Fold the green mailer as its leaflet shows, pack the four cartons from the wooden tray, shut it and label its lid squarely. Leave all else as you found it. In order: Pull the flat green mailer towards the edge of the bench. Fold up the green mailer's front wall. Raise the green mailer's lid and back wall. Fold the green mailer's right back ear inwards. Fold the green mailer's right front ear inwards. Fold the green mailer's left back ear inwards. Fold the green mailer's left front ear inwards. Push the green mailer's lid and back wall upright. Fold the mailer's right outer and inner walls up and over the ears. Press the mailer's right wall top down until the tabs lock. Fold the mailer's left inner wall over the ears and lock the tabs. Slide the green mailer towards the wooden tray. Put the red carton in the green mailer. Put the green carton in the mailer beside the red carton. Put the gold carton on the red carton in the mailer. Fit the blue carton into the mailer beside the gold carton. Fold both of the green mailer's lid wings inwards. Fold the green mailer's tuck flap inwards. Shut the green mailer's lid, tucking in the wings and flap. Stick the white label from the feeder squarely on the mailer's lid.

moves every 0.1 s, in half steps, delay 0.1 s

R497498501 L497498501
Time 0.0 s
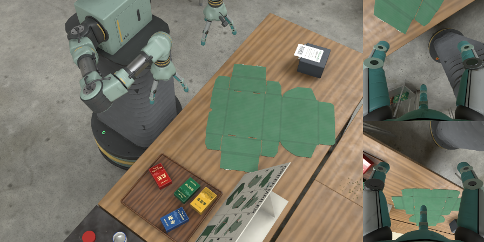C556 R476827505500600500561500580142t500418647i571541647m429541647e420788468 L527821575500600500440500420142t500582647i571459647m429459647e545778641

Lt500502499i502499499m498499499
Lt500510495i509495495m491495495
Lt500519488i517490489m483490489
Lt500523483i521488484m479488484
Lt500519485i517490486m483490486
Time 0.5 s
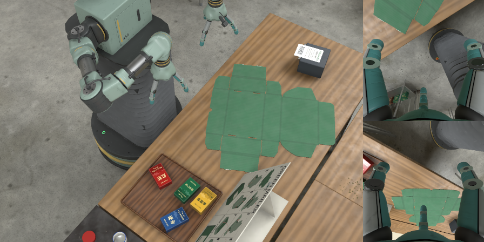C556 R476827505500600500561500580142t500418647i571541647m429541647e420788468 L527821575500600500440500420142t500595639i582453640m418453640e545778641

hold
Lt500503496
Lt500500499
hold
Rt500498499i502501499m498501499
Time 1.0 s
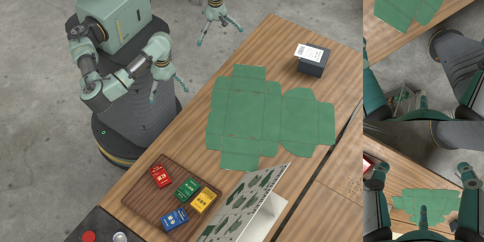C556 R476827505500600500561500580142t500418647i571541647m429541647e420788468 L527821575500600500440500420142t500609627i595445629m405445629e545778641

Rt500490495i509505495m491505495
Rt500481488i518510489m482510489
Rt500475482i522512484m478512484
Rt500482485i517510486m483510486
hold
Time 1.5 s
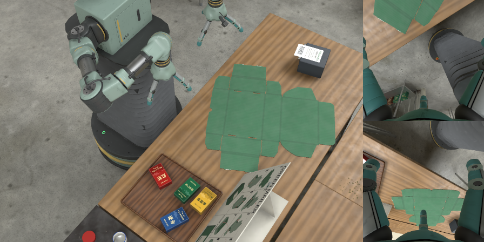C556 R476827505500600500561500580142t500405639i582547640m418547640e420788468 L527821575500600500440500420142t500609627i595445629m405445629e545778641

hold
hold
hold
R499492502 L499492502
R499482502e502486501 L499482502e501486498
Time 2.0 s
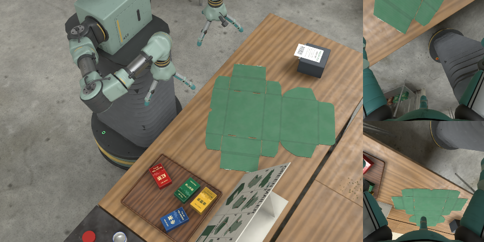C556 R476827505500600500561500580142t500391627i595555629m405555629e420788468 L527821575500600500440500420142t500609627i595445629m405445629e545778641

R499464502e502468501 L497464501e501468498
R497446501e502450501 L497446501e499450497
R497434501e501440503 L497434501e499440497
R497436501e502442501 L497436501e499442497
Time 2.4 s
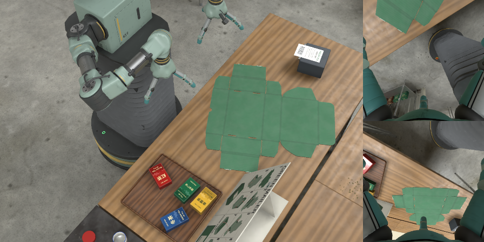C556 R476823505500600500561500580142t500391627i595555629m405555629e420784468 L527817575500600500440500420142t500609627i595445629m405445629e545774641

R497436501e502442501 L497438501e500444496
R499442502e502446501 L497442501e501446496
R499442502e502446501 L497442501e501446496
R499442502e502446501 L497442501e501446498
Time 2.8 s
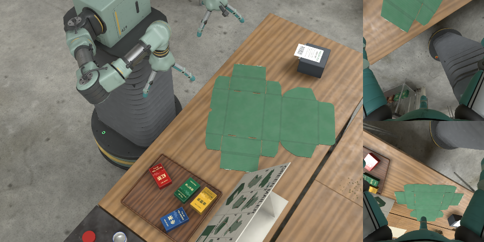C556 R476813505500600500561500579142t500391627i595555629m405555629e420774468 L527807575500600500440500420142t500609627i595445629m405445629e544765641

R497446501e502448501 L497446501e501448498
R497448501e502450501 L497448501e501450498
R497458501e503458499 L497456501e503456497
R497472501e503472499 Le504470495
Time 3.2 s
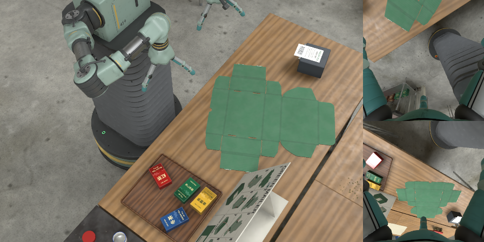C556 R476804505500600500561500580142t500391627i595555629m405555629e420766468 L527799575500600500440500420142t500609627i595445629m405445629e544756641

hold
hold
hold
L499496502
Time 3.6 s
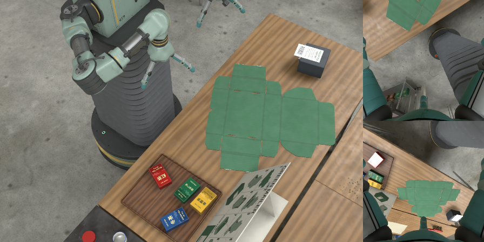C556 R476801505500600500561500580142t500391627i595555629m405555629e420762468 L527795575500600500440500420142t500609627i595445629m405445629e545752641

hold
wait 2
B505502500
B514505500
B525509500
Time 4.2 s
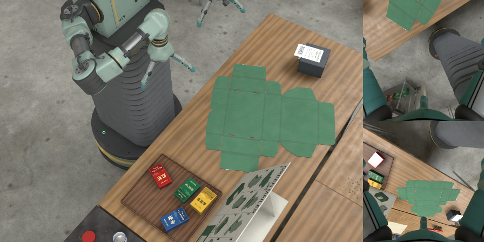C556 R476801505500600500561500580142t500391627i595555629m405555629e421762467 L527795575500600500440500420142t500609627i595445629m405445629e545752641

B535512500
B542515499
B546516499
B547517499
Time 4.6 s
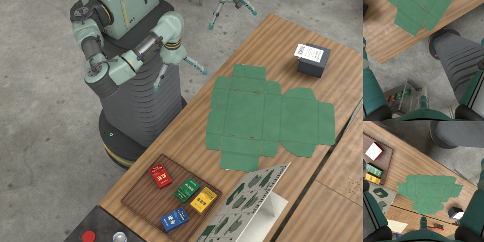C556 R490801501500600500561500579142t500391627i595555629m405555629e435762463 L541795570500600500440500420142t500609627i595445629m405445629e559752636

B545516500
B540514500
B533511500
B524508499
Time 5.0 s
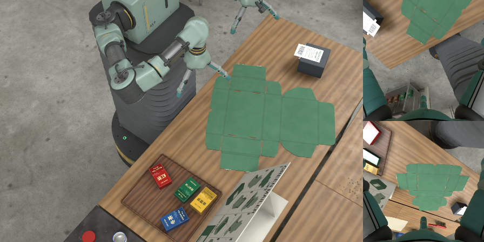C556 R510801495499600500561500579142t500391627i595555629m405555629e453762457 L561796564500600500439500420142t500609627i595445629m405445629e578752630

B513504500
hold
hold
hold
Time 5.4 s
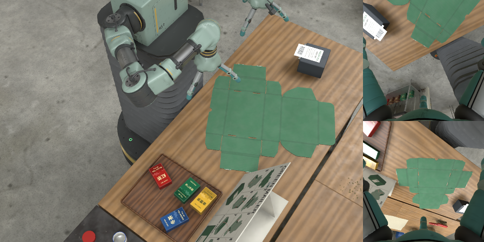C556 R516801492499600500561500579142t500391627i595555629m405555629e460762455 L567796562500600500439500420142t500609627i595445629m405445629e585752628

hold
hold
hold
hold
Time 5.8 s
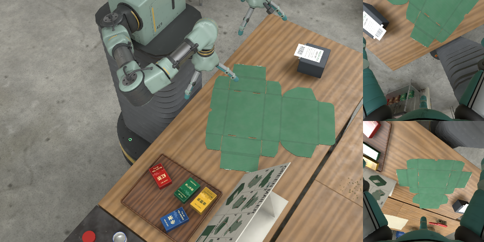C556 R515801492500600500561500579142t500391627i595555629m405555629e460762455 L566795562500600500439500420142t500609627i595445629m405445629e584752628

hold
hold
hold
hold
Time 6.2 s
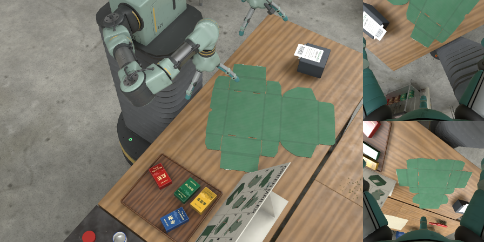C556 R515801493500600500561500579142t500391627i595555629m405555629e460762455 L566795562500600500439500420142t500609627i595445629m405445629e584752628

hold
R517518479500474500500 L497514501500472500500
R535540458500446500500 L497528503500446500500
R553560434500422500500 L495540502500422500500
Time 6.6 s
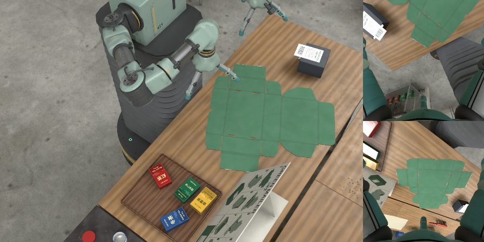C556 R515801492500600500561500580142t500391627i595555629m405555629e460762455 L566795562500600500440500420142t500609627i595445629m405445629e585753628

R561568425500410500500 L497546503500412500500
R565572420498406499500 L495548502500406500500
R565572420499404497500 L497550503500404500500
R565574420499404497500 L494550504500404500500
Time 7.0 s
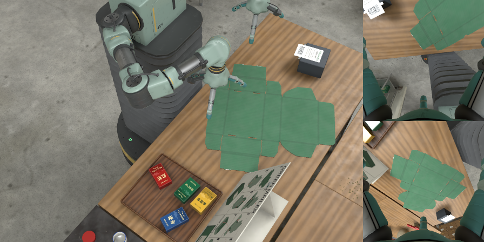C556 R525812481499600501518499598142t500391627i595555629m405555629e461765455 L566803562500600500482500402142t500609627i595445629m405445629e586759627

R567574420499402497500 L494550504500404500500
R567574419499402497500 L495548502500406500500
R567572419499402497500 L497550503500406500500e507562492
R564570422499408497500 L497550503500404500500
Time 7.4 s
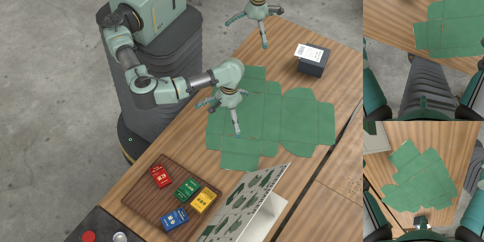C556 R535824468499600501466499594142t500391627i595555629m405555629e466768456 L566811562500600500534500406142t500609627i595445629m405445629e588767627

R557562430499416497500 L497550503500404500500
R540544451498440499500 L495548502500404500500
L494548504500404500500
L494548504501406498500
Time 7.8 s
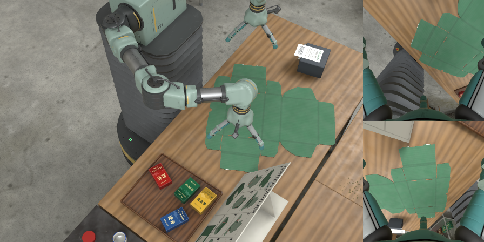C556 R545834456499600501427499569142t500391627i595555629m405555629e474772459 L566819562500600500576500435142t500609627i595445629m405445629e589777626

R500498500499496497500 L494550504501406498500
R497498501 L495550502500406500500
L495550502500404500500
L495548502500408500500
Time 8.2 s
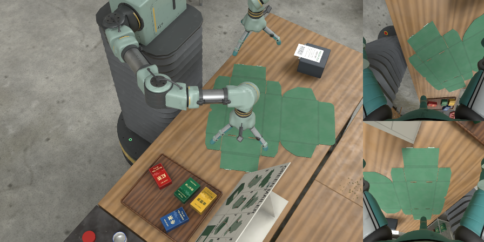C556 R546835455500600500423499564142t500391627i595555629m405555629e475773460 L565826563500600500597500475142t500609627i595445629m405445629e589786626

L495544502500414500500e495546502
L497530501500438500500
R497496501 L497516501
hold
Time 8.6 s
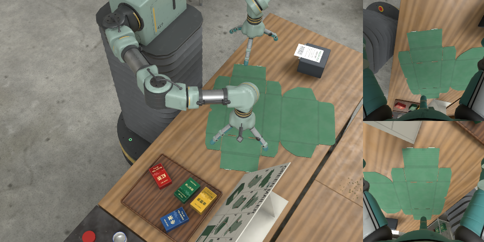C556 R546836455500600500423500564142t500391627i595555629m405555629e475773459 L565835563500600500596500528142t500609627i595445629m405445629e588794627

hold
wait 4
R497496503 L497496501
R497494503 L497494503
hold
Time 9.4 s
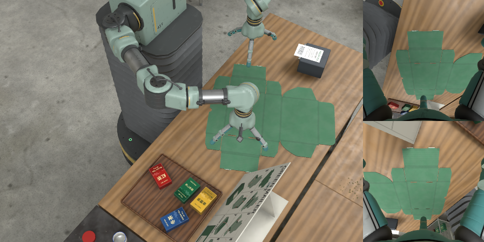C556 R546836455500600500423500564142t500391627i595555629m405555629e475773460 L565836563500600500594500534142t500609627i595445629m405445629e588794627

hold
hold
hold
R503532514501500503500 L499532485499500504500
R510568525504500506500 L499566468498500506500
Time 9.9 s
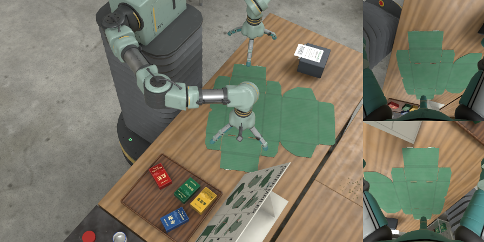C556 R546835455500600500423500564142t500391627i595555629m405555629e475772459 L565835563500600500594500534142t500609627i595445629m405445629e588794627

R516604538505500508500 L501602451496500509500
R520620542507500509500 L502618443496500511500
R520626544507498509500 L503624441494498511500
R518624543507498509500 L501622447494498511500
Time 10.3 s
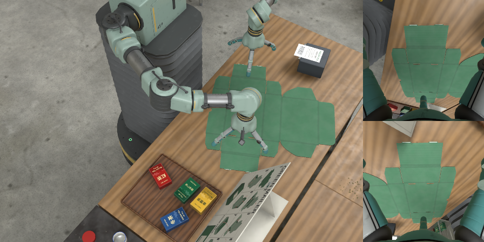C556 R548848459496600503424495564142t500391627i595555629m405555629e480780462 L565848557495600499594505534142t500609627i595445629m405445629e586803624

R512610537506498507500 L499612459
R506596530 L496598471496500505500
R500580522 L493584485
R496568516 L494570493
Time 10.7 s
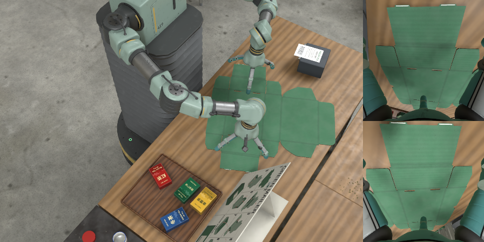C556 R551867465492599507423489563142t500391627i595555629m405555629e486792467 L565867549490599497593510535142t500609627i595445629m405445629e582816620

R496544511500500500500 L494548498
R495524509 L494524500
R485506511 L484508503
R473500522500502500500 L474500507500502500500
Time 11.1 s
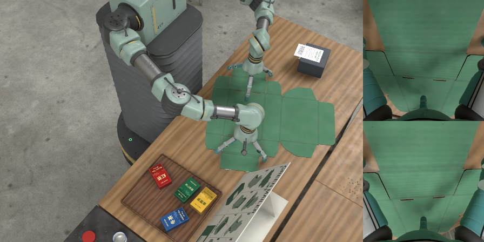C556 R551876467491599507423489563142t500391627i595555629m405555629e487798469 L564876548489599496593511534142t500609627i595445629m405445629e579821620

R459498534500508500500 L476498512500508500500e506492502
R449498545500516500500 L487496518500516500500e510484508
R444498551500522500500 L502496522500522500500
R441496555500526500500 L512498524499526502500
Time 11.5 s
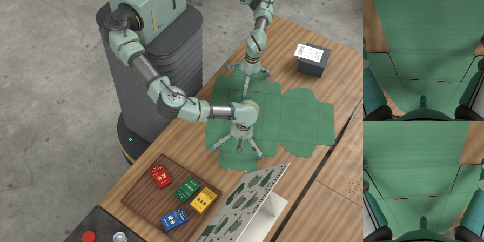C556 R547876470492599507425489565142t500391627i595555629m405555629e482798466 L561876549490599496594511532142t500609627i595445629m405445629e579821621

R441496555502528501500 L517498523500528500500
R440496552502530501500 L519498524500530500500
R440498552502530501500 L517498522500530500500
R440498552502530501500 L516498519500530500500
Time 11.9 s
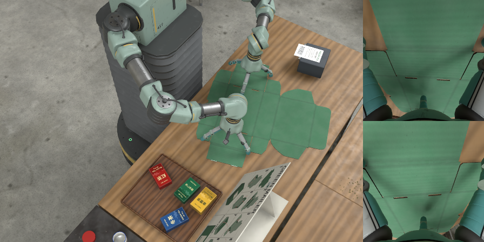C556 R538876479493599508434490575142t500391627i595555629m405555629e474799461 L563876553489599498598511519142t500609627i595445629m405445629e581818624

R441498553502530501500e458524486 L515498516500530500500
R441498555502530501500 L516496515500530500500
R443498555500530500500 L514498514500530500500
R445498554500528500500 L514498514500526500500
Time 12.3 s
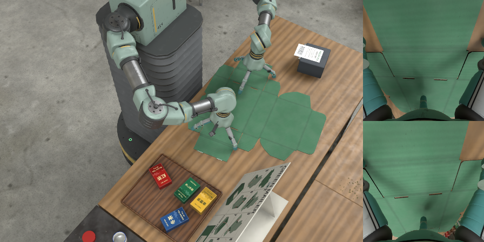C556 R529876487494599509448489584142t500391627i595555629m405555629e467802458 L566876556489599500599511502142t500609627i595445629m405445629e582815626

R459498540502522501500 L509498510500520500500
hold
L501498503
R497498503
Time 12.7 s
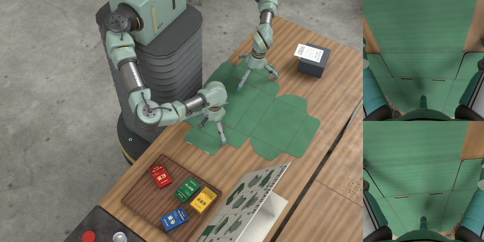C556 R522876494496599510460489591142t500391627i595555629m405555629e462805457 L568876557489599501599511489142t500609627i595445629m405445629e583813627

hold
Lt500501500
B499500500
B491499500
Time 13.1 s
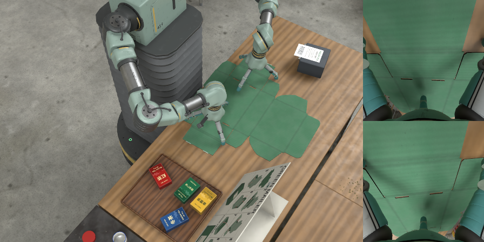C556 R521876495496599510461489592142t500391627i595555629m405555629e462805457 L569876557489599501599511487142t500609627i595445629m405445629e583813627

R497498501500500500500 B477497500
B462496500
Lt500498501 B450495499
B445494499
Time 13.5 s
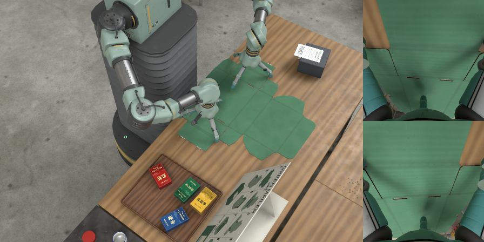C556 R513877500496599510461489592142t500391627i595555629m405555629e455805461 L560877563489599501599511487142t500611626i595445629m405445629e576813631

B447494500
B455495500
B468497499
B484499500
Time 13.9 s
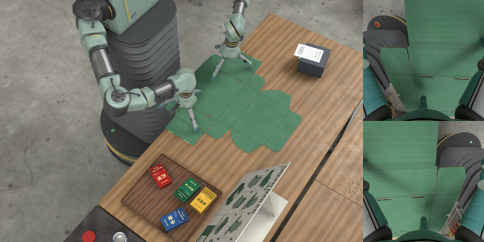C556 R492876512496599510462489592142t500391627i595555629m405555629e436805473 L540876574490599501599510487142t500609627i595445629m405445629e557813642

hold
hold
hold
hold
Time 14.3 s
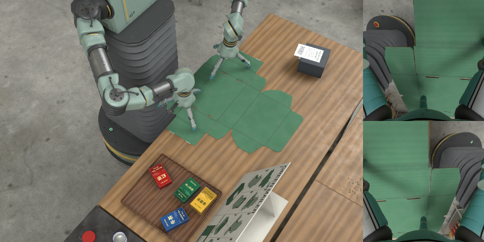C556 R492876513496599510462489592142t500391627i595555629m405555629e433805475 L540876575490599501599510487142t500609627i595445629m405445629e553813644

hold
hold
hold
hold
R501484498500500500500 L502484501500500500500
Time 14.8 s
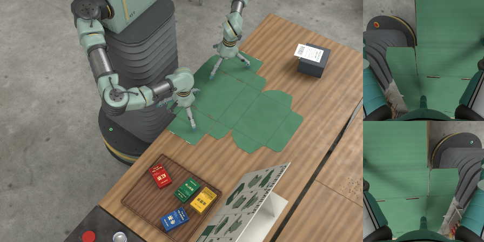C556 R492876513496599510461490592142t500391627i595555629m405555629e433805475 L539876575490599501599510487142t500609627i595445629m405445629e554813644

R504470495 L507470498
R516468480 L522468493
R528474466 L541472488
R542482445500498500500 L564482479499498502500
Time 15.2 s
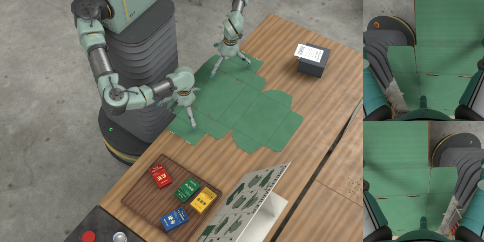C556 R493873512496599510461490592142t500391627i595555629m405555629e433803475 L540873575490599501599510487142t500609627i595445629m405445629e554811644

R550490436502498501500 L576488475
R547498439 L569498477499498502500
R535508453 L551508485
R520524471 L531524492500498500500
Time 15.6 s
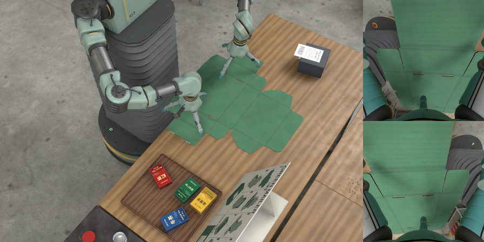C556 R500872503496599510461489591142t500391627i595555629m405555629e436800475 L551872571489599501599511488142t500609627i595445629m405445629e555808641

R508534484 L518534498
R501530492 L508530501
R499518497 L501518503
R489506507 L491506507
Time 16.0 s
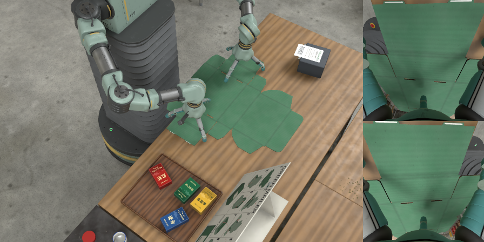C556 R502876499496599511461488591142t500391627i595555629m405555629e438802476 L555876570488599501599512489142t500609627i595445629m405445629e554810639

R477502515 L477502515
R464502523 L466502521
R454500525 L454500525
R447500527 L449500528
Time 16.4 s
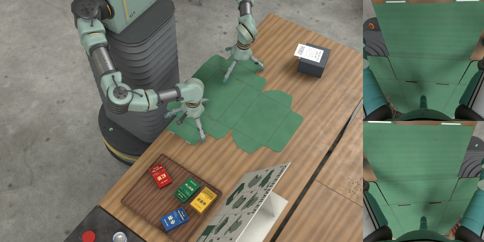C556 R500877500496599510460490591142t500391627i595555629m405555629e436803476 L553877571490599501599510489142t500609627i595445629m405445629e554811641

R444500528 L444500528501500503500
R443500527 L444500528
R445500526 L445500526
R458500520 L459500519
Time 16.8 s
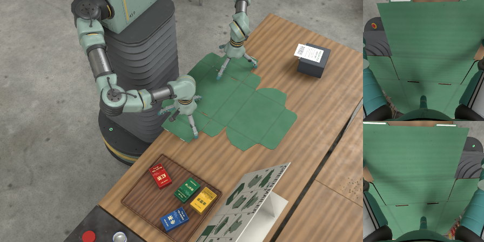C556 R493877504497599509460490591142t500391627i595555629m405555629e430804474 L546877575490600501599510488142t500609627i595445629m405445629e554812645

L474500512501500503500
hold
hold
hold
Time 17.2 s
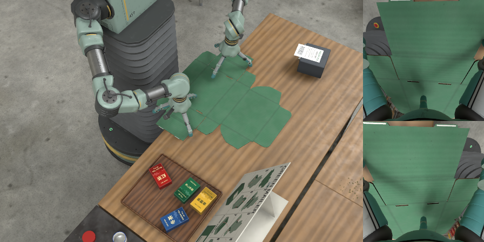C556 R488877506496599509460490591142t500391627i595555629m405555629e427804473 L541877577490599501599510488142t500609627i595445629m405445629e554813647

R467476496496508500500 L496480500501502503500
R438452494489516496500 L496464494500504500500
R415440498488522493500 L495458473498512493500
R406444511490524492500 L492464448496520483500
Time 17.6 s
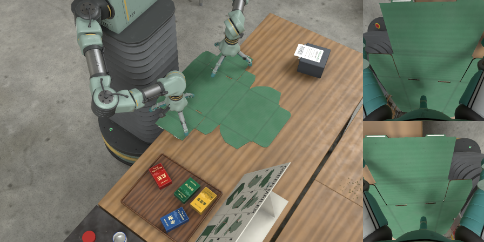C556 R483873506497600506465493593142t500391627i595555629m405555629e424802472 L541874577490599501599510487142t500609627i595445629m405445629e554812646

R402464533498528493500 L491472415491534473500
R398484555507530494500 L490480387489546466500
R396500576515532493500 L490482370487554461500
R393510590521532491500 L489482365486556458500e490462374
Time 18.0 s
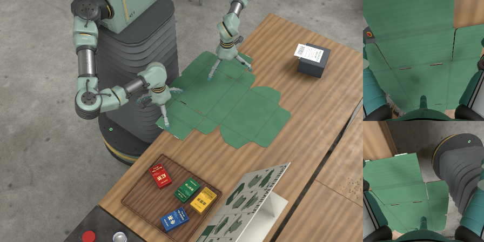C556 R468868511503600505479496598142t500391627i595555629m405555629e410800469 L540870564504600497595496469142t500609627i595445629m405445629e555808636

R395528595528530487500 L490486381487550461500e486464390
R402544595538528484500 L491492405489540468500e487466411
R417566588546522479500 L494510436493528478500e487478437
R433580580552516475500 L497524458495518485500
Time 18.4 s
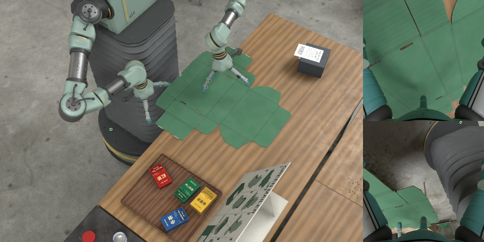C556 R454872524510598517493484598142t500391627i595555629m405555629e394807471 L539869546520597489582477448142t500609627i595445629m405445629e553803618

R453590561550510474500 L499538480
R473594543543506476500e425522529 L499544491e490520488
R490600526536504479500e464528523 L500534500e494514493
R503600516529502481500e493536519 L499520502
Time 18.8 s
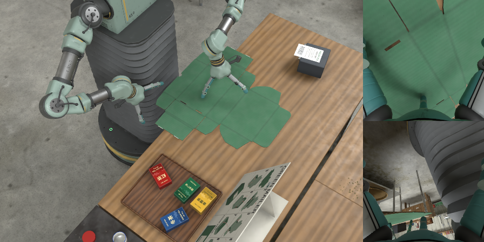C556 R446887536526587543495457590142t500391627i595555629m405555629e375813477 L539874540525596484576471442142t500609627i595445629m404445628e551803613

R513586505523502485500
R522564493515502489500
R536536479
R543512471 Lm502500501
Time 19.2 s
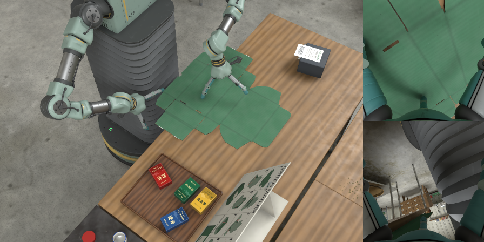C556 R447899538532579552492447585142t500391627i595555629m405555629e374818479 L539875540523596484577472442142t500609627i596445628m403445628e551803613

R539486472495500502500
R525464480489500507500
R511436487478498513500
R507412488467500520500
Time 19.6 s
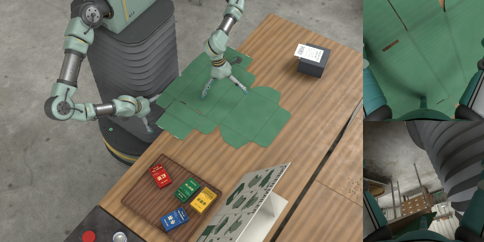C556 R453899533532580551493449585142t500391627i595555629m405555629e378818478 L539875540522596484577472442142t500609627i596445628m404445628e551803613

R508396486458500527500m499500499
R515388484451500528500e582464469 Lm501499501
R526386482448500529500m495503495e617464468 Li498500501
R536390477447500527500m494505493e644456469 Li498499501
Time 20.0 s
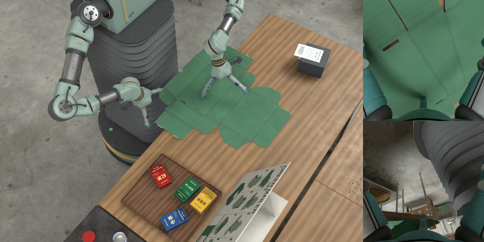C556 R453885530519592533499467594142t500391627i595555629m409552633e383813475 L539875540522596484576473442142t500609627i597445628m404444628e551803614

R552400471451500526500m492506492e660452478 Li498499501
R565414465455500523500m492505491 Lm503502502
R574440458465500519500m492503492
R578466453475500514500 Lm504501503
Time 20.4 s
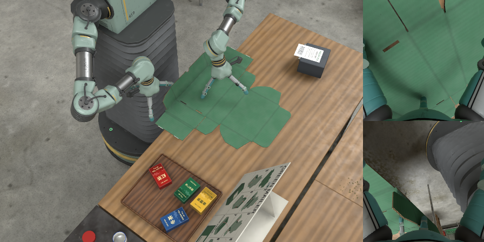C556 R460871525505599509501491600142t500391627i595555629m406556630e405807470 L539875540522596484577473442142t500609627i596445628m403445627e551803613

R572500452486496510500m493501494
R564524456492494503500
R551540462496494500500m492500494 Li498499501
R537546469497494501500m494498495 Lm504499502
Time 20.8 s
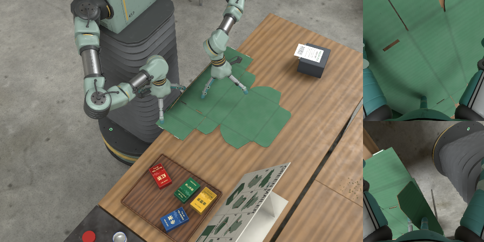C556 R471870517501600501497499600142t500391627i595555629m405559627e418803471 L539875540522596483577472442142t500609627i596445628m404446628e551803614

R522536483497496501500m495497497
R510518491m496496498
R500492500m496495498
R491464507m497494499 Lm503498501
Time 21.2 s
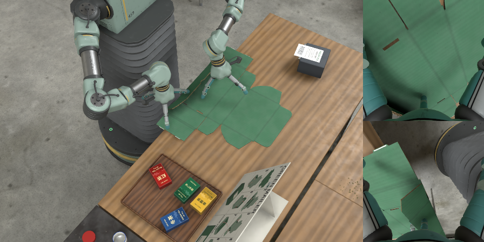C556 R474874515504600502493498600142t500391627i595555629m403560625e417805471 L538875540523596483577472442142t500609627i596445628m405446629e551803613

R476450519m497494500 Lm503497501
R460452527m495495498 Li497500502
R445464539m495498496
R438478545
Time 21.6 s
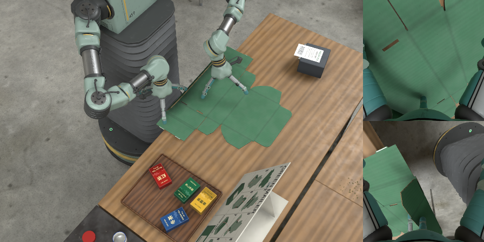C556 R470868518501600501494499600142t500391627i595555629m403553628e418802470 L539875540522596484577473442142t500609627i596444628m404445628e551803613

R450488537
Li498501502
hold
Rm494504494 Lm504498502
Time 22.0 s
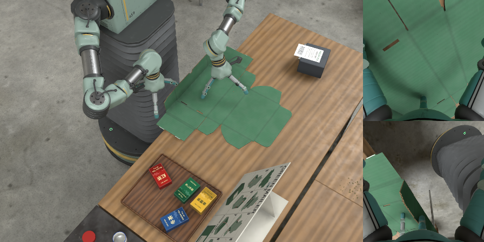C556 R463866523501600500495500600142t500391627i595555629m405550631e417802470 L539875540523596484577472443142t500609627i595444628m404445628e551803613

Rm494505493
Rm494505493
Rm495505494 Lm505499502
R499498502m495505494
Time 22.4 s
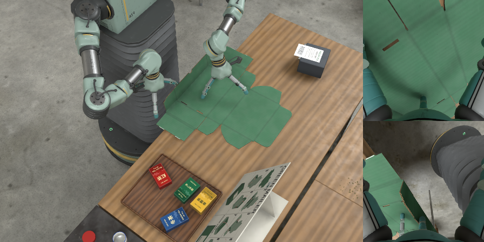C556 R463866523500600500495500600142t500391627i595555629m404552629e417802470 L539875540523596484577472443142t500609627i596444628m404444628e551803613

Rm496505494 Li497502502
R501500503m497504496 L500512506
Rm498504496 Lm503498501
Li497500502
Rm500501499
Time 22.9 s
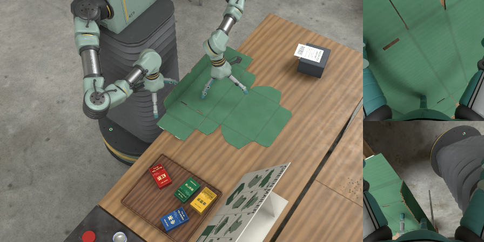C556 R463866523500600500495500600142t500391627i595555629m401557625e417802470 L538875540522596484577473443142t500609627i595446629m405446629e551803613

Li498499501m503497501
Rm498501497
Rm498500497
R496482494500492500500m497500497 L497500507
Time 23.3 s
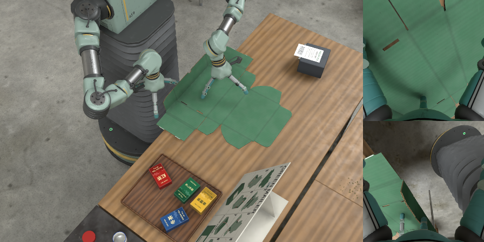C556 R463866523500600500495500600142t500391627i595555629m405557628e417802470 L539875540522596484577472443142t500609627i595445629m404445628e551803613

R491454479500480500500m496501496 L498478510502500494500
R489436466500470500500m496501497 L498466521501496496500
R492434459500470500500 L501464537503490499500i500499500m503499502
R500450449500476500500 L504468563505480504500i502500499m499501500
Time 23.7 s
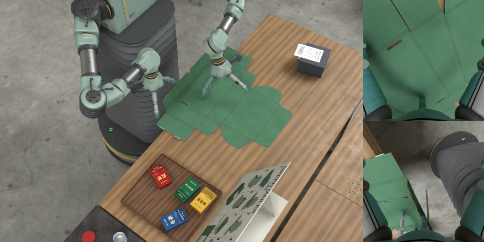C556 R462861520500600500487500599142t500391627i595555629m406554630e415798469 L539873541523596485577472443142t500609627i593445630m407443629e552802613

R510468433500482500500m499500500 L509478595507470509500m498502499
R521484412500488500500e456462492 L511486622510460514500m498502499
R529494389497490501500e460466493 L514488638511456517500m498501499
R535498374498492499500 L511490641511454517500
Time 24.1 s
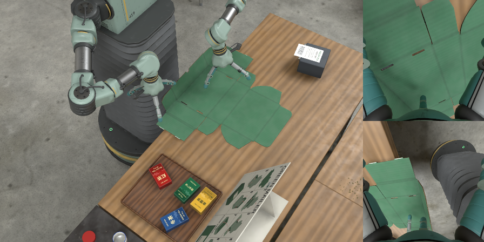C556 R463855508500600501475499597142t500391627i595555629m403555628e408791467 L540869556521598492587478456142t500609627i595445629m406445629e555799622

R538500367498492499500m501500500 L510492637511456515500
R535500368500492500500 L499498620510464512500
R533500374498492499500 L488508598508476507500
R543504388496496499500 L476518574506486502500
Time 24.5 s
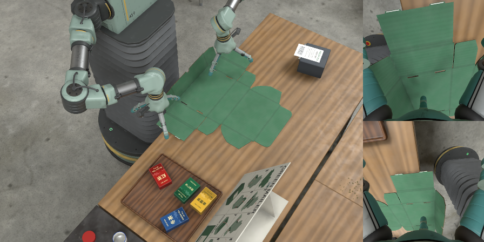C556 R469855487500600501470499595142t500391627i595555629m405555629e402787467 L542868577514599502596487476142t500609627i595445629m404444628e558798639

R559510402492502499500 L467528554507494494500
R580518413488508498500 L469534535507498488500
R597522415485510499500 L476536519508500479500
R606528414484512498500 L486528508507502481500
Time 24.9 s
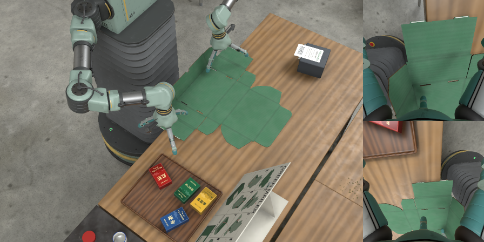C556 R478857471500600497471503596142t500391627i595555629m405555629e407787467 L538873585517598505597485479142t500609627i595445629m404444628e557801645

R608528413482514497500 L492518503
R606536418482512497500 L497510503503500493500
R604544428484510496500 Lm502500501
R600556446486506497500
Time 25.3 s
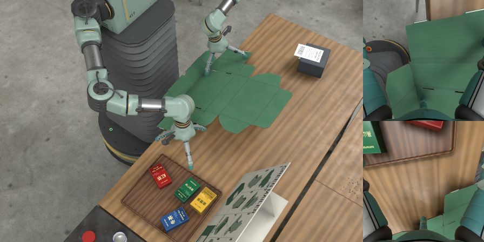C556 R495863456500599489478511597142t500391627i595555629m405555629e424789469 L537876586523597507595479479142t500609627i595445629m403444627e557802641

R593568458489504496500 Lm502501502
R581562484
R566544512501502498500 Lm502500501
R555522540508500501500
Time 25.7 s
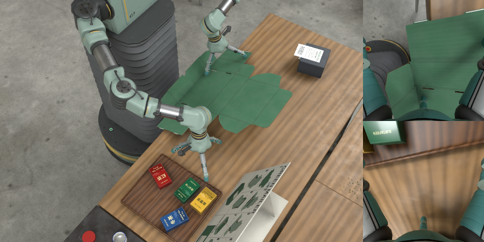C556 R509873450501599484480515597142t500391627i595555629m405555629e441796476 L537876586524597507595478479142t500609627i595445629m403445628e557802641

R548508555513500501500
R546504560515500501500
R544502559514500503500
R538504553516500502500 L501506503500500506500
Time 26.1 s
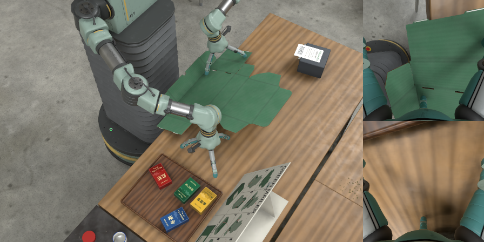C556 R518875457500600491480509598142t500391627i595555629m405555629e451799482 L537876586524597507595478479142t500609627i595445629m405445629e557802641

R527502540519500496500 L503516503497500520500
R517502528521500491500 L504526506492500531500
R514500520524500488500 L504532506490500539500
R510488525527494485500 L504532506491500535500m500501500
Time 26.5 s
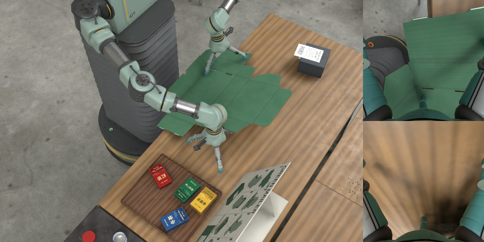C556 R522876463501600500480501598142t500391627i595555629m405555629e456800487 L537877586516599504597486479142t500609627i595445629m406445629e556804645

R507464537533484476500 L502528505
R499442549530474473500m499501499 L500524506501498513500m499501500
R492432555523468474500
R484428554512464481500 L498518506
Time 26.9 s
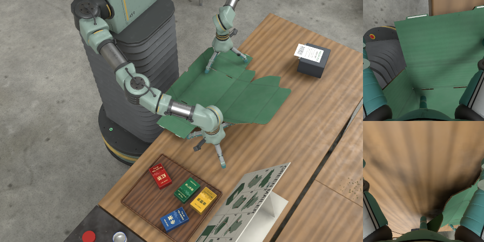C556 R524873468511598516473488596142t500391627i595555629m405554629e453801484 L537879585502600497597497478142t500610627i595445629m405444629e555807653

R479432556501456485500m498503497
R476440551490446492500
R478452547480438497500m497504496
R479468543474434501500m497504496 L498518506503498503500
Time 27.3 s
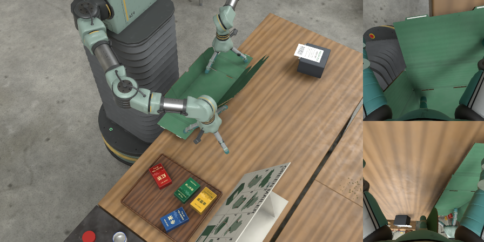C556 R522862476516596522452489587142t500391627i595555629m406553630e444797478 L537879585502600496598498478142t500609627i595445629m403444628e555807654

R484480541471432504500m497504496 L496520505494498500500m502502502
R486500544472432506500 L496522505487498495500
R489520545473434509500m499503498 L496524505481498493500
R487540546477440510500m500503499 L498522506483498494500t500499501
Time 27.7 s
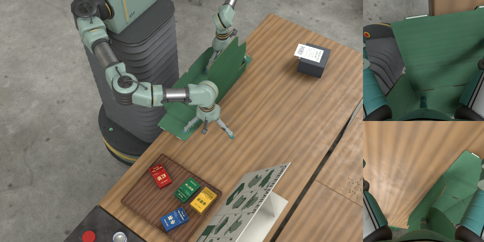C556 R519859483508599510422499562142t500391627i595555629m402555627e444791477 L537881585503599489597495478142t500609627i595445629m404445628e554808657

R484558547479448509500m501503499
R482558540485462507500m503502501 Lm503501502
R487540527490476505500m504500502 Lt500498501
R491516507497498501500m503500501
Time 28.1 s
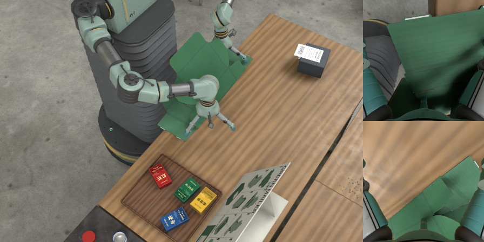C556 R517867490501600502408500539142t500391627i595555629m403557627e448792479 L537882585505598481597490478142t500610627i595445629m403446628e553810663

R492498486503520499500m502500501 Lm503500502
R490496475508540495500m501500500 Lm503500502
R487500472516554491500
R485504473521562489500
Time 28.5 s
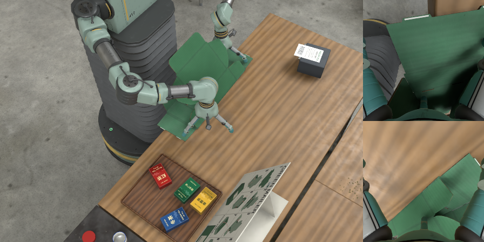C556 R516867490501600504411499545142t500391627i595555629m406557629e447793479 L537882585506598480597490479142t500609627i595445629m404445628e553810663

R480512480528564487500 Lm504500503
R482512485526554488500m497501498
Rm496502497
R493502497508518497500
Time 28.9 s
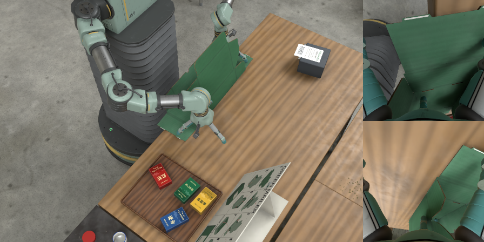C556 R514869486511598517432495574142t500391627i595555629m406555629e438799476 L537882585506598481597490479142t500609627i595445629m404445628e553810663

Rm498501498
Rm499501498 Lm505501503
hold
hold
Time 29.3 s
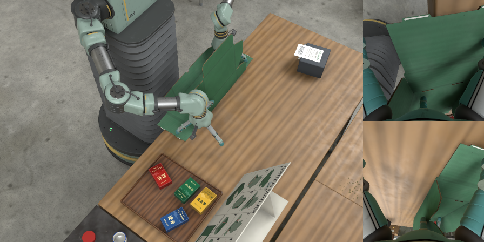C556 R513870486513597518436494577142t500391627i595555629m404555628e436801475 L537882585506598481597490479142t500609627i595445629m404445628e553810663

R490502470491510507500 Lm504500503
R478508440484522515500 L498512506
R465518418477532521500
R457524417477534521500
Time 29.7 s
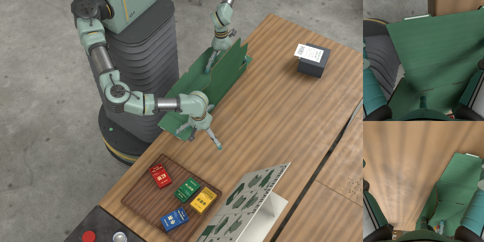C556 R511870480510599513442495581142t500391627i595555629m405554629e436800475 L537882585506598481597490479142t500609627i595445629m404444628e553810663

R457522434480530518500m498502498
R458514458485524511500m498501498
R458500486489516507500m499501499
R453488510 Lm505502504
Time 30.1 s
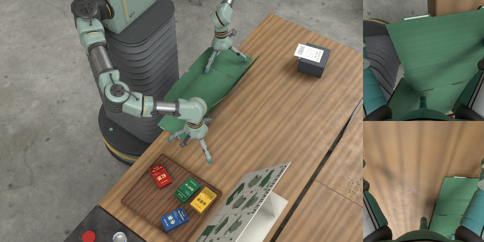C556 R505874471502600503455498589142t500391627i595555629m404556628e435799475 L538882585506598481597490479142t500609627i595445629m404444628e553810663

R449476532497504503500
R448470547 Lt500499501
R460472560 Lm505502504
R477476566
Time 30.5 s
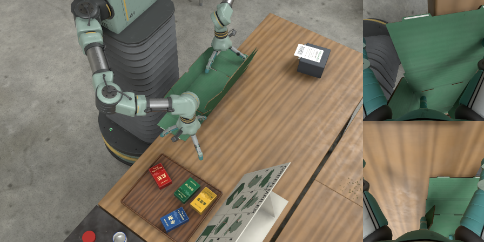C556 R497871475500600500459500591142t500391627i595555629m405555629e429797472 L537882585506598481597490479142t500609627i595445629m404445628e553810663

R503486576
R524496582
R541506578m497504496
R550516564m496504495
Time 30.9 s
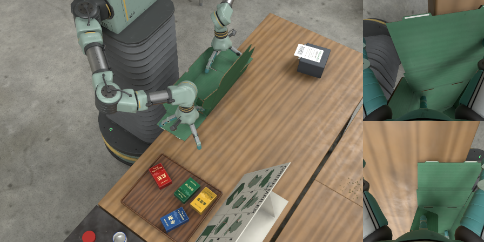C556 R497869484500600500459500591142t500391627i595555629m407553631e429796472 L537882585505598481597491479142t500609627i595445629m405445629e552810663

R561524549
R566530536
R551524524m497501497
R524510511
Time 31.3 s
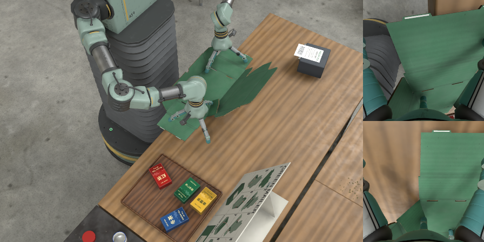C556 R506873493500600500459500591142t500391627i595555629m405556628e439799476 L537882585505598480597490479142t500609627i595445629m405445629e553810663

R481488493
R445472477m497500498
R417470466
R399478462m498500498
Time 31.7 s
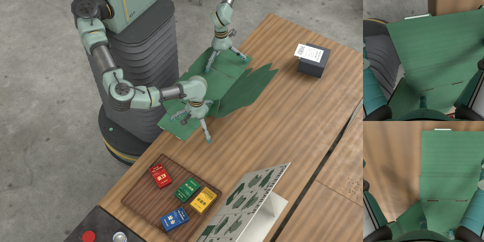C556 R504872492500600500458500591142t500391627i595555629m403556627e439799476 L537882585505598480597490479142t500609627i595445629m405445628e553810663

R385490459m501499501 Lt500498501
R373498456m502499502
R366504458 Lm504502503
R364506463
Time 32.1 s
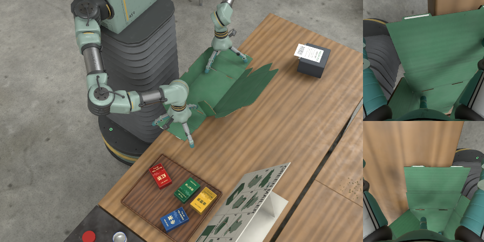C556 R486870486500600500459500591142t500391627i595555629m404555628e422797470 L537882585505598480597490479142t500609627i595445629m405445628e552810663

R367508479
R368510497
R373512520
R380510535
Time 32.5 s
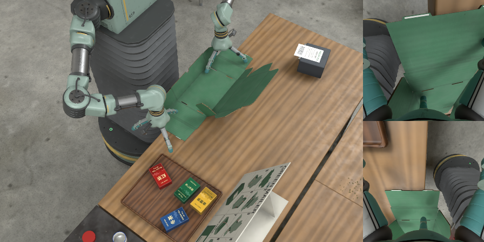C556 R465872483500600500459500591142t500391627i595555629m404555628e401796468 L537882585505598480597490479142t500609627i595445629m405445629e553810663

R402508544
R431504546 Lm503502503
R467502552
R498498555
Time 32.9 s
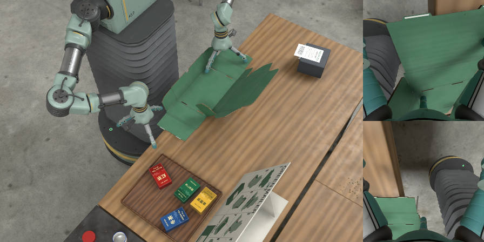C556 R451874489500600500459500591142t500391627i595555629m404555628e387796469 L537882585505598480597490479142t500609627i595445629m405445629e552810663

R524496561
R543494557
R555494540
R563494513
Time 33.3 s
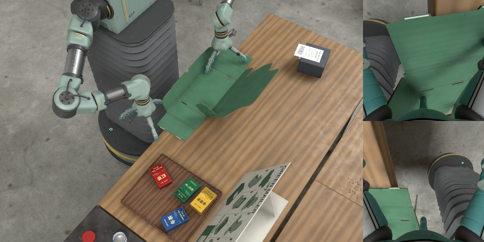C556 R454874498500600500458500591142t500391627i595555629m404555628e391798469 L537882585506598481597490479142t500609627i595445629m404445628e553810663

R573494487
R583494472
R585494474
R583496491e575498505 Lt500499501m505502504
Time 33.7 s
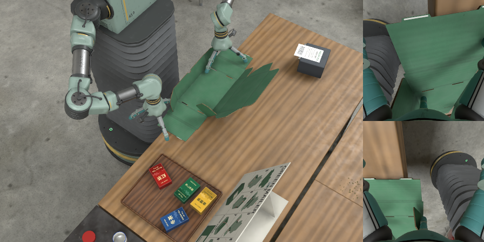C556 R465873497499600500458500591142t500391627i595555629m405556629e402799468 L537882585506598481597490479142t500609627i595445629m403445628e553810663

R576500518
R570506546m497499498
R556508566 Lm506501504
R538510579m497500497
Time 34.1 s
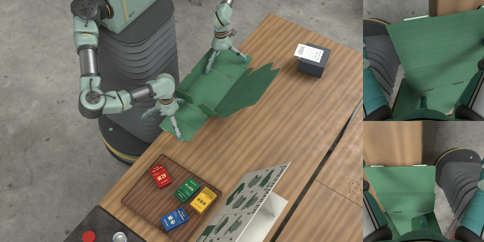C556 R478874499500600500458500591142t500391627i595555629m406554630e414800469 L537882585506598481598490480142t500609627i595445629m403446628e552810663

R517508586 Lm506501504
R500508585 Lm506501504
R494506566m497502497
R494502534 Lm507500504
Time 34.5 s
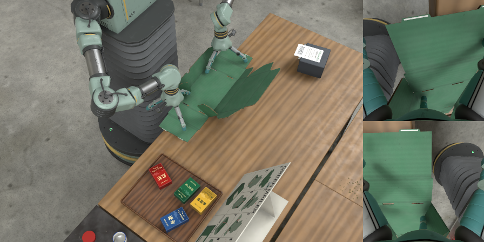C556 R481875512500600500459500591142t500391627i595555629m405553630e424804472 L537882585506598481598490480142t500609627i595445629m404446628e552810663

R501494481
R503488435m498502497
R506484406495502502500m499502498
R503484403492506505500
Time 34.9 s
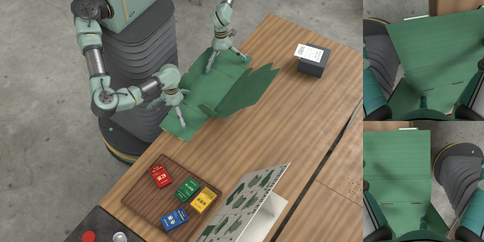C556 R481875509500600500459500591142t500391627i595555629m404554629e424804472 L537882585506598481598490480142t500609627i595445629m404445629e552810663

R504482422491510512500m499502499 Lm506500504
R509478448492514514500m499501499
R519472479497522520500
R528466506502528524500
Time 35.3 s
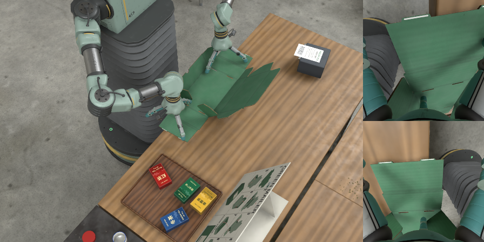C556 R482872496494600496464501593142t500391627i595555629m404556628e422799471 L537882585506598481598490480142t500609627i595445629m404445628e552810663

R525466535507536526500
R520470559510544523500
R512478588514552518500
R507484610516558515500
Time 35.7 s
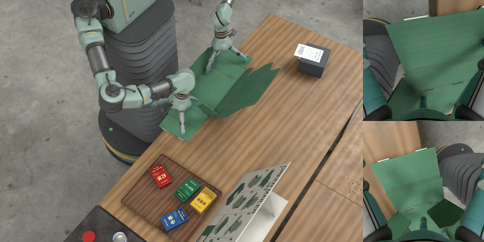C556 R485867502481598503483494598142t500391627i595555629m404555628e432797473 L537882585506598481598490480142t500609627i595445629m404445628e552810663

R506490618517558511500
R509498612514554508500 Lm507500505
R513516590509538504500 Lt500498502
R515530568506524502500
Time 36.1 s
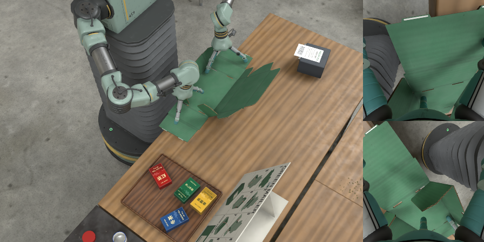C556 R487866520478596517514486598142t500391627i595555629m404555628e437803477 L537882585506598481598490480142t500609627i595445629m404445628e552810663

R521534540503512499500
R524532516
R523528500 Lt500498502m508501506
R517528496
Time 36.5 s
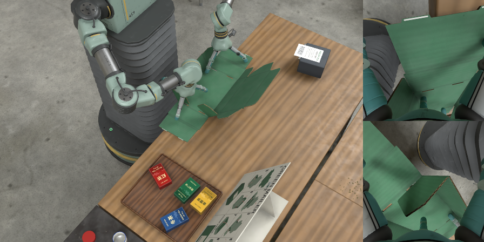C556 R490871526480596520522484596142t500391627i595555629m404555628e441810480 L537882585506598481598490480142t500609627i595445629m403444628e552810663

R510532495 Lm509501506
R505534498
R501528498
hold
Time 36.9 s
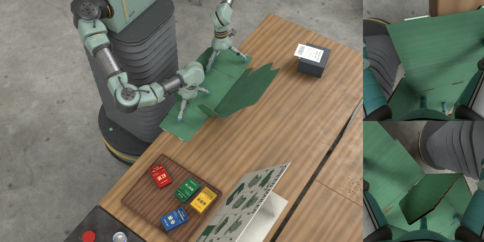C556 R492875526480596519523486596142t500391627i595555629m404556628e442812482 L537882585506598481598490480142t500609627i595445629m404445628e552810662

hold
Rm500498501 Lm509500505
hold
R499518497509496504500m500497501 Lt500497502
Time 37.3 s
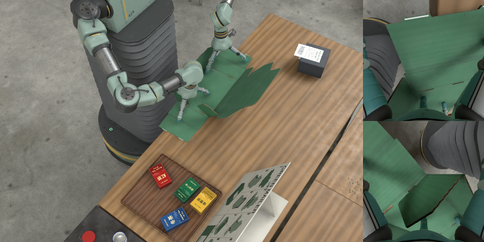C556 R492876526482597516523488597142t500391627i595555629m404557628e442812482 L537882585506598481598491480142t500610627i595445629m405445629e552810662

L500508506m508499505
L502490507508500501500
Rm500496501 L507468511512496502500
L521448517521488506500
L543438523528480511500t500499500m505501503
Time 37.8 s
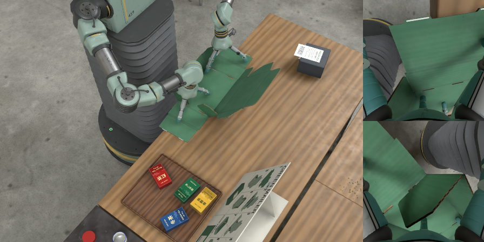C556 R492876526482597516523488597142t500391627i595555629m405557628e442812482 L537880586505598483598492481142t500608628i595445629m407444630e553809662

L565444531528478511500t500502499m496501498
Rt500501501 L586460539522482510500m493500496
Rm498496501 L603478550515488506500t500502499m493500496
Rm498496500 L617490553m496500497
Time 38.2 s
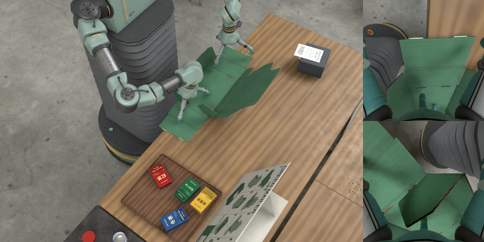C556 R493876526482597517523488596142t500390627i595555629m406556629e442812482 L546872591501600497600498490142t500608628i595445629m408445631e555802661

Rt500502501m498495500 L622500546
R497518497 L623506530
L623514504
L622520482
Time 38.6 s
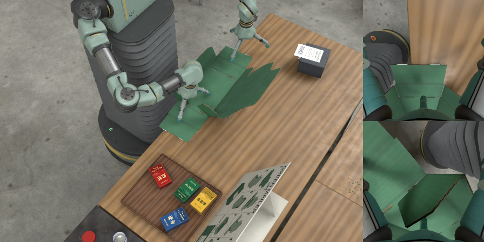C556 R493876526482597517523488597142t500390627i595555629m405556629e442812482 L565872598500600500600500493142t500609627i595445629m404445629e555798665

L612524465
Rt500503501m498495500 L598522460
L568516455
L538508450
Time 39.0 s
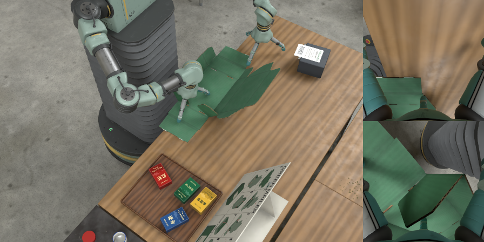C556 R493876526482597516523488597142t500390627i595555629m405556629e442812482 L581875595499600500600501493142t500609627i595445629m404445629e557800656

Rt500502501m497495500 L501500441
L474494434
L456486442
L445480460
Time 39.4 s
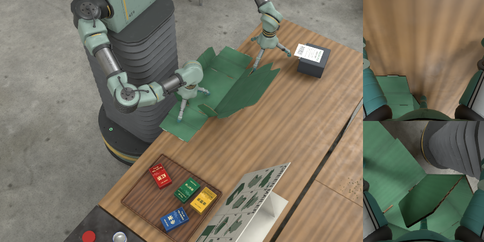C556 R493876525482597516523488597142t500391627i595555629m404556628e442812482 L587876587500600500600500493142t500609627i595445629m404445629e557801647

Rm499494501 L434470488
Rm500494502 L426462510
L423462516
L423466505
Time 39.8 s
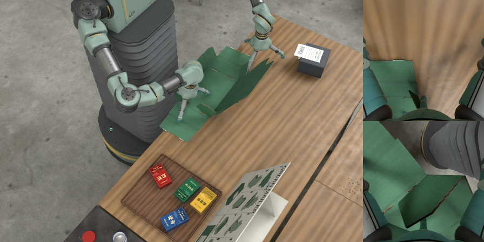C556 R493876525482597516522488597142t500391627i595555629m403555628e442812482 L577873582500600500600500493142t500609627i595445629m404445629e557799648

Rm500495502 L424478480
L424490452m499498499
L435502435499502502500m499497498
Rm501495502 L451514426
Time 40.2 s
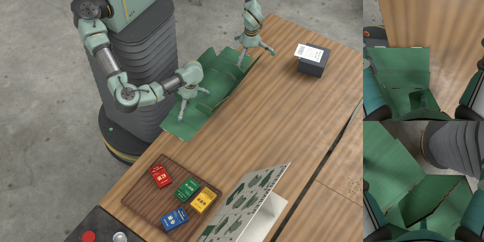C556 R493876525482597516522488597142t500391627i595555629m403555628e442812482 L565869581501600500600499494142t500609627i595445629m405447630e558798649

L471524418m498497497
Rm501495503 L486532418
Rt500501502 L496528438
L499514470
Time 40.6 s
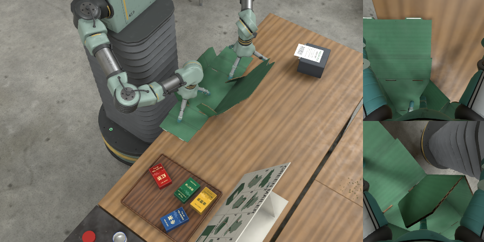C556 R493876525482597516522488597142t500391627i595555629m404555628e442812482 L559872569500600500600500493142t500609627i595445629m405443628e557801638

Rm502495503 L502490518m499501499
L502472556
Rt500503502m503496503 L501468586
L498476602m498500498
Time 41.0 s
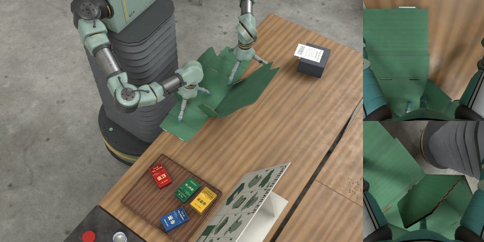C556 R493876526483597516522488597142t500389626i595555629m403554628e442812482 L559872568500600500600500493142t500609627i595445629m405445629e557802638

Rt500504503 L492490617
Rt500504502 L490500629m498499499e489484624
Rm502496502 L486506638
L482508638
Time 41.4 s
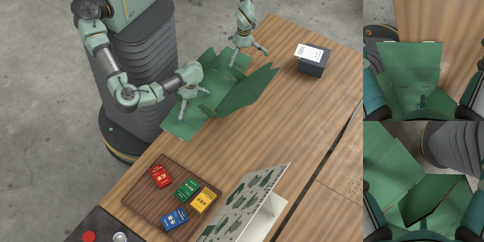C556 R493876525483597516523488597142t500390627i595555629m405555629e442812482 L559870586500600499600500493142t500609627i595445629m405445629e557799655

Rt500504502m501496502 L467508631
L451510623
L432512611
L422512599
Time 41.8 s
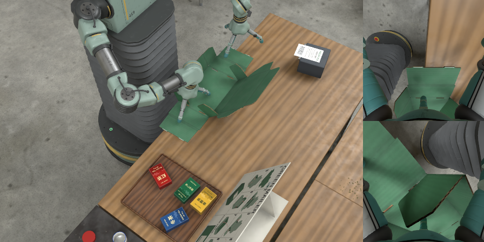C556 R493876525483597516523488597142t500391627i595555629m405556629e442812482 L555871607500600499600500493142t500609627i595445629m404445629e552797676

Rt500504502 L422510575
L430506548
L442502512
L447498482
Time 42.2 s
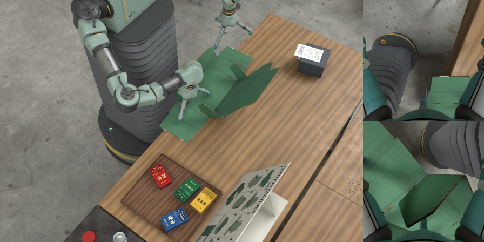C556 R493876525482597516523488597142t500391627i595555629m405556628e442812482 L545873620500600500600500493142t500609627i595445629m404445629e547796688

L453496454
L464494437
Rm501495503 L485494432e531514430
Rt500503503 L510494433
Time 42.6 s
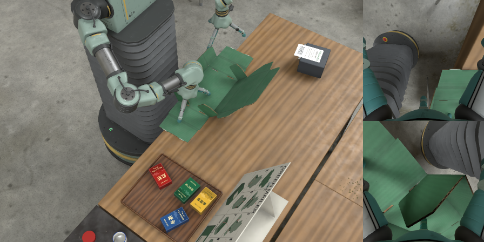C556 R493876525482597516523488597142t500391627i595555629m405556628e442812482 L536873617500600500600500493142t500609627i595445629m404445629e548799684

Rm501494503 L539494436
L560494433
L557494430
Rt500504503 L541496426
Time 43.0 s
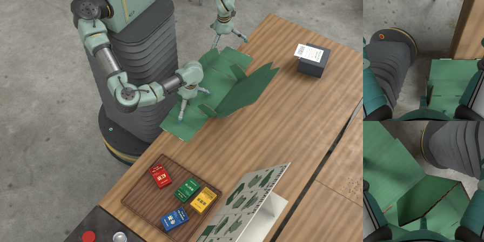C556 R493876525482597516522488597142t500390627i595555629m404555628e442812482 L539873608500600500600500493142t500609627i595445629m404444629e552800674

L512500419m499502499
Rm503496504 L485504415m498502498
Rt500505503 L461508423
L444510434m496500496
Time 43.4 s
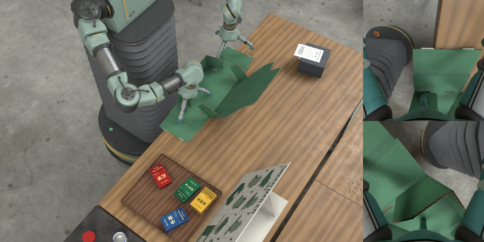C556 R493876525482597516522488597142t500390627i595555629m403554628e442812482 L544873594500600500600500493142t500609627i595445629m407446631e555801662

Rm504496504 L427510451
L419510465m495497495
Rm505495505 L435506480
L465502491m494495494
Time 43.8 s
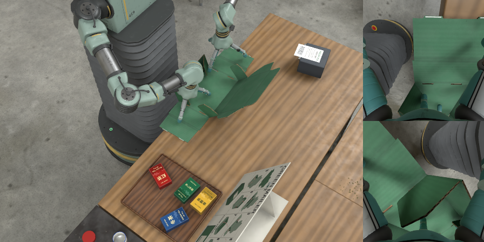C556 R493876525482597516522488597142t500391627i595555629m404555628e442812482 L534875586500600500600500493142t500609627i595445629m407449631e556806651

L506496502m495495494
L534492511
L554490516
L558490518m497497496
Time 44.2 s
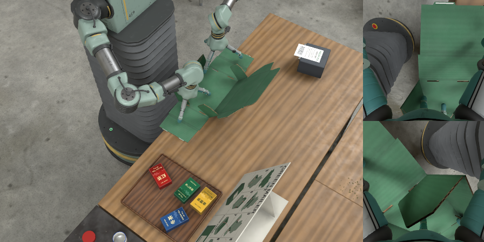C556 R493876525483597516523488597142t500391627i595555629m404555628e442812482 L531875585500600500600500493142t500609627i595445629m404446628e556806650

L543492512
L525494507
hold
hold
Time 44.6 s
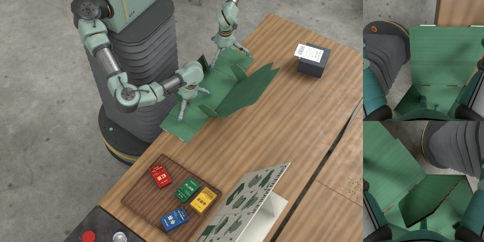C556 R493876525483597516523488597142t500391627i595555629m404555628e442812482 L539874587500600500600500493142t500609627i595445629m404445628e556804655

Lm498498497
Rt500505503
Rm505495505
hold
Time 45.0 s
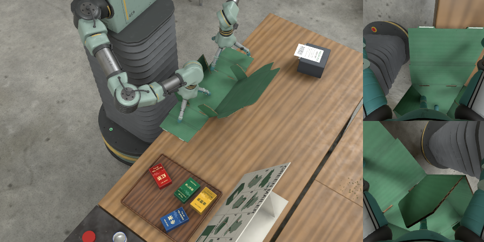C556 R493876525483597516523488597142t500391627i595555629m404555628e442812482 L540874588500600500600500493142t500609627i595445629m405445629e556804655

L499498497
L500500496m496498496
hold
hold
hold
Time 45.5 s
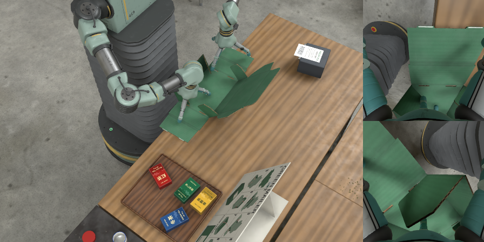C556 R493876525483597516523488597142t500391627i595555629m404556628e442812482 L540874587500600500600500493142t500609627i595445629m404444628e556804655

hold
R484518498t500504504 L493498495
R474518494511498506500 L489498489
R465518491511500506500 L486498486m498499498
R457518488511502506500 L485498484
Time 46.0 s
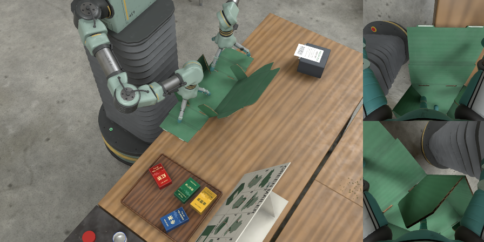C556 R493876525483597516522488597142t500390627i595555629m404555628e442812482 L540874587500600500600500493142t500609627i595445629m403444628e556804654

R454518487511504506500 L484496485m500500499
R455518489509506505500t500506504 L484496485m501501501
R464518493
R474518496
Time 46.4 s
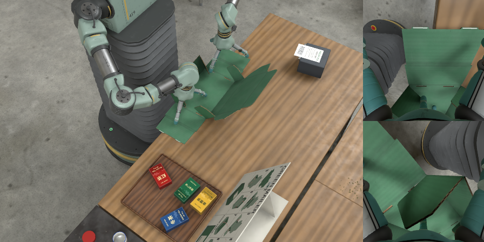C556 R489876523483597516522488597142t500390626i595555629m405555629e437812479 L538874585500600500600500493142t500609627i595445629m405445629e556805651

Rt500506504m504496504 L497498497
hold
hold
hold
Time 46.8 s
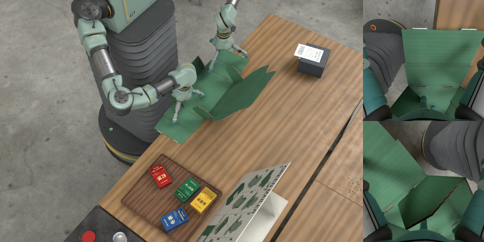C556 R487876523484597515523489597142t500391627i595555629m405555629e436812479 L537874584500600500600500493142t500609627i595445629m404445629e556805651

hold
hold
L496496499m500499500
hold
hold
L497498497
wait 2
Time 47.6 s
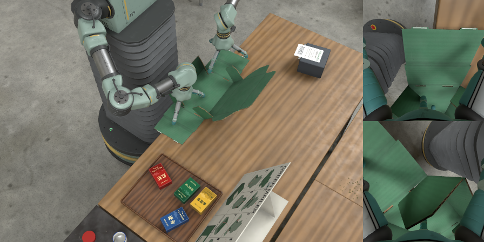C556 R487876523484597515523489597142t500391627i595555629m405555629e436812479 L537874584500600500600500493142t500609627i595445629m404445629e556805651

L532486512
L565474525500498500500
L596466534
Rt500505504m504495504 L601468532
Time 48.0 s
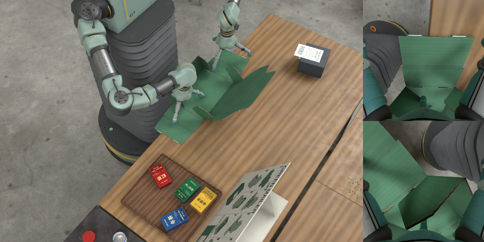C556 R487876523484597515523489597142t500391627i595555629m405555629e436812479 L543872586500600500600500493142t500609627i595445629m404444629e556803653

L597478515497500501500m500501500
L590490494495500502500
L590508466492504505500
Rm503496504 L593520441489506507500
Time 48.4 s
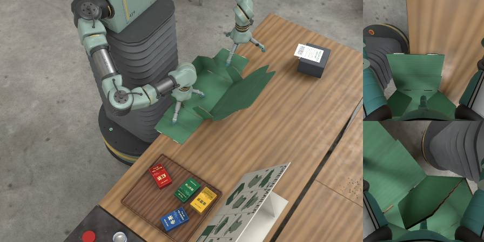C556 R487876523484597515523488597142t500391627i595555629m405555629e435812479 L558869588498600498600502494142t500609627i595445629m405445629e557799658

L598532422485508507500
L599536414484508509500
L593532418485508507500
L587520424
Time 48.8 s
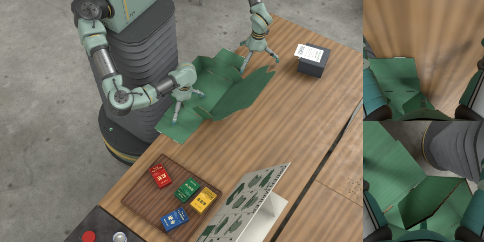C556 R487876523483597515522489597142t500391627i595555629m403555628e436812479 L574874576493599491599506489142t500609627i595445629m405445629e557802649

Rm505496505 L578496431499504497500
L569472436510502491500
L560454444516500487500
L551444451518498486500
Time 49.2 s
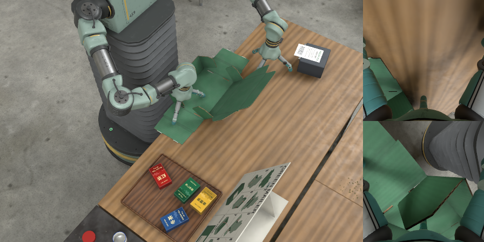C556 R487876523483597515522489597142t500391627i595555629m404555628e436812479 L586874565493599491599506487142t500609627i595445629m405445629e556802632

Rm505495505 L529448468515494489500
L505454487508490495500
Rm506496505 L477452509503490499500
L459442523
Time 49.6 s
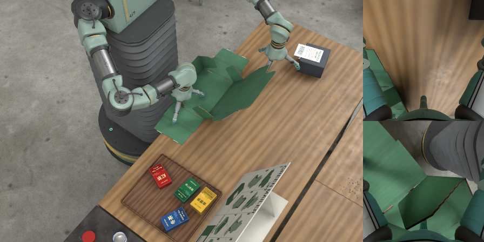C556 R487876523483597515522489597142t500391627i595555629m404555628e436812479 L591866560498600498600502490142t500609627i595445629m405445629e555796620

L442436534498502499500
L432434538498510499500
L426444538500516500500
L428458532499520502500m500499500
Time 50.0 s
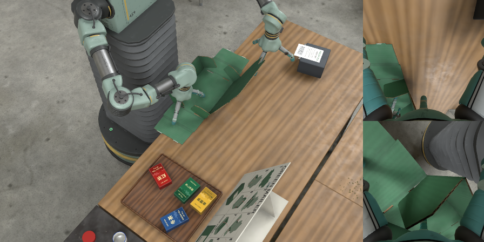C556 R487876523484597516523488597142t500391627i595555629m405555629e435812479 L583857565499600497599501489142t500609627i595445629m404445629e558791631

Rm504495504 L438482517499522502500
L447508499497522503500
L451534477492522503500
L451552460489518507500
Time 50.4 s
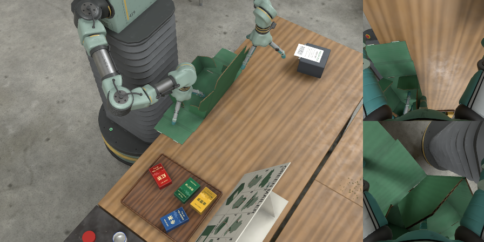C556 R487876523484597516523488597142t500391627i595555629m405555629e435812479 L575854569498600496598501479142t500609627i595445629m404445629e559789639

Rm503495504 L452562452484514509500
L455564451479506509500
L459560457474502512500m500500499
L463556462472500511500
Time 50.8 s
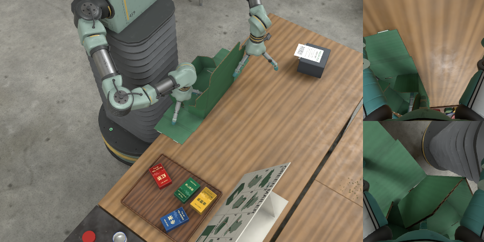C556 R487876523484597515523488597142t500391627i595555629m405555629e435812479 L567863562493599489596504471142t500609627i595445629m404445629e558796637

L473546475476498508500
L484538485482498502500
L492532493487498499500m498498498
R485512501 L497528497m498497497
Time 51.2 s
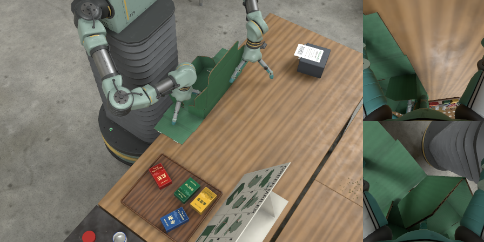C556 R487876523484597515523489597142t500391627i595555629m404555628e435812479 L563871557488596477596505471142t500609627i595445629m406447630e556805639

R485482501 L498520499496498499500
R485450499
R484426492507502503500t500505504m504496504 Lm497498497
R484416481503498497500t500499500m500501500 Li497503503
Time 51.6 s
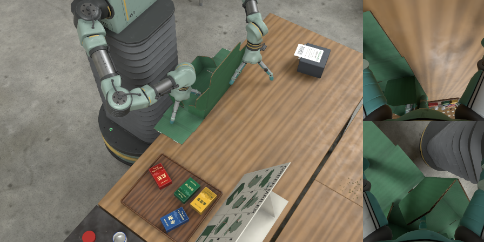C556 R485872523482597518524486596142t500395630i595555629m407551632e435811478 L563874556488596476596505472142t500609627i598443626m406445630e555807639

R471428463496492488500t500496497m498504497 Li496503504m497498496
R457444443492488482500m497504497 Li495503505m498498497
R444456423487482473500t500497497m498503497 Li495503504
R436464409484478468500 Lm496497496
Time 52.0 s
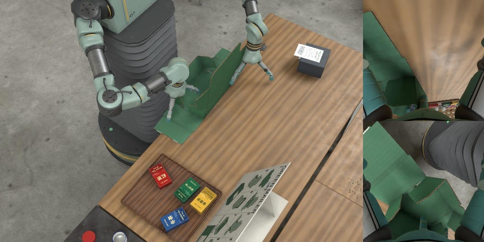C556 R481862516488598516519487597142t500392628i595555629m405555629e429804473 L563874556488597477596505472142t500609627i597444627m406446630e555807638

R434478409485478471500 Li495504504m496497495
R438494415488480476500 Li495504504m496497495
R440518422491482484500
R439540425495484492500 L498512499488500498500
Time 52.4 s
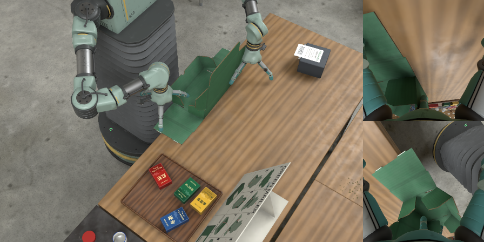C556 R471859502502600507506492600142t500391627i595555629m406555629e409798468 L563874557488597478596505472142t500609627i596445628m406446630e555807638

R431560422497486497500 Lm495497495
R424566418499488497500 Li496502503
R412558415498494499500 Lm495497495
R403542416498502499500 Lm496497496
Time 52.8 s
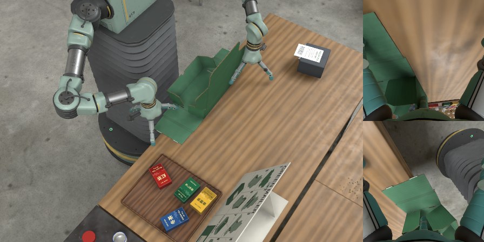C556 R460868489504600506498494600142t500391627i595555629m406555629e392798469 L563874557488597478596506472142t500609627i596445628m404445628e555807638

R396526418498508499500
R397516422500512500500 L497512501i495503504m499499498
R413514435500512500500 Lm501500500
R433520451499510502500 Lm502500500
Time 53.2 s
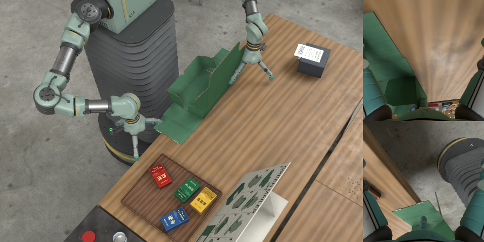C556 R444873477504600506501494600142t500391627i595555629m406555629e375796472 L563874557488597478596506472142t500609627i596445628m401443626e555807638

R458536471499508502500 Lm501499500
R473552486499506502500
R487566499500506500500
R496570509500506500500 Li494503504
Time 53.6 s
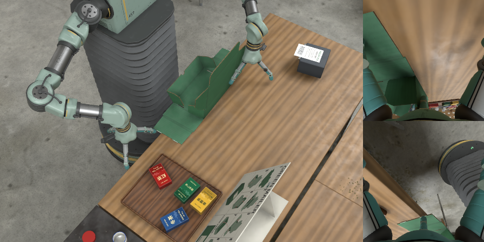C556 R437879471504600505506494600142t500391627i595555629m406555629e369794474 L563874557488597477596506472142t500609627i596445628m404445628e555807638

R503568525e527528495
R511564534
R516552547t500503502
R522536555t500505503 Li497502503
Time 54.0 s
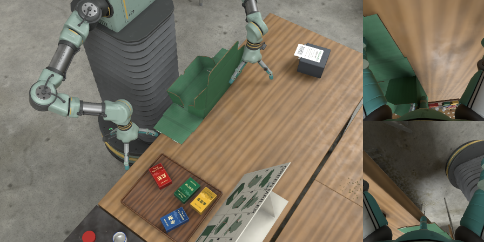C556 R438883472506600493510506599142t500386624i595555629m406555629e370797474 L563873557488597477596506472142t500609627i594445630m404444628e555807638

R520512555t500508504 Li497502502m499499498
R519486529523488502500 Li496502503
R510460519t500501500m498501498
Rt500498499m498501498
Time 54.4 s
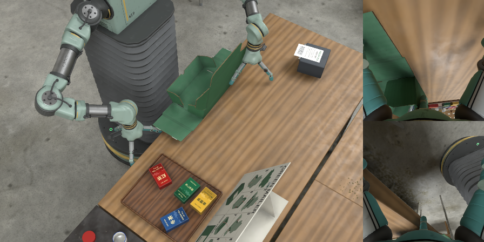C556 R442885479504600503508497600142t500393628i595555629m406554630e375799473 L563874556487597478596506472142t500609627i596444628m406445630e555807638

R501484509m497501498
Lm496497496
Rm498501498 Li495503504m495497495
Rm499501499
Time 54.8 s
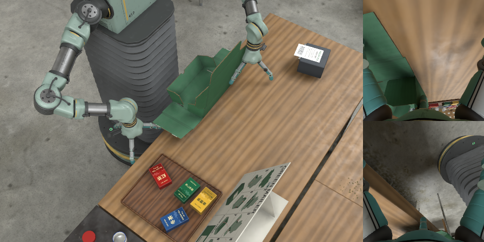C556 R442882480504600506507494600142t500391627i595555629m404555628e374798473 L563874557488597477596506472142t500609627i596445628m406446630e556807638

hold
hold
R501496503m501500500 Li494503505
Rm501500500
hold
R501496503
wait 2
R507474511506500496500t500508507i492495505m508495505
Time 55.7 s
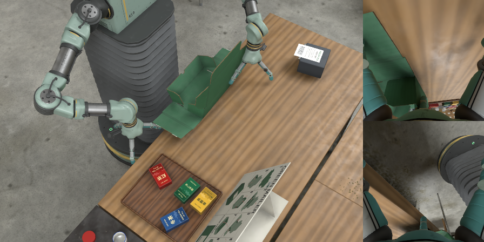C556 R442882480504600506507494600142t500391627i595555629m406555629e374798473 L563874557488597477596506472142t500609627i596444628m404445628e555807638

R512452519512498492500t500512510i489493508m511493508
R519436529519496484500i489494508m511493508 Li493504506
R521436534523496479500t500513509i489494508m510494508
R528446539525496473500t500512508i489494509m510494508 Lm499500499
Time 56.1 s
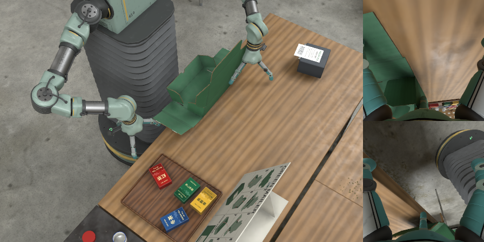C556 R444876483509599512505487599142t500402636i585549636m417548637e372796473 L563874557488597477596506472142t500609627i596444628m404444628e555807638

R533456543527496469500t500511507i490494508m509495507 Lm500501500
R539464545526498465500t500510506i490494507m510495506
R539472545522500464500t500508504i488493504m510495503
R538476547521504463500t500507502i488493502m510495501 Li492505506m499499499
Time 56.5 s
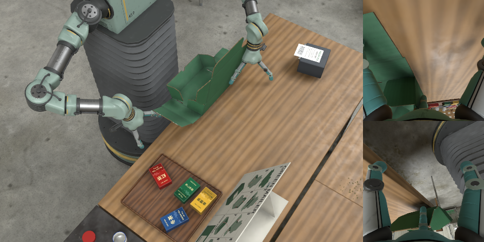C556 R449870488523594525501475597142t500414644i575543645m427542645e368794474 L563874557488597477596506472142t500609627i596444628m405446629e555807638

R537482550518508464500t500506501i489494500m511495500
R534484551517512466500t500506500i490495500m510495500
R534488551517514468500t500506500i490494500m510495500
R532488551518516470500t500510500i490494500m510495500
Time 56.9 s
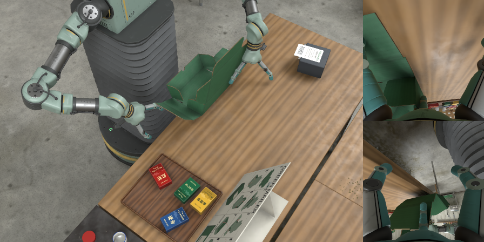C556 R456866496542585533498465594127t500423647i560535647m440534647e364794476 L563874557487597478596506472142t500609627i595445629m405445629e556807638

R532488551518518470500t500510500i490494500m509495500
R532490551519518473500t500510500i496498500m503499500
R532492551520516476500t500509500i496498500m503499500
R533494549520514476500t500509500
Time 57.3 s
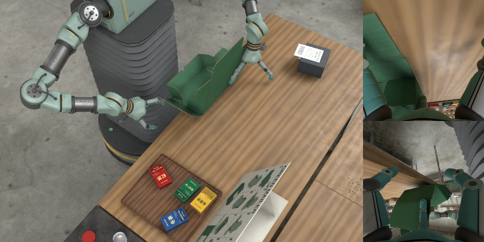C556 R462865504560572536501455589102t500436647i549529647m451527647e362795477 L563874557487597478596506472142t500609627i595445629m405445629e556807638

R533494549519514477500t500502500i499499500
R533494549521514478500t500505500i489493499m511494499
R533494549520514480500t500515499i476486496m523488496 Li493503505
R532494546522512481500t500527497i466481491m532483491
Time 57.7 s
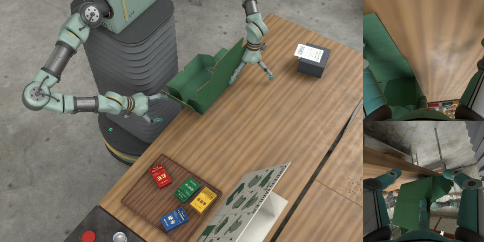C556 R468864511571559538501445584088t500443647i543525646m457523647e363799477 L563874557487597478596506472142t500609627i595445629m405445629e556807638

R532496546524512481500t500499500i508505501m490507501 Li494503505
R530496544524512481500i519511503m477515503e521536502
R529498541523512483500t500485501m468521503
R525504531516508487500m477516499
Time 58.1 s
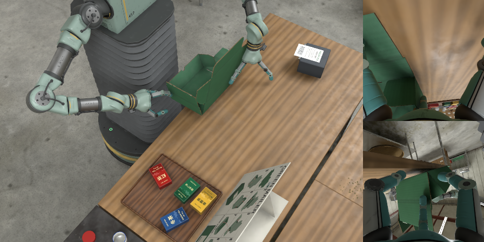C556 R472863517578548539500436577072t500451647i536521646m464519646e365804478 L563874557487597478596506472142t500609627i596444628m405445629e555807638

R516512519m484512498
R512518509503502497500m493506499e507534509
R509518505m500501500e503530510
R509508510503504497500m504498500e517510496 Li493505506
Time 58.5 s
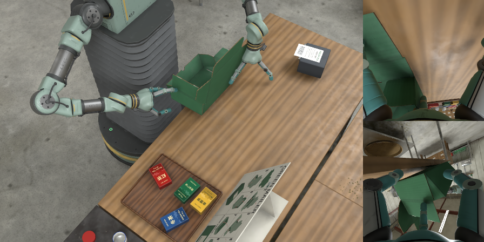C556 R476865521582541539499431572101t500446647i547527647m442534646e367809478 L563874557487597477596506472142t500609627i596444628m405445629e555807638

R505504508501510498500m506497501e530484484
R504502506499516502500m508496501e535472477
R501504503497518503500m509496501e534472479
R500506504496526505500m509497501
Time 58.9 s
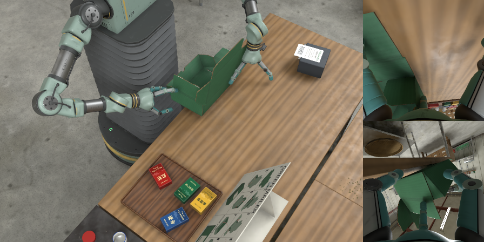C556 R477865522585538537500430571098t500446647i547527647m445531646e369809478 L563874557488597478596506472142t500609627i596445628m405445629e555807638

R499506508496530505500m509497501 Li492504507
R500504511498526506500m508498501
hold
hold
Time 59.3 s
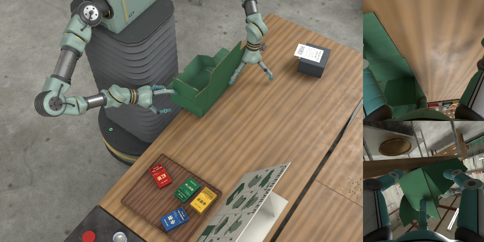C556 R477866522589540523513430571092t500445647i547527647m452525646e373808475 L563874557488597477596505472142t500609627i596444628m405445629e555807638

Rm505502500
Rm504503500 Li491505508
Rm504504500
Rt500502500i498499500m506501500 Li490506508
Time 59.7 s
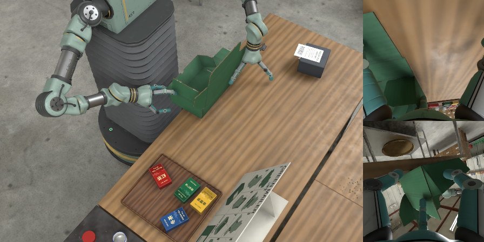C556 R477866522589541521515431570091t500445647i547527647m454524646e374808475 L563874556488597477596505472142t500609627i597444627m405445629e555807638

R503494503t500510500i491494500m511496500
R506488500498496499500t500512500i490494500m512495500
R508486501t500512500i490494500m511496500
R509486499t500505500i496498500m506500500
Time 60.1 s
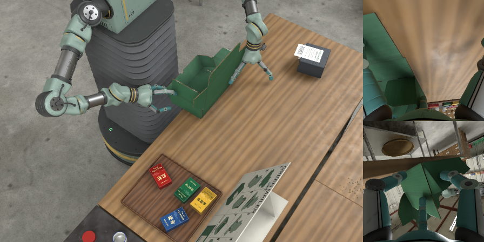C556 R477865522589540521514431571074t500455647i539522647m460520646e374808475 L563874557488597478596506472142t500609627i596445628m405445629e555807638

R506488500499496502500t500505500i499500500m506500500
R506488500499494502500t500502499i497499499m504501500
R506488500t500509498i486493497m513496498
R506488500t500518495i475486492m524489493
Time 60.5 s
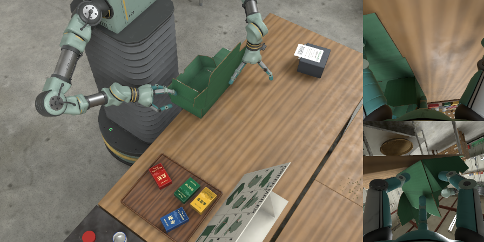C556 R478864522589540523513431571066t500461646i538521647m463518646e375806475 L563874557488597478596506472142t500609627i596445628m405445629e555807638

R504492500500496500500t500522493i469483488m530486489
Rt500494502i503503502m497506502
Ri512509505m491510504
R500502504i519512506m488513504
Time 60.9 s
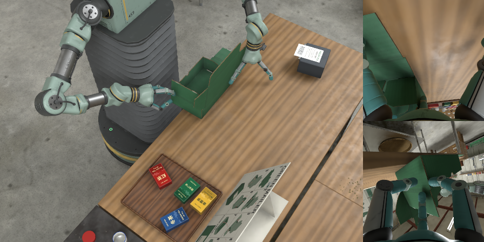C556 R479862521588540524512431571031t500478642i519510641m475510643e374805474 L563874557488597478596506472142t500609627i595445629m404445629e555807638

Ri508505502m489512504
Ri501500499m491512503
Ri498499499m493511503
hold
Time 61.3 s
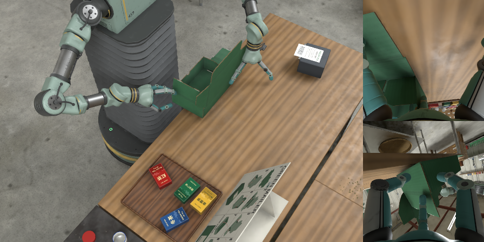C556 R478862521588540524512431571062t500462647i534520647m465518646e374805474 L563874557487597478596506472142t500609627i596445628m404445629e555807638

hold
Rm498506501 Li491504507m500499499
Rm500505501 Lm500498499
R513500501m501505501
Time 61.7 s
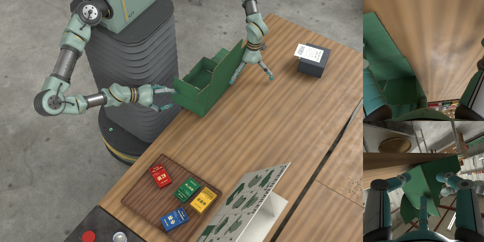C556 R478862521589540524511431571064t500462647i533520646m462522647e374805475 L563874557487597478596506472142t500609627i596445628m405446629e555807638

R522498493m502504501
R531498486499496502500m502503501
R534498483499494504500m502503501
R537498482m502503501 Lm499497498
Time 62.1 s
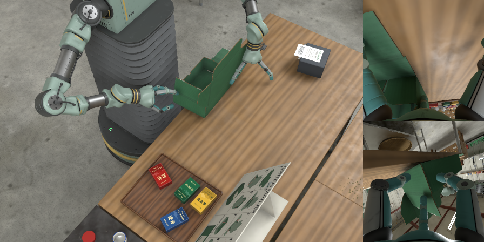C556 R480862519588539525511431571062t500462647i533520646m465521647e375805474 L563874557488597477596506472142t500609627i596445628m405446629e555807638

R537498482499494502500 Li490504508
R539498483499494502500
R537498482499494502500 Lm499495497
R530498488m496506502 Lm499494497
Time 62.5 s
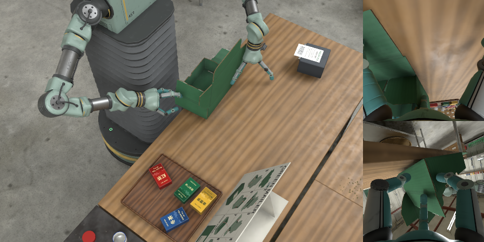C556 R485862515588540527510430571059t500462647i533520646m469518646e377805473 L563874557488597477596506473142t500609627i597444628m405447630e555807639

R522498493 Li489505509
Rm495506502 Lm499493496
Rm494507503 Li488506509m499492495
Lm498492495
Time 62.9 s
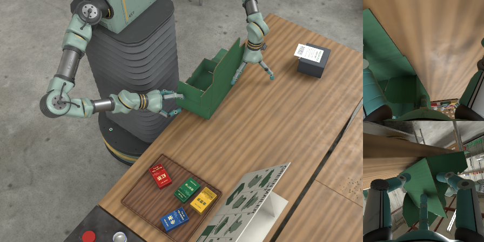C556 R487861514587540528509430571059t500462647i534520646m469518646e379805473 L564874557488596477596506474142t500609627i597444627m405447630e555807639

Ri498499501m493507503
Li488506509m498491494
R510500508495494502500m493507502
R515498510483484506500
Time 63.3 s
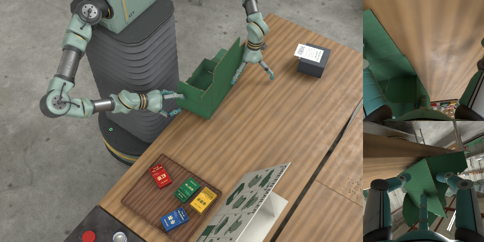C556 R487861514587540528509430571060t500462647i533520647m468518647e379805473 L564874557488597477596506474142t500609627i596445628m405447630e555807639

R520496514470472510500i499499500m493508502 Li488505509m498490494
R523496517461464513500 Lm498490493
R526498523458460516500 Li487505509m498489493
R528498523455460522500m493513503 Lm498489492
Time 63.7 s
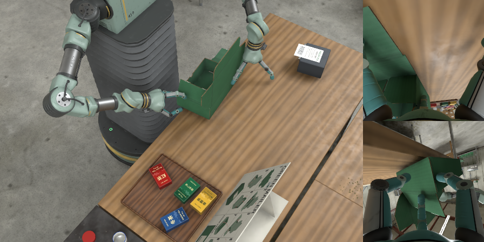C556 R489861514582547533502441581060t500462647i534520647m466512645e385798470 L564874557488597477596506474142t500609627i597445628m405447630e555807639

R526498523456464526500i498497499m493516504
R523500517461472530500m492520505 Li485504510
R520502514469480531500i495495498m490524506e638390514 Li485503510m496490492
R518502513473486532500i493494498m487528507e616416521 Li484503510m496490491
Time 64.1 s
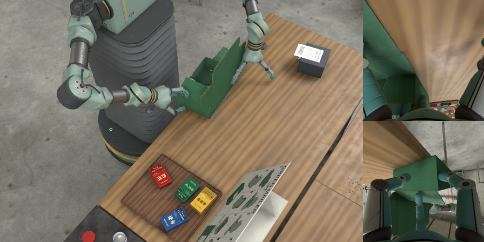C556 R490861516572561534494457590059t500462647i537522648m470505642e404780466 L564874557488597478596506474142t500609627i598446628m406446630e556807639

R517502513476490534500i492493498m485530507e598430522 Li484503510m495490491
R517506513477494538500i491493498m486526504e603436528 Li484503510
R513504505476496540500i491495499m497512499e597436533 Lm495491491
R511504504475498544500i490496499m504508499e611434546
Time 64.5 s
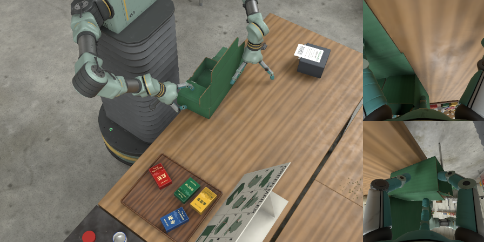C556 R493862518555578529496468595074t500462647i537519646m456534649e419768469 L564874557488597478596506474142t500609627i596445628m405444629e556806638

R511506504471498547500i490496499m507502499e621434559
R513508505470500551500i490496499m509497499e629436571
R513512505469500553500i490496500m510492499e633444583 Lm495492491
R513516505469500554500m511490498e633460589 Li484503510
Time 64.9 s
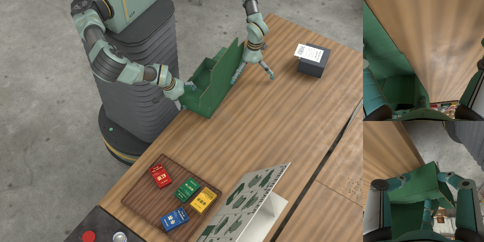C556 R493863518533593518502480598072t500462647i535519646m460537648e436757476 L564874557488597478596506474142t500609627i596445628m405444629e556806638

R513522505469500554500i489496499m510489498e621488582
R511528504474500546500i489495499m510490498e596516562 Lm494491491
R507532505481500533500m508490499e566540536 Li484504510
R504526501488500519500m506491499e537534516
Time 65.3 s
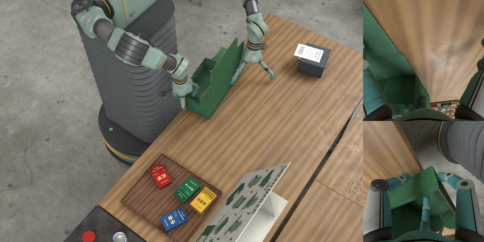C556 R494866519509599505505494600064t500462647i534519647m468528646e454753488 L564874557488597478596506473142t500609627i595443628m405445629e556807638

R501516498m504492500e521526508 Li486507510
Rm501494500e509514504 Li487507510m498493493
Rm499494500
Ri491497498m498495500 Li487508510m498493494
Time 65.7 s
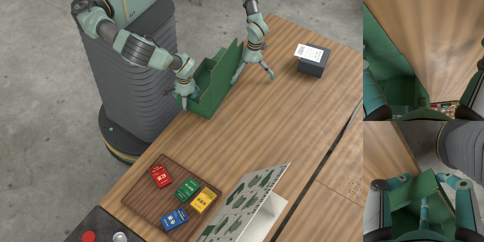C556 R494869520500600501505499600057t500462647i532518647m472520646e459757490 L564874557488597478596506474142t500609627i594443629m403444627e556806638

Rm497495500 Li487507510m497493493
Ri493498498m497496500 Li487508510
Rt500502500i493498499m498496501
R500500496498502499500t500505500i498500500m499500501 Li488508510
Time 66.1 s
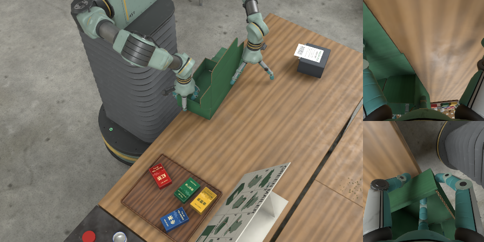C556 R494869520500600501504499600057t500462647i531517646m469517646e459757490 L563874557488597478596506474142t500609627i595444629m405445629e556807638

R498500495t500505500i500500501e495512492
R493502495t500505500m500501500e490518486 Lm496491492
R491502496t500505500i499500500e487524482
R488502498498502499500t500505500e486520482
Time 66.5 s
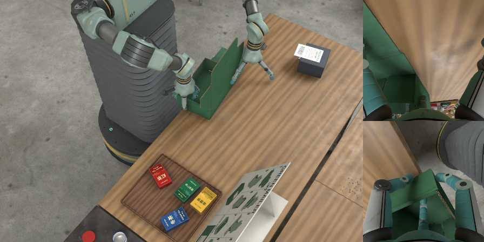C556 R494870519500600501505499600055t500467647i532518647m468519647e458758489 L563874557488597478596506474142t500609627i596444628m405445629e556807638

R486502497t500505500e487518484 Lm496492492
R485502499500504500500t500505500i499499500m500499500e487522484
R485502499t500505500m500499500e485520484 Lm495493492
R485502499t500505500e485522484
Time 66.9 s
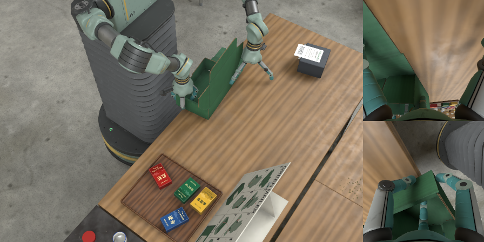C556 R492870519500600500506500600052t500474647i532519647m467520647e456761486 L563874557488597478596506474142t500609627i595444628m406443629e556807638

R485502501500502500500t500505500m500499500e485522484 Li487508510m494494492
R487500501t500505500e485522484 Lm495495493
R487500501498502499500t500505500e488522487 Li488509510m495496493
R487502501t500505500m500499500e488522487 Lm496497494
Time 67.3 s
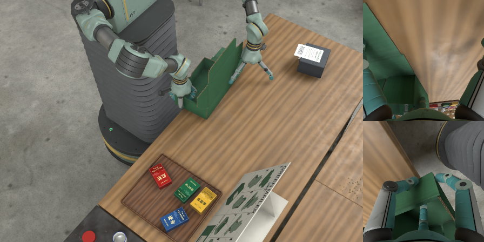C556 R491870519500600501507499600049t500479647i531518647m466520647e453763484 L563874557488597478596506473142t500609627i594444629m404441627e556807638

R487502501500502500500t500505500e486522486 Li489509509m496498494
R487502499t500505500m501500500e484524485 Lm495498494
R489502500t500505500m501500500e484522485 Li490509509
R491500501t500505500e487522489 Lm493498493
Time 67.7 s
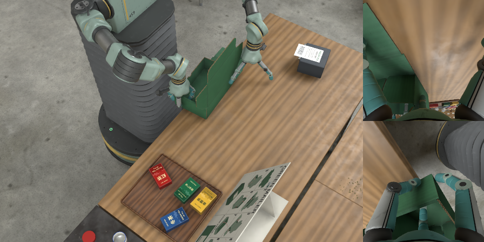C556 R489871520500600500508500600046t500485647i531518647m463521647e451766482 L563874557488597478596506473142t500609627i594445629m407444630e556806638

R493498502t500506497i490494497m511494497e487520489 Lm496500498
R497494501t500514492i478487491m525486492e490518492 Li491509509m497501499
R497494501t500520487i470483485m534480486e490518492
R500492500t500513492i481489492m520488493e495512496 Lm501501501
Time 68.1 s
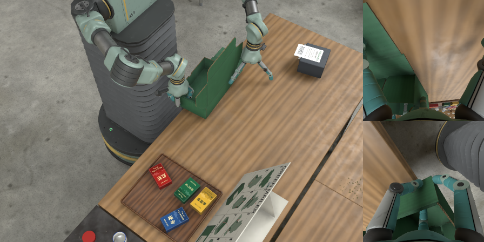C556 R488871520500600500508500600033t500490645i525514645m470518645e448769480 L562874557488597478596506472142t500609627i595445629m403444628e556807638

R500492500t500514491e495506496 Li491509509
R500492500t500513492i484490492m515489494e500502500 Lm501500500
R500492500i483489492e503500503 Li490509509
R499492502e500498500
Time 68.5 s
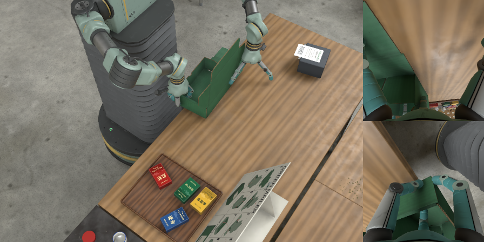C556 R488870520500600501508499600031t500491645i524514645m472518645e447770479 L562874557488597477596506473142t500609627i596445628m404445628e555807638

R499492502i484489492
hold
hold
R500500500i484489492m514488494
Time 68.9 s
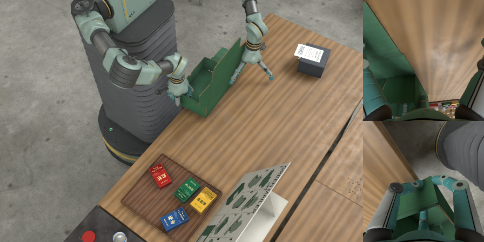C556 R488869520500600501508499600031t500491645i524514645m472517645e447770479 L562874557488597478596506473142t500609627i595445629m405446629e555807638

R500506500e499516497 Li491509509m499498499
R500512500e499528497
R500516500t500515491i482487491m516486493e494538493 Lm499498499
R500514500t500517489i479485488m519484491e494530493 Lm499499499
Rt500520487i476484486m522482489e497520497 Li491509509
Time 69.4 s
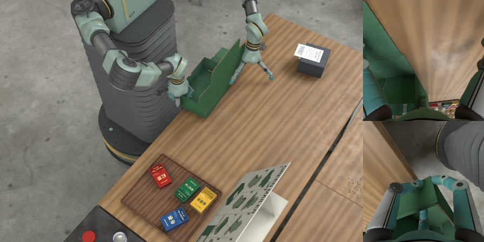C556 R488871520500600501508499600031t500490645i524514645m472517645e446773478 L563874557488597478596506473142t500609627i596445628m404445629e555807638

R499502502i475484486
hold
hold
R500500500 Lm500499498
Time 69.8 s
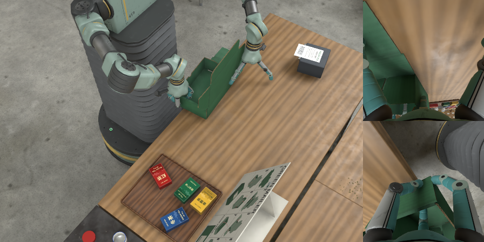C556 R488871520501600501508499600030t500490645i523513645m472516645e445775477 L562874557488597478596506473142t500609627i596445628m404445629e555807638

R500498500
R500496500
R500494500 Lm498497497
R499492502
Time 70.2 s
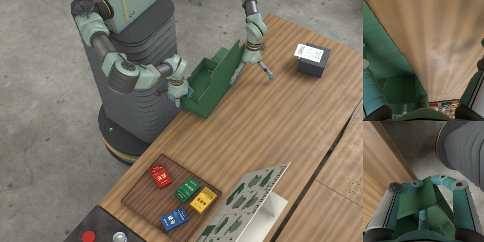C556 R488871520501600501508499600030t500490645i523513645m472516645e445775477 L562874557488597478596506473142t500609627i596445628m407446630e555807638

R499490502 Lm496496495
R499490502t501520487i477484486m521483489
R499490502 Lm496497495
R501490503t501520487i477483485m519485490 Li490508509m495496494
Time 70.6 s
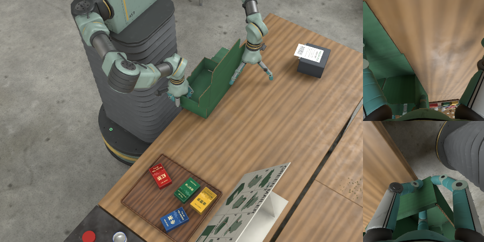C556 R488870519500600501508499600028t500491644i523513645m473513645e445774477 L563874557488597477596506473142t500609627i596445628m407446630e556807638

Lm494496494
Lm494496493
Rt501517489i480485488m516489492 Lm494496493
R500500500t501519487i478483486m519488490
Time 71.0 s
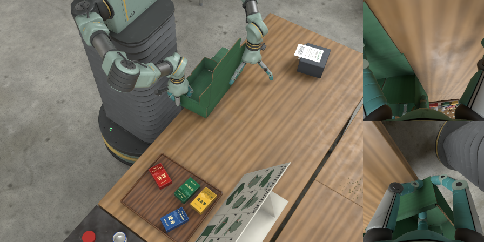C556 R488869520500600501508499600027t500491644i523512644m474512644e445773478 L563874557488597477596506473142t500609627i596445628m406445629e556807638

R500506500t501519488m519488491 Lm494496493
R500512500t501519488
R499514502t501517489i480484488m515490493 Lm494495493
R499512502t501513492i486487492m509494496 Lm494495493
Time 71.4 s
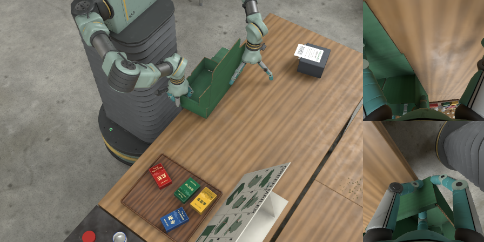C556 R488870519500600500508500600027t500491644i523512644m474512644e445774478 L563874557488597478596506473142t500609627i596445628m405446629e555807638

Rt501515491i483485490m512492495 Li491509509m494495493
Rt501515491i485486491m510493496
Rt501516490i483486490m512493495
Rt501518489i480484488m515491494
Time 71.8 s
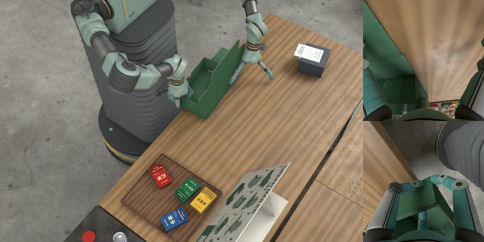C556 R488871519500600501508499600027t500490644i524511644m474512644e445775477 L563874557488597478596506473142t500609627i596445628m402444626e556807638

R501500503t501520487i477483486m518489492 Lm498498497
Rt501520487 Lm499498497
R501498503t501520487i477483485 Lm499498498
R501496503t501520487m517490492 Lm499498497
R501492503t501521487i477482485
R501490503t501521486 Lm498497497
R501488503t501521486 Lm496496495
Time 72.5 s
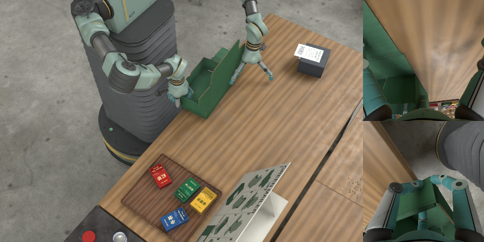C556 R488871519500600501508499600026t500491644i524511644m474512644e445775477 L562874557488597477596506473142t500609627i596445628m406446630e555807638

R501488503t501520487
R501488503t502520487
R499490502t502520487
R499490502t502520487m516490493
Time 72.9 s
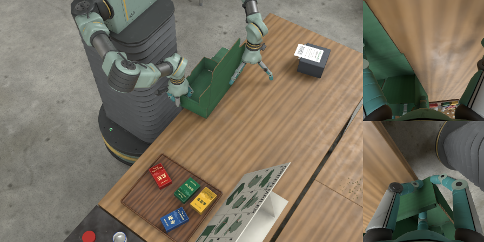C556 R488870519500600501508499600026t500491644i524511644m474512644e445774478 L563874557488597477596506473142t500609627i596445628m405445629e555807638

R499490502t502520487
Rt502520487m516491493 Li490508510
Rt502520487
R500502500t502520487
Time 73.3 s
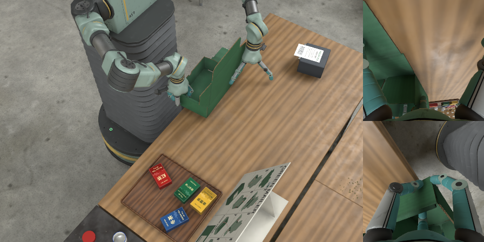C556 R488869520500600500508500600026t500491644i523511644m474512644e445773478 L563874557488597477596506473142t500609627i596444628m405445628e555807639

R499508502t502520486i477481484 Li489509510
R499514502t502520486
R499516502t502520486
R501512503t502520487m515491493 Lm496497495
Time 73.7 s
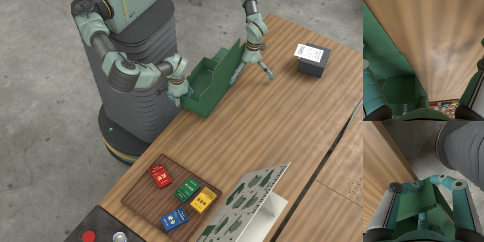C556 R488870519500600500508500600026t500491644i523511644m474512644e445773477 L563874557488597477596506473142t500609627i596444628m405445629e555807638

Rt502520487 Li489509510
R501502503t502520487m515491494
Rt502521486
Rt502521486m514491494 Li489509510
Rt502521486
Rt502521486
R501498503t502521486
R501494503t502521486
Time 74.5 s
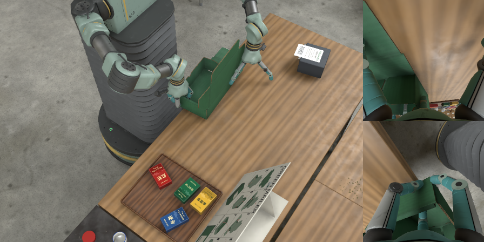C556 R487871519500600501508499600026t500491644i523511644m474512644e445775477 L563874557488597478596506473142t500609627i596445628m404445629e555807638

R501492503t502521486i477480483
R501488503t502521486m513491494 Lm497496495
R501488503t502521486
R501488503t502521486
R501488503t502521486
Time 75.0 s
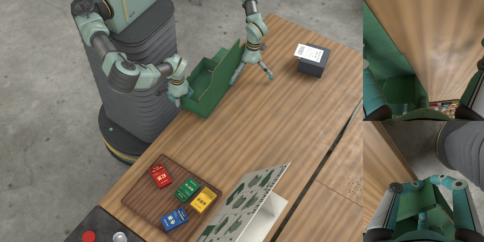C556 R488870519500600501508499600026t500491644i523510644m474512644e445774477 L563874557488597477596506473142t500609627i596445628m405445629e555807638

R501488503t502521487m513492495
R501486503t502521486 Lm495495494
R501486503t502521486
Rt502521486i477480483
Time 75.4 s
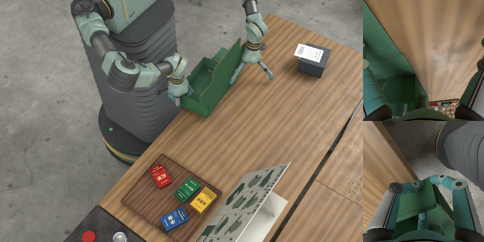C556 R488869519500600501509499600025t500491644i523510644m474512644e445773477 L563874557487597477596506473142t500609627i596445628m405445629e556807639

R501494503t503521486
R501502503t503521486m512492495 Li489510510
R499510502t503521486
R501518503500500500500t503521486 Lm499498497
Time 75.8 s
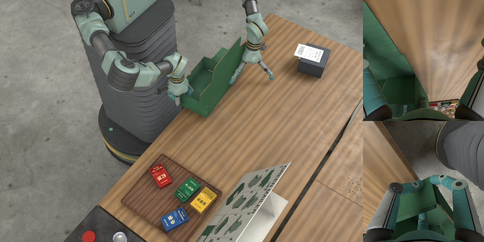C556 R488868519500600500509500600025t500491644i523510643m474512644e445772478 L563874557488597477596506473142t500609627i595445628m403444627e556807639

R501520503t503521486 Lm499498498
R501514503t503521486
Rt503521486
R501502503t503521486i476481483 Lm498497497
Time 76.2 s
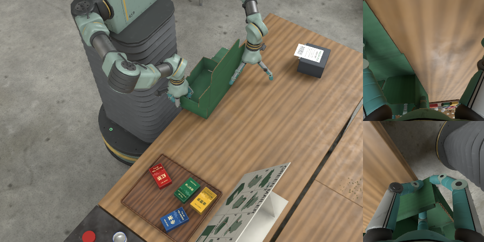C556 R487871519500600500509500600025t500491644i523509643m474512644e445775477 L563874557488597478596506473142t500609627i596445628m404445628e556807638

Rt503521486
Rt503521486
Rt503521486 Lm499498498
Rt500506499
Rt500515494
hold
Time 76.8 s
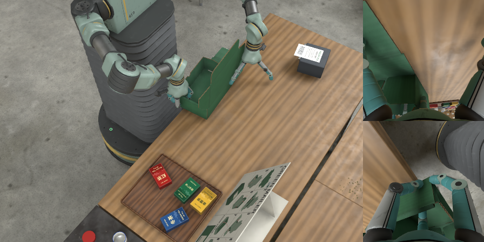C556 R487872519500600501509499600023t500490645i520506642m475512644e445775477 L563874557488597478596506473142t500609627i596445629m404445628e555807638

Rt500518491i482490488m510492495 Li489508510m499497498
Rt500515493i497504500m508488495
Rt500514493i489496492m507489496
hold
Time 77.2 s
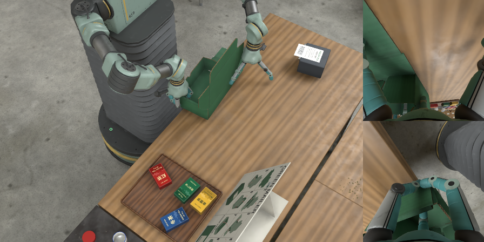C556 R487872519500600500508500600015t500492646i510495635m476514644e445775477 L563874557488597478596506473142t500609627i596445628m404445628e555807638

hold
Lm500497498
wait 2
Rt500515491i505514507m507496502 Li488508511
Ri508516508 Lm498497497
Ri508517508 Li487508511
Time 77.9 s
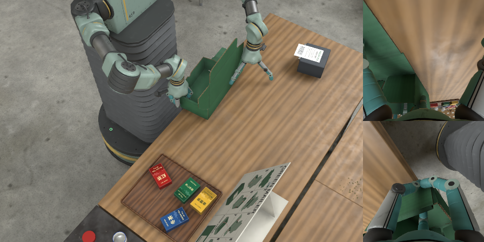C556 R487871519500600500508500600015t500493646i511497636m476515645e445775477 L563874556488597477596506473142t500609627i597445628m406445629e556807638

Rt500513492i508518507m507492499
Ri508519506m506490498
Ri508519506 Li486508512m497498497
Ri509519505m506488497
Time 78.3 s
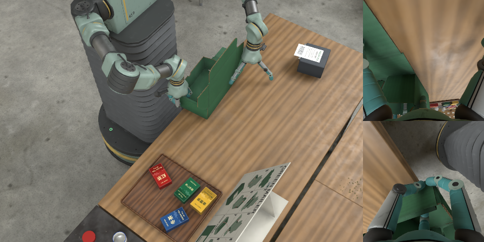C556 R487871519500600500508500600018t500496644i517505641m478518647e445775477 L563874557488597477596506472142t500609627i597445628m405444629e555807639

Li486508512
Li485508512
Lm499499498
Rt500512492i506499501 Li485509512
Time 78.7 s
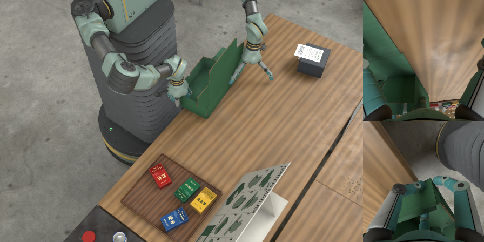C556 R487871519500600501508499600027t500495644i524521646m478517647e445775477 L563874557488597477596506472142t500609627i596445628m403444627e556807638

Rt500513492
Rt500514491
Lm497498497
hold
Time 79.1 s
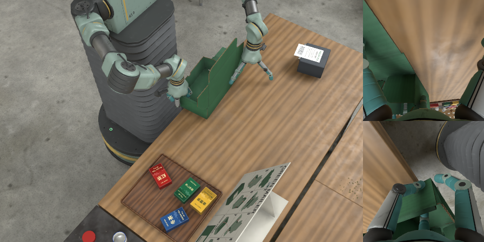C556 R487871519500600500508500600028t500495644i529517646m478517647e445775477 L563874557488597478596506472142t500609627i596445628m405445629e556807638

R502500505503500497500
R503498503508500495500 Li485508511m498498497
R503498503512500492500
R501496503514500490500
R501496503514502490500
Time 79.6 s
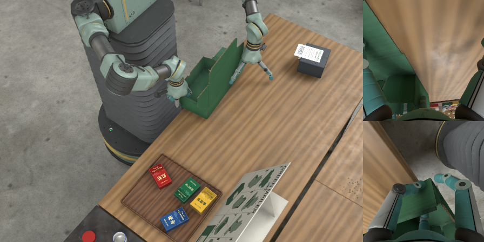C556 R487872519502600503508497600028t500495644i529517646m478517647e442776476 L563874557488597478596506472142t500609627i595445629m404445628e556807638

R503496503516502491500
R502496505516500491500 Li486507511
R502496505514500490500
hold
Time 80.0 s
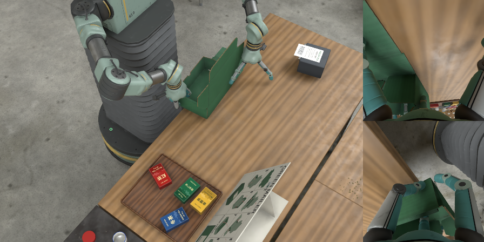C556 R487871519507599511508488599027t500496643i530517646m478517647e436778473 L563874557488597478596506472142t500609627i595445629m405445629e556807638

R504496506
R504496506503500497500 Lm496497496
hold
hold
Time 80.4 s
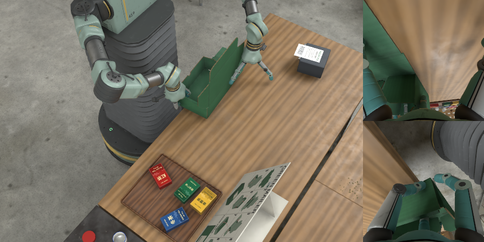C556 R487871519510598515507484598027t500497643i530517646m478517647e433780472 L563874557488597478596506472142t500609627i596445628m405445629e556807639

hold
R503496508505502498500 Lm499499498
R504496506508502495500 Lm500499499
R504496506514502492500
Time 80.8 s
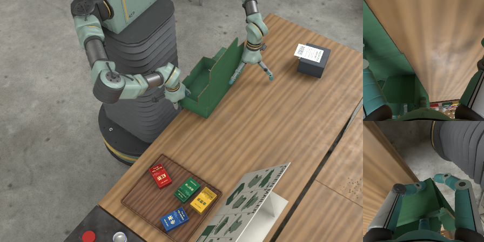C556 R487871519511598516507484598027t500497643i530517646m478517647e432780471 L563874557488597478596506472142t500609627i596445628m402444627e556807638

R502496505514500490500 Lm499499498
R502496505514500490500 Lm499498498
R504496506514500490500 Lm499498498
R504496506514502490500
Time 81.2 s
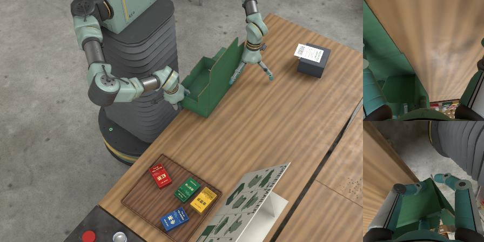C556 R487871519515596522506477597027t500498642i530517646m478517648e427782470 L563874557488597478596506472142t500609627i596445628m405445629e556807639

R504496506514502490500
hold
Li485508512m498498497
hold
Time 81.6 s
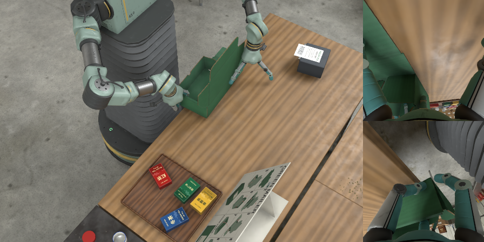C556 R487871518519594528506470595026t500499642i530517646m478517648e422785469 L563874557488597478596506472142t500609627i596445628m405445629e556807639

R505494508503500499500
hold
Lm496497496
Li484507512
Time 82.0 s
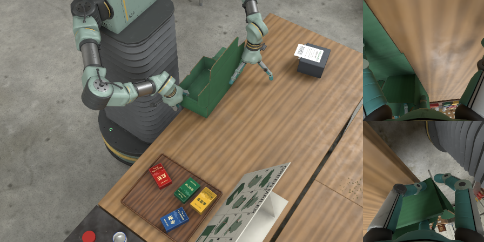C556 R487871518519594529505469595026t500499642i530517646m478517648e422785469 L563874557488597477596506472142t500609627i596445628m406446630e556807639

Lm496497496
Lm498498497
Li484508512
hold
R505496508495500502500 Lm499498498
R507496511489500507500
R507496511483500511500 Lm498498497
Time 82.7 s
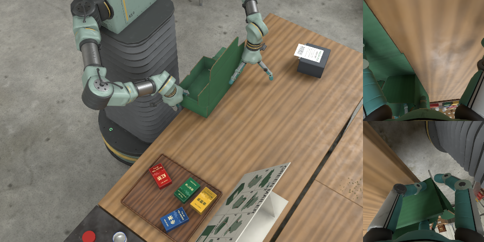C556 R487871518519594529505470595026t500499642i530517646m478517648e422785469 L563874557488597478596506472142t500609627i596445628m404445628e556807639

R507496511482500513500
R507496511481502512500
R507496511481502512500
R507498511481500512500
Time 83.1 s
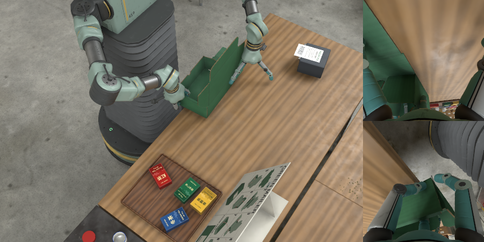C556 R487871519512598519507480598026t500498642i530517646m479517647e429781470 L563874557488597478596506472142t500609627i596445628m405445629e556807639

R507498509480500514500
R507498509478500513500
R507498509478500513500 Li484508512m496497496
R505500508478500513500
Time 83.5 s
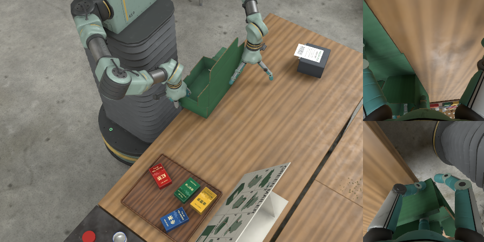C556 R487871519506599509508490599026t500498643i530517646m479516647e438778474 L563874557488597478596506472142t500609627i596445628m405445629e556807638

R505500508478500513500 Lm496497496
R505502508478502513500
R505500508480502514500 Lm499499498
R506500507486500510500 Lm500499499
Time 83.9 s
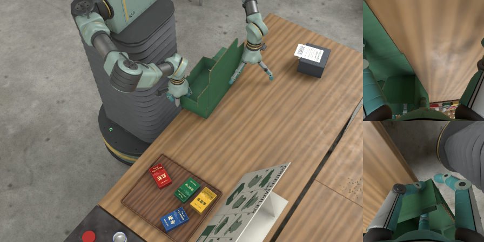C556 R487872519498600496508504600026t500496644i530517646m479516646e447774478 L563874557488597478596506472142t500609627i595445629m402444626e556807638

R504500506492500505500 Lm501499499
Lm500499499
Li485508512
hold
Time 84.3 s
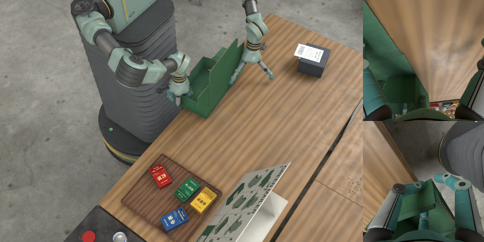C556 R487871519495600492508509599026t500496644i530517646m479515646e452773481 L563874557488597478596506472142t500609627i595445629m405446629e556807638

hold
Rt500494501m492505500
Rt500491502
Rt500489502m491505499 Lm497497496
Rm491505499 Li485509512
Rt500501500m495501500
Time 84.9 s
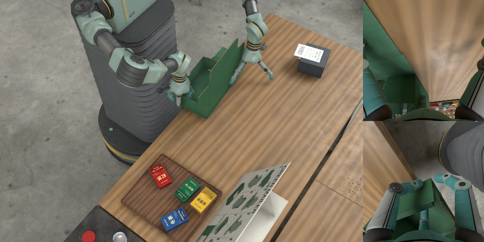C556 R488872520495600492508509599035t500489645i530517646m474519646e453773482 L563874557488597478596506472142t500609627i596444628m405446629e556807638

Rt500506499m499498501
Rt500507499m506494502 Lm496497496
Rm505494502
Rt500506498m506494502 Lm497497496
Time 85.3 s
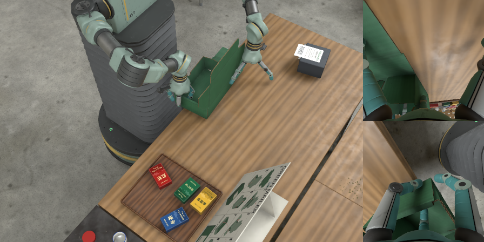C556 R488872520494599492508509599038t500489646i530517646m469521646e453773482 L563874557488597478596506472142t500609627i595445628m405445629e556807638

Rt500508497m508494500
Rt500509496m511494498
Rt500509496m511495496 Li485509512
Rm507498496
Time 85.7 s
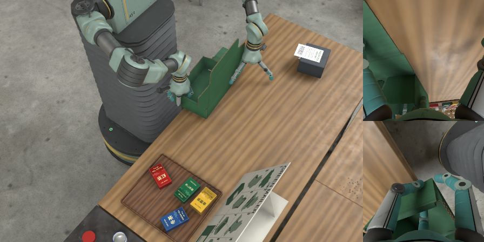C556 R488872520494599492508509599031t500493645i530517646m475517648e452773482 L563874557488597478596506472142t500609627i596445628m404445628e556807638

Rt500506496m503500497
Rt500499501m501495499
Rt500517489m505493502
hold
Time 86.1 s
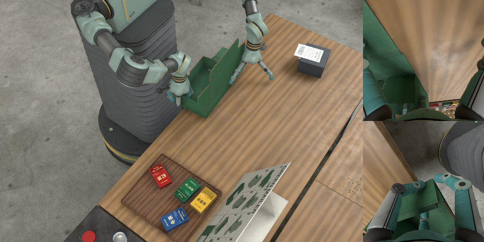C556 R487872519494599492508509599031t500494645i530517646m475518647e452773482 L563874557488597478596506472142t500609627i596445628m405445629e556807638

hold
Rt500515490m506492499
Rt500514490m506491498
hold
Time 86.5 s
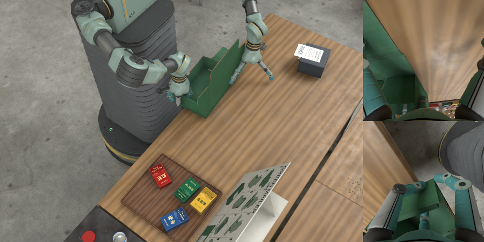C556 R487872519495600492508509599029t500496644i530517646m476519650e452773482 L563874557488597478596506472142t500609627i596445628m405445629e556807638

hold
Li485508512
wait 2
R501496503506500496500 L498518499
R500496500514500492500 L498524499m497498496
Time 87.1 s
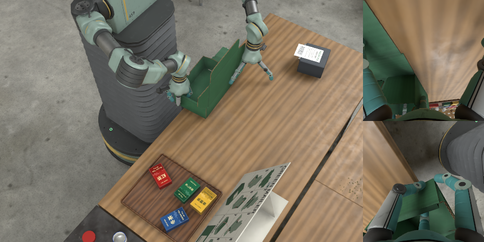C556 R487872519495600492508509599029t500496644i530517646m477519649e452773482 L563874557488597478596506472142t500609627i596445628m405445629e556807638

R498494499519500488500
R498494499522500487500
R498496499522500487500
R497496497522500487500 Li484510513m495497495
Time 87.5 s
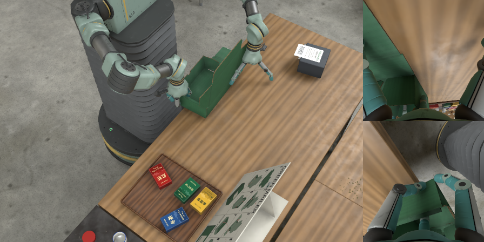C556 R487871519501600502508498600028t500498642i530517646m477519649e445775477 L563874557487597479596506472142t500609627i596444628m406446630e555807638

R497496497520502486500
R496496494520502486500 Lm495497495
R494498493519502488500 Lm496498496
R493498491519500488500
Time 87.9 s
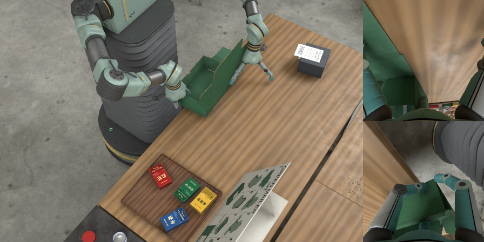C556 R487871518508599512508488599027t500501641i530517646m477520650e435779473 L563874557487597479596507472142t500609627i596444628m403444628e555807637

Li484511513
R496498494508500495500 Lm499499498
Rm507487497 Lm500499499
Rt500506495m508487497 Li484511513m500499499
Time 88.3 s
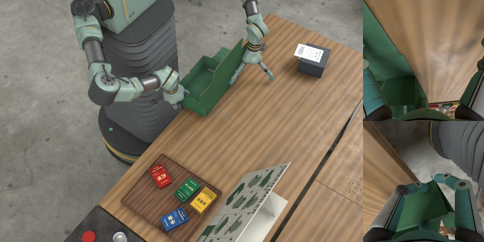C556 R486871518513597520507479598031t500503639i530517646m475522650e428781470 L563874557487597479596507472142t500609627i596444628m403444627e555807637

hold
Lm499498498
Li484512513
R498498499
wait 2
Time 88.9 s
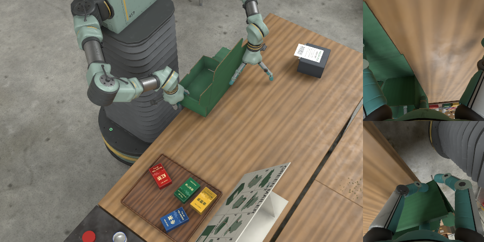C556 R486871518513597521507478597031t500503639i530517646m475522650e427782470 L563874557487597479596507472142t500609627i596444628m405445629e555807637

R499498502500502500500
R502498505503502499500
R503500508505502498500
R505500508506500496500
R508500512506500496500 Lm498499497
R510498514506500496500
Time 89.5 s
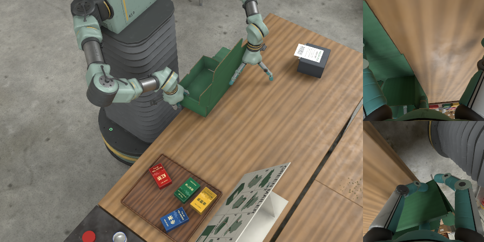C556 R486871518514596522507477597030t500502639i530517646m476521650e426782470 L563874557487597479596507472142t500609627i596445628m405445629e555807637

R511498515506502496500m508489497 Lm497498497
R513496518506502496500t500509494m507491497 L498520499
R514498520507500494500 Li483510513m495497495
R516496521507500494500
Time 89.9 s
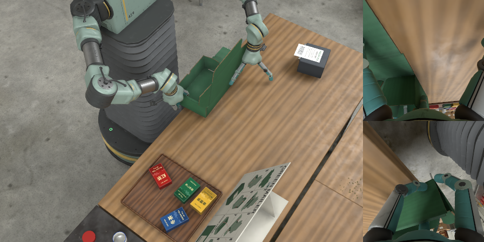C556 R486872518515596524507474596027t500501640i530517646m476519650e426784470 L563874557487597480596507472142t500609627i597446628m405445629e555807637

hold
Li481508514
Lm498497497
Li480507514
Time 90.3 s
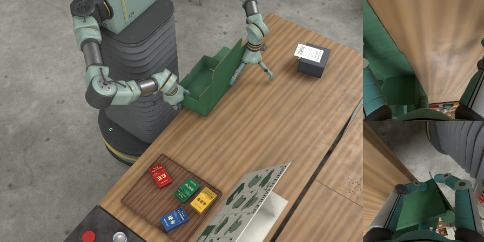C556 R487872520517595526506473596027t500500641i530517646m476518650e425785469 L563874557487597480596507472142t500609627i598447628m404446628e555806637

Li479507514
hold
Li478506515m498497497
Li478506514
hold
Li477506514
hold
R510496512497498492500 Lm499497498
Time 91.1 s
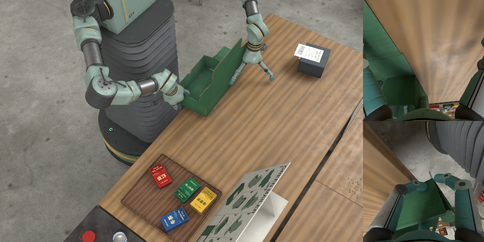C556 R487872520517595526506472596027t500499641i530517646m476518650e425785469 L563874557488597480596506471142t500609627i597445628m403445628e556806637

R508498512489498485500 Li477506514
R507500511484496479500 Lm500497498
R505500510481496476500
R505500508481496476500
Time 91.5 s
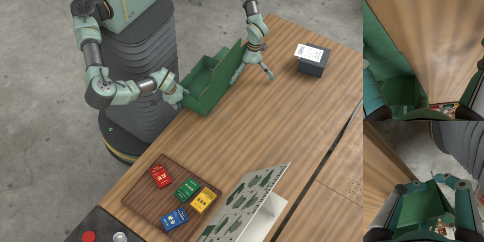C556 R487872519521595522504477597027t500500640i530517646m476518650e424785469 L563874557488597480596506471142t500609627i596445628m403444628e556806637

R503500508480496475500 Li477506514m499497498
R503500508480496475500
R502500507480496475500
R502500505480496475500
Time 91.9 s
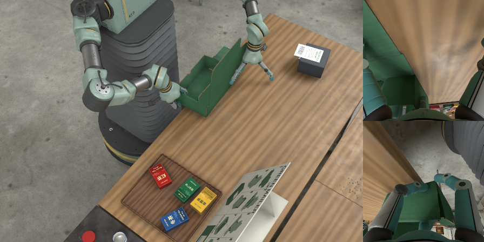C556 R487873519532594512500488599028t500502639i530517646m476519650e422789469 L563874557488597480596506471142t500609627i596445628m404444628e556806637

R502498505480496475500 Li477507514
R502498505
Lm500499499
Li477507514
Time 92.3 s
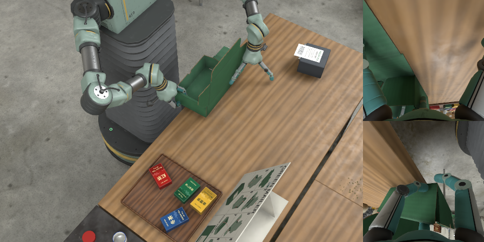C556 R487873519543590502496499600030t500503639i530517646m475520650e419794469 L563874557488597480596506471142t500609627i596445628m404444628e556806637

hold
R504498506499500497500
hold
hold
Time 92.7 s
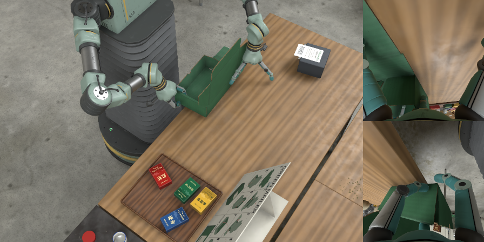C556 R487873519544590501496500600030t500504638i530517646m475520650e419794469 L563874557488597480595506471142t500609627i596445628m405445629e556806637

hold
L496500494t500498501i480507513m501500500
L498480493t500490508i485508510m509506507
L501468492t500488510i487507510m511507509
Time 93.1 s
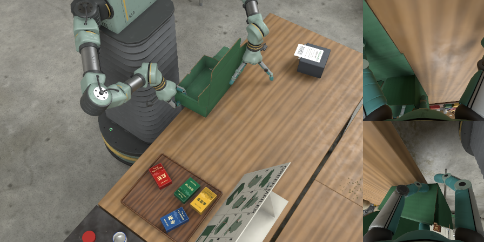C556 R487873519544590501496501600030t500504638i530517646m476520650e418795469 L563874557487597480595506471142t500609627i595445629m406445629e556806637

L506464496t500488510i489508509m511507509
L516470508t500488509i490507508m509505507
L528476521494498498500t500488508i490506508m510505507
R497498501 L538482534501498498500t500488507i488507508m513507507
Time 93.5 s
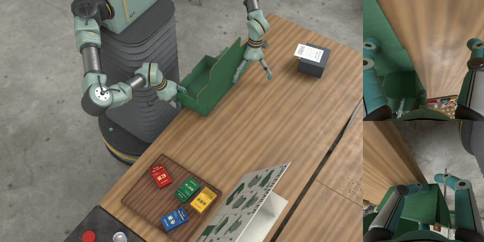C556 R488873519545589501496501600031t500505638i530517646m475520650e419795469 L565869556489596474596504472142t500593640i581453639m419453640e556805640

R497502501 L546482547508498497500t500490505i489506506m512507506
L547476561517498494500t500492503i489507504m510506504
L547470573527496491500t500494501i491505501m508505501
L541468584531494491500t500495500i489507500m511506500
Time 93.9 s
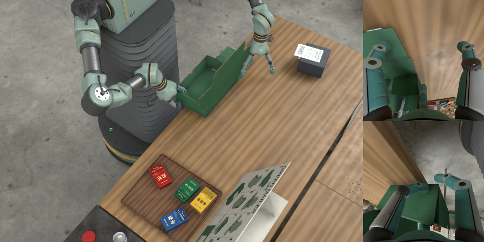C556 R488874519545589501496501600031t500505638i530517646m475520650e419795469 L572867564491597479596503473142t500580647i568461647m432461647e557802644

L534468592531492492500t500496500i490506500m510506500
L522474594521488495500t500493500i489506500m510506500
L511480594513486499500t500490500i489506500m511506500
L494488590506480502500t500490500i489506500m511506500
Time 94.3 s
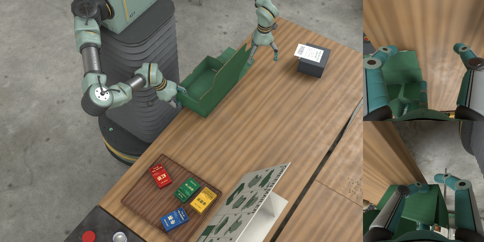C556 R488874519545589501496501600031t500505638i530517646m475520650e419795469 L578863578496600493598503478118t500573647i556468647m444468647e558795648

L477490583500476504500t500491500i489506500m510506500
L454494575498470506500t500492500i489506500m511506500
L438496568495464507500t500492500i489506500m510506500
L422498564495460509500t500491500i490506500m510506500
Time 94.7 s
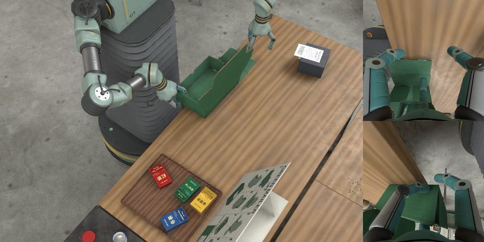C556 R488874520545589501496501600032t500506637i530517646m475520650e419795469 L575861591495600492600505491091t500561647i543475647m457475647e557794661

L415498560494458511500t500490500i490506500m510506500
L413500555493458512500t500490500i490506500m510506500
L415496543496460511500t500490500i491505500m510506500
L421484506496462509500t500488500i496503500m504503500
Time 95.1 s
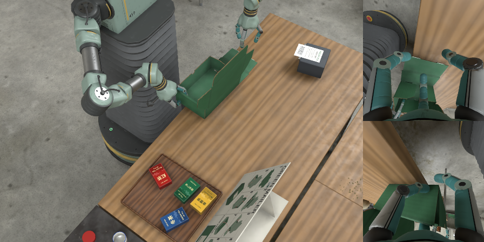C556 R488874520545589501496501600032t500506637i530517646m475520650e419795469 L562862601492599488599510514065t500549647i531482647m468482647e553795675

L423468466500466506500t500488500i496502500m504502500e507502481
L422454430500466504500t500487500m502501500e522502442
L418444411500466504500t500497499i496502499m505502499e529500417
L415444402500462504500t500490497i486508495m515508495e531502401
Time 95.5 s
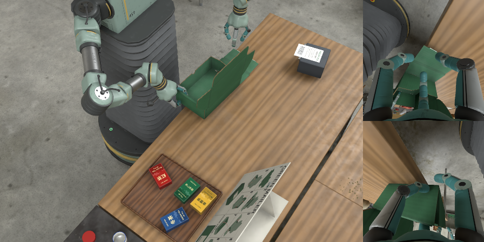C556 R488874520545589501496501600032t500505637i530517646m474520650e419795469 L550857596491599485594513533048t500535647i527485647m473485647e552796676

L416450395500462504500t500497499i498501499m502501499
L420462388501460503500t500489497i490506496m509506496
L427474382501460503500t500500502i507496503m492496503
L431484377501460503500
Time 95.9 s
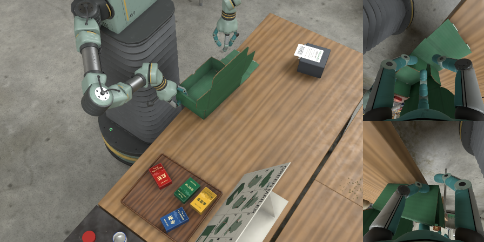C556 R488874519545589501496501600032t500506637i530517646m474520650e419795469 L537850579493598484584515551031t500527645i518489644m481489644e557797660

L435492373500460504500t500504502
L438496371500462504500i504498501
L438498371500462504500m499499500
L438500376501464503500
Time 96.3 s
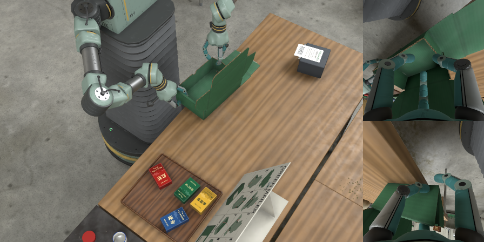C556 R488874519545589501496501600032t500506637i530517646m474520650e419795469 L527849559494598484571516569044t500530647i526485647m474485647e557800636

L439500380501468503500
L440500387499476502500
L444500393500484500500
L446500400500490500500
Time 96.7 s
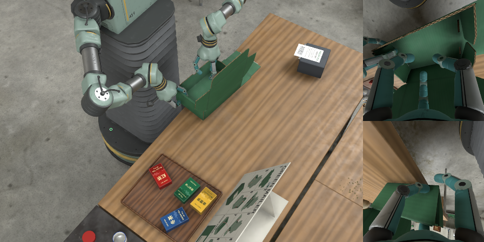C556 R487874519545589501496501600032t500506637i530517646m474519650e419795469 L518849542495599484559516579044t500530647i526485647m474485647e552802614

L446500405
L448500407
L449500410
L451500411
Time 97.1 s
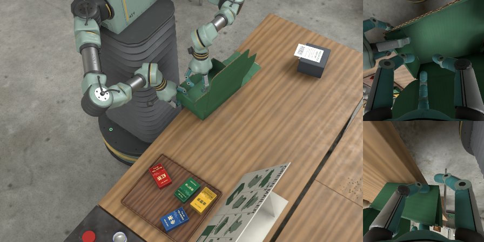C556 R487874519545589501496501600032t500506637i530517646m474519650e419795469 L509850525495599484556516581044t500530647i526485647m474485647e544802598

L452500418
L466500442
L480500469
hold
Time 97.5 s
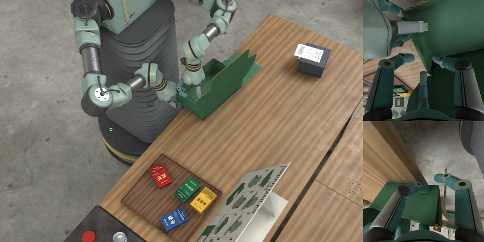C556 R487874519545589501496501600032t500506637i530517646m474519650e419795469 L502850512496599484556516581044t500530647i526485647m474485647e535801585

hold
hold
hold
hold
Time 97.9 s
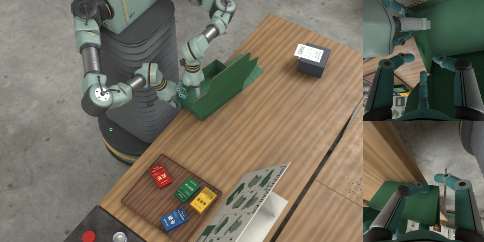C556 R487874519545589501496501600032t500506637i530517646m474519650e419795469 L501851512496599484556516581044t500530647i526485647m474485647e534801584

hold
L500496504
R497498503 L502496507
hold
hold
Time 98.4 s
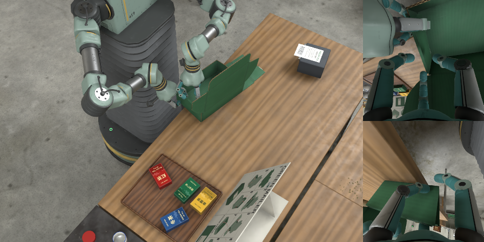C556 R487874519545589501496501600032t500506637i530517646m474518650e419795469 L501851512496599484556516581044t500530647i526485647m474485647e534801584

hold
L497502490502526507500
L495510479502548511500
L496522477503550514500
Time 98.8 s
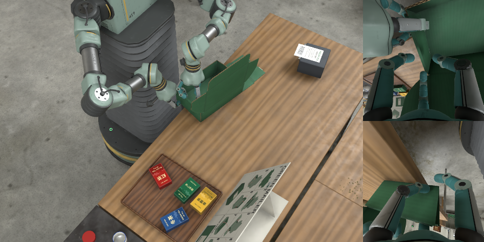C556 R487874519545589501496501600032t500506637i530517646m474518650e419795469 L501851512495599484558516580044t500530647i526485647m474485647e534801584

L496532483501538509500
L498544493
L498554499499510502500
L499558502
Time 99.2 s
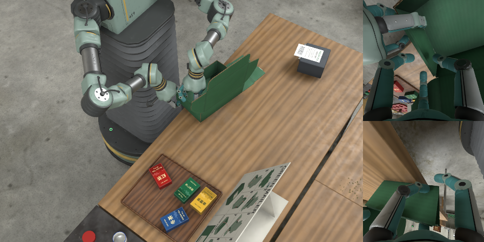C556 R487874519545589501496501600032t500506637i530517646m474518650e419795469 L501855508486598488574519565044t500530647i526485647m474485647e532803582

L499562502
L499562502
L499560504
L499542504
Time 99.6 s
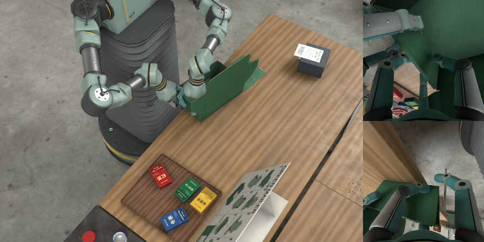C556 R487874519545589501496501600032t500506637i530517646m474518650e419795469 L501865508485598488575519564044t500530647i526485647m474485647e530809583

hold
hold
hold
hold
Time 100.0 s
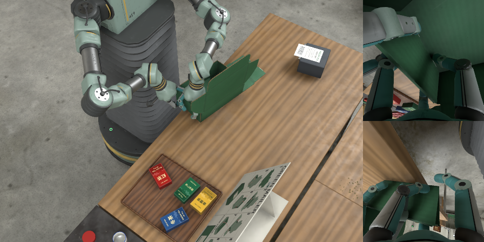C556 R487874519545589501496501600032t500506637i530517646m474518650e419795469 L500871508485598488575519564044t500530647i526485647m474485647e529812583

Lt500496500i496502500m504502500
Lt500495500i495503500m504503500
Lt500495500m504503500
Lt500495500i495503500m505503500
Lt500495500i495503500m505502500
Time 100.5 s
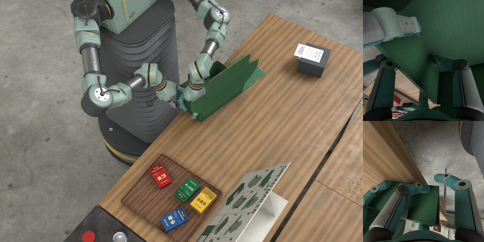C556 R487874519545589501496501600032t500506637i530517646m474518650e419795469 L500871508485598488575519564037t500527647i523487647m477487647e529812583

Lt500495500i495503500m505502500
Lt500495500i495503500m505503500
Lt500495500i495503500m505503500
Lt500500499i495503500m505503500
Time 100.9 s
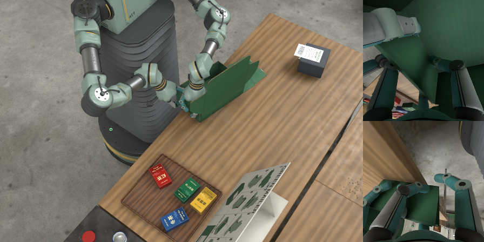C556 R487874519545589501496501600032t500506637i530517646m474518650e419795469 L500871508485598488575519564025t500521647i517490647m482489647e529812583

Lt500500499i499501499m506504499
Lm506505499
Lm506505499
Lt500499500m506504499
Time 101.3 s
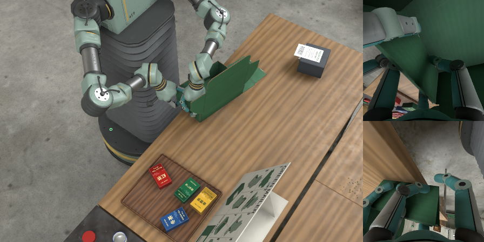C556 R487874519545589501496501600032t500506637i530517646m474518650e419795469 L500871508485598488575519564021t500522647i515491647m486491648e529812583

Lm506505499
Lm507505499
hold
Lt500498499i499500500m504504498
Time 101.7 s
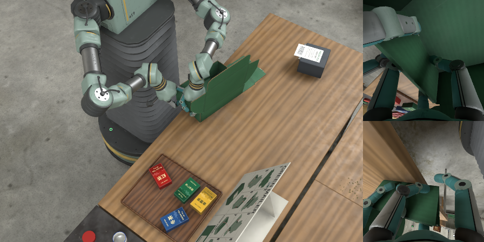C556 R487874519545589501496501600032t500507637i530517646m474518650e419795469 L500871508485598488575519564019t500522647i515491646m489492648e529812583

Lt500488495i488507494m515510490
Lt500479490i477513485m525516480
Lt500473485i472517478m531520471
Lt500478487i477514481m525518475
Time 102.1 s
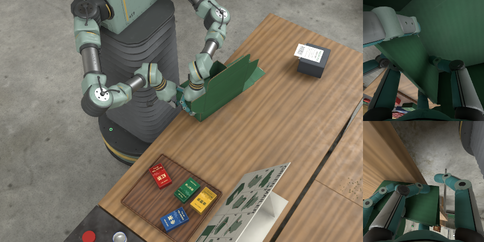C556 R487874519545589501496501600031t500507636i530517646m476516649e419795469 L500871508485598488575519564007t500518645i509494644m497495645e529812583

Rm504497499 Lt500478488i477513482m525517476
Lm525517477
hold
hold
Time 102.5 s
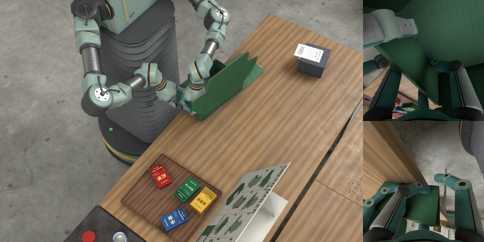C556 R487874519545589501496501600029t500507636i530517646m478515649e419795469 L500871508485598488574519564003t500516644i508495643m498496644e529812583

hold
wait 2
L501494503
hold
hold
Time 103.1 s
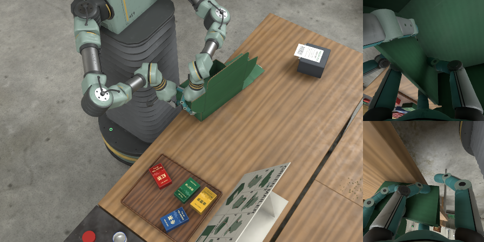C556 R487874519545589501496501600029t500507636i530517646m478515649e419795469 L500871508485598488575519564004t500516645i508495643m498496645e529812583

L501500503
L500504504
L499508504
L499510504
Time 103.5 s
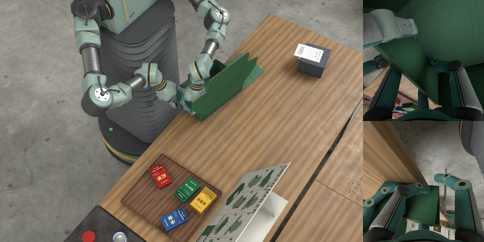C556 R487874519545590501497501600029t500507636i530517646m478515649e419795469 L501871508485598488575519564004t500515645i508495643m498496645e529812583

hold
R501496503
hold
hold
Rt500502498m502499499
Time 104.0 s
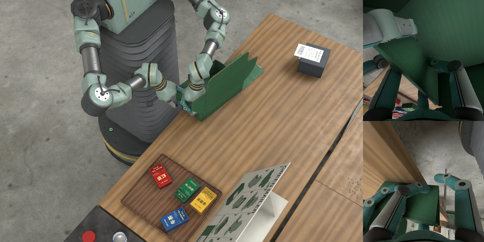C556 R487874519544590501496501600029t500507637i530517646m478515649e419795469 L501872508485598488575519564003t500515645i508495643m498496645e528812583

Rt500500501m500499500
R500496504t500498500i501501500m499501500
Rt500497500i503502500m497501500
Rt500496500i504502500m496502500
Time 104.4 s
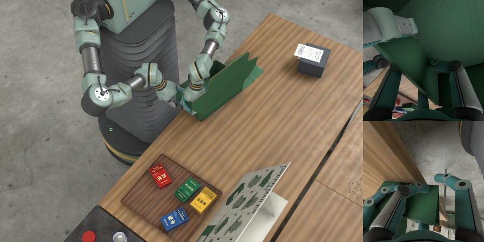C556 R487874519545590501496501600029t500505637i530517646m477515649e419795469 L501872508485598488575519564003t500515645i508495643m498496645e528812583

Rt500486504i507504500m494503499
Rt500475506i510506500m493503498
Rt500475507i507504500m498500498
Rt500480506i502501500m502498499
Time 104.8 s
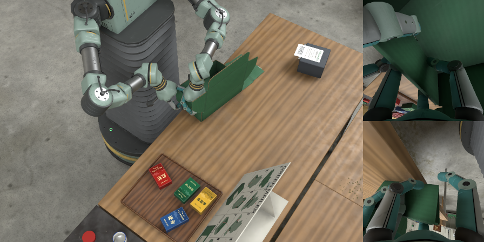C556 R487874519545589501496501600044t500487642i538522646m471518648e419796469 L501872508485598488575519564003t500515645i508495643m498496645e528812583

Ri497498500m505496499
Ri495497500
Ri494497500
Rt500499500i494497500
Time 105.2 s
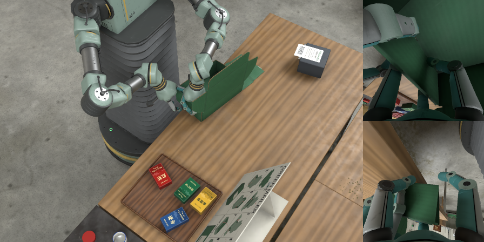C556 R487874519545589501496501600049t500473646i536521647m475515647e419796469 L501872508485598488575519564003t500515645i508495643m498496645e528812583

Ri494496500
Ri493496500
Ri493496500
Ri494497500
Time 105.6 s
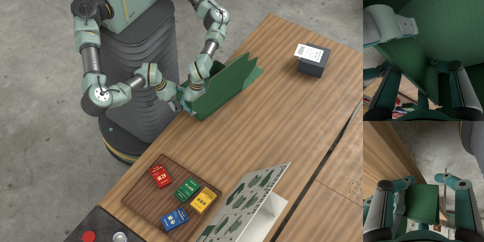C556 R487874519545589501496501600045t500472646i530517647m475514647e419796469 L501872508485598488575519564003t500515645i508495643m498496645e528812583

hold
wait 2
R499500504
hold
hold
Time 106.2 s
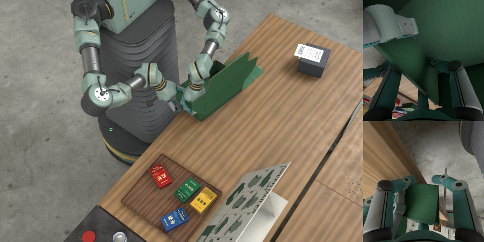C556 R487874519545589501496501600040t500472646i524514646m475514647e419796469 L501872508485598488575519564003t500515645i508495643m498496645e528812583

R500500504
hold
R500500504
hold
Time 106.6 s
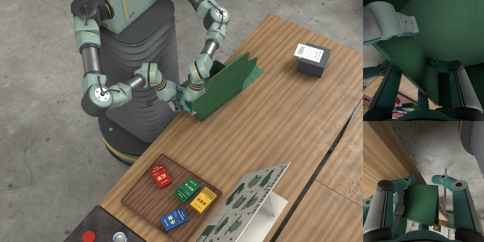C556 R487874520545589501496501600040t500472646i524514646m475514647e419796469 L501872508485598488575519564003t500515645i508495643m498496645e528812583

R498500506
R498488506502500501500
R495470509506500502500
R495446509509500504500
R493430508514500503500
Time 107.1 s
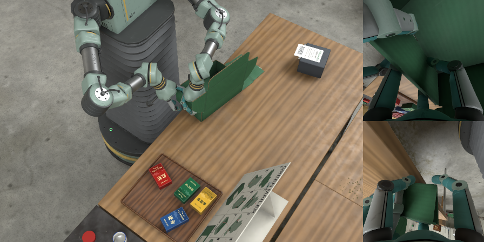C556 R487874520545589502496500600040t500472646i524514646m475514647e419795469 L501872508485598488575519564003t500515645i508495643m498496645e528812583

R493424506518502505500
R494424504519502505500
R495434496519500505500
R495452485514500503500
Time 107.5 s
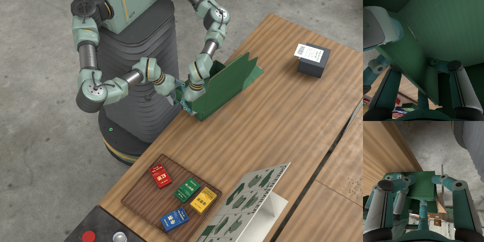C556 R486863521543590509497491600040t500472646i524514646m475514647e416786468 L501872508485598488575519564003t500515645i508495643m498496645e528812583

R495474479508500501500
R494494481
R496508488
R498516495e498504499
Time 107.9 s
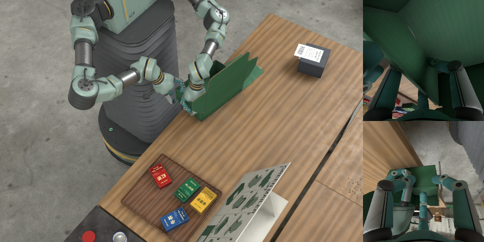C556 R485857519542590515497485599040t500472646i524514646m475514647e410781467 L501872508485598488575519564003t500515645i508495643m498496645e528812583

R498520499
R499518502
R499518502
hold
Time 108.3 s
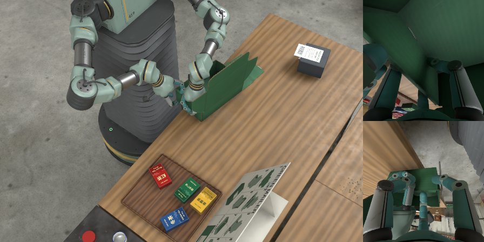C556 R485859518543589515497485599041t500472646i524514646m474515646e409782467 L501872508485598488575519564003t500515645i508495643m498496645e528813583

Rm502499501
Rm503499502
Rm504499502
hold
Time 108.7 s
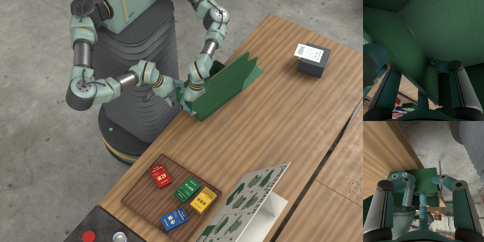C556 R485859518544589516497484599042t500472646i524514646m473515645e409783467 L501872508485598488575519564003t500516645i508495643m498496645e528813583

hold
Rm505498502 Lt500489495i488507493m514509490
L499504502t500499500i499500500m501500500
Lt500501500i501499500m499499500
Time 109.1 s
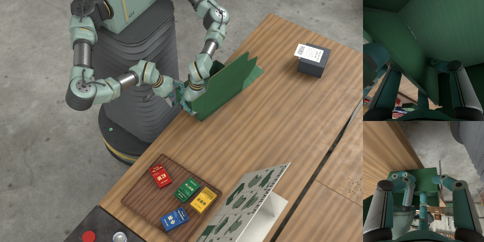C556 R485859518544588516497484599041t500472646i524514646m474515646e409783467 L501872508485598488575519564003t500516645i508495643m498496645e528813583

Rm505498501 L499502504t500502500i502499500m498499500
L499498504t500504499i503499499m497499499
Rm505497501 Lt500509500i507497501m489495500
L501494503t500510501i509495502m484493501
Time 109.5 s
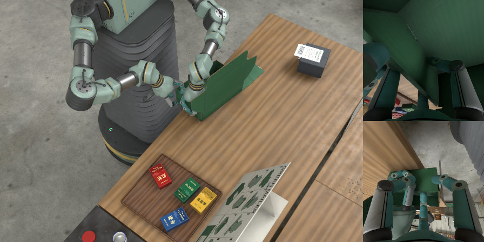C556 R485859518544588516497484599041t500472646i524514646m475515647e409783467 L500872508485598488575519564010t500519645i510493643m495494645e528813583

Rm505496500 L501492503t500506502i509495503
Lt500500501m491496501
Li504498502
Rm506496499 Lm498500501
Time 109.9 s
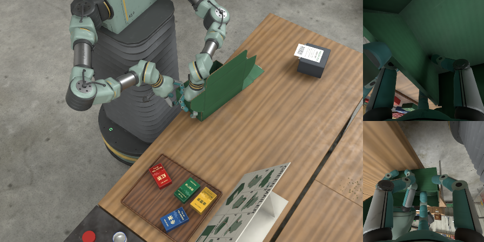C556 R485859518544588516497484599041t500472646i524514646m475515647e409783467 L501871508485598488575519564031t500527646i518489645m481488646e529812583

L499498502
hold
hold
hold
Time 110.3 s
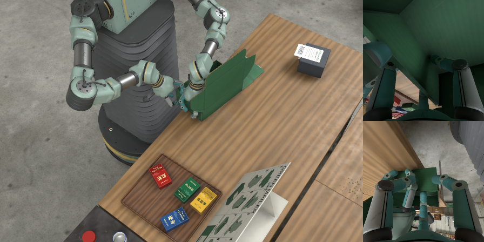C556 R485859518544589516497484599041t500472646i524514646m475515647e409783467 L501871508485598488575519564034t500525646i521488647m479488647e529812583

hold
Rm506496499 L499500502
hold
hold
Rm506495499
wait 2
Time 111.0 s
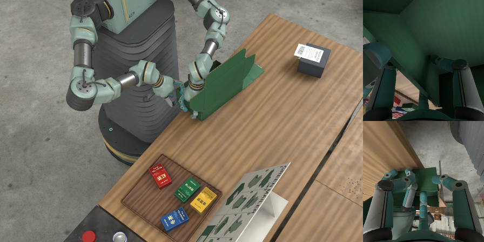C556 R485859518544589516497484599041t500472646i524514646m475515647e409783467 L500872508485598488575519564034t500525646i521488647m479488647e528812583

R494490500
R492470499498500506500m507496499
R489456494497498507500
R485448488496494511500 L499498502
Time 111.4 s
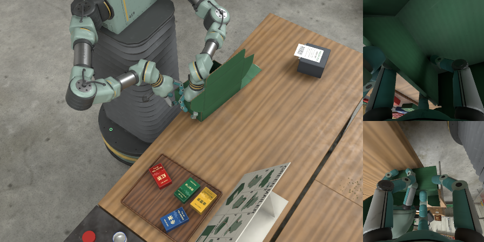C556 R484858518543589515497484599038t500472646i524514646m477512647e409782467 L501872508485598488575519564034t500525646i521488647m479488647e528813583

R477456470490484522500m497502500
R471466453485476533500m495503501
R466474438481468544500
R465476433480468546500m497502501
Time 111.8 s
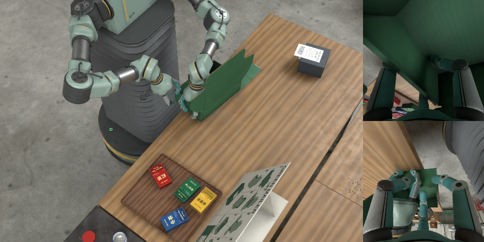C556 R481852513533593514492488599037t500472646i524514646m479512646e408773467 L500872508485598488575519564034t500525646i521488647m479488647e528813583

R474480451486476536500
R483486472492486521500m499501500
hold
hold
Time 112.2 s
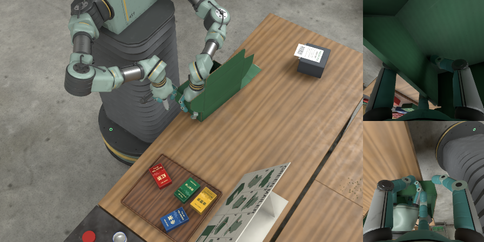C556 R476849505512599510480493598040t500472646i524514646m476514647e411764468 L501872508485598488575519564034t500525646i521488647m479488647e528813583

R499498502
hold
hold
hold
R500498504
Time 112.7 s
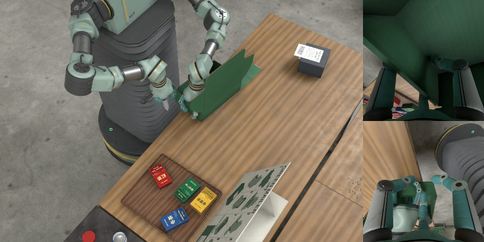C556 R475849504510599509479493598040t500472646i524514646m476514647e412764469 L501872508485598488575519564034t500525646i521488647m479488647e528813583

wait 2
Lt500496501i495503500m505503500
hold
Lt500495500m505503500
Lt500494500i495503500m505503500
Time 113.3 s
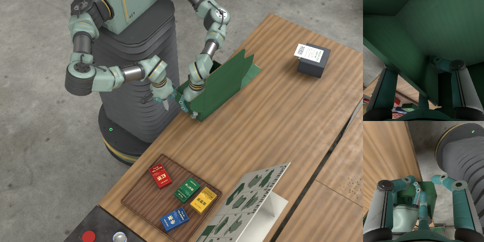C556 R476849504510599509479493598040t500472646i524514646m476514647e412764469 L501872508485598488575519564026t500522647i518490647m482490647e528813583

Lt500494500i495503500m505503500
Lt500494500i495503500m505503500
Lt500499499i495503499m506503499
Li494504499m506503499
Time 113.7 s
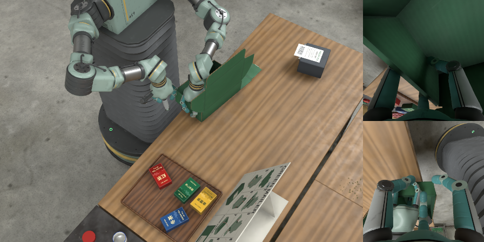C556 R476849504510599509479493598040t500472646i524514646m476514647e412764469 L500872508485598488574519564015t500517647i514492647m487493647e528813583

Lt500500499m506503499
Li495504500m505503500
Lt500499500i495504500m499500500
Li495504499
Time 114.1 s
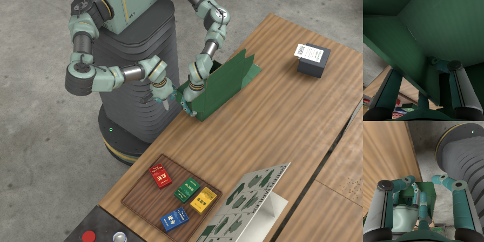C556 R476849504510599509479493598040t500472646i524514646m476514647e412764469 L501872508485598488575519564010t500518647i509494648m492495647e528813583

Lt500496498i495504497m505504497
Lt500490496i489507492m513508493
Lt500484493i483511487m519511488
Lt500484492i482511486m518511487
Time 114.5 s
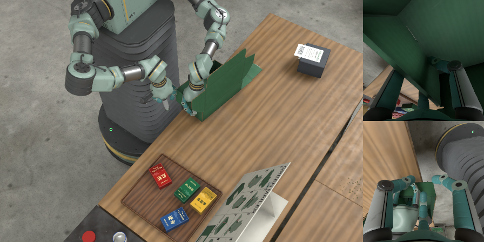C556 R476849504510599509479493598040t500472646i524514646m476514647e412764469 L501872508485598488575519564006t500517647i506496647m494496646e528813583

Lt500484492
hold
Li483511487
hold
L500496504500498500500
L500496504500492500500
L502496507500488500500
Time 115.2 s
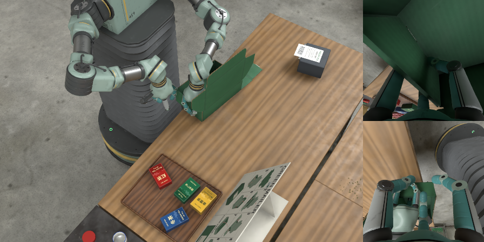C556 R476849504510599509479493598040t500472646i524514646m476514647e412764469 L501872508485598488574519564004t500516646i506496646m495496646e528813583

L502496507499486502500
L501498509499484502500
L501498509500484500500
L501498509500482500500
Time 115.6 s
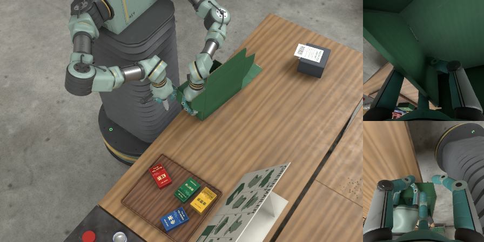C556 R476849504510599509479493598040t500472646i524514646m476514647e412764469 L501872509486598487570519569004t500516646i506496646m495496646e529813584

L502496507500482500500
L500496506500486500500
hold
hold
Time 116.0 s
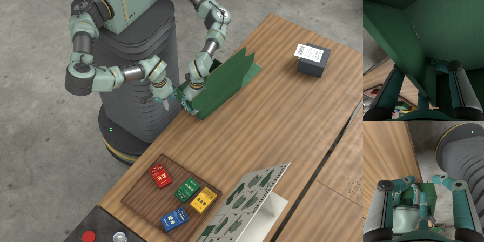C556 R476849504510599509479493598040t500472646i524514646m476514647e412764469 L501872509487598487564519575004t500516646i506496646m495496645e529814585

hold
hold
L499496502497494501500t500478488i475515479m524516480
L499496502497490501500t500476486i472516475m527518476
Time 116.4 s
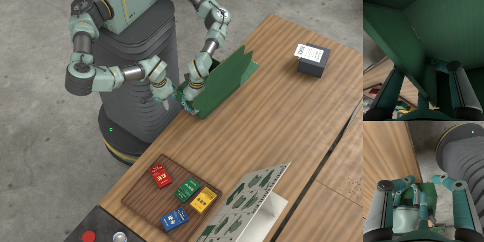C556 R476849504510599509479493598040t500472646i524514646m476514647e412764469 L501872510488598486562518576004t500516646i506496646m495496645e529814585

L499496502497488501500t500475485
L499496504500486500500i471516475
L499496504500486500500
L499496504500486500500
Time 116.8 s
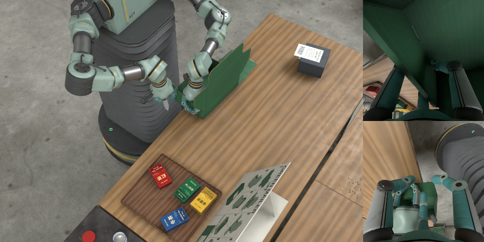C556 R476849504510599509479493598040t500472646i524514646m476514647e412764469 L501872509488598485557519580003t500516646i506497646m496496645e530815585

L499496504500486500500m526518476
L499498504499486502500
hold
L499498502497494501500
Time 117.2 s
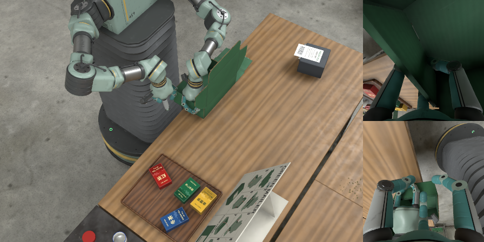C556 R476849504510599509479493598040t500472646i524514646m476514647e412764469 L501872510490598485551518584003t500516646i506497646m496496645e529815585

hold
Lm526519476
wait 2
L499496504500502500500t500487494i484509489m514510490
L500496504500504500500t500499500i499500500m501500500
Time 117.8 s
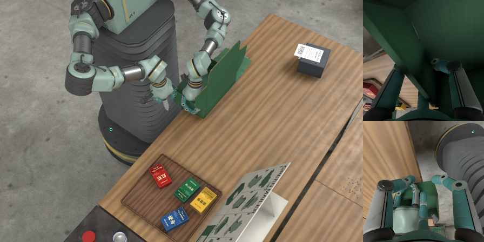C556 R476849504510599509479493598040t500472646i524514646m476514647e412764469 L501872509490598484550519585003t500516646i506497646m496496645e529816586

L500494504501508498500t500501500i501499500m499499500
L500496504503510499500t500502500i502499500m498499500
L500494504503510499500t500503499i503499499m497499499
L499496504503510499500t500508500i510495500m489495500
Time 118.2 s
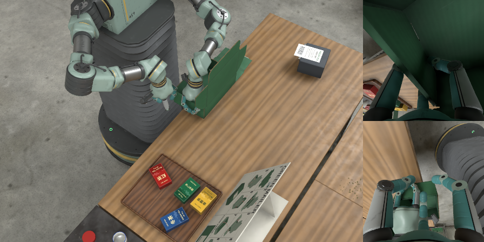C556 R476849504510599509479493598040t500472646i524514646m476514647e412764469 L501871510490598485553518583008t500518647i509495647m495494646e529815585

L499494504501510498500t500518499i517490500m479490500
L499490504501510498500t500523500i522487500m474487501
L497468507497508501500t500515500m481490501
L493442512492504503500t500504500
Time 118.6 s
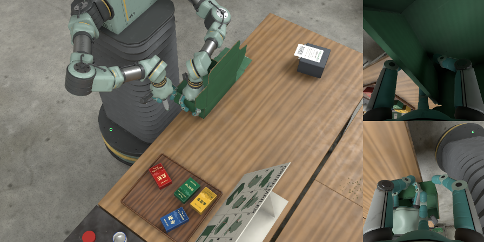C556 R476849504510599509479493598040t500472646i524514646m476514647e412764469 L501871510490599487557516580033t500531646i519489647m482488646e529813585

L490416520487502506500m496498500
L490400526483500504500t500497500
L492400527484500503500
L498414529485500501500
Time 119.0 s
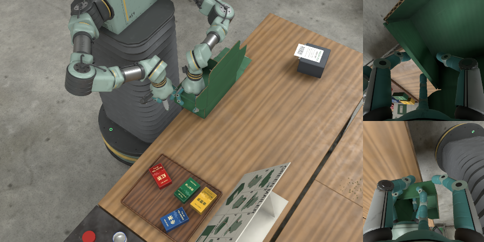C556 R476849504510599509479493598040t500472646i524514646m476514647e412764469 L500860512488598482559522578060t500539646i533481646m467481647e534810587

L505438536488502498500
L518460549489502496500
L534476573488506493500
R506498507 L551486596484508492500
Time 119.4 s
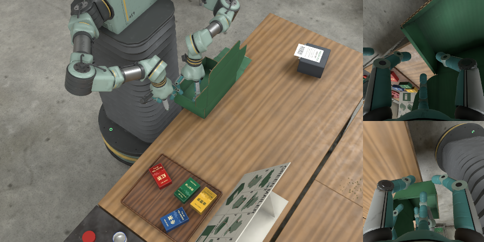C556 R476849504510599509479493598040t500472646i524514646m476514647e412764469 L501849517488596475559527576060t500538646i533481646m467481647e540806593

R532500523497494503500 L561492615482510491500
R563502543494490504500 L566494624481510488500
R592504561491484507500 L567496628481510488500
R610506572490482509500 L569494627481510488500
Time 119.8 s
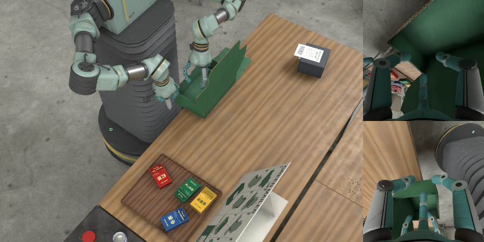C556 R479850506509599509477494597040t500472646i524514646m476514647e418763469 L510848532492594466564531570060t500538646i533481646m467481647e549808611

R617506575490480509500 L569496629481510488500
R618504577490480509500 L567496628481510488500
R608504571491482507500 L565498627481510488500
R594506563492484505500 L562504629482510487500
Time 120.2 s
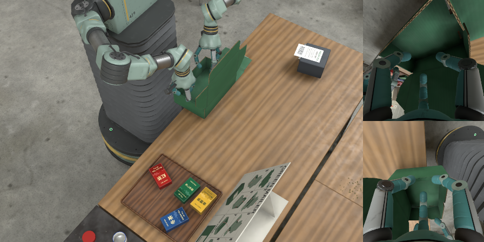C556 R497851517503600504468497595040t500472646i524514646m476514647e443762478 L521847551495590456570534563060t500538646i533481646m467481647e555809638

R565514544 L560514630482510487500
R539528528497494501500 L556522628482510487500
R517556513 L550532628481510488500
R505584504e526562510 L547538625481510488500e428458678
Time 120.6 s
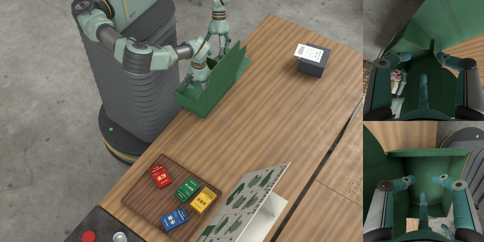C556 R510853525500600501461499592040t500472646i524514646m476514647e458764487 L532849571498585447575536555060t500538646i533481646m467481647e551810669

R500600500 L544544626481510488500
R498598499 L544546626482510487500
R498582499 L544548626481510488500
R496562500498500499500 L545546624481510488500
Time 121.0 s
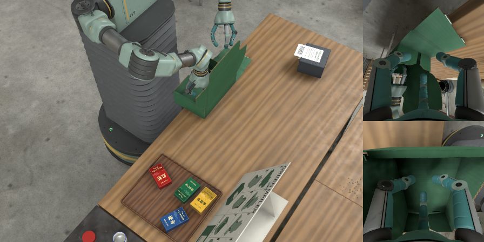C556 R511867525500600501461499592040t500472646i524514646m476514647e461774489 L540856591500579439580537547060t500538646i533481646m467481647e540802697

R496538500 L542540614483510489500
L538534602485508488500
L530524573488504491500
hold
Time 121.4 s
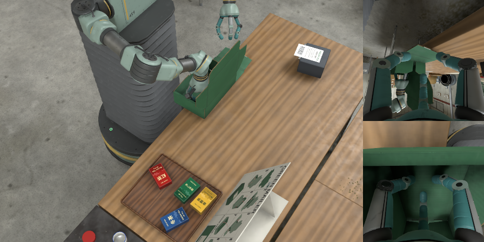C556 R511873525500600500461500592040t500472646i525514646m476514646e462779489 L547863609500573431585537538060t500538646i533481646m467481647e530789710

Rt500501500i499499500m501499500 L509504516497500497500
Rt500504499i494497499m506497499
Rt500508498i490494497m510494497
Rt500510497i487492495m513492495 L498498499
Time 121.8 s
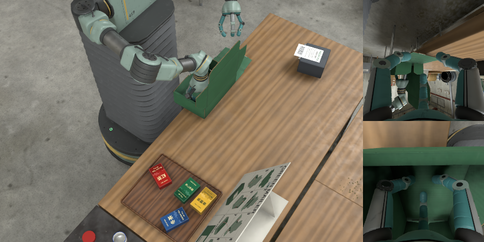C556 R511873525500600500461500592040t500472646i525514646m476514646e463779489 L549865614501571429586536537060t500538646i533481646m467481647e529786712

Rt500508498i490494497m509494497
Rt500495502i507504503m492505503
R491510507t500492504 L496508499496498500500
Rt500491504 L496520499492498499500
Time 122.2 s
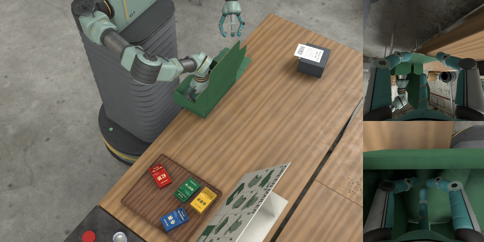C556 R512874524501600499461502592020t500478644i515508643m486508643e463779489 L550865614501571429586535537060t500538646i533481646m467481647e529786712

Rt500491504i508505503m491505503 L496534499487496499500
Ri508505503m492505503 L496538499485496499500
Rt500492503i508505503m492505503 L497540497484496498500
Rt500491503i508506503m492505503 L498542499484496498500
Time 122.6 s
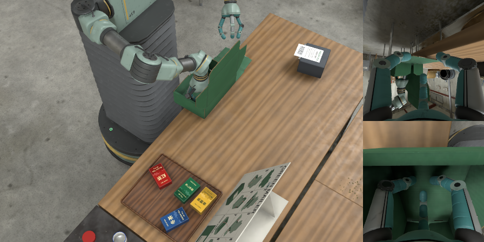C556 R511874525501600499461501592033t500474646i521512645m479512645e463779489 L549869614502566425585538536060t500538646i533481646m467481647e529789712

Ri508506503m492505503 L501544498484496496500
Rt500490503i509506503m491505503 L500548500484494496500
Rm491506503 L500548500482494497500
Rt500490504i509506504 L497548501482494497500
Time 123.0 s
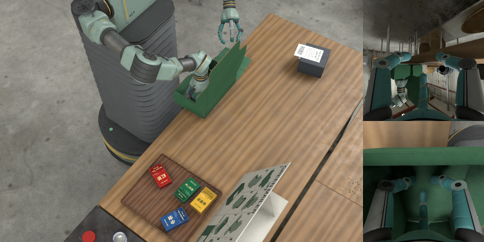C556 R511874525501600499461501592035t500474646i522512645m478512645e463779489 L549875614504560420585540534060t500538646i533481646m467481647e528796712

Rt500489504i509506504m491506504 L499548502482494497500
L497548501480494497500
Rt500489503i509506503m492505503 L498562499475492497500
Ri509506503 L497578497469490497500
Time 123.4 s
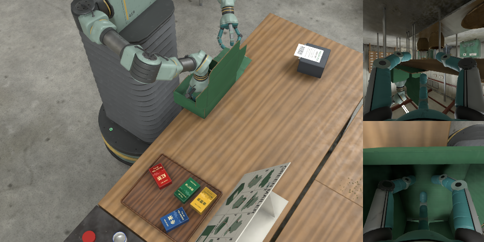C556 R512873525501600499461501592039t500473647i524513646m476514646e463779489 L549884614507551414584543532060t500538646i533481646m467481647e520810713

L490576488471490498500
Ri509507503 L481562476477492498500
Rt500490502 L467538453
Rt500490502 L450520428
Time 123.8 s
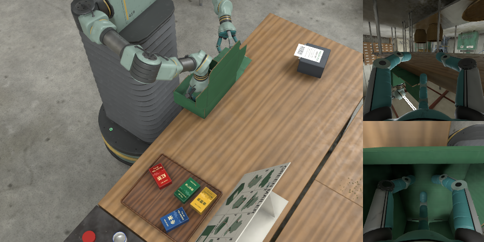C556 R512873525501600499461501592040t500472647i524513646m476514647e463779489 L549894613511538408584546530060t500538646i533481646m467481647e508830710

L437508407498498499500
L430502396
L437496407
Rt500492502 L449488427
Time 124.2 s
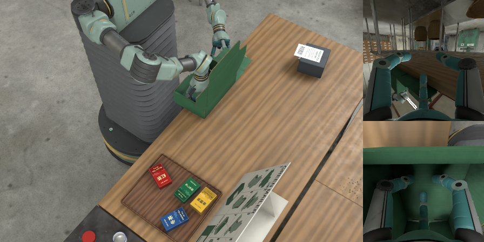C556 R512873525501600499461501592041t500470647i524514647m476515647e463779489 L540898600513534407583547529060t500538646i533481646m467481647e504838705

Rt500493502m492504503 L465470450
L477450470
L486432482500502500500
Rm492503503 L490422488
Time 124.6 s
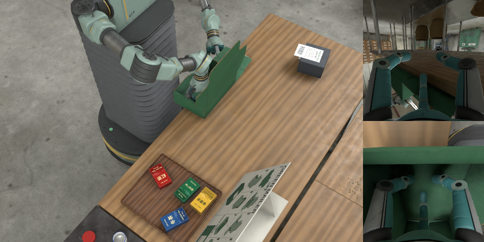C556 R512873525501600500461501592041t500470647i524514647m476515647e463779489 L533895590513534407583547529060t500538646i533481646m467481647e505840703

Rt500494501 L490418486502504501500
Rt500495501 L491418484506506500500
Ri508507503m491503502 L488422481508510501500m498500500
Rt500497501 L487428478510514502500
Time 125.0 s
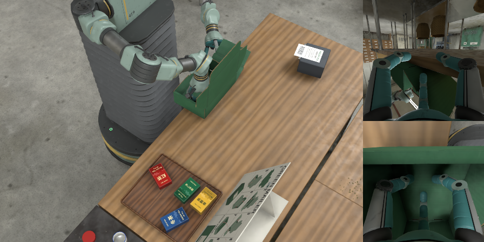C556 R512873525501600500461501592042t500469647i525514647m476515647e463779489 L532883588512535407584547528059t500538646i533481646m468481646e513832705

Rt500498501 L485438477512518502500m497499500
L488446476513522501500
Rt500499501 L490454477513524501500
L496460477511528500500m497497501
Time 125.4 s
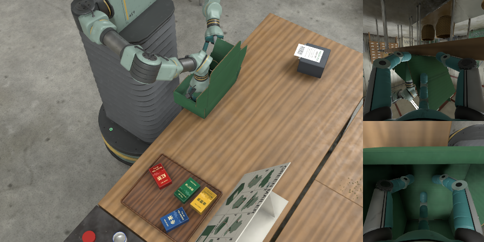C556 R512873525500600500461500592043t500469647i525515647m475515647e463779489 L529873584504540409586546524059t500538646i533481646m468483646e527820702

Rm492502503 L500466477509530499500
Rt500499500i508506503m493501502 L505470476505530498500
Rt500499500 L506472472506530502500m498497501
Rt500501500i508505503 L510472469506530507500
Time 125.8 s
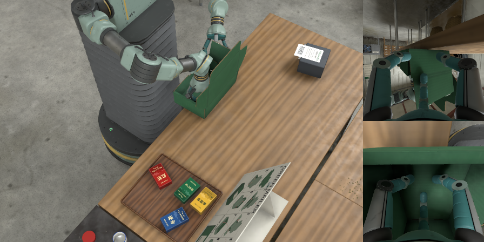C556 R512873525500600500461501592043t500470647i525515647m475515647e463779489 L529867581490545411589545513060t500538646i533481646m467482647e539808695

Rt500501500m493500502 L513470466510528512500m498497500
Ri507505503 L518468464514526520500e564414411
Rt500502500 L522466459520522531500e561410395
Rm494500502 L525464456527516542500
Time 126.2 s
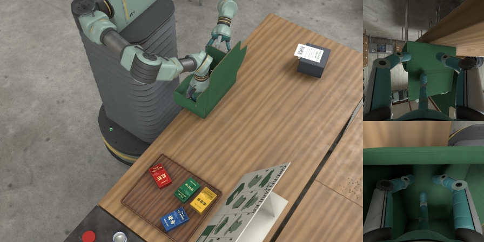C556 R512873525500600500461500592043t500470647i525515647m475515647e463779489 L530863576474547416587550501060t500538646i533481646m467481646e549796683

L523466457533506549500
Rt500503499m494499502 L518470460538494553500m495497502
L512474464541484554500m494497502e523444417
Rt500503499 L506478468544478553500e516458431
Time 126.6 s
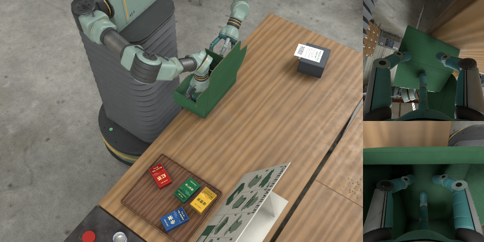C556 R512873525500600500461500592043t500470647i525515647m475515647e463778489 L533858570458551425572569506059t500538646i533481646m469481645e556782668

Rt500501500 L501484468545474549500m494498502e512462436
Rt500499500m495500502 L494490466546472541500m494498502e510460435
Rm495500502 L487498461549472529500e508454422
L481504459548474514500i500498501m495500501e504442410
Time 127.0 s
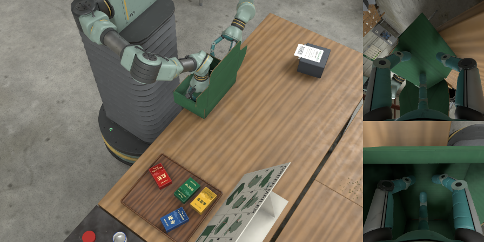C556 R512873525500600500461500592040t500473646i525514647m475514647e462779489 L534856567452556432549581532061t500538646i533482646m467479647e558775658

L481510465546482496500i499496501e499432401
L483512472542488484500i499495502m501502499e494434404
L484514479539494476500i500496502m504502499e490442413
Ri506506502 L485512484537498476500m504502499e488452418
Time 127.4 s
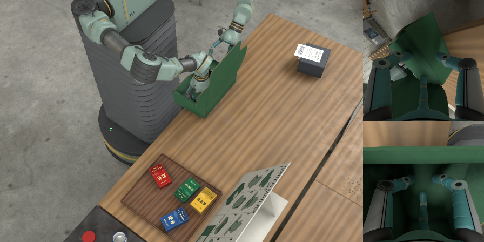C556 R512873525500600501461499592041t500472646i525514647m475514647e462779489 L532857562457570443542571556063t500538646i533480646m463479648e558765645

L487514484535500475500m504502499e485460415
Rm496500502 L487514484538500474500i500501500e480460407
Ri506506503 L486516482544500470500i500502499m504503499e472460389
L486518482547498467500m503503500e462462374
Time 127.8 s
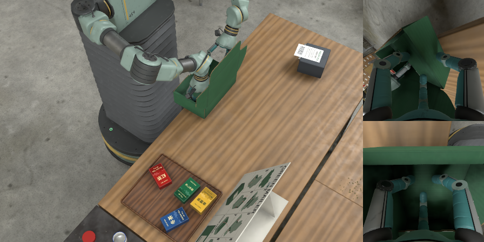C556 R512873525500600501461500592041t500472646i525514646m475514647e462779489 L531859561467583456550555567063t500538646i533478647m465479646e556757632

Rm496499502 L490520481550498463500i500502499e453466364
L493526485548498463500e448480367
L495532485545498466500e448496373
Rm497499502 L493538489539498472500i500501500e458518396
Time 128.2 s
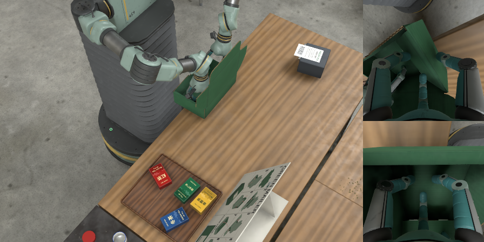C556 R512873525500600501461500592041t500472646i525514646m475514647e462779489 L530862559483596478557528577060t500538646i533480646m469480646e549751613

Ri506507503 L495540492529500481500m499503500e473534424
L498534495518500487500e489538455
Li500501500m498503500
L500510500m498502501
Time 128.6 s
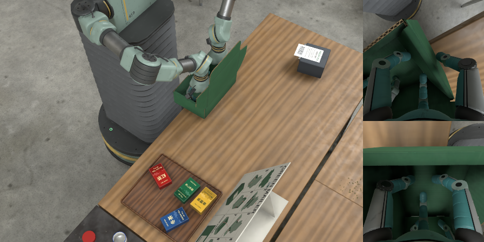C556 R512873525501600501461499592041t500472646i525514646m475514647e462779489 L529869558499600498559502581059t500538646i533481646m469481646e543754599

Rm498499502
Rm498499501 Li500499500m498501501
hold
Lm500502500
L499500502t500495500i496502500m505503500
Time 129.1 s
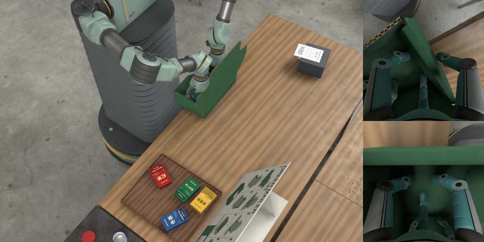C556 R512873525501600501461500592041t500472646i525514647m475514647e462779489 L530870557500600500559500581060t500538646i533481646m467481647e543755598

L502500505e509510510
Rm499499501 L503500508e513514516
L503498510t500502500i496503500m505504499e514514518
Ri505507503 L503498510m505504499e514516518
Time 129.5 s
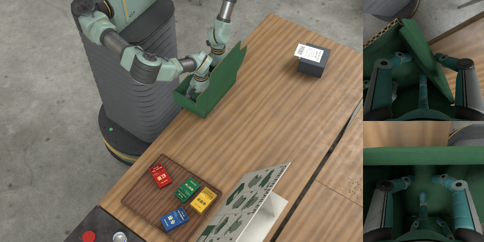C556 R512873525500600501461500592041t500472646i525514647m475515647e463779489 L530870558500600500559500581054t500534647i530482646m470482647e544756599

Rm499498501 L502498511i496503500m505504499e514516518
L503500510t500501500i496503500m505504500e514518518
L503500510i496503500m505504500e514518518
Rm500498501 L505500510i496503500e513516518
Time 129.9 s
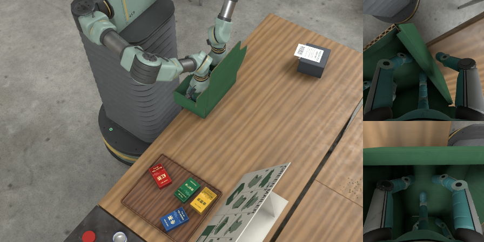C556 R512873525500600501461500592041t500472646i525514647m475514647e463779489 L531870559500600500559500581050t500537647i527484647m474484647e546758602

L505498510i496503500m506504499e514518520
L503498510i495504500m506505499e514518520
L505498510e514518520
L505500510i494505499m506506499e513518518
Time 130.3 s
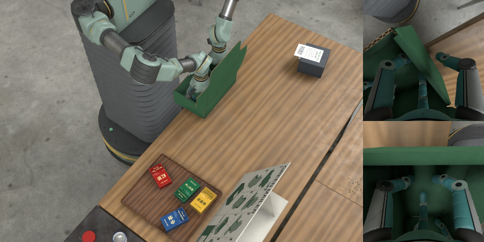C556 R512873525500600501461499592041t500472646i525514647m475515647e463779489 L531870560500600499559501581048t500537647i525483648m476483648e548760606

Rm501498501 L506500513i493506499m507507499e511516517
Le511518517
Rm501498500 L505498510i493507498m507508498
Li492508498m509509498e510518514
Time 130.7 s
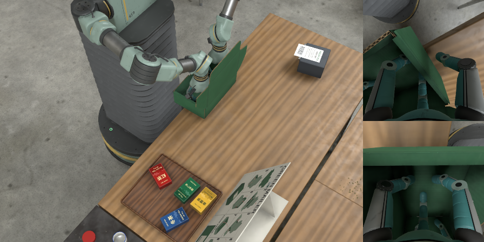C556 R512873525501600501461499592041t500472646i524514647m475515647e462779489 L531870561500600499559501580047t500537647i523483649m477483649e550762608

L503498508i492509498m509509497
Rm502497500 L503498508m509510497e508518512
Li491510497m510510497
Li491510497
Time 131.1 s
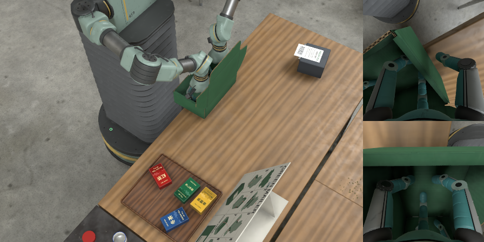C556 R512873525500600501461499592041t500472646i524514647m474515647e463779489 L531869561500600499559501580045t500537647i521483649m479483650e551764610

Rm503497500 Li491510497m509510497
Li491510497m510511497
Li491510497m510511497
Li490510497
Rm504496500 Li490511497m511512496
Ri506506503 Lm511512496
L505502510i490511497m512512496
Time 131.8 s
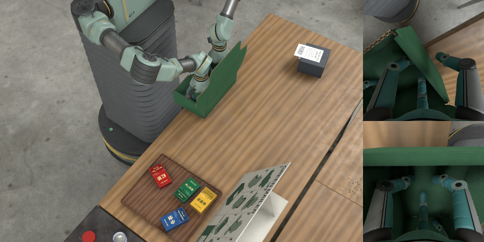C556 R512873525500600501461499592041t500472646i524514647m474515647e463779489 L531869561500600499560501580040t500537647i518484650m483485651e552764611

Li489512496m512512496
Rm504496499 Li489512496m512513496
Li488512496m512513495
Li488513496
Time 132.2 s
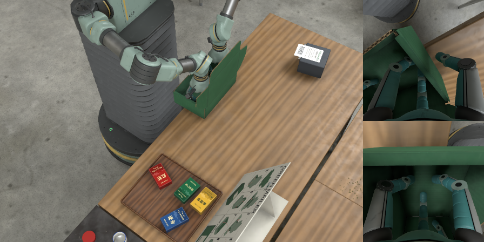C556 R512873525501600501461499592040t500472646i524514646m475514647e463779489 L531869561499600498560502580036t500537647i515486651m486486651e552764611

Rm503498500 Lt500494499i487513492m514514491
Ri509504503 Lt500484496i476519483m525521482
Rt500499501m501500500 Lt500475491i467525471m535526470
Lt500477490i469524471m532525470
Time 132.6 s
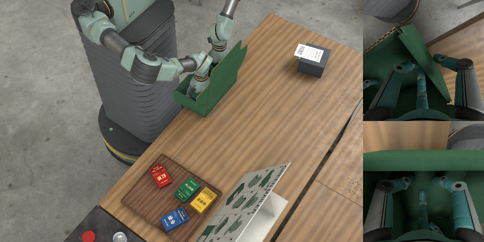C556 R512873525500600501461500592037t500472646i521517646m478512646e463779490 L531869561499600499560502580017t500528645i506491647m495491647e552764611

Ri511503503m500501500 Lt500480491m532524471
Rm499501500
Ri512502504m498502501 Li469516474
Ri512501504 Lt500486494m532514474
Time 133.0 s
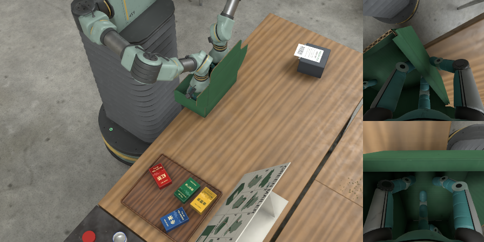C556 R512873525500600500461500592037t500473646i521518646m478512646e463778490 L532870562500600499559501581005t500521642i506502645m496502645e552765612

Rt500498502i513501504m497502501
Rt500497502i514500504 Lt500485493m532515473
Rm496503502 Lt500484493i468514474
L499500502m533515472
Ri515499503 L499506502e502512501
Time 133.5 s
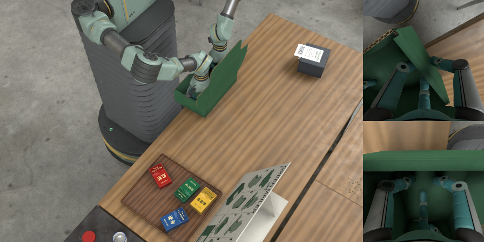C556 R512873525500600500461500592038t500473647i522517646m477513646e463778490 L532870562500600499559501581005t500522643i506502646m496502646e552764611

Rt500496501i515498503 L499510502i467514473m533515471e505522504
Ri515497503m496503501 L499516502t500483492i467514472m534515471e507532505
Rt500496501i515498503 L499516502e507532505
Ri514498503m496504501 L499516502
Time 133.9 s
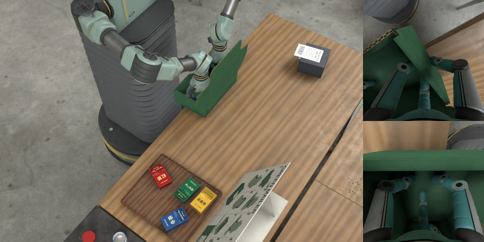C556 R512873526500600500461500592039t500472647i525515646m477513646e463778490 L532870562500600499559500581005t500522643i505502646m496502647e553766612

L499516502502500501500
hold
Ri512499503m497503501
hold
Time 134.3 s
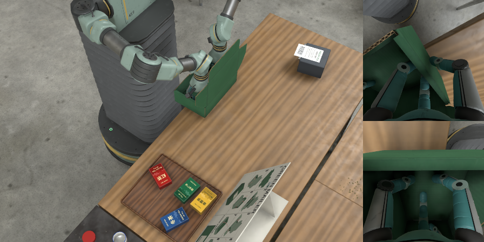C556 R512873526500600500461500592041t500472647i526514646m475514646e463779490 L532870562500600500559500581005t500522643i506502646m496502647e553767613

hold
Ri511500503 Lt500491496i481508488m519508487
Lt500501500i499500500m501500500e503518503
Ri510500504 Li501499500m499499500
Lt500502500i502499499m498499499
Ri509500504 Lt500503500i502499499m498499499
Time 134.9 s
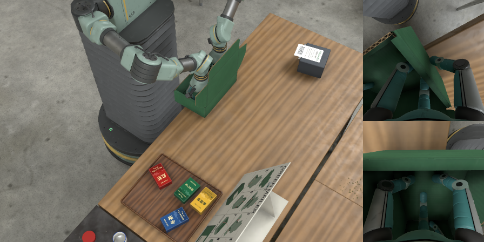C556 R512873526500600500461500592042t500472647i526514647m475515647e463779490 L532872562500600500559500581008t500523643i508500647m494500648e553769613

Rm498501501 Lt500510501i509494499m491494499
Ri509501503 Lt500514502i520486499m479486498
Ri508501503m499501501 Lt500510503i521484499m476483498
Lt500504502i512490500m484488499
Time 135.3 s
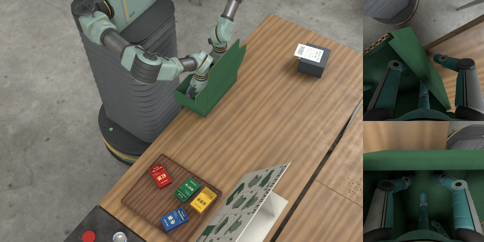C556 R512873526499600500461500592042t500472647i526513647m474515647e463779490 L532872562500600500559500581024t500532644i515495646m488495646e553770613

Lt500498501i503496501m495496501
Rm500500501 Lt500495500i498500501m502501501
Ri507501502 Lt500494500m503502501
Rt500497500i507502502 Lt500494500
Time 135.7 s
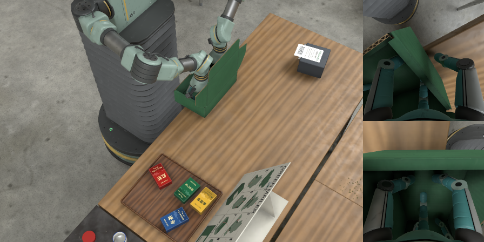C556 R512873526500600500461500592042t500471647i526513647m475515647e463779490 L532872562500600500559500581046t500533646i526485646m474485646e553769613

hold
Ri506502502
Rt500499500
Ri505502502 Le503510503
Rm500499500
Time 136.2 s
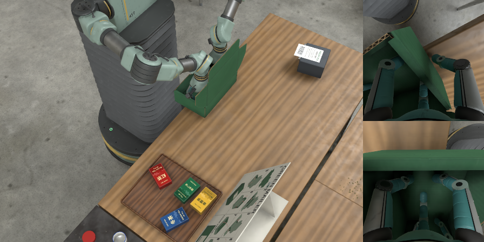C556 R512873526500600501461499592043t500470647i527514647m475515647e463779489 L532872562500600500559500581041t500528646i525486646m475486646e553769613

Rt500501500i504502502 L500498500e505516508
L499496502e506516513
Rm501498501 L501496503e507518515
Rt500502501i503502503 L499494502e506520513
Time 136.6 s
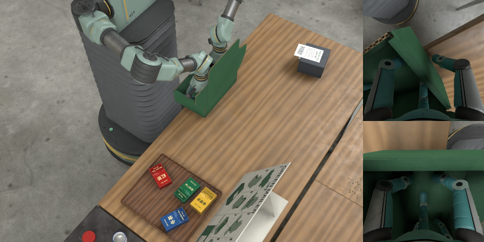C556 R512873526500600501461500592043t500470646i526514647m475515647e463779489 L532872562500600500559500581041t500528646i525486646m475486646e554771614

L501492503e505516510
Ri502502502 Le505514510
Rt500502500m501497500 L499494502e505514515
L499494502e505516515
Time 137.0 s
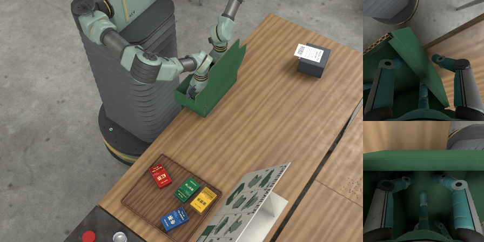C556 R512873525500600500461500592043t500471647i526514647m475516647e463778489 L532871562500600500559500581041t500528646i525486646m475486646e555773616

Rt500502499i501502501 L499494502e505514515
Rm501496499 L501492503
Rt500502499
Rm502496499
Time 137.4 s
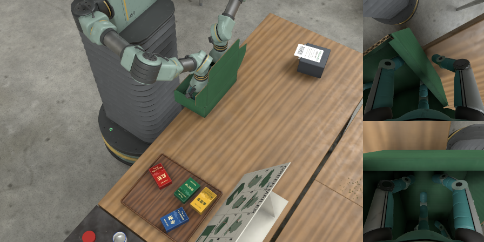C556 R512873526500600500461500592042t500472647i526514647m475515647e463779489 L533870563500600500559500581041t500528646i525486646m475486646e556775619

Ri500502502
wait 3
Rt500499500i500501502m501499500
Rm501500501
L499498497
Rt500499501
Rm501501501
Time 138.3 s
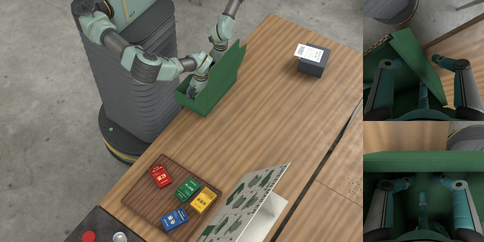C556 R511873525500600500461500592039t500473646i525514647m476512646e463779489 L533870563500600500559500581041t500528646i525486646m475486646e556775619

hold
Rm501502501
hold
Rt500498501 L497492501
Ri499501502m501503501 L497464501
Rm500503501 L498430499
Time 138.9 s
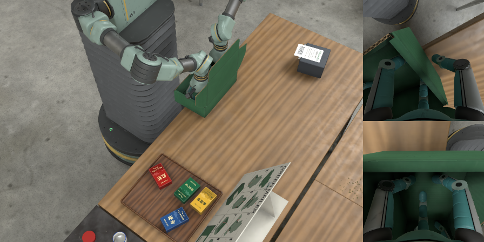C556 R511873525500600500461500592039t500473647i525514647m476513647e463779489 L533870563500600500559500581041t500528646i525486646m475486646e556775619

Rt500497500 L500406500
Ri499501501 L502402501
Rm500504500 L512424502
L526452506
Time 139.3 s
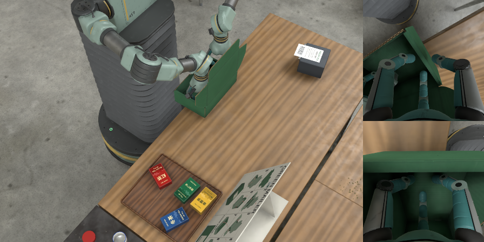C556 R511873525500600500461500592041t500471647i525515647m476513647e463778489 L533856563500600500559500581041t500528646i525486646m475486646e556767621

L534480506
L536498505
Rt500500501m500503501 L528514504
Ri499500502 L515526501
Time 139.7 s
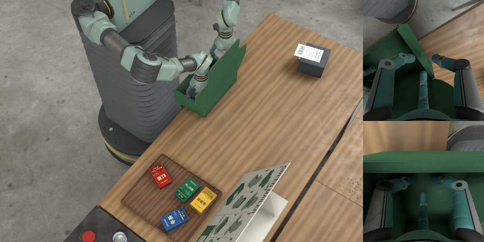C556 R511873525499600500461500592041t500471646i525515646m476514646e463779489 L537853564500600500559500581041t500528646i525486646m475486646e556764624

L506530502e501516492
L500530500
Ri500499501 L499526502
Ri500499501 L499522502m500499501
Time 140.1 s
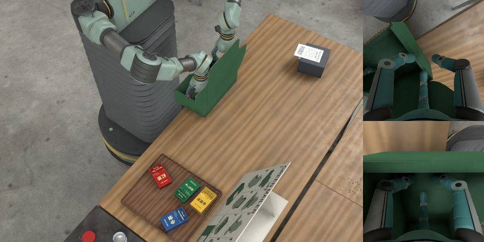C556 R511873525500600500461500592041t500471647i524515647m476515646e463778489 L539855563500600499559501581040t500528646i525487645m475487645e556765625

L500506504m500498502
L500490504i499498502
Rt500501500m499502501 L500474504m500497502
L499462502i499499502
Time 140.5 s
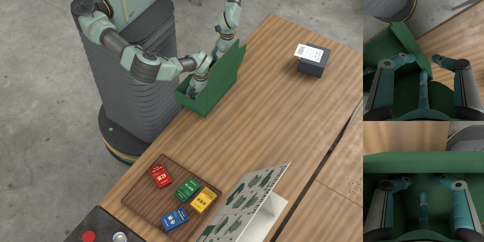C556 R511873525500600500461500592041t500471647i524515647m476515646e463779489 L539855564500600500559501581041t500528646i525486646m476486647e556765625

L498464499i499500500m500500501
Rm499501501 L497476501m500501499
Li500501499m500501499
Ri501498501
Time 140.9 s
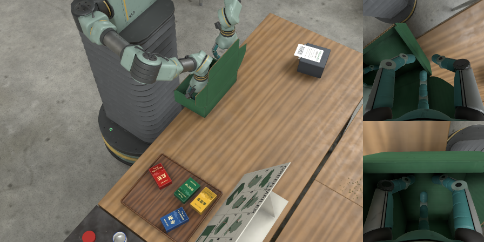C556 R511873525500600500461500592041t500472647i524515647m476515646e463778489 L539850564500600500559500581040t500528646i524486647m475485647e556762625

Rm498500502
hold
L501494503t500497500i498501500m503502500
L509474523t500495498i492504497m507504497
L518450548500504500500t500498500i498501500m502501500
L532434563500522500500t500494498i492505497m508505497
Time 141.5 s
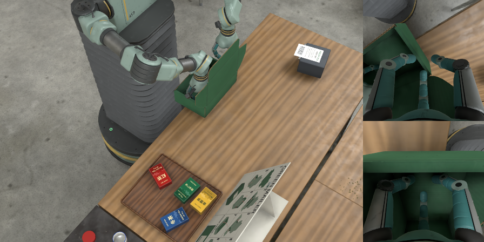C556 R511873525500600500461500592040t500471647i525514647m477514647e463778489 L540849565500600500559500581036t500526646i522487646m478487646e556761626

R496518494m497500501 L542430569500544500500t500487495i484509492m516509492
R499518474m496500501 L548440559500568500500t500499500i497501500m502501500
R503518452i500498500 L553450546500584500500t500505502i507496503m494496503
R508518428 L553458535502592501500t500509504
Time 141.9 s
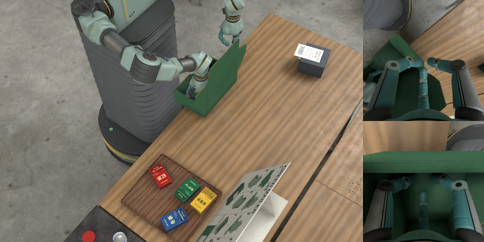C556 R511873525500600500461500592040t500472647i525515647m477515647e462779489 L546839575500600499573500568011t500517643i510494641m489494641e556755639

R510518416 L553462529502596501500m493496503e492474533
R509516409i502496501m497495501 L554464527503596499500e490474531
R509516409i502496501m498494501 L551464528501596498500e491478529
R508516411t500497501m499493501 L551466528501594498500e491480529
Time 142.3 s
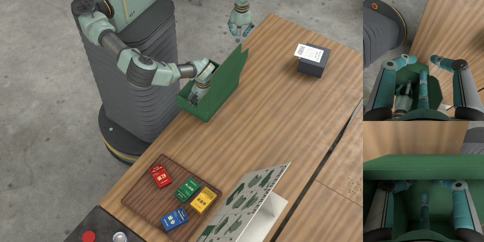C556 R514873515501600501461499592041t500474646i523515646m475520647e458780486 L555833580500600500597500524034t500525647i521488646m479487646e554750646

R507516413t500496501i503497501m499492501 L548468527500588500500
R507518413i504497501m500491501 L533476519500564500500
R508518411t500496501m500490501
R508518411t500496501i504498501m500489500
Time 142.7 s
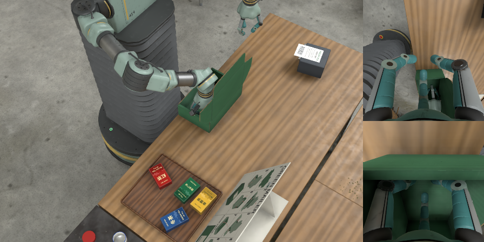C556 R515873505501600501461499592040t500474646i523513646m474519647e455782483 L562829584500600500598500482034t500525647i522487646m478487647e553748651

R506518410m500488500
R506518412i504500501m500488500
R506518412t500496501
R506516412
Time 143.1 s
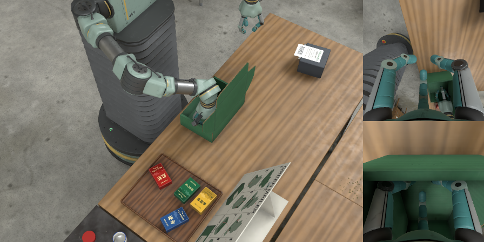C556 R518873492501600501461499592038t500473646i523513646m475512647e454785482 L563828585500600500596500471034t500525647i522487646m478487647e553747651

R506516417t500495502i505499502m499497500
R501516436t500495502m498498500
Rt500495502i506499502m498499501
Rt500494502m498500501
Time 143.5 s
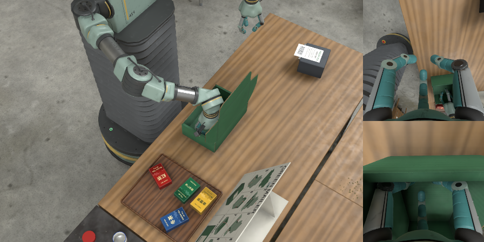C556 R520873479500600501461500592037t500473646i523514646m476509646e454788483 L563828585500600500596500471034t500525647i522487646m478487647e553747651

hold
Rm498501501
Rt500494502m498502501
Ri506500502m497503501
Rm497504501
Rt500493502i506500503
Rm497505502
Rm498506502
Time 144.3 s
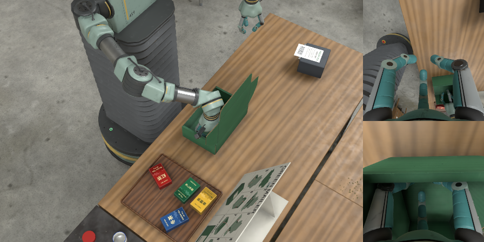C556 R520873477500600500461500592038t500473646i524514646m475510646e454788483 L563828585500600500596500471034t500525647i522487646m478487647e553747651

Rm498506502
Rm498507502
Rm499508501
Ri507500502
Rm499508501
R492504499t500485501i515504502m491510501
R488480504t500474500i525510501m482514500e493478495
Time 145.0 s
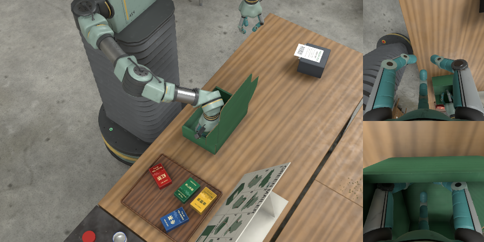C556 R520873477500600500461500592040t500472647i524514646m475515646e454788483 L563828585500600500596500471034t500525647i522487646m478487647e553747651

R484446509t500462498i536517499m471519499 L497498497
R484406515t500463495i536520496m468518497
R481384521t500484498i512510498m487504499
R477386521t500502500i496501499m499497500
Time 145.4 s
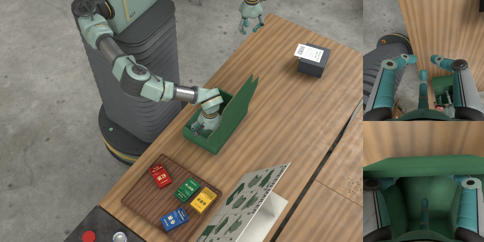C556 R519870477500600500461500592094t500442647i549524648m456530647e452783481 L564828584500600500596500471034t500525647i522487646m478487647e553747651

R470408516500504500500t500512502i489497501m506493501 L497496503
R463434512502506501500t500511502
R447458505502512501500e460464481
R425478501502518501500e443468474
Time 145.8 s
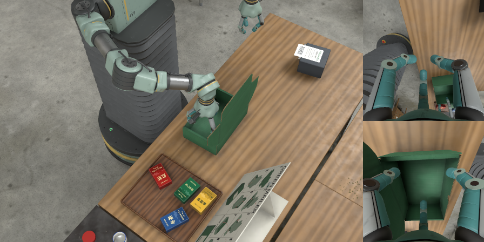C556 R515852481501600500463501593101t500441646i551529646m450529646e447772478 L563828585500600500596500471034t500525647i522487646m478487647e553747652

R400492498500526500500m501500500
R381500498500532500500
R368506497500534500500
R365512496502536501500
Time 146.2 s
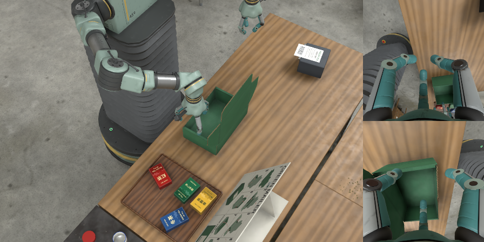C556 R502850481500600500474500597098t500443647i550529646m451529646e435766474 L563828584500600500596500471034t500525647i522487646m478487647e553747652

R368516493502536501500
R377518492501534503500
R404514493499528502500
R439508496
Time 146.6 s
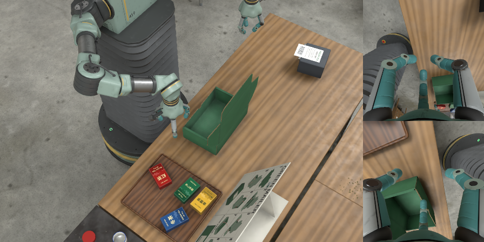C556 R481852480501600500493500600098t500443647i550529646m451529646e416766469 L563828584500600500596500471034t500525647i522487646m478487647e553747652

R470502499500508500500
hold
hold
hold
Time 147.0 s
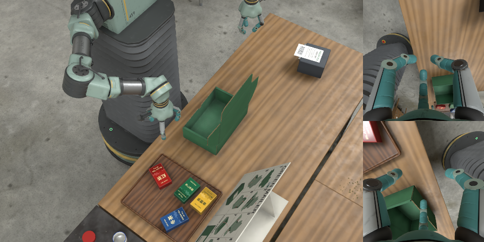C556 R473854479500600500501500600098t500443647i550529646m451529646e409766468 L563828584500600500596500471034t500525647i522487646m478487647e553747651

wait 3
R498498499
hold
hold
R497496501
hold
hold
B502497500
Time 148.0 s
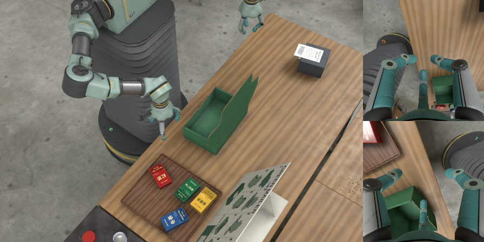C556 R473854479500600500501500600098t500443647i550529646m451529646e409766468 L563828584500600500596500471034t500525647i522487646m478487647e553747651

B507488500
B513475501
B520463501
B526454501
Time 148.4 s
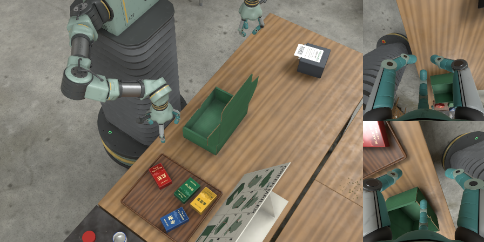C556 R473853473500600499500501600098t500443647i550529646m451529646e409766462 L563828579500600499596500472034t500525647i522487646m478487647e552747646

B529448501
B529446501
B528448501
B525454501
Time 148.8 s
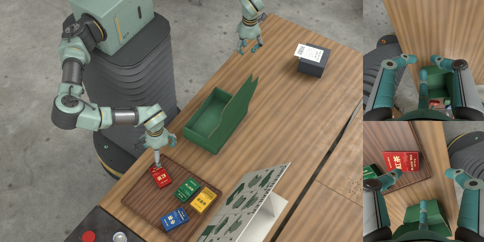C556 R469854446500600500500500600098t500443647i550529646m451529646e405767439 L559828552500600500596500472034t500525647i522487646m478487647e548747622

B521463501
B514475500
B507488500
hold
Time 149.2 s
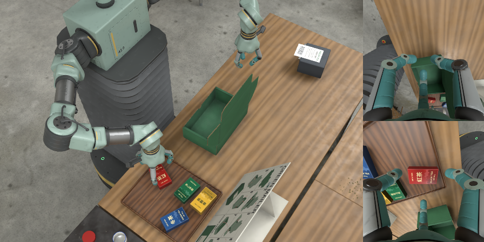C556 R467854430500600501500499600098t500443647i550529646m451529646e403766420 L556828536500600500596500472034t500525647i522487646m478487647e546747606

hold
hold
hold
hold
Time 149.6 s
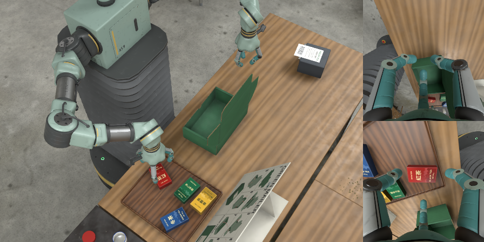C556 R467853432500600500500500600098t500443647i550529646m451529646e403766420 L556828538500600499596500472034t500525647i522487646m478487647e546747605

hold
hold
hold
hold
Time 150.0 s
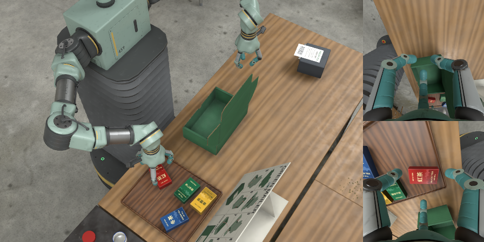C556 R467854431500600500500500600098t500443647i550529646m451529646e403766420 L556828537500600500596500472034t500525647i522487646m478487647e546747604

hold
hold
hold
R499518502
R499538504500502500500
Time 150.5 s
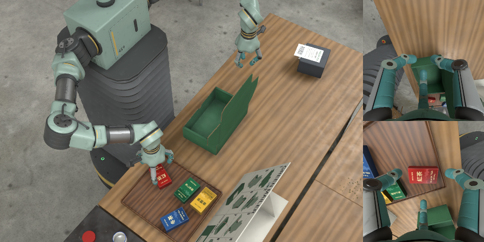C556 R467854431500600500500500600098t500443647i550529646m451529646e403766420 L556828537500600500596500472034t500525647i522487646m478487647e546747604

R500556506
R500558506500504500500
R500542504
R499522502
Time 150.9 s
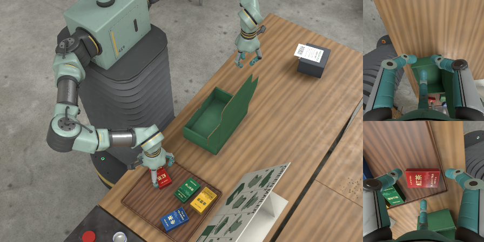C556 R467861432500600500501500600098t500443647i550529646m451529646e405771419 L556828537500600500596500472034t500525647i522487646m478487647e546747604

hold
hold
hold
R497512501t500503500i496498500m504498500
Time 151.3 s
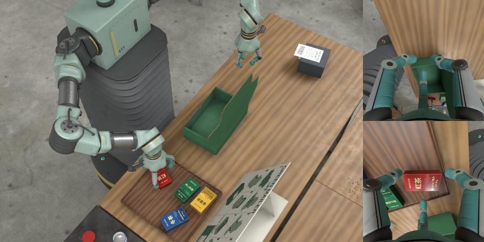C556 R467864432500600500502500600098t500443647i550529646m451529646e406772419 L556828537500600500596500472034t500525647i522487646m478487647e546747604

R498528499500502500500t500504500i495497500m505497500
R496540499
R496542499t500503500i495497500m504497500
R497530501i495497500m504497500
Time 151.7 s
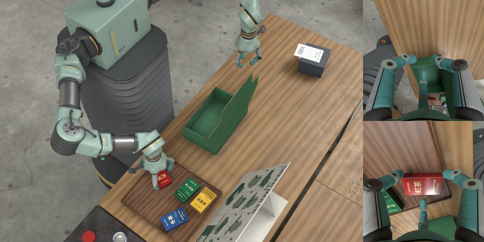C556 R467868431500600500503500600089t500447647i545526646m455526646e406775419 L556828537500600500596500472034t500525647i522487646m478487647e546747604

R497516501m504497500
Rt500504500i496497500m504498500
Rt500504500i496498500m505498500
Rt500505500i496498500m504498500
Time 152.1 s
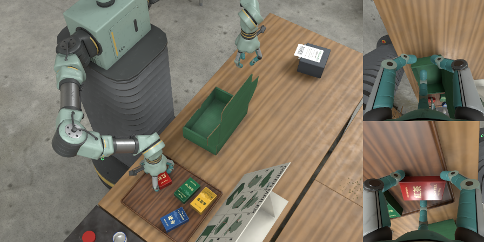C556 R467872431500600500503500600080t500450647i541523646m459523646e407777419 L556828537500600500596500472034t500525647i522487646m478487647e546747604

Rt500505500i496498500m504498500
Rt500505500i496498500m499500500
Rt500505500i496498500m499500500
Rt500500499i495498500
Rt500499500
Ri495498500m501500500
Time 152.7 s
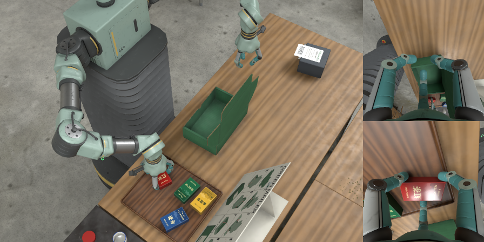C556 R467872431500600500503500600072t500456646i537521647m459523647e407777419 L556828537500600500596500472034t500525647i522487646m478487647e546747604

Rt500501500i499500500m502500500
Rt500508499i491496498m510495499
R499496502t500514497i484491495m517491496
R499472502t500516496i479489493m522488494
R499436502
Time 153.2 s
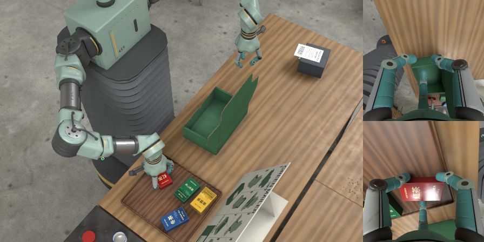C556 R467872431500600500503500600064t500461646i532516645m460522646e407777419 L556828537500600500596500472034t500525647i522487646m478487647e546747604

R501408503t500513497i482496496m525486493
R503398508i486501498m523485494
R514408518500498500500i487504498m522484494e512442509
R528422528500496500500i485504497m522483494e530450511
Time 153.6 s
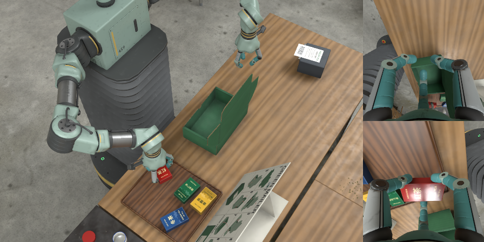C556 R467861432500600500503500600057t500465645i528510644m461524646e404771419 L556828537500600500596500472034t500525647i522487646m478487647e546747604

R548444544499492502500
R566462557499488502500
R589474576500484500500i487495495m525486493
R607482594500482500500
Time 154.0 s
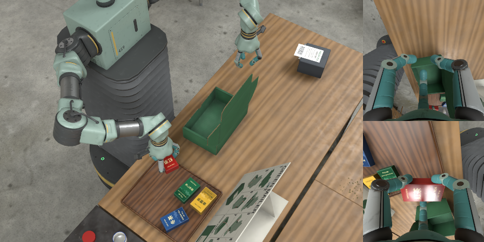C556 R475850438500600500498500600057t500466645i526512645m459523647e411764421 L556828537500600500596500472034t500525647i522487646m478487647e546747604

R618486611500480500500
R621490621500478500500
R618492628501474498500i486501496e645502574
R613496635501474498500e641502586
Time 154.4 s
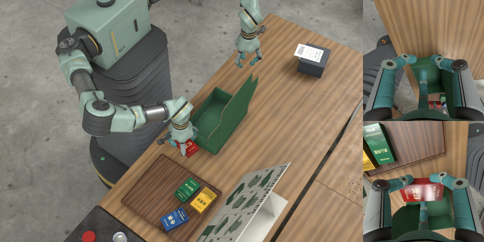C556 R494848454499600500487500599054t500468645i526508644m460524647e432762428 L556828537500600500596500472034t500525647i522487646m478487647e546747604

R608498637501472498500i486502496
R605500640501472498500
R602502642501472498500i485503496m524485493
R600502641501472498500
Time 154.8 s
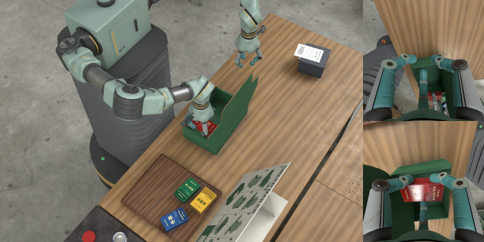C556 R510848473500600500474500597054t500468645i526508644m460524647e453762441 L556828537500600500596500472034t500525647i522487646m478487647e546747604

R593502632501474498500
R582502617501478498500
R558500584501484498500
R533498549i485504496
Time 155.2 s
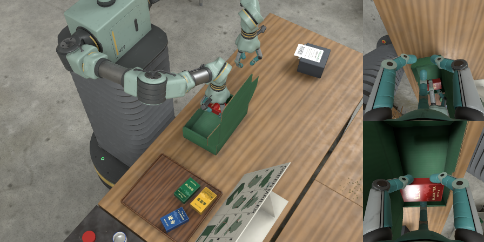C556 R528849496500600500459500591054t500468645i526508644m460523647e470767458 L557828538500600500596500472034t500525647i522487646m478487647e546747604

hold
hold
hold
hold
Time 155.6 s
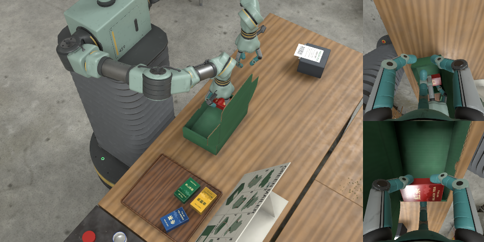C556 R531849500500600500457500590054t500468645i525509644m459523647e474768464 L556828537500600500596500472034t500525647i522487646m478487647e546747604

R496530499e505522504
R494566498e509546505
R493600497i485504496
R494610498
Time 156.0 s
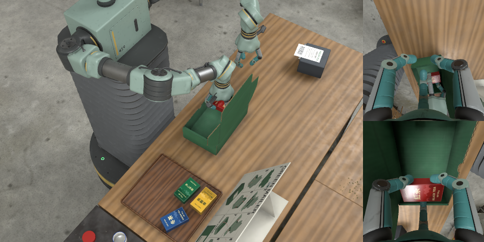C556 R531853500500600500457500590054t500468645i525509644m459523647e474771464 L556828537500600500596500472034t500525647i522487646m478487647e546747604

R494596498
R496572500
R496542500
hold
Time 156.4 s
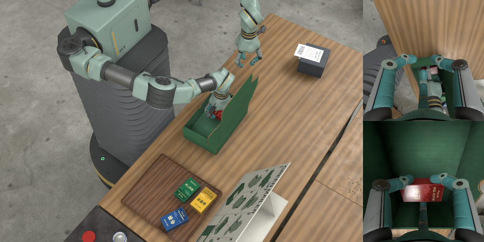C556 R531869499500600500457500590054t500468645i525510644m459523647e475782465 L557828537500600500596500472034t500525647i522487646m478487647e546747604

hold
hold
Ri485504496m526487493
hold
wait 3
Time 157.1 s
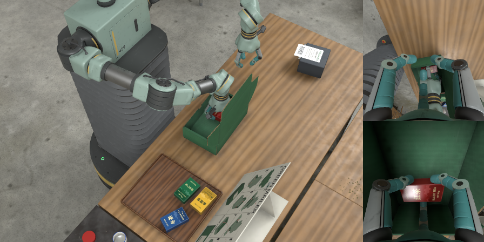C556 R531872499500600500457500590054t500469644i525510644m459524647e475784465 L557828537500600500596500472034t500525647i522487646m478487647e546747604

Rt500506499i484504496
R496498499
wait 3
Rt500502499i493500498m514493498
Rt500499500i500499500m501500500
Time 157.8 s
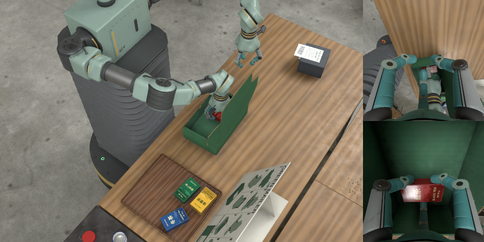C556 R531872499500600500457500590054t500469645i525511644m459524647e475784465 L557828537500600500596500472034t500525647i522487646m478487647e546747604

Rt500498500i501501500m499501500
Rt500497500i502502500m498501500
Rt500496500i503503500m498501500
Rt500488501i511509501m494503500
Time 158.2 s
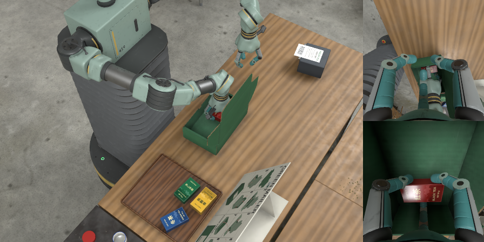C556 R530872499500600500457500590059t500467645i526510644m456526647e475784465 L556828537500600500596500472034t500525647i522487646m478487647e546747604

Rt500481502i522516502m486508500
Rt500483501i518514502m490506500
Rm496502500
Rt500496500m503498500
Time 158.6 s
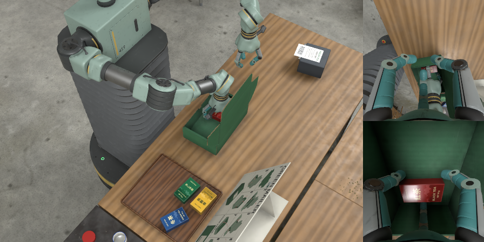C556 R530872499500600500457500590092t500450647i543523647m446532647e475784465 L557828537500600500596500472034t500525647i522487646m478487647e546747604

Rm505497500
Rm506497500
Rm505497500
hold
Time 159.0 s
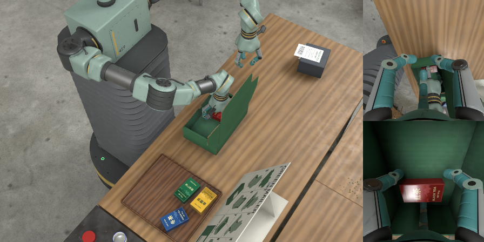C556 R530872499500600500457500590094t500446647i547527647m450529647e475784465 L557828537500600500596500472034t500525647i522487646m478487647e546747604

hold
hold
R496476500
R496438499
R498402499
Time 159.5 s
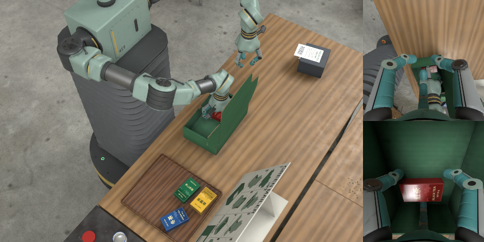C556 R530871499500600500457500590093t500446647i547527647m452527647e475784465 L557828537500600500596500472034t500525647i522487646m478487647e546747604

R498382499e495420496
R493386495500502500500
R487408489500506500500
R478436473499514502500
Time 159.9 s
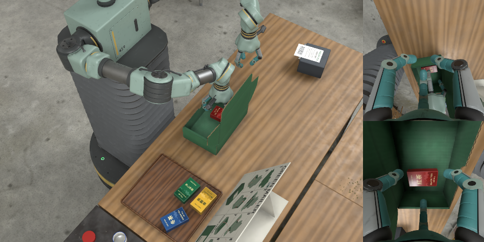C556 R530854499501600500458500591093t500446647i547527647m452527647e474772464 L556828537500600500596500472034t500525647i522487646m478487647e546747604

R468462456499526502500
R453480427500542500500
R434494398500560500500
R418500373500574500500e421470410
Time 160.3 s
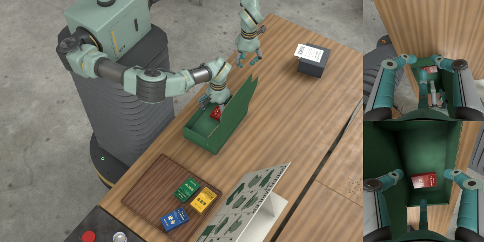C556 R527848493500600500468501595093t500446647i547527647m452527647e470765458 L557828537500600500596500472034t500525647i522487646m478487647e546747604

R408502358500582500500e409470408
R402504352500586500500e400474408
R402504352502588501500e395476415
R406506353502588501500e395488422
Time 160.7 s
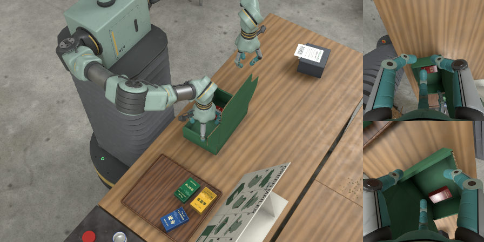C556 R511849469500600500516500599093t500446647i547527647m452527647e456760444 L556828537500600500596500472034t500525647i522487646m478487647e546747604

R414506354500588500500e394512423
R427510355500588500500e402532431
R443514356499590502500e417544443
R460518358499592502500e440542460
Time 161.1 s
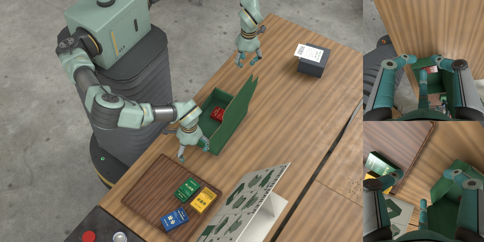C556 R499850449501600500555500584093t500446647i547527647m453527647e438759432 L556828537500600500596500472034t500525647i522487646m478487647e546747604

R475522362499592502500e458550471
R485526381500582500500
R491532405500566500500
R494542436498546499500
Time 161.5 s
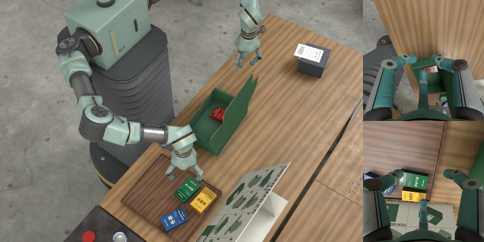C556 R494854426500600501590500543093t500446647i547527647m453527647e429766426 L556828537500600500596500472034t500525647i522487646m478487647e546747604

R496556464
R497554484498512499500
R498538495
hold
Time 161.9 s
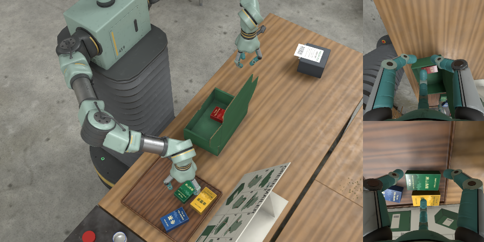C556 R494862419500600500596500529093t500446647i547527647m453527647e429772425 L556828537500600500596500472034t500525647i522487646m478487647e546747604

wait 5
R499498502
hold
hold
R499512504500502500500t500503500i495498500m504498500
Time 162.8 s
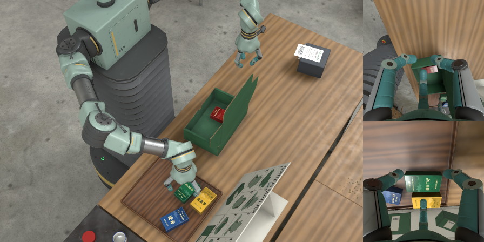C556 R494864419500600500596500528093t500446647i547527647m453527647e430774425 L556828537500600500596500472034t500525647i522487646m478487647e546747604

R499526504
R499540504t500503500m504498500
R499542502t500504500i496497500m504498500
R499530502t500504500i496497500m504498500
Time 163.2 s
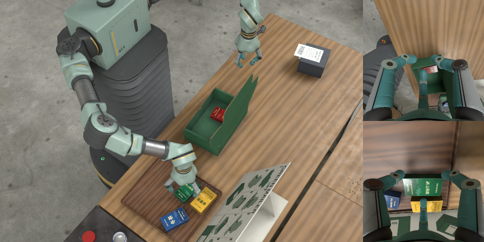C556 R494868419500600500596500528085t500448647i543525647m456526647e431776425 L556828537500600500596500472034t500525647i522487646m478487647e546747604

Rt500505500i496497500m504497500
Rt500505500i496498500m504497500
Rt500505500i496498500m504497500
Rt500505500i496498500m501500500
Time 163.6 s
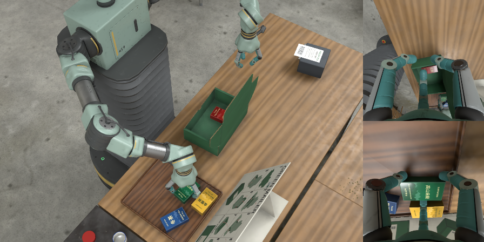C556 R494871419500600500596500528074t500455647i538522647m460523647e431779426 L556828537500600500596500472034t500525647i522487646m478487647e546747604

Rt500505500i499500500
Rt500505500
Rt500505500i501501500
Rt500506500
Rt500504499i495497499m505496499
Rt500509497i487493497m513491497
Rt500514496i480489495m521487495
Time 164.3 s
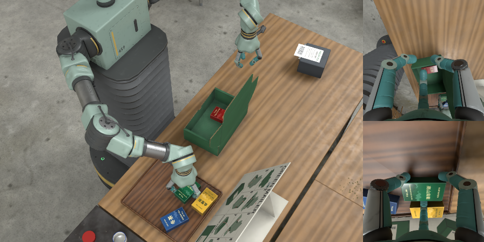C556 R494872419500600500596500527069t500460647i536521646m460524647e431779425 L556828537500600500596500472034t500525647i522487646m478487647e546747604

R497492501t500515496i482490495m522486494
R497460501m521487494
R497424503m520486495
R499398508500494500500i490500498m520485495
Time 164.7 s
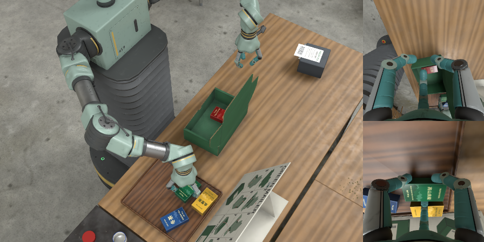C556 R494869419500600500596500527057t500465645i527510644m462525646e431778425 L556828537500600500596500472034t500525647i522487646m478487647e546747604

R498396516500486500500i490503498e490436503
R496410533500468500500i489503498m519484495
R495430547499450502500
R491450567499430502500
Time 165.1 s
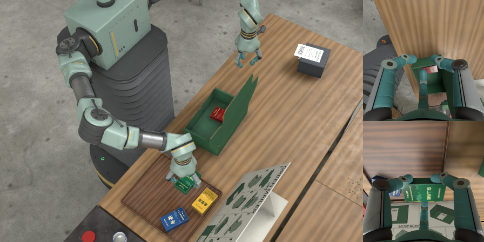C556 R494856421501600500594500534056t500467645i527510644m461525646e428769425 L556828537500600500596500472034t500525647i522487646m478487647e546747604

R493468581500416500500i490504498
R495478592500406500500
R501486599500402500500
R513490606500400500500
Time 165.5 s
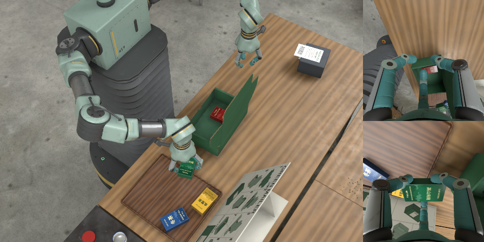C556 R493849434500600500568500574056t500467645i526510644m460525647e427765425 L556828537500600500596500472034t500525647i522487646m478487647e546747604

R528492613500400500500i489504498
R546496620502402501500
R565498627502404501500
R582500634502406501500e616520567
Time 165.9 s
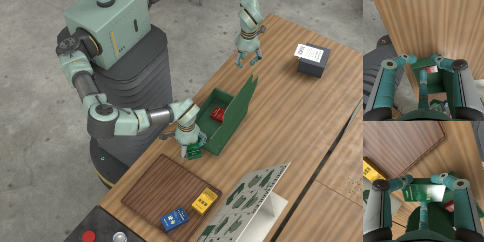C556 R499848452500600500519500598056t500467645i526511644m460525647e434767428 L556828537500600500596500472034t500525647i522487646m478487647e546747604

R593502638500406500500
R591502631501414498500i491499497m522486494
R580502616501426498500
R551502579501450498500
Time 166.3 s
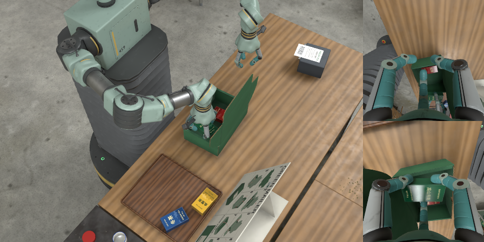C556 R514849473499600500470500595056t500467645i526510644m460525647e452770439 L557828537500600500596500472034t500525647i522487646m478487647e546747604

R527500542
R507498515
hold
hold
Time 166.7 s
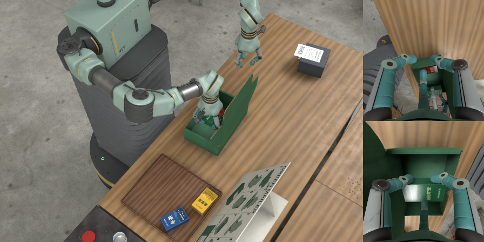C556 R519850480500600500455500589056t500467645i526510644m461525647e460773445 L557828537500600500596500472034t500525647i522487646m478487647e546747604

Ri490501497m520484494
R497502501
R498530499
R498564499
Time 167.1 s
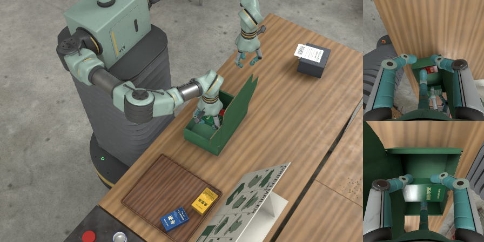C556 R519850480500600500455500589056t500467645i526510644m460525647e460773445 L557828537500600500596500472034t500525647i522487646m478487647e546747604

R496596499
R496610499
R496598499i490502498
R498574499
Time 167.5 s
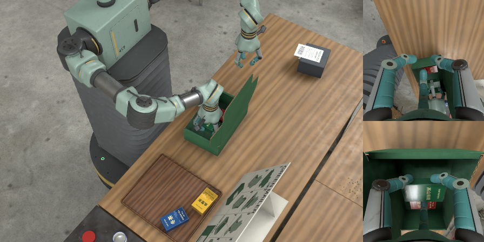C556 R519862480500600500455500589056t500467645i526510644m460525647e461782446 L557828537500600500596500472034t500525647i522487646m478487647e546747604

R497542501
hold
hold
hold
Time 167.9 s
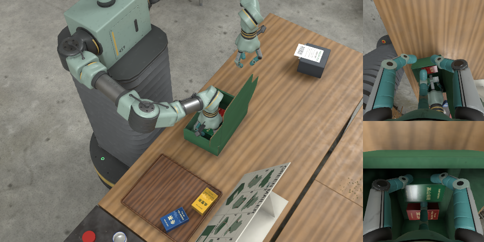C556 R519872480500600500455500589056t500467645i526510644m460525647e461789447 L557828537500600500596500472034t500525647i522487646m478487647e546747604

hold
R496498499500498500500
hold
Rt500504499i495501499m510492499
Rt500499500i500499500m501500500
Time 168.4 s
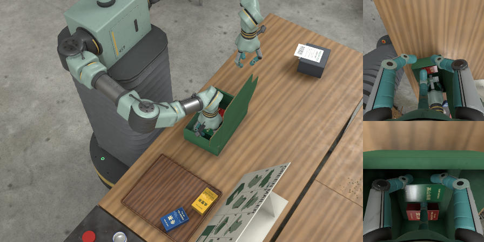C556 R519872480500600500454500589056t500467645i526510644m460525647e461789447 L557828537500600500596500472034t500525647i522487646m478487647e546747604

Rt500498500i501501500m499501500
Rt500497500i503502500m498501500
Rt500497500i503503500m498501500
Rt500490500i512509501m494503500
Rt500482501i518514502m487506500
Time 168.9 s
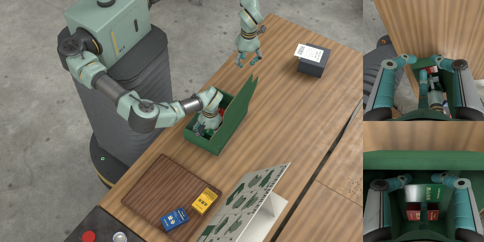C556 R519872480500600500454500589062t500464645i529511644m457527647e461789447 L557828537500600500596500472034t500525647i522487646m478487647e546747604

R497496501i516513502m490504500
Ri510509501m496501500
Rm502498499
Ri502502500m505497500
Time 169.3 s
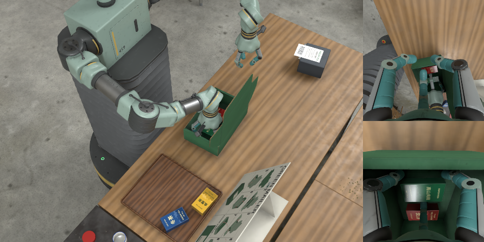C556 R519872480500600500454500589095t500447646i545525646m447531647e461789447 L557828537500600500596500472034t500525647i522487646m478487647e546747604

Rm505497500
Ri501501500
hold
hold
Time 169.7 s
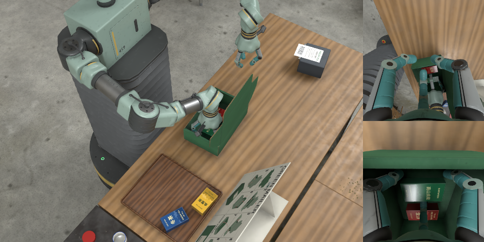C556 R519872480500600500454500589092t500446646i547526646m452528647e461789447 L557828537500600500596500472034t500525647i522487646m478487647e546747604

hold
R496476500
R493438502
R493402502
R490380503
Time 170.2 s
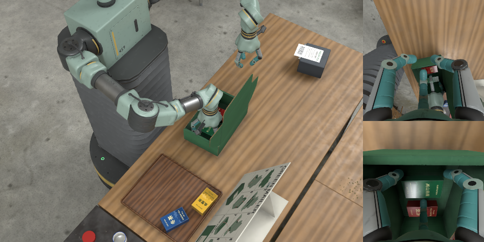C556 R519867480500600500454500589092t500446646i547527646m453528647e461787446 L557828537500600500596500472034t500525647i522487646m478487647e546747604

R487386499500504500500
R481408493500508500500
R471438476500516500500
R455466455500528500500e458464465
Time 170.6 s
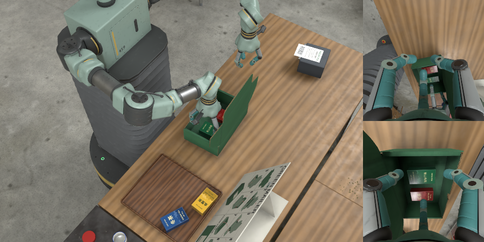C556 R518852480500600500455500590092t500446646i547527646m453528647e459775444 L556828537500600500596500472034t500525647i522487646m478487647e546747604

R435486430500542500500
R411496402500560500500
R397502388502570501500
R394504385502572501500
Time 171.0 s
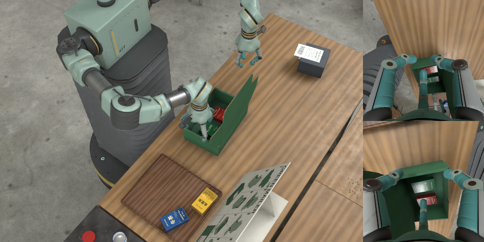C556 R507848469501600499479501598092t500446646i547527646m453528647e450769437 L557828537500600500596500472034t500525647i522487646m478487647e546747604

R406506392501568503500
R426506401499564502500
R450506406499562502500
R473508408500562500500
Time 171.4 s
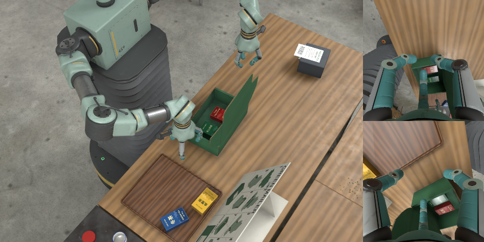C556 R494849454500600500512500599092t500446646i547527646m453528647e432768427 L556828537500600500596500472034t500525647i522487646m478487647e546747604

R496508409500564500500
R518508408500566500500
R540510400499572502500
R562512389498582499500
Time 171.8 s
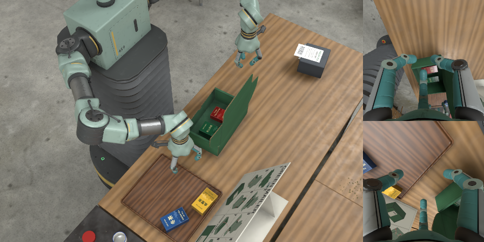C556 R492851437500600501549500587092t500446646i547527646m453528647e426769424 L556828537500600500596500472034t500525647i522487646m478487647e546747604

R573514380498588499500e572524530
R579514378498590499500
R571518392498580499500
R555524416498562499500
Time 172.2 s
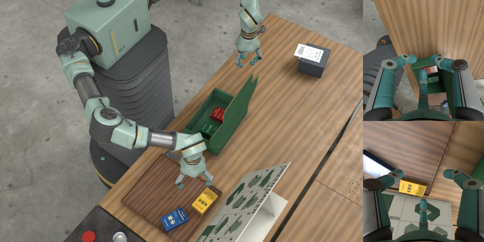C556 R503854418499600501584500555092t500446646i547527646m453527647e435772428 L556828537500600500596500472034t500525647i522487646m478487647e546747604

R536536445498542499500
R520552469498524499500
R508552486
R501538496
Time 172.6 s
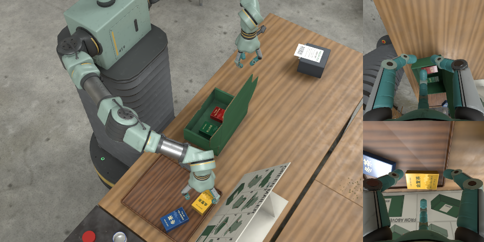C556 R509860409499600501594501534092t500446646i547527646m453527647e446780433 L556828537500600500596500472034t500525647i522487646m478487647e546747604

hold
hold
hold
R495498502
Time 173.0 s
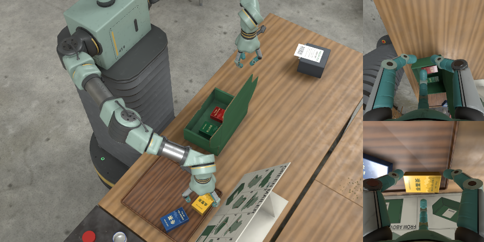C556 R510864408499600500594501533092t500446646i547527646m453527647e447784434 L556828537500600500596500472034t500525647i522487646m478487647e546747604

hold
R496504500t500504500i495498500m504497500
R496516500501500498500
R496530500t500504500i495498500m504498500
R496536500t500505500i496497500m504498500
R498532499499502497500t500505500i496497500m504498500
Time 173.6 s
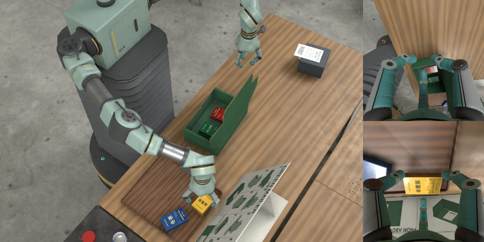C556 R510866408500600500594500533084t500449646i543525646m456525647e447785434 L556828537500600500596500472034t500525647i522487646m478487647e546747604

R497520501t500505500i496497500m504498500
Rt500505500i496498500m504498500
R495500502500500500500t500505500i496498500m504498500
R495500502t500505500i496498500m504498500
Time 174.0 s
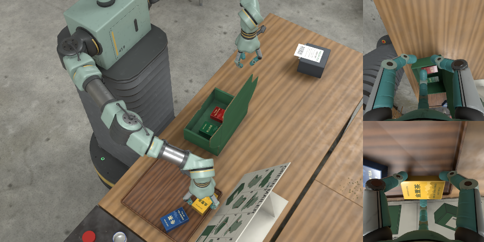C556 R510870408501600500595499532075t500455646i539522646m460523646e448788435 L556828537500600500596500472034t500525647i522487646m478487647e546747604

Rt500499500i496498500m501500500
Rt500499500i496498500
Ri496498500
Ri495498500
hold
Ri495498500
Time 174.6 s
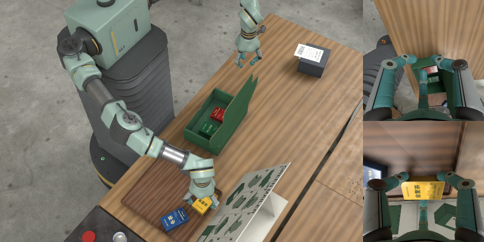C556 R510870408501600500595499533071t500457646i535519647m459523646e448788435 L556828537500600500596500472034t500525647i522487646m478487647e546747604

Ri495498500m501500500
hold
Ri494498499m501500500
Ri494498499
Rm501500500
hold
R495486502m500500501
R495452502
R495418502500498500500i498500499e495448492
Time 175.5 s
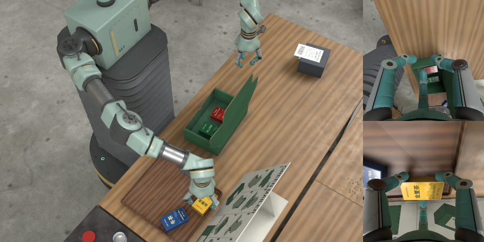C556 R510870408501600500595499533070t500457646i533518647m458523646e448788435 L556828537500600500596500472034t500525647i522487646m478487647e546747604

R493396508500494500500t500505499i493497498m509496499e489432489
R484402520500486500500t500512498i487493496m516492497e480432486
R475418538500474500500t500517496i481489493m522488494
R462440554500460500500t500502501i499500502m502499501
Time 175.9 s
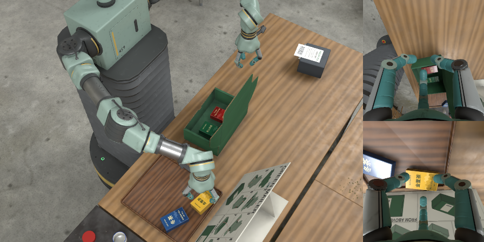C556 R509857409501600500594499535057t500461646i526515645m464520646e444778432 L556828537500600500596500472034t500525647i522487646m478487647e546747604

R449460579500442500500t500501502i502501503m501499502
R438474596500426500500t500499502i503502504m499500503
R430482610500416500500t500503501m503498501
R433486614500412500500t500504500i497498500m504498500
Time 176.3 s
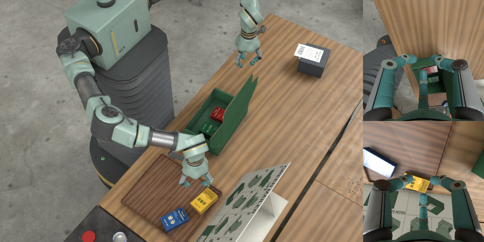C556 R503850419501600499581500559044t500467646i521512646m471516646e435770428 L556828537500600500596500472034t500525647i522487646m478487647e545747604

R444490614502418501500t500504500i497498500m504498500e470486489
R461492609501424503500t500505500i497498500m505498500e494492498
R482494604501432503500t500504500i497498500m504498500e518492509
R503496604500440500500t500504500i496498500m504498500e537498516
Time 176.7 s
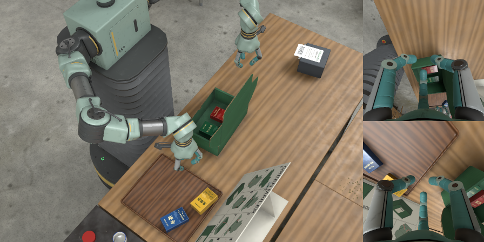C556 R494848437501600500546500589035t500472646i518510646m476514647e428767425 L556828537500600500596500472034t500525647i522487646m478487647e546747604

R525498604500446500500t500505500m504497500e557504526
R545498607500450500500i496498500m504497500
R568500620500450500500t500504500i496498500m504497500
R584500633500448500500t500505500m505498500
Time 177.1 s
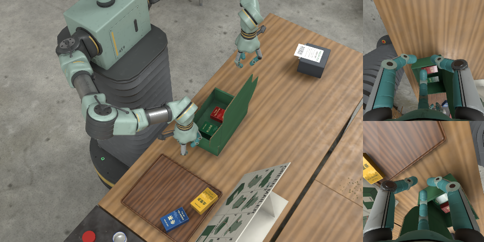C556 R497848453501600499516500599025t500478646i514508646m481511647e435767428 L556828537500600500596500472034t500525647i522487646m478487647e546747604

R595500643500444500500i496498500m505498500
R600500647500442500500t500505500i496498500m505498500
R603500651500442500500t500505500i496498500m505497500
R599500645500444500500i496498500m504497500
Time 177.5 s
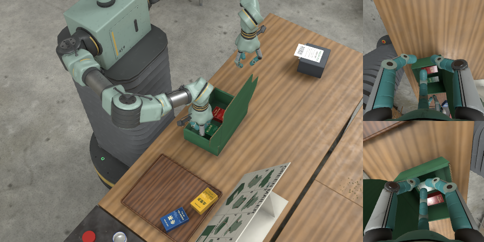C556 R510849471500600499491501600016t500482646i511506646m485509647e454769440 L556828537500600500596500472034t500525647i522487646m478487647e546747604

R589500632501450498500t500505500i496498500m505497500
R569500605501460498500t500505500i496497500m505497500
R541500567501474498500t500505500i496498500m505497500
R520498533t500505500m505497500
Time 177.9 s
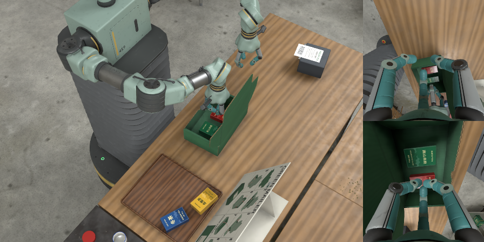C556 R528849495500600499459500591003t500489646i506504647m491505647e470773457 L557828538500600500596500472034t500525647i522487646m478487647e546747604

Rt500505500m505497499
Rt500502499i496498498m505497498
Rt500505498i493496496m507496496
Rm508496496
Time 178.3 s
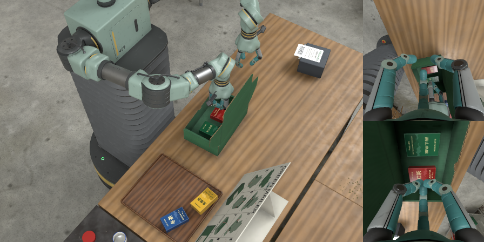C556 R530849499500600500454500589000t500492648i506504648m493504648e473775461 L556828537500600500596500472034t500525647i522487646m478487647e546747604

R489498489500504500500t500502498i496497497m505497497
R469498465500516500500t500486502i511506502m490506501
R444498434500528500500t500465501i527516501m473516501e457484439
R423498409500540500500t500462501i538522500m462523500e434478415
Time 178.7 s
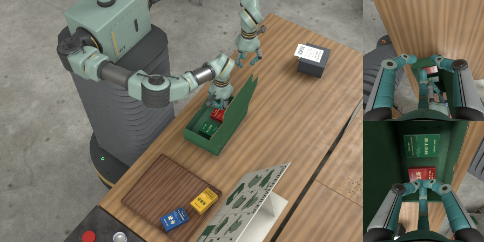C556 R530849498500600500455500589000t500491647i506503647m493503648e472774459 L557828537500600500596500472034t500525647i522487646m478487647e546747604

R411498396503546499500t500467498m467519498e423474409
R408498388500550500500i521512497e411478406
R406498387500552500500i510506498m491505498e406482411
R406498387500552500500e403484418
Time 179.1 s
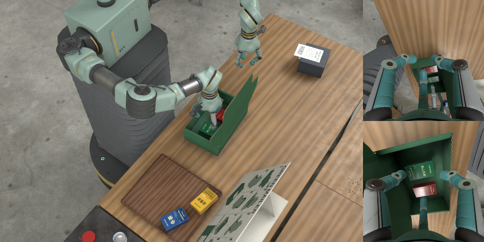C556 R517850483501600500478500598084t500448647i542524648m456525647e460770446 L556828537500600500596500472034t500525647i522487646m478487647e546747604

R405498389502552501500e397490422
R408500392502548501500e398492431
R417500398500546500500
R429500405500544500500
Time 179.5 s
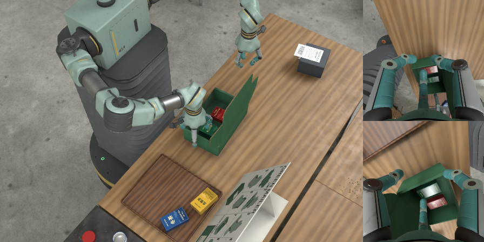C556 R502850465501600500506500600092t500446647i547527647m453527647e443767433 L556828537500600500596500472034t500525647i522487646m478487647e546747604

R446500411499546502500
R464500414499548502500
R481504414499552502500
R499506414500554500500
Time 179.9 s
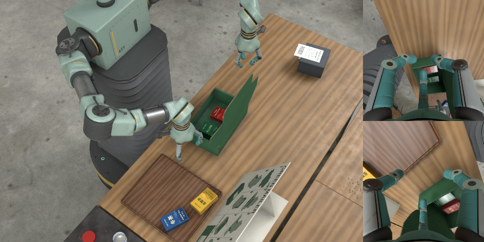C556 R493850452501600500527500596092t500446647i547527647m453527647e431767426 L556828537500600500596500472034t500525647i522487646m478487647e546747604

R516506412500560500500
R534508406500566500500
R549510399500574500500
R560512392500580500500
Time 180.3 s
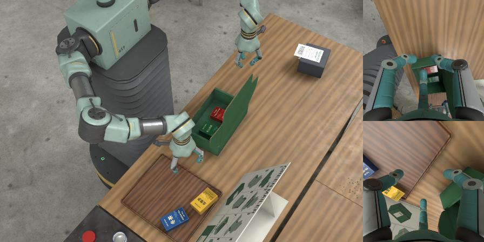C556 R494851436500600500559500581092t500446647i547527647m453527647e428768425 L556828537500600500596500472034t500525647i522487646m478487647e546747604

R565512390500584500500
R563512396498580499500
R554514409498570499500
R542522430498554499500
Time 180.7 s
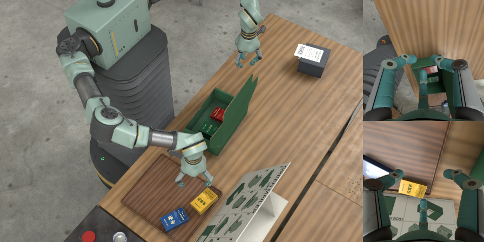C556 R503854421500600501585500553092t500446647i547527647m453527647e437772429 L556828537500600500596500472034t500525647i522487646m478487647e546747604

R527532452499538497500
R514548473499522497500
R504552489
R499540497498504499500
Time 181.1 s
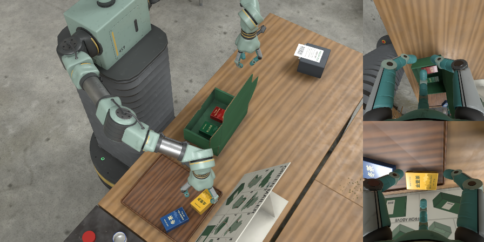C556 R509859409500600501597500524092t500446647i547527647m453527647e445779433 L556828537500600500596500472034t500525647i522487646m478487647e546747604

hold
hold
hold
hold
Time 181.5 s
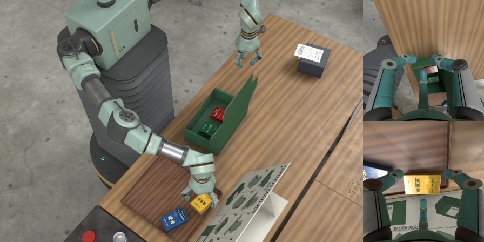C556 R510864408500600500597500522092t500446647i547527647m453527647e446783434 L556828537500600500596500472034t500525647i522487646m478487647e546747604

hold
R493502502489500489500e482480487
R488506504479502477500
R485512505476502472500
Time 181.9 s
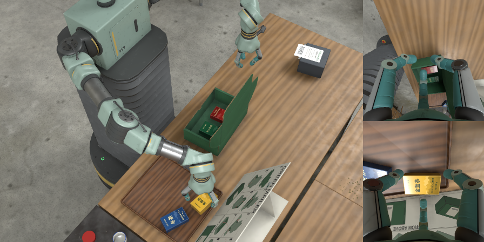C556 R510864409501600499597499522092t500446647i547527647m453527647e446783433 L556828537500600500596500472034t500525647i522487646m478487647e546747604

R489520507481502476500
R494528504
R500532500
R502528501499500497500
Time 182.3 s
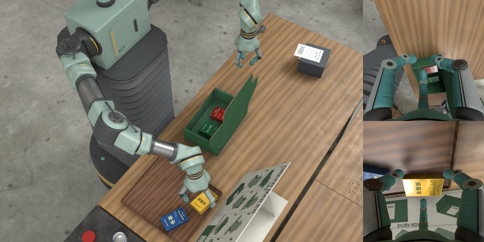C556 R509867408514598487597489522092t500446647i547527647m453527647e438778429 L556828537500600500596500472034t500525647i522487646m478487647e546747604

hold
R499506502
hold
hold
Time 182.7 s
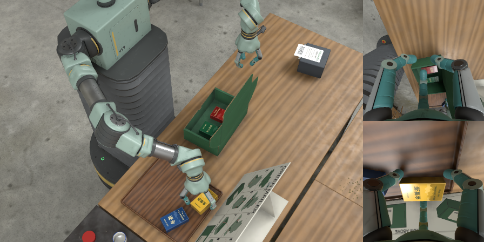C556 R509871408515598487597489522092t500446647i547527647m453527647e438781429 L556828537500600500596500472034t500525647i522487646m478487647e546747604

hold
Rt500502500i498499500m501499500
Rt500505500i496497500m504498500
hold
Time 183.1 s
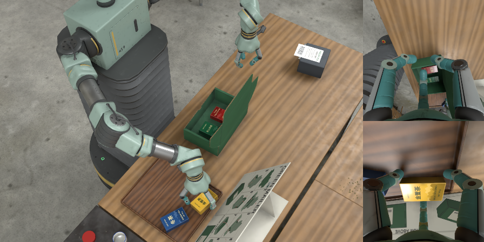C556 R509871408515598487597489522091t500446647i546527646m453527647e439781429 L556828537500600500596500472034t500525647i522487646m478487647e546747604

Rt500505500i496497500m504498500
Rt500505500i495498500m504498500
Rt500505500i495498500m504498500
Rt500505500i495498500m504498500
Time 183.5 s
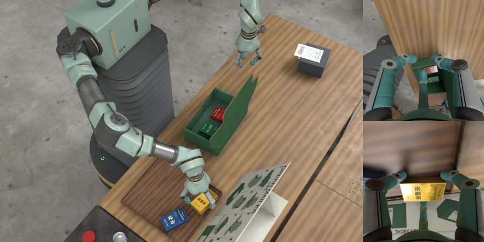C556 R509871408515598487597489522079t500453647i541524647m458524647e439781429 L556828537500600500596500472034t500525647i522487646m478487647e546747604

Rt500505500i496497500m504497500
Rt500505500i496497500m504497500
Rt500505500i496498500m499500500
Rt500500499i495498500
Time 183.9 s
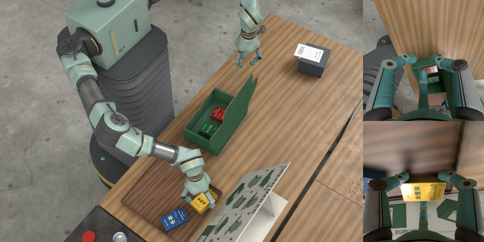C556 R509871408515598487597489522071t500458647i537521647m460523647e439781429 L556828537500600500596500472034t500525647i522487646m478487647e546747604

Rt500499500i495498500
R497496501i495498500
Ri495498500m501500500
Ri495498500m501501500
Ri495498500m501501500
Ri495497500m501501500
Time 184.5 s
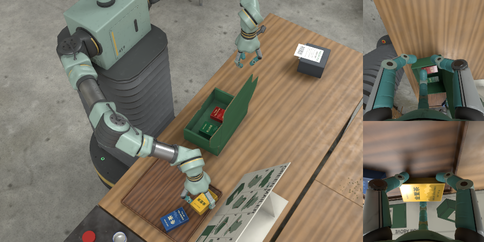C556 R509871408515598487597489522070t500457647i533519647m457524647e438781429 L556828537500600500596500472034t500525647i522487646m478487647e546747604

Ri494497500m501501500
Rm501501500
Ri493497499m500501500
Ri493497499
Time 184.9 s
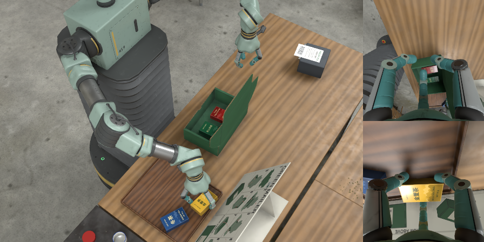C556 R509871408515598487597489522069t500457647i530516648m456525647e438781429 L556828537500600500596500472034t500525647i522487646m478487647e546747604

Ri493497499m500501500
Ri493497499m500501500
Ri493497499
Ri493498499m500501500
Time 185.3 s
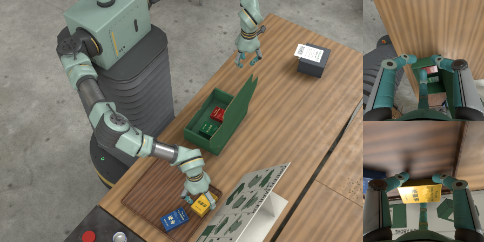C556 R509871408515598487597489522068t500457647i527514647m453526647e438781429 L556828537500600500596500472034t500525647i522487646m478487647e546747604

Ri493498500m500501500
Ri493498500m500501500
Ri493498499m500501500
Ri492497499m500501500
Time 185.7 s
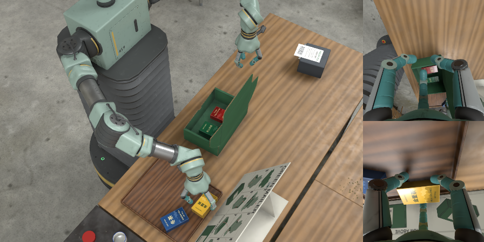C556 R509871408515598487597489522068t500457647i523512648m450528647e438781429 L556828537500600500596500472034t500525647i522487646m478487647e546747604

Ri492497499m500501500
Ri492497499
Ri492497499m500501500
Ri492497499
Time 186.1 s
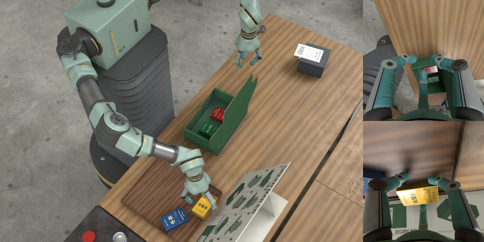C556 R509871408515598487597489522066t500457647i519509648m447529647e438781429 L556828537500600500596500472034t500525647i522487646m478487647e546747604

Ri492497499
Ri492497498m501500500
Ri491497498m501500500
Ri491497498
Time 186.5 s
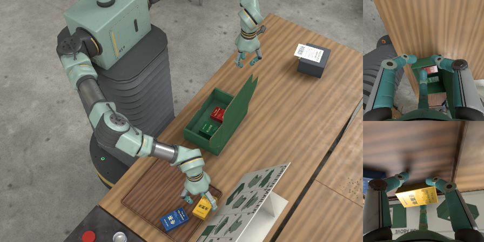C556 R509871408515598487597489522065t500457647i514506648m444531646e438781429 L556828537500600500596500472034t500525647i522487646m478487647e546747604

Rm502500501
Rt500503499i494499497m505498501
Rt500509498i488495492m514493501
Rt500515497i482492488m523488501
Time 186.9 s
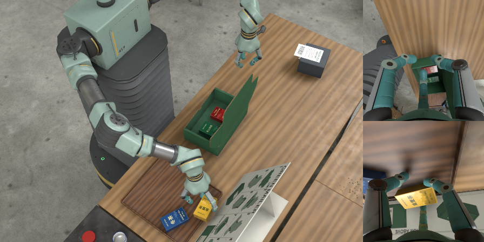C556 R509871408515598487597489522063t500458647i509503648m442533646e438781429 L556828537500600500596500472034t500525647i522487646m478487647e546747604

Rt500515497i480492487m526486500
Rt500512497i479494488m526486499
Rt500508498i481498491m526486498
Rm524486497
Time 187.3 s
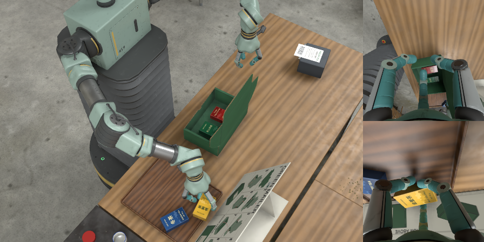C556 R509871408515598487597489522047t500474643i502490640m448530647e438781429 L556828537500600500596500472034t500525647i522487646m478487647e546747604

Ri486504495m522486497
Rt500496502i494508501m512492500
Rt500491503i499511505m505496500
Ri499511504
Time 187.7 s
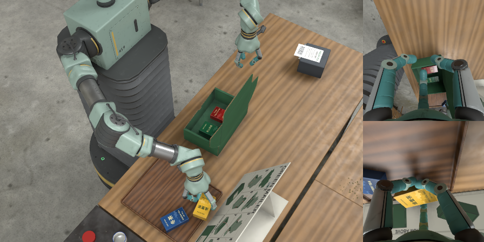C556 R509871408515598487597489522047t500475644i500488640m450530647e438781429 L556828537500600500596500472034t500525647i522487646m478487647e546747604

Rt500498500i493507499m510493500
Rt500508497i484500491m520488499
Rt500512496i480496487m525485498
Rt500509497
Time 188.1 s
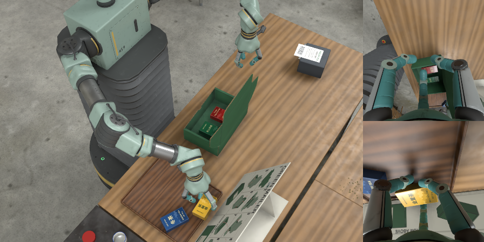C556 R509871408515598487597489522050t500469645i504494645m448530647e438781429 L556828537500600500596500472034t500525647i522487646m478487647e546747604

Rt500506498i482500491m525485497
Rt500501500i487504496m519488498
Rt500494503i495509502m509494500
Rt500493503i497510503m506495500
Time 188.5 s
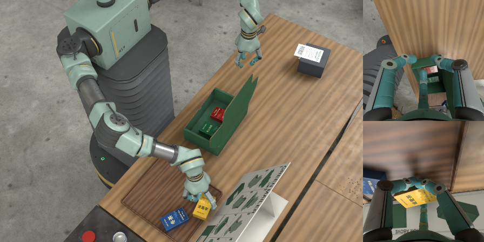C556 R509871408515598487597489522046t500476643i500488641m450530647e438781429 L556828537500600500596500472034t500525647i522487646m478487647e546747604

Rt500495502i496509501m507495500
Rt500504498i487504494m516489499
Rt500511495i480498487m525485497
Rt500511496i480497487m526484497
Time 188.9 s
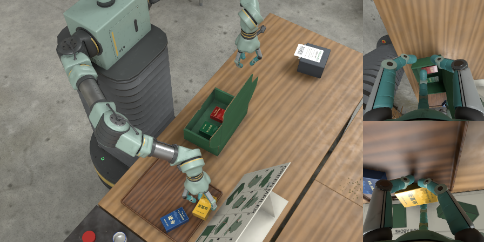C556 R509871408515598487597489522049t500470646i503493645m448531647e438781429 L556828537500600500596500472034t500525647i522487646m478487647e546747604

Rt500507498i481499489
Rm525484497
Rt500500501i488505496m517489499
Rt500493502i496510502m507495500
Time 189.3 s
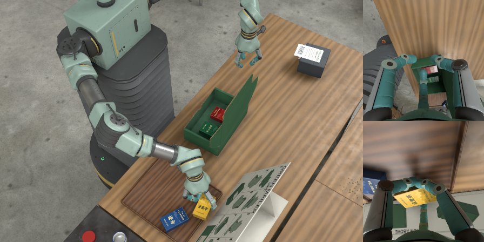C556 R509871408515598487597489522046t500477644i500488642m450530647e438781429 L556828537500600500596500472034t500525647i522487646m478487647e546747604

Rt500493502
hold
Rt500503499i488504495m515490500
Rt500510497i481498489m523485498
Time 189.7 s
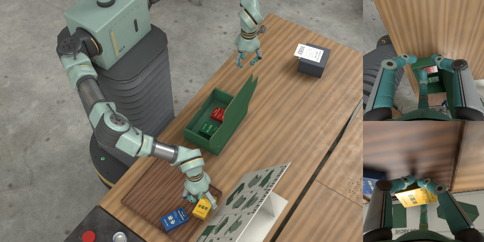C556 R509871408515598487597489522049t500470646i503493646m449531646e438781429 L556828537500600500596500472034t500525647i522487646m478487647e546747604

Rt500512496i478496486m526484497
Rt500509497m526484497
Rt500504498i483502491m523486497
Rt500497501i492507499m513491500
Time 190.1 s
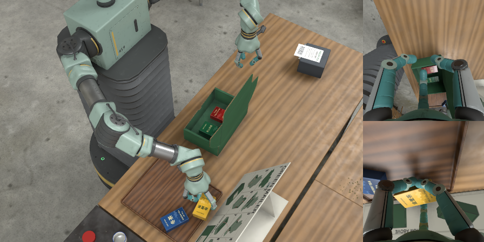C556 R509871408515598487597489522046t500477644i500488643m450530646e438781429 L556828537500600500596500472034t500525647i522487646m478487647e546747604

Rt500493502i496510502m507494500
Ri496510501
Rt500498501i492508499m511492500
Rt500506498i484501492m520488499
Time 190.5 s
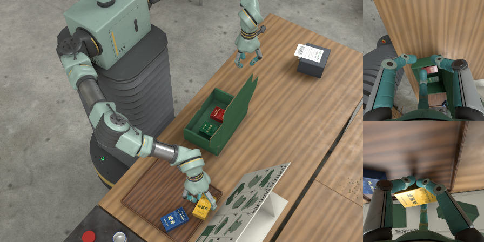C556 R509871408515598487597489522048t500471645i503492645m449530646e438781429 L556828537500600500596500472034t500525647i522487646m478487647e546747604

Rt500512496i478497486m527484497
Rt500511496i478497486
Ri480500488
Rt500501500i487505495m518488499
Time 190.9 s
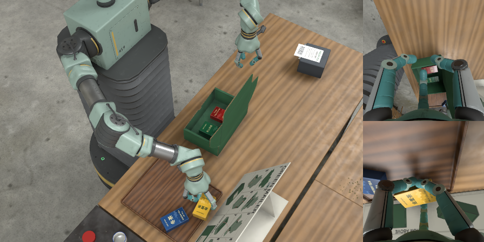C556 R509871408515598487597489522045t500477644i500489643m451530647e438781429 L556828537500600500596500472034t500525647i522487646m478487647e546747604

Rt500493502i496510501m508493500
Rm507493500
hold
hold
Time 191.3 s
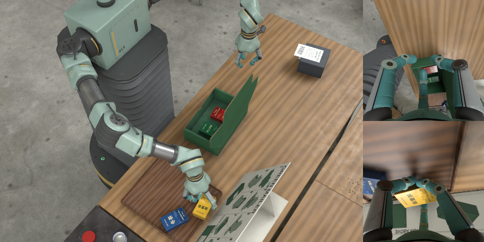C556 R509871408515598487597489522048t500472645i503491645m450531647e438781429 L556828537500600500596500472034t500525647i522487646m478487647e546747604

R497484503t500502500i489503497m513492500
R494470504t500509497i482498490m521488498
R489454511t500513495i477495485m527484496
R485446518e478476490
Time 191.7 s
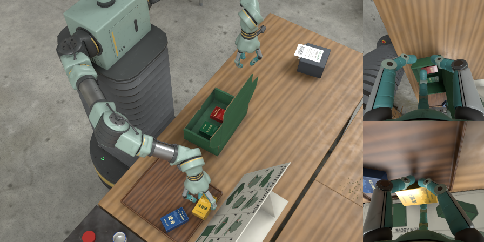C556 R509870408515598487597489522047t500473645i503492646m449530646e438780429 L556828537500600500596500472034t500525647i522487646m478487647e546747604

R477440528t500504499i484502492m522486498e471470487
R471436536t500496501i492508498m512492500
R468434544t500493502i496510501m508494500
R468436544
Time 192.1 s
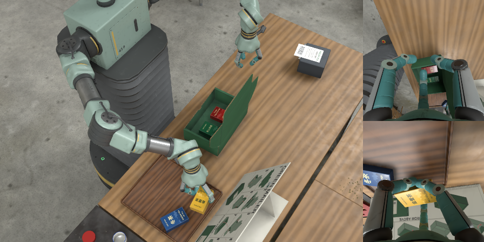C556 R506861412515598487597488522046t500476644i501489643m451530646e433774427 L556828537500600500596500472034t500525647i522487646m478487647e546747604

R477452532t500499501i491507498m511492500
R486472520t500507498i483500491m520487499
Rt500512496i477496486m526484497
R497494503t500511496
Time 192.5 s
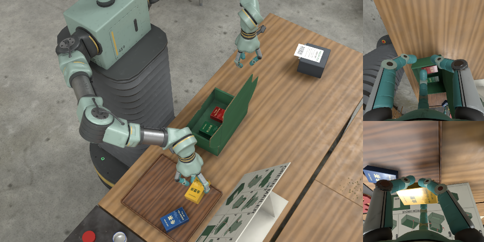C556 R503853417515598486597488522046t500473645i503493645m450530646e429767425 L556828537500600500596500472034t500525647i522487646m478487647e546747604

hold
Rt500499500i488505495m516489499
Rt500493502i495510501m507494500
Rt500493502
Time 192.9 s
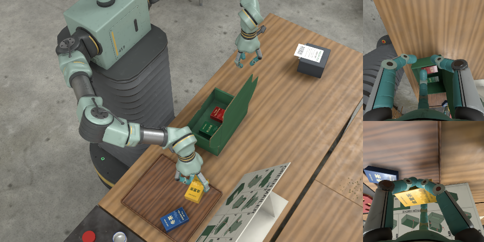C556 R503853418515598487597489522045t500477644i501489643m451530646e429767425 L556828537500600500596500472034t500525647i522487646m478487647e546747604

hold
Rt500502500i489504496m514491500
Rt500509497i481498489m522486498
Rt500513495i477496485m527484496
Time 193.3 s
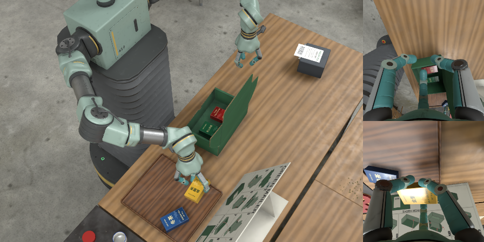C556 R503853418515598487597489522048t500471646i504494646m449530646e429767425 L556828537500600500596500472034t500525647i522487646m478487647e546747604

Rt500510496i478497486
Rt500505498i481501489m525485497
Rt500498501i489506497m514490500
Rt500493502i495510501m507494500
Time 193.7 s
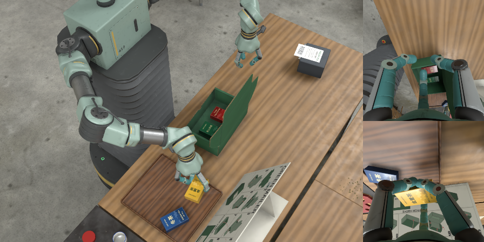C556 R503853418515598487597489522045t500477643i501489643m451530646e429767425 L556828537500600500596500472034t500525647i522487646m478487647e546747604

Rt500493502
Rt500496501i494508499m509493500
Rt500505499i485502493m518488499
Rt500512496i478497486m526484497
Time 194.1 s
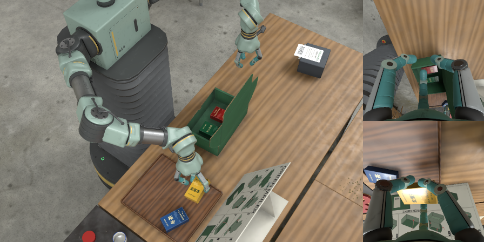C556 R503853418515598487597489522048t500471645i504493646m449530646e429767425 L556828537500600500596500472034t500525647i522487646m478487647e546747604

Rt500512496i478496486m527484497
hold
Rt500502499i485503493m520487498
Rt500494502i493509500m509493500
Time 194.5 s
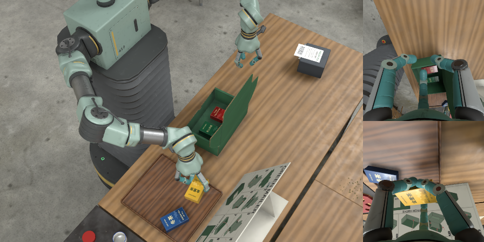C556 R503853418515598487597489522045t500477644i501489643m451530647e429767425 L556828537500600500596500472034t500525647i522487646m478487647e546747604

Rt500493502i495510501m507494500
hold
Rt500501499i489505496m513491499
Rt500509497i482499489m522486498
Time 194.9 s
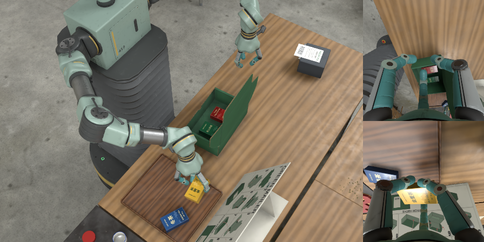C556 R503853418515598487597489522048t500471645i503493646m450531646e429767425 L556828537500600500596500472034t500525647i522487646m478487647e546747604

Rt500512496i478496486m527483497
hold
Rt500502499i485503493m520487498
Rt500495502i493509500m509493500
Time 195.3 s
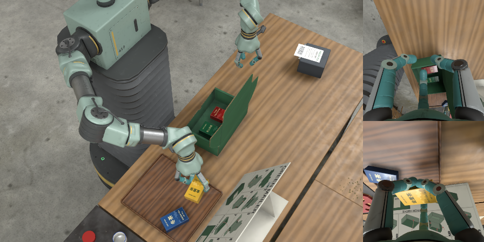C556 R503853418515598487597489522045t500477643i501489643m451530647e429767425 L556828537500600500596500472034t500525647i522487646m478487647e546747604

Rt500493502i495510501m507494500
hold
Rt500501499i489505496m514490499
Rt500509497i481499489m523486498
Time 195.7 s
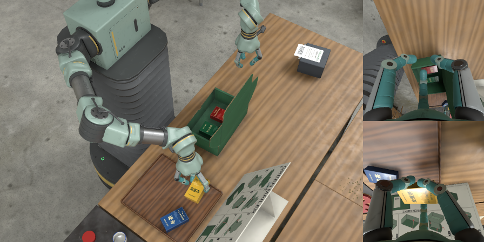C556 R503853418515598487597489522048t500471645i503493646m450530646e429767425 L556828537500600500596500472034t500525647i522487646m478487647e546747604

Rt500512496i478496486m527484497
hold
R493496508498494499500t500502499i485503493m519487498
R470490534497472503500t500495502i493509500m509493500
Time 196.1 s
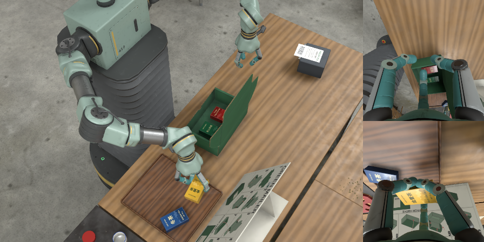C556 R503853418515598487597489522045t500477643i501489643m452530647e429767425 L556828537500600500596500472034t500525647i522487646m478487647e546747604

R446484563495446507500t500493502i495510501m507494500
R424478589495426509500
R417474601494416511500t500500499i490506497m512491500
R423476601494418511500t500508497i482499490m521486498
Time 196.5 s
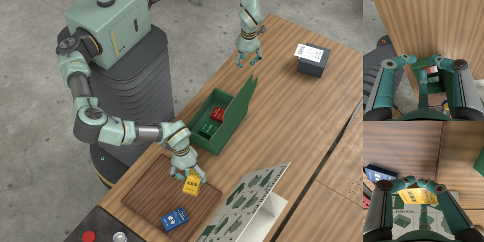C556 R498852423515598488592491538047t500472645i503492645m450531647e423765424 L556828537500600500596500472034t500525647i522487646m478487647e546747604

R437480598496424511500t500512496i478496486m527483497
R458486593496434511500t500510497m526484496e507486505
R480488593496440509500t500506498i481501489e531482514
R503492593497448507500t500499501i489506496m515489499e552488520
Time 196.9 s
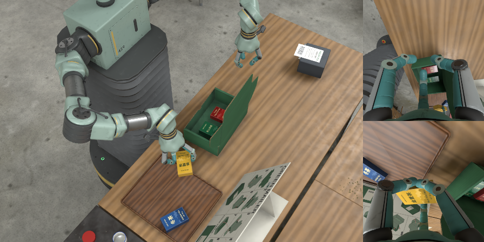C556 R486849441514599491564498577045t500477643i500489643m451530647e418763423 L556828537500600500596500472034t500525647i522487646m478487647e546747604

R524494595497454507500t500493502i496510501m507494500e573492528
R545498601498458506500t500493502e593498537
R565500606498460506500i494509500
R579504613498460506500t500504499i486502494m516489499
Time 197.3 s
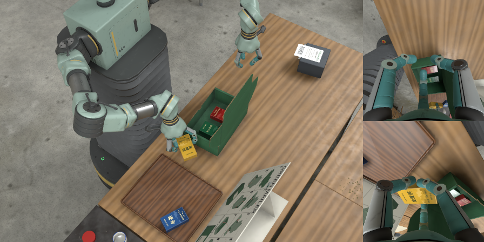C556 R489848456512599493541502591047t500472645i503492645m450530647e428760426 L556828537500600500596500472034t500525647i522487646m478487647e546747604

R586504618498460506500t500512496i478497487m525484497
R589504621498460506500t500512496i477496486m526484497
R589504621499460504500t500508497m526484496
R589504621497460503500t500502499i485503492m520487497
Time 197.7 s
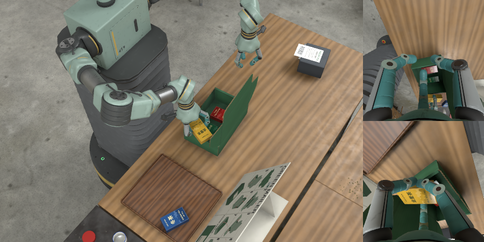C556 R503849473509599494520504598045t500477643i500489643m451530647e447761437 L557828537500600500596500472034t500525647i522487646m478487647e546747604

R587504621497460503500t500495501i493508499m510492499
R583504613497462503500t500493502i496510501m507494500
R571502600499466504500
R547502567t500500501i491506498m512491500
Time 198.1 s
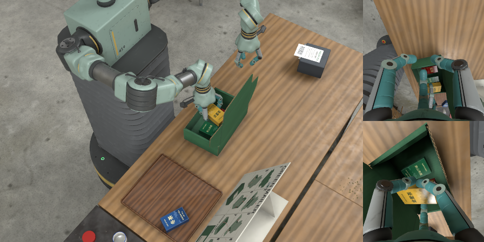C556 R518850492508599494498506600047t500473644i502490644m450531646e464764452 L557828537500600500596500472034t500525647i522487646m478487647e546747604

R523498536500488500500t500508497i483500490m521486498
Rt500512496i478496486m526483497
Rt500510496
Rt500506498
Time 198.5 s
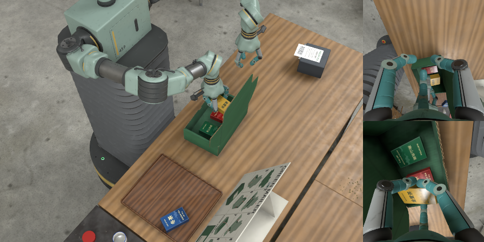C556 R524851500507600494488506599045t500477643i501489643m451530646e471767459 L557828537500600500596500472034t500525647i522487646m478487647e546747604

Rt500499501i489506497m515490499
Rt500493502i496510501m507494500
R498498499t500493502i496510501
Rt500497501i493508499m510492500
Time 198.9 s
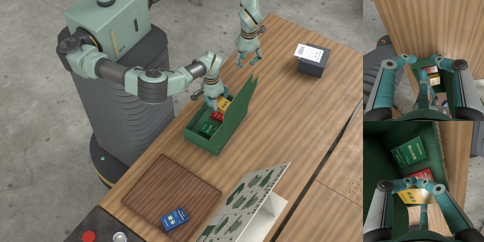C556 R524851500508600494488506599046t500475644i501489644m451530646e471767459 L556828537500600500596500472034t500525647i522487646m478487647e546747604

Rt500506498i484501492m519488498
Rt500512496i478496486m526484497
Rt500511496
hold
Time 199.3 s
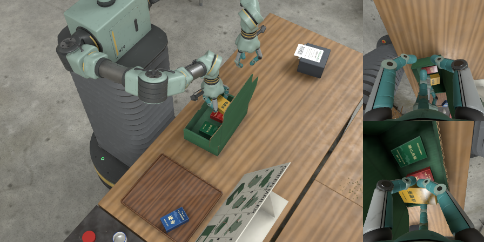C556 R524851500508600494488506599045t500476644i501490643m451530646e471767459 L557828537500600500596500472034t500525647i522487646m478487647e546747604

R499504502499498497500t500501499i486504494m518488498
R505522504497496490500t500494502i495509501m508493500
R509544505497494486500t500493502i496510501m507494500
R507564503
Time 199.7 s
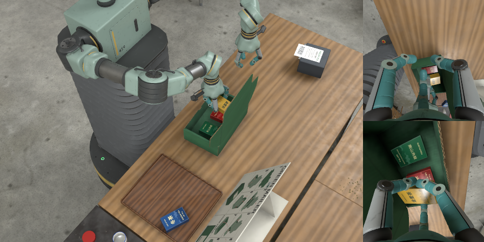C556 R524851500508600494488507599045t500476644i501489643m452530646e471767459 L557828537500600500596500472034t500525647i522487646m478487647e546747604

R504572501t500502500i488505496m514490500
R500564500t500510497i480498489m522486498
R497546501t500512496i477496486m526484497
R497526501
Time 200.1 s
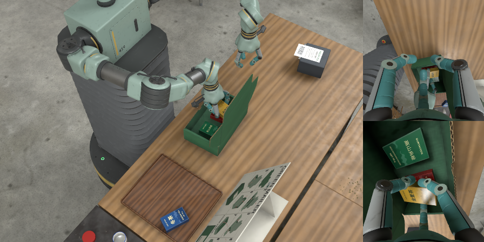C556 R526862501513599493486509599045t500474645i502492645m450530646e472775460 L557828537500600500596500472034t500525647i522487646m478487647e546747604

Rt500504498i483502490m523485497
Rt500497500i491507497m513490499
Rt500493502i496510501m507494500
hold
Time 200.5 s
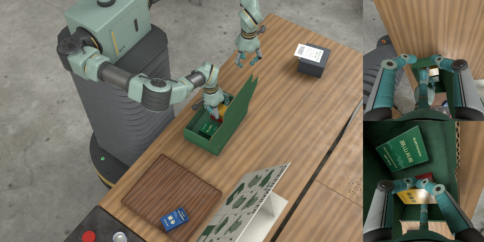C556 R526866501514599493486509599045t500476644i500489643m451530647e472778460 L556828537500600500596500472034t500525647i522487646m478487647e546747604

Rt500497501i493508500m509492500
Rt500506498i485502493m518487499
R496496500t500512496i479497487m526483497
R496496499t500512496i479497487
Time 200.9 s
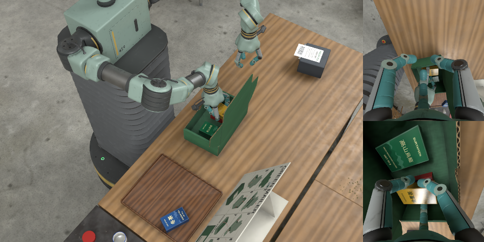C556 R526866501514599493486509599047t500472645i502492645m450530646e472778460 L557828537500600500596500472034t500525647i522487646m478487647e546747604

Rt500506498i483501490m524485497
R496496499t500498501i491507498m514490499
Rt500493502i497510502m507494500
hold
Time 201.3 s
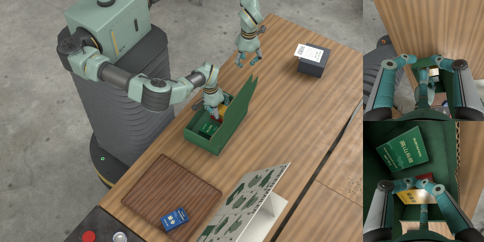C556 R526866501514599493486509599045t500477644i500489643m451530647e472778460 L557828537500600500596500472034t500525647i522487646m478487647e546747604

Rt500497501i494508500m509492500
Rt500506498i485502492m518488498
Rt500512495i478497486m526483496
Rt500512496
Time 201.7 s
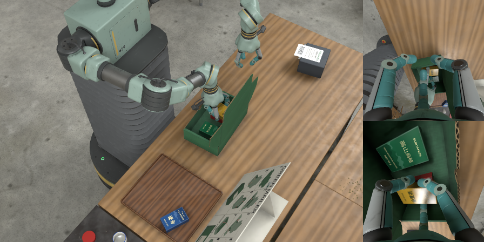C556 R526866501514599493486509599047t500472645i502492645m450530647e472778460 L557828537500600500596500472034t500525647i522487646m478487647e546747604

Rt500507498i481500489
Rt500503499i486501492m522485497
Rt500490503i505512503m514490500
Rt500470504i536531508m501497501
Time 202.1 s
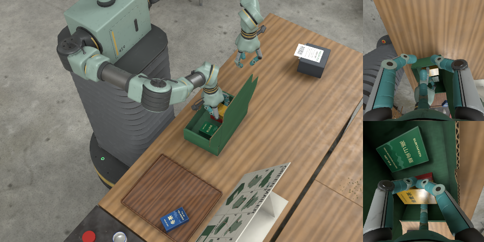C556 R526866501514599493486509599045t500477644i500489643m451530646e472778460 L557828537500600500596500472034t500525647i522487646m478487647e546747604

Rt500465503i553537505m494502501
Rt500469500i549539499m491503500
Ri539528494
Ri531524492m497502499
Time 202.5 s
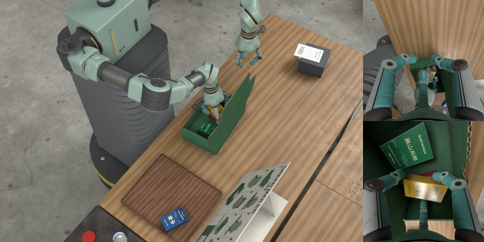C556 R526865501514599493486509599089t500443648i537517649m448530647e472778460 L556828537500600500596500472034t500525647i522487646m478487647e546747604

Rt500498500i514511495
Ri505505498
Ri498499501
Ri496498502
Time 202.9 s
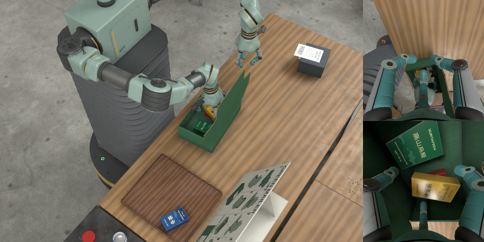C556 R526866501514599493486509599118t500436647i564538643m445532647e472778460 L557828537500600500596500472034t500525647i522487646m478487647e546747604

Ri495496502
Ri494495502
Ri495496502
hold
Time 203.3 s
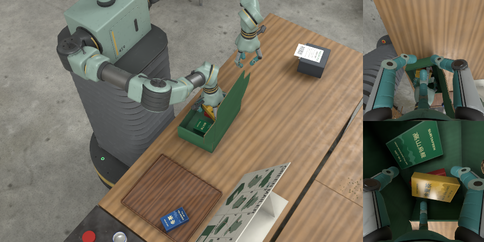C556 R526866501514599493486509599114t500436647i559534645m445532646e472778460 L556828537500600500596500472034t500525647i522487646m478487647e546747604

hold
R498486499
R499452497
R500418496
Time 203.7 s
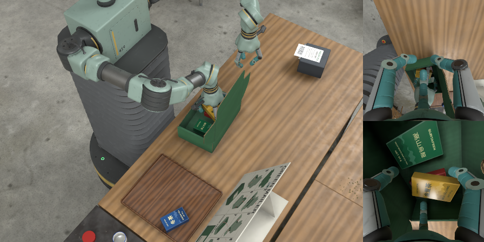C556 R526865501514599493486509599111t500436647i555532646m445532646e472778460 L557828537500600500596500472034t500525647i522487646m478487647e546747604

R498404493
R493410489500504500500
R486432480500508500500
R473454464502514501500
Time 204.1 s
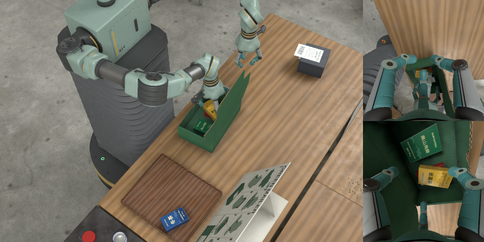C556 R526853500514599493486509599111t500436647i555532647m445532646e470769458 L556828537500600500596500472034t500525647i522487646m478487647e546747604

R456474436502524501500
R436488409504534501500e440474432
R418496383504546501500
R404500369506552502500
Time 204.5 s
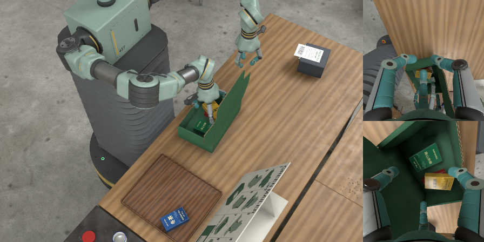C556 R519848490513599492500508600111t500436647i555532647m445532646e464763452 L557828537500600500596500472034t500525647i522487646m478487647e546747604

R397502360506556502500
R395504360506556502500
R398504358506556502500
R403504361506556502500
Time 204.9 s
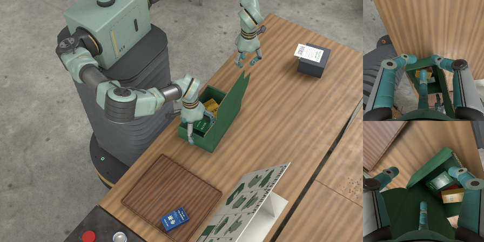C556 R503848468510599492530505595111t500436647i555532647m445532646e448760437 L556828537500600500596500472034t500525647i522487646m478487647e546747604

R411504363506556502500
R424504368506558502500
R440506366506560502500
R456508361506566502500
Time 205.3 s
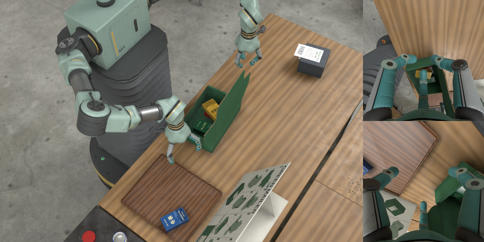C556 R490849447507600493558502582111t500436647i555532647m445532646e428761427 L556828537500600500596500472034t500525647i522487646m478487647e546747604

R473512353506574502500
R482514344507580503500e468540483
R490514334507586503500e489544489
R493516333507588503500
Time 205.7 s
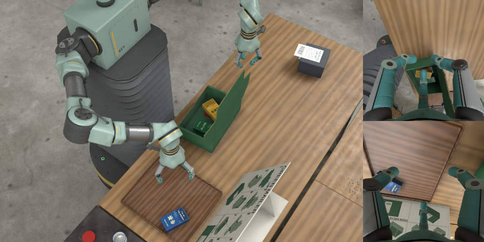C556 R485851423503600495585500553111t500436647i555532647m445532646e418764423 L556828537500600500596500472034t500525647i522487646m478487647e546747604

R494514341507584503500
R493516360506574502500
R496520393504556501500
R496530426502538501500
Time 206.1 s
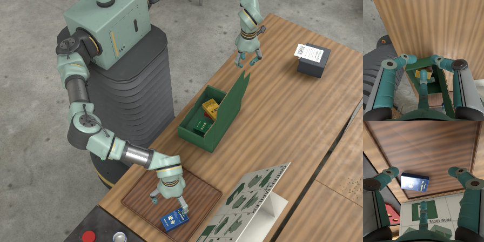C556 R484854401500600499599500515111t500436647i555532647m445532646e420771422 L556828537500600500596500472034t500525647i522487646m478487647e546747604

R497546458500522500500e528558506
R497554480498512499500
R498542495
R498522499
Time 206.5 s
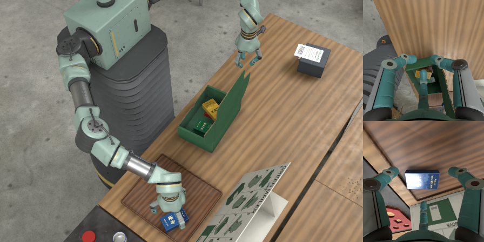C556 R483862391500600500600500497111t500436647i555532647m445532646e424778423 L556828537500600500596500472034t500525647i522487646m478487647e546747604

hold
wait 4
R499498504
hold
hold
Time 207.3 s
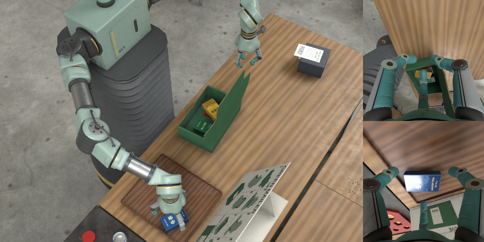C556 R483864391500600500600500497111t500436647i555532647m445532646e424781423 L556828537500600500596500472034t500525647i522487646m478487647e546747604

hold
R497512503t500503500i495497500m505497500
R497528503
R494540504t500503500m505497500
R494542504503498499500t500503500i495497500m505497500
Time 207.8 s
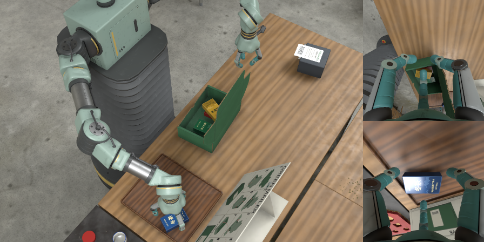C556 R483866391500600500600500497104t500439647i552530646m449530646e424782423 L556828537500600500596500472034t500525647i522487646m478487647e546747604

R497530503i495497500m505497500
Rt500503500m505497500
Rt500503500i495497500m505497500
Rt500504500i495497500m504497500
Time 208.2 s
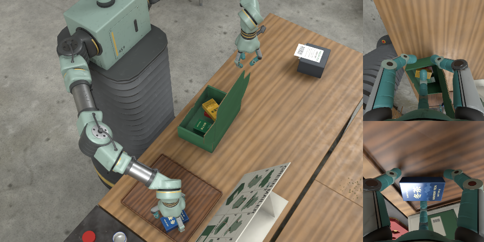C556 R483871391500600501600500498095t500441647i547527646m454527646e425786423 L556828537500600500596500472034t500525647i522487646m478487647e546747604

R497498503t500504500m504497500
Rt500504500i496497500m504497500
Rt500504500i496497500m504497500
Rt500504500i496497500m504498500
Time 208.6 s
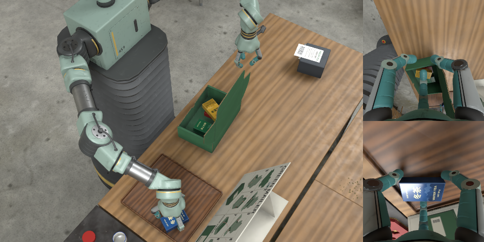C556 R483872391500600501600500498084t500446647i542524646m459524646e425786423 L556828537500600500596500472034t500525647i522487646m478487647e546747604

Rt500505500i496498500m504498500
Rt500505500i495498500m504498500
Rt500505500m500501500
Rt500505500i500501500m499500500
Rt500505500
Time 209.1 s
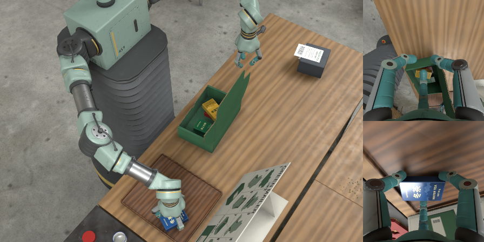C556 R483872391500600501600500498075t500452647i538522647m461522646e425786423 L556828537500600500596500472034t500525647i522487646m478487647e546747604

Rt500505500i501501500
Rt500505500
Rt500505500
R499492502t500506500 L496498500t500504500i504498500m496498500
R499464502t500506499m501500500 L483504489500502500500t500513500i511494500m489494500
R499432504t500506499m500499500 L465512474500504500500t500520500i518490500m482490500
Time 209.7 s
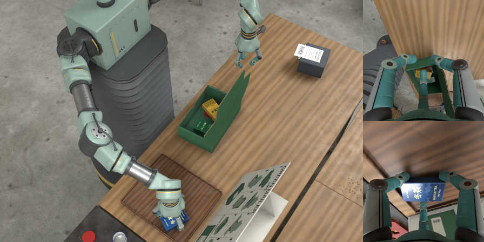C556 R483872391500600501600500498072t500459647i539522647m459524647e425786423 L556828537500600500596500472036t500526647i522487646m478487647e546747604

R498406506498496499500i493496499m508495499 L448522461500506500500t500525500i522487500m478487500
R496400511498492499500t500509498i485491497m517490497 L437526452500508500500
R494412526500478500500t500514496i479488494m521488495e484448496 L433528447500508500500
R493428540500464500500t500516495i480489494m519489494e480454497 L431530446500510500500
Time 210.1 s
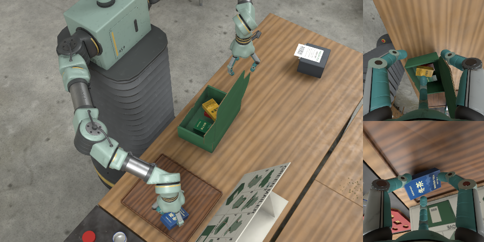C556 R483860392501600500600499499059t500465646i533519646m465520646e422779422 L550831532500600500595500470084t500551647i543475647m457475647e546748599

R492448559500444500500t500514496i485491495m514492495 L431532444500510500500
R491464576500430500500t500497504i503502505m497501504 L430532443498510499500
R490478588500418500500t500495505i506503506m495503506 L431534444498508499500
R490484595500410500500t500496504i505503505m495503505 L435536445498510499500
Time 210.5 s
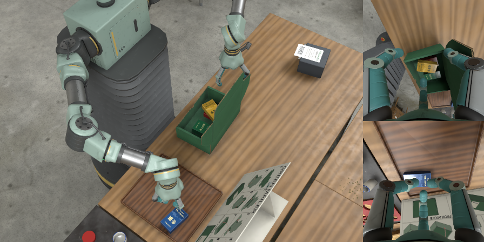C556 R482851399501600500597499524021t500481642i515509641m483510641e417772421 L539836523500600500593500465092t500555647i547473646m454473647e547750588

R490488599500408500500t500503501i499499502m501500502 L443540446500510500500
R489488601500406500500t500505500i497498500m503498500 L452544447499510502500
R489490601500406500500t500505500i496498500m504498500e498500499 L462548449499508502500
R488490600500406500500t500505500i496498500m504497500 L470548456500508500500
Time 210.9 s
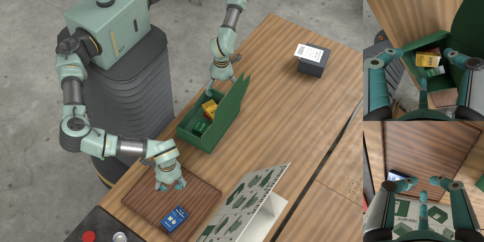C556 R481849414501600500574499567029t500478646i519511647m479512647e412772420 L530842514500600500592500460092t500555647i547473646m453473647e546754576

R489488601500406500500t500505500i496498500m504498500 L479548466
R489488601500406500500t500505500i496498500m504498500 L487546478498504499500
R490490599500408500500t500505500i496497500m504498500 L493548489
R491490591500416500500t500505500i496497500m504498500 L497546497
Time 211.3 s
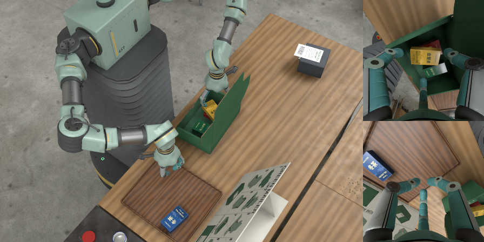C556 R480848430501600500531500595019t500484646i515509647m483510646e411771420 L526850508500600501590500457092t500555647i547473646m453473647e545759568

R492492566500440500500t500505500i496497500m504497500 L497534501
Rt500505500i495498500m504497500
Rt500505500i495498500m504497500 L499506504
R498498506t500505500i495498500m504497500 Le498498495
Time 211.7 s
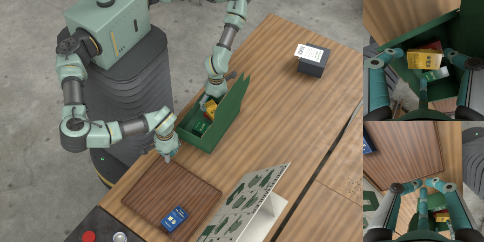C556 R479847441501600500494500600008t500490647i510506647m488507647e413772420 L525857507500600500590500456092t500555647i547473646m453473647e545764566

Rt500504500i495497500m505498500
Rm505498500
Ri496497499m505497500
R500498500500498500500i497498499 L499500502500502500500t500496500i496502500m503502500
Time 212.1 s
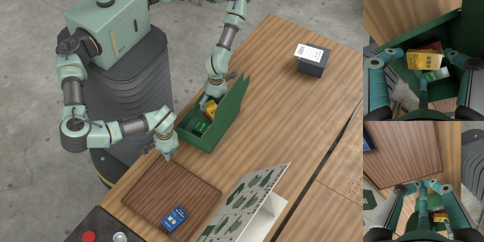C556 R479847441500600500492500600001t500494647i507505648m491505647e413772420 L525857507500600500590500456092t500555647i547473646m453473647e545763566

R501500487500494500500t500490502i507504501m494504502 L499514497500506500500t500493500i495503500m505503500
R502502473500488500500t500471502i525514501m475515501 L498530495500508500500t500496500i495503500
R503504458500482500500t500455499i536520499m462522498 L498546495500508500500t500498500m502502500
R505504448500478500500t500465498m468518498 L497552497t500495500i496503500m504503500
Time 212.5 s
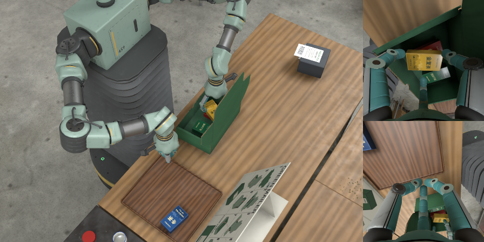C556 R479848440500600500489500599015t500483649i513508649m487508649e413773420 L525859507500600500589500454083t500549647i543475646m457475647e545764565

R505506442500478500500t500478497i522513497m478512497 L496540499i496503500m504503500
R504506439500476500500 Lt500495500i496502500m504502500
R504506439498476499500 Li495502500m504502500
R503506441498476499500 L499500504t500493499i490505499m510505499
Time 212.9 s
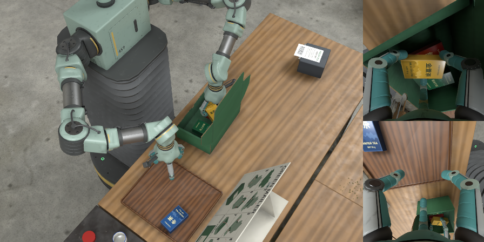C556 R480849431500600501478499597089t500447647i544526647m454526647e411776420 L525866506500600500588500452075t500545647i539478646m460477647e545769563

R503506441498476499500i501500500 Lt500489498i485508497m515509497
R504506439500476500500 Li487507497
R506506440500476500500 Li490503498m513508497
R506508440500476500500 L499498502500498500500t500495499i496497500m509507498
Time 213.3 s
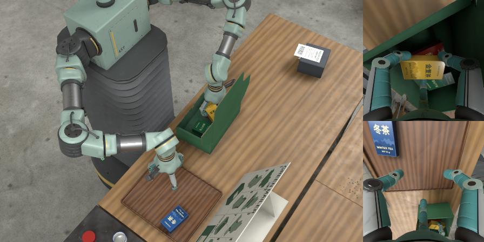C556 R480850421500600501465499594092t500446647i547527647m453527647e410778419 L525866506500600500588500452066t500541646i533484646m462478647e545770563

R505506442498476499500 L501498503500490500500t500497500i499494501m507506499
R504506439498476499500 L503498503500480500500t500498500i500494501m505506499
R504506439498476499500 L503498503500470500500t500499500i500498500m505504499
R504506439498476499500 L506498502500466500500i500498500m504504499
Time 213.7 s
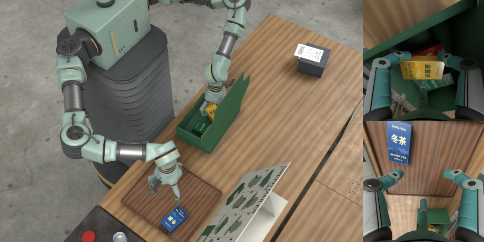C556 R481852411500600501453499588092t500446647i547527647m453527647e411781420 L525866506500600500590500456067t500541646i534482646m461477647e545770563

R505506442498476499500 L506498502500466500500t500501500m504503500
R505506442498476499500 L506498502500466500500i501497500
R505506446498478499500 L503498503500466500500
R503508452500480500500 L503498503500466500500m503503499
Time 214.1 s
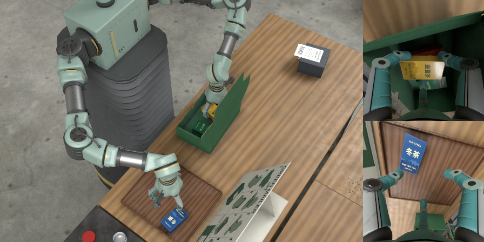C556 R482853401500600501441500581092t500446647i547527647m453527647e414784420 L526866506500600500596500473068t500542646i535482646m461476647e546771564

R502508460500484500500 L503498503500466500500
R501512470500486500500 L506496502500468500500
R500514478498490499500e526510506 L503496503500476500500i500498500m502503500
R499518485498492499500
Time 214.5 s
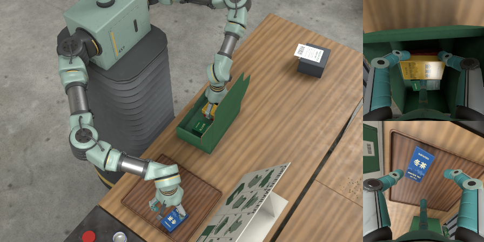C556 R482855394500600501434499575092t500446647i547527647m453527647e417786421 L527866506500600500600500491070t500542646i536481646m461476646e546772564

R502522490 Lm503502500
R500526496 L499498502
R500532500
R499532502
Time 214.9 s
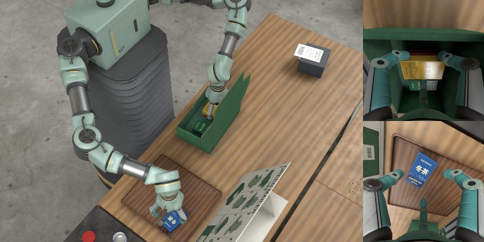C556 R482859391500600501431500572092t500446647i547527647m453527647e419788422 L527866506500600500600500497070t500542646i536481646m460477647e546772565

R499524502
hold
R499502504
hold
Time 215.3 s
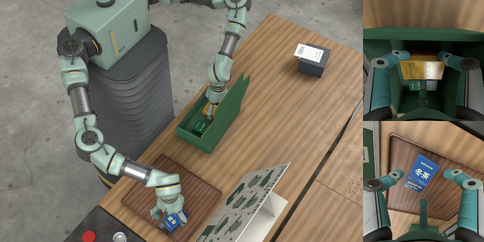C556 R482864391500600501431500572092t500446647i547527647m453527647e420791422 L527866506500600500600500497070t500542646i536480646m461476647e546772565

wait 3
L500496506
L499496508
hold
hold
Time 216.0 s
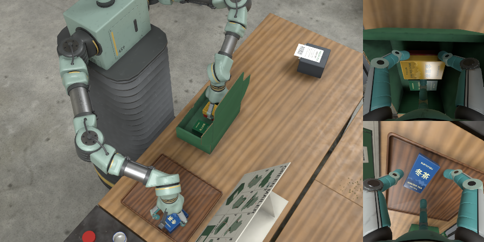C556 R482864391500600500431500572092t500446647i547527647m453527647e420791422 L527866506500600500600500497070t500542646i536480646m461476647e546772565

hold
R499506504 Lm502502500
R499516504 Li500499500m501501500
R496526505 Lt500501500m499500500
R496528505 Lt500502500i502499500m498499500
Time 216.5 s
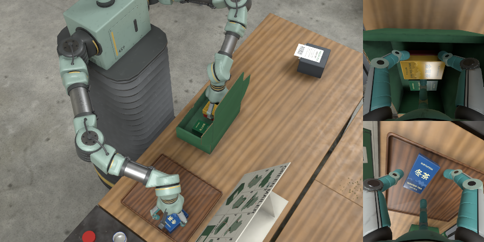C556 R482865391500600500431500572092t500446647i547527647m453527647e420791422 L527866507500600500600500497071t500542646i536480646m460476647e546772565

R496530505 Lt500504500i503498500m497498500
R498528506 L499494502t500505500i504497500m497498500
R499518504 L499470504t500510500i510494500m492496500
L498444506m495498500
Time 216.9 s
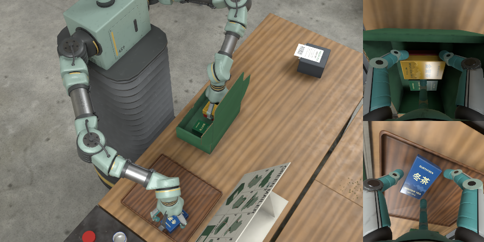C556 R482869391500600500431500572092t500446647i547527647m453527647e420794423 L527866507500600500600500497075t500545646i538479646m458475647e546772565

L496420505i506496500
R499498504 L493410506i503498500
L493410506
L493416506
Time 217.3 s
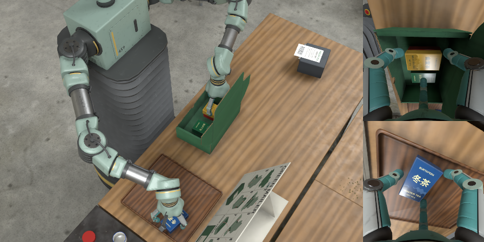C556 R482872391500600500431500572092t500446647i547527647m453527647e420795423 L527856507500600500600500497092t500554646i547474646m453473647e546765567

L496440505i500499500
hold
L499486504500500500500
hold
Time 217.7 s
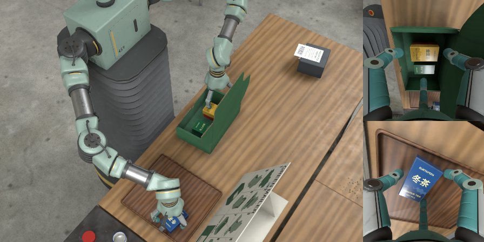C556 R482872391500600500431500572092t500446647i547527647m453527647e420795423 L526845507500600500600500497092t500554646i547473646m453473647e545758569

hold
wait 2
Rt500504500i496498500m504498500 L501482530498514499500e502482524
Rt500511500i490494500m510494500 L503466559496530499500
Rt500511500i490494500m510494500 L510452587494546500500
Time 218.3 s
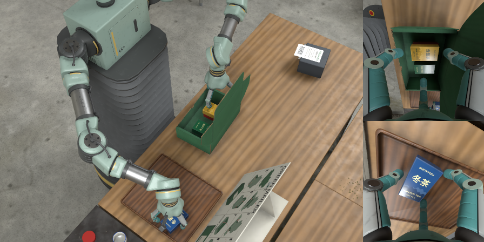C556 R482872391500600500431500572092t500446647i547527647m453527647e420795423 L526845507500600500600500497092t500554646i547473646m453473647e545758570

Rt500511500i490494500m510494500 L515446602494556500500
Rt500502499i497498499m503499499 L524444605494566500500
Rt500507498i491494498m509495498 L533444600494574500500
Rt500514497i485490496m516490496 L541446590494580500500
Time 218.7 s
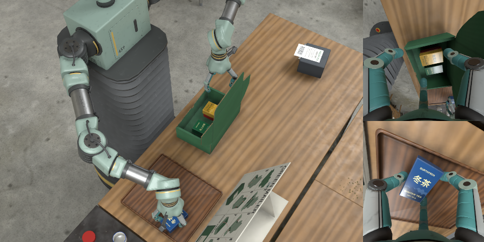C556 R482872391500600500431500572072t500455647i537522647m462523647e420795423 L529837522500600496595499469092t500554646i547473646m453473647e547751587

Rt500517496i483489495m517488495 L545450584494580500500
Rt500519496i481487494m517489495 L546454575494578500500
Rt500521495i487488496m512488496 L545458568494572500500
Ri493489498m510487497 L532470546496552500500
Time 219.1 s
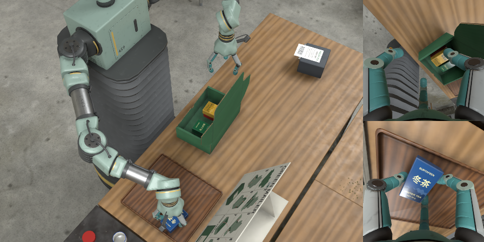C556 R482872391500600500431500572060t500456646i529520645m471521645e421795423 L535830534498600493577497436092t500554646i547473646m453473647e546748606

Rt500520496i497489499m508485497 L518482526
Rt500519496i499488498m504486497
Rt500517497i500488499m502486498 L500496504500504500500
Rt500516497i502490499m499487498
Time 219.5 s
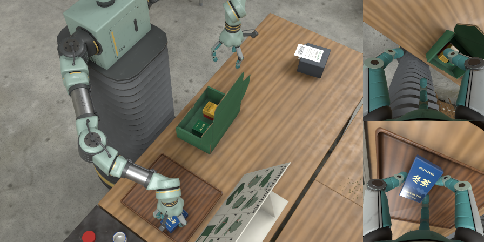C556 R482872391500600500431500572056t500456647i525519645m474520645e421795423 L540826541496600492556496418092t500554646i547473646m453473647e544748614

Rt500516497i504491500m498488499
R499492504m497488499
R497482503i504490499m498487498 L497498501
R497472501t500517496
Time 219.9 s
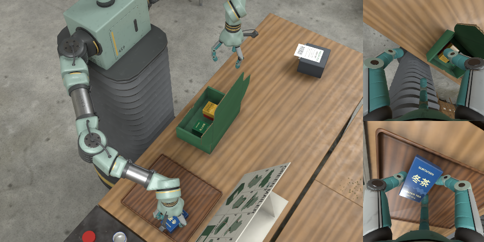C556 R482872391500600500431500572057t500455647i525518645m473519645e421795423 L540825541496600492556496417092t500554646i547473646m453473647e544748614

R497464501
R499460502t500519496i503488499m500487498
R499468504t500521495i502487498m501485497
Rt500522495
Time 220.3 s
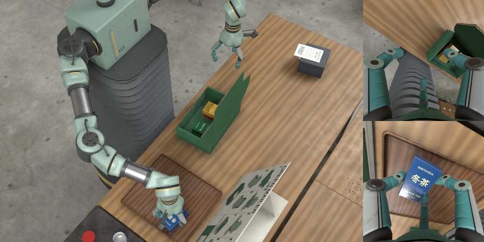C556 R482867391500600500431500572057t500454647i525517645m473518645e420793422 L540825541496600492556496417092t500554646i547473646m453473647e544748614

Ri502487498
hold
hold
R499466502
R499438504
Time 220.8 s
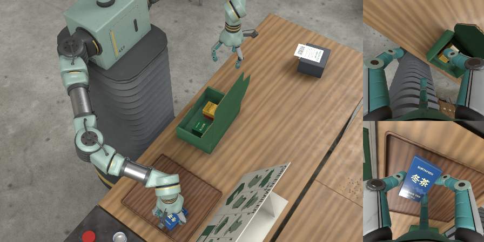C556 R482865391500600500431500572056t500454647i525517645m473518645e419792422 L540826541496600492556496417092t500554646i547473646m453473647e544748614

R498422512500504500500e493456495
R499428525500508500500e493454495
R499444549500514500500
R500458573500522500500
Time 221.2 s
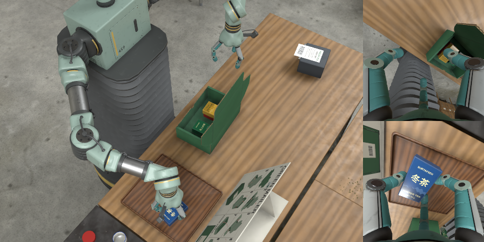C556 R482855393500600500433500574056t500454647i525517645m473518645e417786421 L540825541496600492556496417092t500554646i547473646m453473647e544748614

R500472601500532500500
R501480627500540500500
R501484644502546501500
R502484653502548501500
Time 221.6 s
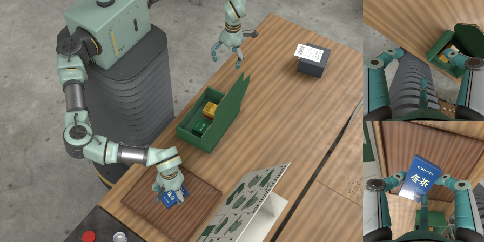C556 R483851409501600500446501584056t500454647i525517645m473518645e413781420 L540826541496600492556496417092t500554646i547473646m453473647e544748614

R501486655502548501500
R503486655502548501500
R504486651502548501500e548466514
R507488646502548501500e559460520
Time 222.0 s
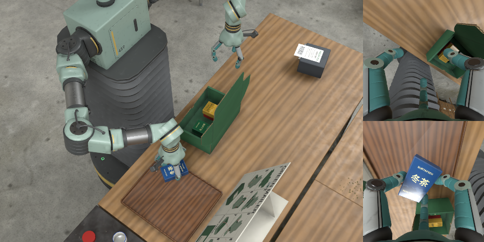C556 R484849433500600500470500595056t500454647i525517645m473518645e415777420 L540826541496600492556496417092t500554646i547473646m453473647e544748614

R514490638502548501500e570464524 Le498496495
R524492629502548501500
R540492620502548501500
R553496614500550500500
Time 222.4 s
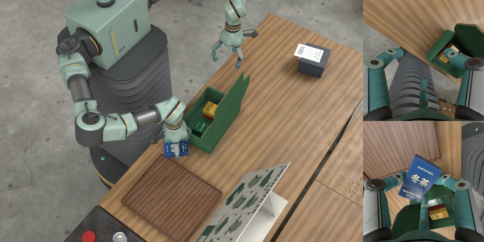C556 R487848452500600500492500600056t500454647i525517645m473518645e424771423 L540826541496600492556496417092t500554646i547473646m453473647e544747614

R568500609500552500500
R580502605500554500500
R589502604502556501500
R591502603500556500500
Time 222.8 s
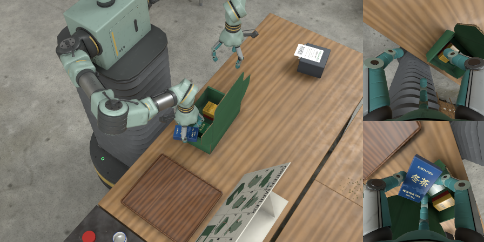C556 R499848471500600500524500597056t500454647i525517645m473518645e441767432 L540826541496600492556496417092t500554646i547473646m453473647e544747614

R587502597500552500500
R576502587501546498500
R552500560501532498500
hold
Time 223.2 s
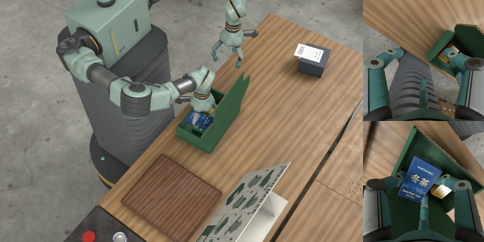C556 R513849486500600500550500587056t500454647i525517645m473518645e458765445 L540826541496600492556496417092t500554646i547473646m453473647e544747614

hold
hold
hold
hold
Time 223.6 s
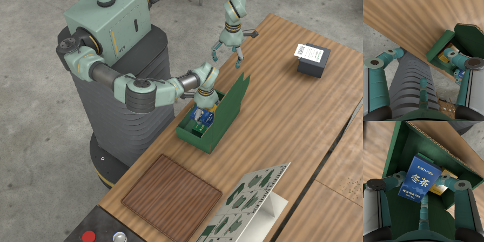C556 R515849488500600500554500584056t500454647i525517645m473518645e462765449 L540826541496600492556496417092t500554646i547473646m453473647e544747613

Ri503488499m501485498
hold
R496498499
R497498497
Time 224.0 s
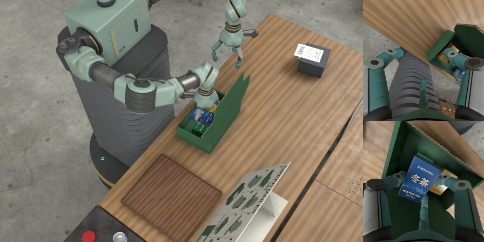C556 R515849488500600500554500584056t500454647i526517645m474518645e462765449 L540826541496600492556496417092t500554646i547473646m453473647e544747614

hold
hold
hold
R495520502500504500500
R493546506500506500500
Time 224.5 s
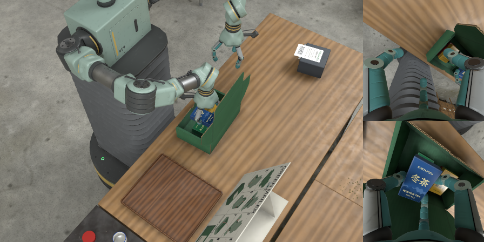C556 R515849488500600500554500584056t500454647i526517645m474518645e462765449 L540826541496600492556496417092t500554646i547473646m453473647e544747614

R493572506500506500500
R494582504i503489499m500486498
R496572500
R496554500
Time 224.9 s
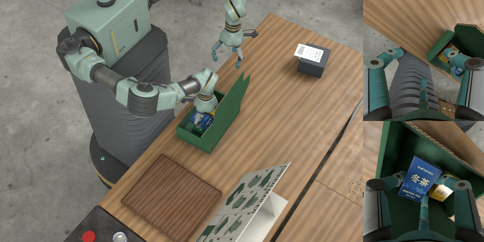C556 R515858489500600500556500583056t500454647i526517645m474518645e463771449 L540826541496600492556496417092t500554646i547473646m453473647e544747614

R497532501
hold
hold
hold
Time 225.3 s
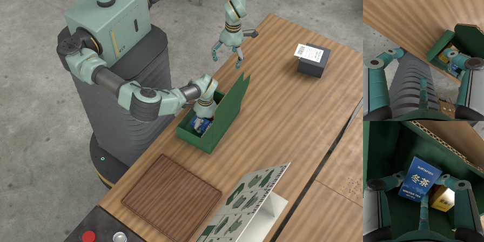C556 R515866489500600500556500583056t500454647i526517645m474518645e464777449 L540826541496600492556496417092t500554646i547473646m453473647e544747614

hold
Rt500516497i500496500m503494499
Rt500506500i501497500m500497500
Rt500499500i501500500m499500500
Rt500497500i502500500m497500500
Rt500497500i504501500m496501500
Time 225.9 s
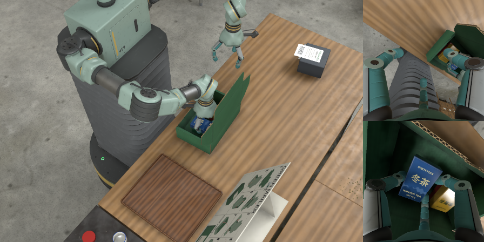C556 R515866489500600500556500583058t500453647i526518645m474520645e464777449 L540826541496600492556496417092t500554646i547473646m453473647e544747614

Rt500497500i505502500m495501500
Rt500489500i519509501m482508501
Rt500489499m483507501
Rt500494500
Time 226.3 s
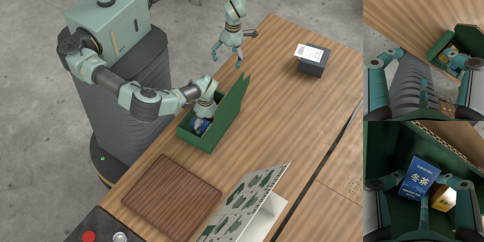C556 R515866489500600500556500583066t500449647i530519645m470521645e464777449 L540826541496600492556496417092t500554646i547473646m453473647e544747614

Rt500502500i507503500
Rt500505500m497501500
hold
Rm499500500
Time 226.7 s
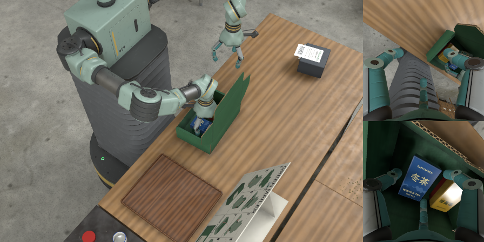C556 R515866489500600500556500583093t500443647i546527646m454527646e464777449 L540826541496600492556496417092t500554646i547473646m453473647e544747614

Rt500501500
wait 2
R496490500
R496460500
R494424500
R493396502
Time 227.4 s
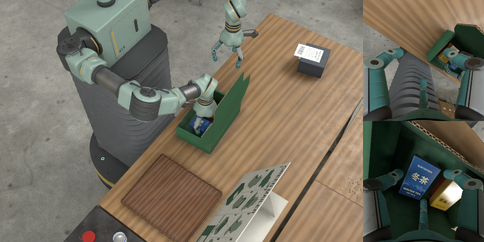C556 R515865489500600500556500583092t500445647i547527646m453527647e464776449 L540826541496600492556496417092t500554646i547473646m453473647e544747614

R493390502
R493416502
hold
hold
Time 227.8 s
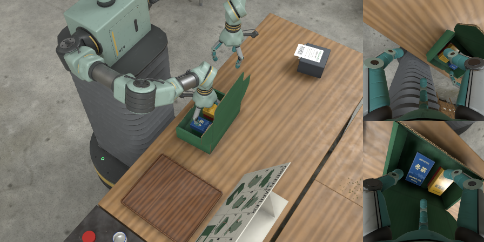C556 R514848489500600500556500583093t500445647i547527646m453527647e462765449 L540825541496600492556496417092t500554646i547473646m453473647e544747614

hold
hold
hold
R486482486499472497500t500504500i496498500m504498500 L505488498498512499500t500496500i496502500m503502499
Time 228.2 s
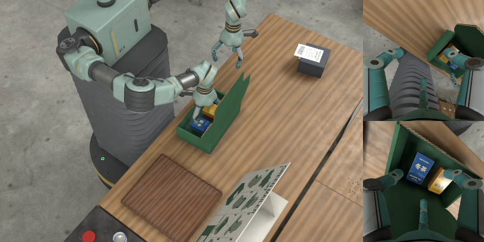C556 R514847489500600500556500583093t500445647i547527646m453527647e461763449 L540826541495600492556496417092t500554646i547473646m453473647e544747614

R473468470500446496500t500512500i490494500m510494500 L517482496498522499500t500488500i489506500m510506499
R461454455498422493500i490494500m510494500 L527474491496532499500t500488500m510506500
R455450449498410493500t500512500i490494500m510494500 L530472488496536499500t500488500i489506500m511506500
R454448446498406493500t500512500i490494500m510494500 L533470487496538499500t500488500i490506500m510506500
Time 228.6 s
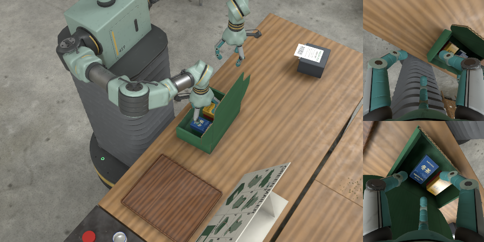C556 R511842485502600500531499595073t500456647i538522647m462522647e457763444 L543823540495599491546494411072t500543647i538478646m461478646e544747614

R454448446498404493500t500512500i490494500m510494500 L534472485496538499500t500488500i490506500m510506500
R456448447498404493500t500512500i490494500m510494500 L537474482496538499500t500488500i490506500m510506500
R455448449498404493500t500505500 L538478478496536499500t500495500i491505500m510505500
R454448446498404493500t500507498i491495497m509495497 L540482473496534499500t500495500i496502500m504502500
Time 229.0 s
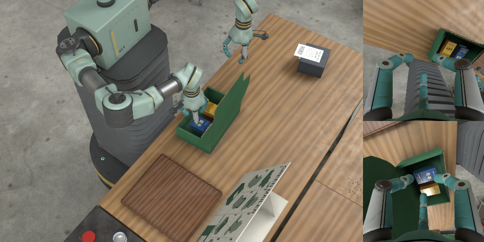C556 R505835478506600501486500599049t500468647i529517647m471517647e446764435 L548820538493599490529493405048t500531647i528484646m471484646e544746612

R454446446498404493500t500503500i498499500m502498500 L543486467496530499500t500497500i496502500m504502500
R454446446497404492500t500506498i494496498m506496498 L543490465496528499500t500496499i496502499m504502499
R456446447497404492500t500514495i484491493m516491493 L541492464496526499500t500499500i498501500m502501500
R460450446497404492500t500502500i498499500m502499500 L536494467496522499500t500495498i495504498m506503498
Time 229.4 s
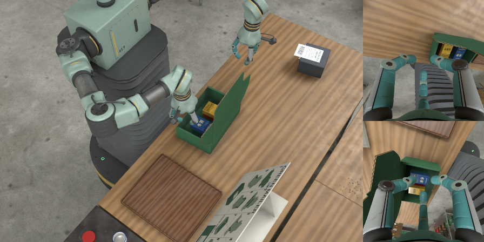C556 R497826468509600504433503575033t500476645i521512645m479512645e434765428 L556818532492599490510491401034t500525646i522487646m478487646e545746607

R470452444498404493500t500508498i490494496m510494496 L528494470498518499500t500501500i501500500m499500500
R489458440498404495500t500492504i508505505m492505505 L521496474498514499500t500501501i501500501m499500501
R513464437498406495500t500494502 L514496475498510499500t500502501
R545476432498406495500 L507500475499508497500
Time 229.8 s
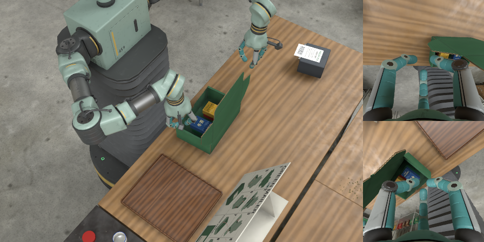C556 R493819459509599508405506531021t500480645i516509644m484509644e425768424 L561817527491599489500489401033t500525646i521488646m478488646e545747601

R570484428498408493500i504502501m496502501 L503500475499506497500
R579490434498416493500 L497500475
R574494447498428493500 L491502473500504500500
R564498473498448495500 L485502471
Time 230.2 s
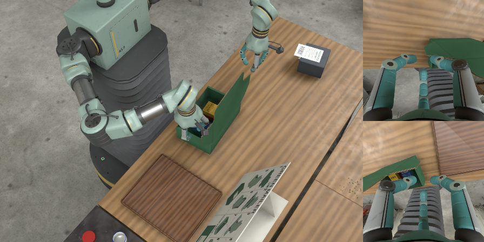C556 R503817448508599512402510484034t500475646i522512647m479512647e430773425 L562817523491599489497489401034t500525646i522488647m478487647e546747597

R554502499497464497500 L480504469
R548506531499480497500 L475504469
R544508549 L476504472
R532506546 L483502478
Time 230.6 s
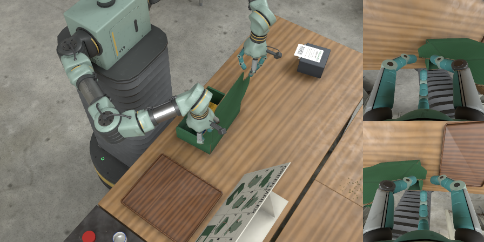C556 R511817447507599513407511465034t500475646i522513647m478512647e439775429 L559818519491599490496489401034t500525646i522488647m478487647e546747593

hold
L495498496
hold
hold
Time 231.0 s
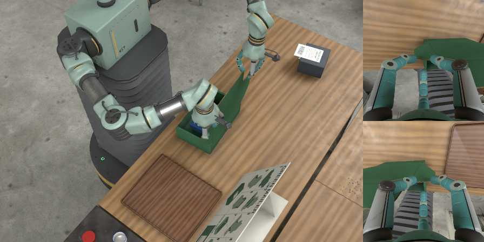C556 R516818452507599512408511464034t500475646i522513647m478512647e444776432 L557819516491599489496489401034t500525646i522488647m478487647e546747590

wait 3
R492518503500512500500 L498520499
R486540503500522500500 L497542497
R486560503499522502500 L497562497
R490564503 L497564497e511534483
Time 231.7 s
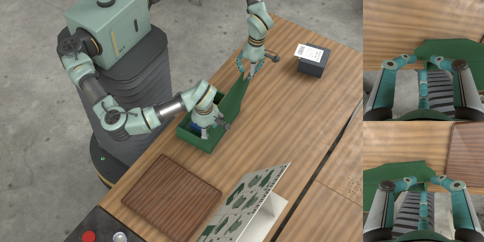C556 R515821453508599512406511468034t500475646i522513646m478512647e443778431 L557821516491599489496489401034t500525646i522488647m478487647e546749590

R495550502500506500500 L496546499
L497526501
hold
hold
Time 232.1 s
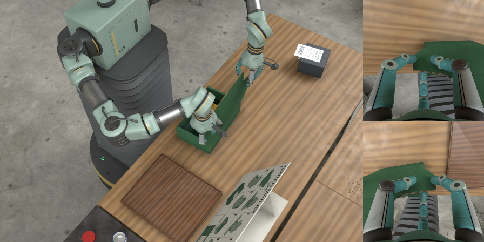C556 R514829453508599512404511474034t500475646i522513647m478512647e441783431 L557830515491599490496489401034t500525646i522488647m478487647e547753588

hold
hold
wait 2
L496496499
hold
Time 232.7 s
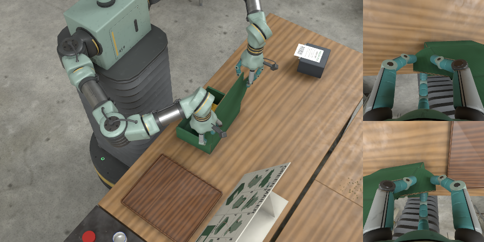C556 R514830453508599512404511474034t500475646i522513646m478512647e441784431 L557831515491599489496489401034t500525646i522488647m478487647e548753589

hold
hold
hold
Rt500504500i496498500m504498500 Lt500495500i495503500m505503500
hold
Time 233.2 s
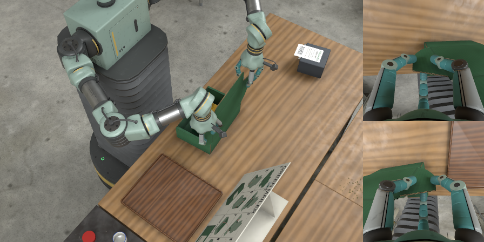C556 R514830453508599512404511474034t500475646i522513646m478512647e441784431 L557830515491599489496489401034t500525646i522488647m478488647e548753588

Rt500504500i496498500m504498500 Li495503500m505503500
Rt500504500i496497500m504497500 Lt500495500i495503499m505503499
Rt500504500i496497500m504497500 Li495503499m505503499
Rt500504500i496497500m504497500 Lt500495500i495503500m505503500
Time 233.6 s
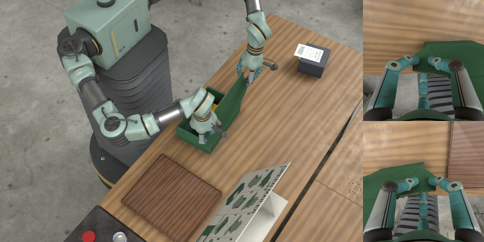C556 R514830453508599512404511474025t500479646i518510647m483510647e441784431 L557830515491599489496489401023t500520646i516491647m483491647e548753588

Rt500504500i495498500m505498500 Lt500495500i496502500m504502500
Rt500504500i495498500m505498500 Lt500495500i496502500m504502500
Rt500505500i495498500m505498500 Lt500495500i495502500m505502500
Rt500505500i495497500m505497500 Lt500495500i496502500m504502500
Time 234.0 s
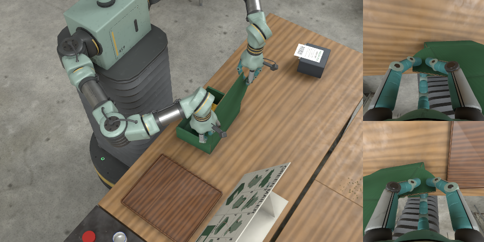C556 R514830453508599512404511474013t500485646i512507647m488507647e441784431 L557830515491599489496489401009t500513646i511494647m489494647e548753588

Rt500505500i495497500m505497500 Lt500495500i496503500m505503500
Rt500505500i495497500m505497500 Lt500497500i495503500m500500499
Rt500505500i499500499m500499499 Lt500501500i495503500m500500499
Rt500506500 L497498501t500496498i495502497m507504496
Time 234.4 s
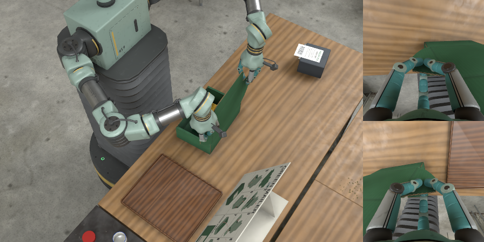C556 R514830453508599512404511474005t500488647i509505648m491506648e441784431 L557830515491599489496489401004t500509647i508496647m490494648e548753588

Rt500504499i496498498m504497498 Lt500492496i490505493m513507494
Rt500505496i491495496m510494495 Lt500488494i487507490m517510491
Rt500508495i488493494m515491493
Rt500508495i489494494
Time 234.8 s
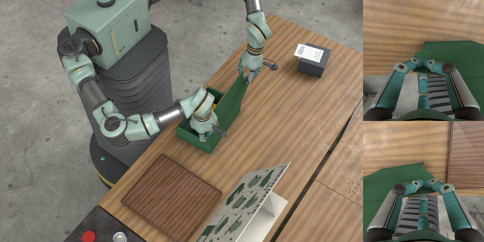C556 R514830453508599512404511474002t500491647i507503646m491506648e441784431 L557830515491599490496489401000t500508646i506497646m491495647e548753588

Ri489495494
Ri489495494m514492492
hold
Rt500509495
Ri488495493m514492491
hold
R494498504500514500500i488494493m515491491 L492496503500486500500
R488502510500536500500t500510495 L484500509500460500500
R483502517497560501500m515491491 L476500512501432498500
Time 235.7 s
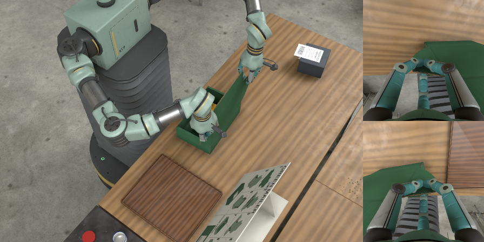C556 R514830453508599512404511475001t500491647i506502646m492505648e441784430 L557830515491599489497489401000t500508646i506498646m491495647e548753588

R481502523497574501500t500510494i486494491m516491490 L470502512503416499500
R483502528499582502500t500511494i485494491m516490490 L467502509503408499500i487505492m515510490
R487502529500584500500 L466500504502408501500
R490500531500584500500m515489490 L463500501500406500500m513511491
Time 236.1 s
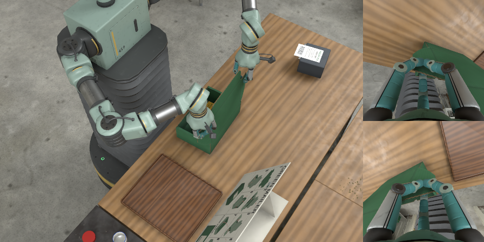C556 R512830455511599507401510509000t500492646i507502646m493506647e439781429 L554831517496599488536490407000t500507646i508498646m493494647e547751592

R492500533500584500500m514488490 L463500497500406500500
R495500535499584502500 L463500490501406498500i485504492e494484472
R499500536499586502500i484495491 L465498485503406499500e492482460
R502500533499586502500 L467498481503406499500
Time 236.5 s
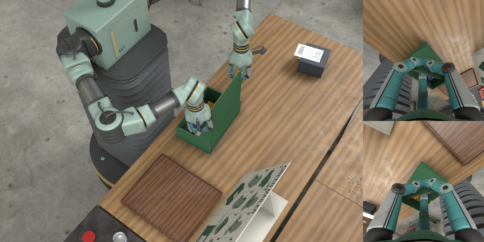C556 R510830459512599501415510552000t500492646i507501646m493506647e439775429 L549831518503599488577490436000t500507646i508498646m493494647e547749592

R505500532499586502500 L470500478503406499500
R508500531500584500500 L473500475501408498500
R509500531499582502500 L476500474501410498500
R510500525500566500500 L481500478501424498500
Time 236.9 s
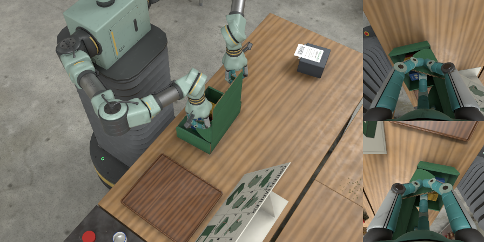C556 R511830463511599495443510582000t500492646i507501646m493505647e443768433 L545831515508599492597490476000t500507646i507497646m493494647e545747585

R506500517499544502500
L492500493500476500500
R500500506500508500500
Lt501490494i487504493m513511491
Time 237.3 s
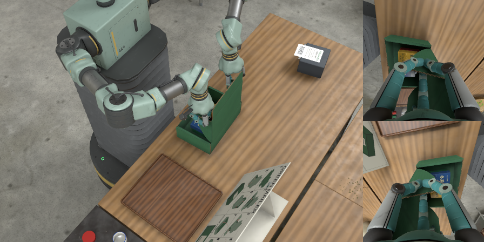C556 R512830466508599492474510596000t500491647i506501646m492504647e447764436 L542831512511599496598489514000t500507646i507498646m492494647e544746580

hold
Ri485496492m514490491
R498500499500488500500t500506497i492498496m507495496 L502498501500512500500t500495498i493502497m507506496
R495500492500468500500t500499500i500499500m501500500 L506498507500530500500t500500501i499500500m501500500
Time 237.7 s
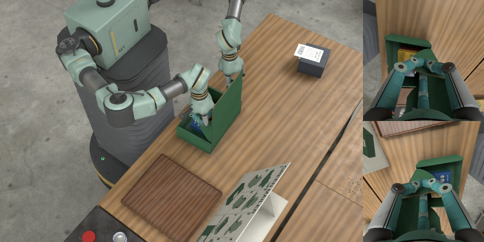C556 R512830466508599492475510596000t500491647i506501646m492504647e447764436 L542831512511599496598490516000t500507646i507498646m492495647e544747580

R493498485500450500500t500499500i501501500m499501500 L511498511498548499500t500501500i501499500m499499500
R493500480501438498500t500498500i502502500m498501500 L514500514498558499500t500502500i502498500m498499500
R493500478501432498500t500497500i503503500m497502500 L514500514498564499500t500504499i503498499m497498499
R494500476501430498500t500492500i508506500m493504499 L516498515500564500500t500509500i508495500m493497500
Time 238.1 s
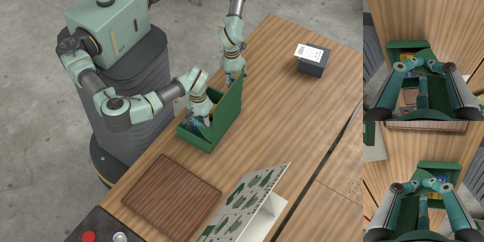C556 R512830465510599494456510589004t500489647i508501646m490505648e445767434 L544831513510599493599489496004t500509647i509497647m491493647e545747583

R494498476499430497500t500483499i516512500m487508499 L516498515500566500500t500518500i515489500m487493500
R494494476499430497500t500482499i516513499m489506499 L516496515498566499500t500517500i516488500m489495500e504504523
R495484479499436497500t500492500i514512499m493504500 L516490515498562499500t500509500i513489499m493497500
R496472481500448500500t500500501i504504500 L513480511498554499500t500501500i506494500
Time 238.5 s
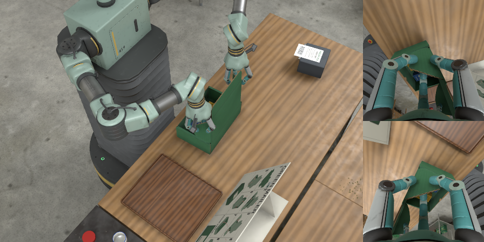C556 R511830460513599499423511563035t500472646i522512646m479512647e441773430 L547831516507599489590489458035t500527646i523488646m480488647e546748588

R496456488500464500500t500504500i498499501 L512464509500540500500i499500500
R496440494 L507442505500528500500t500498500i496503501
R490440503501494498500t500501500 L509426504491524501500
R481454512499504497500 L514422508476532502500i497502500
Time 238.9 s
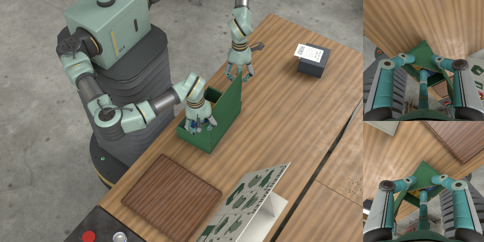C556 R511825459513599501412511547036t500475646i524514646m478512647e439772430 L549827517504599488579489440037t500526646i525485646m478488647e545746591

R458478527498514493500i499499500 L523430513463544503500i498501500
R434500545497524490500 L530438518449556504500
R422516558496532488500 L536446518443564504500
R425524561496532488500 L537450516440566505500
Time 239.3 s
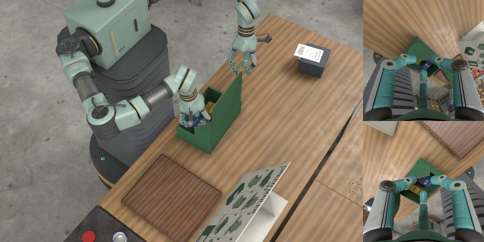C556 R505820463517599499417515553034t500475647i522513646m478512647e435768428 L552814517496595468562477425034t500525646i522487646m478488647e546747604

R446528563498530489500 L533454508438568504500
R475532561498528489500 L524458494438568504500
R507538567500526489500 L510462474438568504500
R538544574497526490500 L495466451440566505500
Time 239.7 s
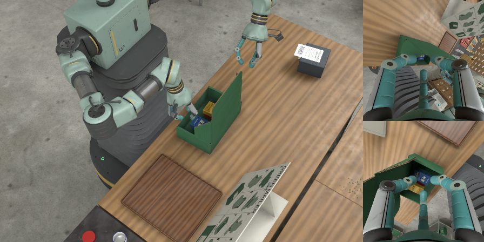C556 R498825473523597493428521566034t500475647i522513646m478512647e433766427 L557807517476580444534453418034t500525646i522487647m478488647e547759617

R562550584497528490500 L486472447449554504500
R578556592498528489500 L487482461467534502500
R585560597498530489500
R586560599499530487500
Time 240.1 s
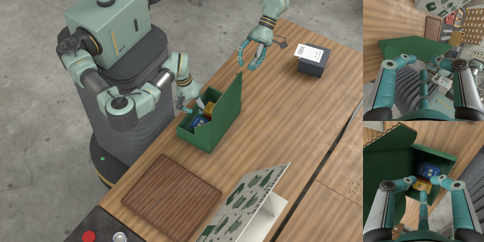C556 R508834485526596488440526576034t500475647i522513646m478512647e447768435 L555803510458564435514434426034t500525646i522487647m478488647e550768613

R583558596497528486500
R577556589497526486500 L494496500498500499500
R564558574498522489500
R546560554498516493500
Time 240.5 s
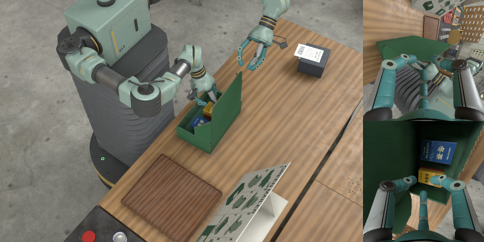C556 R522843500530594482454531583034t500475647i522513646m478512647e465773451 L555802510457562435513433427034t500525646i522487647m478488647e550768612

R526564533500510496500 L496498499
R511568517
R502568507
R499562502
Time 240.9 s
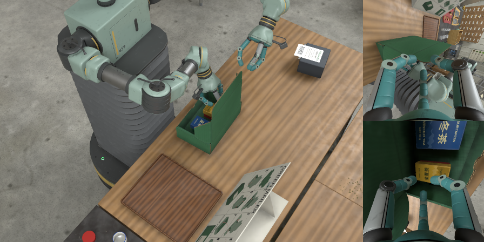C556 R527854505531593480460532586034t500475647i522513646m478512647e472780459 L555803510457562435513433427034t500525646i522487647m478488647e550769612

R497546501
R498526499
hold
hold
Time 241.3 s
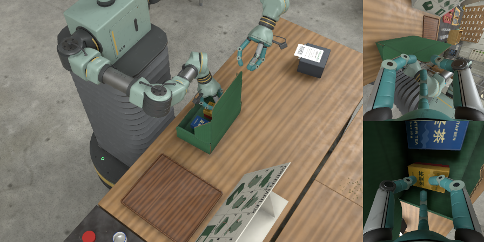C556 R527861505531593480460532586032t500475647i519510644m478512647e472786460 L554802510457562435513433427034t500525646i522487647m478488647e550769612

Ri504504503
Ri505505504
Ri505506504
Ri506507505
Ri507507505 L496498499
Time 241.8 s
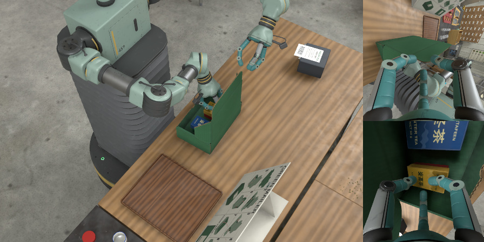C556 R527861505531593480460532586031t500475647i519509644m478512647e472787460 L555803510457562435513433427034t500525646i522487647m478488647e550769612

Ri507508505 L486506497499502497500
Ri508509505 L476514495498504495500
Ri509509505 L471524487
Ri509510506 L472528477
Ri510510506 L473530469499500497500
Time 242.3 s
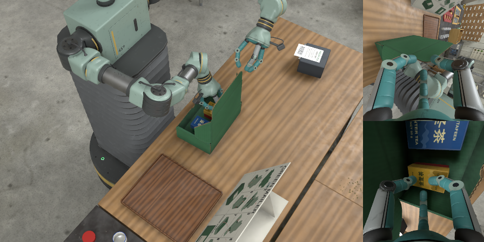C556 R527860505531593480460532586031t500475647i519510645m478512647e472787460 L552804509457562435511432428034t500525646i522487647m478488647e550770613

Ri510511506 L477528465
Ri511512505 L482520474
Ri512512505 L489512485
Ri512513505
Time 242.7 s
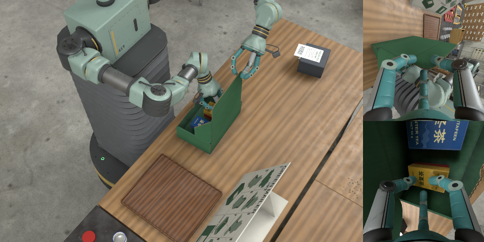C556 R527860505531593480460532586031t500475647i519510646m478512647e472786460 L549809505458563434510431428034t500525646i522487647m478488647e551772610

Ri513513505
Ri514513505
Ri514514505
Ri514514505 Lt500496500i497502500m504502500
Ri515514505 Li496503500m505502500
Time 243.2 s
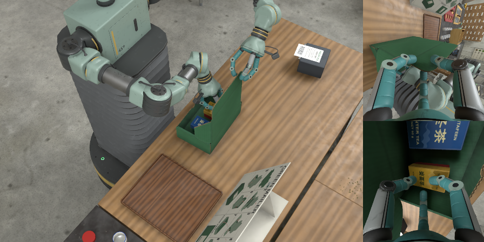C556 R527860505531593480460532586032t500475647i520511646m478512647e472786460 L548810504458562434510431428034t500525646i522487647m478488647e551772610

Ri515515505 Lt500496500m505503500
Ri516515505 Lt500496500i496503500m505503500
Lt500496500i496502500m505503500
Lt500496500i496502500m505503500
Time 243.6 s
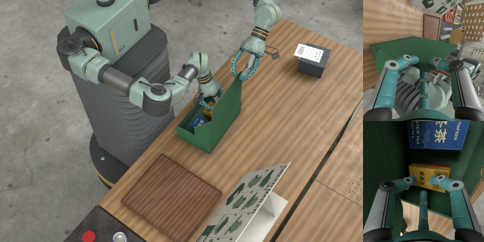C556 R527860505531593480460532586032t500475647i520511646m478512647e472786460 L548810504458562434510431428023t500520646i517490647m484491647e551772610

Ri517516505 Lt500496500i495502500m505503500
Lt500496500i496502500m505503500
Lt500496500i496503500m505503499
Ri517516504 Lt500496500i495503500m505503499
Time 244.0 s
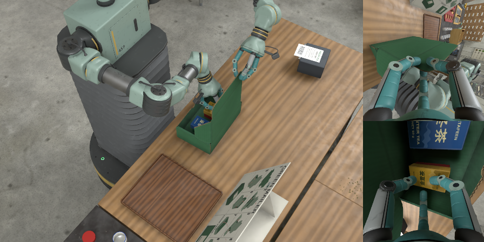C556 R527860505531593480460532586033t500475647i520511646m478512647e472786460 L548810504458562434510431428012t500515646i513493647m490494647e551772610

Ri518516504 Lt500495500i495503500m505503500
Lt500501500i495503500m501500500
Ri518516505 L496496499t500501500i494503499
Lt500498499i496501498m504502498
Ri518517505 Lt500493497i492504495m510505495
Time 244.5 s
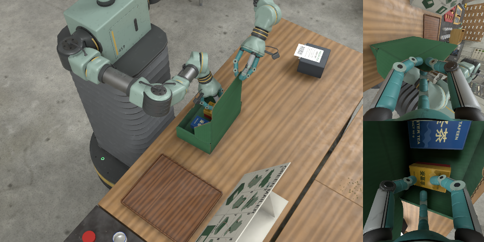C556 R528860505531593480460532586033t500475647i521512646m478512647e472786460 L548810504458562434510431428007t500514647i509496648m491495648e551772610

Lt500489496i487506492m515509492
Lt500489494i485507490m517510489
Ri519517505 Lt500490495i486505492
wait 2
Li487504493
Ri520517506
L497498501497500497500
L489500507487500478500e495496524
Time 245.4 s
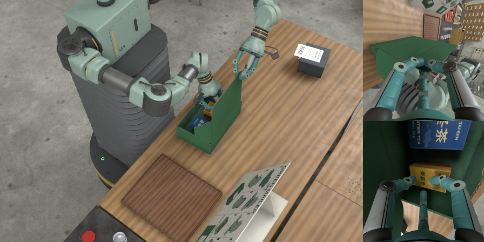C556 R528860505531593480460532586033t500475647i521512646m478512647e472786460 L548810504458562434510431428001t500509646i507498646m493495647e551772610

L481502512473500458500
L472504517463500441500i487505492m516510490
Ri520517505 L469508518457500432500
L469510518456500430500
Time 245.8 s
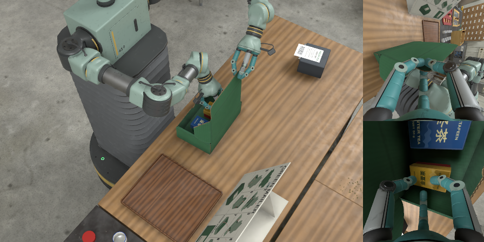C556 R528860505532593480460532586034t500475647i521512646m478512647e472786460 L547810505468561427498423436001t500510646i506499646m492496647e550772616

Ri521517505 L470514516456500430500
L473516513460502438500
L474518512463502445500
Re498514499 L476520508467502451500e486572536
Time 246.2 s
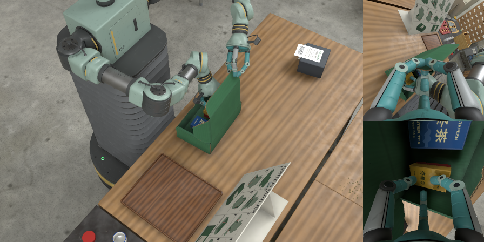C556 R528860505532593480460533586034t500475647i521512646m478512647e472786460 L543811508490550414468416455002t500511646i505500645m490498647e546774628

L478522507467502451500e485600535
L483524506467502451500e480618531
Ri521518505 L486524503468500449500e476618529
L489524502471500453500e473612522
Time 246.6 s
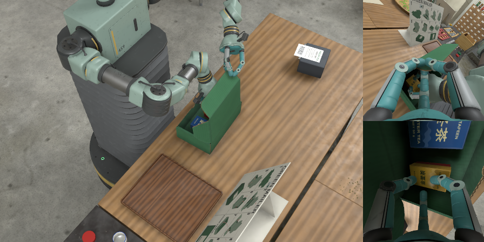C556 R528860505532593480460533586034t500475647i522512647m478512647e472787460 L541813509499537407449420469001t500511646i505500645m491498647e544786634

L491522501473498458500e468614518
L492522499474498460500e460622515
L494522500476498461500e451630511
Ri521519505 L496526499471498457500e438642506
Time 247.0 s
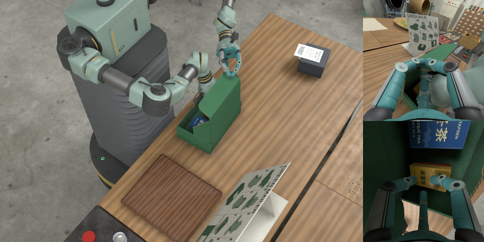C556 R528860505532593480460533586034t500475647i522512647m478512647e472787460 L539816510506518402429432483001t500511646i505500645m491497647e540803637

L496528499469498452500e427644500
L498534499465498446500
Ri520519504 L499536497461498438500
L501534498464498443500
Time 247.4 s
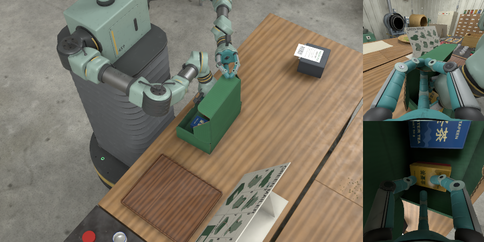C556 R528860505532593480460533586034t500475647i522512647m478512647e472787460 L538818510507500400414449493001t500510646i506499645m492497647e530823638

L501526498473498458500
hold
hold
L499506497499498497500
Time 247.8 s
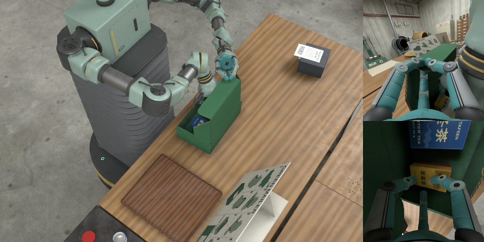C556 R528860505532593480460532586034t500475647i522513647m478512647e472787460 L539822510506482402404472500001t500510646i506499645m492497647e521836637

hold
hold
hold
R494498500t500494500i526522503m494503500 L501492498512498519500t500492496i490503494m514507492
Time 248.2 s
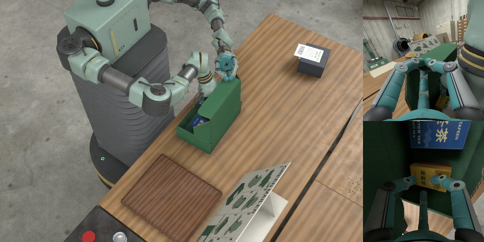C556 R528860505532593480460533586034t500475647i522513647m478512647e472787460 L538822510506481402404473500001t500510646i506499645m492496647e521837636

R492484499t500485500i536527499m487507500 L501484496523498536500t500506499i504495499m500499497e529460507
R492482499t500482500i542530496m484509500 L501474496532500551500t500523501i522484502m480487500e540448507
R489486496i540527494 L499472497537500555500t500528501i531479502m472482500e541450499
R488494493i531519493 L494472498538502557500t500526501i532479501m471482501
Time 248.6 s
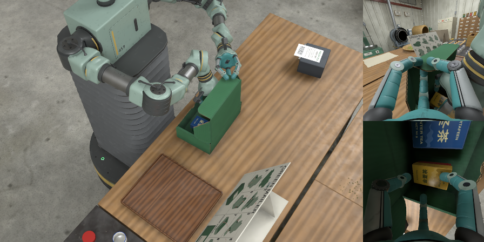C556 R528857505531593480460532586063t500462647i537525648m468518647e472785460 L540820510509491401409459496010t500516645i510496645m489495646e524833637

R488496491i522513495 L494472498540502558500t500523499i518489500m482490500
R492494488i506504498 L500470496539502560500t500518498i507496499m492496499
R490486492i488489504 L503468499540500558500t500509499
R486464491i477482505 L503468510536500552500t500498500
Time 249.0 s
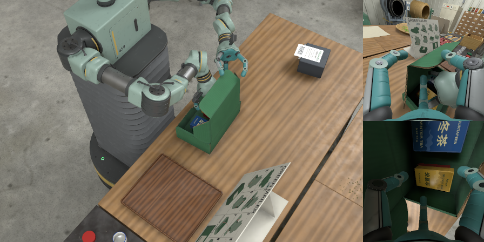C556 R526857504531593480460532586094t500456647i565543642m462522647e471784459 L540817509506518402428432483077t500551646i539477647m462478647e531824636

R477440487501502498500i477481504 L502466524529500543500t500493501
R466432476503502499500i483488501 L499466547518500531500
R451440464507500498500i491494500 L500466562512498519500
R433454445511498498500i496497500 L505474560509492521500t500498500
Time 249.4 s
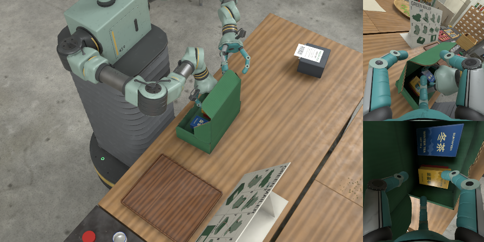C556 R523849501532593480460532586074t500456647i541524647m462522647e469778456 L541812514501533406445421472074t500546646i538478646m461478646e537813635

R414466427516498497500 L513486544512482530500t500499500
R400474413520498497500e376510380 L525500524518470549500
R393476406522496498500e357520381 L536510512523460564500
R389476402524496498500 L545514504525454576500
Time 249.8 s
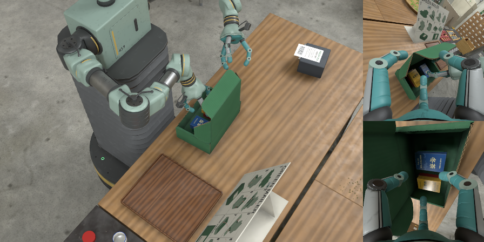C556 R512844493533593487460526588072t500456647i538522647m462522647e456775441 L543811521503539408459416463073t500545646i538478646m461478646e536807642

R393474399524496498500 L548516503527450581500
R403468395527496497500 L551516502527448581500
R419460388531496497500 L551518502529448582500
R437452380536494496500 L549518501529448582500
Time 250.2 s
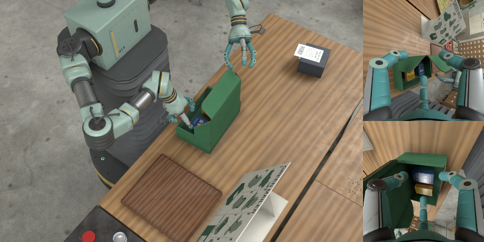C556 R496840477535594501458515590072t500456647i538522647m462522647e429778425 L551814521506554416508416446073t500544646i538478646m461478646e539807636

R454448378536494495500 L547518501529450582500
R474450388536494495500 L540516496529450582500e530476439
R494452404533494493500 L532514489529450582500e529474434
R521458422530494494500 L520512482529448582500
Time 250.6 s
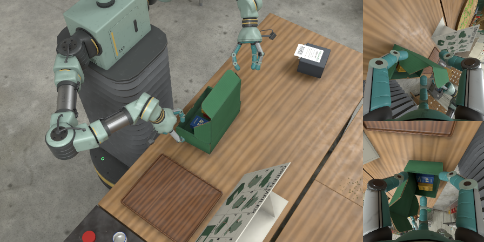C556 R487832457537590522456496590072t500456647i538522647m462522647e402780418 L559818521498570429562445444073t500544646i538478646m461478646e544805627

R548464435527496495500 L511512476529448582500
R580466443529496496500 L502510471529448582500
R601466449529496496500 L499508468529450582500
R606470459527494495500 L498508467528452579500
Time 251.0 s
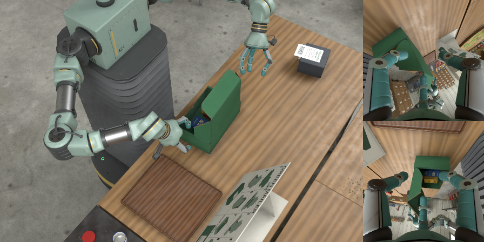C556 R495826447538585537453483587072t500456647i538522647m462522647e400781418 L561821517483577438591488461073t500544646i538478646m461478646e547802616

R596472472523496496500 L494508470525454574500
R580480498519498496500 L495504479519466552500
R566484523514498497500
R561492547510498497500
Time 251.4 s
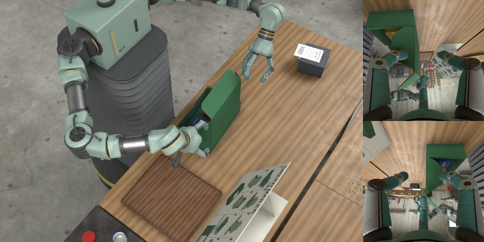C556 R510822443539578549451473583072t500456647i538522647m462522647e415783420 L560822513468576443595527484073t500544646i538478646m461478646e549802606

R556494560508500497500
R541496550505500498500
hold
hold
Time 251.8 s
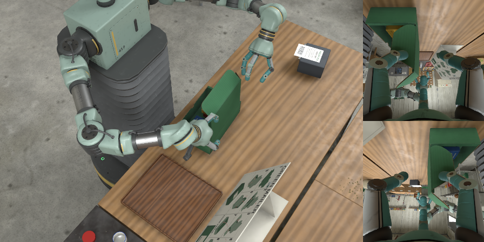C556 R518822450539576552450470581072t500456647i538522647m462522647e424784423 L560822513467576444594530486073t500544646i538478646m461478646e549802605

hold
hold
hold
R498502516514510503500 L484500498497490514500
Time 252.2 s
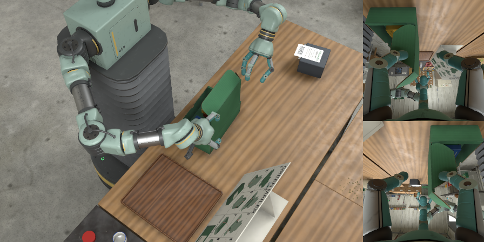C556 R519822451540575553450470581072t500456647i538522647m462522647e425784423 L560822513468576444594530486073t500544646i538478646m461478646e549802605

R499504530525518507500 L473504492494482526500
R506504541525518507500e506512502 L466504483494482526500
R512502543 L468502473495488518500
R516500542 L470500467
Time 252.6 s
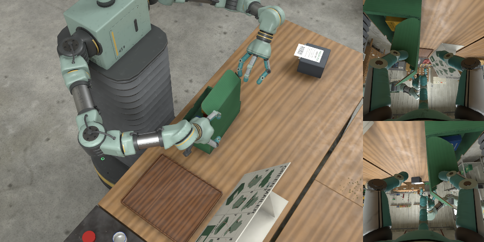C556 R520822455542571557457460581072t500456647i539521647m462522647e424786423 L556823511464571439592539492073t500544646i538478646m461478646e548806606

R517498541503502497500 L472498468495498502500
R501498537503496482500i498502500 L467500485482502495500
R481500533505492465500 L462502505468508488500
R461504530505490453500i497503500 L457504522457510484500i497498501
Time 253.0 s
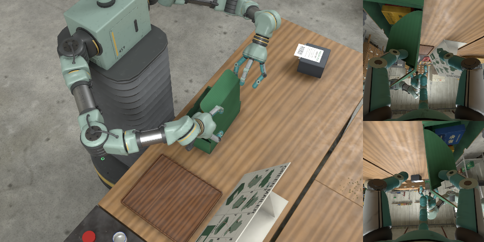C556 R522823461544568559455460580072t500456647i540520646m462522647e426787424 L552823507464568436591540491074t500544646i540479646m461478646e548809604

R453502527505488446500i497503500 L454504530450512481500
R450504526504488444500i497503500 L453504533448512480500
R452504525504486444500 L456504532448514480500
R457506524504478450500 L460506527453522482500i499497500
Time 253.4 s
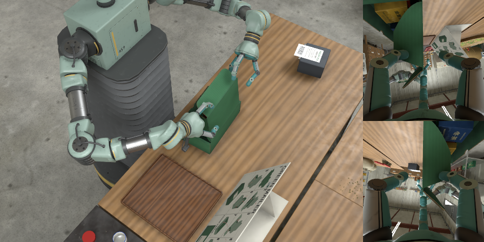C556 R517823465556555563442471576072t500456647i539522646m462522647e414797422 L547823510465555424593528477073t500544646i538479647m461478646e542819615

R464508523502468456500 L464508521460532482500
R473510522498460465500e503548516 L468508516470542482500
R479510522494454470500m500501500 L470510510477548483500m501500500
R481510523493450474500i499500501 L471510508481550482500
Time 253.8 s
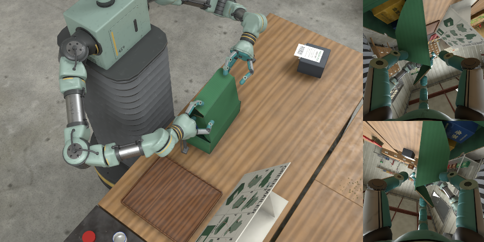C556 R510824469556539573424489564073t500456647i538524646m461521647e407808423 L540824514455540420589510456073t500544646i538477647m461478646e536826621

R481510523490448475500 L470510506481552482500
R481510523490448475500i499499501e558526522 L470510506481552482500m501499500
R483510523490448477500i500498500m501501500e560534529 L472508506482552480500
R482512525486452475500e557536530 L469510508484548475500
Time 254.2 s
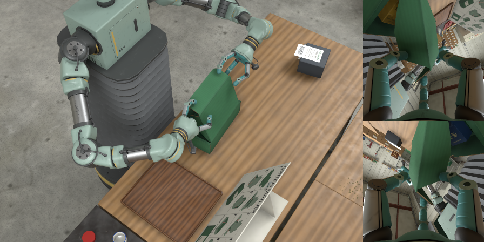C556 R507826473539537584409503541073t500456647i538524647m461522647e413812426 L535826516438537431573497432073t500544646i538476647m461479646e538825616

R480514524478458474500i500498500m501502500e545524523 L469512508486542469500i500501500m502498500
R477516526468466471500i500498500 L467516509487534461500
R477518526462474471500 L467518509488526453500
R477520526458480469500i500497500 L464520510490520447500
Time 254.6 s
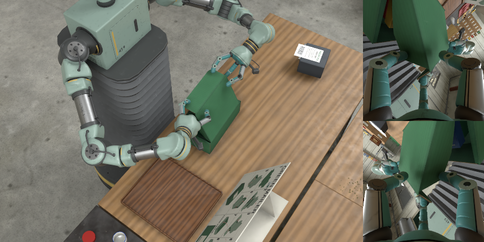C556 R504829477525543586404520518073t500456647i538524647m462523647e419816429 L531829517430543443554480418073t500544646i538476647m462478646e541822612

R480518524455484472500 L467520507493516446500i501502500e503490510
R484518524451494477500i500497499m501500499 L471518504501506447500i501503500m501499501
R491516522448504485500i500497499 L475518497509496448500
R496514522448514491500m500499500 L479514494515486450500
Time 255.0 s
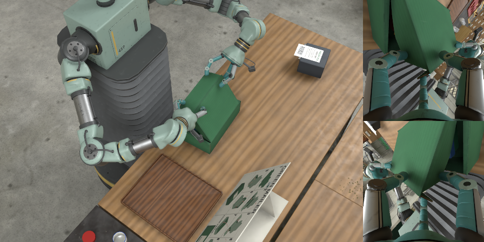C556 R501833480526561575407536503072t500456647i538523647m462523646e419816429 L526833519441561446540464416074t500544646i539477647m461477647e541820614

R498512521448520495500i501497500 L480514490518480451500i500503500
R501512520448522497500 L480514490520478452500
R501514520449524500500 L483516489522476453500m502501500
R504516517451526505500 L485516488525474456500
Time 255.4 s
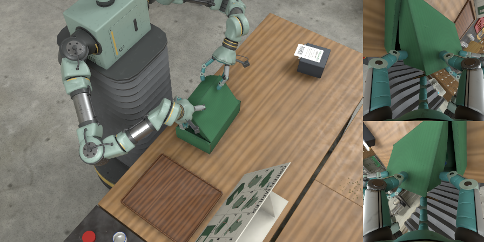C556 R501836483534579552408538502073t500455647i539523646m462522647e419812427 L524836518465579449538462416074t500545646i539477647m461476647e543816613

R505518515453530510500t500500499 L489518485529470462500i499503500
R508520514458532516500 L491520484532466467500i498503500m502502499
R508522512461536519500i498497500 L493524485534462472500m502503499
R509526510462538520500i498498500m501499500 L495528485533460474500
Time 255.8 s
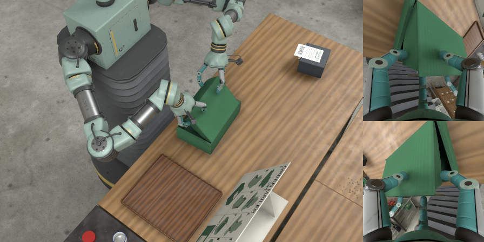C556 R502839484535589528406534507074t500455646i541522647m462522647e427805427 L523839516487589457543466416074t500545646i540478647m462475647e547811605

R508530507465540519500t500505500i493497499m506496499 L496532488533458476500i497502500m501505500
R505538508465534512500t500509499i487494498m511493498 L493538491528464472500
R498544510466524506500t500512499i483491497m513491497 L491544496521474472500i497501500m500505500e506466427
R489548513475500499500t500508499i489493498m508492498 L484548503509500476500t500498501m499504500e505470464
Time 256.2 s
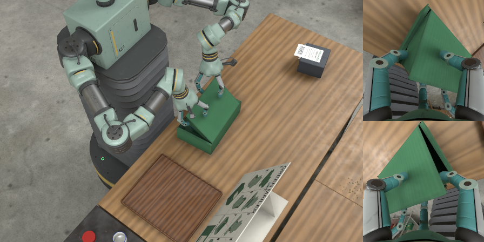C556 R504844485529596501406528521067t500457646i537522647m466522646e440797431 L523845515510596474556473422073t500545646i539478647m463477646e549806592

R482550513484480496500t500503500i497497499m502494499 L481548510502520484500m499504500e504484500
R482540508494476498500t500499501i504500500m498495500 L484536509499524491500e501500513
Rt500497501i506500500m496497500 L487522506499518497500m500502500
Rt500496501i505500500m497498500
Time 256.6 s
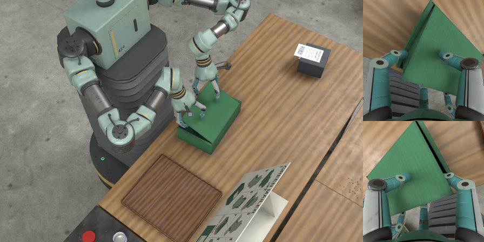C556 R502850486531595494406532514061t500461645i533520646m468520646e442800433 L521851516518595474549469419072t500544647i538478647m461479647e549802588

Rm498499500 Lm501502500
Rt500497501m499500500 Lm502502500
Rt500497501m498500500 Lt500498499
Ri499498500m498500500 Li498501499
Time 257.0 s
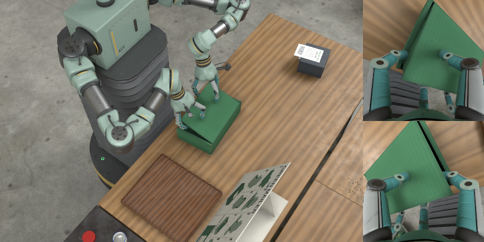C556 R501852486532595495406532511070t500458646i539524647m465521646e441801433 L521852516518595473547468418074t500545647i538478647m460478647e549803589

Lt500497499m503503499
Lm504503499
hold
Rt500501500i496495499m502498500 L496500500503500503500
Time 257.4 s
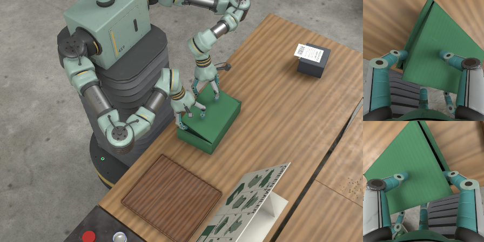C556 R501852486531595495406532511073t500457646i541525647m463522646e441801433 L521852516518595473546468417074t500545646i538478646m460477647e549803589

R492500499503498516500i495494499m503498500 L490500505514496509500i498500500m505504499
R482502495505496532500t500502500i495493499 L483500511527494519500t500496500
R479504492506496545500t500501500i496495499 L479502511539492528500t500497500m503503500
R479506492507496554500m501498500 L481506512545492532500t500493499i495503499m505503499
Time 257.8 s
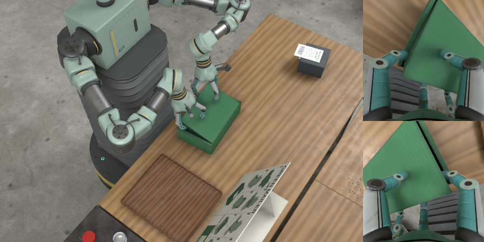C556 R500852486523597497403523510072t500455646i540522647m464522646e442800433 L520852517513597481550476416074t500547647i538478646m462478646e549802588

R487508495507498556500i496499499m501498500 L485508505547494535500t500491499i492505499m507504499
R496510499507498556500m500499500 L493512502545496532500t500491499i491506499m507504499
R501508503504500540500t500499500i500501500m497502500 L496510499534498524500
R502502501502500524500 L498504499t500503501i505497501m495497501
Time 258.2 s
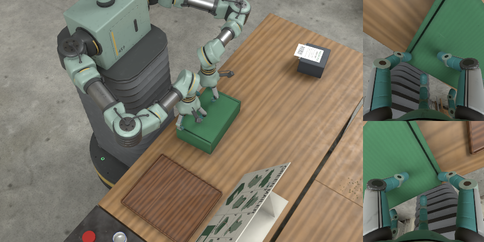C556 R497854485497600500400497509068t500457646i537521646m465520646e448794436 L518854518499600502554503416060t500540646i532482646m468481646e549800580

R497488501500500506500t500498501 L497490501507500505500t500507501i509495501m493495501
R496472500499500497500 L497472503498500499500t500508501
R496460500499500491500 L497460501493500495500t500507500
R496454500500500489500 L497454501491500495500t500501500
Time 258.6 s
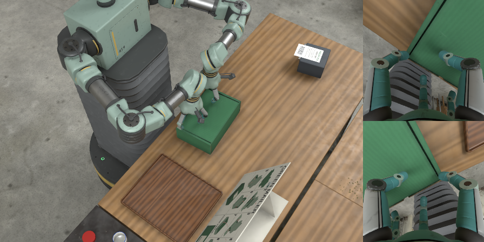C556 R497853485488599501401488509072t500455647i538522646m462522646e452791438 L517854519493599511554513417070t500544647i537479647m463479646e548799577

R497464501 L497464501493500495500t500499500m499500500
Lt500498500
hold
Lt500499500
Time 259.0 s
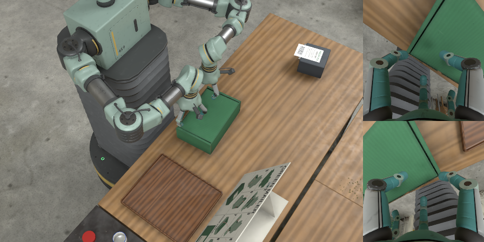C556 R497848485493600501401493509072t500455647i538522646m462522646e450787437 L517848519496600507554508416073t500545647i538478647m462478646e549795578

hold
hold
R497492501 L497494501
R497480501e500492500 L497482501e498488499
R497464501e500474500 L497464501e498470499
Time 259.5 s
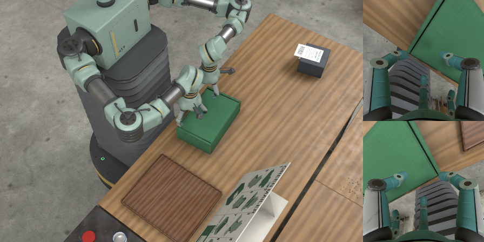C556 R497847485493600501401493509072t500455647i538522646m462522646e450787437 L517848518496600507554508416072t500545647i538478647m462478646e549795578

R497444501e500456500 L497444501e498450499
R497434501e500442500 L497432501e501438498
R497430501e502440501 L497430501e501436498
R497436501e502444501 L497436501e501440498
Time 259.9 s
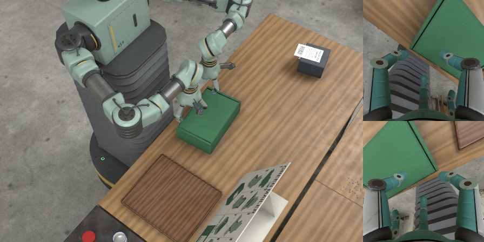C556 R497839485493600501401493509072t500455647i538522646m462522646e450781437 L517839519496600507554508416072t500545647i538478647m462478646e549789578

R498452499e499456502 L497452501e498452499
hold
hold
R497496501
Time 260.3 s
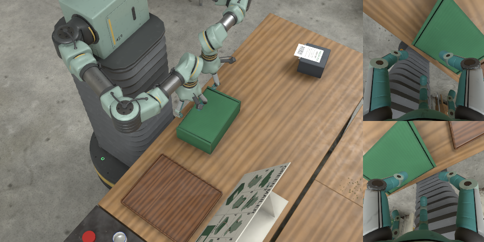C556 R497832485493600501401493509072t500455647i538522646m462522646e450773437 L517832519496600507554508416072t500545647i538478647m462478646e549780578

hold
hold
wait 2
B498500500
B488500500
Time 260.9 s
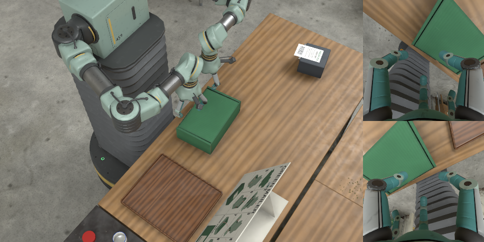C556 R497832485493600501401493509072t500455647i538522646m462522646e450772437 L517832519496600507554508416072t500545647i538478647m462478646e549780578

L497496501 B472500500
B460499500
B456499500
B462500500
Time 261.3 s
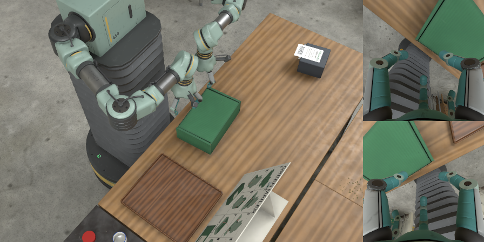C556 R490832490492600501401492509072t500455647i538522646m462522646e442772442 L510833524495600507554508416072t500545647i538478647m462478646e541780584

B476500500
hold
hold
hold
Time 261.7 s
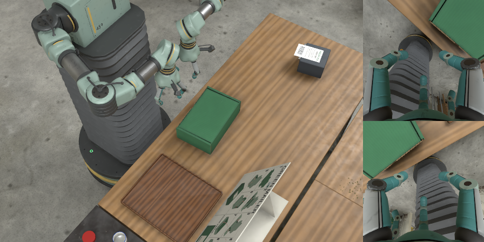C556 R479831499493600500401493509072t500455647i538522646m462522646e433773449 L499831532497600506554507416072t500545647i538478647m462478646e532780590

hold
hold
hold
hold
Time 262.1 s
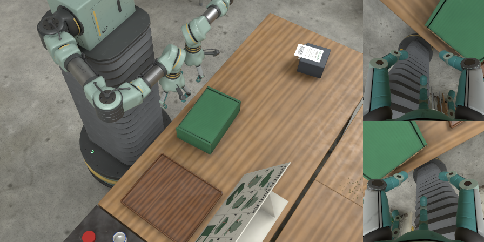C556 R482832497492600501401492509072t500455647i538522646m462522646e434772449 L502832530495600507554508416072t500545647i538478647m462478646e533780590

hold
L504500495500500500500
hold
L497498501
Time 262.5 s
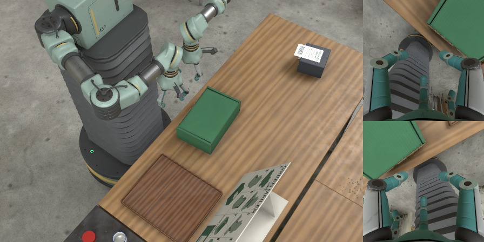C556 R481832497493600501401493509072t500455647i538522646m462522646e434772449 L501832531496600507554508416072t500545647i538478647m462478646e532780590

hold
hold
hold
L498498499
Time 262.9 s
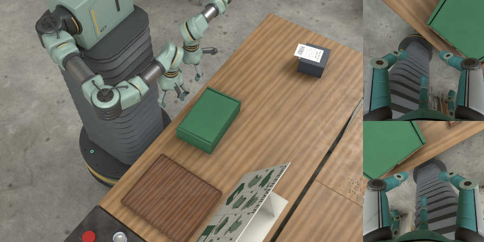C556 R481832497493600501401492509072t500455647i538522646m462522646e434772449 L501832531496600506554507416072t500545647i538478647m462478646e533780590

L498500499499504502500
L496504499498508506500
L494506498495514509500
L493510497491520514500e502508518
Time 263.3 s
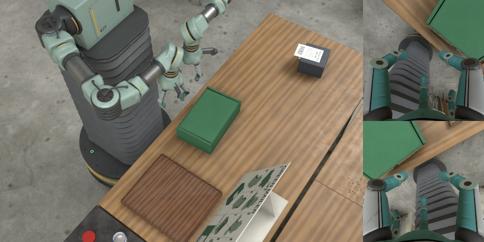C556 R481832497493600501401492509072t500455647i538522646m462522646e434772449 L501832530495600506553508415072t500545647i538478647m462478646e533780590

L491514496487524517500e502508522
L489516494484530520500e503508527
L488518491481534523500e502514533
L487518489476536525500e501518537
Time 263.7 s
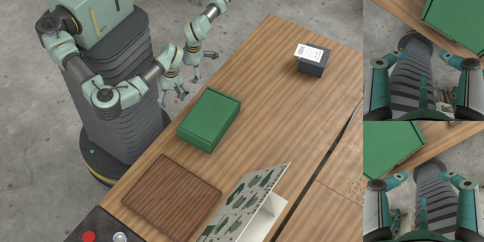C556 R481832497493600501401493509072t500455647i538522646m462522646e434772449 L499835530487599502541507409072t500545647i538478647m462478646e533782593

L486516486469536527500e501518543
L485514484461538528500e499522547
L487512482455536528500e499520553
L491508477449534528500e497520552
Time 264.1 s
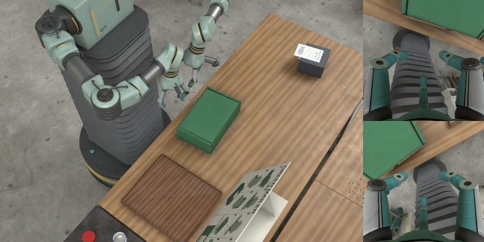C556 R481832497493600501401493509072t500455647i538522646m462522646e434772449 L497838527473596491522497402072t500545647i538478647m462478646e533784600

L495502473443532525500e497518559
L503496469436526521500e494520560
L515490467432520517500e493520564
L529486464427512511500e490520565
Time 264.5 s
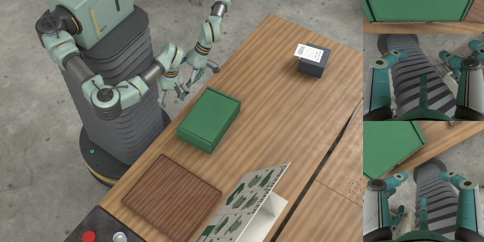C556 R481832497493600501401493509072t500455647i538522646m462522646e434772449 L496839523456585472506471404072t500544647i538478647m462478646e533787609

L548480465424504503500e488518564
L566478467423494494500e487514568
L586476475425484484500e484514571
L607478483428474477500e482514570
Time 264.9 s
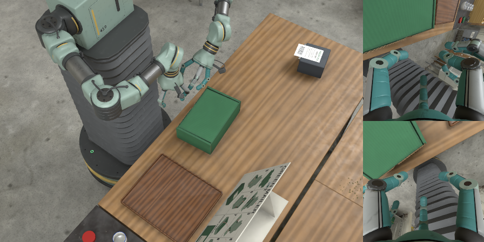C556 R481832497493600501401493509072t500455647i538522646m462522646e434772449 L500836517449568448503441420072t500544647i538478647m462478646e532789619

L627480497435466469500e480512569
L646484511443458459500e479512567
L660490529452450452500e479506567
L669496549463444445500e478504564
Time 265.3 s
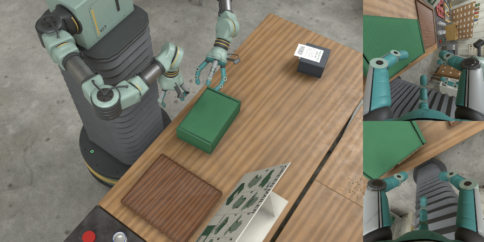C556 R481832497493600501401493509072t500455647i538522646m462522646e434772449 L521832513469545416502412452072t500544647i538478647m462478646e529791631

L676502571475440441500e477500562
L677508591487438439500
L672512610497438439500e478496554
L664516626508438441500e480494548
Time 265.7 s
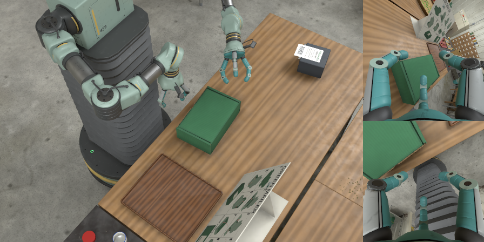C556 R481832497493600501401493509072t500455647i538522646m462522646e434772449 L550832522508533406487407466072t500544647i538478647m462478646e526791642

L652520639519438445500e478494547
L638522649526440448500e479492543
L621522653532444455500e481492538
L604520653535448458500e483492534
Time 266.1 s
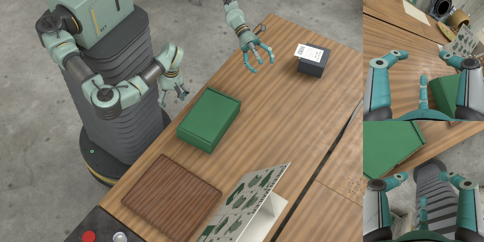C556 R481832497493600501401492509072t500455647i538522646m462522646e434772449 L577835542547529417472416454072t500544647i538478647m462478646e522789650

L589516649537454465500e484492530
L573512639537458469500e486492527
L559510627537464476500
L545508613534468479500
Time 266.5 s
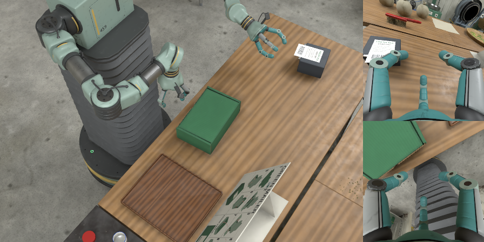C556 R481832497493600501401492509072t500455647i538522646m462522646e434772449 L594839566573530439471433432072t500544647i538478647m462478646e519788656

L533504594530474484500
L523502575524478488500
L514500553516484491500
L507498533510490495500
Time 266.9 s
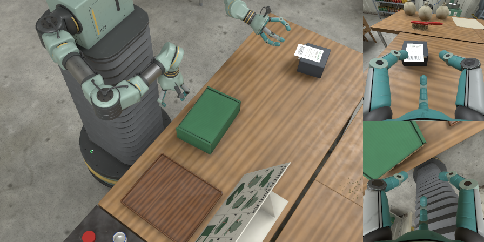C556 R481832497493600501401492509072t500455647i538522646m462522646e434772449 L601840583584531456476448418072t500544647i538478647m462478646e517786659

hold
hold
hold
hold
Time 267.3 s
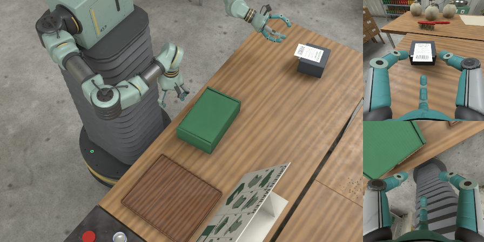C556 R481832497493600501401492509072t500455647i538522646m462522646e434772449 L603841587587531461479453415072t500544647i538478647m462478646e517785660

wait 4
R519504477t500507499i494497500m505496500 L500516500t500493500i494503500m506503500
R543510454500498496500t500512499i490494500m510494500 L502536501500502500500t500488500i489506500m510506500
R565516431t500512500i490495501 L506558500t500488500m510506500
R578520418500496494500t500512500i490494500m510494500 L508566501t500488500i489506500m510506500
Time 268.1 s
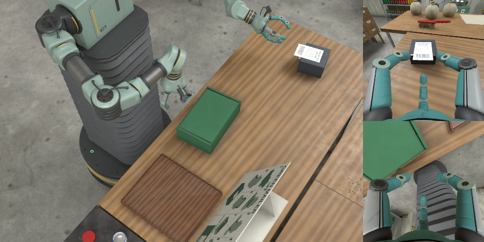C556 R485833494493600501401493508058t500463646i532518646m468519646e434773449 L603844587587531461478452415058t500536647i532482647m468481647e517787659

R583520412498496493500t500511500i490494500m510494500 L508560501t500488500i489506500m510506500
R584522410498496493500t500512500i489494500m510494500 L508550501t500490500i490505500m510506500
R585520411498496493500t500510500i490495500m510494500 L511536498t500493498i491505497m508505497
R583520412498496493500t500506498i492496497m507496497 L515526493t500497500i497502500m502501500
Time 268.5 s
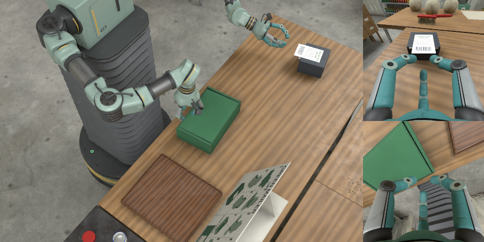C556 R498836480496600501400496506031t500477647i521512647m479512647e435778451 L605854587586531460478452415031t500523647i520488647m479488647e518793656

R579518417498496493500t500502500i498499500m502499500 L523516490t500495498i494504497m506503497
R568516428498496493500t500505498i494496497m506497497 L529510485t500488495i486509493m514508493
R547512449t500513495i485491492m515491492 L526504488t500498500i498501500m502501500
Rt500501500i498499500m501499500 Lt500495498i493504497m506504498
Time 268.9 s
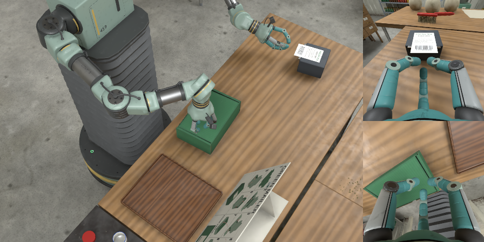C556 R511840467499600501400499504017t500483645i514508645m485509645e440782456 L609857586586531460478452415010t500514643i510494642m489493642e519796651

Rt500506497i491495496m509495496 Lt500508504i509495505m492495505
Rt500492504i509505506m492505506
Rt500495503i507504504m494504504
hold
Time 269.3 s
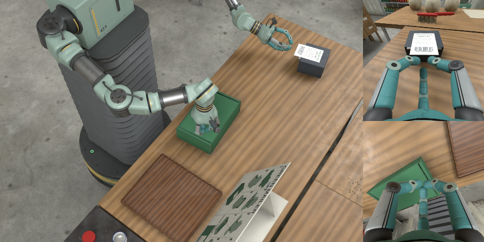C556 R513840464500600500400500504008t500486645i510506644m490506644e442783458 L611857585586531460478452415022t500520646i516491646m483490646e519797650

L499496497
L512498492
L525498486
L535498481
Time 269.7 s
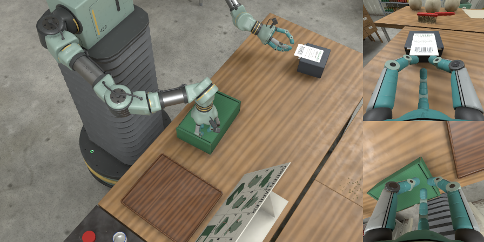C556 R513840464500600500400500504020t500482647i515509647m484509647e442783458 L612858585586531460478453415026t500521647i518490647m482489646e520797649

L537498482
L537498482
L534496483
L524496488
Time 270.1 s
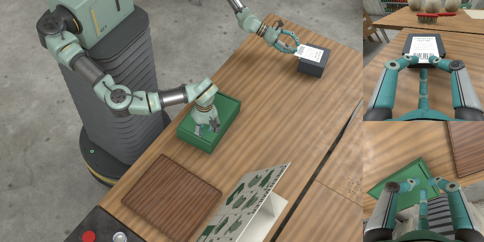C556 R513840464500600500400500504020t500482647i515509647m484509647e442783458 L617858582586531460478453415026t500521647i518490647m482489646e521799644

hold
hold
L498494499
hold
hold
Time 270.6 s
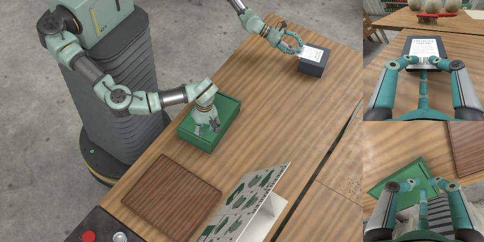C556 R513840464500600500400500504020t500482647i515509647m484509647e442783458 L621858580586531460478452415026t500521647i518490647m482489646e522800640

Lt500495500i496502500m503502500
Lt500494500i495502500m504503500
Lt500494500i495503500
Lt500494500i495503500m504503500
Lt500494500i495503500m504502500
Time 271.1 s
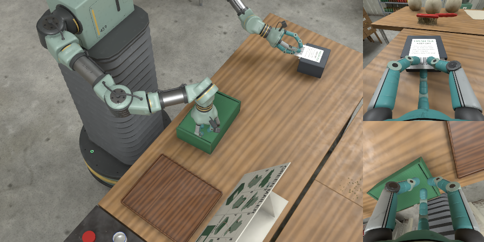C556 R513840464500600500400500504020t500482647i515509647m484509647e442783458 L621858580586531460478452415017t500516647i514492647m485491647e522800640

Lt500494500i495503500m504502500
Lt500494500i495503500m505502500
Lt500493499i495503499m505502500
Li494503499m505503500
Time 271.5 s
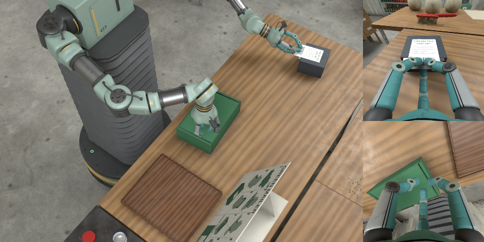C556 R513840464500600500400500504020t500482647i515509647m484509647e442783458 L621858580586531460478452415006t500510648i509495647m489494647e522800640

Lm505503500
Lt500493496i493503496m506504496
Lt500484491i482510487m518510487
Lt500476484i472515476m528516476
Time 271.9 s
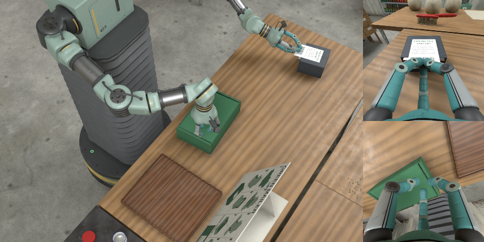C556 R513840464500600500400500504020t500482647i515509647m484509647e442783458 L620858580586531460478452415002t500508648i508497648m491495648e522800640

Lt500474482i469517473m531518473
hold
hold
Lm528517475
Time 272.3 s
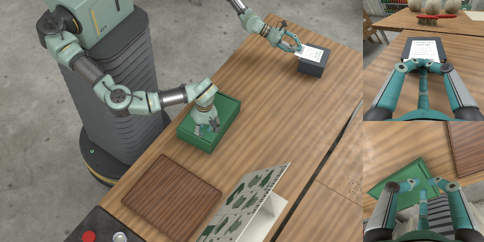C556 R513840464500600500400500504020t500482647i515509647m484509647e442783458 L621857580587530460478452415000t500506646i506498646m493496646e522800640

hold
hold
L497490501
L498478499
L498466499i471516474
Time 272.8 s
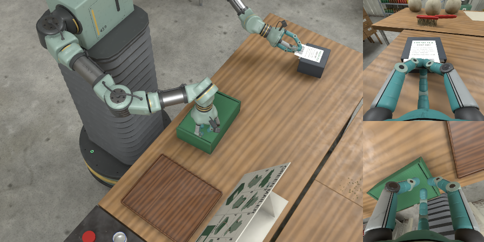C556 R513840464500600500400500504020t500482647i515509647m484509647e442783458 L621857580587531460478452415000t500506646i506498646m493496646e522800640

L498454499
L498442499
L498434499t500478485i474515478m525515479
L499430497t500482489i479512484m520512485
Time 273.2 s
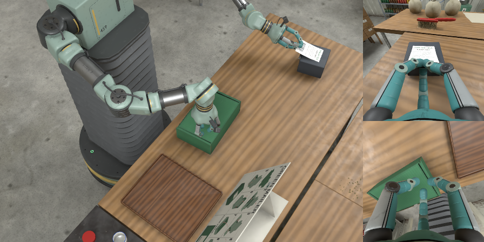C556 R513840464500600500400500504020t500482647i515509647m484509647e442783458 L621850580587531461478452415000t500505646i505497646m494496646e523796642

L499432497
L498450499
L498468499
hold
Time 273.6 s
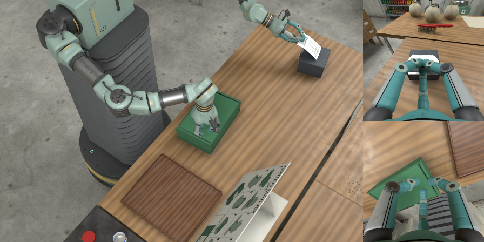C556 R513840464500600500400500504020t500482647i515509647m484509647e442783458 L622841580586531461478452415000t500505646i506497646m494495646e524789645

hold
hold
hold
L463494479498502499500
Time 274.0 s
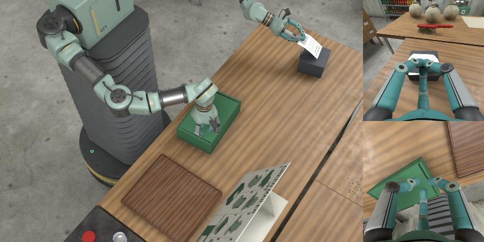C556 R513840464500600500400500504020t500482647i515509647m484509647e442783458 L622841580586531460478453415000t500505646i506497646m494495646e524788646

L428492460
L394490441500504500500
L377490430501504498500
L370490425501506498500
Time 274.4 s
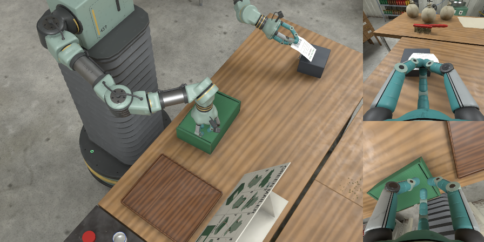C556 R513840464500600500400500504020t500482647i515509647m484509647e442783458 L614840575586531459477452415000t500505646i506497646m494495646e524787648

L366492424500506500500t500480487i476514481m523514482
L366490424500506500500t500477485i473515477m525516479
L366490424500506500500t500475483i471516474m528517476
L366490424500506500500
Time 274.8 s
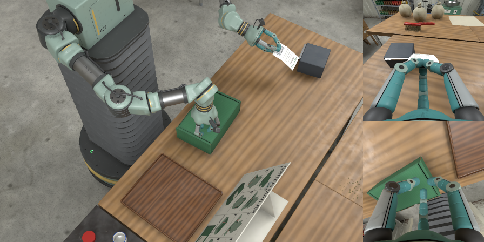C556 R513840464500600500400500504020t500482647i515509647m484509647e442783458 L590839562585531457474452416000t500505646i505497646m494495646e523789649

L366490424500506500500
L366490424t500478485i474515477m525516479
L366490424500504500500t500481488i477513482m521514483
L366490424500504500500e505556431
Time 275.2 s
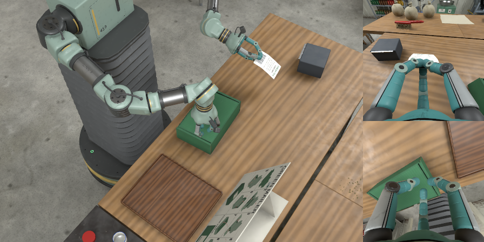C556 R513840464500600500400500504020t500482647i515509647m484509647e442783458 L569838551583531454472452417000t500505646i505497646m494495646e523794645

L368490424501506498500t500482489i479512484m520513485
L366490424501506498500
L366490424500506500500
L369490422500504500500
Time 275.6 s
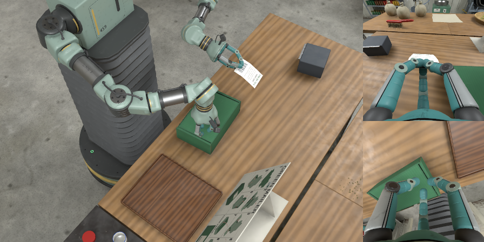C556 R513840464500600500400500504020t500482647i515509647m484509647e442782458 L549837539582531452469453417000t500505646i506497646m494495646e523804634

L372492419500504500500
L381496414
L392500408501504498500
L407506401
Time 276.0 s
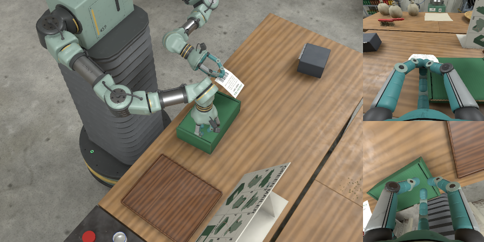C556 R513840464500600500400500504020t500482647i515509647m484509647e442782458 L529836526581531450468452418000t500505646i506497646m494495646e518819618

L420510395
L430514392
L439514389e456526380
L445516391e460514386
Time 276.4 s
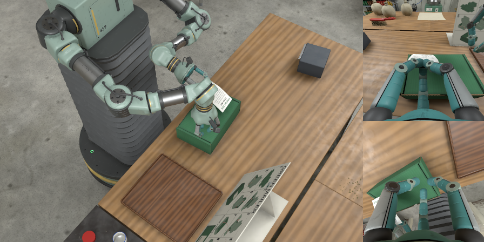C556 R513840464500600500400500504020t500482647i515509647m484509647e442782458 L518838512581531449467453418000t500505646i506497646m494495646e509829599

L452514401
L464510431
L478504462
hold
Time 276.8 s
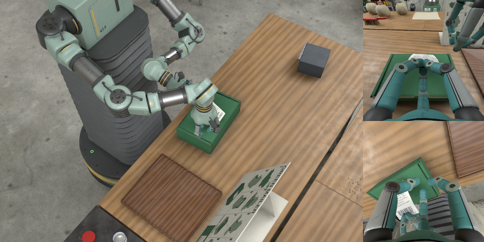C556 R513840464500600500400500504020t500482647i515509647m484509647e442782458 L509841495581531450467453418000t500505646i506497646m494495646e501832583

hold
L499498502
hold
hold
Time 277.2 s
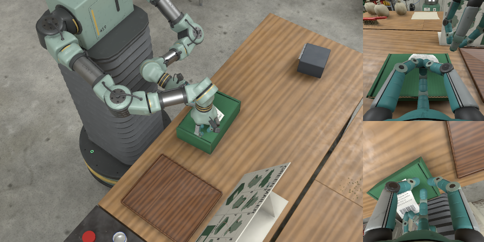C556 R513840464500600500400500504020t500482647i515509647m484509647e442782458 L509841494581531449467453418000t500505646i506497646m494495646e500832581

hold
L499498504
L500500504
hold
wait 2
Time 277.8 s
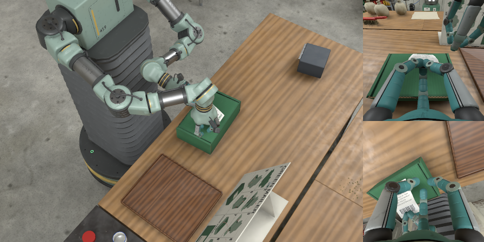C556 R513840464500600500400500504020t500482647i515509647m484509647e442782458 L509841494580531449467453418000t500505646i506497646m494495646e501832582

hold
R511508532 L499510502
R527520564 L499522502
R539532594 L499530504
R544538603 L498530506
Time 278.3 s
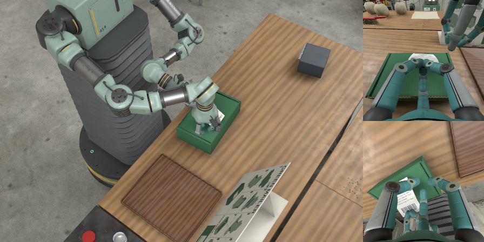C556 R514842467500600500400500504020t500482647i515509647m484509647e444783460 L509843494581531449467453418000t500505646i506497646m494495646e501832582

R539542594 L496528505
R531544576 L496526505
R519546552 L495518502
R509542531
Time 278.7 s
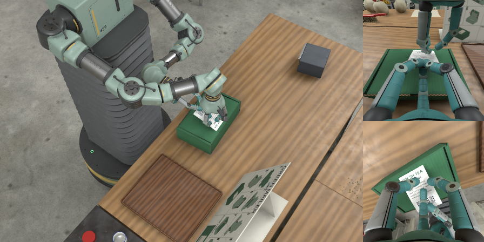C556 R521847481500600500400500504020t500482647i515509647m484509647e452787471 L509847495581531449467453418000t500505646i506497646m494495646e500833583

R503538516
R499534508
R498524506 Lt500481488i477513482m521514483
Lt500479486i474515479m524515480
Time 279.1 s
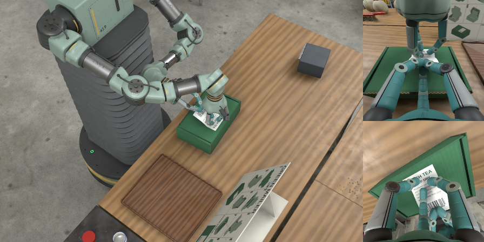C556 R523854486500600500400500504018t500482647i515509647m486508646e453791475 L508850495580531449467453418000t500505646i506497646m494495646e500833583

Rm496502502 Lt500476484i472516476m527516477
Rm495503503 Lt500475483i471517474m528517476
Rt500498500m494503503
Rm493504504
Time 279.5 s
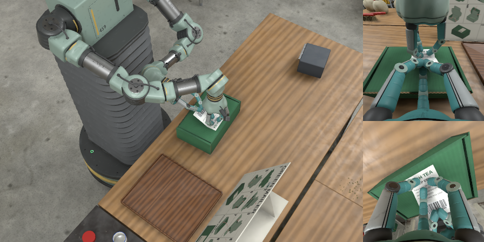C556 R523855486500600500400500504016t500483646i515509647m488507645e454791476 L508850495580531449467453418000t500505646i505497646m494495646e500833583

Lt500476483m527517476
Rt500498501m492505504 L500494500t500485489i480512483m519512484
Ri501499500m491506504 Lt500503497i499501495m502502496
L500492500t500513500i512493500m489495501
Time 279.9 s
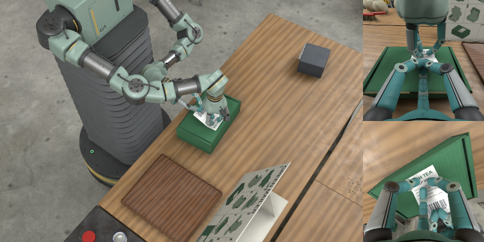C556 R523855486500600500400500504017t500482646i515509646m488507645e454791476 L508850495580531449467453418000t500505646i505497646m494495645e500833583

Rt500497502m490506505 L497490501t500516501i514492501m487493502
Rm490506505 L496490500m486493502
Ri502499501m490506504 L495492502m490495501
R493510502t500496502m489506504 L484494509m493497500
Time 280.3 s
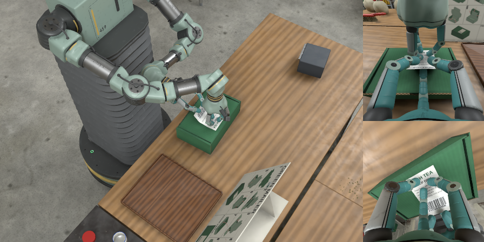C556 R524855486500600500400501504017t500483646i515509646m486508646e454791476 L509849495581531449467453418020t500518646i515491645m484490647e500833583

Ri501500501 L473498515
Rt500495502 L462500522m497499500
Rm489506505 L457500524m500500499
Rm489505504 L451502528m502501498
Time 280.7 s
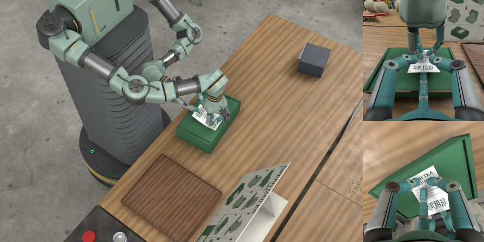C556 R524855486500600500400500504019t500483646i515509646m485510646e454791476 L507847497581530449467453418032t500522647i519489646m476486648e499834584

Rt500495502m491503504 L454500532m502502498
Rt500496502 L480494546m503503498
Rm497496502 L513488561m503505497
Ri500501500m499494502 L541482578499500502500m505505496
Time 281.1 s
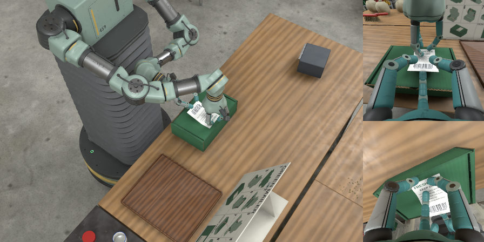C556 R523855486500600501400500503028t500480647i516509647m479519648e454791476 L502848500581530449466453418033t500522647i519489646m476484648e496837586

R496512499t500499500m501492501 L556476588m508504496e558470589
R496496500t500500499m502491500 L565474593m509503496e564458595
R491482501t500502499m504491499 L568474597m509502497
R476476512m504493499 L568472597m509501497
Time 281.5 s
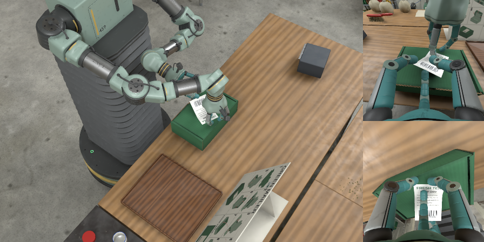C556 R523855487500600501400500504027t500479648i516509647m478512649e454791476 L509845513580531449466452419031t500522647i519489646m476490647e503834599

R461478524t500502499m504497498 L567472594m507500498
R453488527m503501498 L563474588m504498500
R455502522 L556476579m502498501
R469518514m501503499 L539482555m499498501
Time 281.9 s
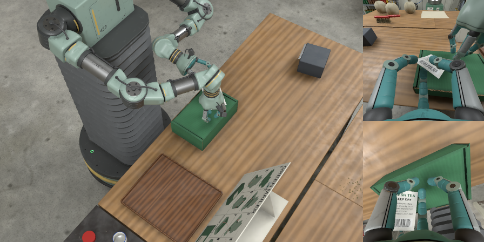C556 R519852489500600500400500504021t500481647i516509647m483506647e451790471 L521841528580531449467452419025t500522647i519489646m485491644e512826615

R484530509 Lm498499501
R492526503 Lm497499501
R496512500 Lm497499501
R494490500t500500501 Lm497499502
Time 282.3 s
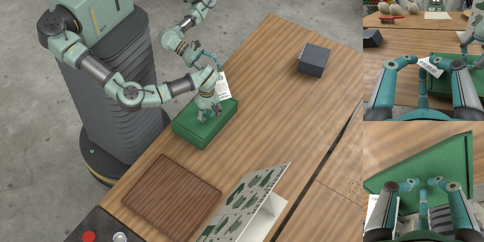C556 R516856491500600500400500504020t500482646i516509646m484509646e449793470 L526839535580531449467452419026t500522647i519489646m484489645e516820624

R489474502i499499500m501500500
R474470512t500503499i495497498m505497498 Lm498500501
R459474523t500501500i499500500m500500501 Lm498501500
R453492527t500499500i501501500m499500500
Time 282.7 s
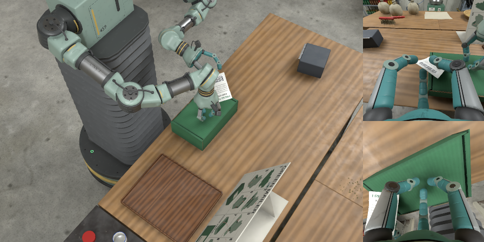C556 R515853491500600500400500504018t500482647i515508646m485509646e448792468 L526839535580531449467452419028t500522647i519489646m481488647e516820624

R457506522t500499501m498501501
R472522513t500499500
R485530507 L498498499
R493526502
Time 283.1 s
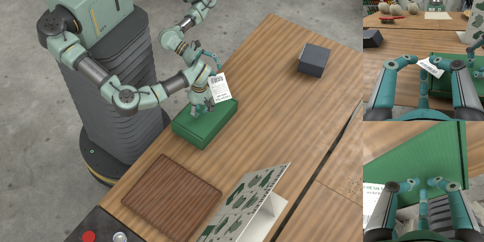C556 R509854495500600500400500504019t500482647i515509646m485509646e445793465 L526839535580531449467452419029t500522647i519489646m480489647e516820624

R497510501 Lm501500500
R496484500
R496460500t500499501i500499501
R493444495
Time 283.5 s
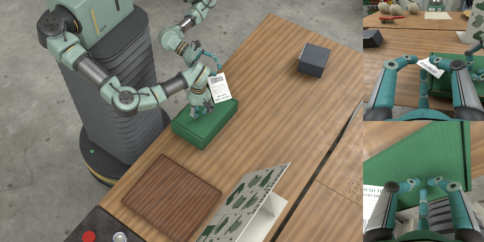C556 R509856496500600500400500504020t500482646i516509646m485509647e445794465 L526839535580531449467452419029t500522647i519489646m480489647e516820624

R488438487
R477444470
R469448452
R457448432
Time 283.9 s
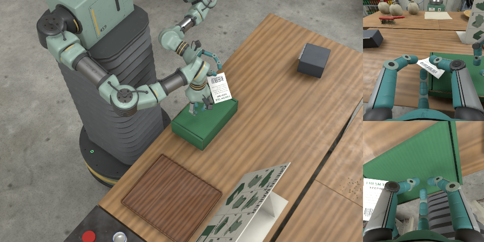C556 R507848494500600500400500504020t500482647i516509647m485509647e444788462 L526839535580531449467452419029t500522647i519489646m481489647e516820624

R451444421 Lm501500500
R449444421
R452448428
R465464450
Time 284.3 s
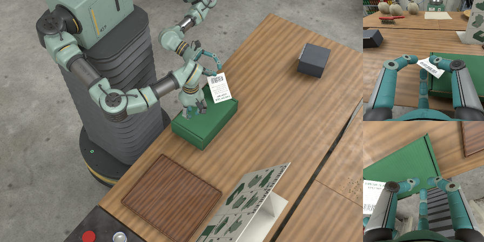C556 R502841485500600500400500504020t500482647i516509647m485509647e437783453 L526839535580531449467452419028t500522647i519489646m481489647e516820624

hold
hold
R496496499
hold
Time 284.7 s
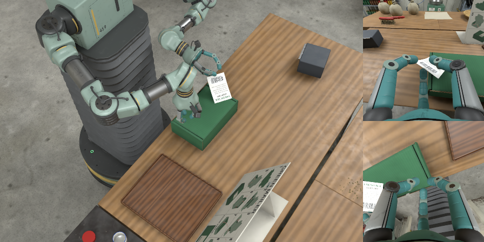C556 R496835477500600500400500504020t500482647i516509647m485509647e432780449 L526839534580531449467452419028t500522647i519489646m481489647e516820624

Lm499500499
hold
hold
hold
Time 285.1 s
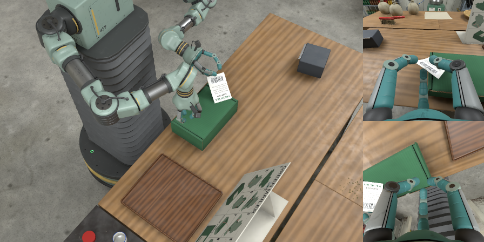C556 R496835477500600500400500504020t500482647i516509647m485509647e432780449 L526839535580531449467452419028t500522647i519489646m481489646e516820624

L496498499
Lm500500501
hold
hold
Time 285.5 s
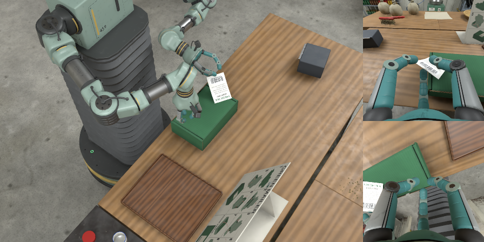C556 R496835477500600500400500504020t500482647i516509647m485509647e432780449 L526839534580531449467452419029t500522647i519489646m481489646e516820623

hold
L500502500500512500500
L502510501500524500500
L506514502500534500500
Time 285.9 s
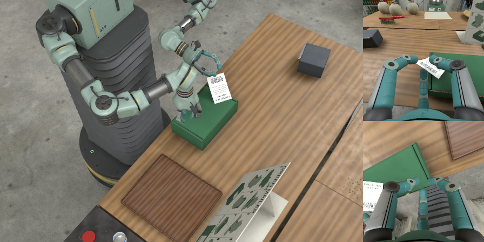C556 R496835477500600500400500504020t500482647i516509647m485509647e432780449 L526839534580531449467452419029t500522647i519489646m481489647e516820624

L505518504500538500500
L505518504500540500500
L504518501500540500500
L504518501500540500500
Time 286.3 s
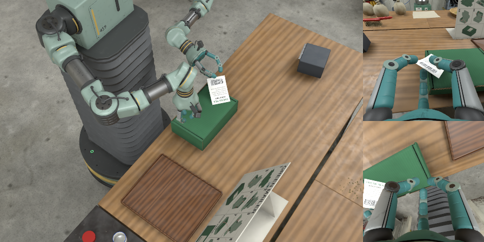C556 R497835477500600500400500504020t500482647i516509647m485509647e432780449 L527842534569531434451452427029t500522647i519489646m481489647e521809631

L504518501500540500500e518436537
L504518501500540500500
L504518501500540500500
L506518502502540501500
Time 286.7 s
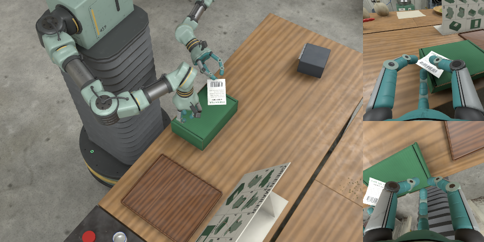C556 R496835477500600500400500504020t500482647i516509647m485509647e432780449 L527846533553530421437452439029t500522647i519489646m481489647e524799638

L504518501502538501500m501499500
L502512501502528501500
hold
hold
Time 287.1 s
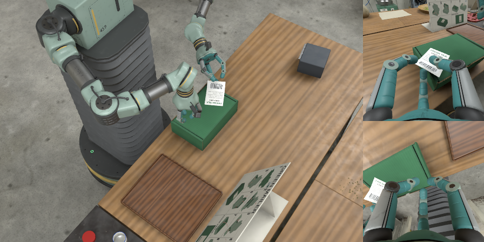C556 R497835477500600500400500504020t500482647i516509647m485509647e432780449 L528849533537530412426452453029t500522647i519489646m481489647e524793642

hold
hold
hold
L497484497m500501500
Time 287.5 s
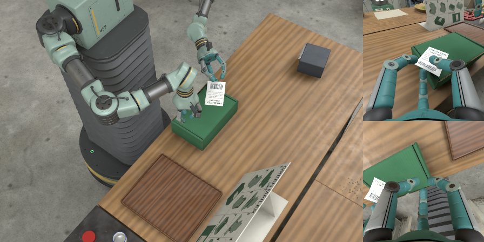C556 R497835477500600500400500504020t500482647i516509647m485509647e432780449 L528849533534531411425452455028t500522647i520489646m481488647e524793642

L498470495
L497460492
L497456492
L495454492
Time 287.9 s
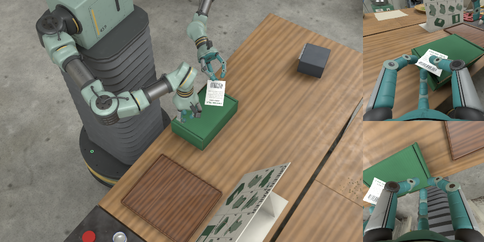C556 R497835477500600500400500504020t500482647i516509647m485509647e432780449 L528846533534531411425452455028t500522647i519489646m481489647e525791643

L497454492
L495454492m501499499
L497454492
L495452492m502500499
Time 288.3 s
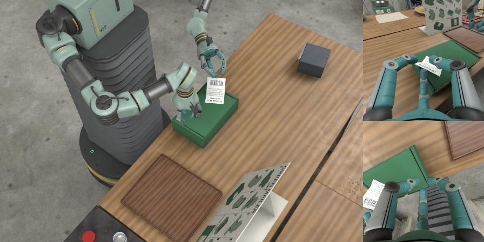C556 R497835477500600500400500504020t500482647i516509647m485509647e432780449 L528840531534531411425452455029t500522647i519489646m480489647e526788643

L497454492
L496466494
hold
hold
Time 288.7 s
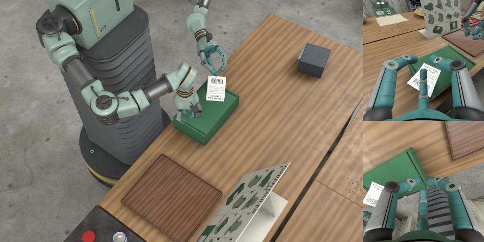C556 R497835477500600500400500504020t500482647i516509647m485509647e432780449 L528833530534531411425452455028t500522647i520489646m481489646e527784643

hold
hold
Le505494493
Le509486488
Le512480481
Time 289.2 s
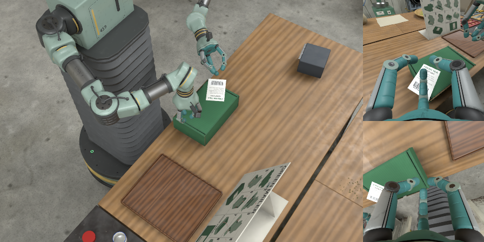C556 R497835477500600500400500504020t500482647i516509647m485509647e432780449 L527832530534531411425452455028t500522647i520489646m481489646e527784643

R497500507 L497498501500504500500
R505510536500502500500 L502508518498516499500e496480516
R512520569500504500500 L506518534498528499500
R519526591500506500500 L508526546500534500500
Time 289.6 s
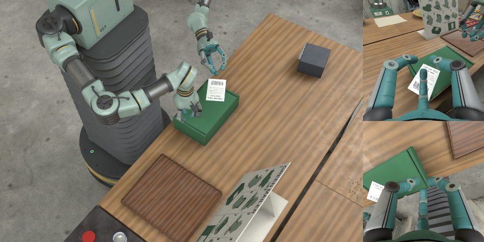C556 R497836478500600500400500504020t500482647i516509647m485509647e432780449 L527832530532530410424452457028t500522647i520489646m481489646e528781642

R519526597498506499500 L507526550500534500500
R518524593500506500500 L504526546502532501500
R515520578501506498500 L503522537500528500500
R513518567 L503522531503524499500e477520532
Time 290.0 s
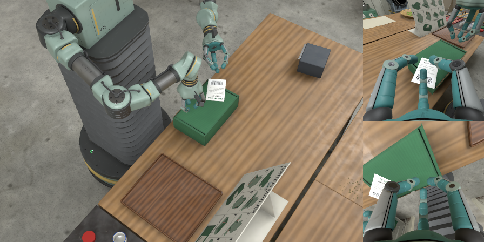C556 R500840493500600500400500507020t500482647i516509647m485509647e440782456 L529836537515529406417452472028t500522647i520489646m481489646e523780652

R510516559501504498500 L506518528503518497500e487510518
R508516557500504500500 L505518527503518497500e494500511
R510518557500504500500 L504518529503520499500
R511522562500504500500 L502526533502526501500
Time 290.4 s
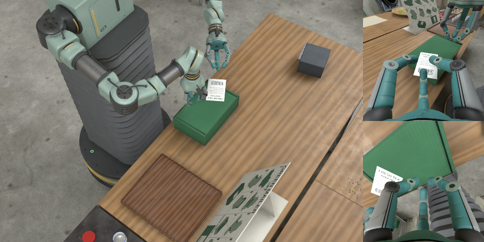C556 R503844504500600500400500510020t500482647i516509647m485509647e445784462 L530840543504530405414453482028t500522647i520489646m481489646e520782656

R510532557 L500534534502528501500
R506542541 L498542527502524501500
R502546522501502498500 L496548516502516501500
R498546510 L496550505
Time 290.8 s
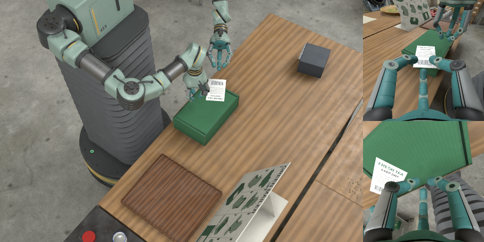C556 R505849512500600500401500511020t500482647i516509647m485509647e450787468 L531846548491531405412453493028t500522647i520489646m481489646e523779654

R499540504 L494552498500504500500
R497534501 L495554496
R497524501 L497544497
L498528499
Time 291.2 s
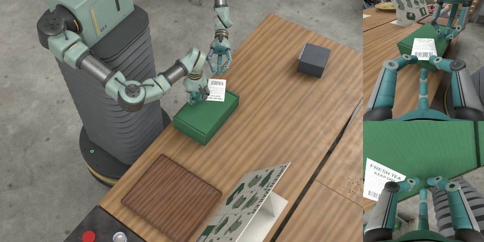C556 R506856513500600500401500512020t500482647i516509647m485509647e449793470 L530855548488531406412452495028t500522647i520489646m481489646e524783649

hold
hold
hold
hold
R496508500 L497500486
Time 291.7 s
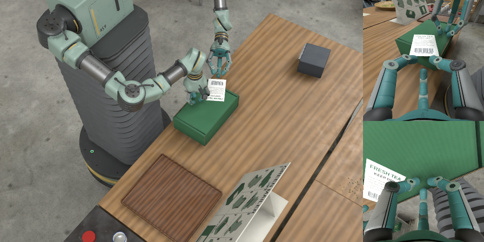C556 R506856513501600500401501512019t500482646i516509647m485509647e449793470 L530857548489531405412452495028t500522647i520489646m481489646e524785647

L495500473
L495500464
L495500464
Ri501500500 L495498464
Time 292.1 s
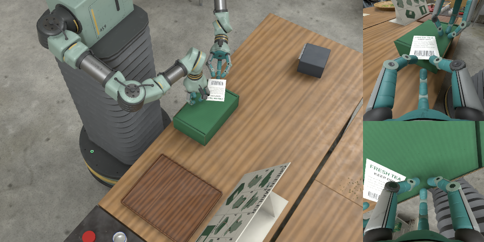C556 R506856513501600499401501512019t500482646i516509647m485509647e449793470 L530858545489531405412452495028t500522647i520489646m481489646e525786645

L495498468
Rt500499501 L494498476
Rt500498501
Ri500499500
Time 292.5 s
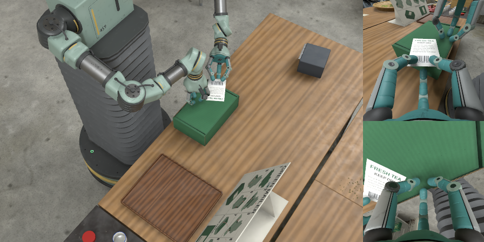C556 R506856513501600499401501512019t500483646i516510646m485509647e449793470 L530858540488531406412452495028t500522647i520489646m481489646e526788642

hold
hold
L498496499t500495500i496502500m504502500
Rt500497501m499501500 L499496497
L499494497t500495500m504502500
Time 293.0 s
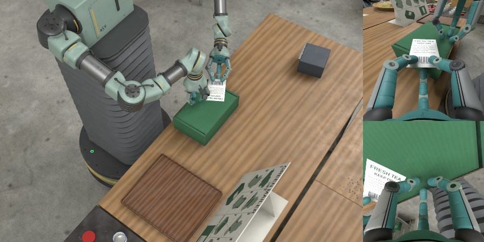C556 R506856513501600500401501512019t500483646i516510646m485509647e449793470 L529858539489531405412452495025t500520647i518490646m483490646e526788642

L499494497t500495500i496502500m504503500
Ri500499501 Lt500495500i496502500m504503500
Rt500497502 Lt500495500i496502500m504503500
Lt500495500i496502500m504502500
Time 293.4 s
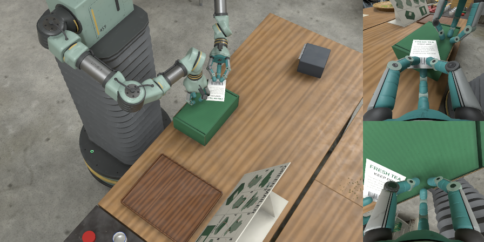C556 R506856513501600500401501512020t500482646i516509646m484509646e449793470 L529857539489531405412452495014t500514647i514492647m487493647e526788642

Lt500495500i496502500m504502500
Lt500495500i496502500m504502500
Lt500495500i496503500m504503500
Lt500495500i496503500m505503500
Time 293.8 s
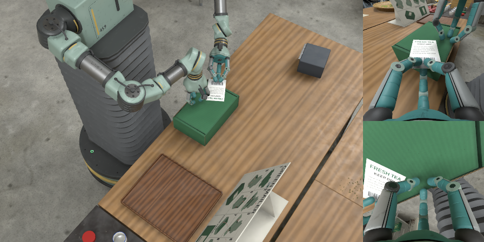C556 R506856513501600499401501512020t500482646i516509647m484509646e449793470 L529857539489531405412452495005t500509647i510494647m491495647e526788642

Li495503500m501501499
L497498497t500497499m503502499
Lt500488493i487507492m514508491
Lt500480486i477513481m525515481
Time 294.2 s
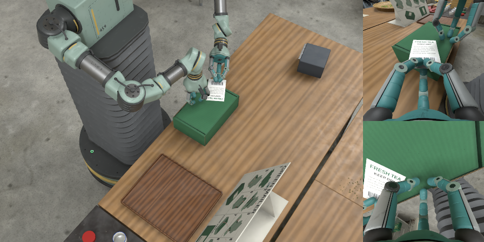C556 R506856513501600499401501512020t500482646i516509647m484509646e449793470 L529857539489531405412452495002t500507648i508496648m491495648e526788642

Lt500473481i470517472m532519472
L499498497503500499500i471516473
L499492497516500497500t500475483m530518474
Rt500497502 L498486493531500497500i471515475
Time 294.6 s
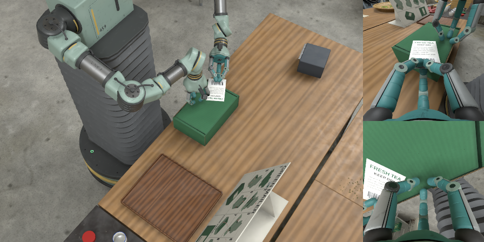C556 R506856513501600499401501512020t500482646i516509647m484509646e449793470 L529857539489531406412453495000t500505646i506498646m493496646e526788642

Ri501500501 L497480490544500496500
L498478489551500496500
L497478486553500495500
L497478484552500494500
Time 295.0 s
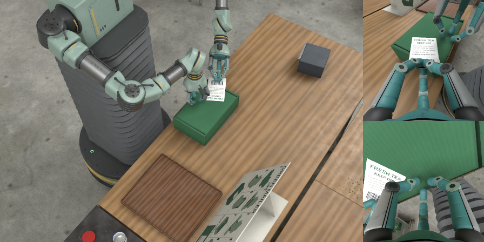C556 R506856513501600499401501512020t500482647i516509647m484509646e449793470 L529855538489550414411456486000t500505646i506498646m494496646e529779641

Rt500496501 L497476484547500494500
Ri501499500 L497476484539500493500
L499474487529500496500i472516475
L500474489520500497500
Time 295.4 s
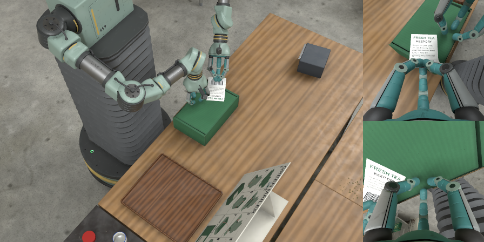C556 R506856513501600500401501512020t500482646i516509647m484509646e449793470 L529852536491570429410464476000t500505646i505497646m494496646e533764630

Rt500496502
R496508500 L500488496
hold
Ri501500501
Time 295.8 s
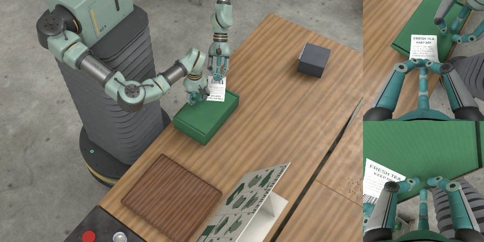C556 R506856513501600500401501512020t500482646i516509646m484509646e449793470 L529850535492574433410466474000t500505646i506497646m494496646e534756624

hold
hold
L500490494
L499482491
L498478489
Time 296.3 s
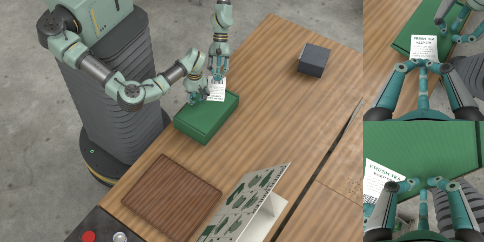C556 R506856513501600500401501512020t500482646i516509647m484509646e449793470 L529850535492574434410466474000t500505646i506497646m494496646e534755624

L496478488t500480488i478512482m523515482
Ri501501500 L495480490t500482489i480511484m521514484
L497482492
L496484494
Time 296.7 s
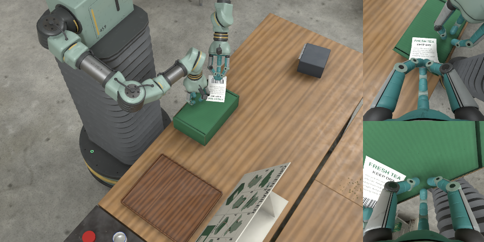C556 R506856513501600500401501512020t500482646i516509647m484509646e449793470 L529846533492574434410466474000t500505647i506497646m494495646e534752622

L496484494
Ri501500501 L496484494
L496484494
hold
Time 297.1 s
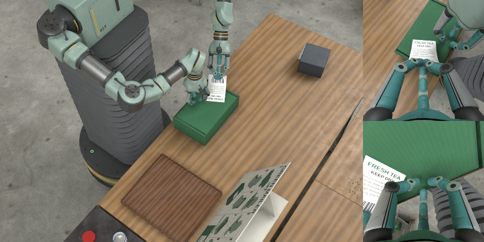C556 R506856513501600500401501512020t500482646i516509646m484509646e449793470 L529844532492574433410466474000t500505647i506497646m494495646e534750622

hold
hold
hold
L495486496e500496496
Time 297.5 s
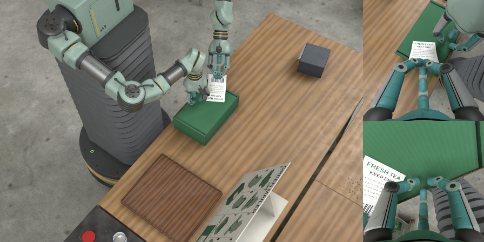C556 R506856513501600500401501512020t500482646i516509646m484509646e449793470 L529843532492574434410466474000t500505647i506497646m494495646e533750621

R496504500 L496472494498500499500e497488501
R496486500 L497458497494500500500e494486515
R493464495 L497452503485500501500
R483450472t500496502 L498456512471500502500
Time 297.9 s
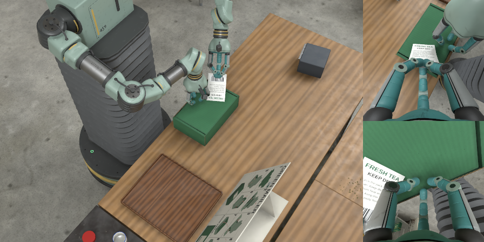C556 R506856513501600500401501512021t500482647i516509647m484509646e449793470 L529840531492574433410466474000t500505647i506497646m494495646e533748623

R472446444t500501500i499500500 L497462520456500504500e487534572
R464452420t500503498 L495474524447500505500e485566584
R464460409 L494482526440500507500e481594583
R479464409e469486458 L495490524438500506500t500481488i478512483m523515483e476608579
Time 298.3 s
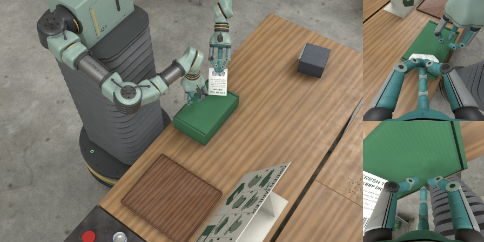C556 R503849506501600500401501512022t500480648i516509647m484509646e446788464 L529833533490559420410460481000t500505646i506497646m494495646e531753634

R496470411t500501500e470488465 L496494522438496506500t500478485i475514479m525516479
R518472413 L489496511445486503500t500476484i473515477m528518476
R532476410 L484500498455472500500t500475483i472516475m529518474
R535478419 L480500484470464499500
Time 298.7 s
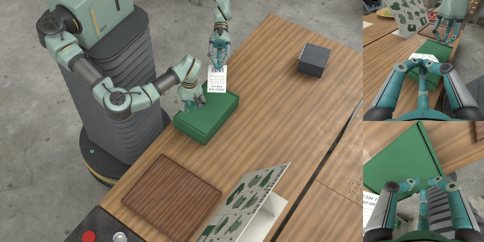C556 R501844492500600500401500512020t500482647i515509647m484509646e440785456 L529831536490530405412452494000t500505646i506497646m494495646e527769646

R531480430 L479500477484460498500
R526484443 L476500474494462500500t500476483m528518475
R522486453 L475502471500464500500t500478486i475514479m525517479
R515490465 L470506465502460501500t500482489i479511484m521514484
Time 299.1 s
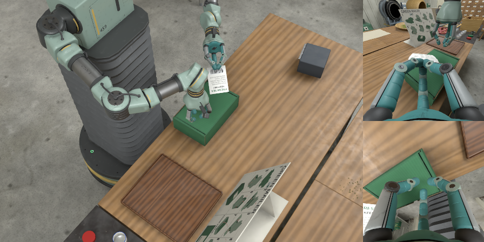C556 R506841481500600500401500512020t500482647i515509647m484509646e440783456 L527831533507516402414451486000t500505646i506497646m495495646e524783650

L467510457504452501500e513566432
L459514446506444502500t500481488i478512483m522515483e506600410
R499496497 L450518436509438504500m522515482e487640382
L440522426512436507500t500479486i475514480m525516479e460674357
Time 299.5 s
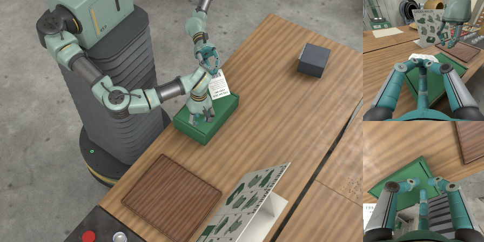C556 R509840476500600500401500512020t500482647i515509647m484509646e440783456 L523831527528516405420450468000t500505646i506497646m494495646e525792641

L434526421515434510500t500476484i473515476m527518476e430690334
L432526419515434512500t500475483i471516475m528518475e399688320
L432524419515436512500
L441520430514444509500
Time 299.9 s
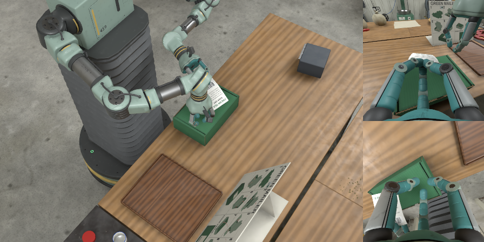C556 R509840476500600500401500512020t500482647i515509647m484509646e440783456 L514836515561524424440450437000t500505646i506497646m494495646e517820618

L458512454
L477504476505480504500t500477484i473515477m527518476
Lt500482489i479511484m521514484
L498498499500496500500
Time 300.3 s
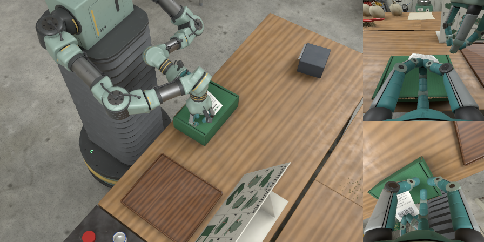C556 R508840475501600500401500512020t500482647i515509647m484509646e440783456 L507839506575531442459453422000t500505646i506497646m494495646e500837598

hold
hold
hold
R496498505500518500500 L497502501499500504500
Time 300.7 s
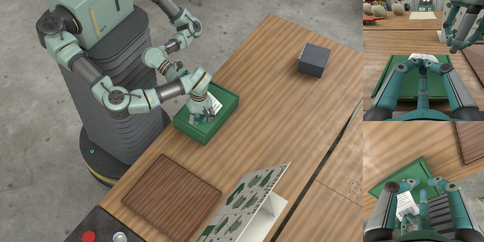C556 R509840476500600500401500512020t500482647i515509647m484509646e440783456 L507839506576531443461453421000t500505646i506497646m494495646e499837597

R497498507500538500500 L497508501496498509500
R498496512500554500500 L497514501493498512500
R498496512500560500500 L498518499492498514500
R497496514500562500500 L498518499492498514500
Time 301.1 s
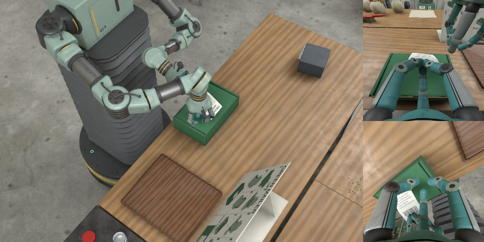C556 R509840476500600500403500523020t500482647i515509647m484509646e441782456 L507840506576532443462451421000t500505646i506497646m494495646e498838597

R498496512500560500500 L498516499494498515500
R496498509500544500500 L497512501
R498498506500526500500
hold
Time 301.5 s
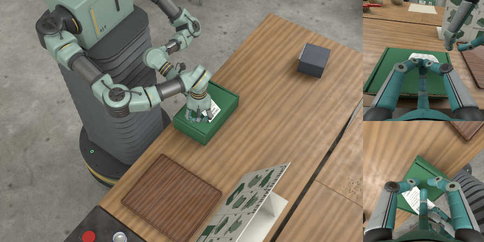C556 R509840478500600500417500556020t500482647i515509647m484509646e441780456 L507843506573537443468445423000t500505646i506497646m494495646e498838598

hold
hold
hold
L495502502503500503500
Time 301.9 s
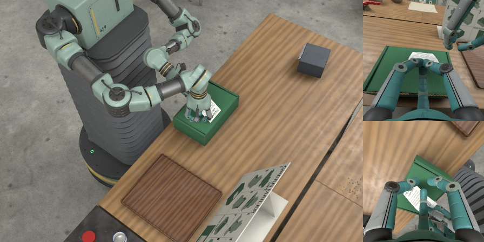C556 R509840478500600500420500560020t500482647i515509647m484509646e441779456 L507844506573537443468444423000t500505646i506497646m494495646e498838598

L492506505507500509500
L489512507510500514500
R499498504 L488514508511500517500
R507502522 L491516507513500518500
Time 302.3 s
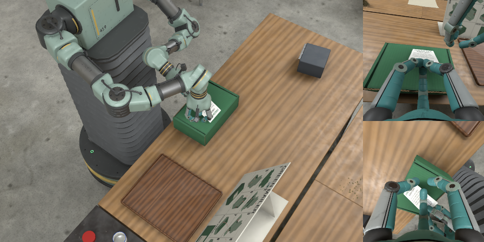C556 R509840478500600500420500560020t500482647i515509647m484509646e441779456 L506846507571543444471446421000t500505646i506497646m494495646e497839598

R515506540 L492518505513500518500
R523510558 L494518504514500518500
R527512564 L497518503514500520500
R526514566 L497518501514500520500
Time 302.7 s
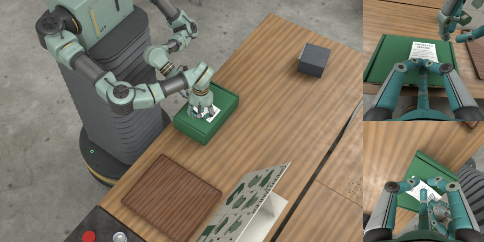C556 R511842484500600500420500559020t500482647i515509647m484509646e444780459 L505849507567553448476449417000t500505646i506497646m494495646e495840598

R525516563 L500516500514500520500
R519524557 L500512500511500515500
R516532549
R511540538
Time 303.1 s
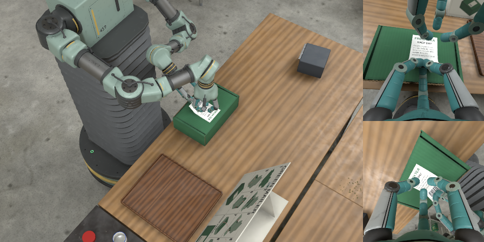C556 R516845494500600500420500560020t500482647i515509647m484509646e450782466 L505852507561563452481453414000t500505646i506497646m494495646e494841596

R508542531 L497498501
R503532520
hold
hold
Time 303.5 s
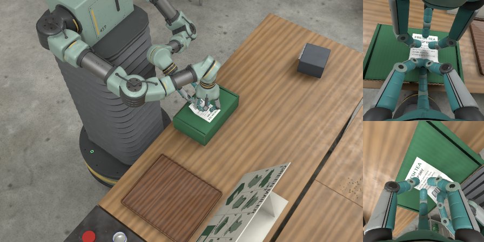C556 R517851498500600500420500560020t500482647i515509647m484509646e452786471 L505852507560564453481454413000t500505646i506497646m494495646e493841596

hold
hold
R497506501
R497516501 L497498501
R497522501 L497500501
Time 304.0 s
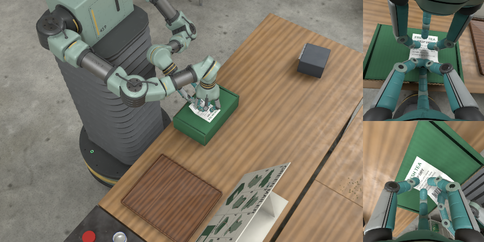C556 R517852498500600500420500560020t500482647i515509647m484509646e452787471 L505852507560564453481454413000t500505646i506497646m494495646e493841596

R497520501
R498518499 L497500501
R498514499 L497500501
R497514501
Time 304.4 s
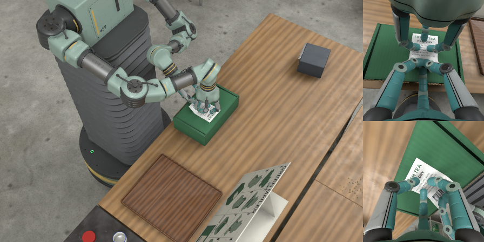C556 R517855498500600500420500560020t500482647i515509647m484509646e452789472 L505853508560564453481454413000t500505646i506497646m494495646e493841596

R497514501i501499500 Lt500480487i476513481m524516481
Rm500499500 Lt500478485i474514478m526517477
Lt500475483i471516475m529519474
Lt500478485i474514478m526517478
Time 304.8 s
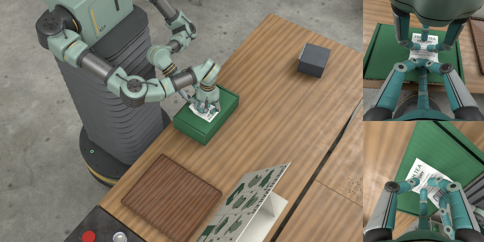C556 R518855498501600500420501560020t500483646i515510646m484510646e452789473 L505853508560564453481454413000t500505646i506497646m494495646e494841596

Ri501498501m500499501 Lt500482489i479511484m521514484
hold
Rt500499501m500498501
Lt500486492i484509489m516511489
Rt500498501i500498501 L500496500t500495498i494503497m506504497
L501494498t500501500i501500500m499500500
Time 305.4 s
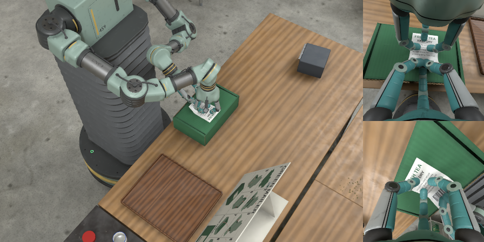C556 R518855498501600500420500560020t500483647i516510646m485509647e452789473 L505853508560564453481454413000t500505647i506497646m494495647e494841596

L503494497t500502500i502499500m498499500
Ri500498501 L503492497t500503499i502498499m498499499
L505492498t500504499i503498499m497498499
L505492498t500509500i506496500m491496500
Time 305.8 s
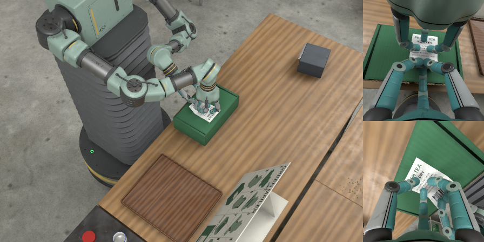C556 R517855498500600500420500560020t500482647i516509646m485509647e452789473 L505852507560564453481454413002t500508647i509496646m492494647e494841595

Lm491497500
L503492499i504497501m491497500
Lt500502500
Lm496501500
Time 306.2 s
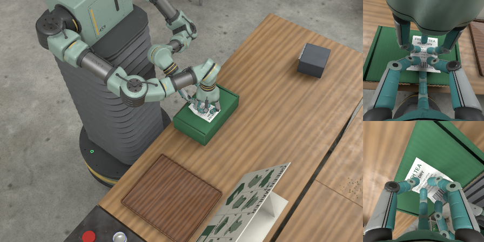C556 R517855498500600500420500560020t500482647i516509647m485509647e452789473 L506852507560564453481454413018t500516647i514492646m484489646e494840595

Rt500498500m499499500
Lm499503500
hold
Lm500504500
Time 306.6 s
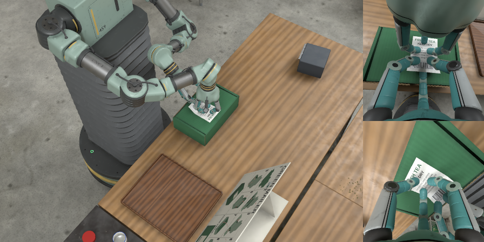C556 R517855498500600500420500560020t500481646i516509646m485509646e452789473 L506851507560564453481454413021t500517647i514492647m482488647e494840595

Lm501504500
Rm499500501
Rt500500501 Lm501504500
Lm501503500
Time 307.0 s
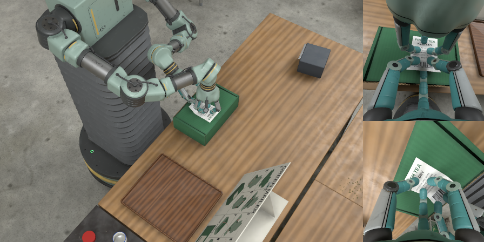C556 R517855498500600500420500560020t500481646i516509646m485509646e452789473 L506851507560564453481454413019t500517647i514492647m483490647e494840595

Lm502500500
hold
Ri501498501 L502500501
L504500501m501499500
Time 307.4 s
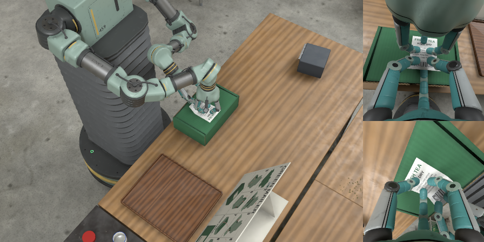C556 R518855498500600500420500560020t500482647i516509647m485509647e452789473 L506851507560564452481454413018t500517647i514492647m484492647e494840595

hold
Rm498500500
hold
hold
L497496503
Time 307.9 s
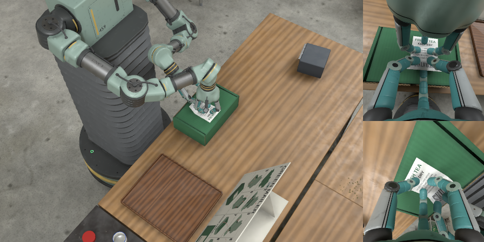C556 R518855498500600500420501560020t500482647i516509647m484509646e452789473 L506851507560564453481454413018t500517647i514492647m485491647e495840595

L494494504
Rm500500501 L491492507
L489492507
L489490507
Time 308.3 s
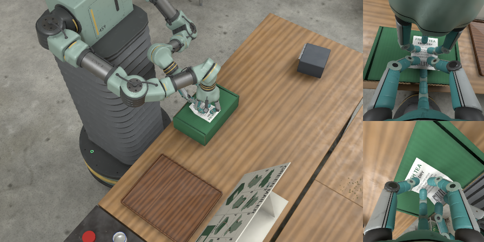C556 R518855498500600500420501560021t500482647i516509647m483509647e452789473 L506851508560564453481454413018t500517647i514492647m485491647e494840595

Rm501501500 L489490507
L488488508
L488488508
L488486508
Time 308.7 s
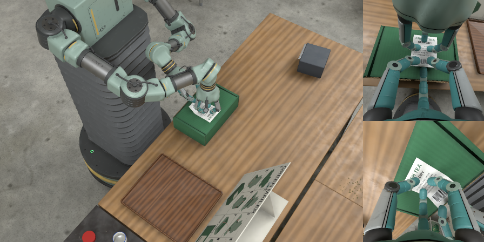C556 R518855498500600500420500560020t500482647i516509647m484509647e452789473 L504849509560564452481454413018t500517647i514492647m485491647e493841595

L491486507
hold
hold
L497498501
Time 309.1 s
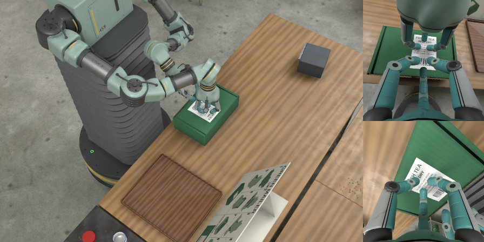C556 R518855498500600500420501560020t500482647i516509647m484509647e452789473 L503848510560564453481454413018t500517647i514492647m485491647e491842595

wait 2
Rt500500499
hold
Rm501501500 L498498499
Rt500500501
Rt500500501
hold
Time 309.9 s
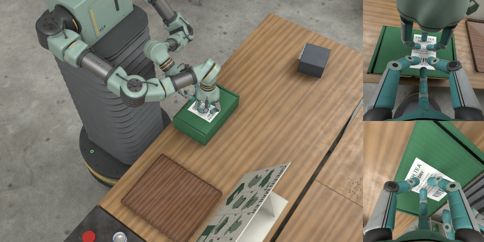C556 R517855498500600500420500560020t500482646i516509646m484509646e452789473 L502848510560564453481454413018t500517647i514492647m485491647e491843595

hold
Ri502498501 L512482524t500504500i504498500m497498500
R496512500 L529464547t500512500i511493500m489494500
R496500500m500500501 L548454572499500497500t500520500i518490500m482490500
R496486500 L561454581498500493500t500525500i522487500m478487500
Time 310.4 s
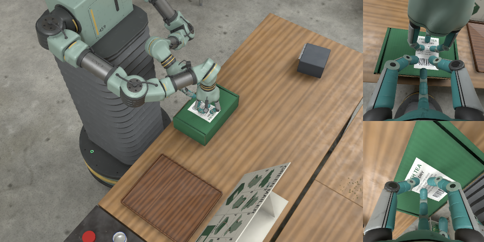C556 R518855498500600500420500560020t500482647i516509646m485509646e452789473 L505845514560564452481454413031t500524647i520489647m480488647e491842597

R497476501 L573462583500502489500t500527500i524486500m476486500
R496468500i501499501 L582468583499502485500t500523500i521488500m479488500
R486468508i499501500 L586474582499504485500
R475476514m500500499 L588476583498504482500
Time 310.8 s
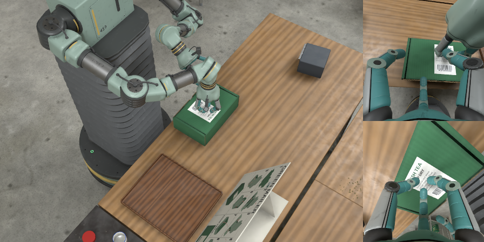C556 R518852498500600500420500560021t500482647i517507648m485509647e452788472 L517839526563561452478454414091t500555647i546474647m454473647e500837610

R469490520 L589478581498504482500e555414632
R467500520i499501499 L590480579498504482500e541412629
R475512516 L587480576497504484500e527414620
R484520509 L577480568499504485500e520418604
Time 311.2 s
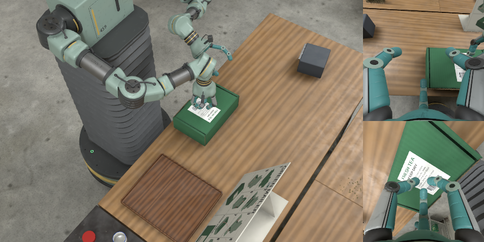C556 R514851501500600500420501559020t500482647i516508647m485509646e451786469 L532836539567554450472455415100t500559647i550471647m450471647e510824631

R492526503 L552484548
R496526500
R496522499 L509494510
R496518499
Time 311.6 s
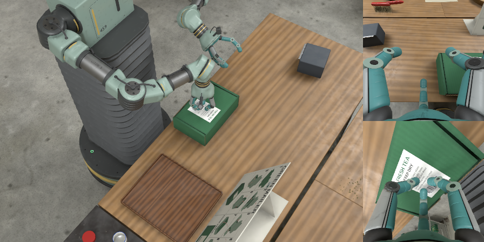C556 R512855502500600500420500560020t500482647i516509646m485509646e450789469 L541834546569550448468457416100t500559647i550471647m450471647e513814644

hold
R496508500
R496496500
R496482500t500498501
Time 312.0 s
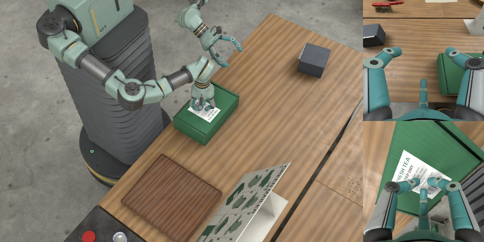C556 R513856502501600499420501560019t500483646i516509646m485509646e450790470 L541834546569550448468457416100t500559647i550471647m450471647e513813645

R496470500
R493464502
R482468508
R470478516
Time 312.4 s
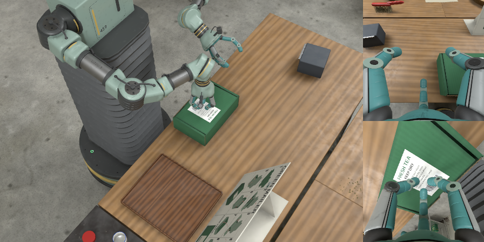C556 R512852502500600500420500560020t500481647i516509646m485509646e450788469 L541834546569550448468457416100t500559647i550471647m450471647e513813645

R463490524t500500499
R462502526
R471512519t500501500
R481520510
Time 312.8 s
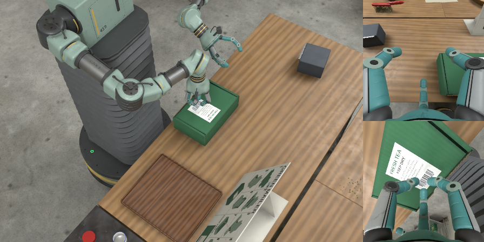C556 R508851506500600500420501560020t500481646i516509646m485509646e449786467 L541834546569550448468457416100t500559647i550471647m450471647e513813645

R490524503
R496526500
R496524500
R497518501
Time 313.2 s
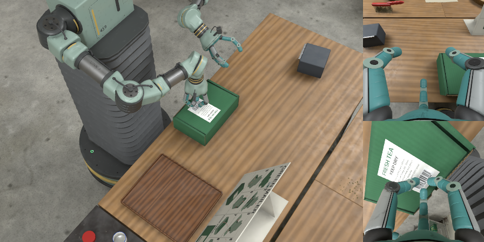C556 R506855507500600500420500560019t500482647i516509646m485509646e448789467 L541834546569550448468457416100t500559647i550471647m450471647e513813645

hold
R496506500t500499500
R496494500
R496478500t500498501
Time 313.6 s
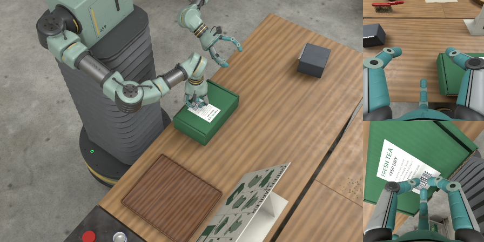C556 R506856507501600499420501560019t500483646i515509646m485509646e448790467 L541834546569550448468457416100t500559647i550471647m450471647e513813645

R496462500t500498501
R496450500
R496458500t500501500
Rt500501500
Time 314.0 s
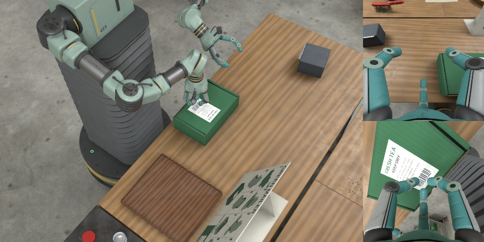C556 R506852507500600500420500560020t500481647i516509646m485509646e448787466 L541834546569550448468457416100t500559647i550471647m450471647e513813645

hold
R498494499
hold
hold
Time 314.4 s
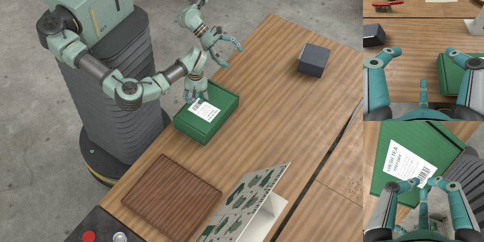C556 R506849507500600500420500560019t500482647i516509646m485509646e449785466 L541834546569550448468457416100t500559647i550471647m450471647e513813645

hold
hold
hold
L494496498
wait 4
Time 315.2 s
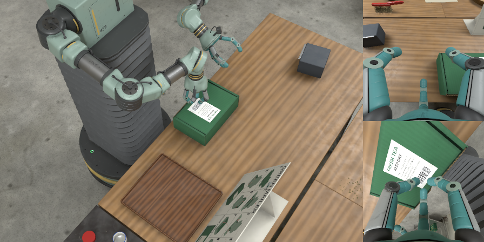C556 R506849507500600500420500560019t500482647i516509646m485509646e449785466 L541834546569550448468457416100t500559647i550471647m450471647e513813645

R487472484t500491500i507504500m492504500
R475446469t500483500i515509500m485508500
R463426450t500476500i521512500m479512500
R457422439t500474499i524514500m476514500
R448432423t500475499i523514500m477514500
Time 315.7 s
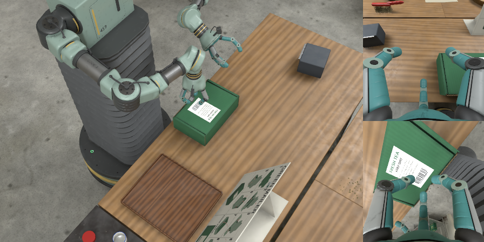C556 R504843503500600500420501560048t500467647i527516647m473516646e446780462 L541834546569550448468457416100t500559647i550471647m450471647e513813645

R444440412t500483500
R439448402
R437450397i504502500m496502500
R435450394t500499500
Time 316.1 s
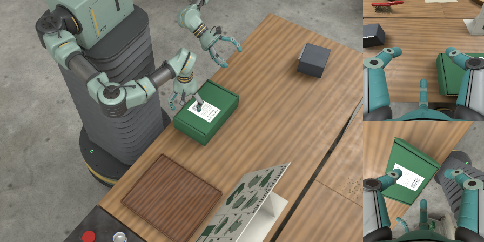C556 R496833490501600500420501560098t500443647i549529647m451529647e436773451 L541834546569550448468457416100t500559647i550471647m450471647e513813645

R435452394
R440454400
R445460413
R461470440
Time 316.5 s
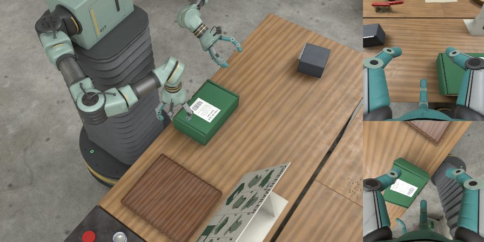C556 R486826474501600500420500560101t500442647i551529647m449529647e423768441 L541834546569550448468457416100t500559647i550471647m450471647e513813645

hold
hold
L499498502
R498498499
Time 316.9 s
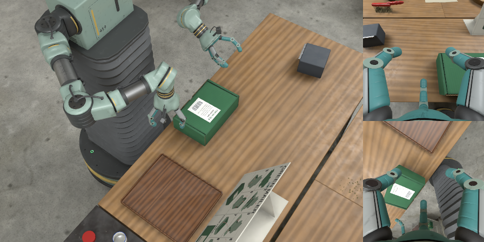C556 R481823466501600500420500559101t500442647i551529647m449529647e416766438 L541834546569550448468457416100t500559647i550471647m450471647e513813645

hold
hold
hold
hold
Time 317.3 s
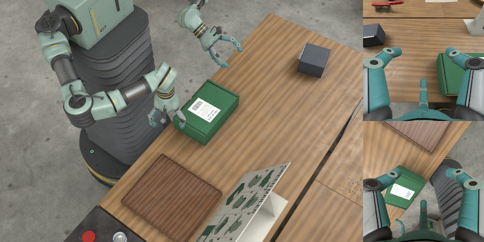C556 R481823466500600500420500560101t500442647i551529647m449529647e416766438 L541834546569550448468457416100t500559647i550471647m450471647e513813645

hold
hold
hold
hold
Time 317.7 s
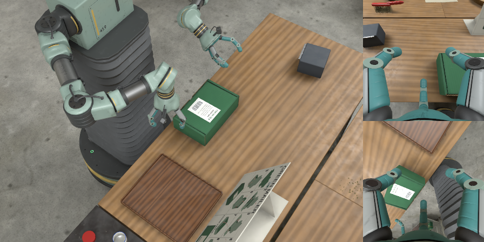C556 R481823466500600500420500560101t500442647i551529647m449529647e416766438 L541834546569550448468457416100t500559647i550471647m450471647e513813645

hold
hold
hold
hold
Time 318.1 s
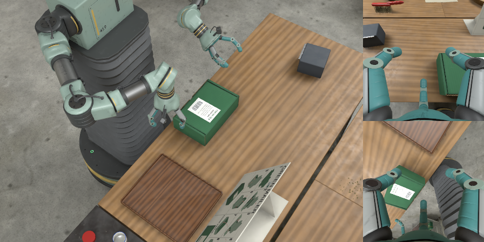C556 R481823466500600500420500560101t500442647i551529647m449529647e416766438 L541834546569550448468457416100t500559647i550471647m450471647e513813645

done
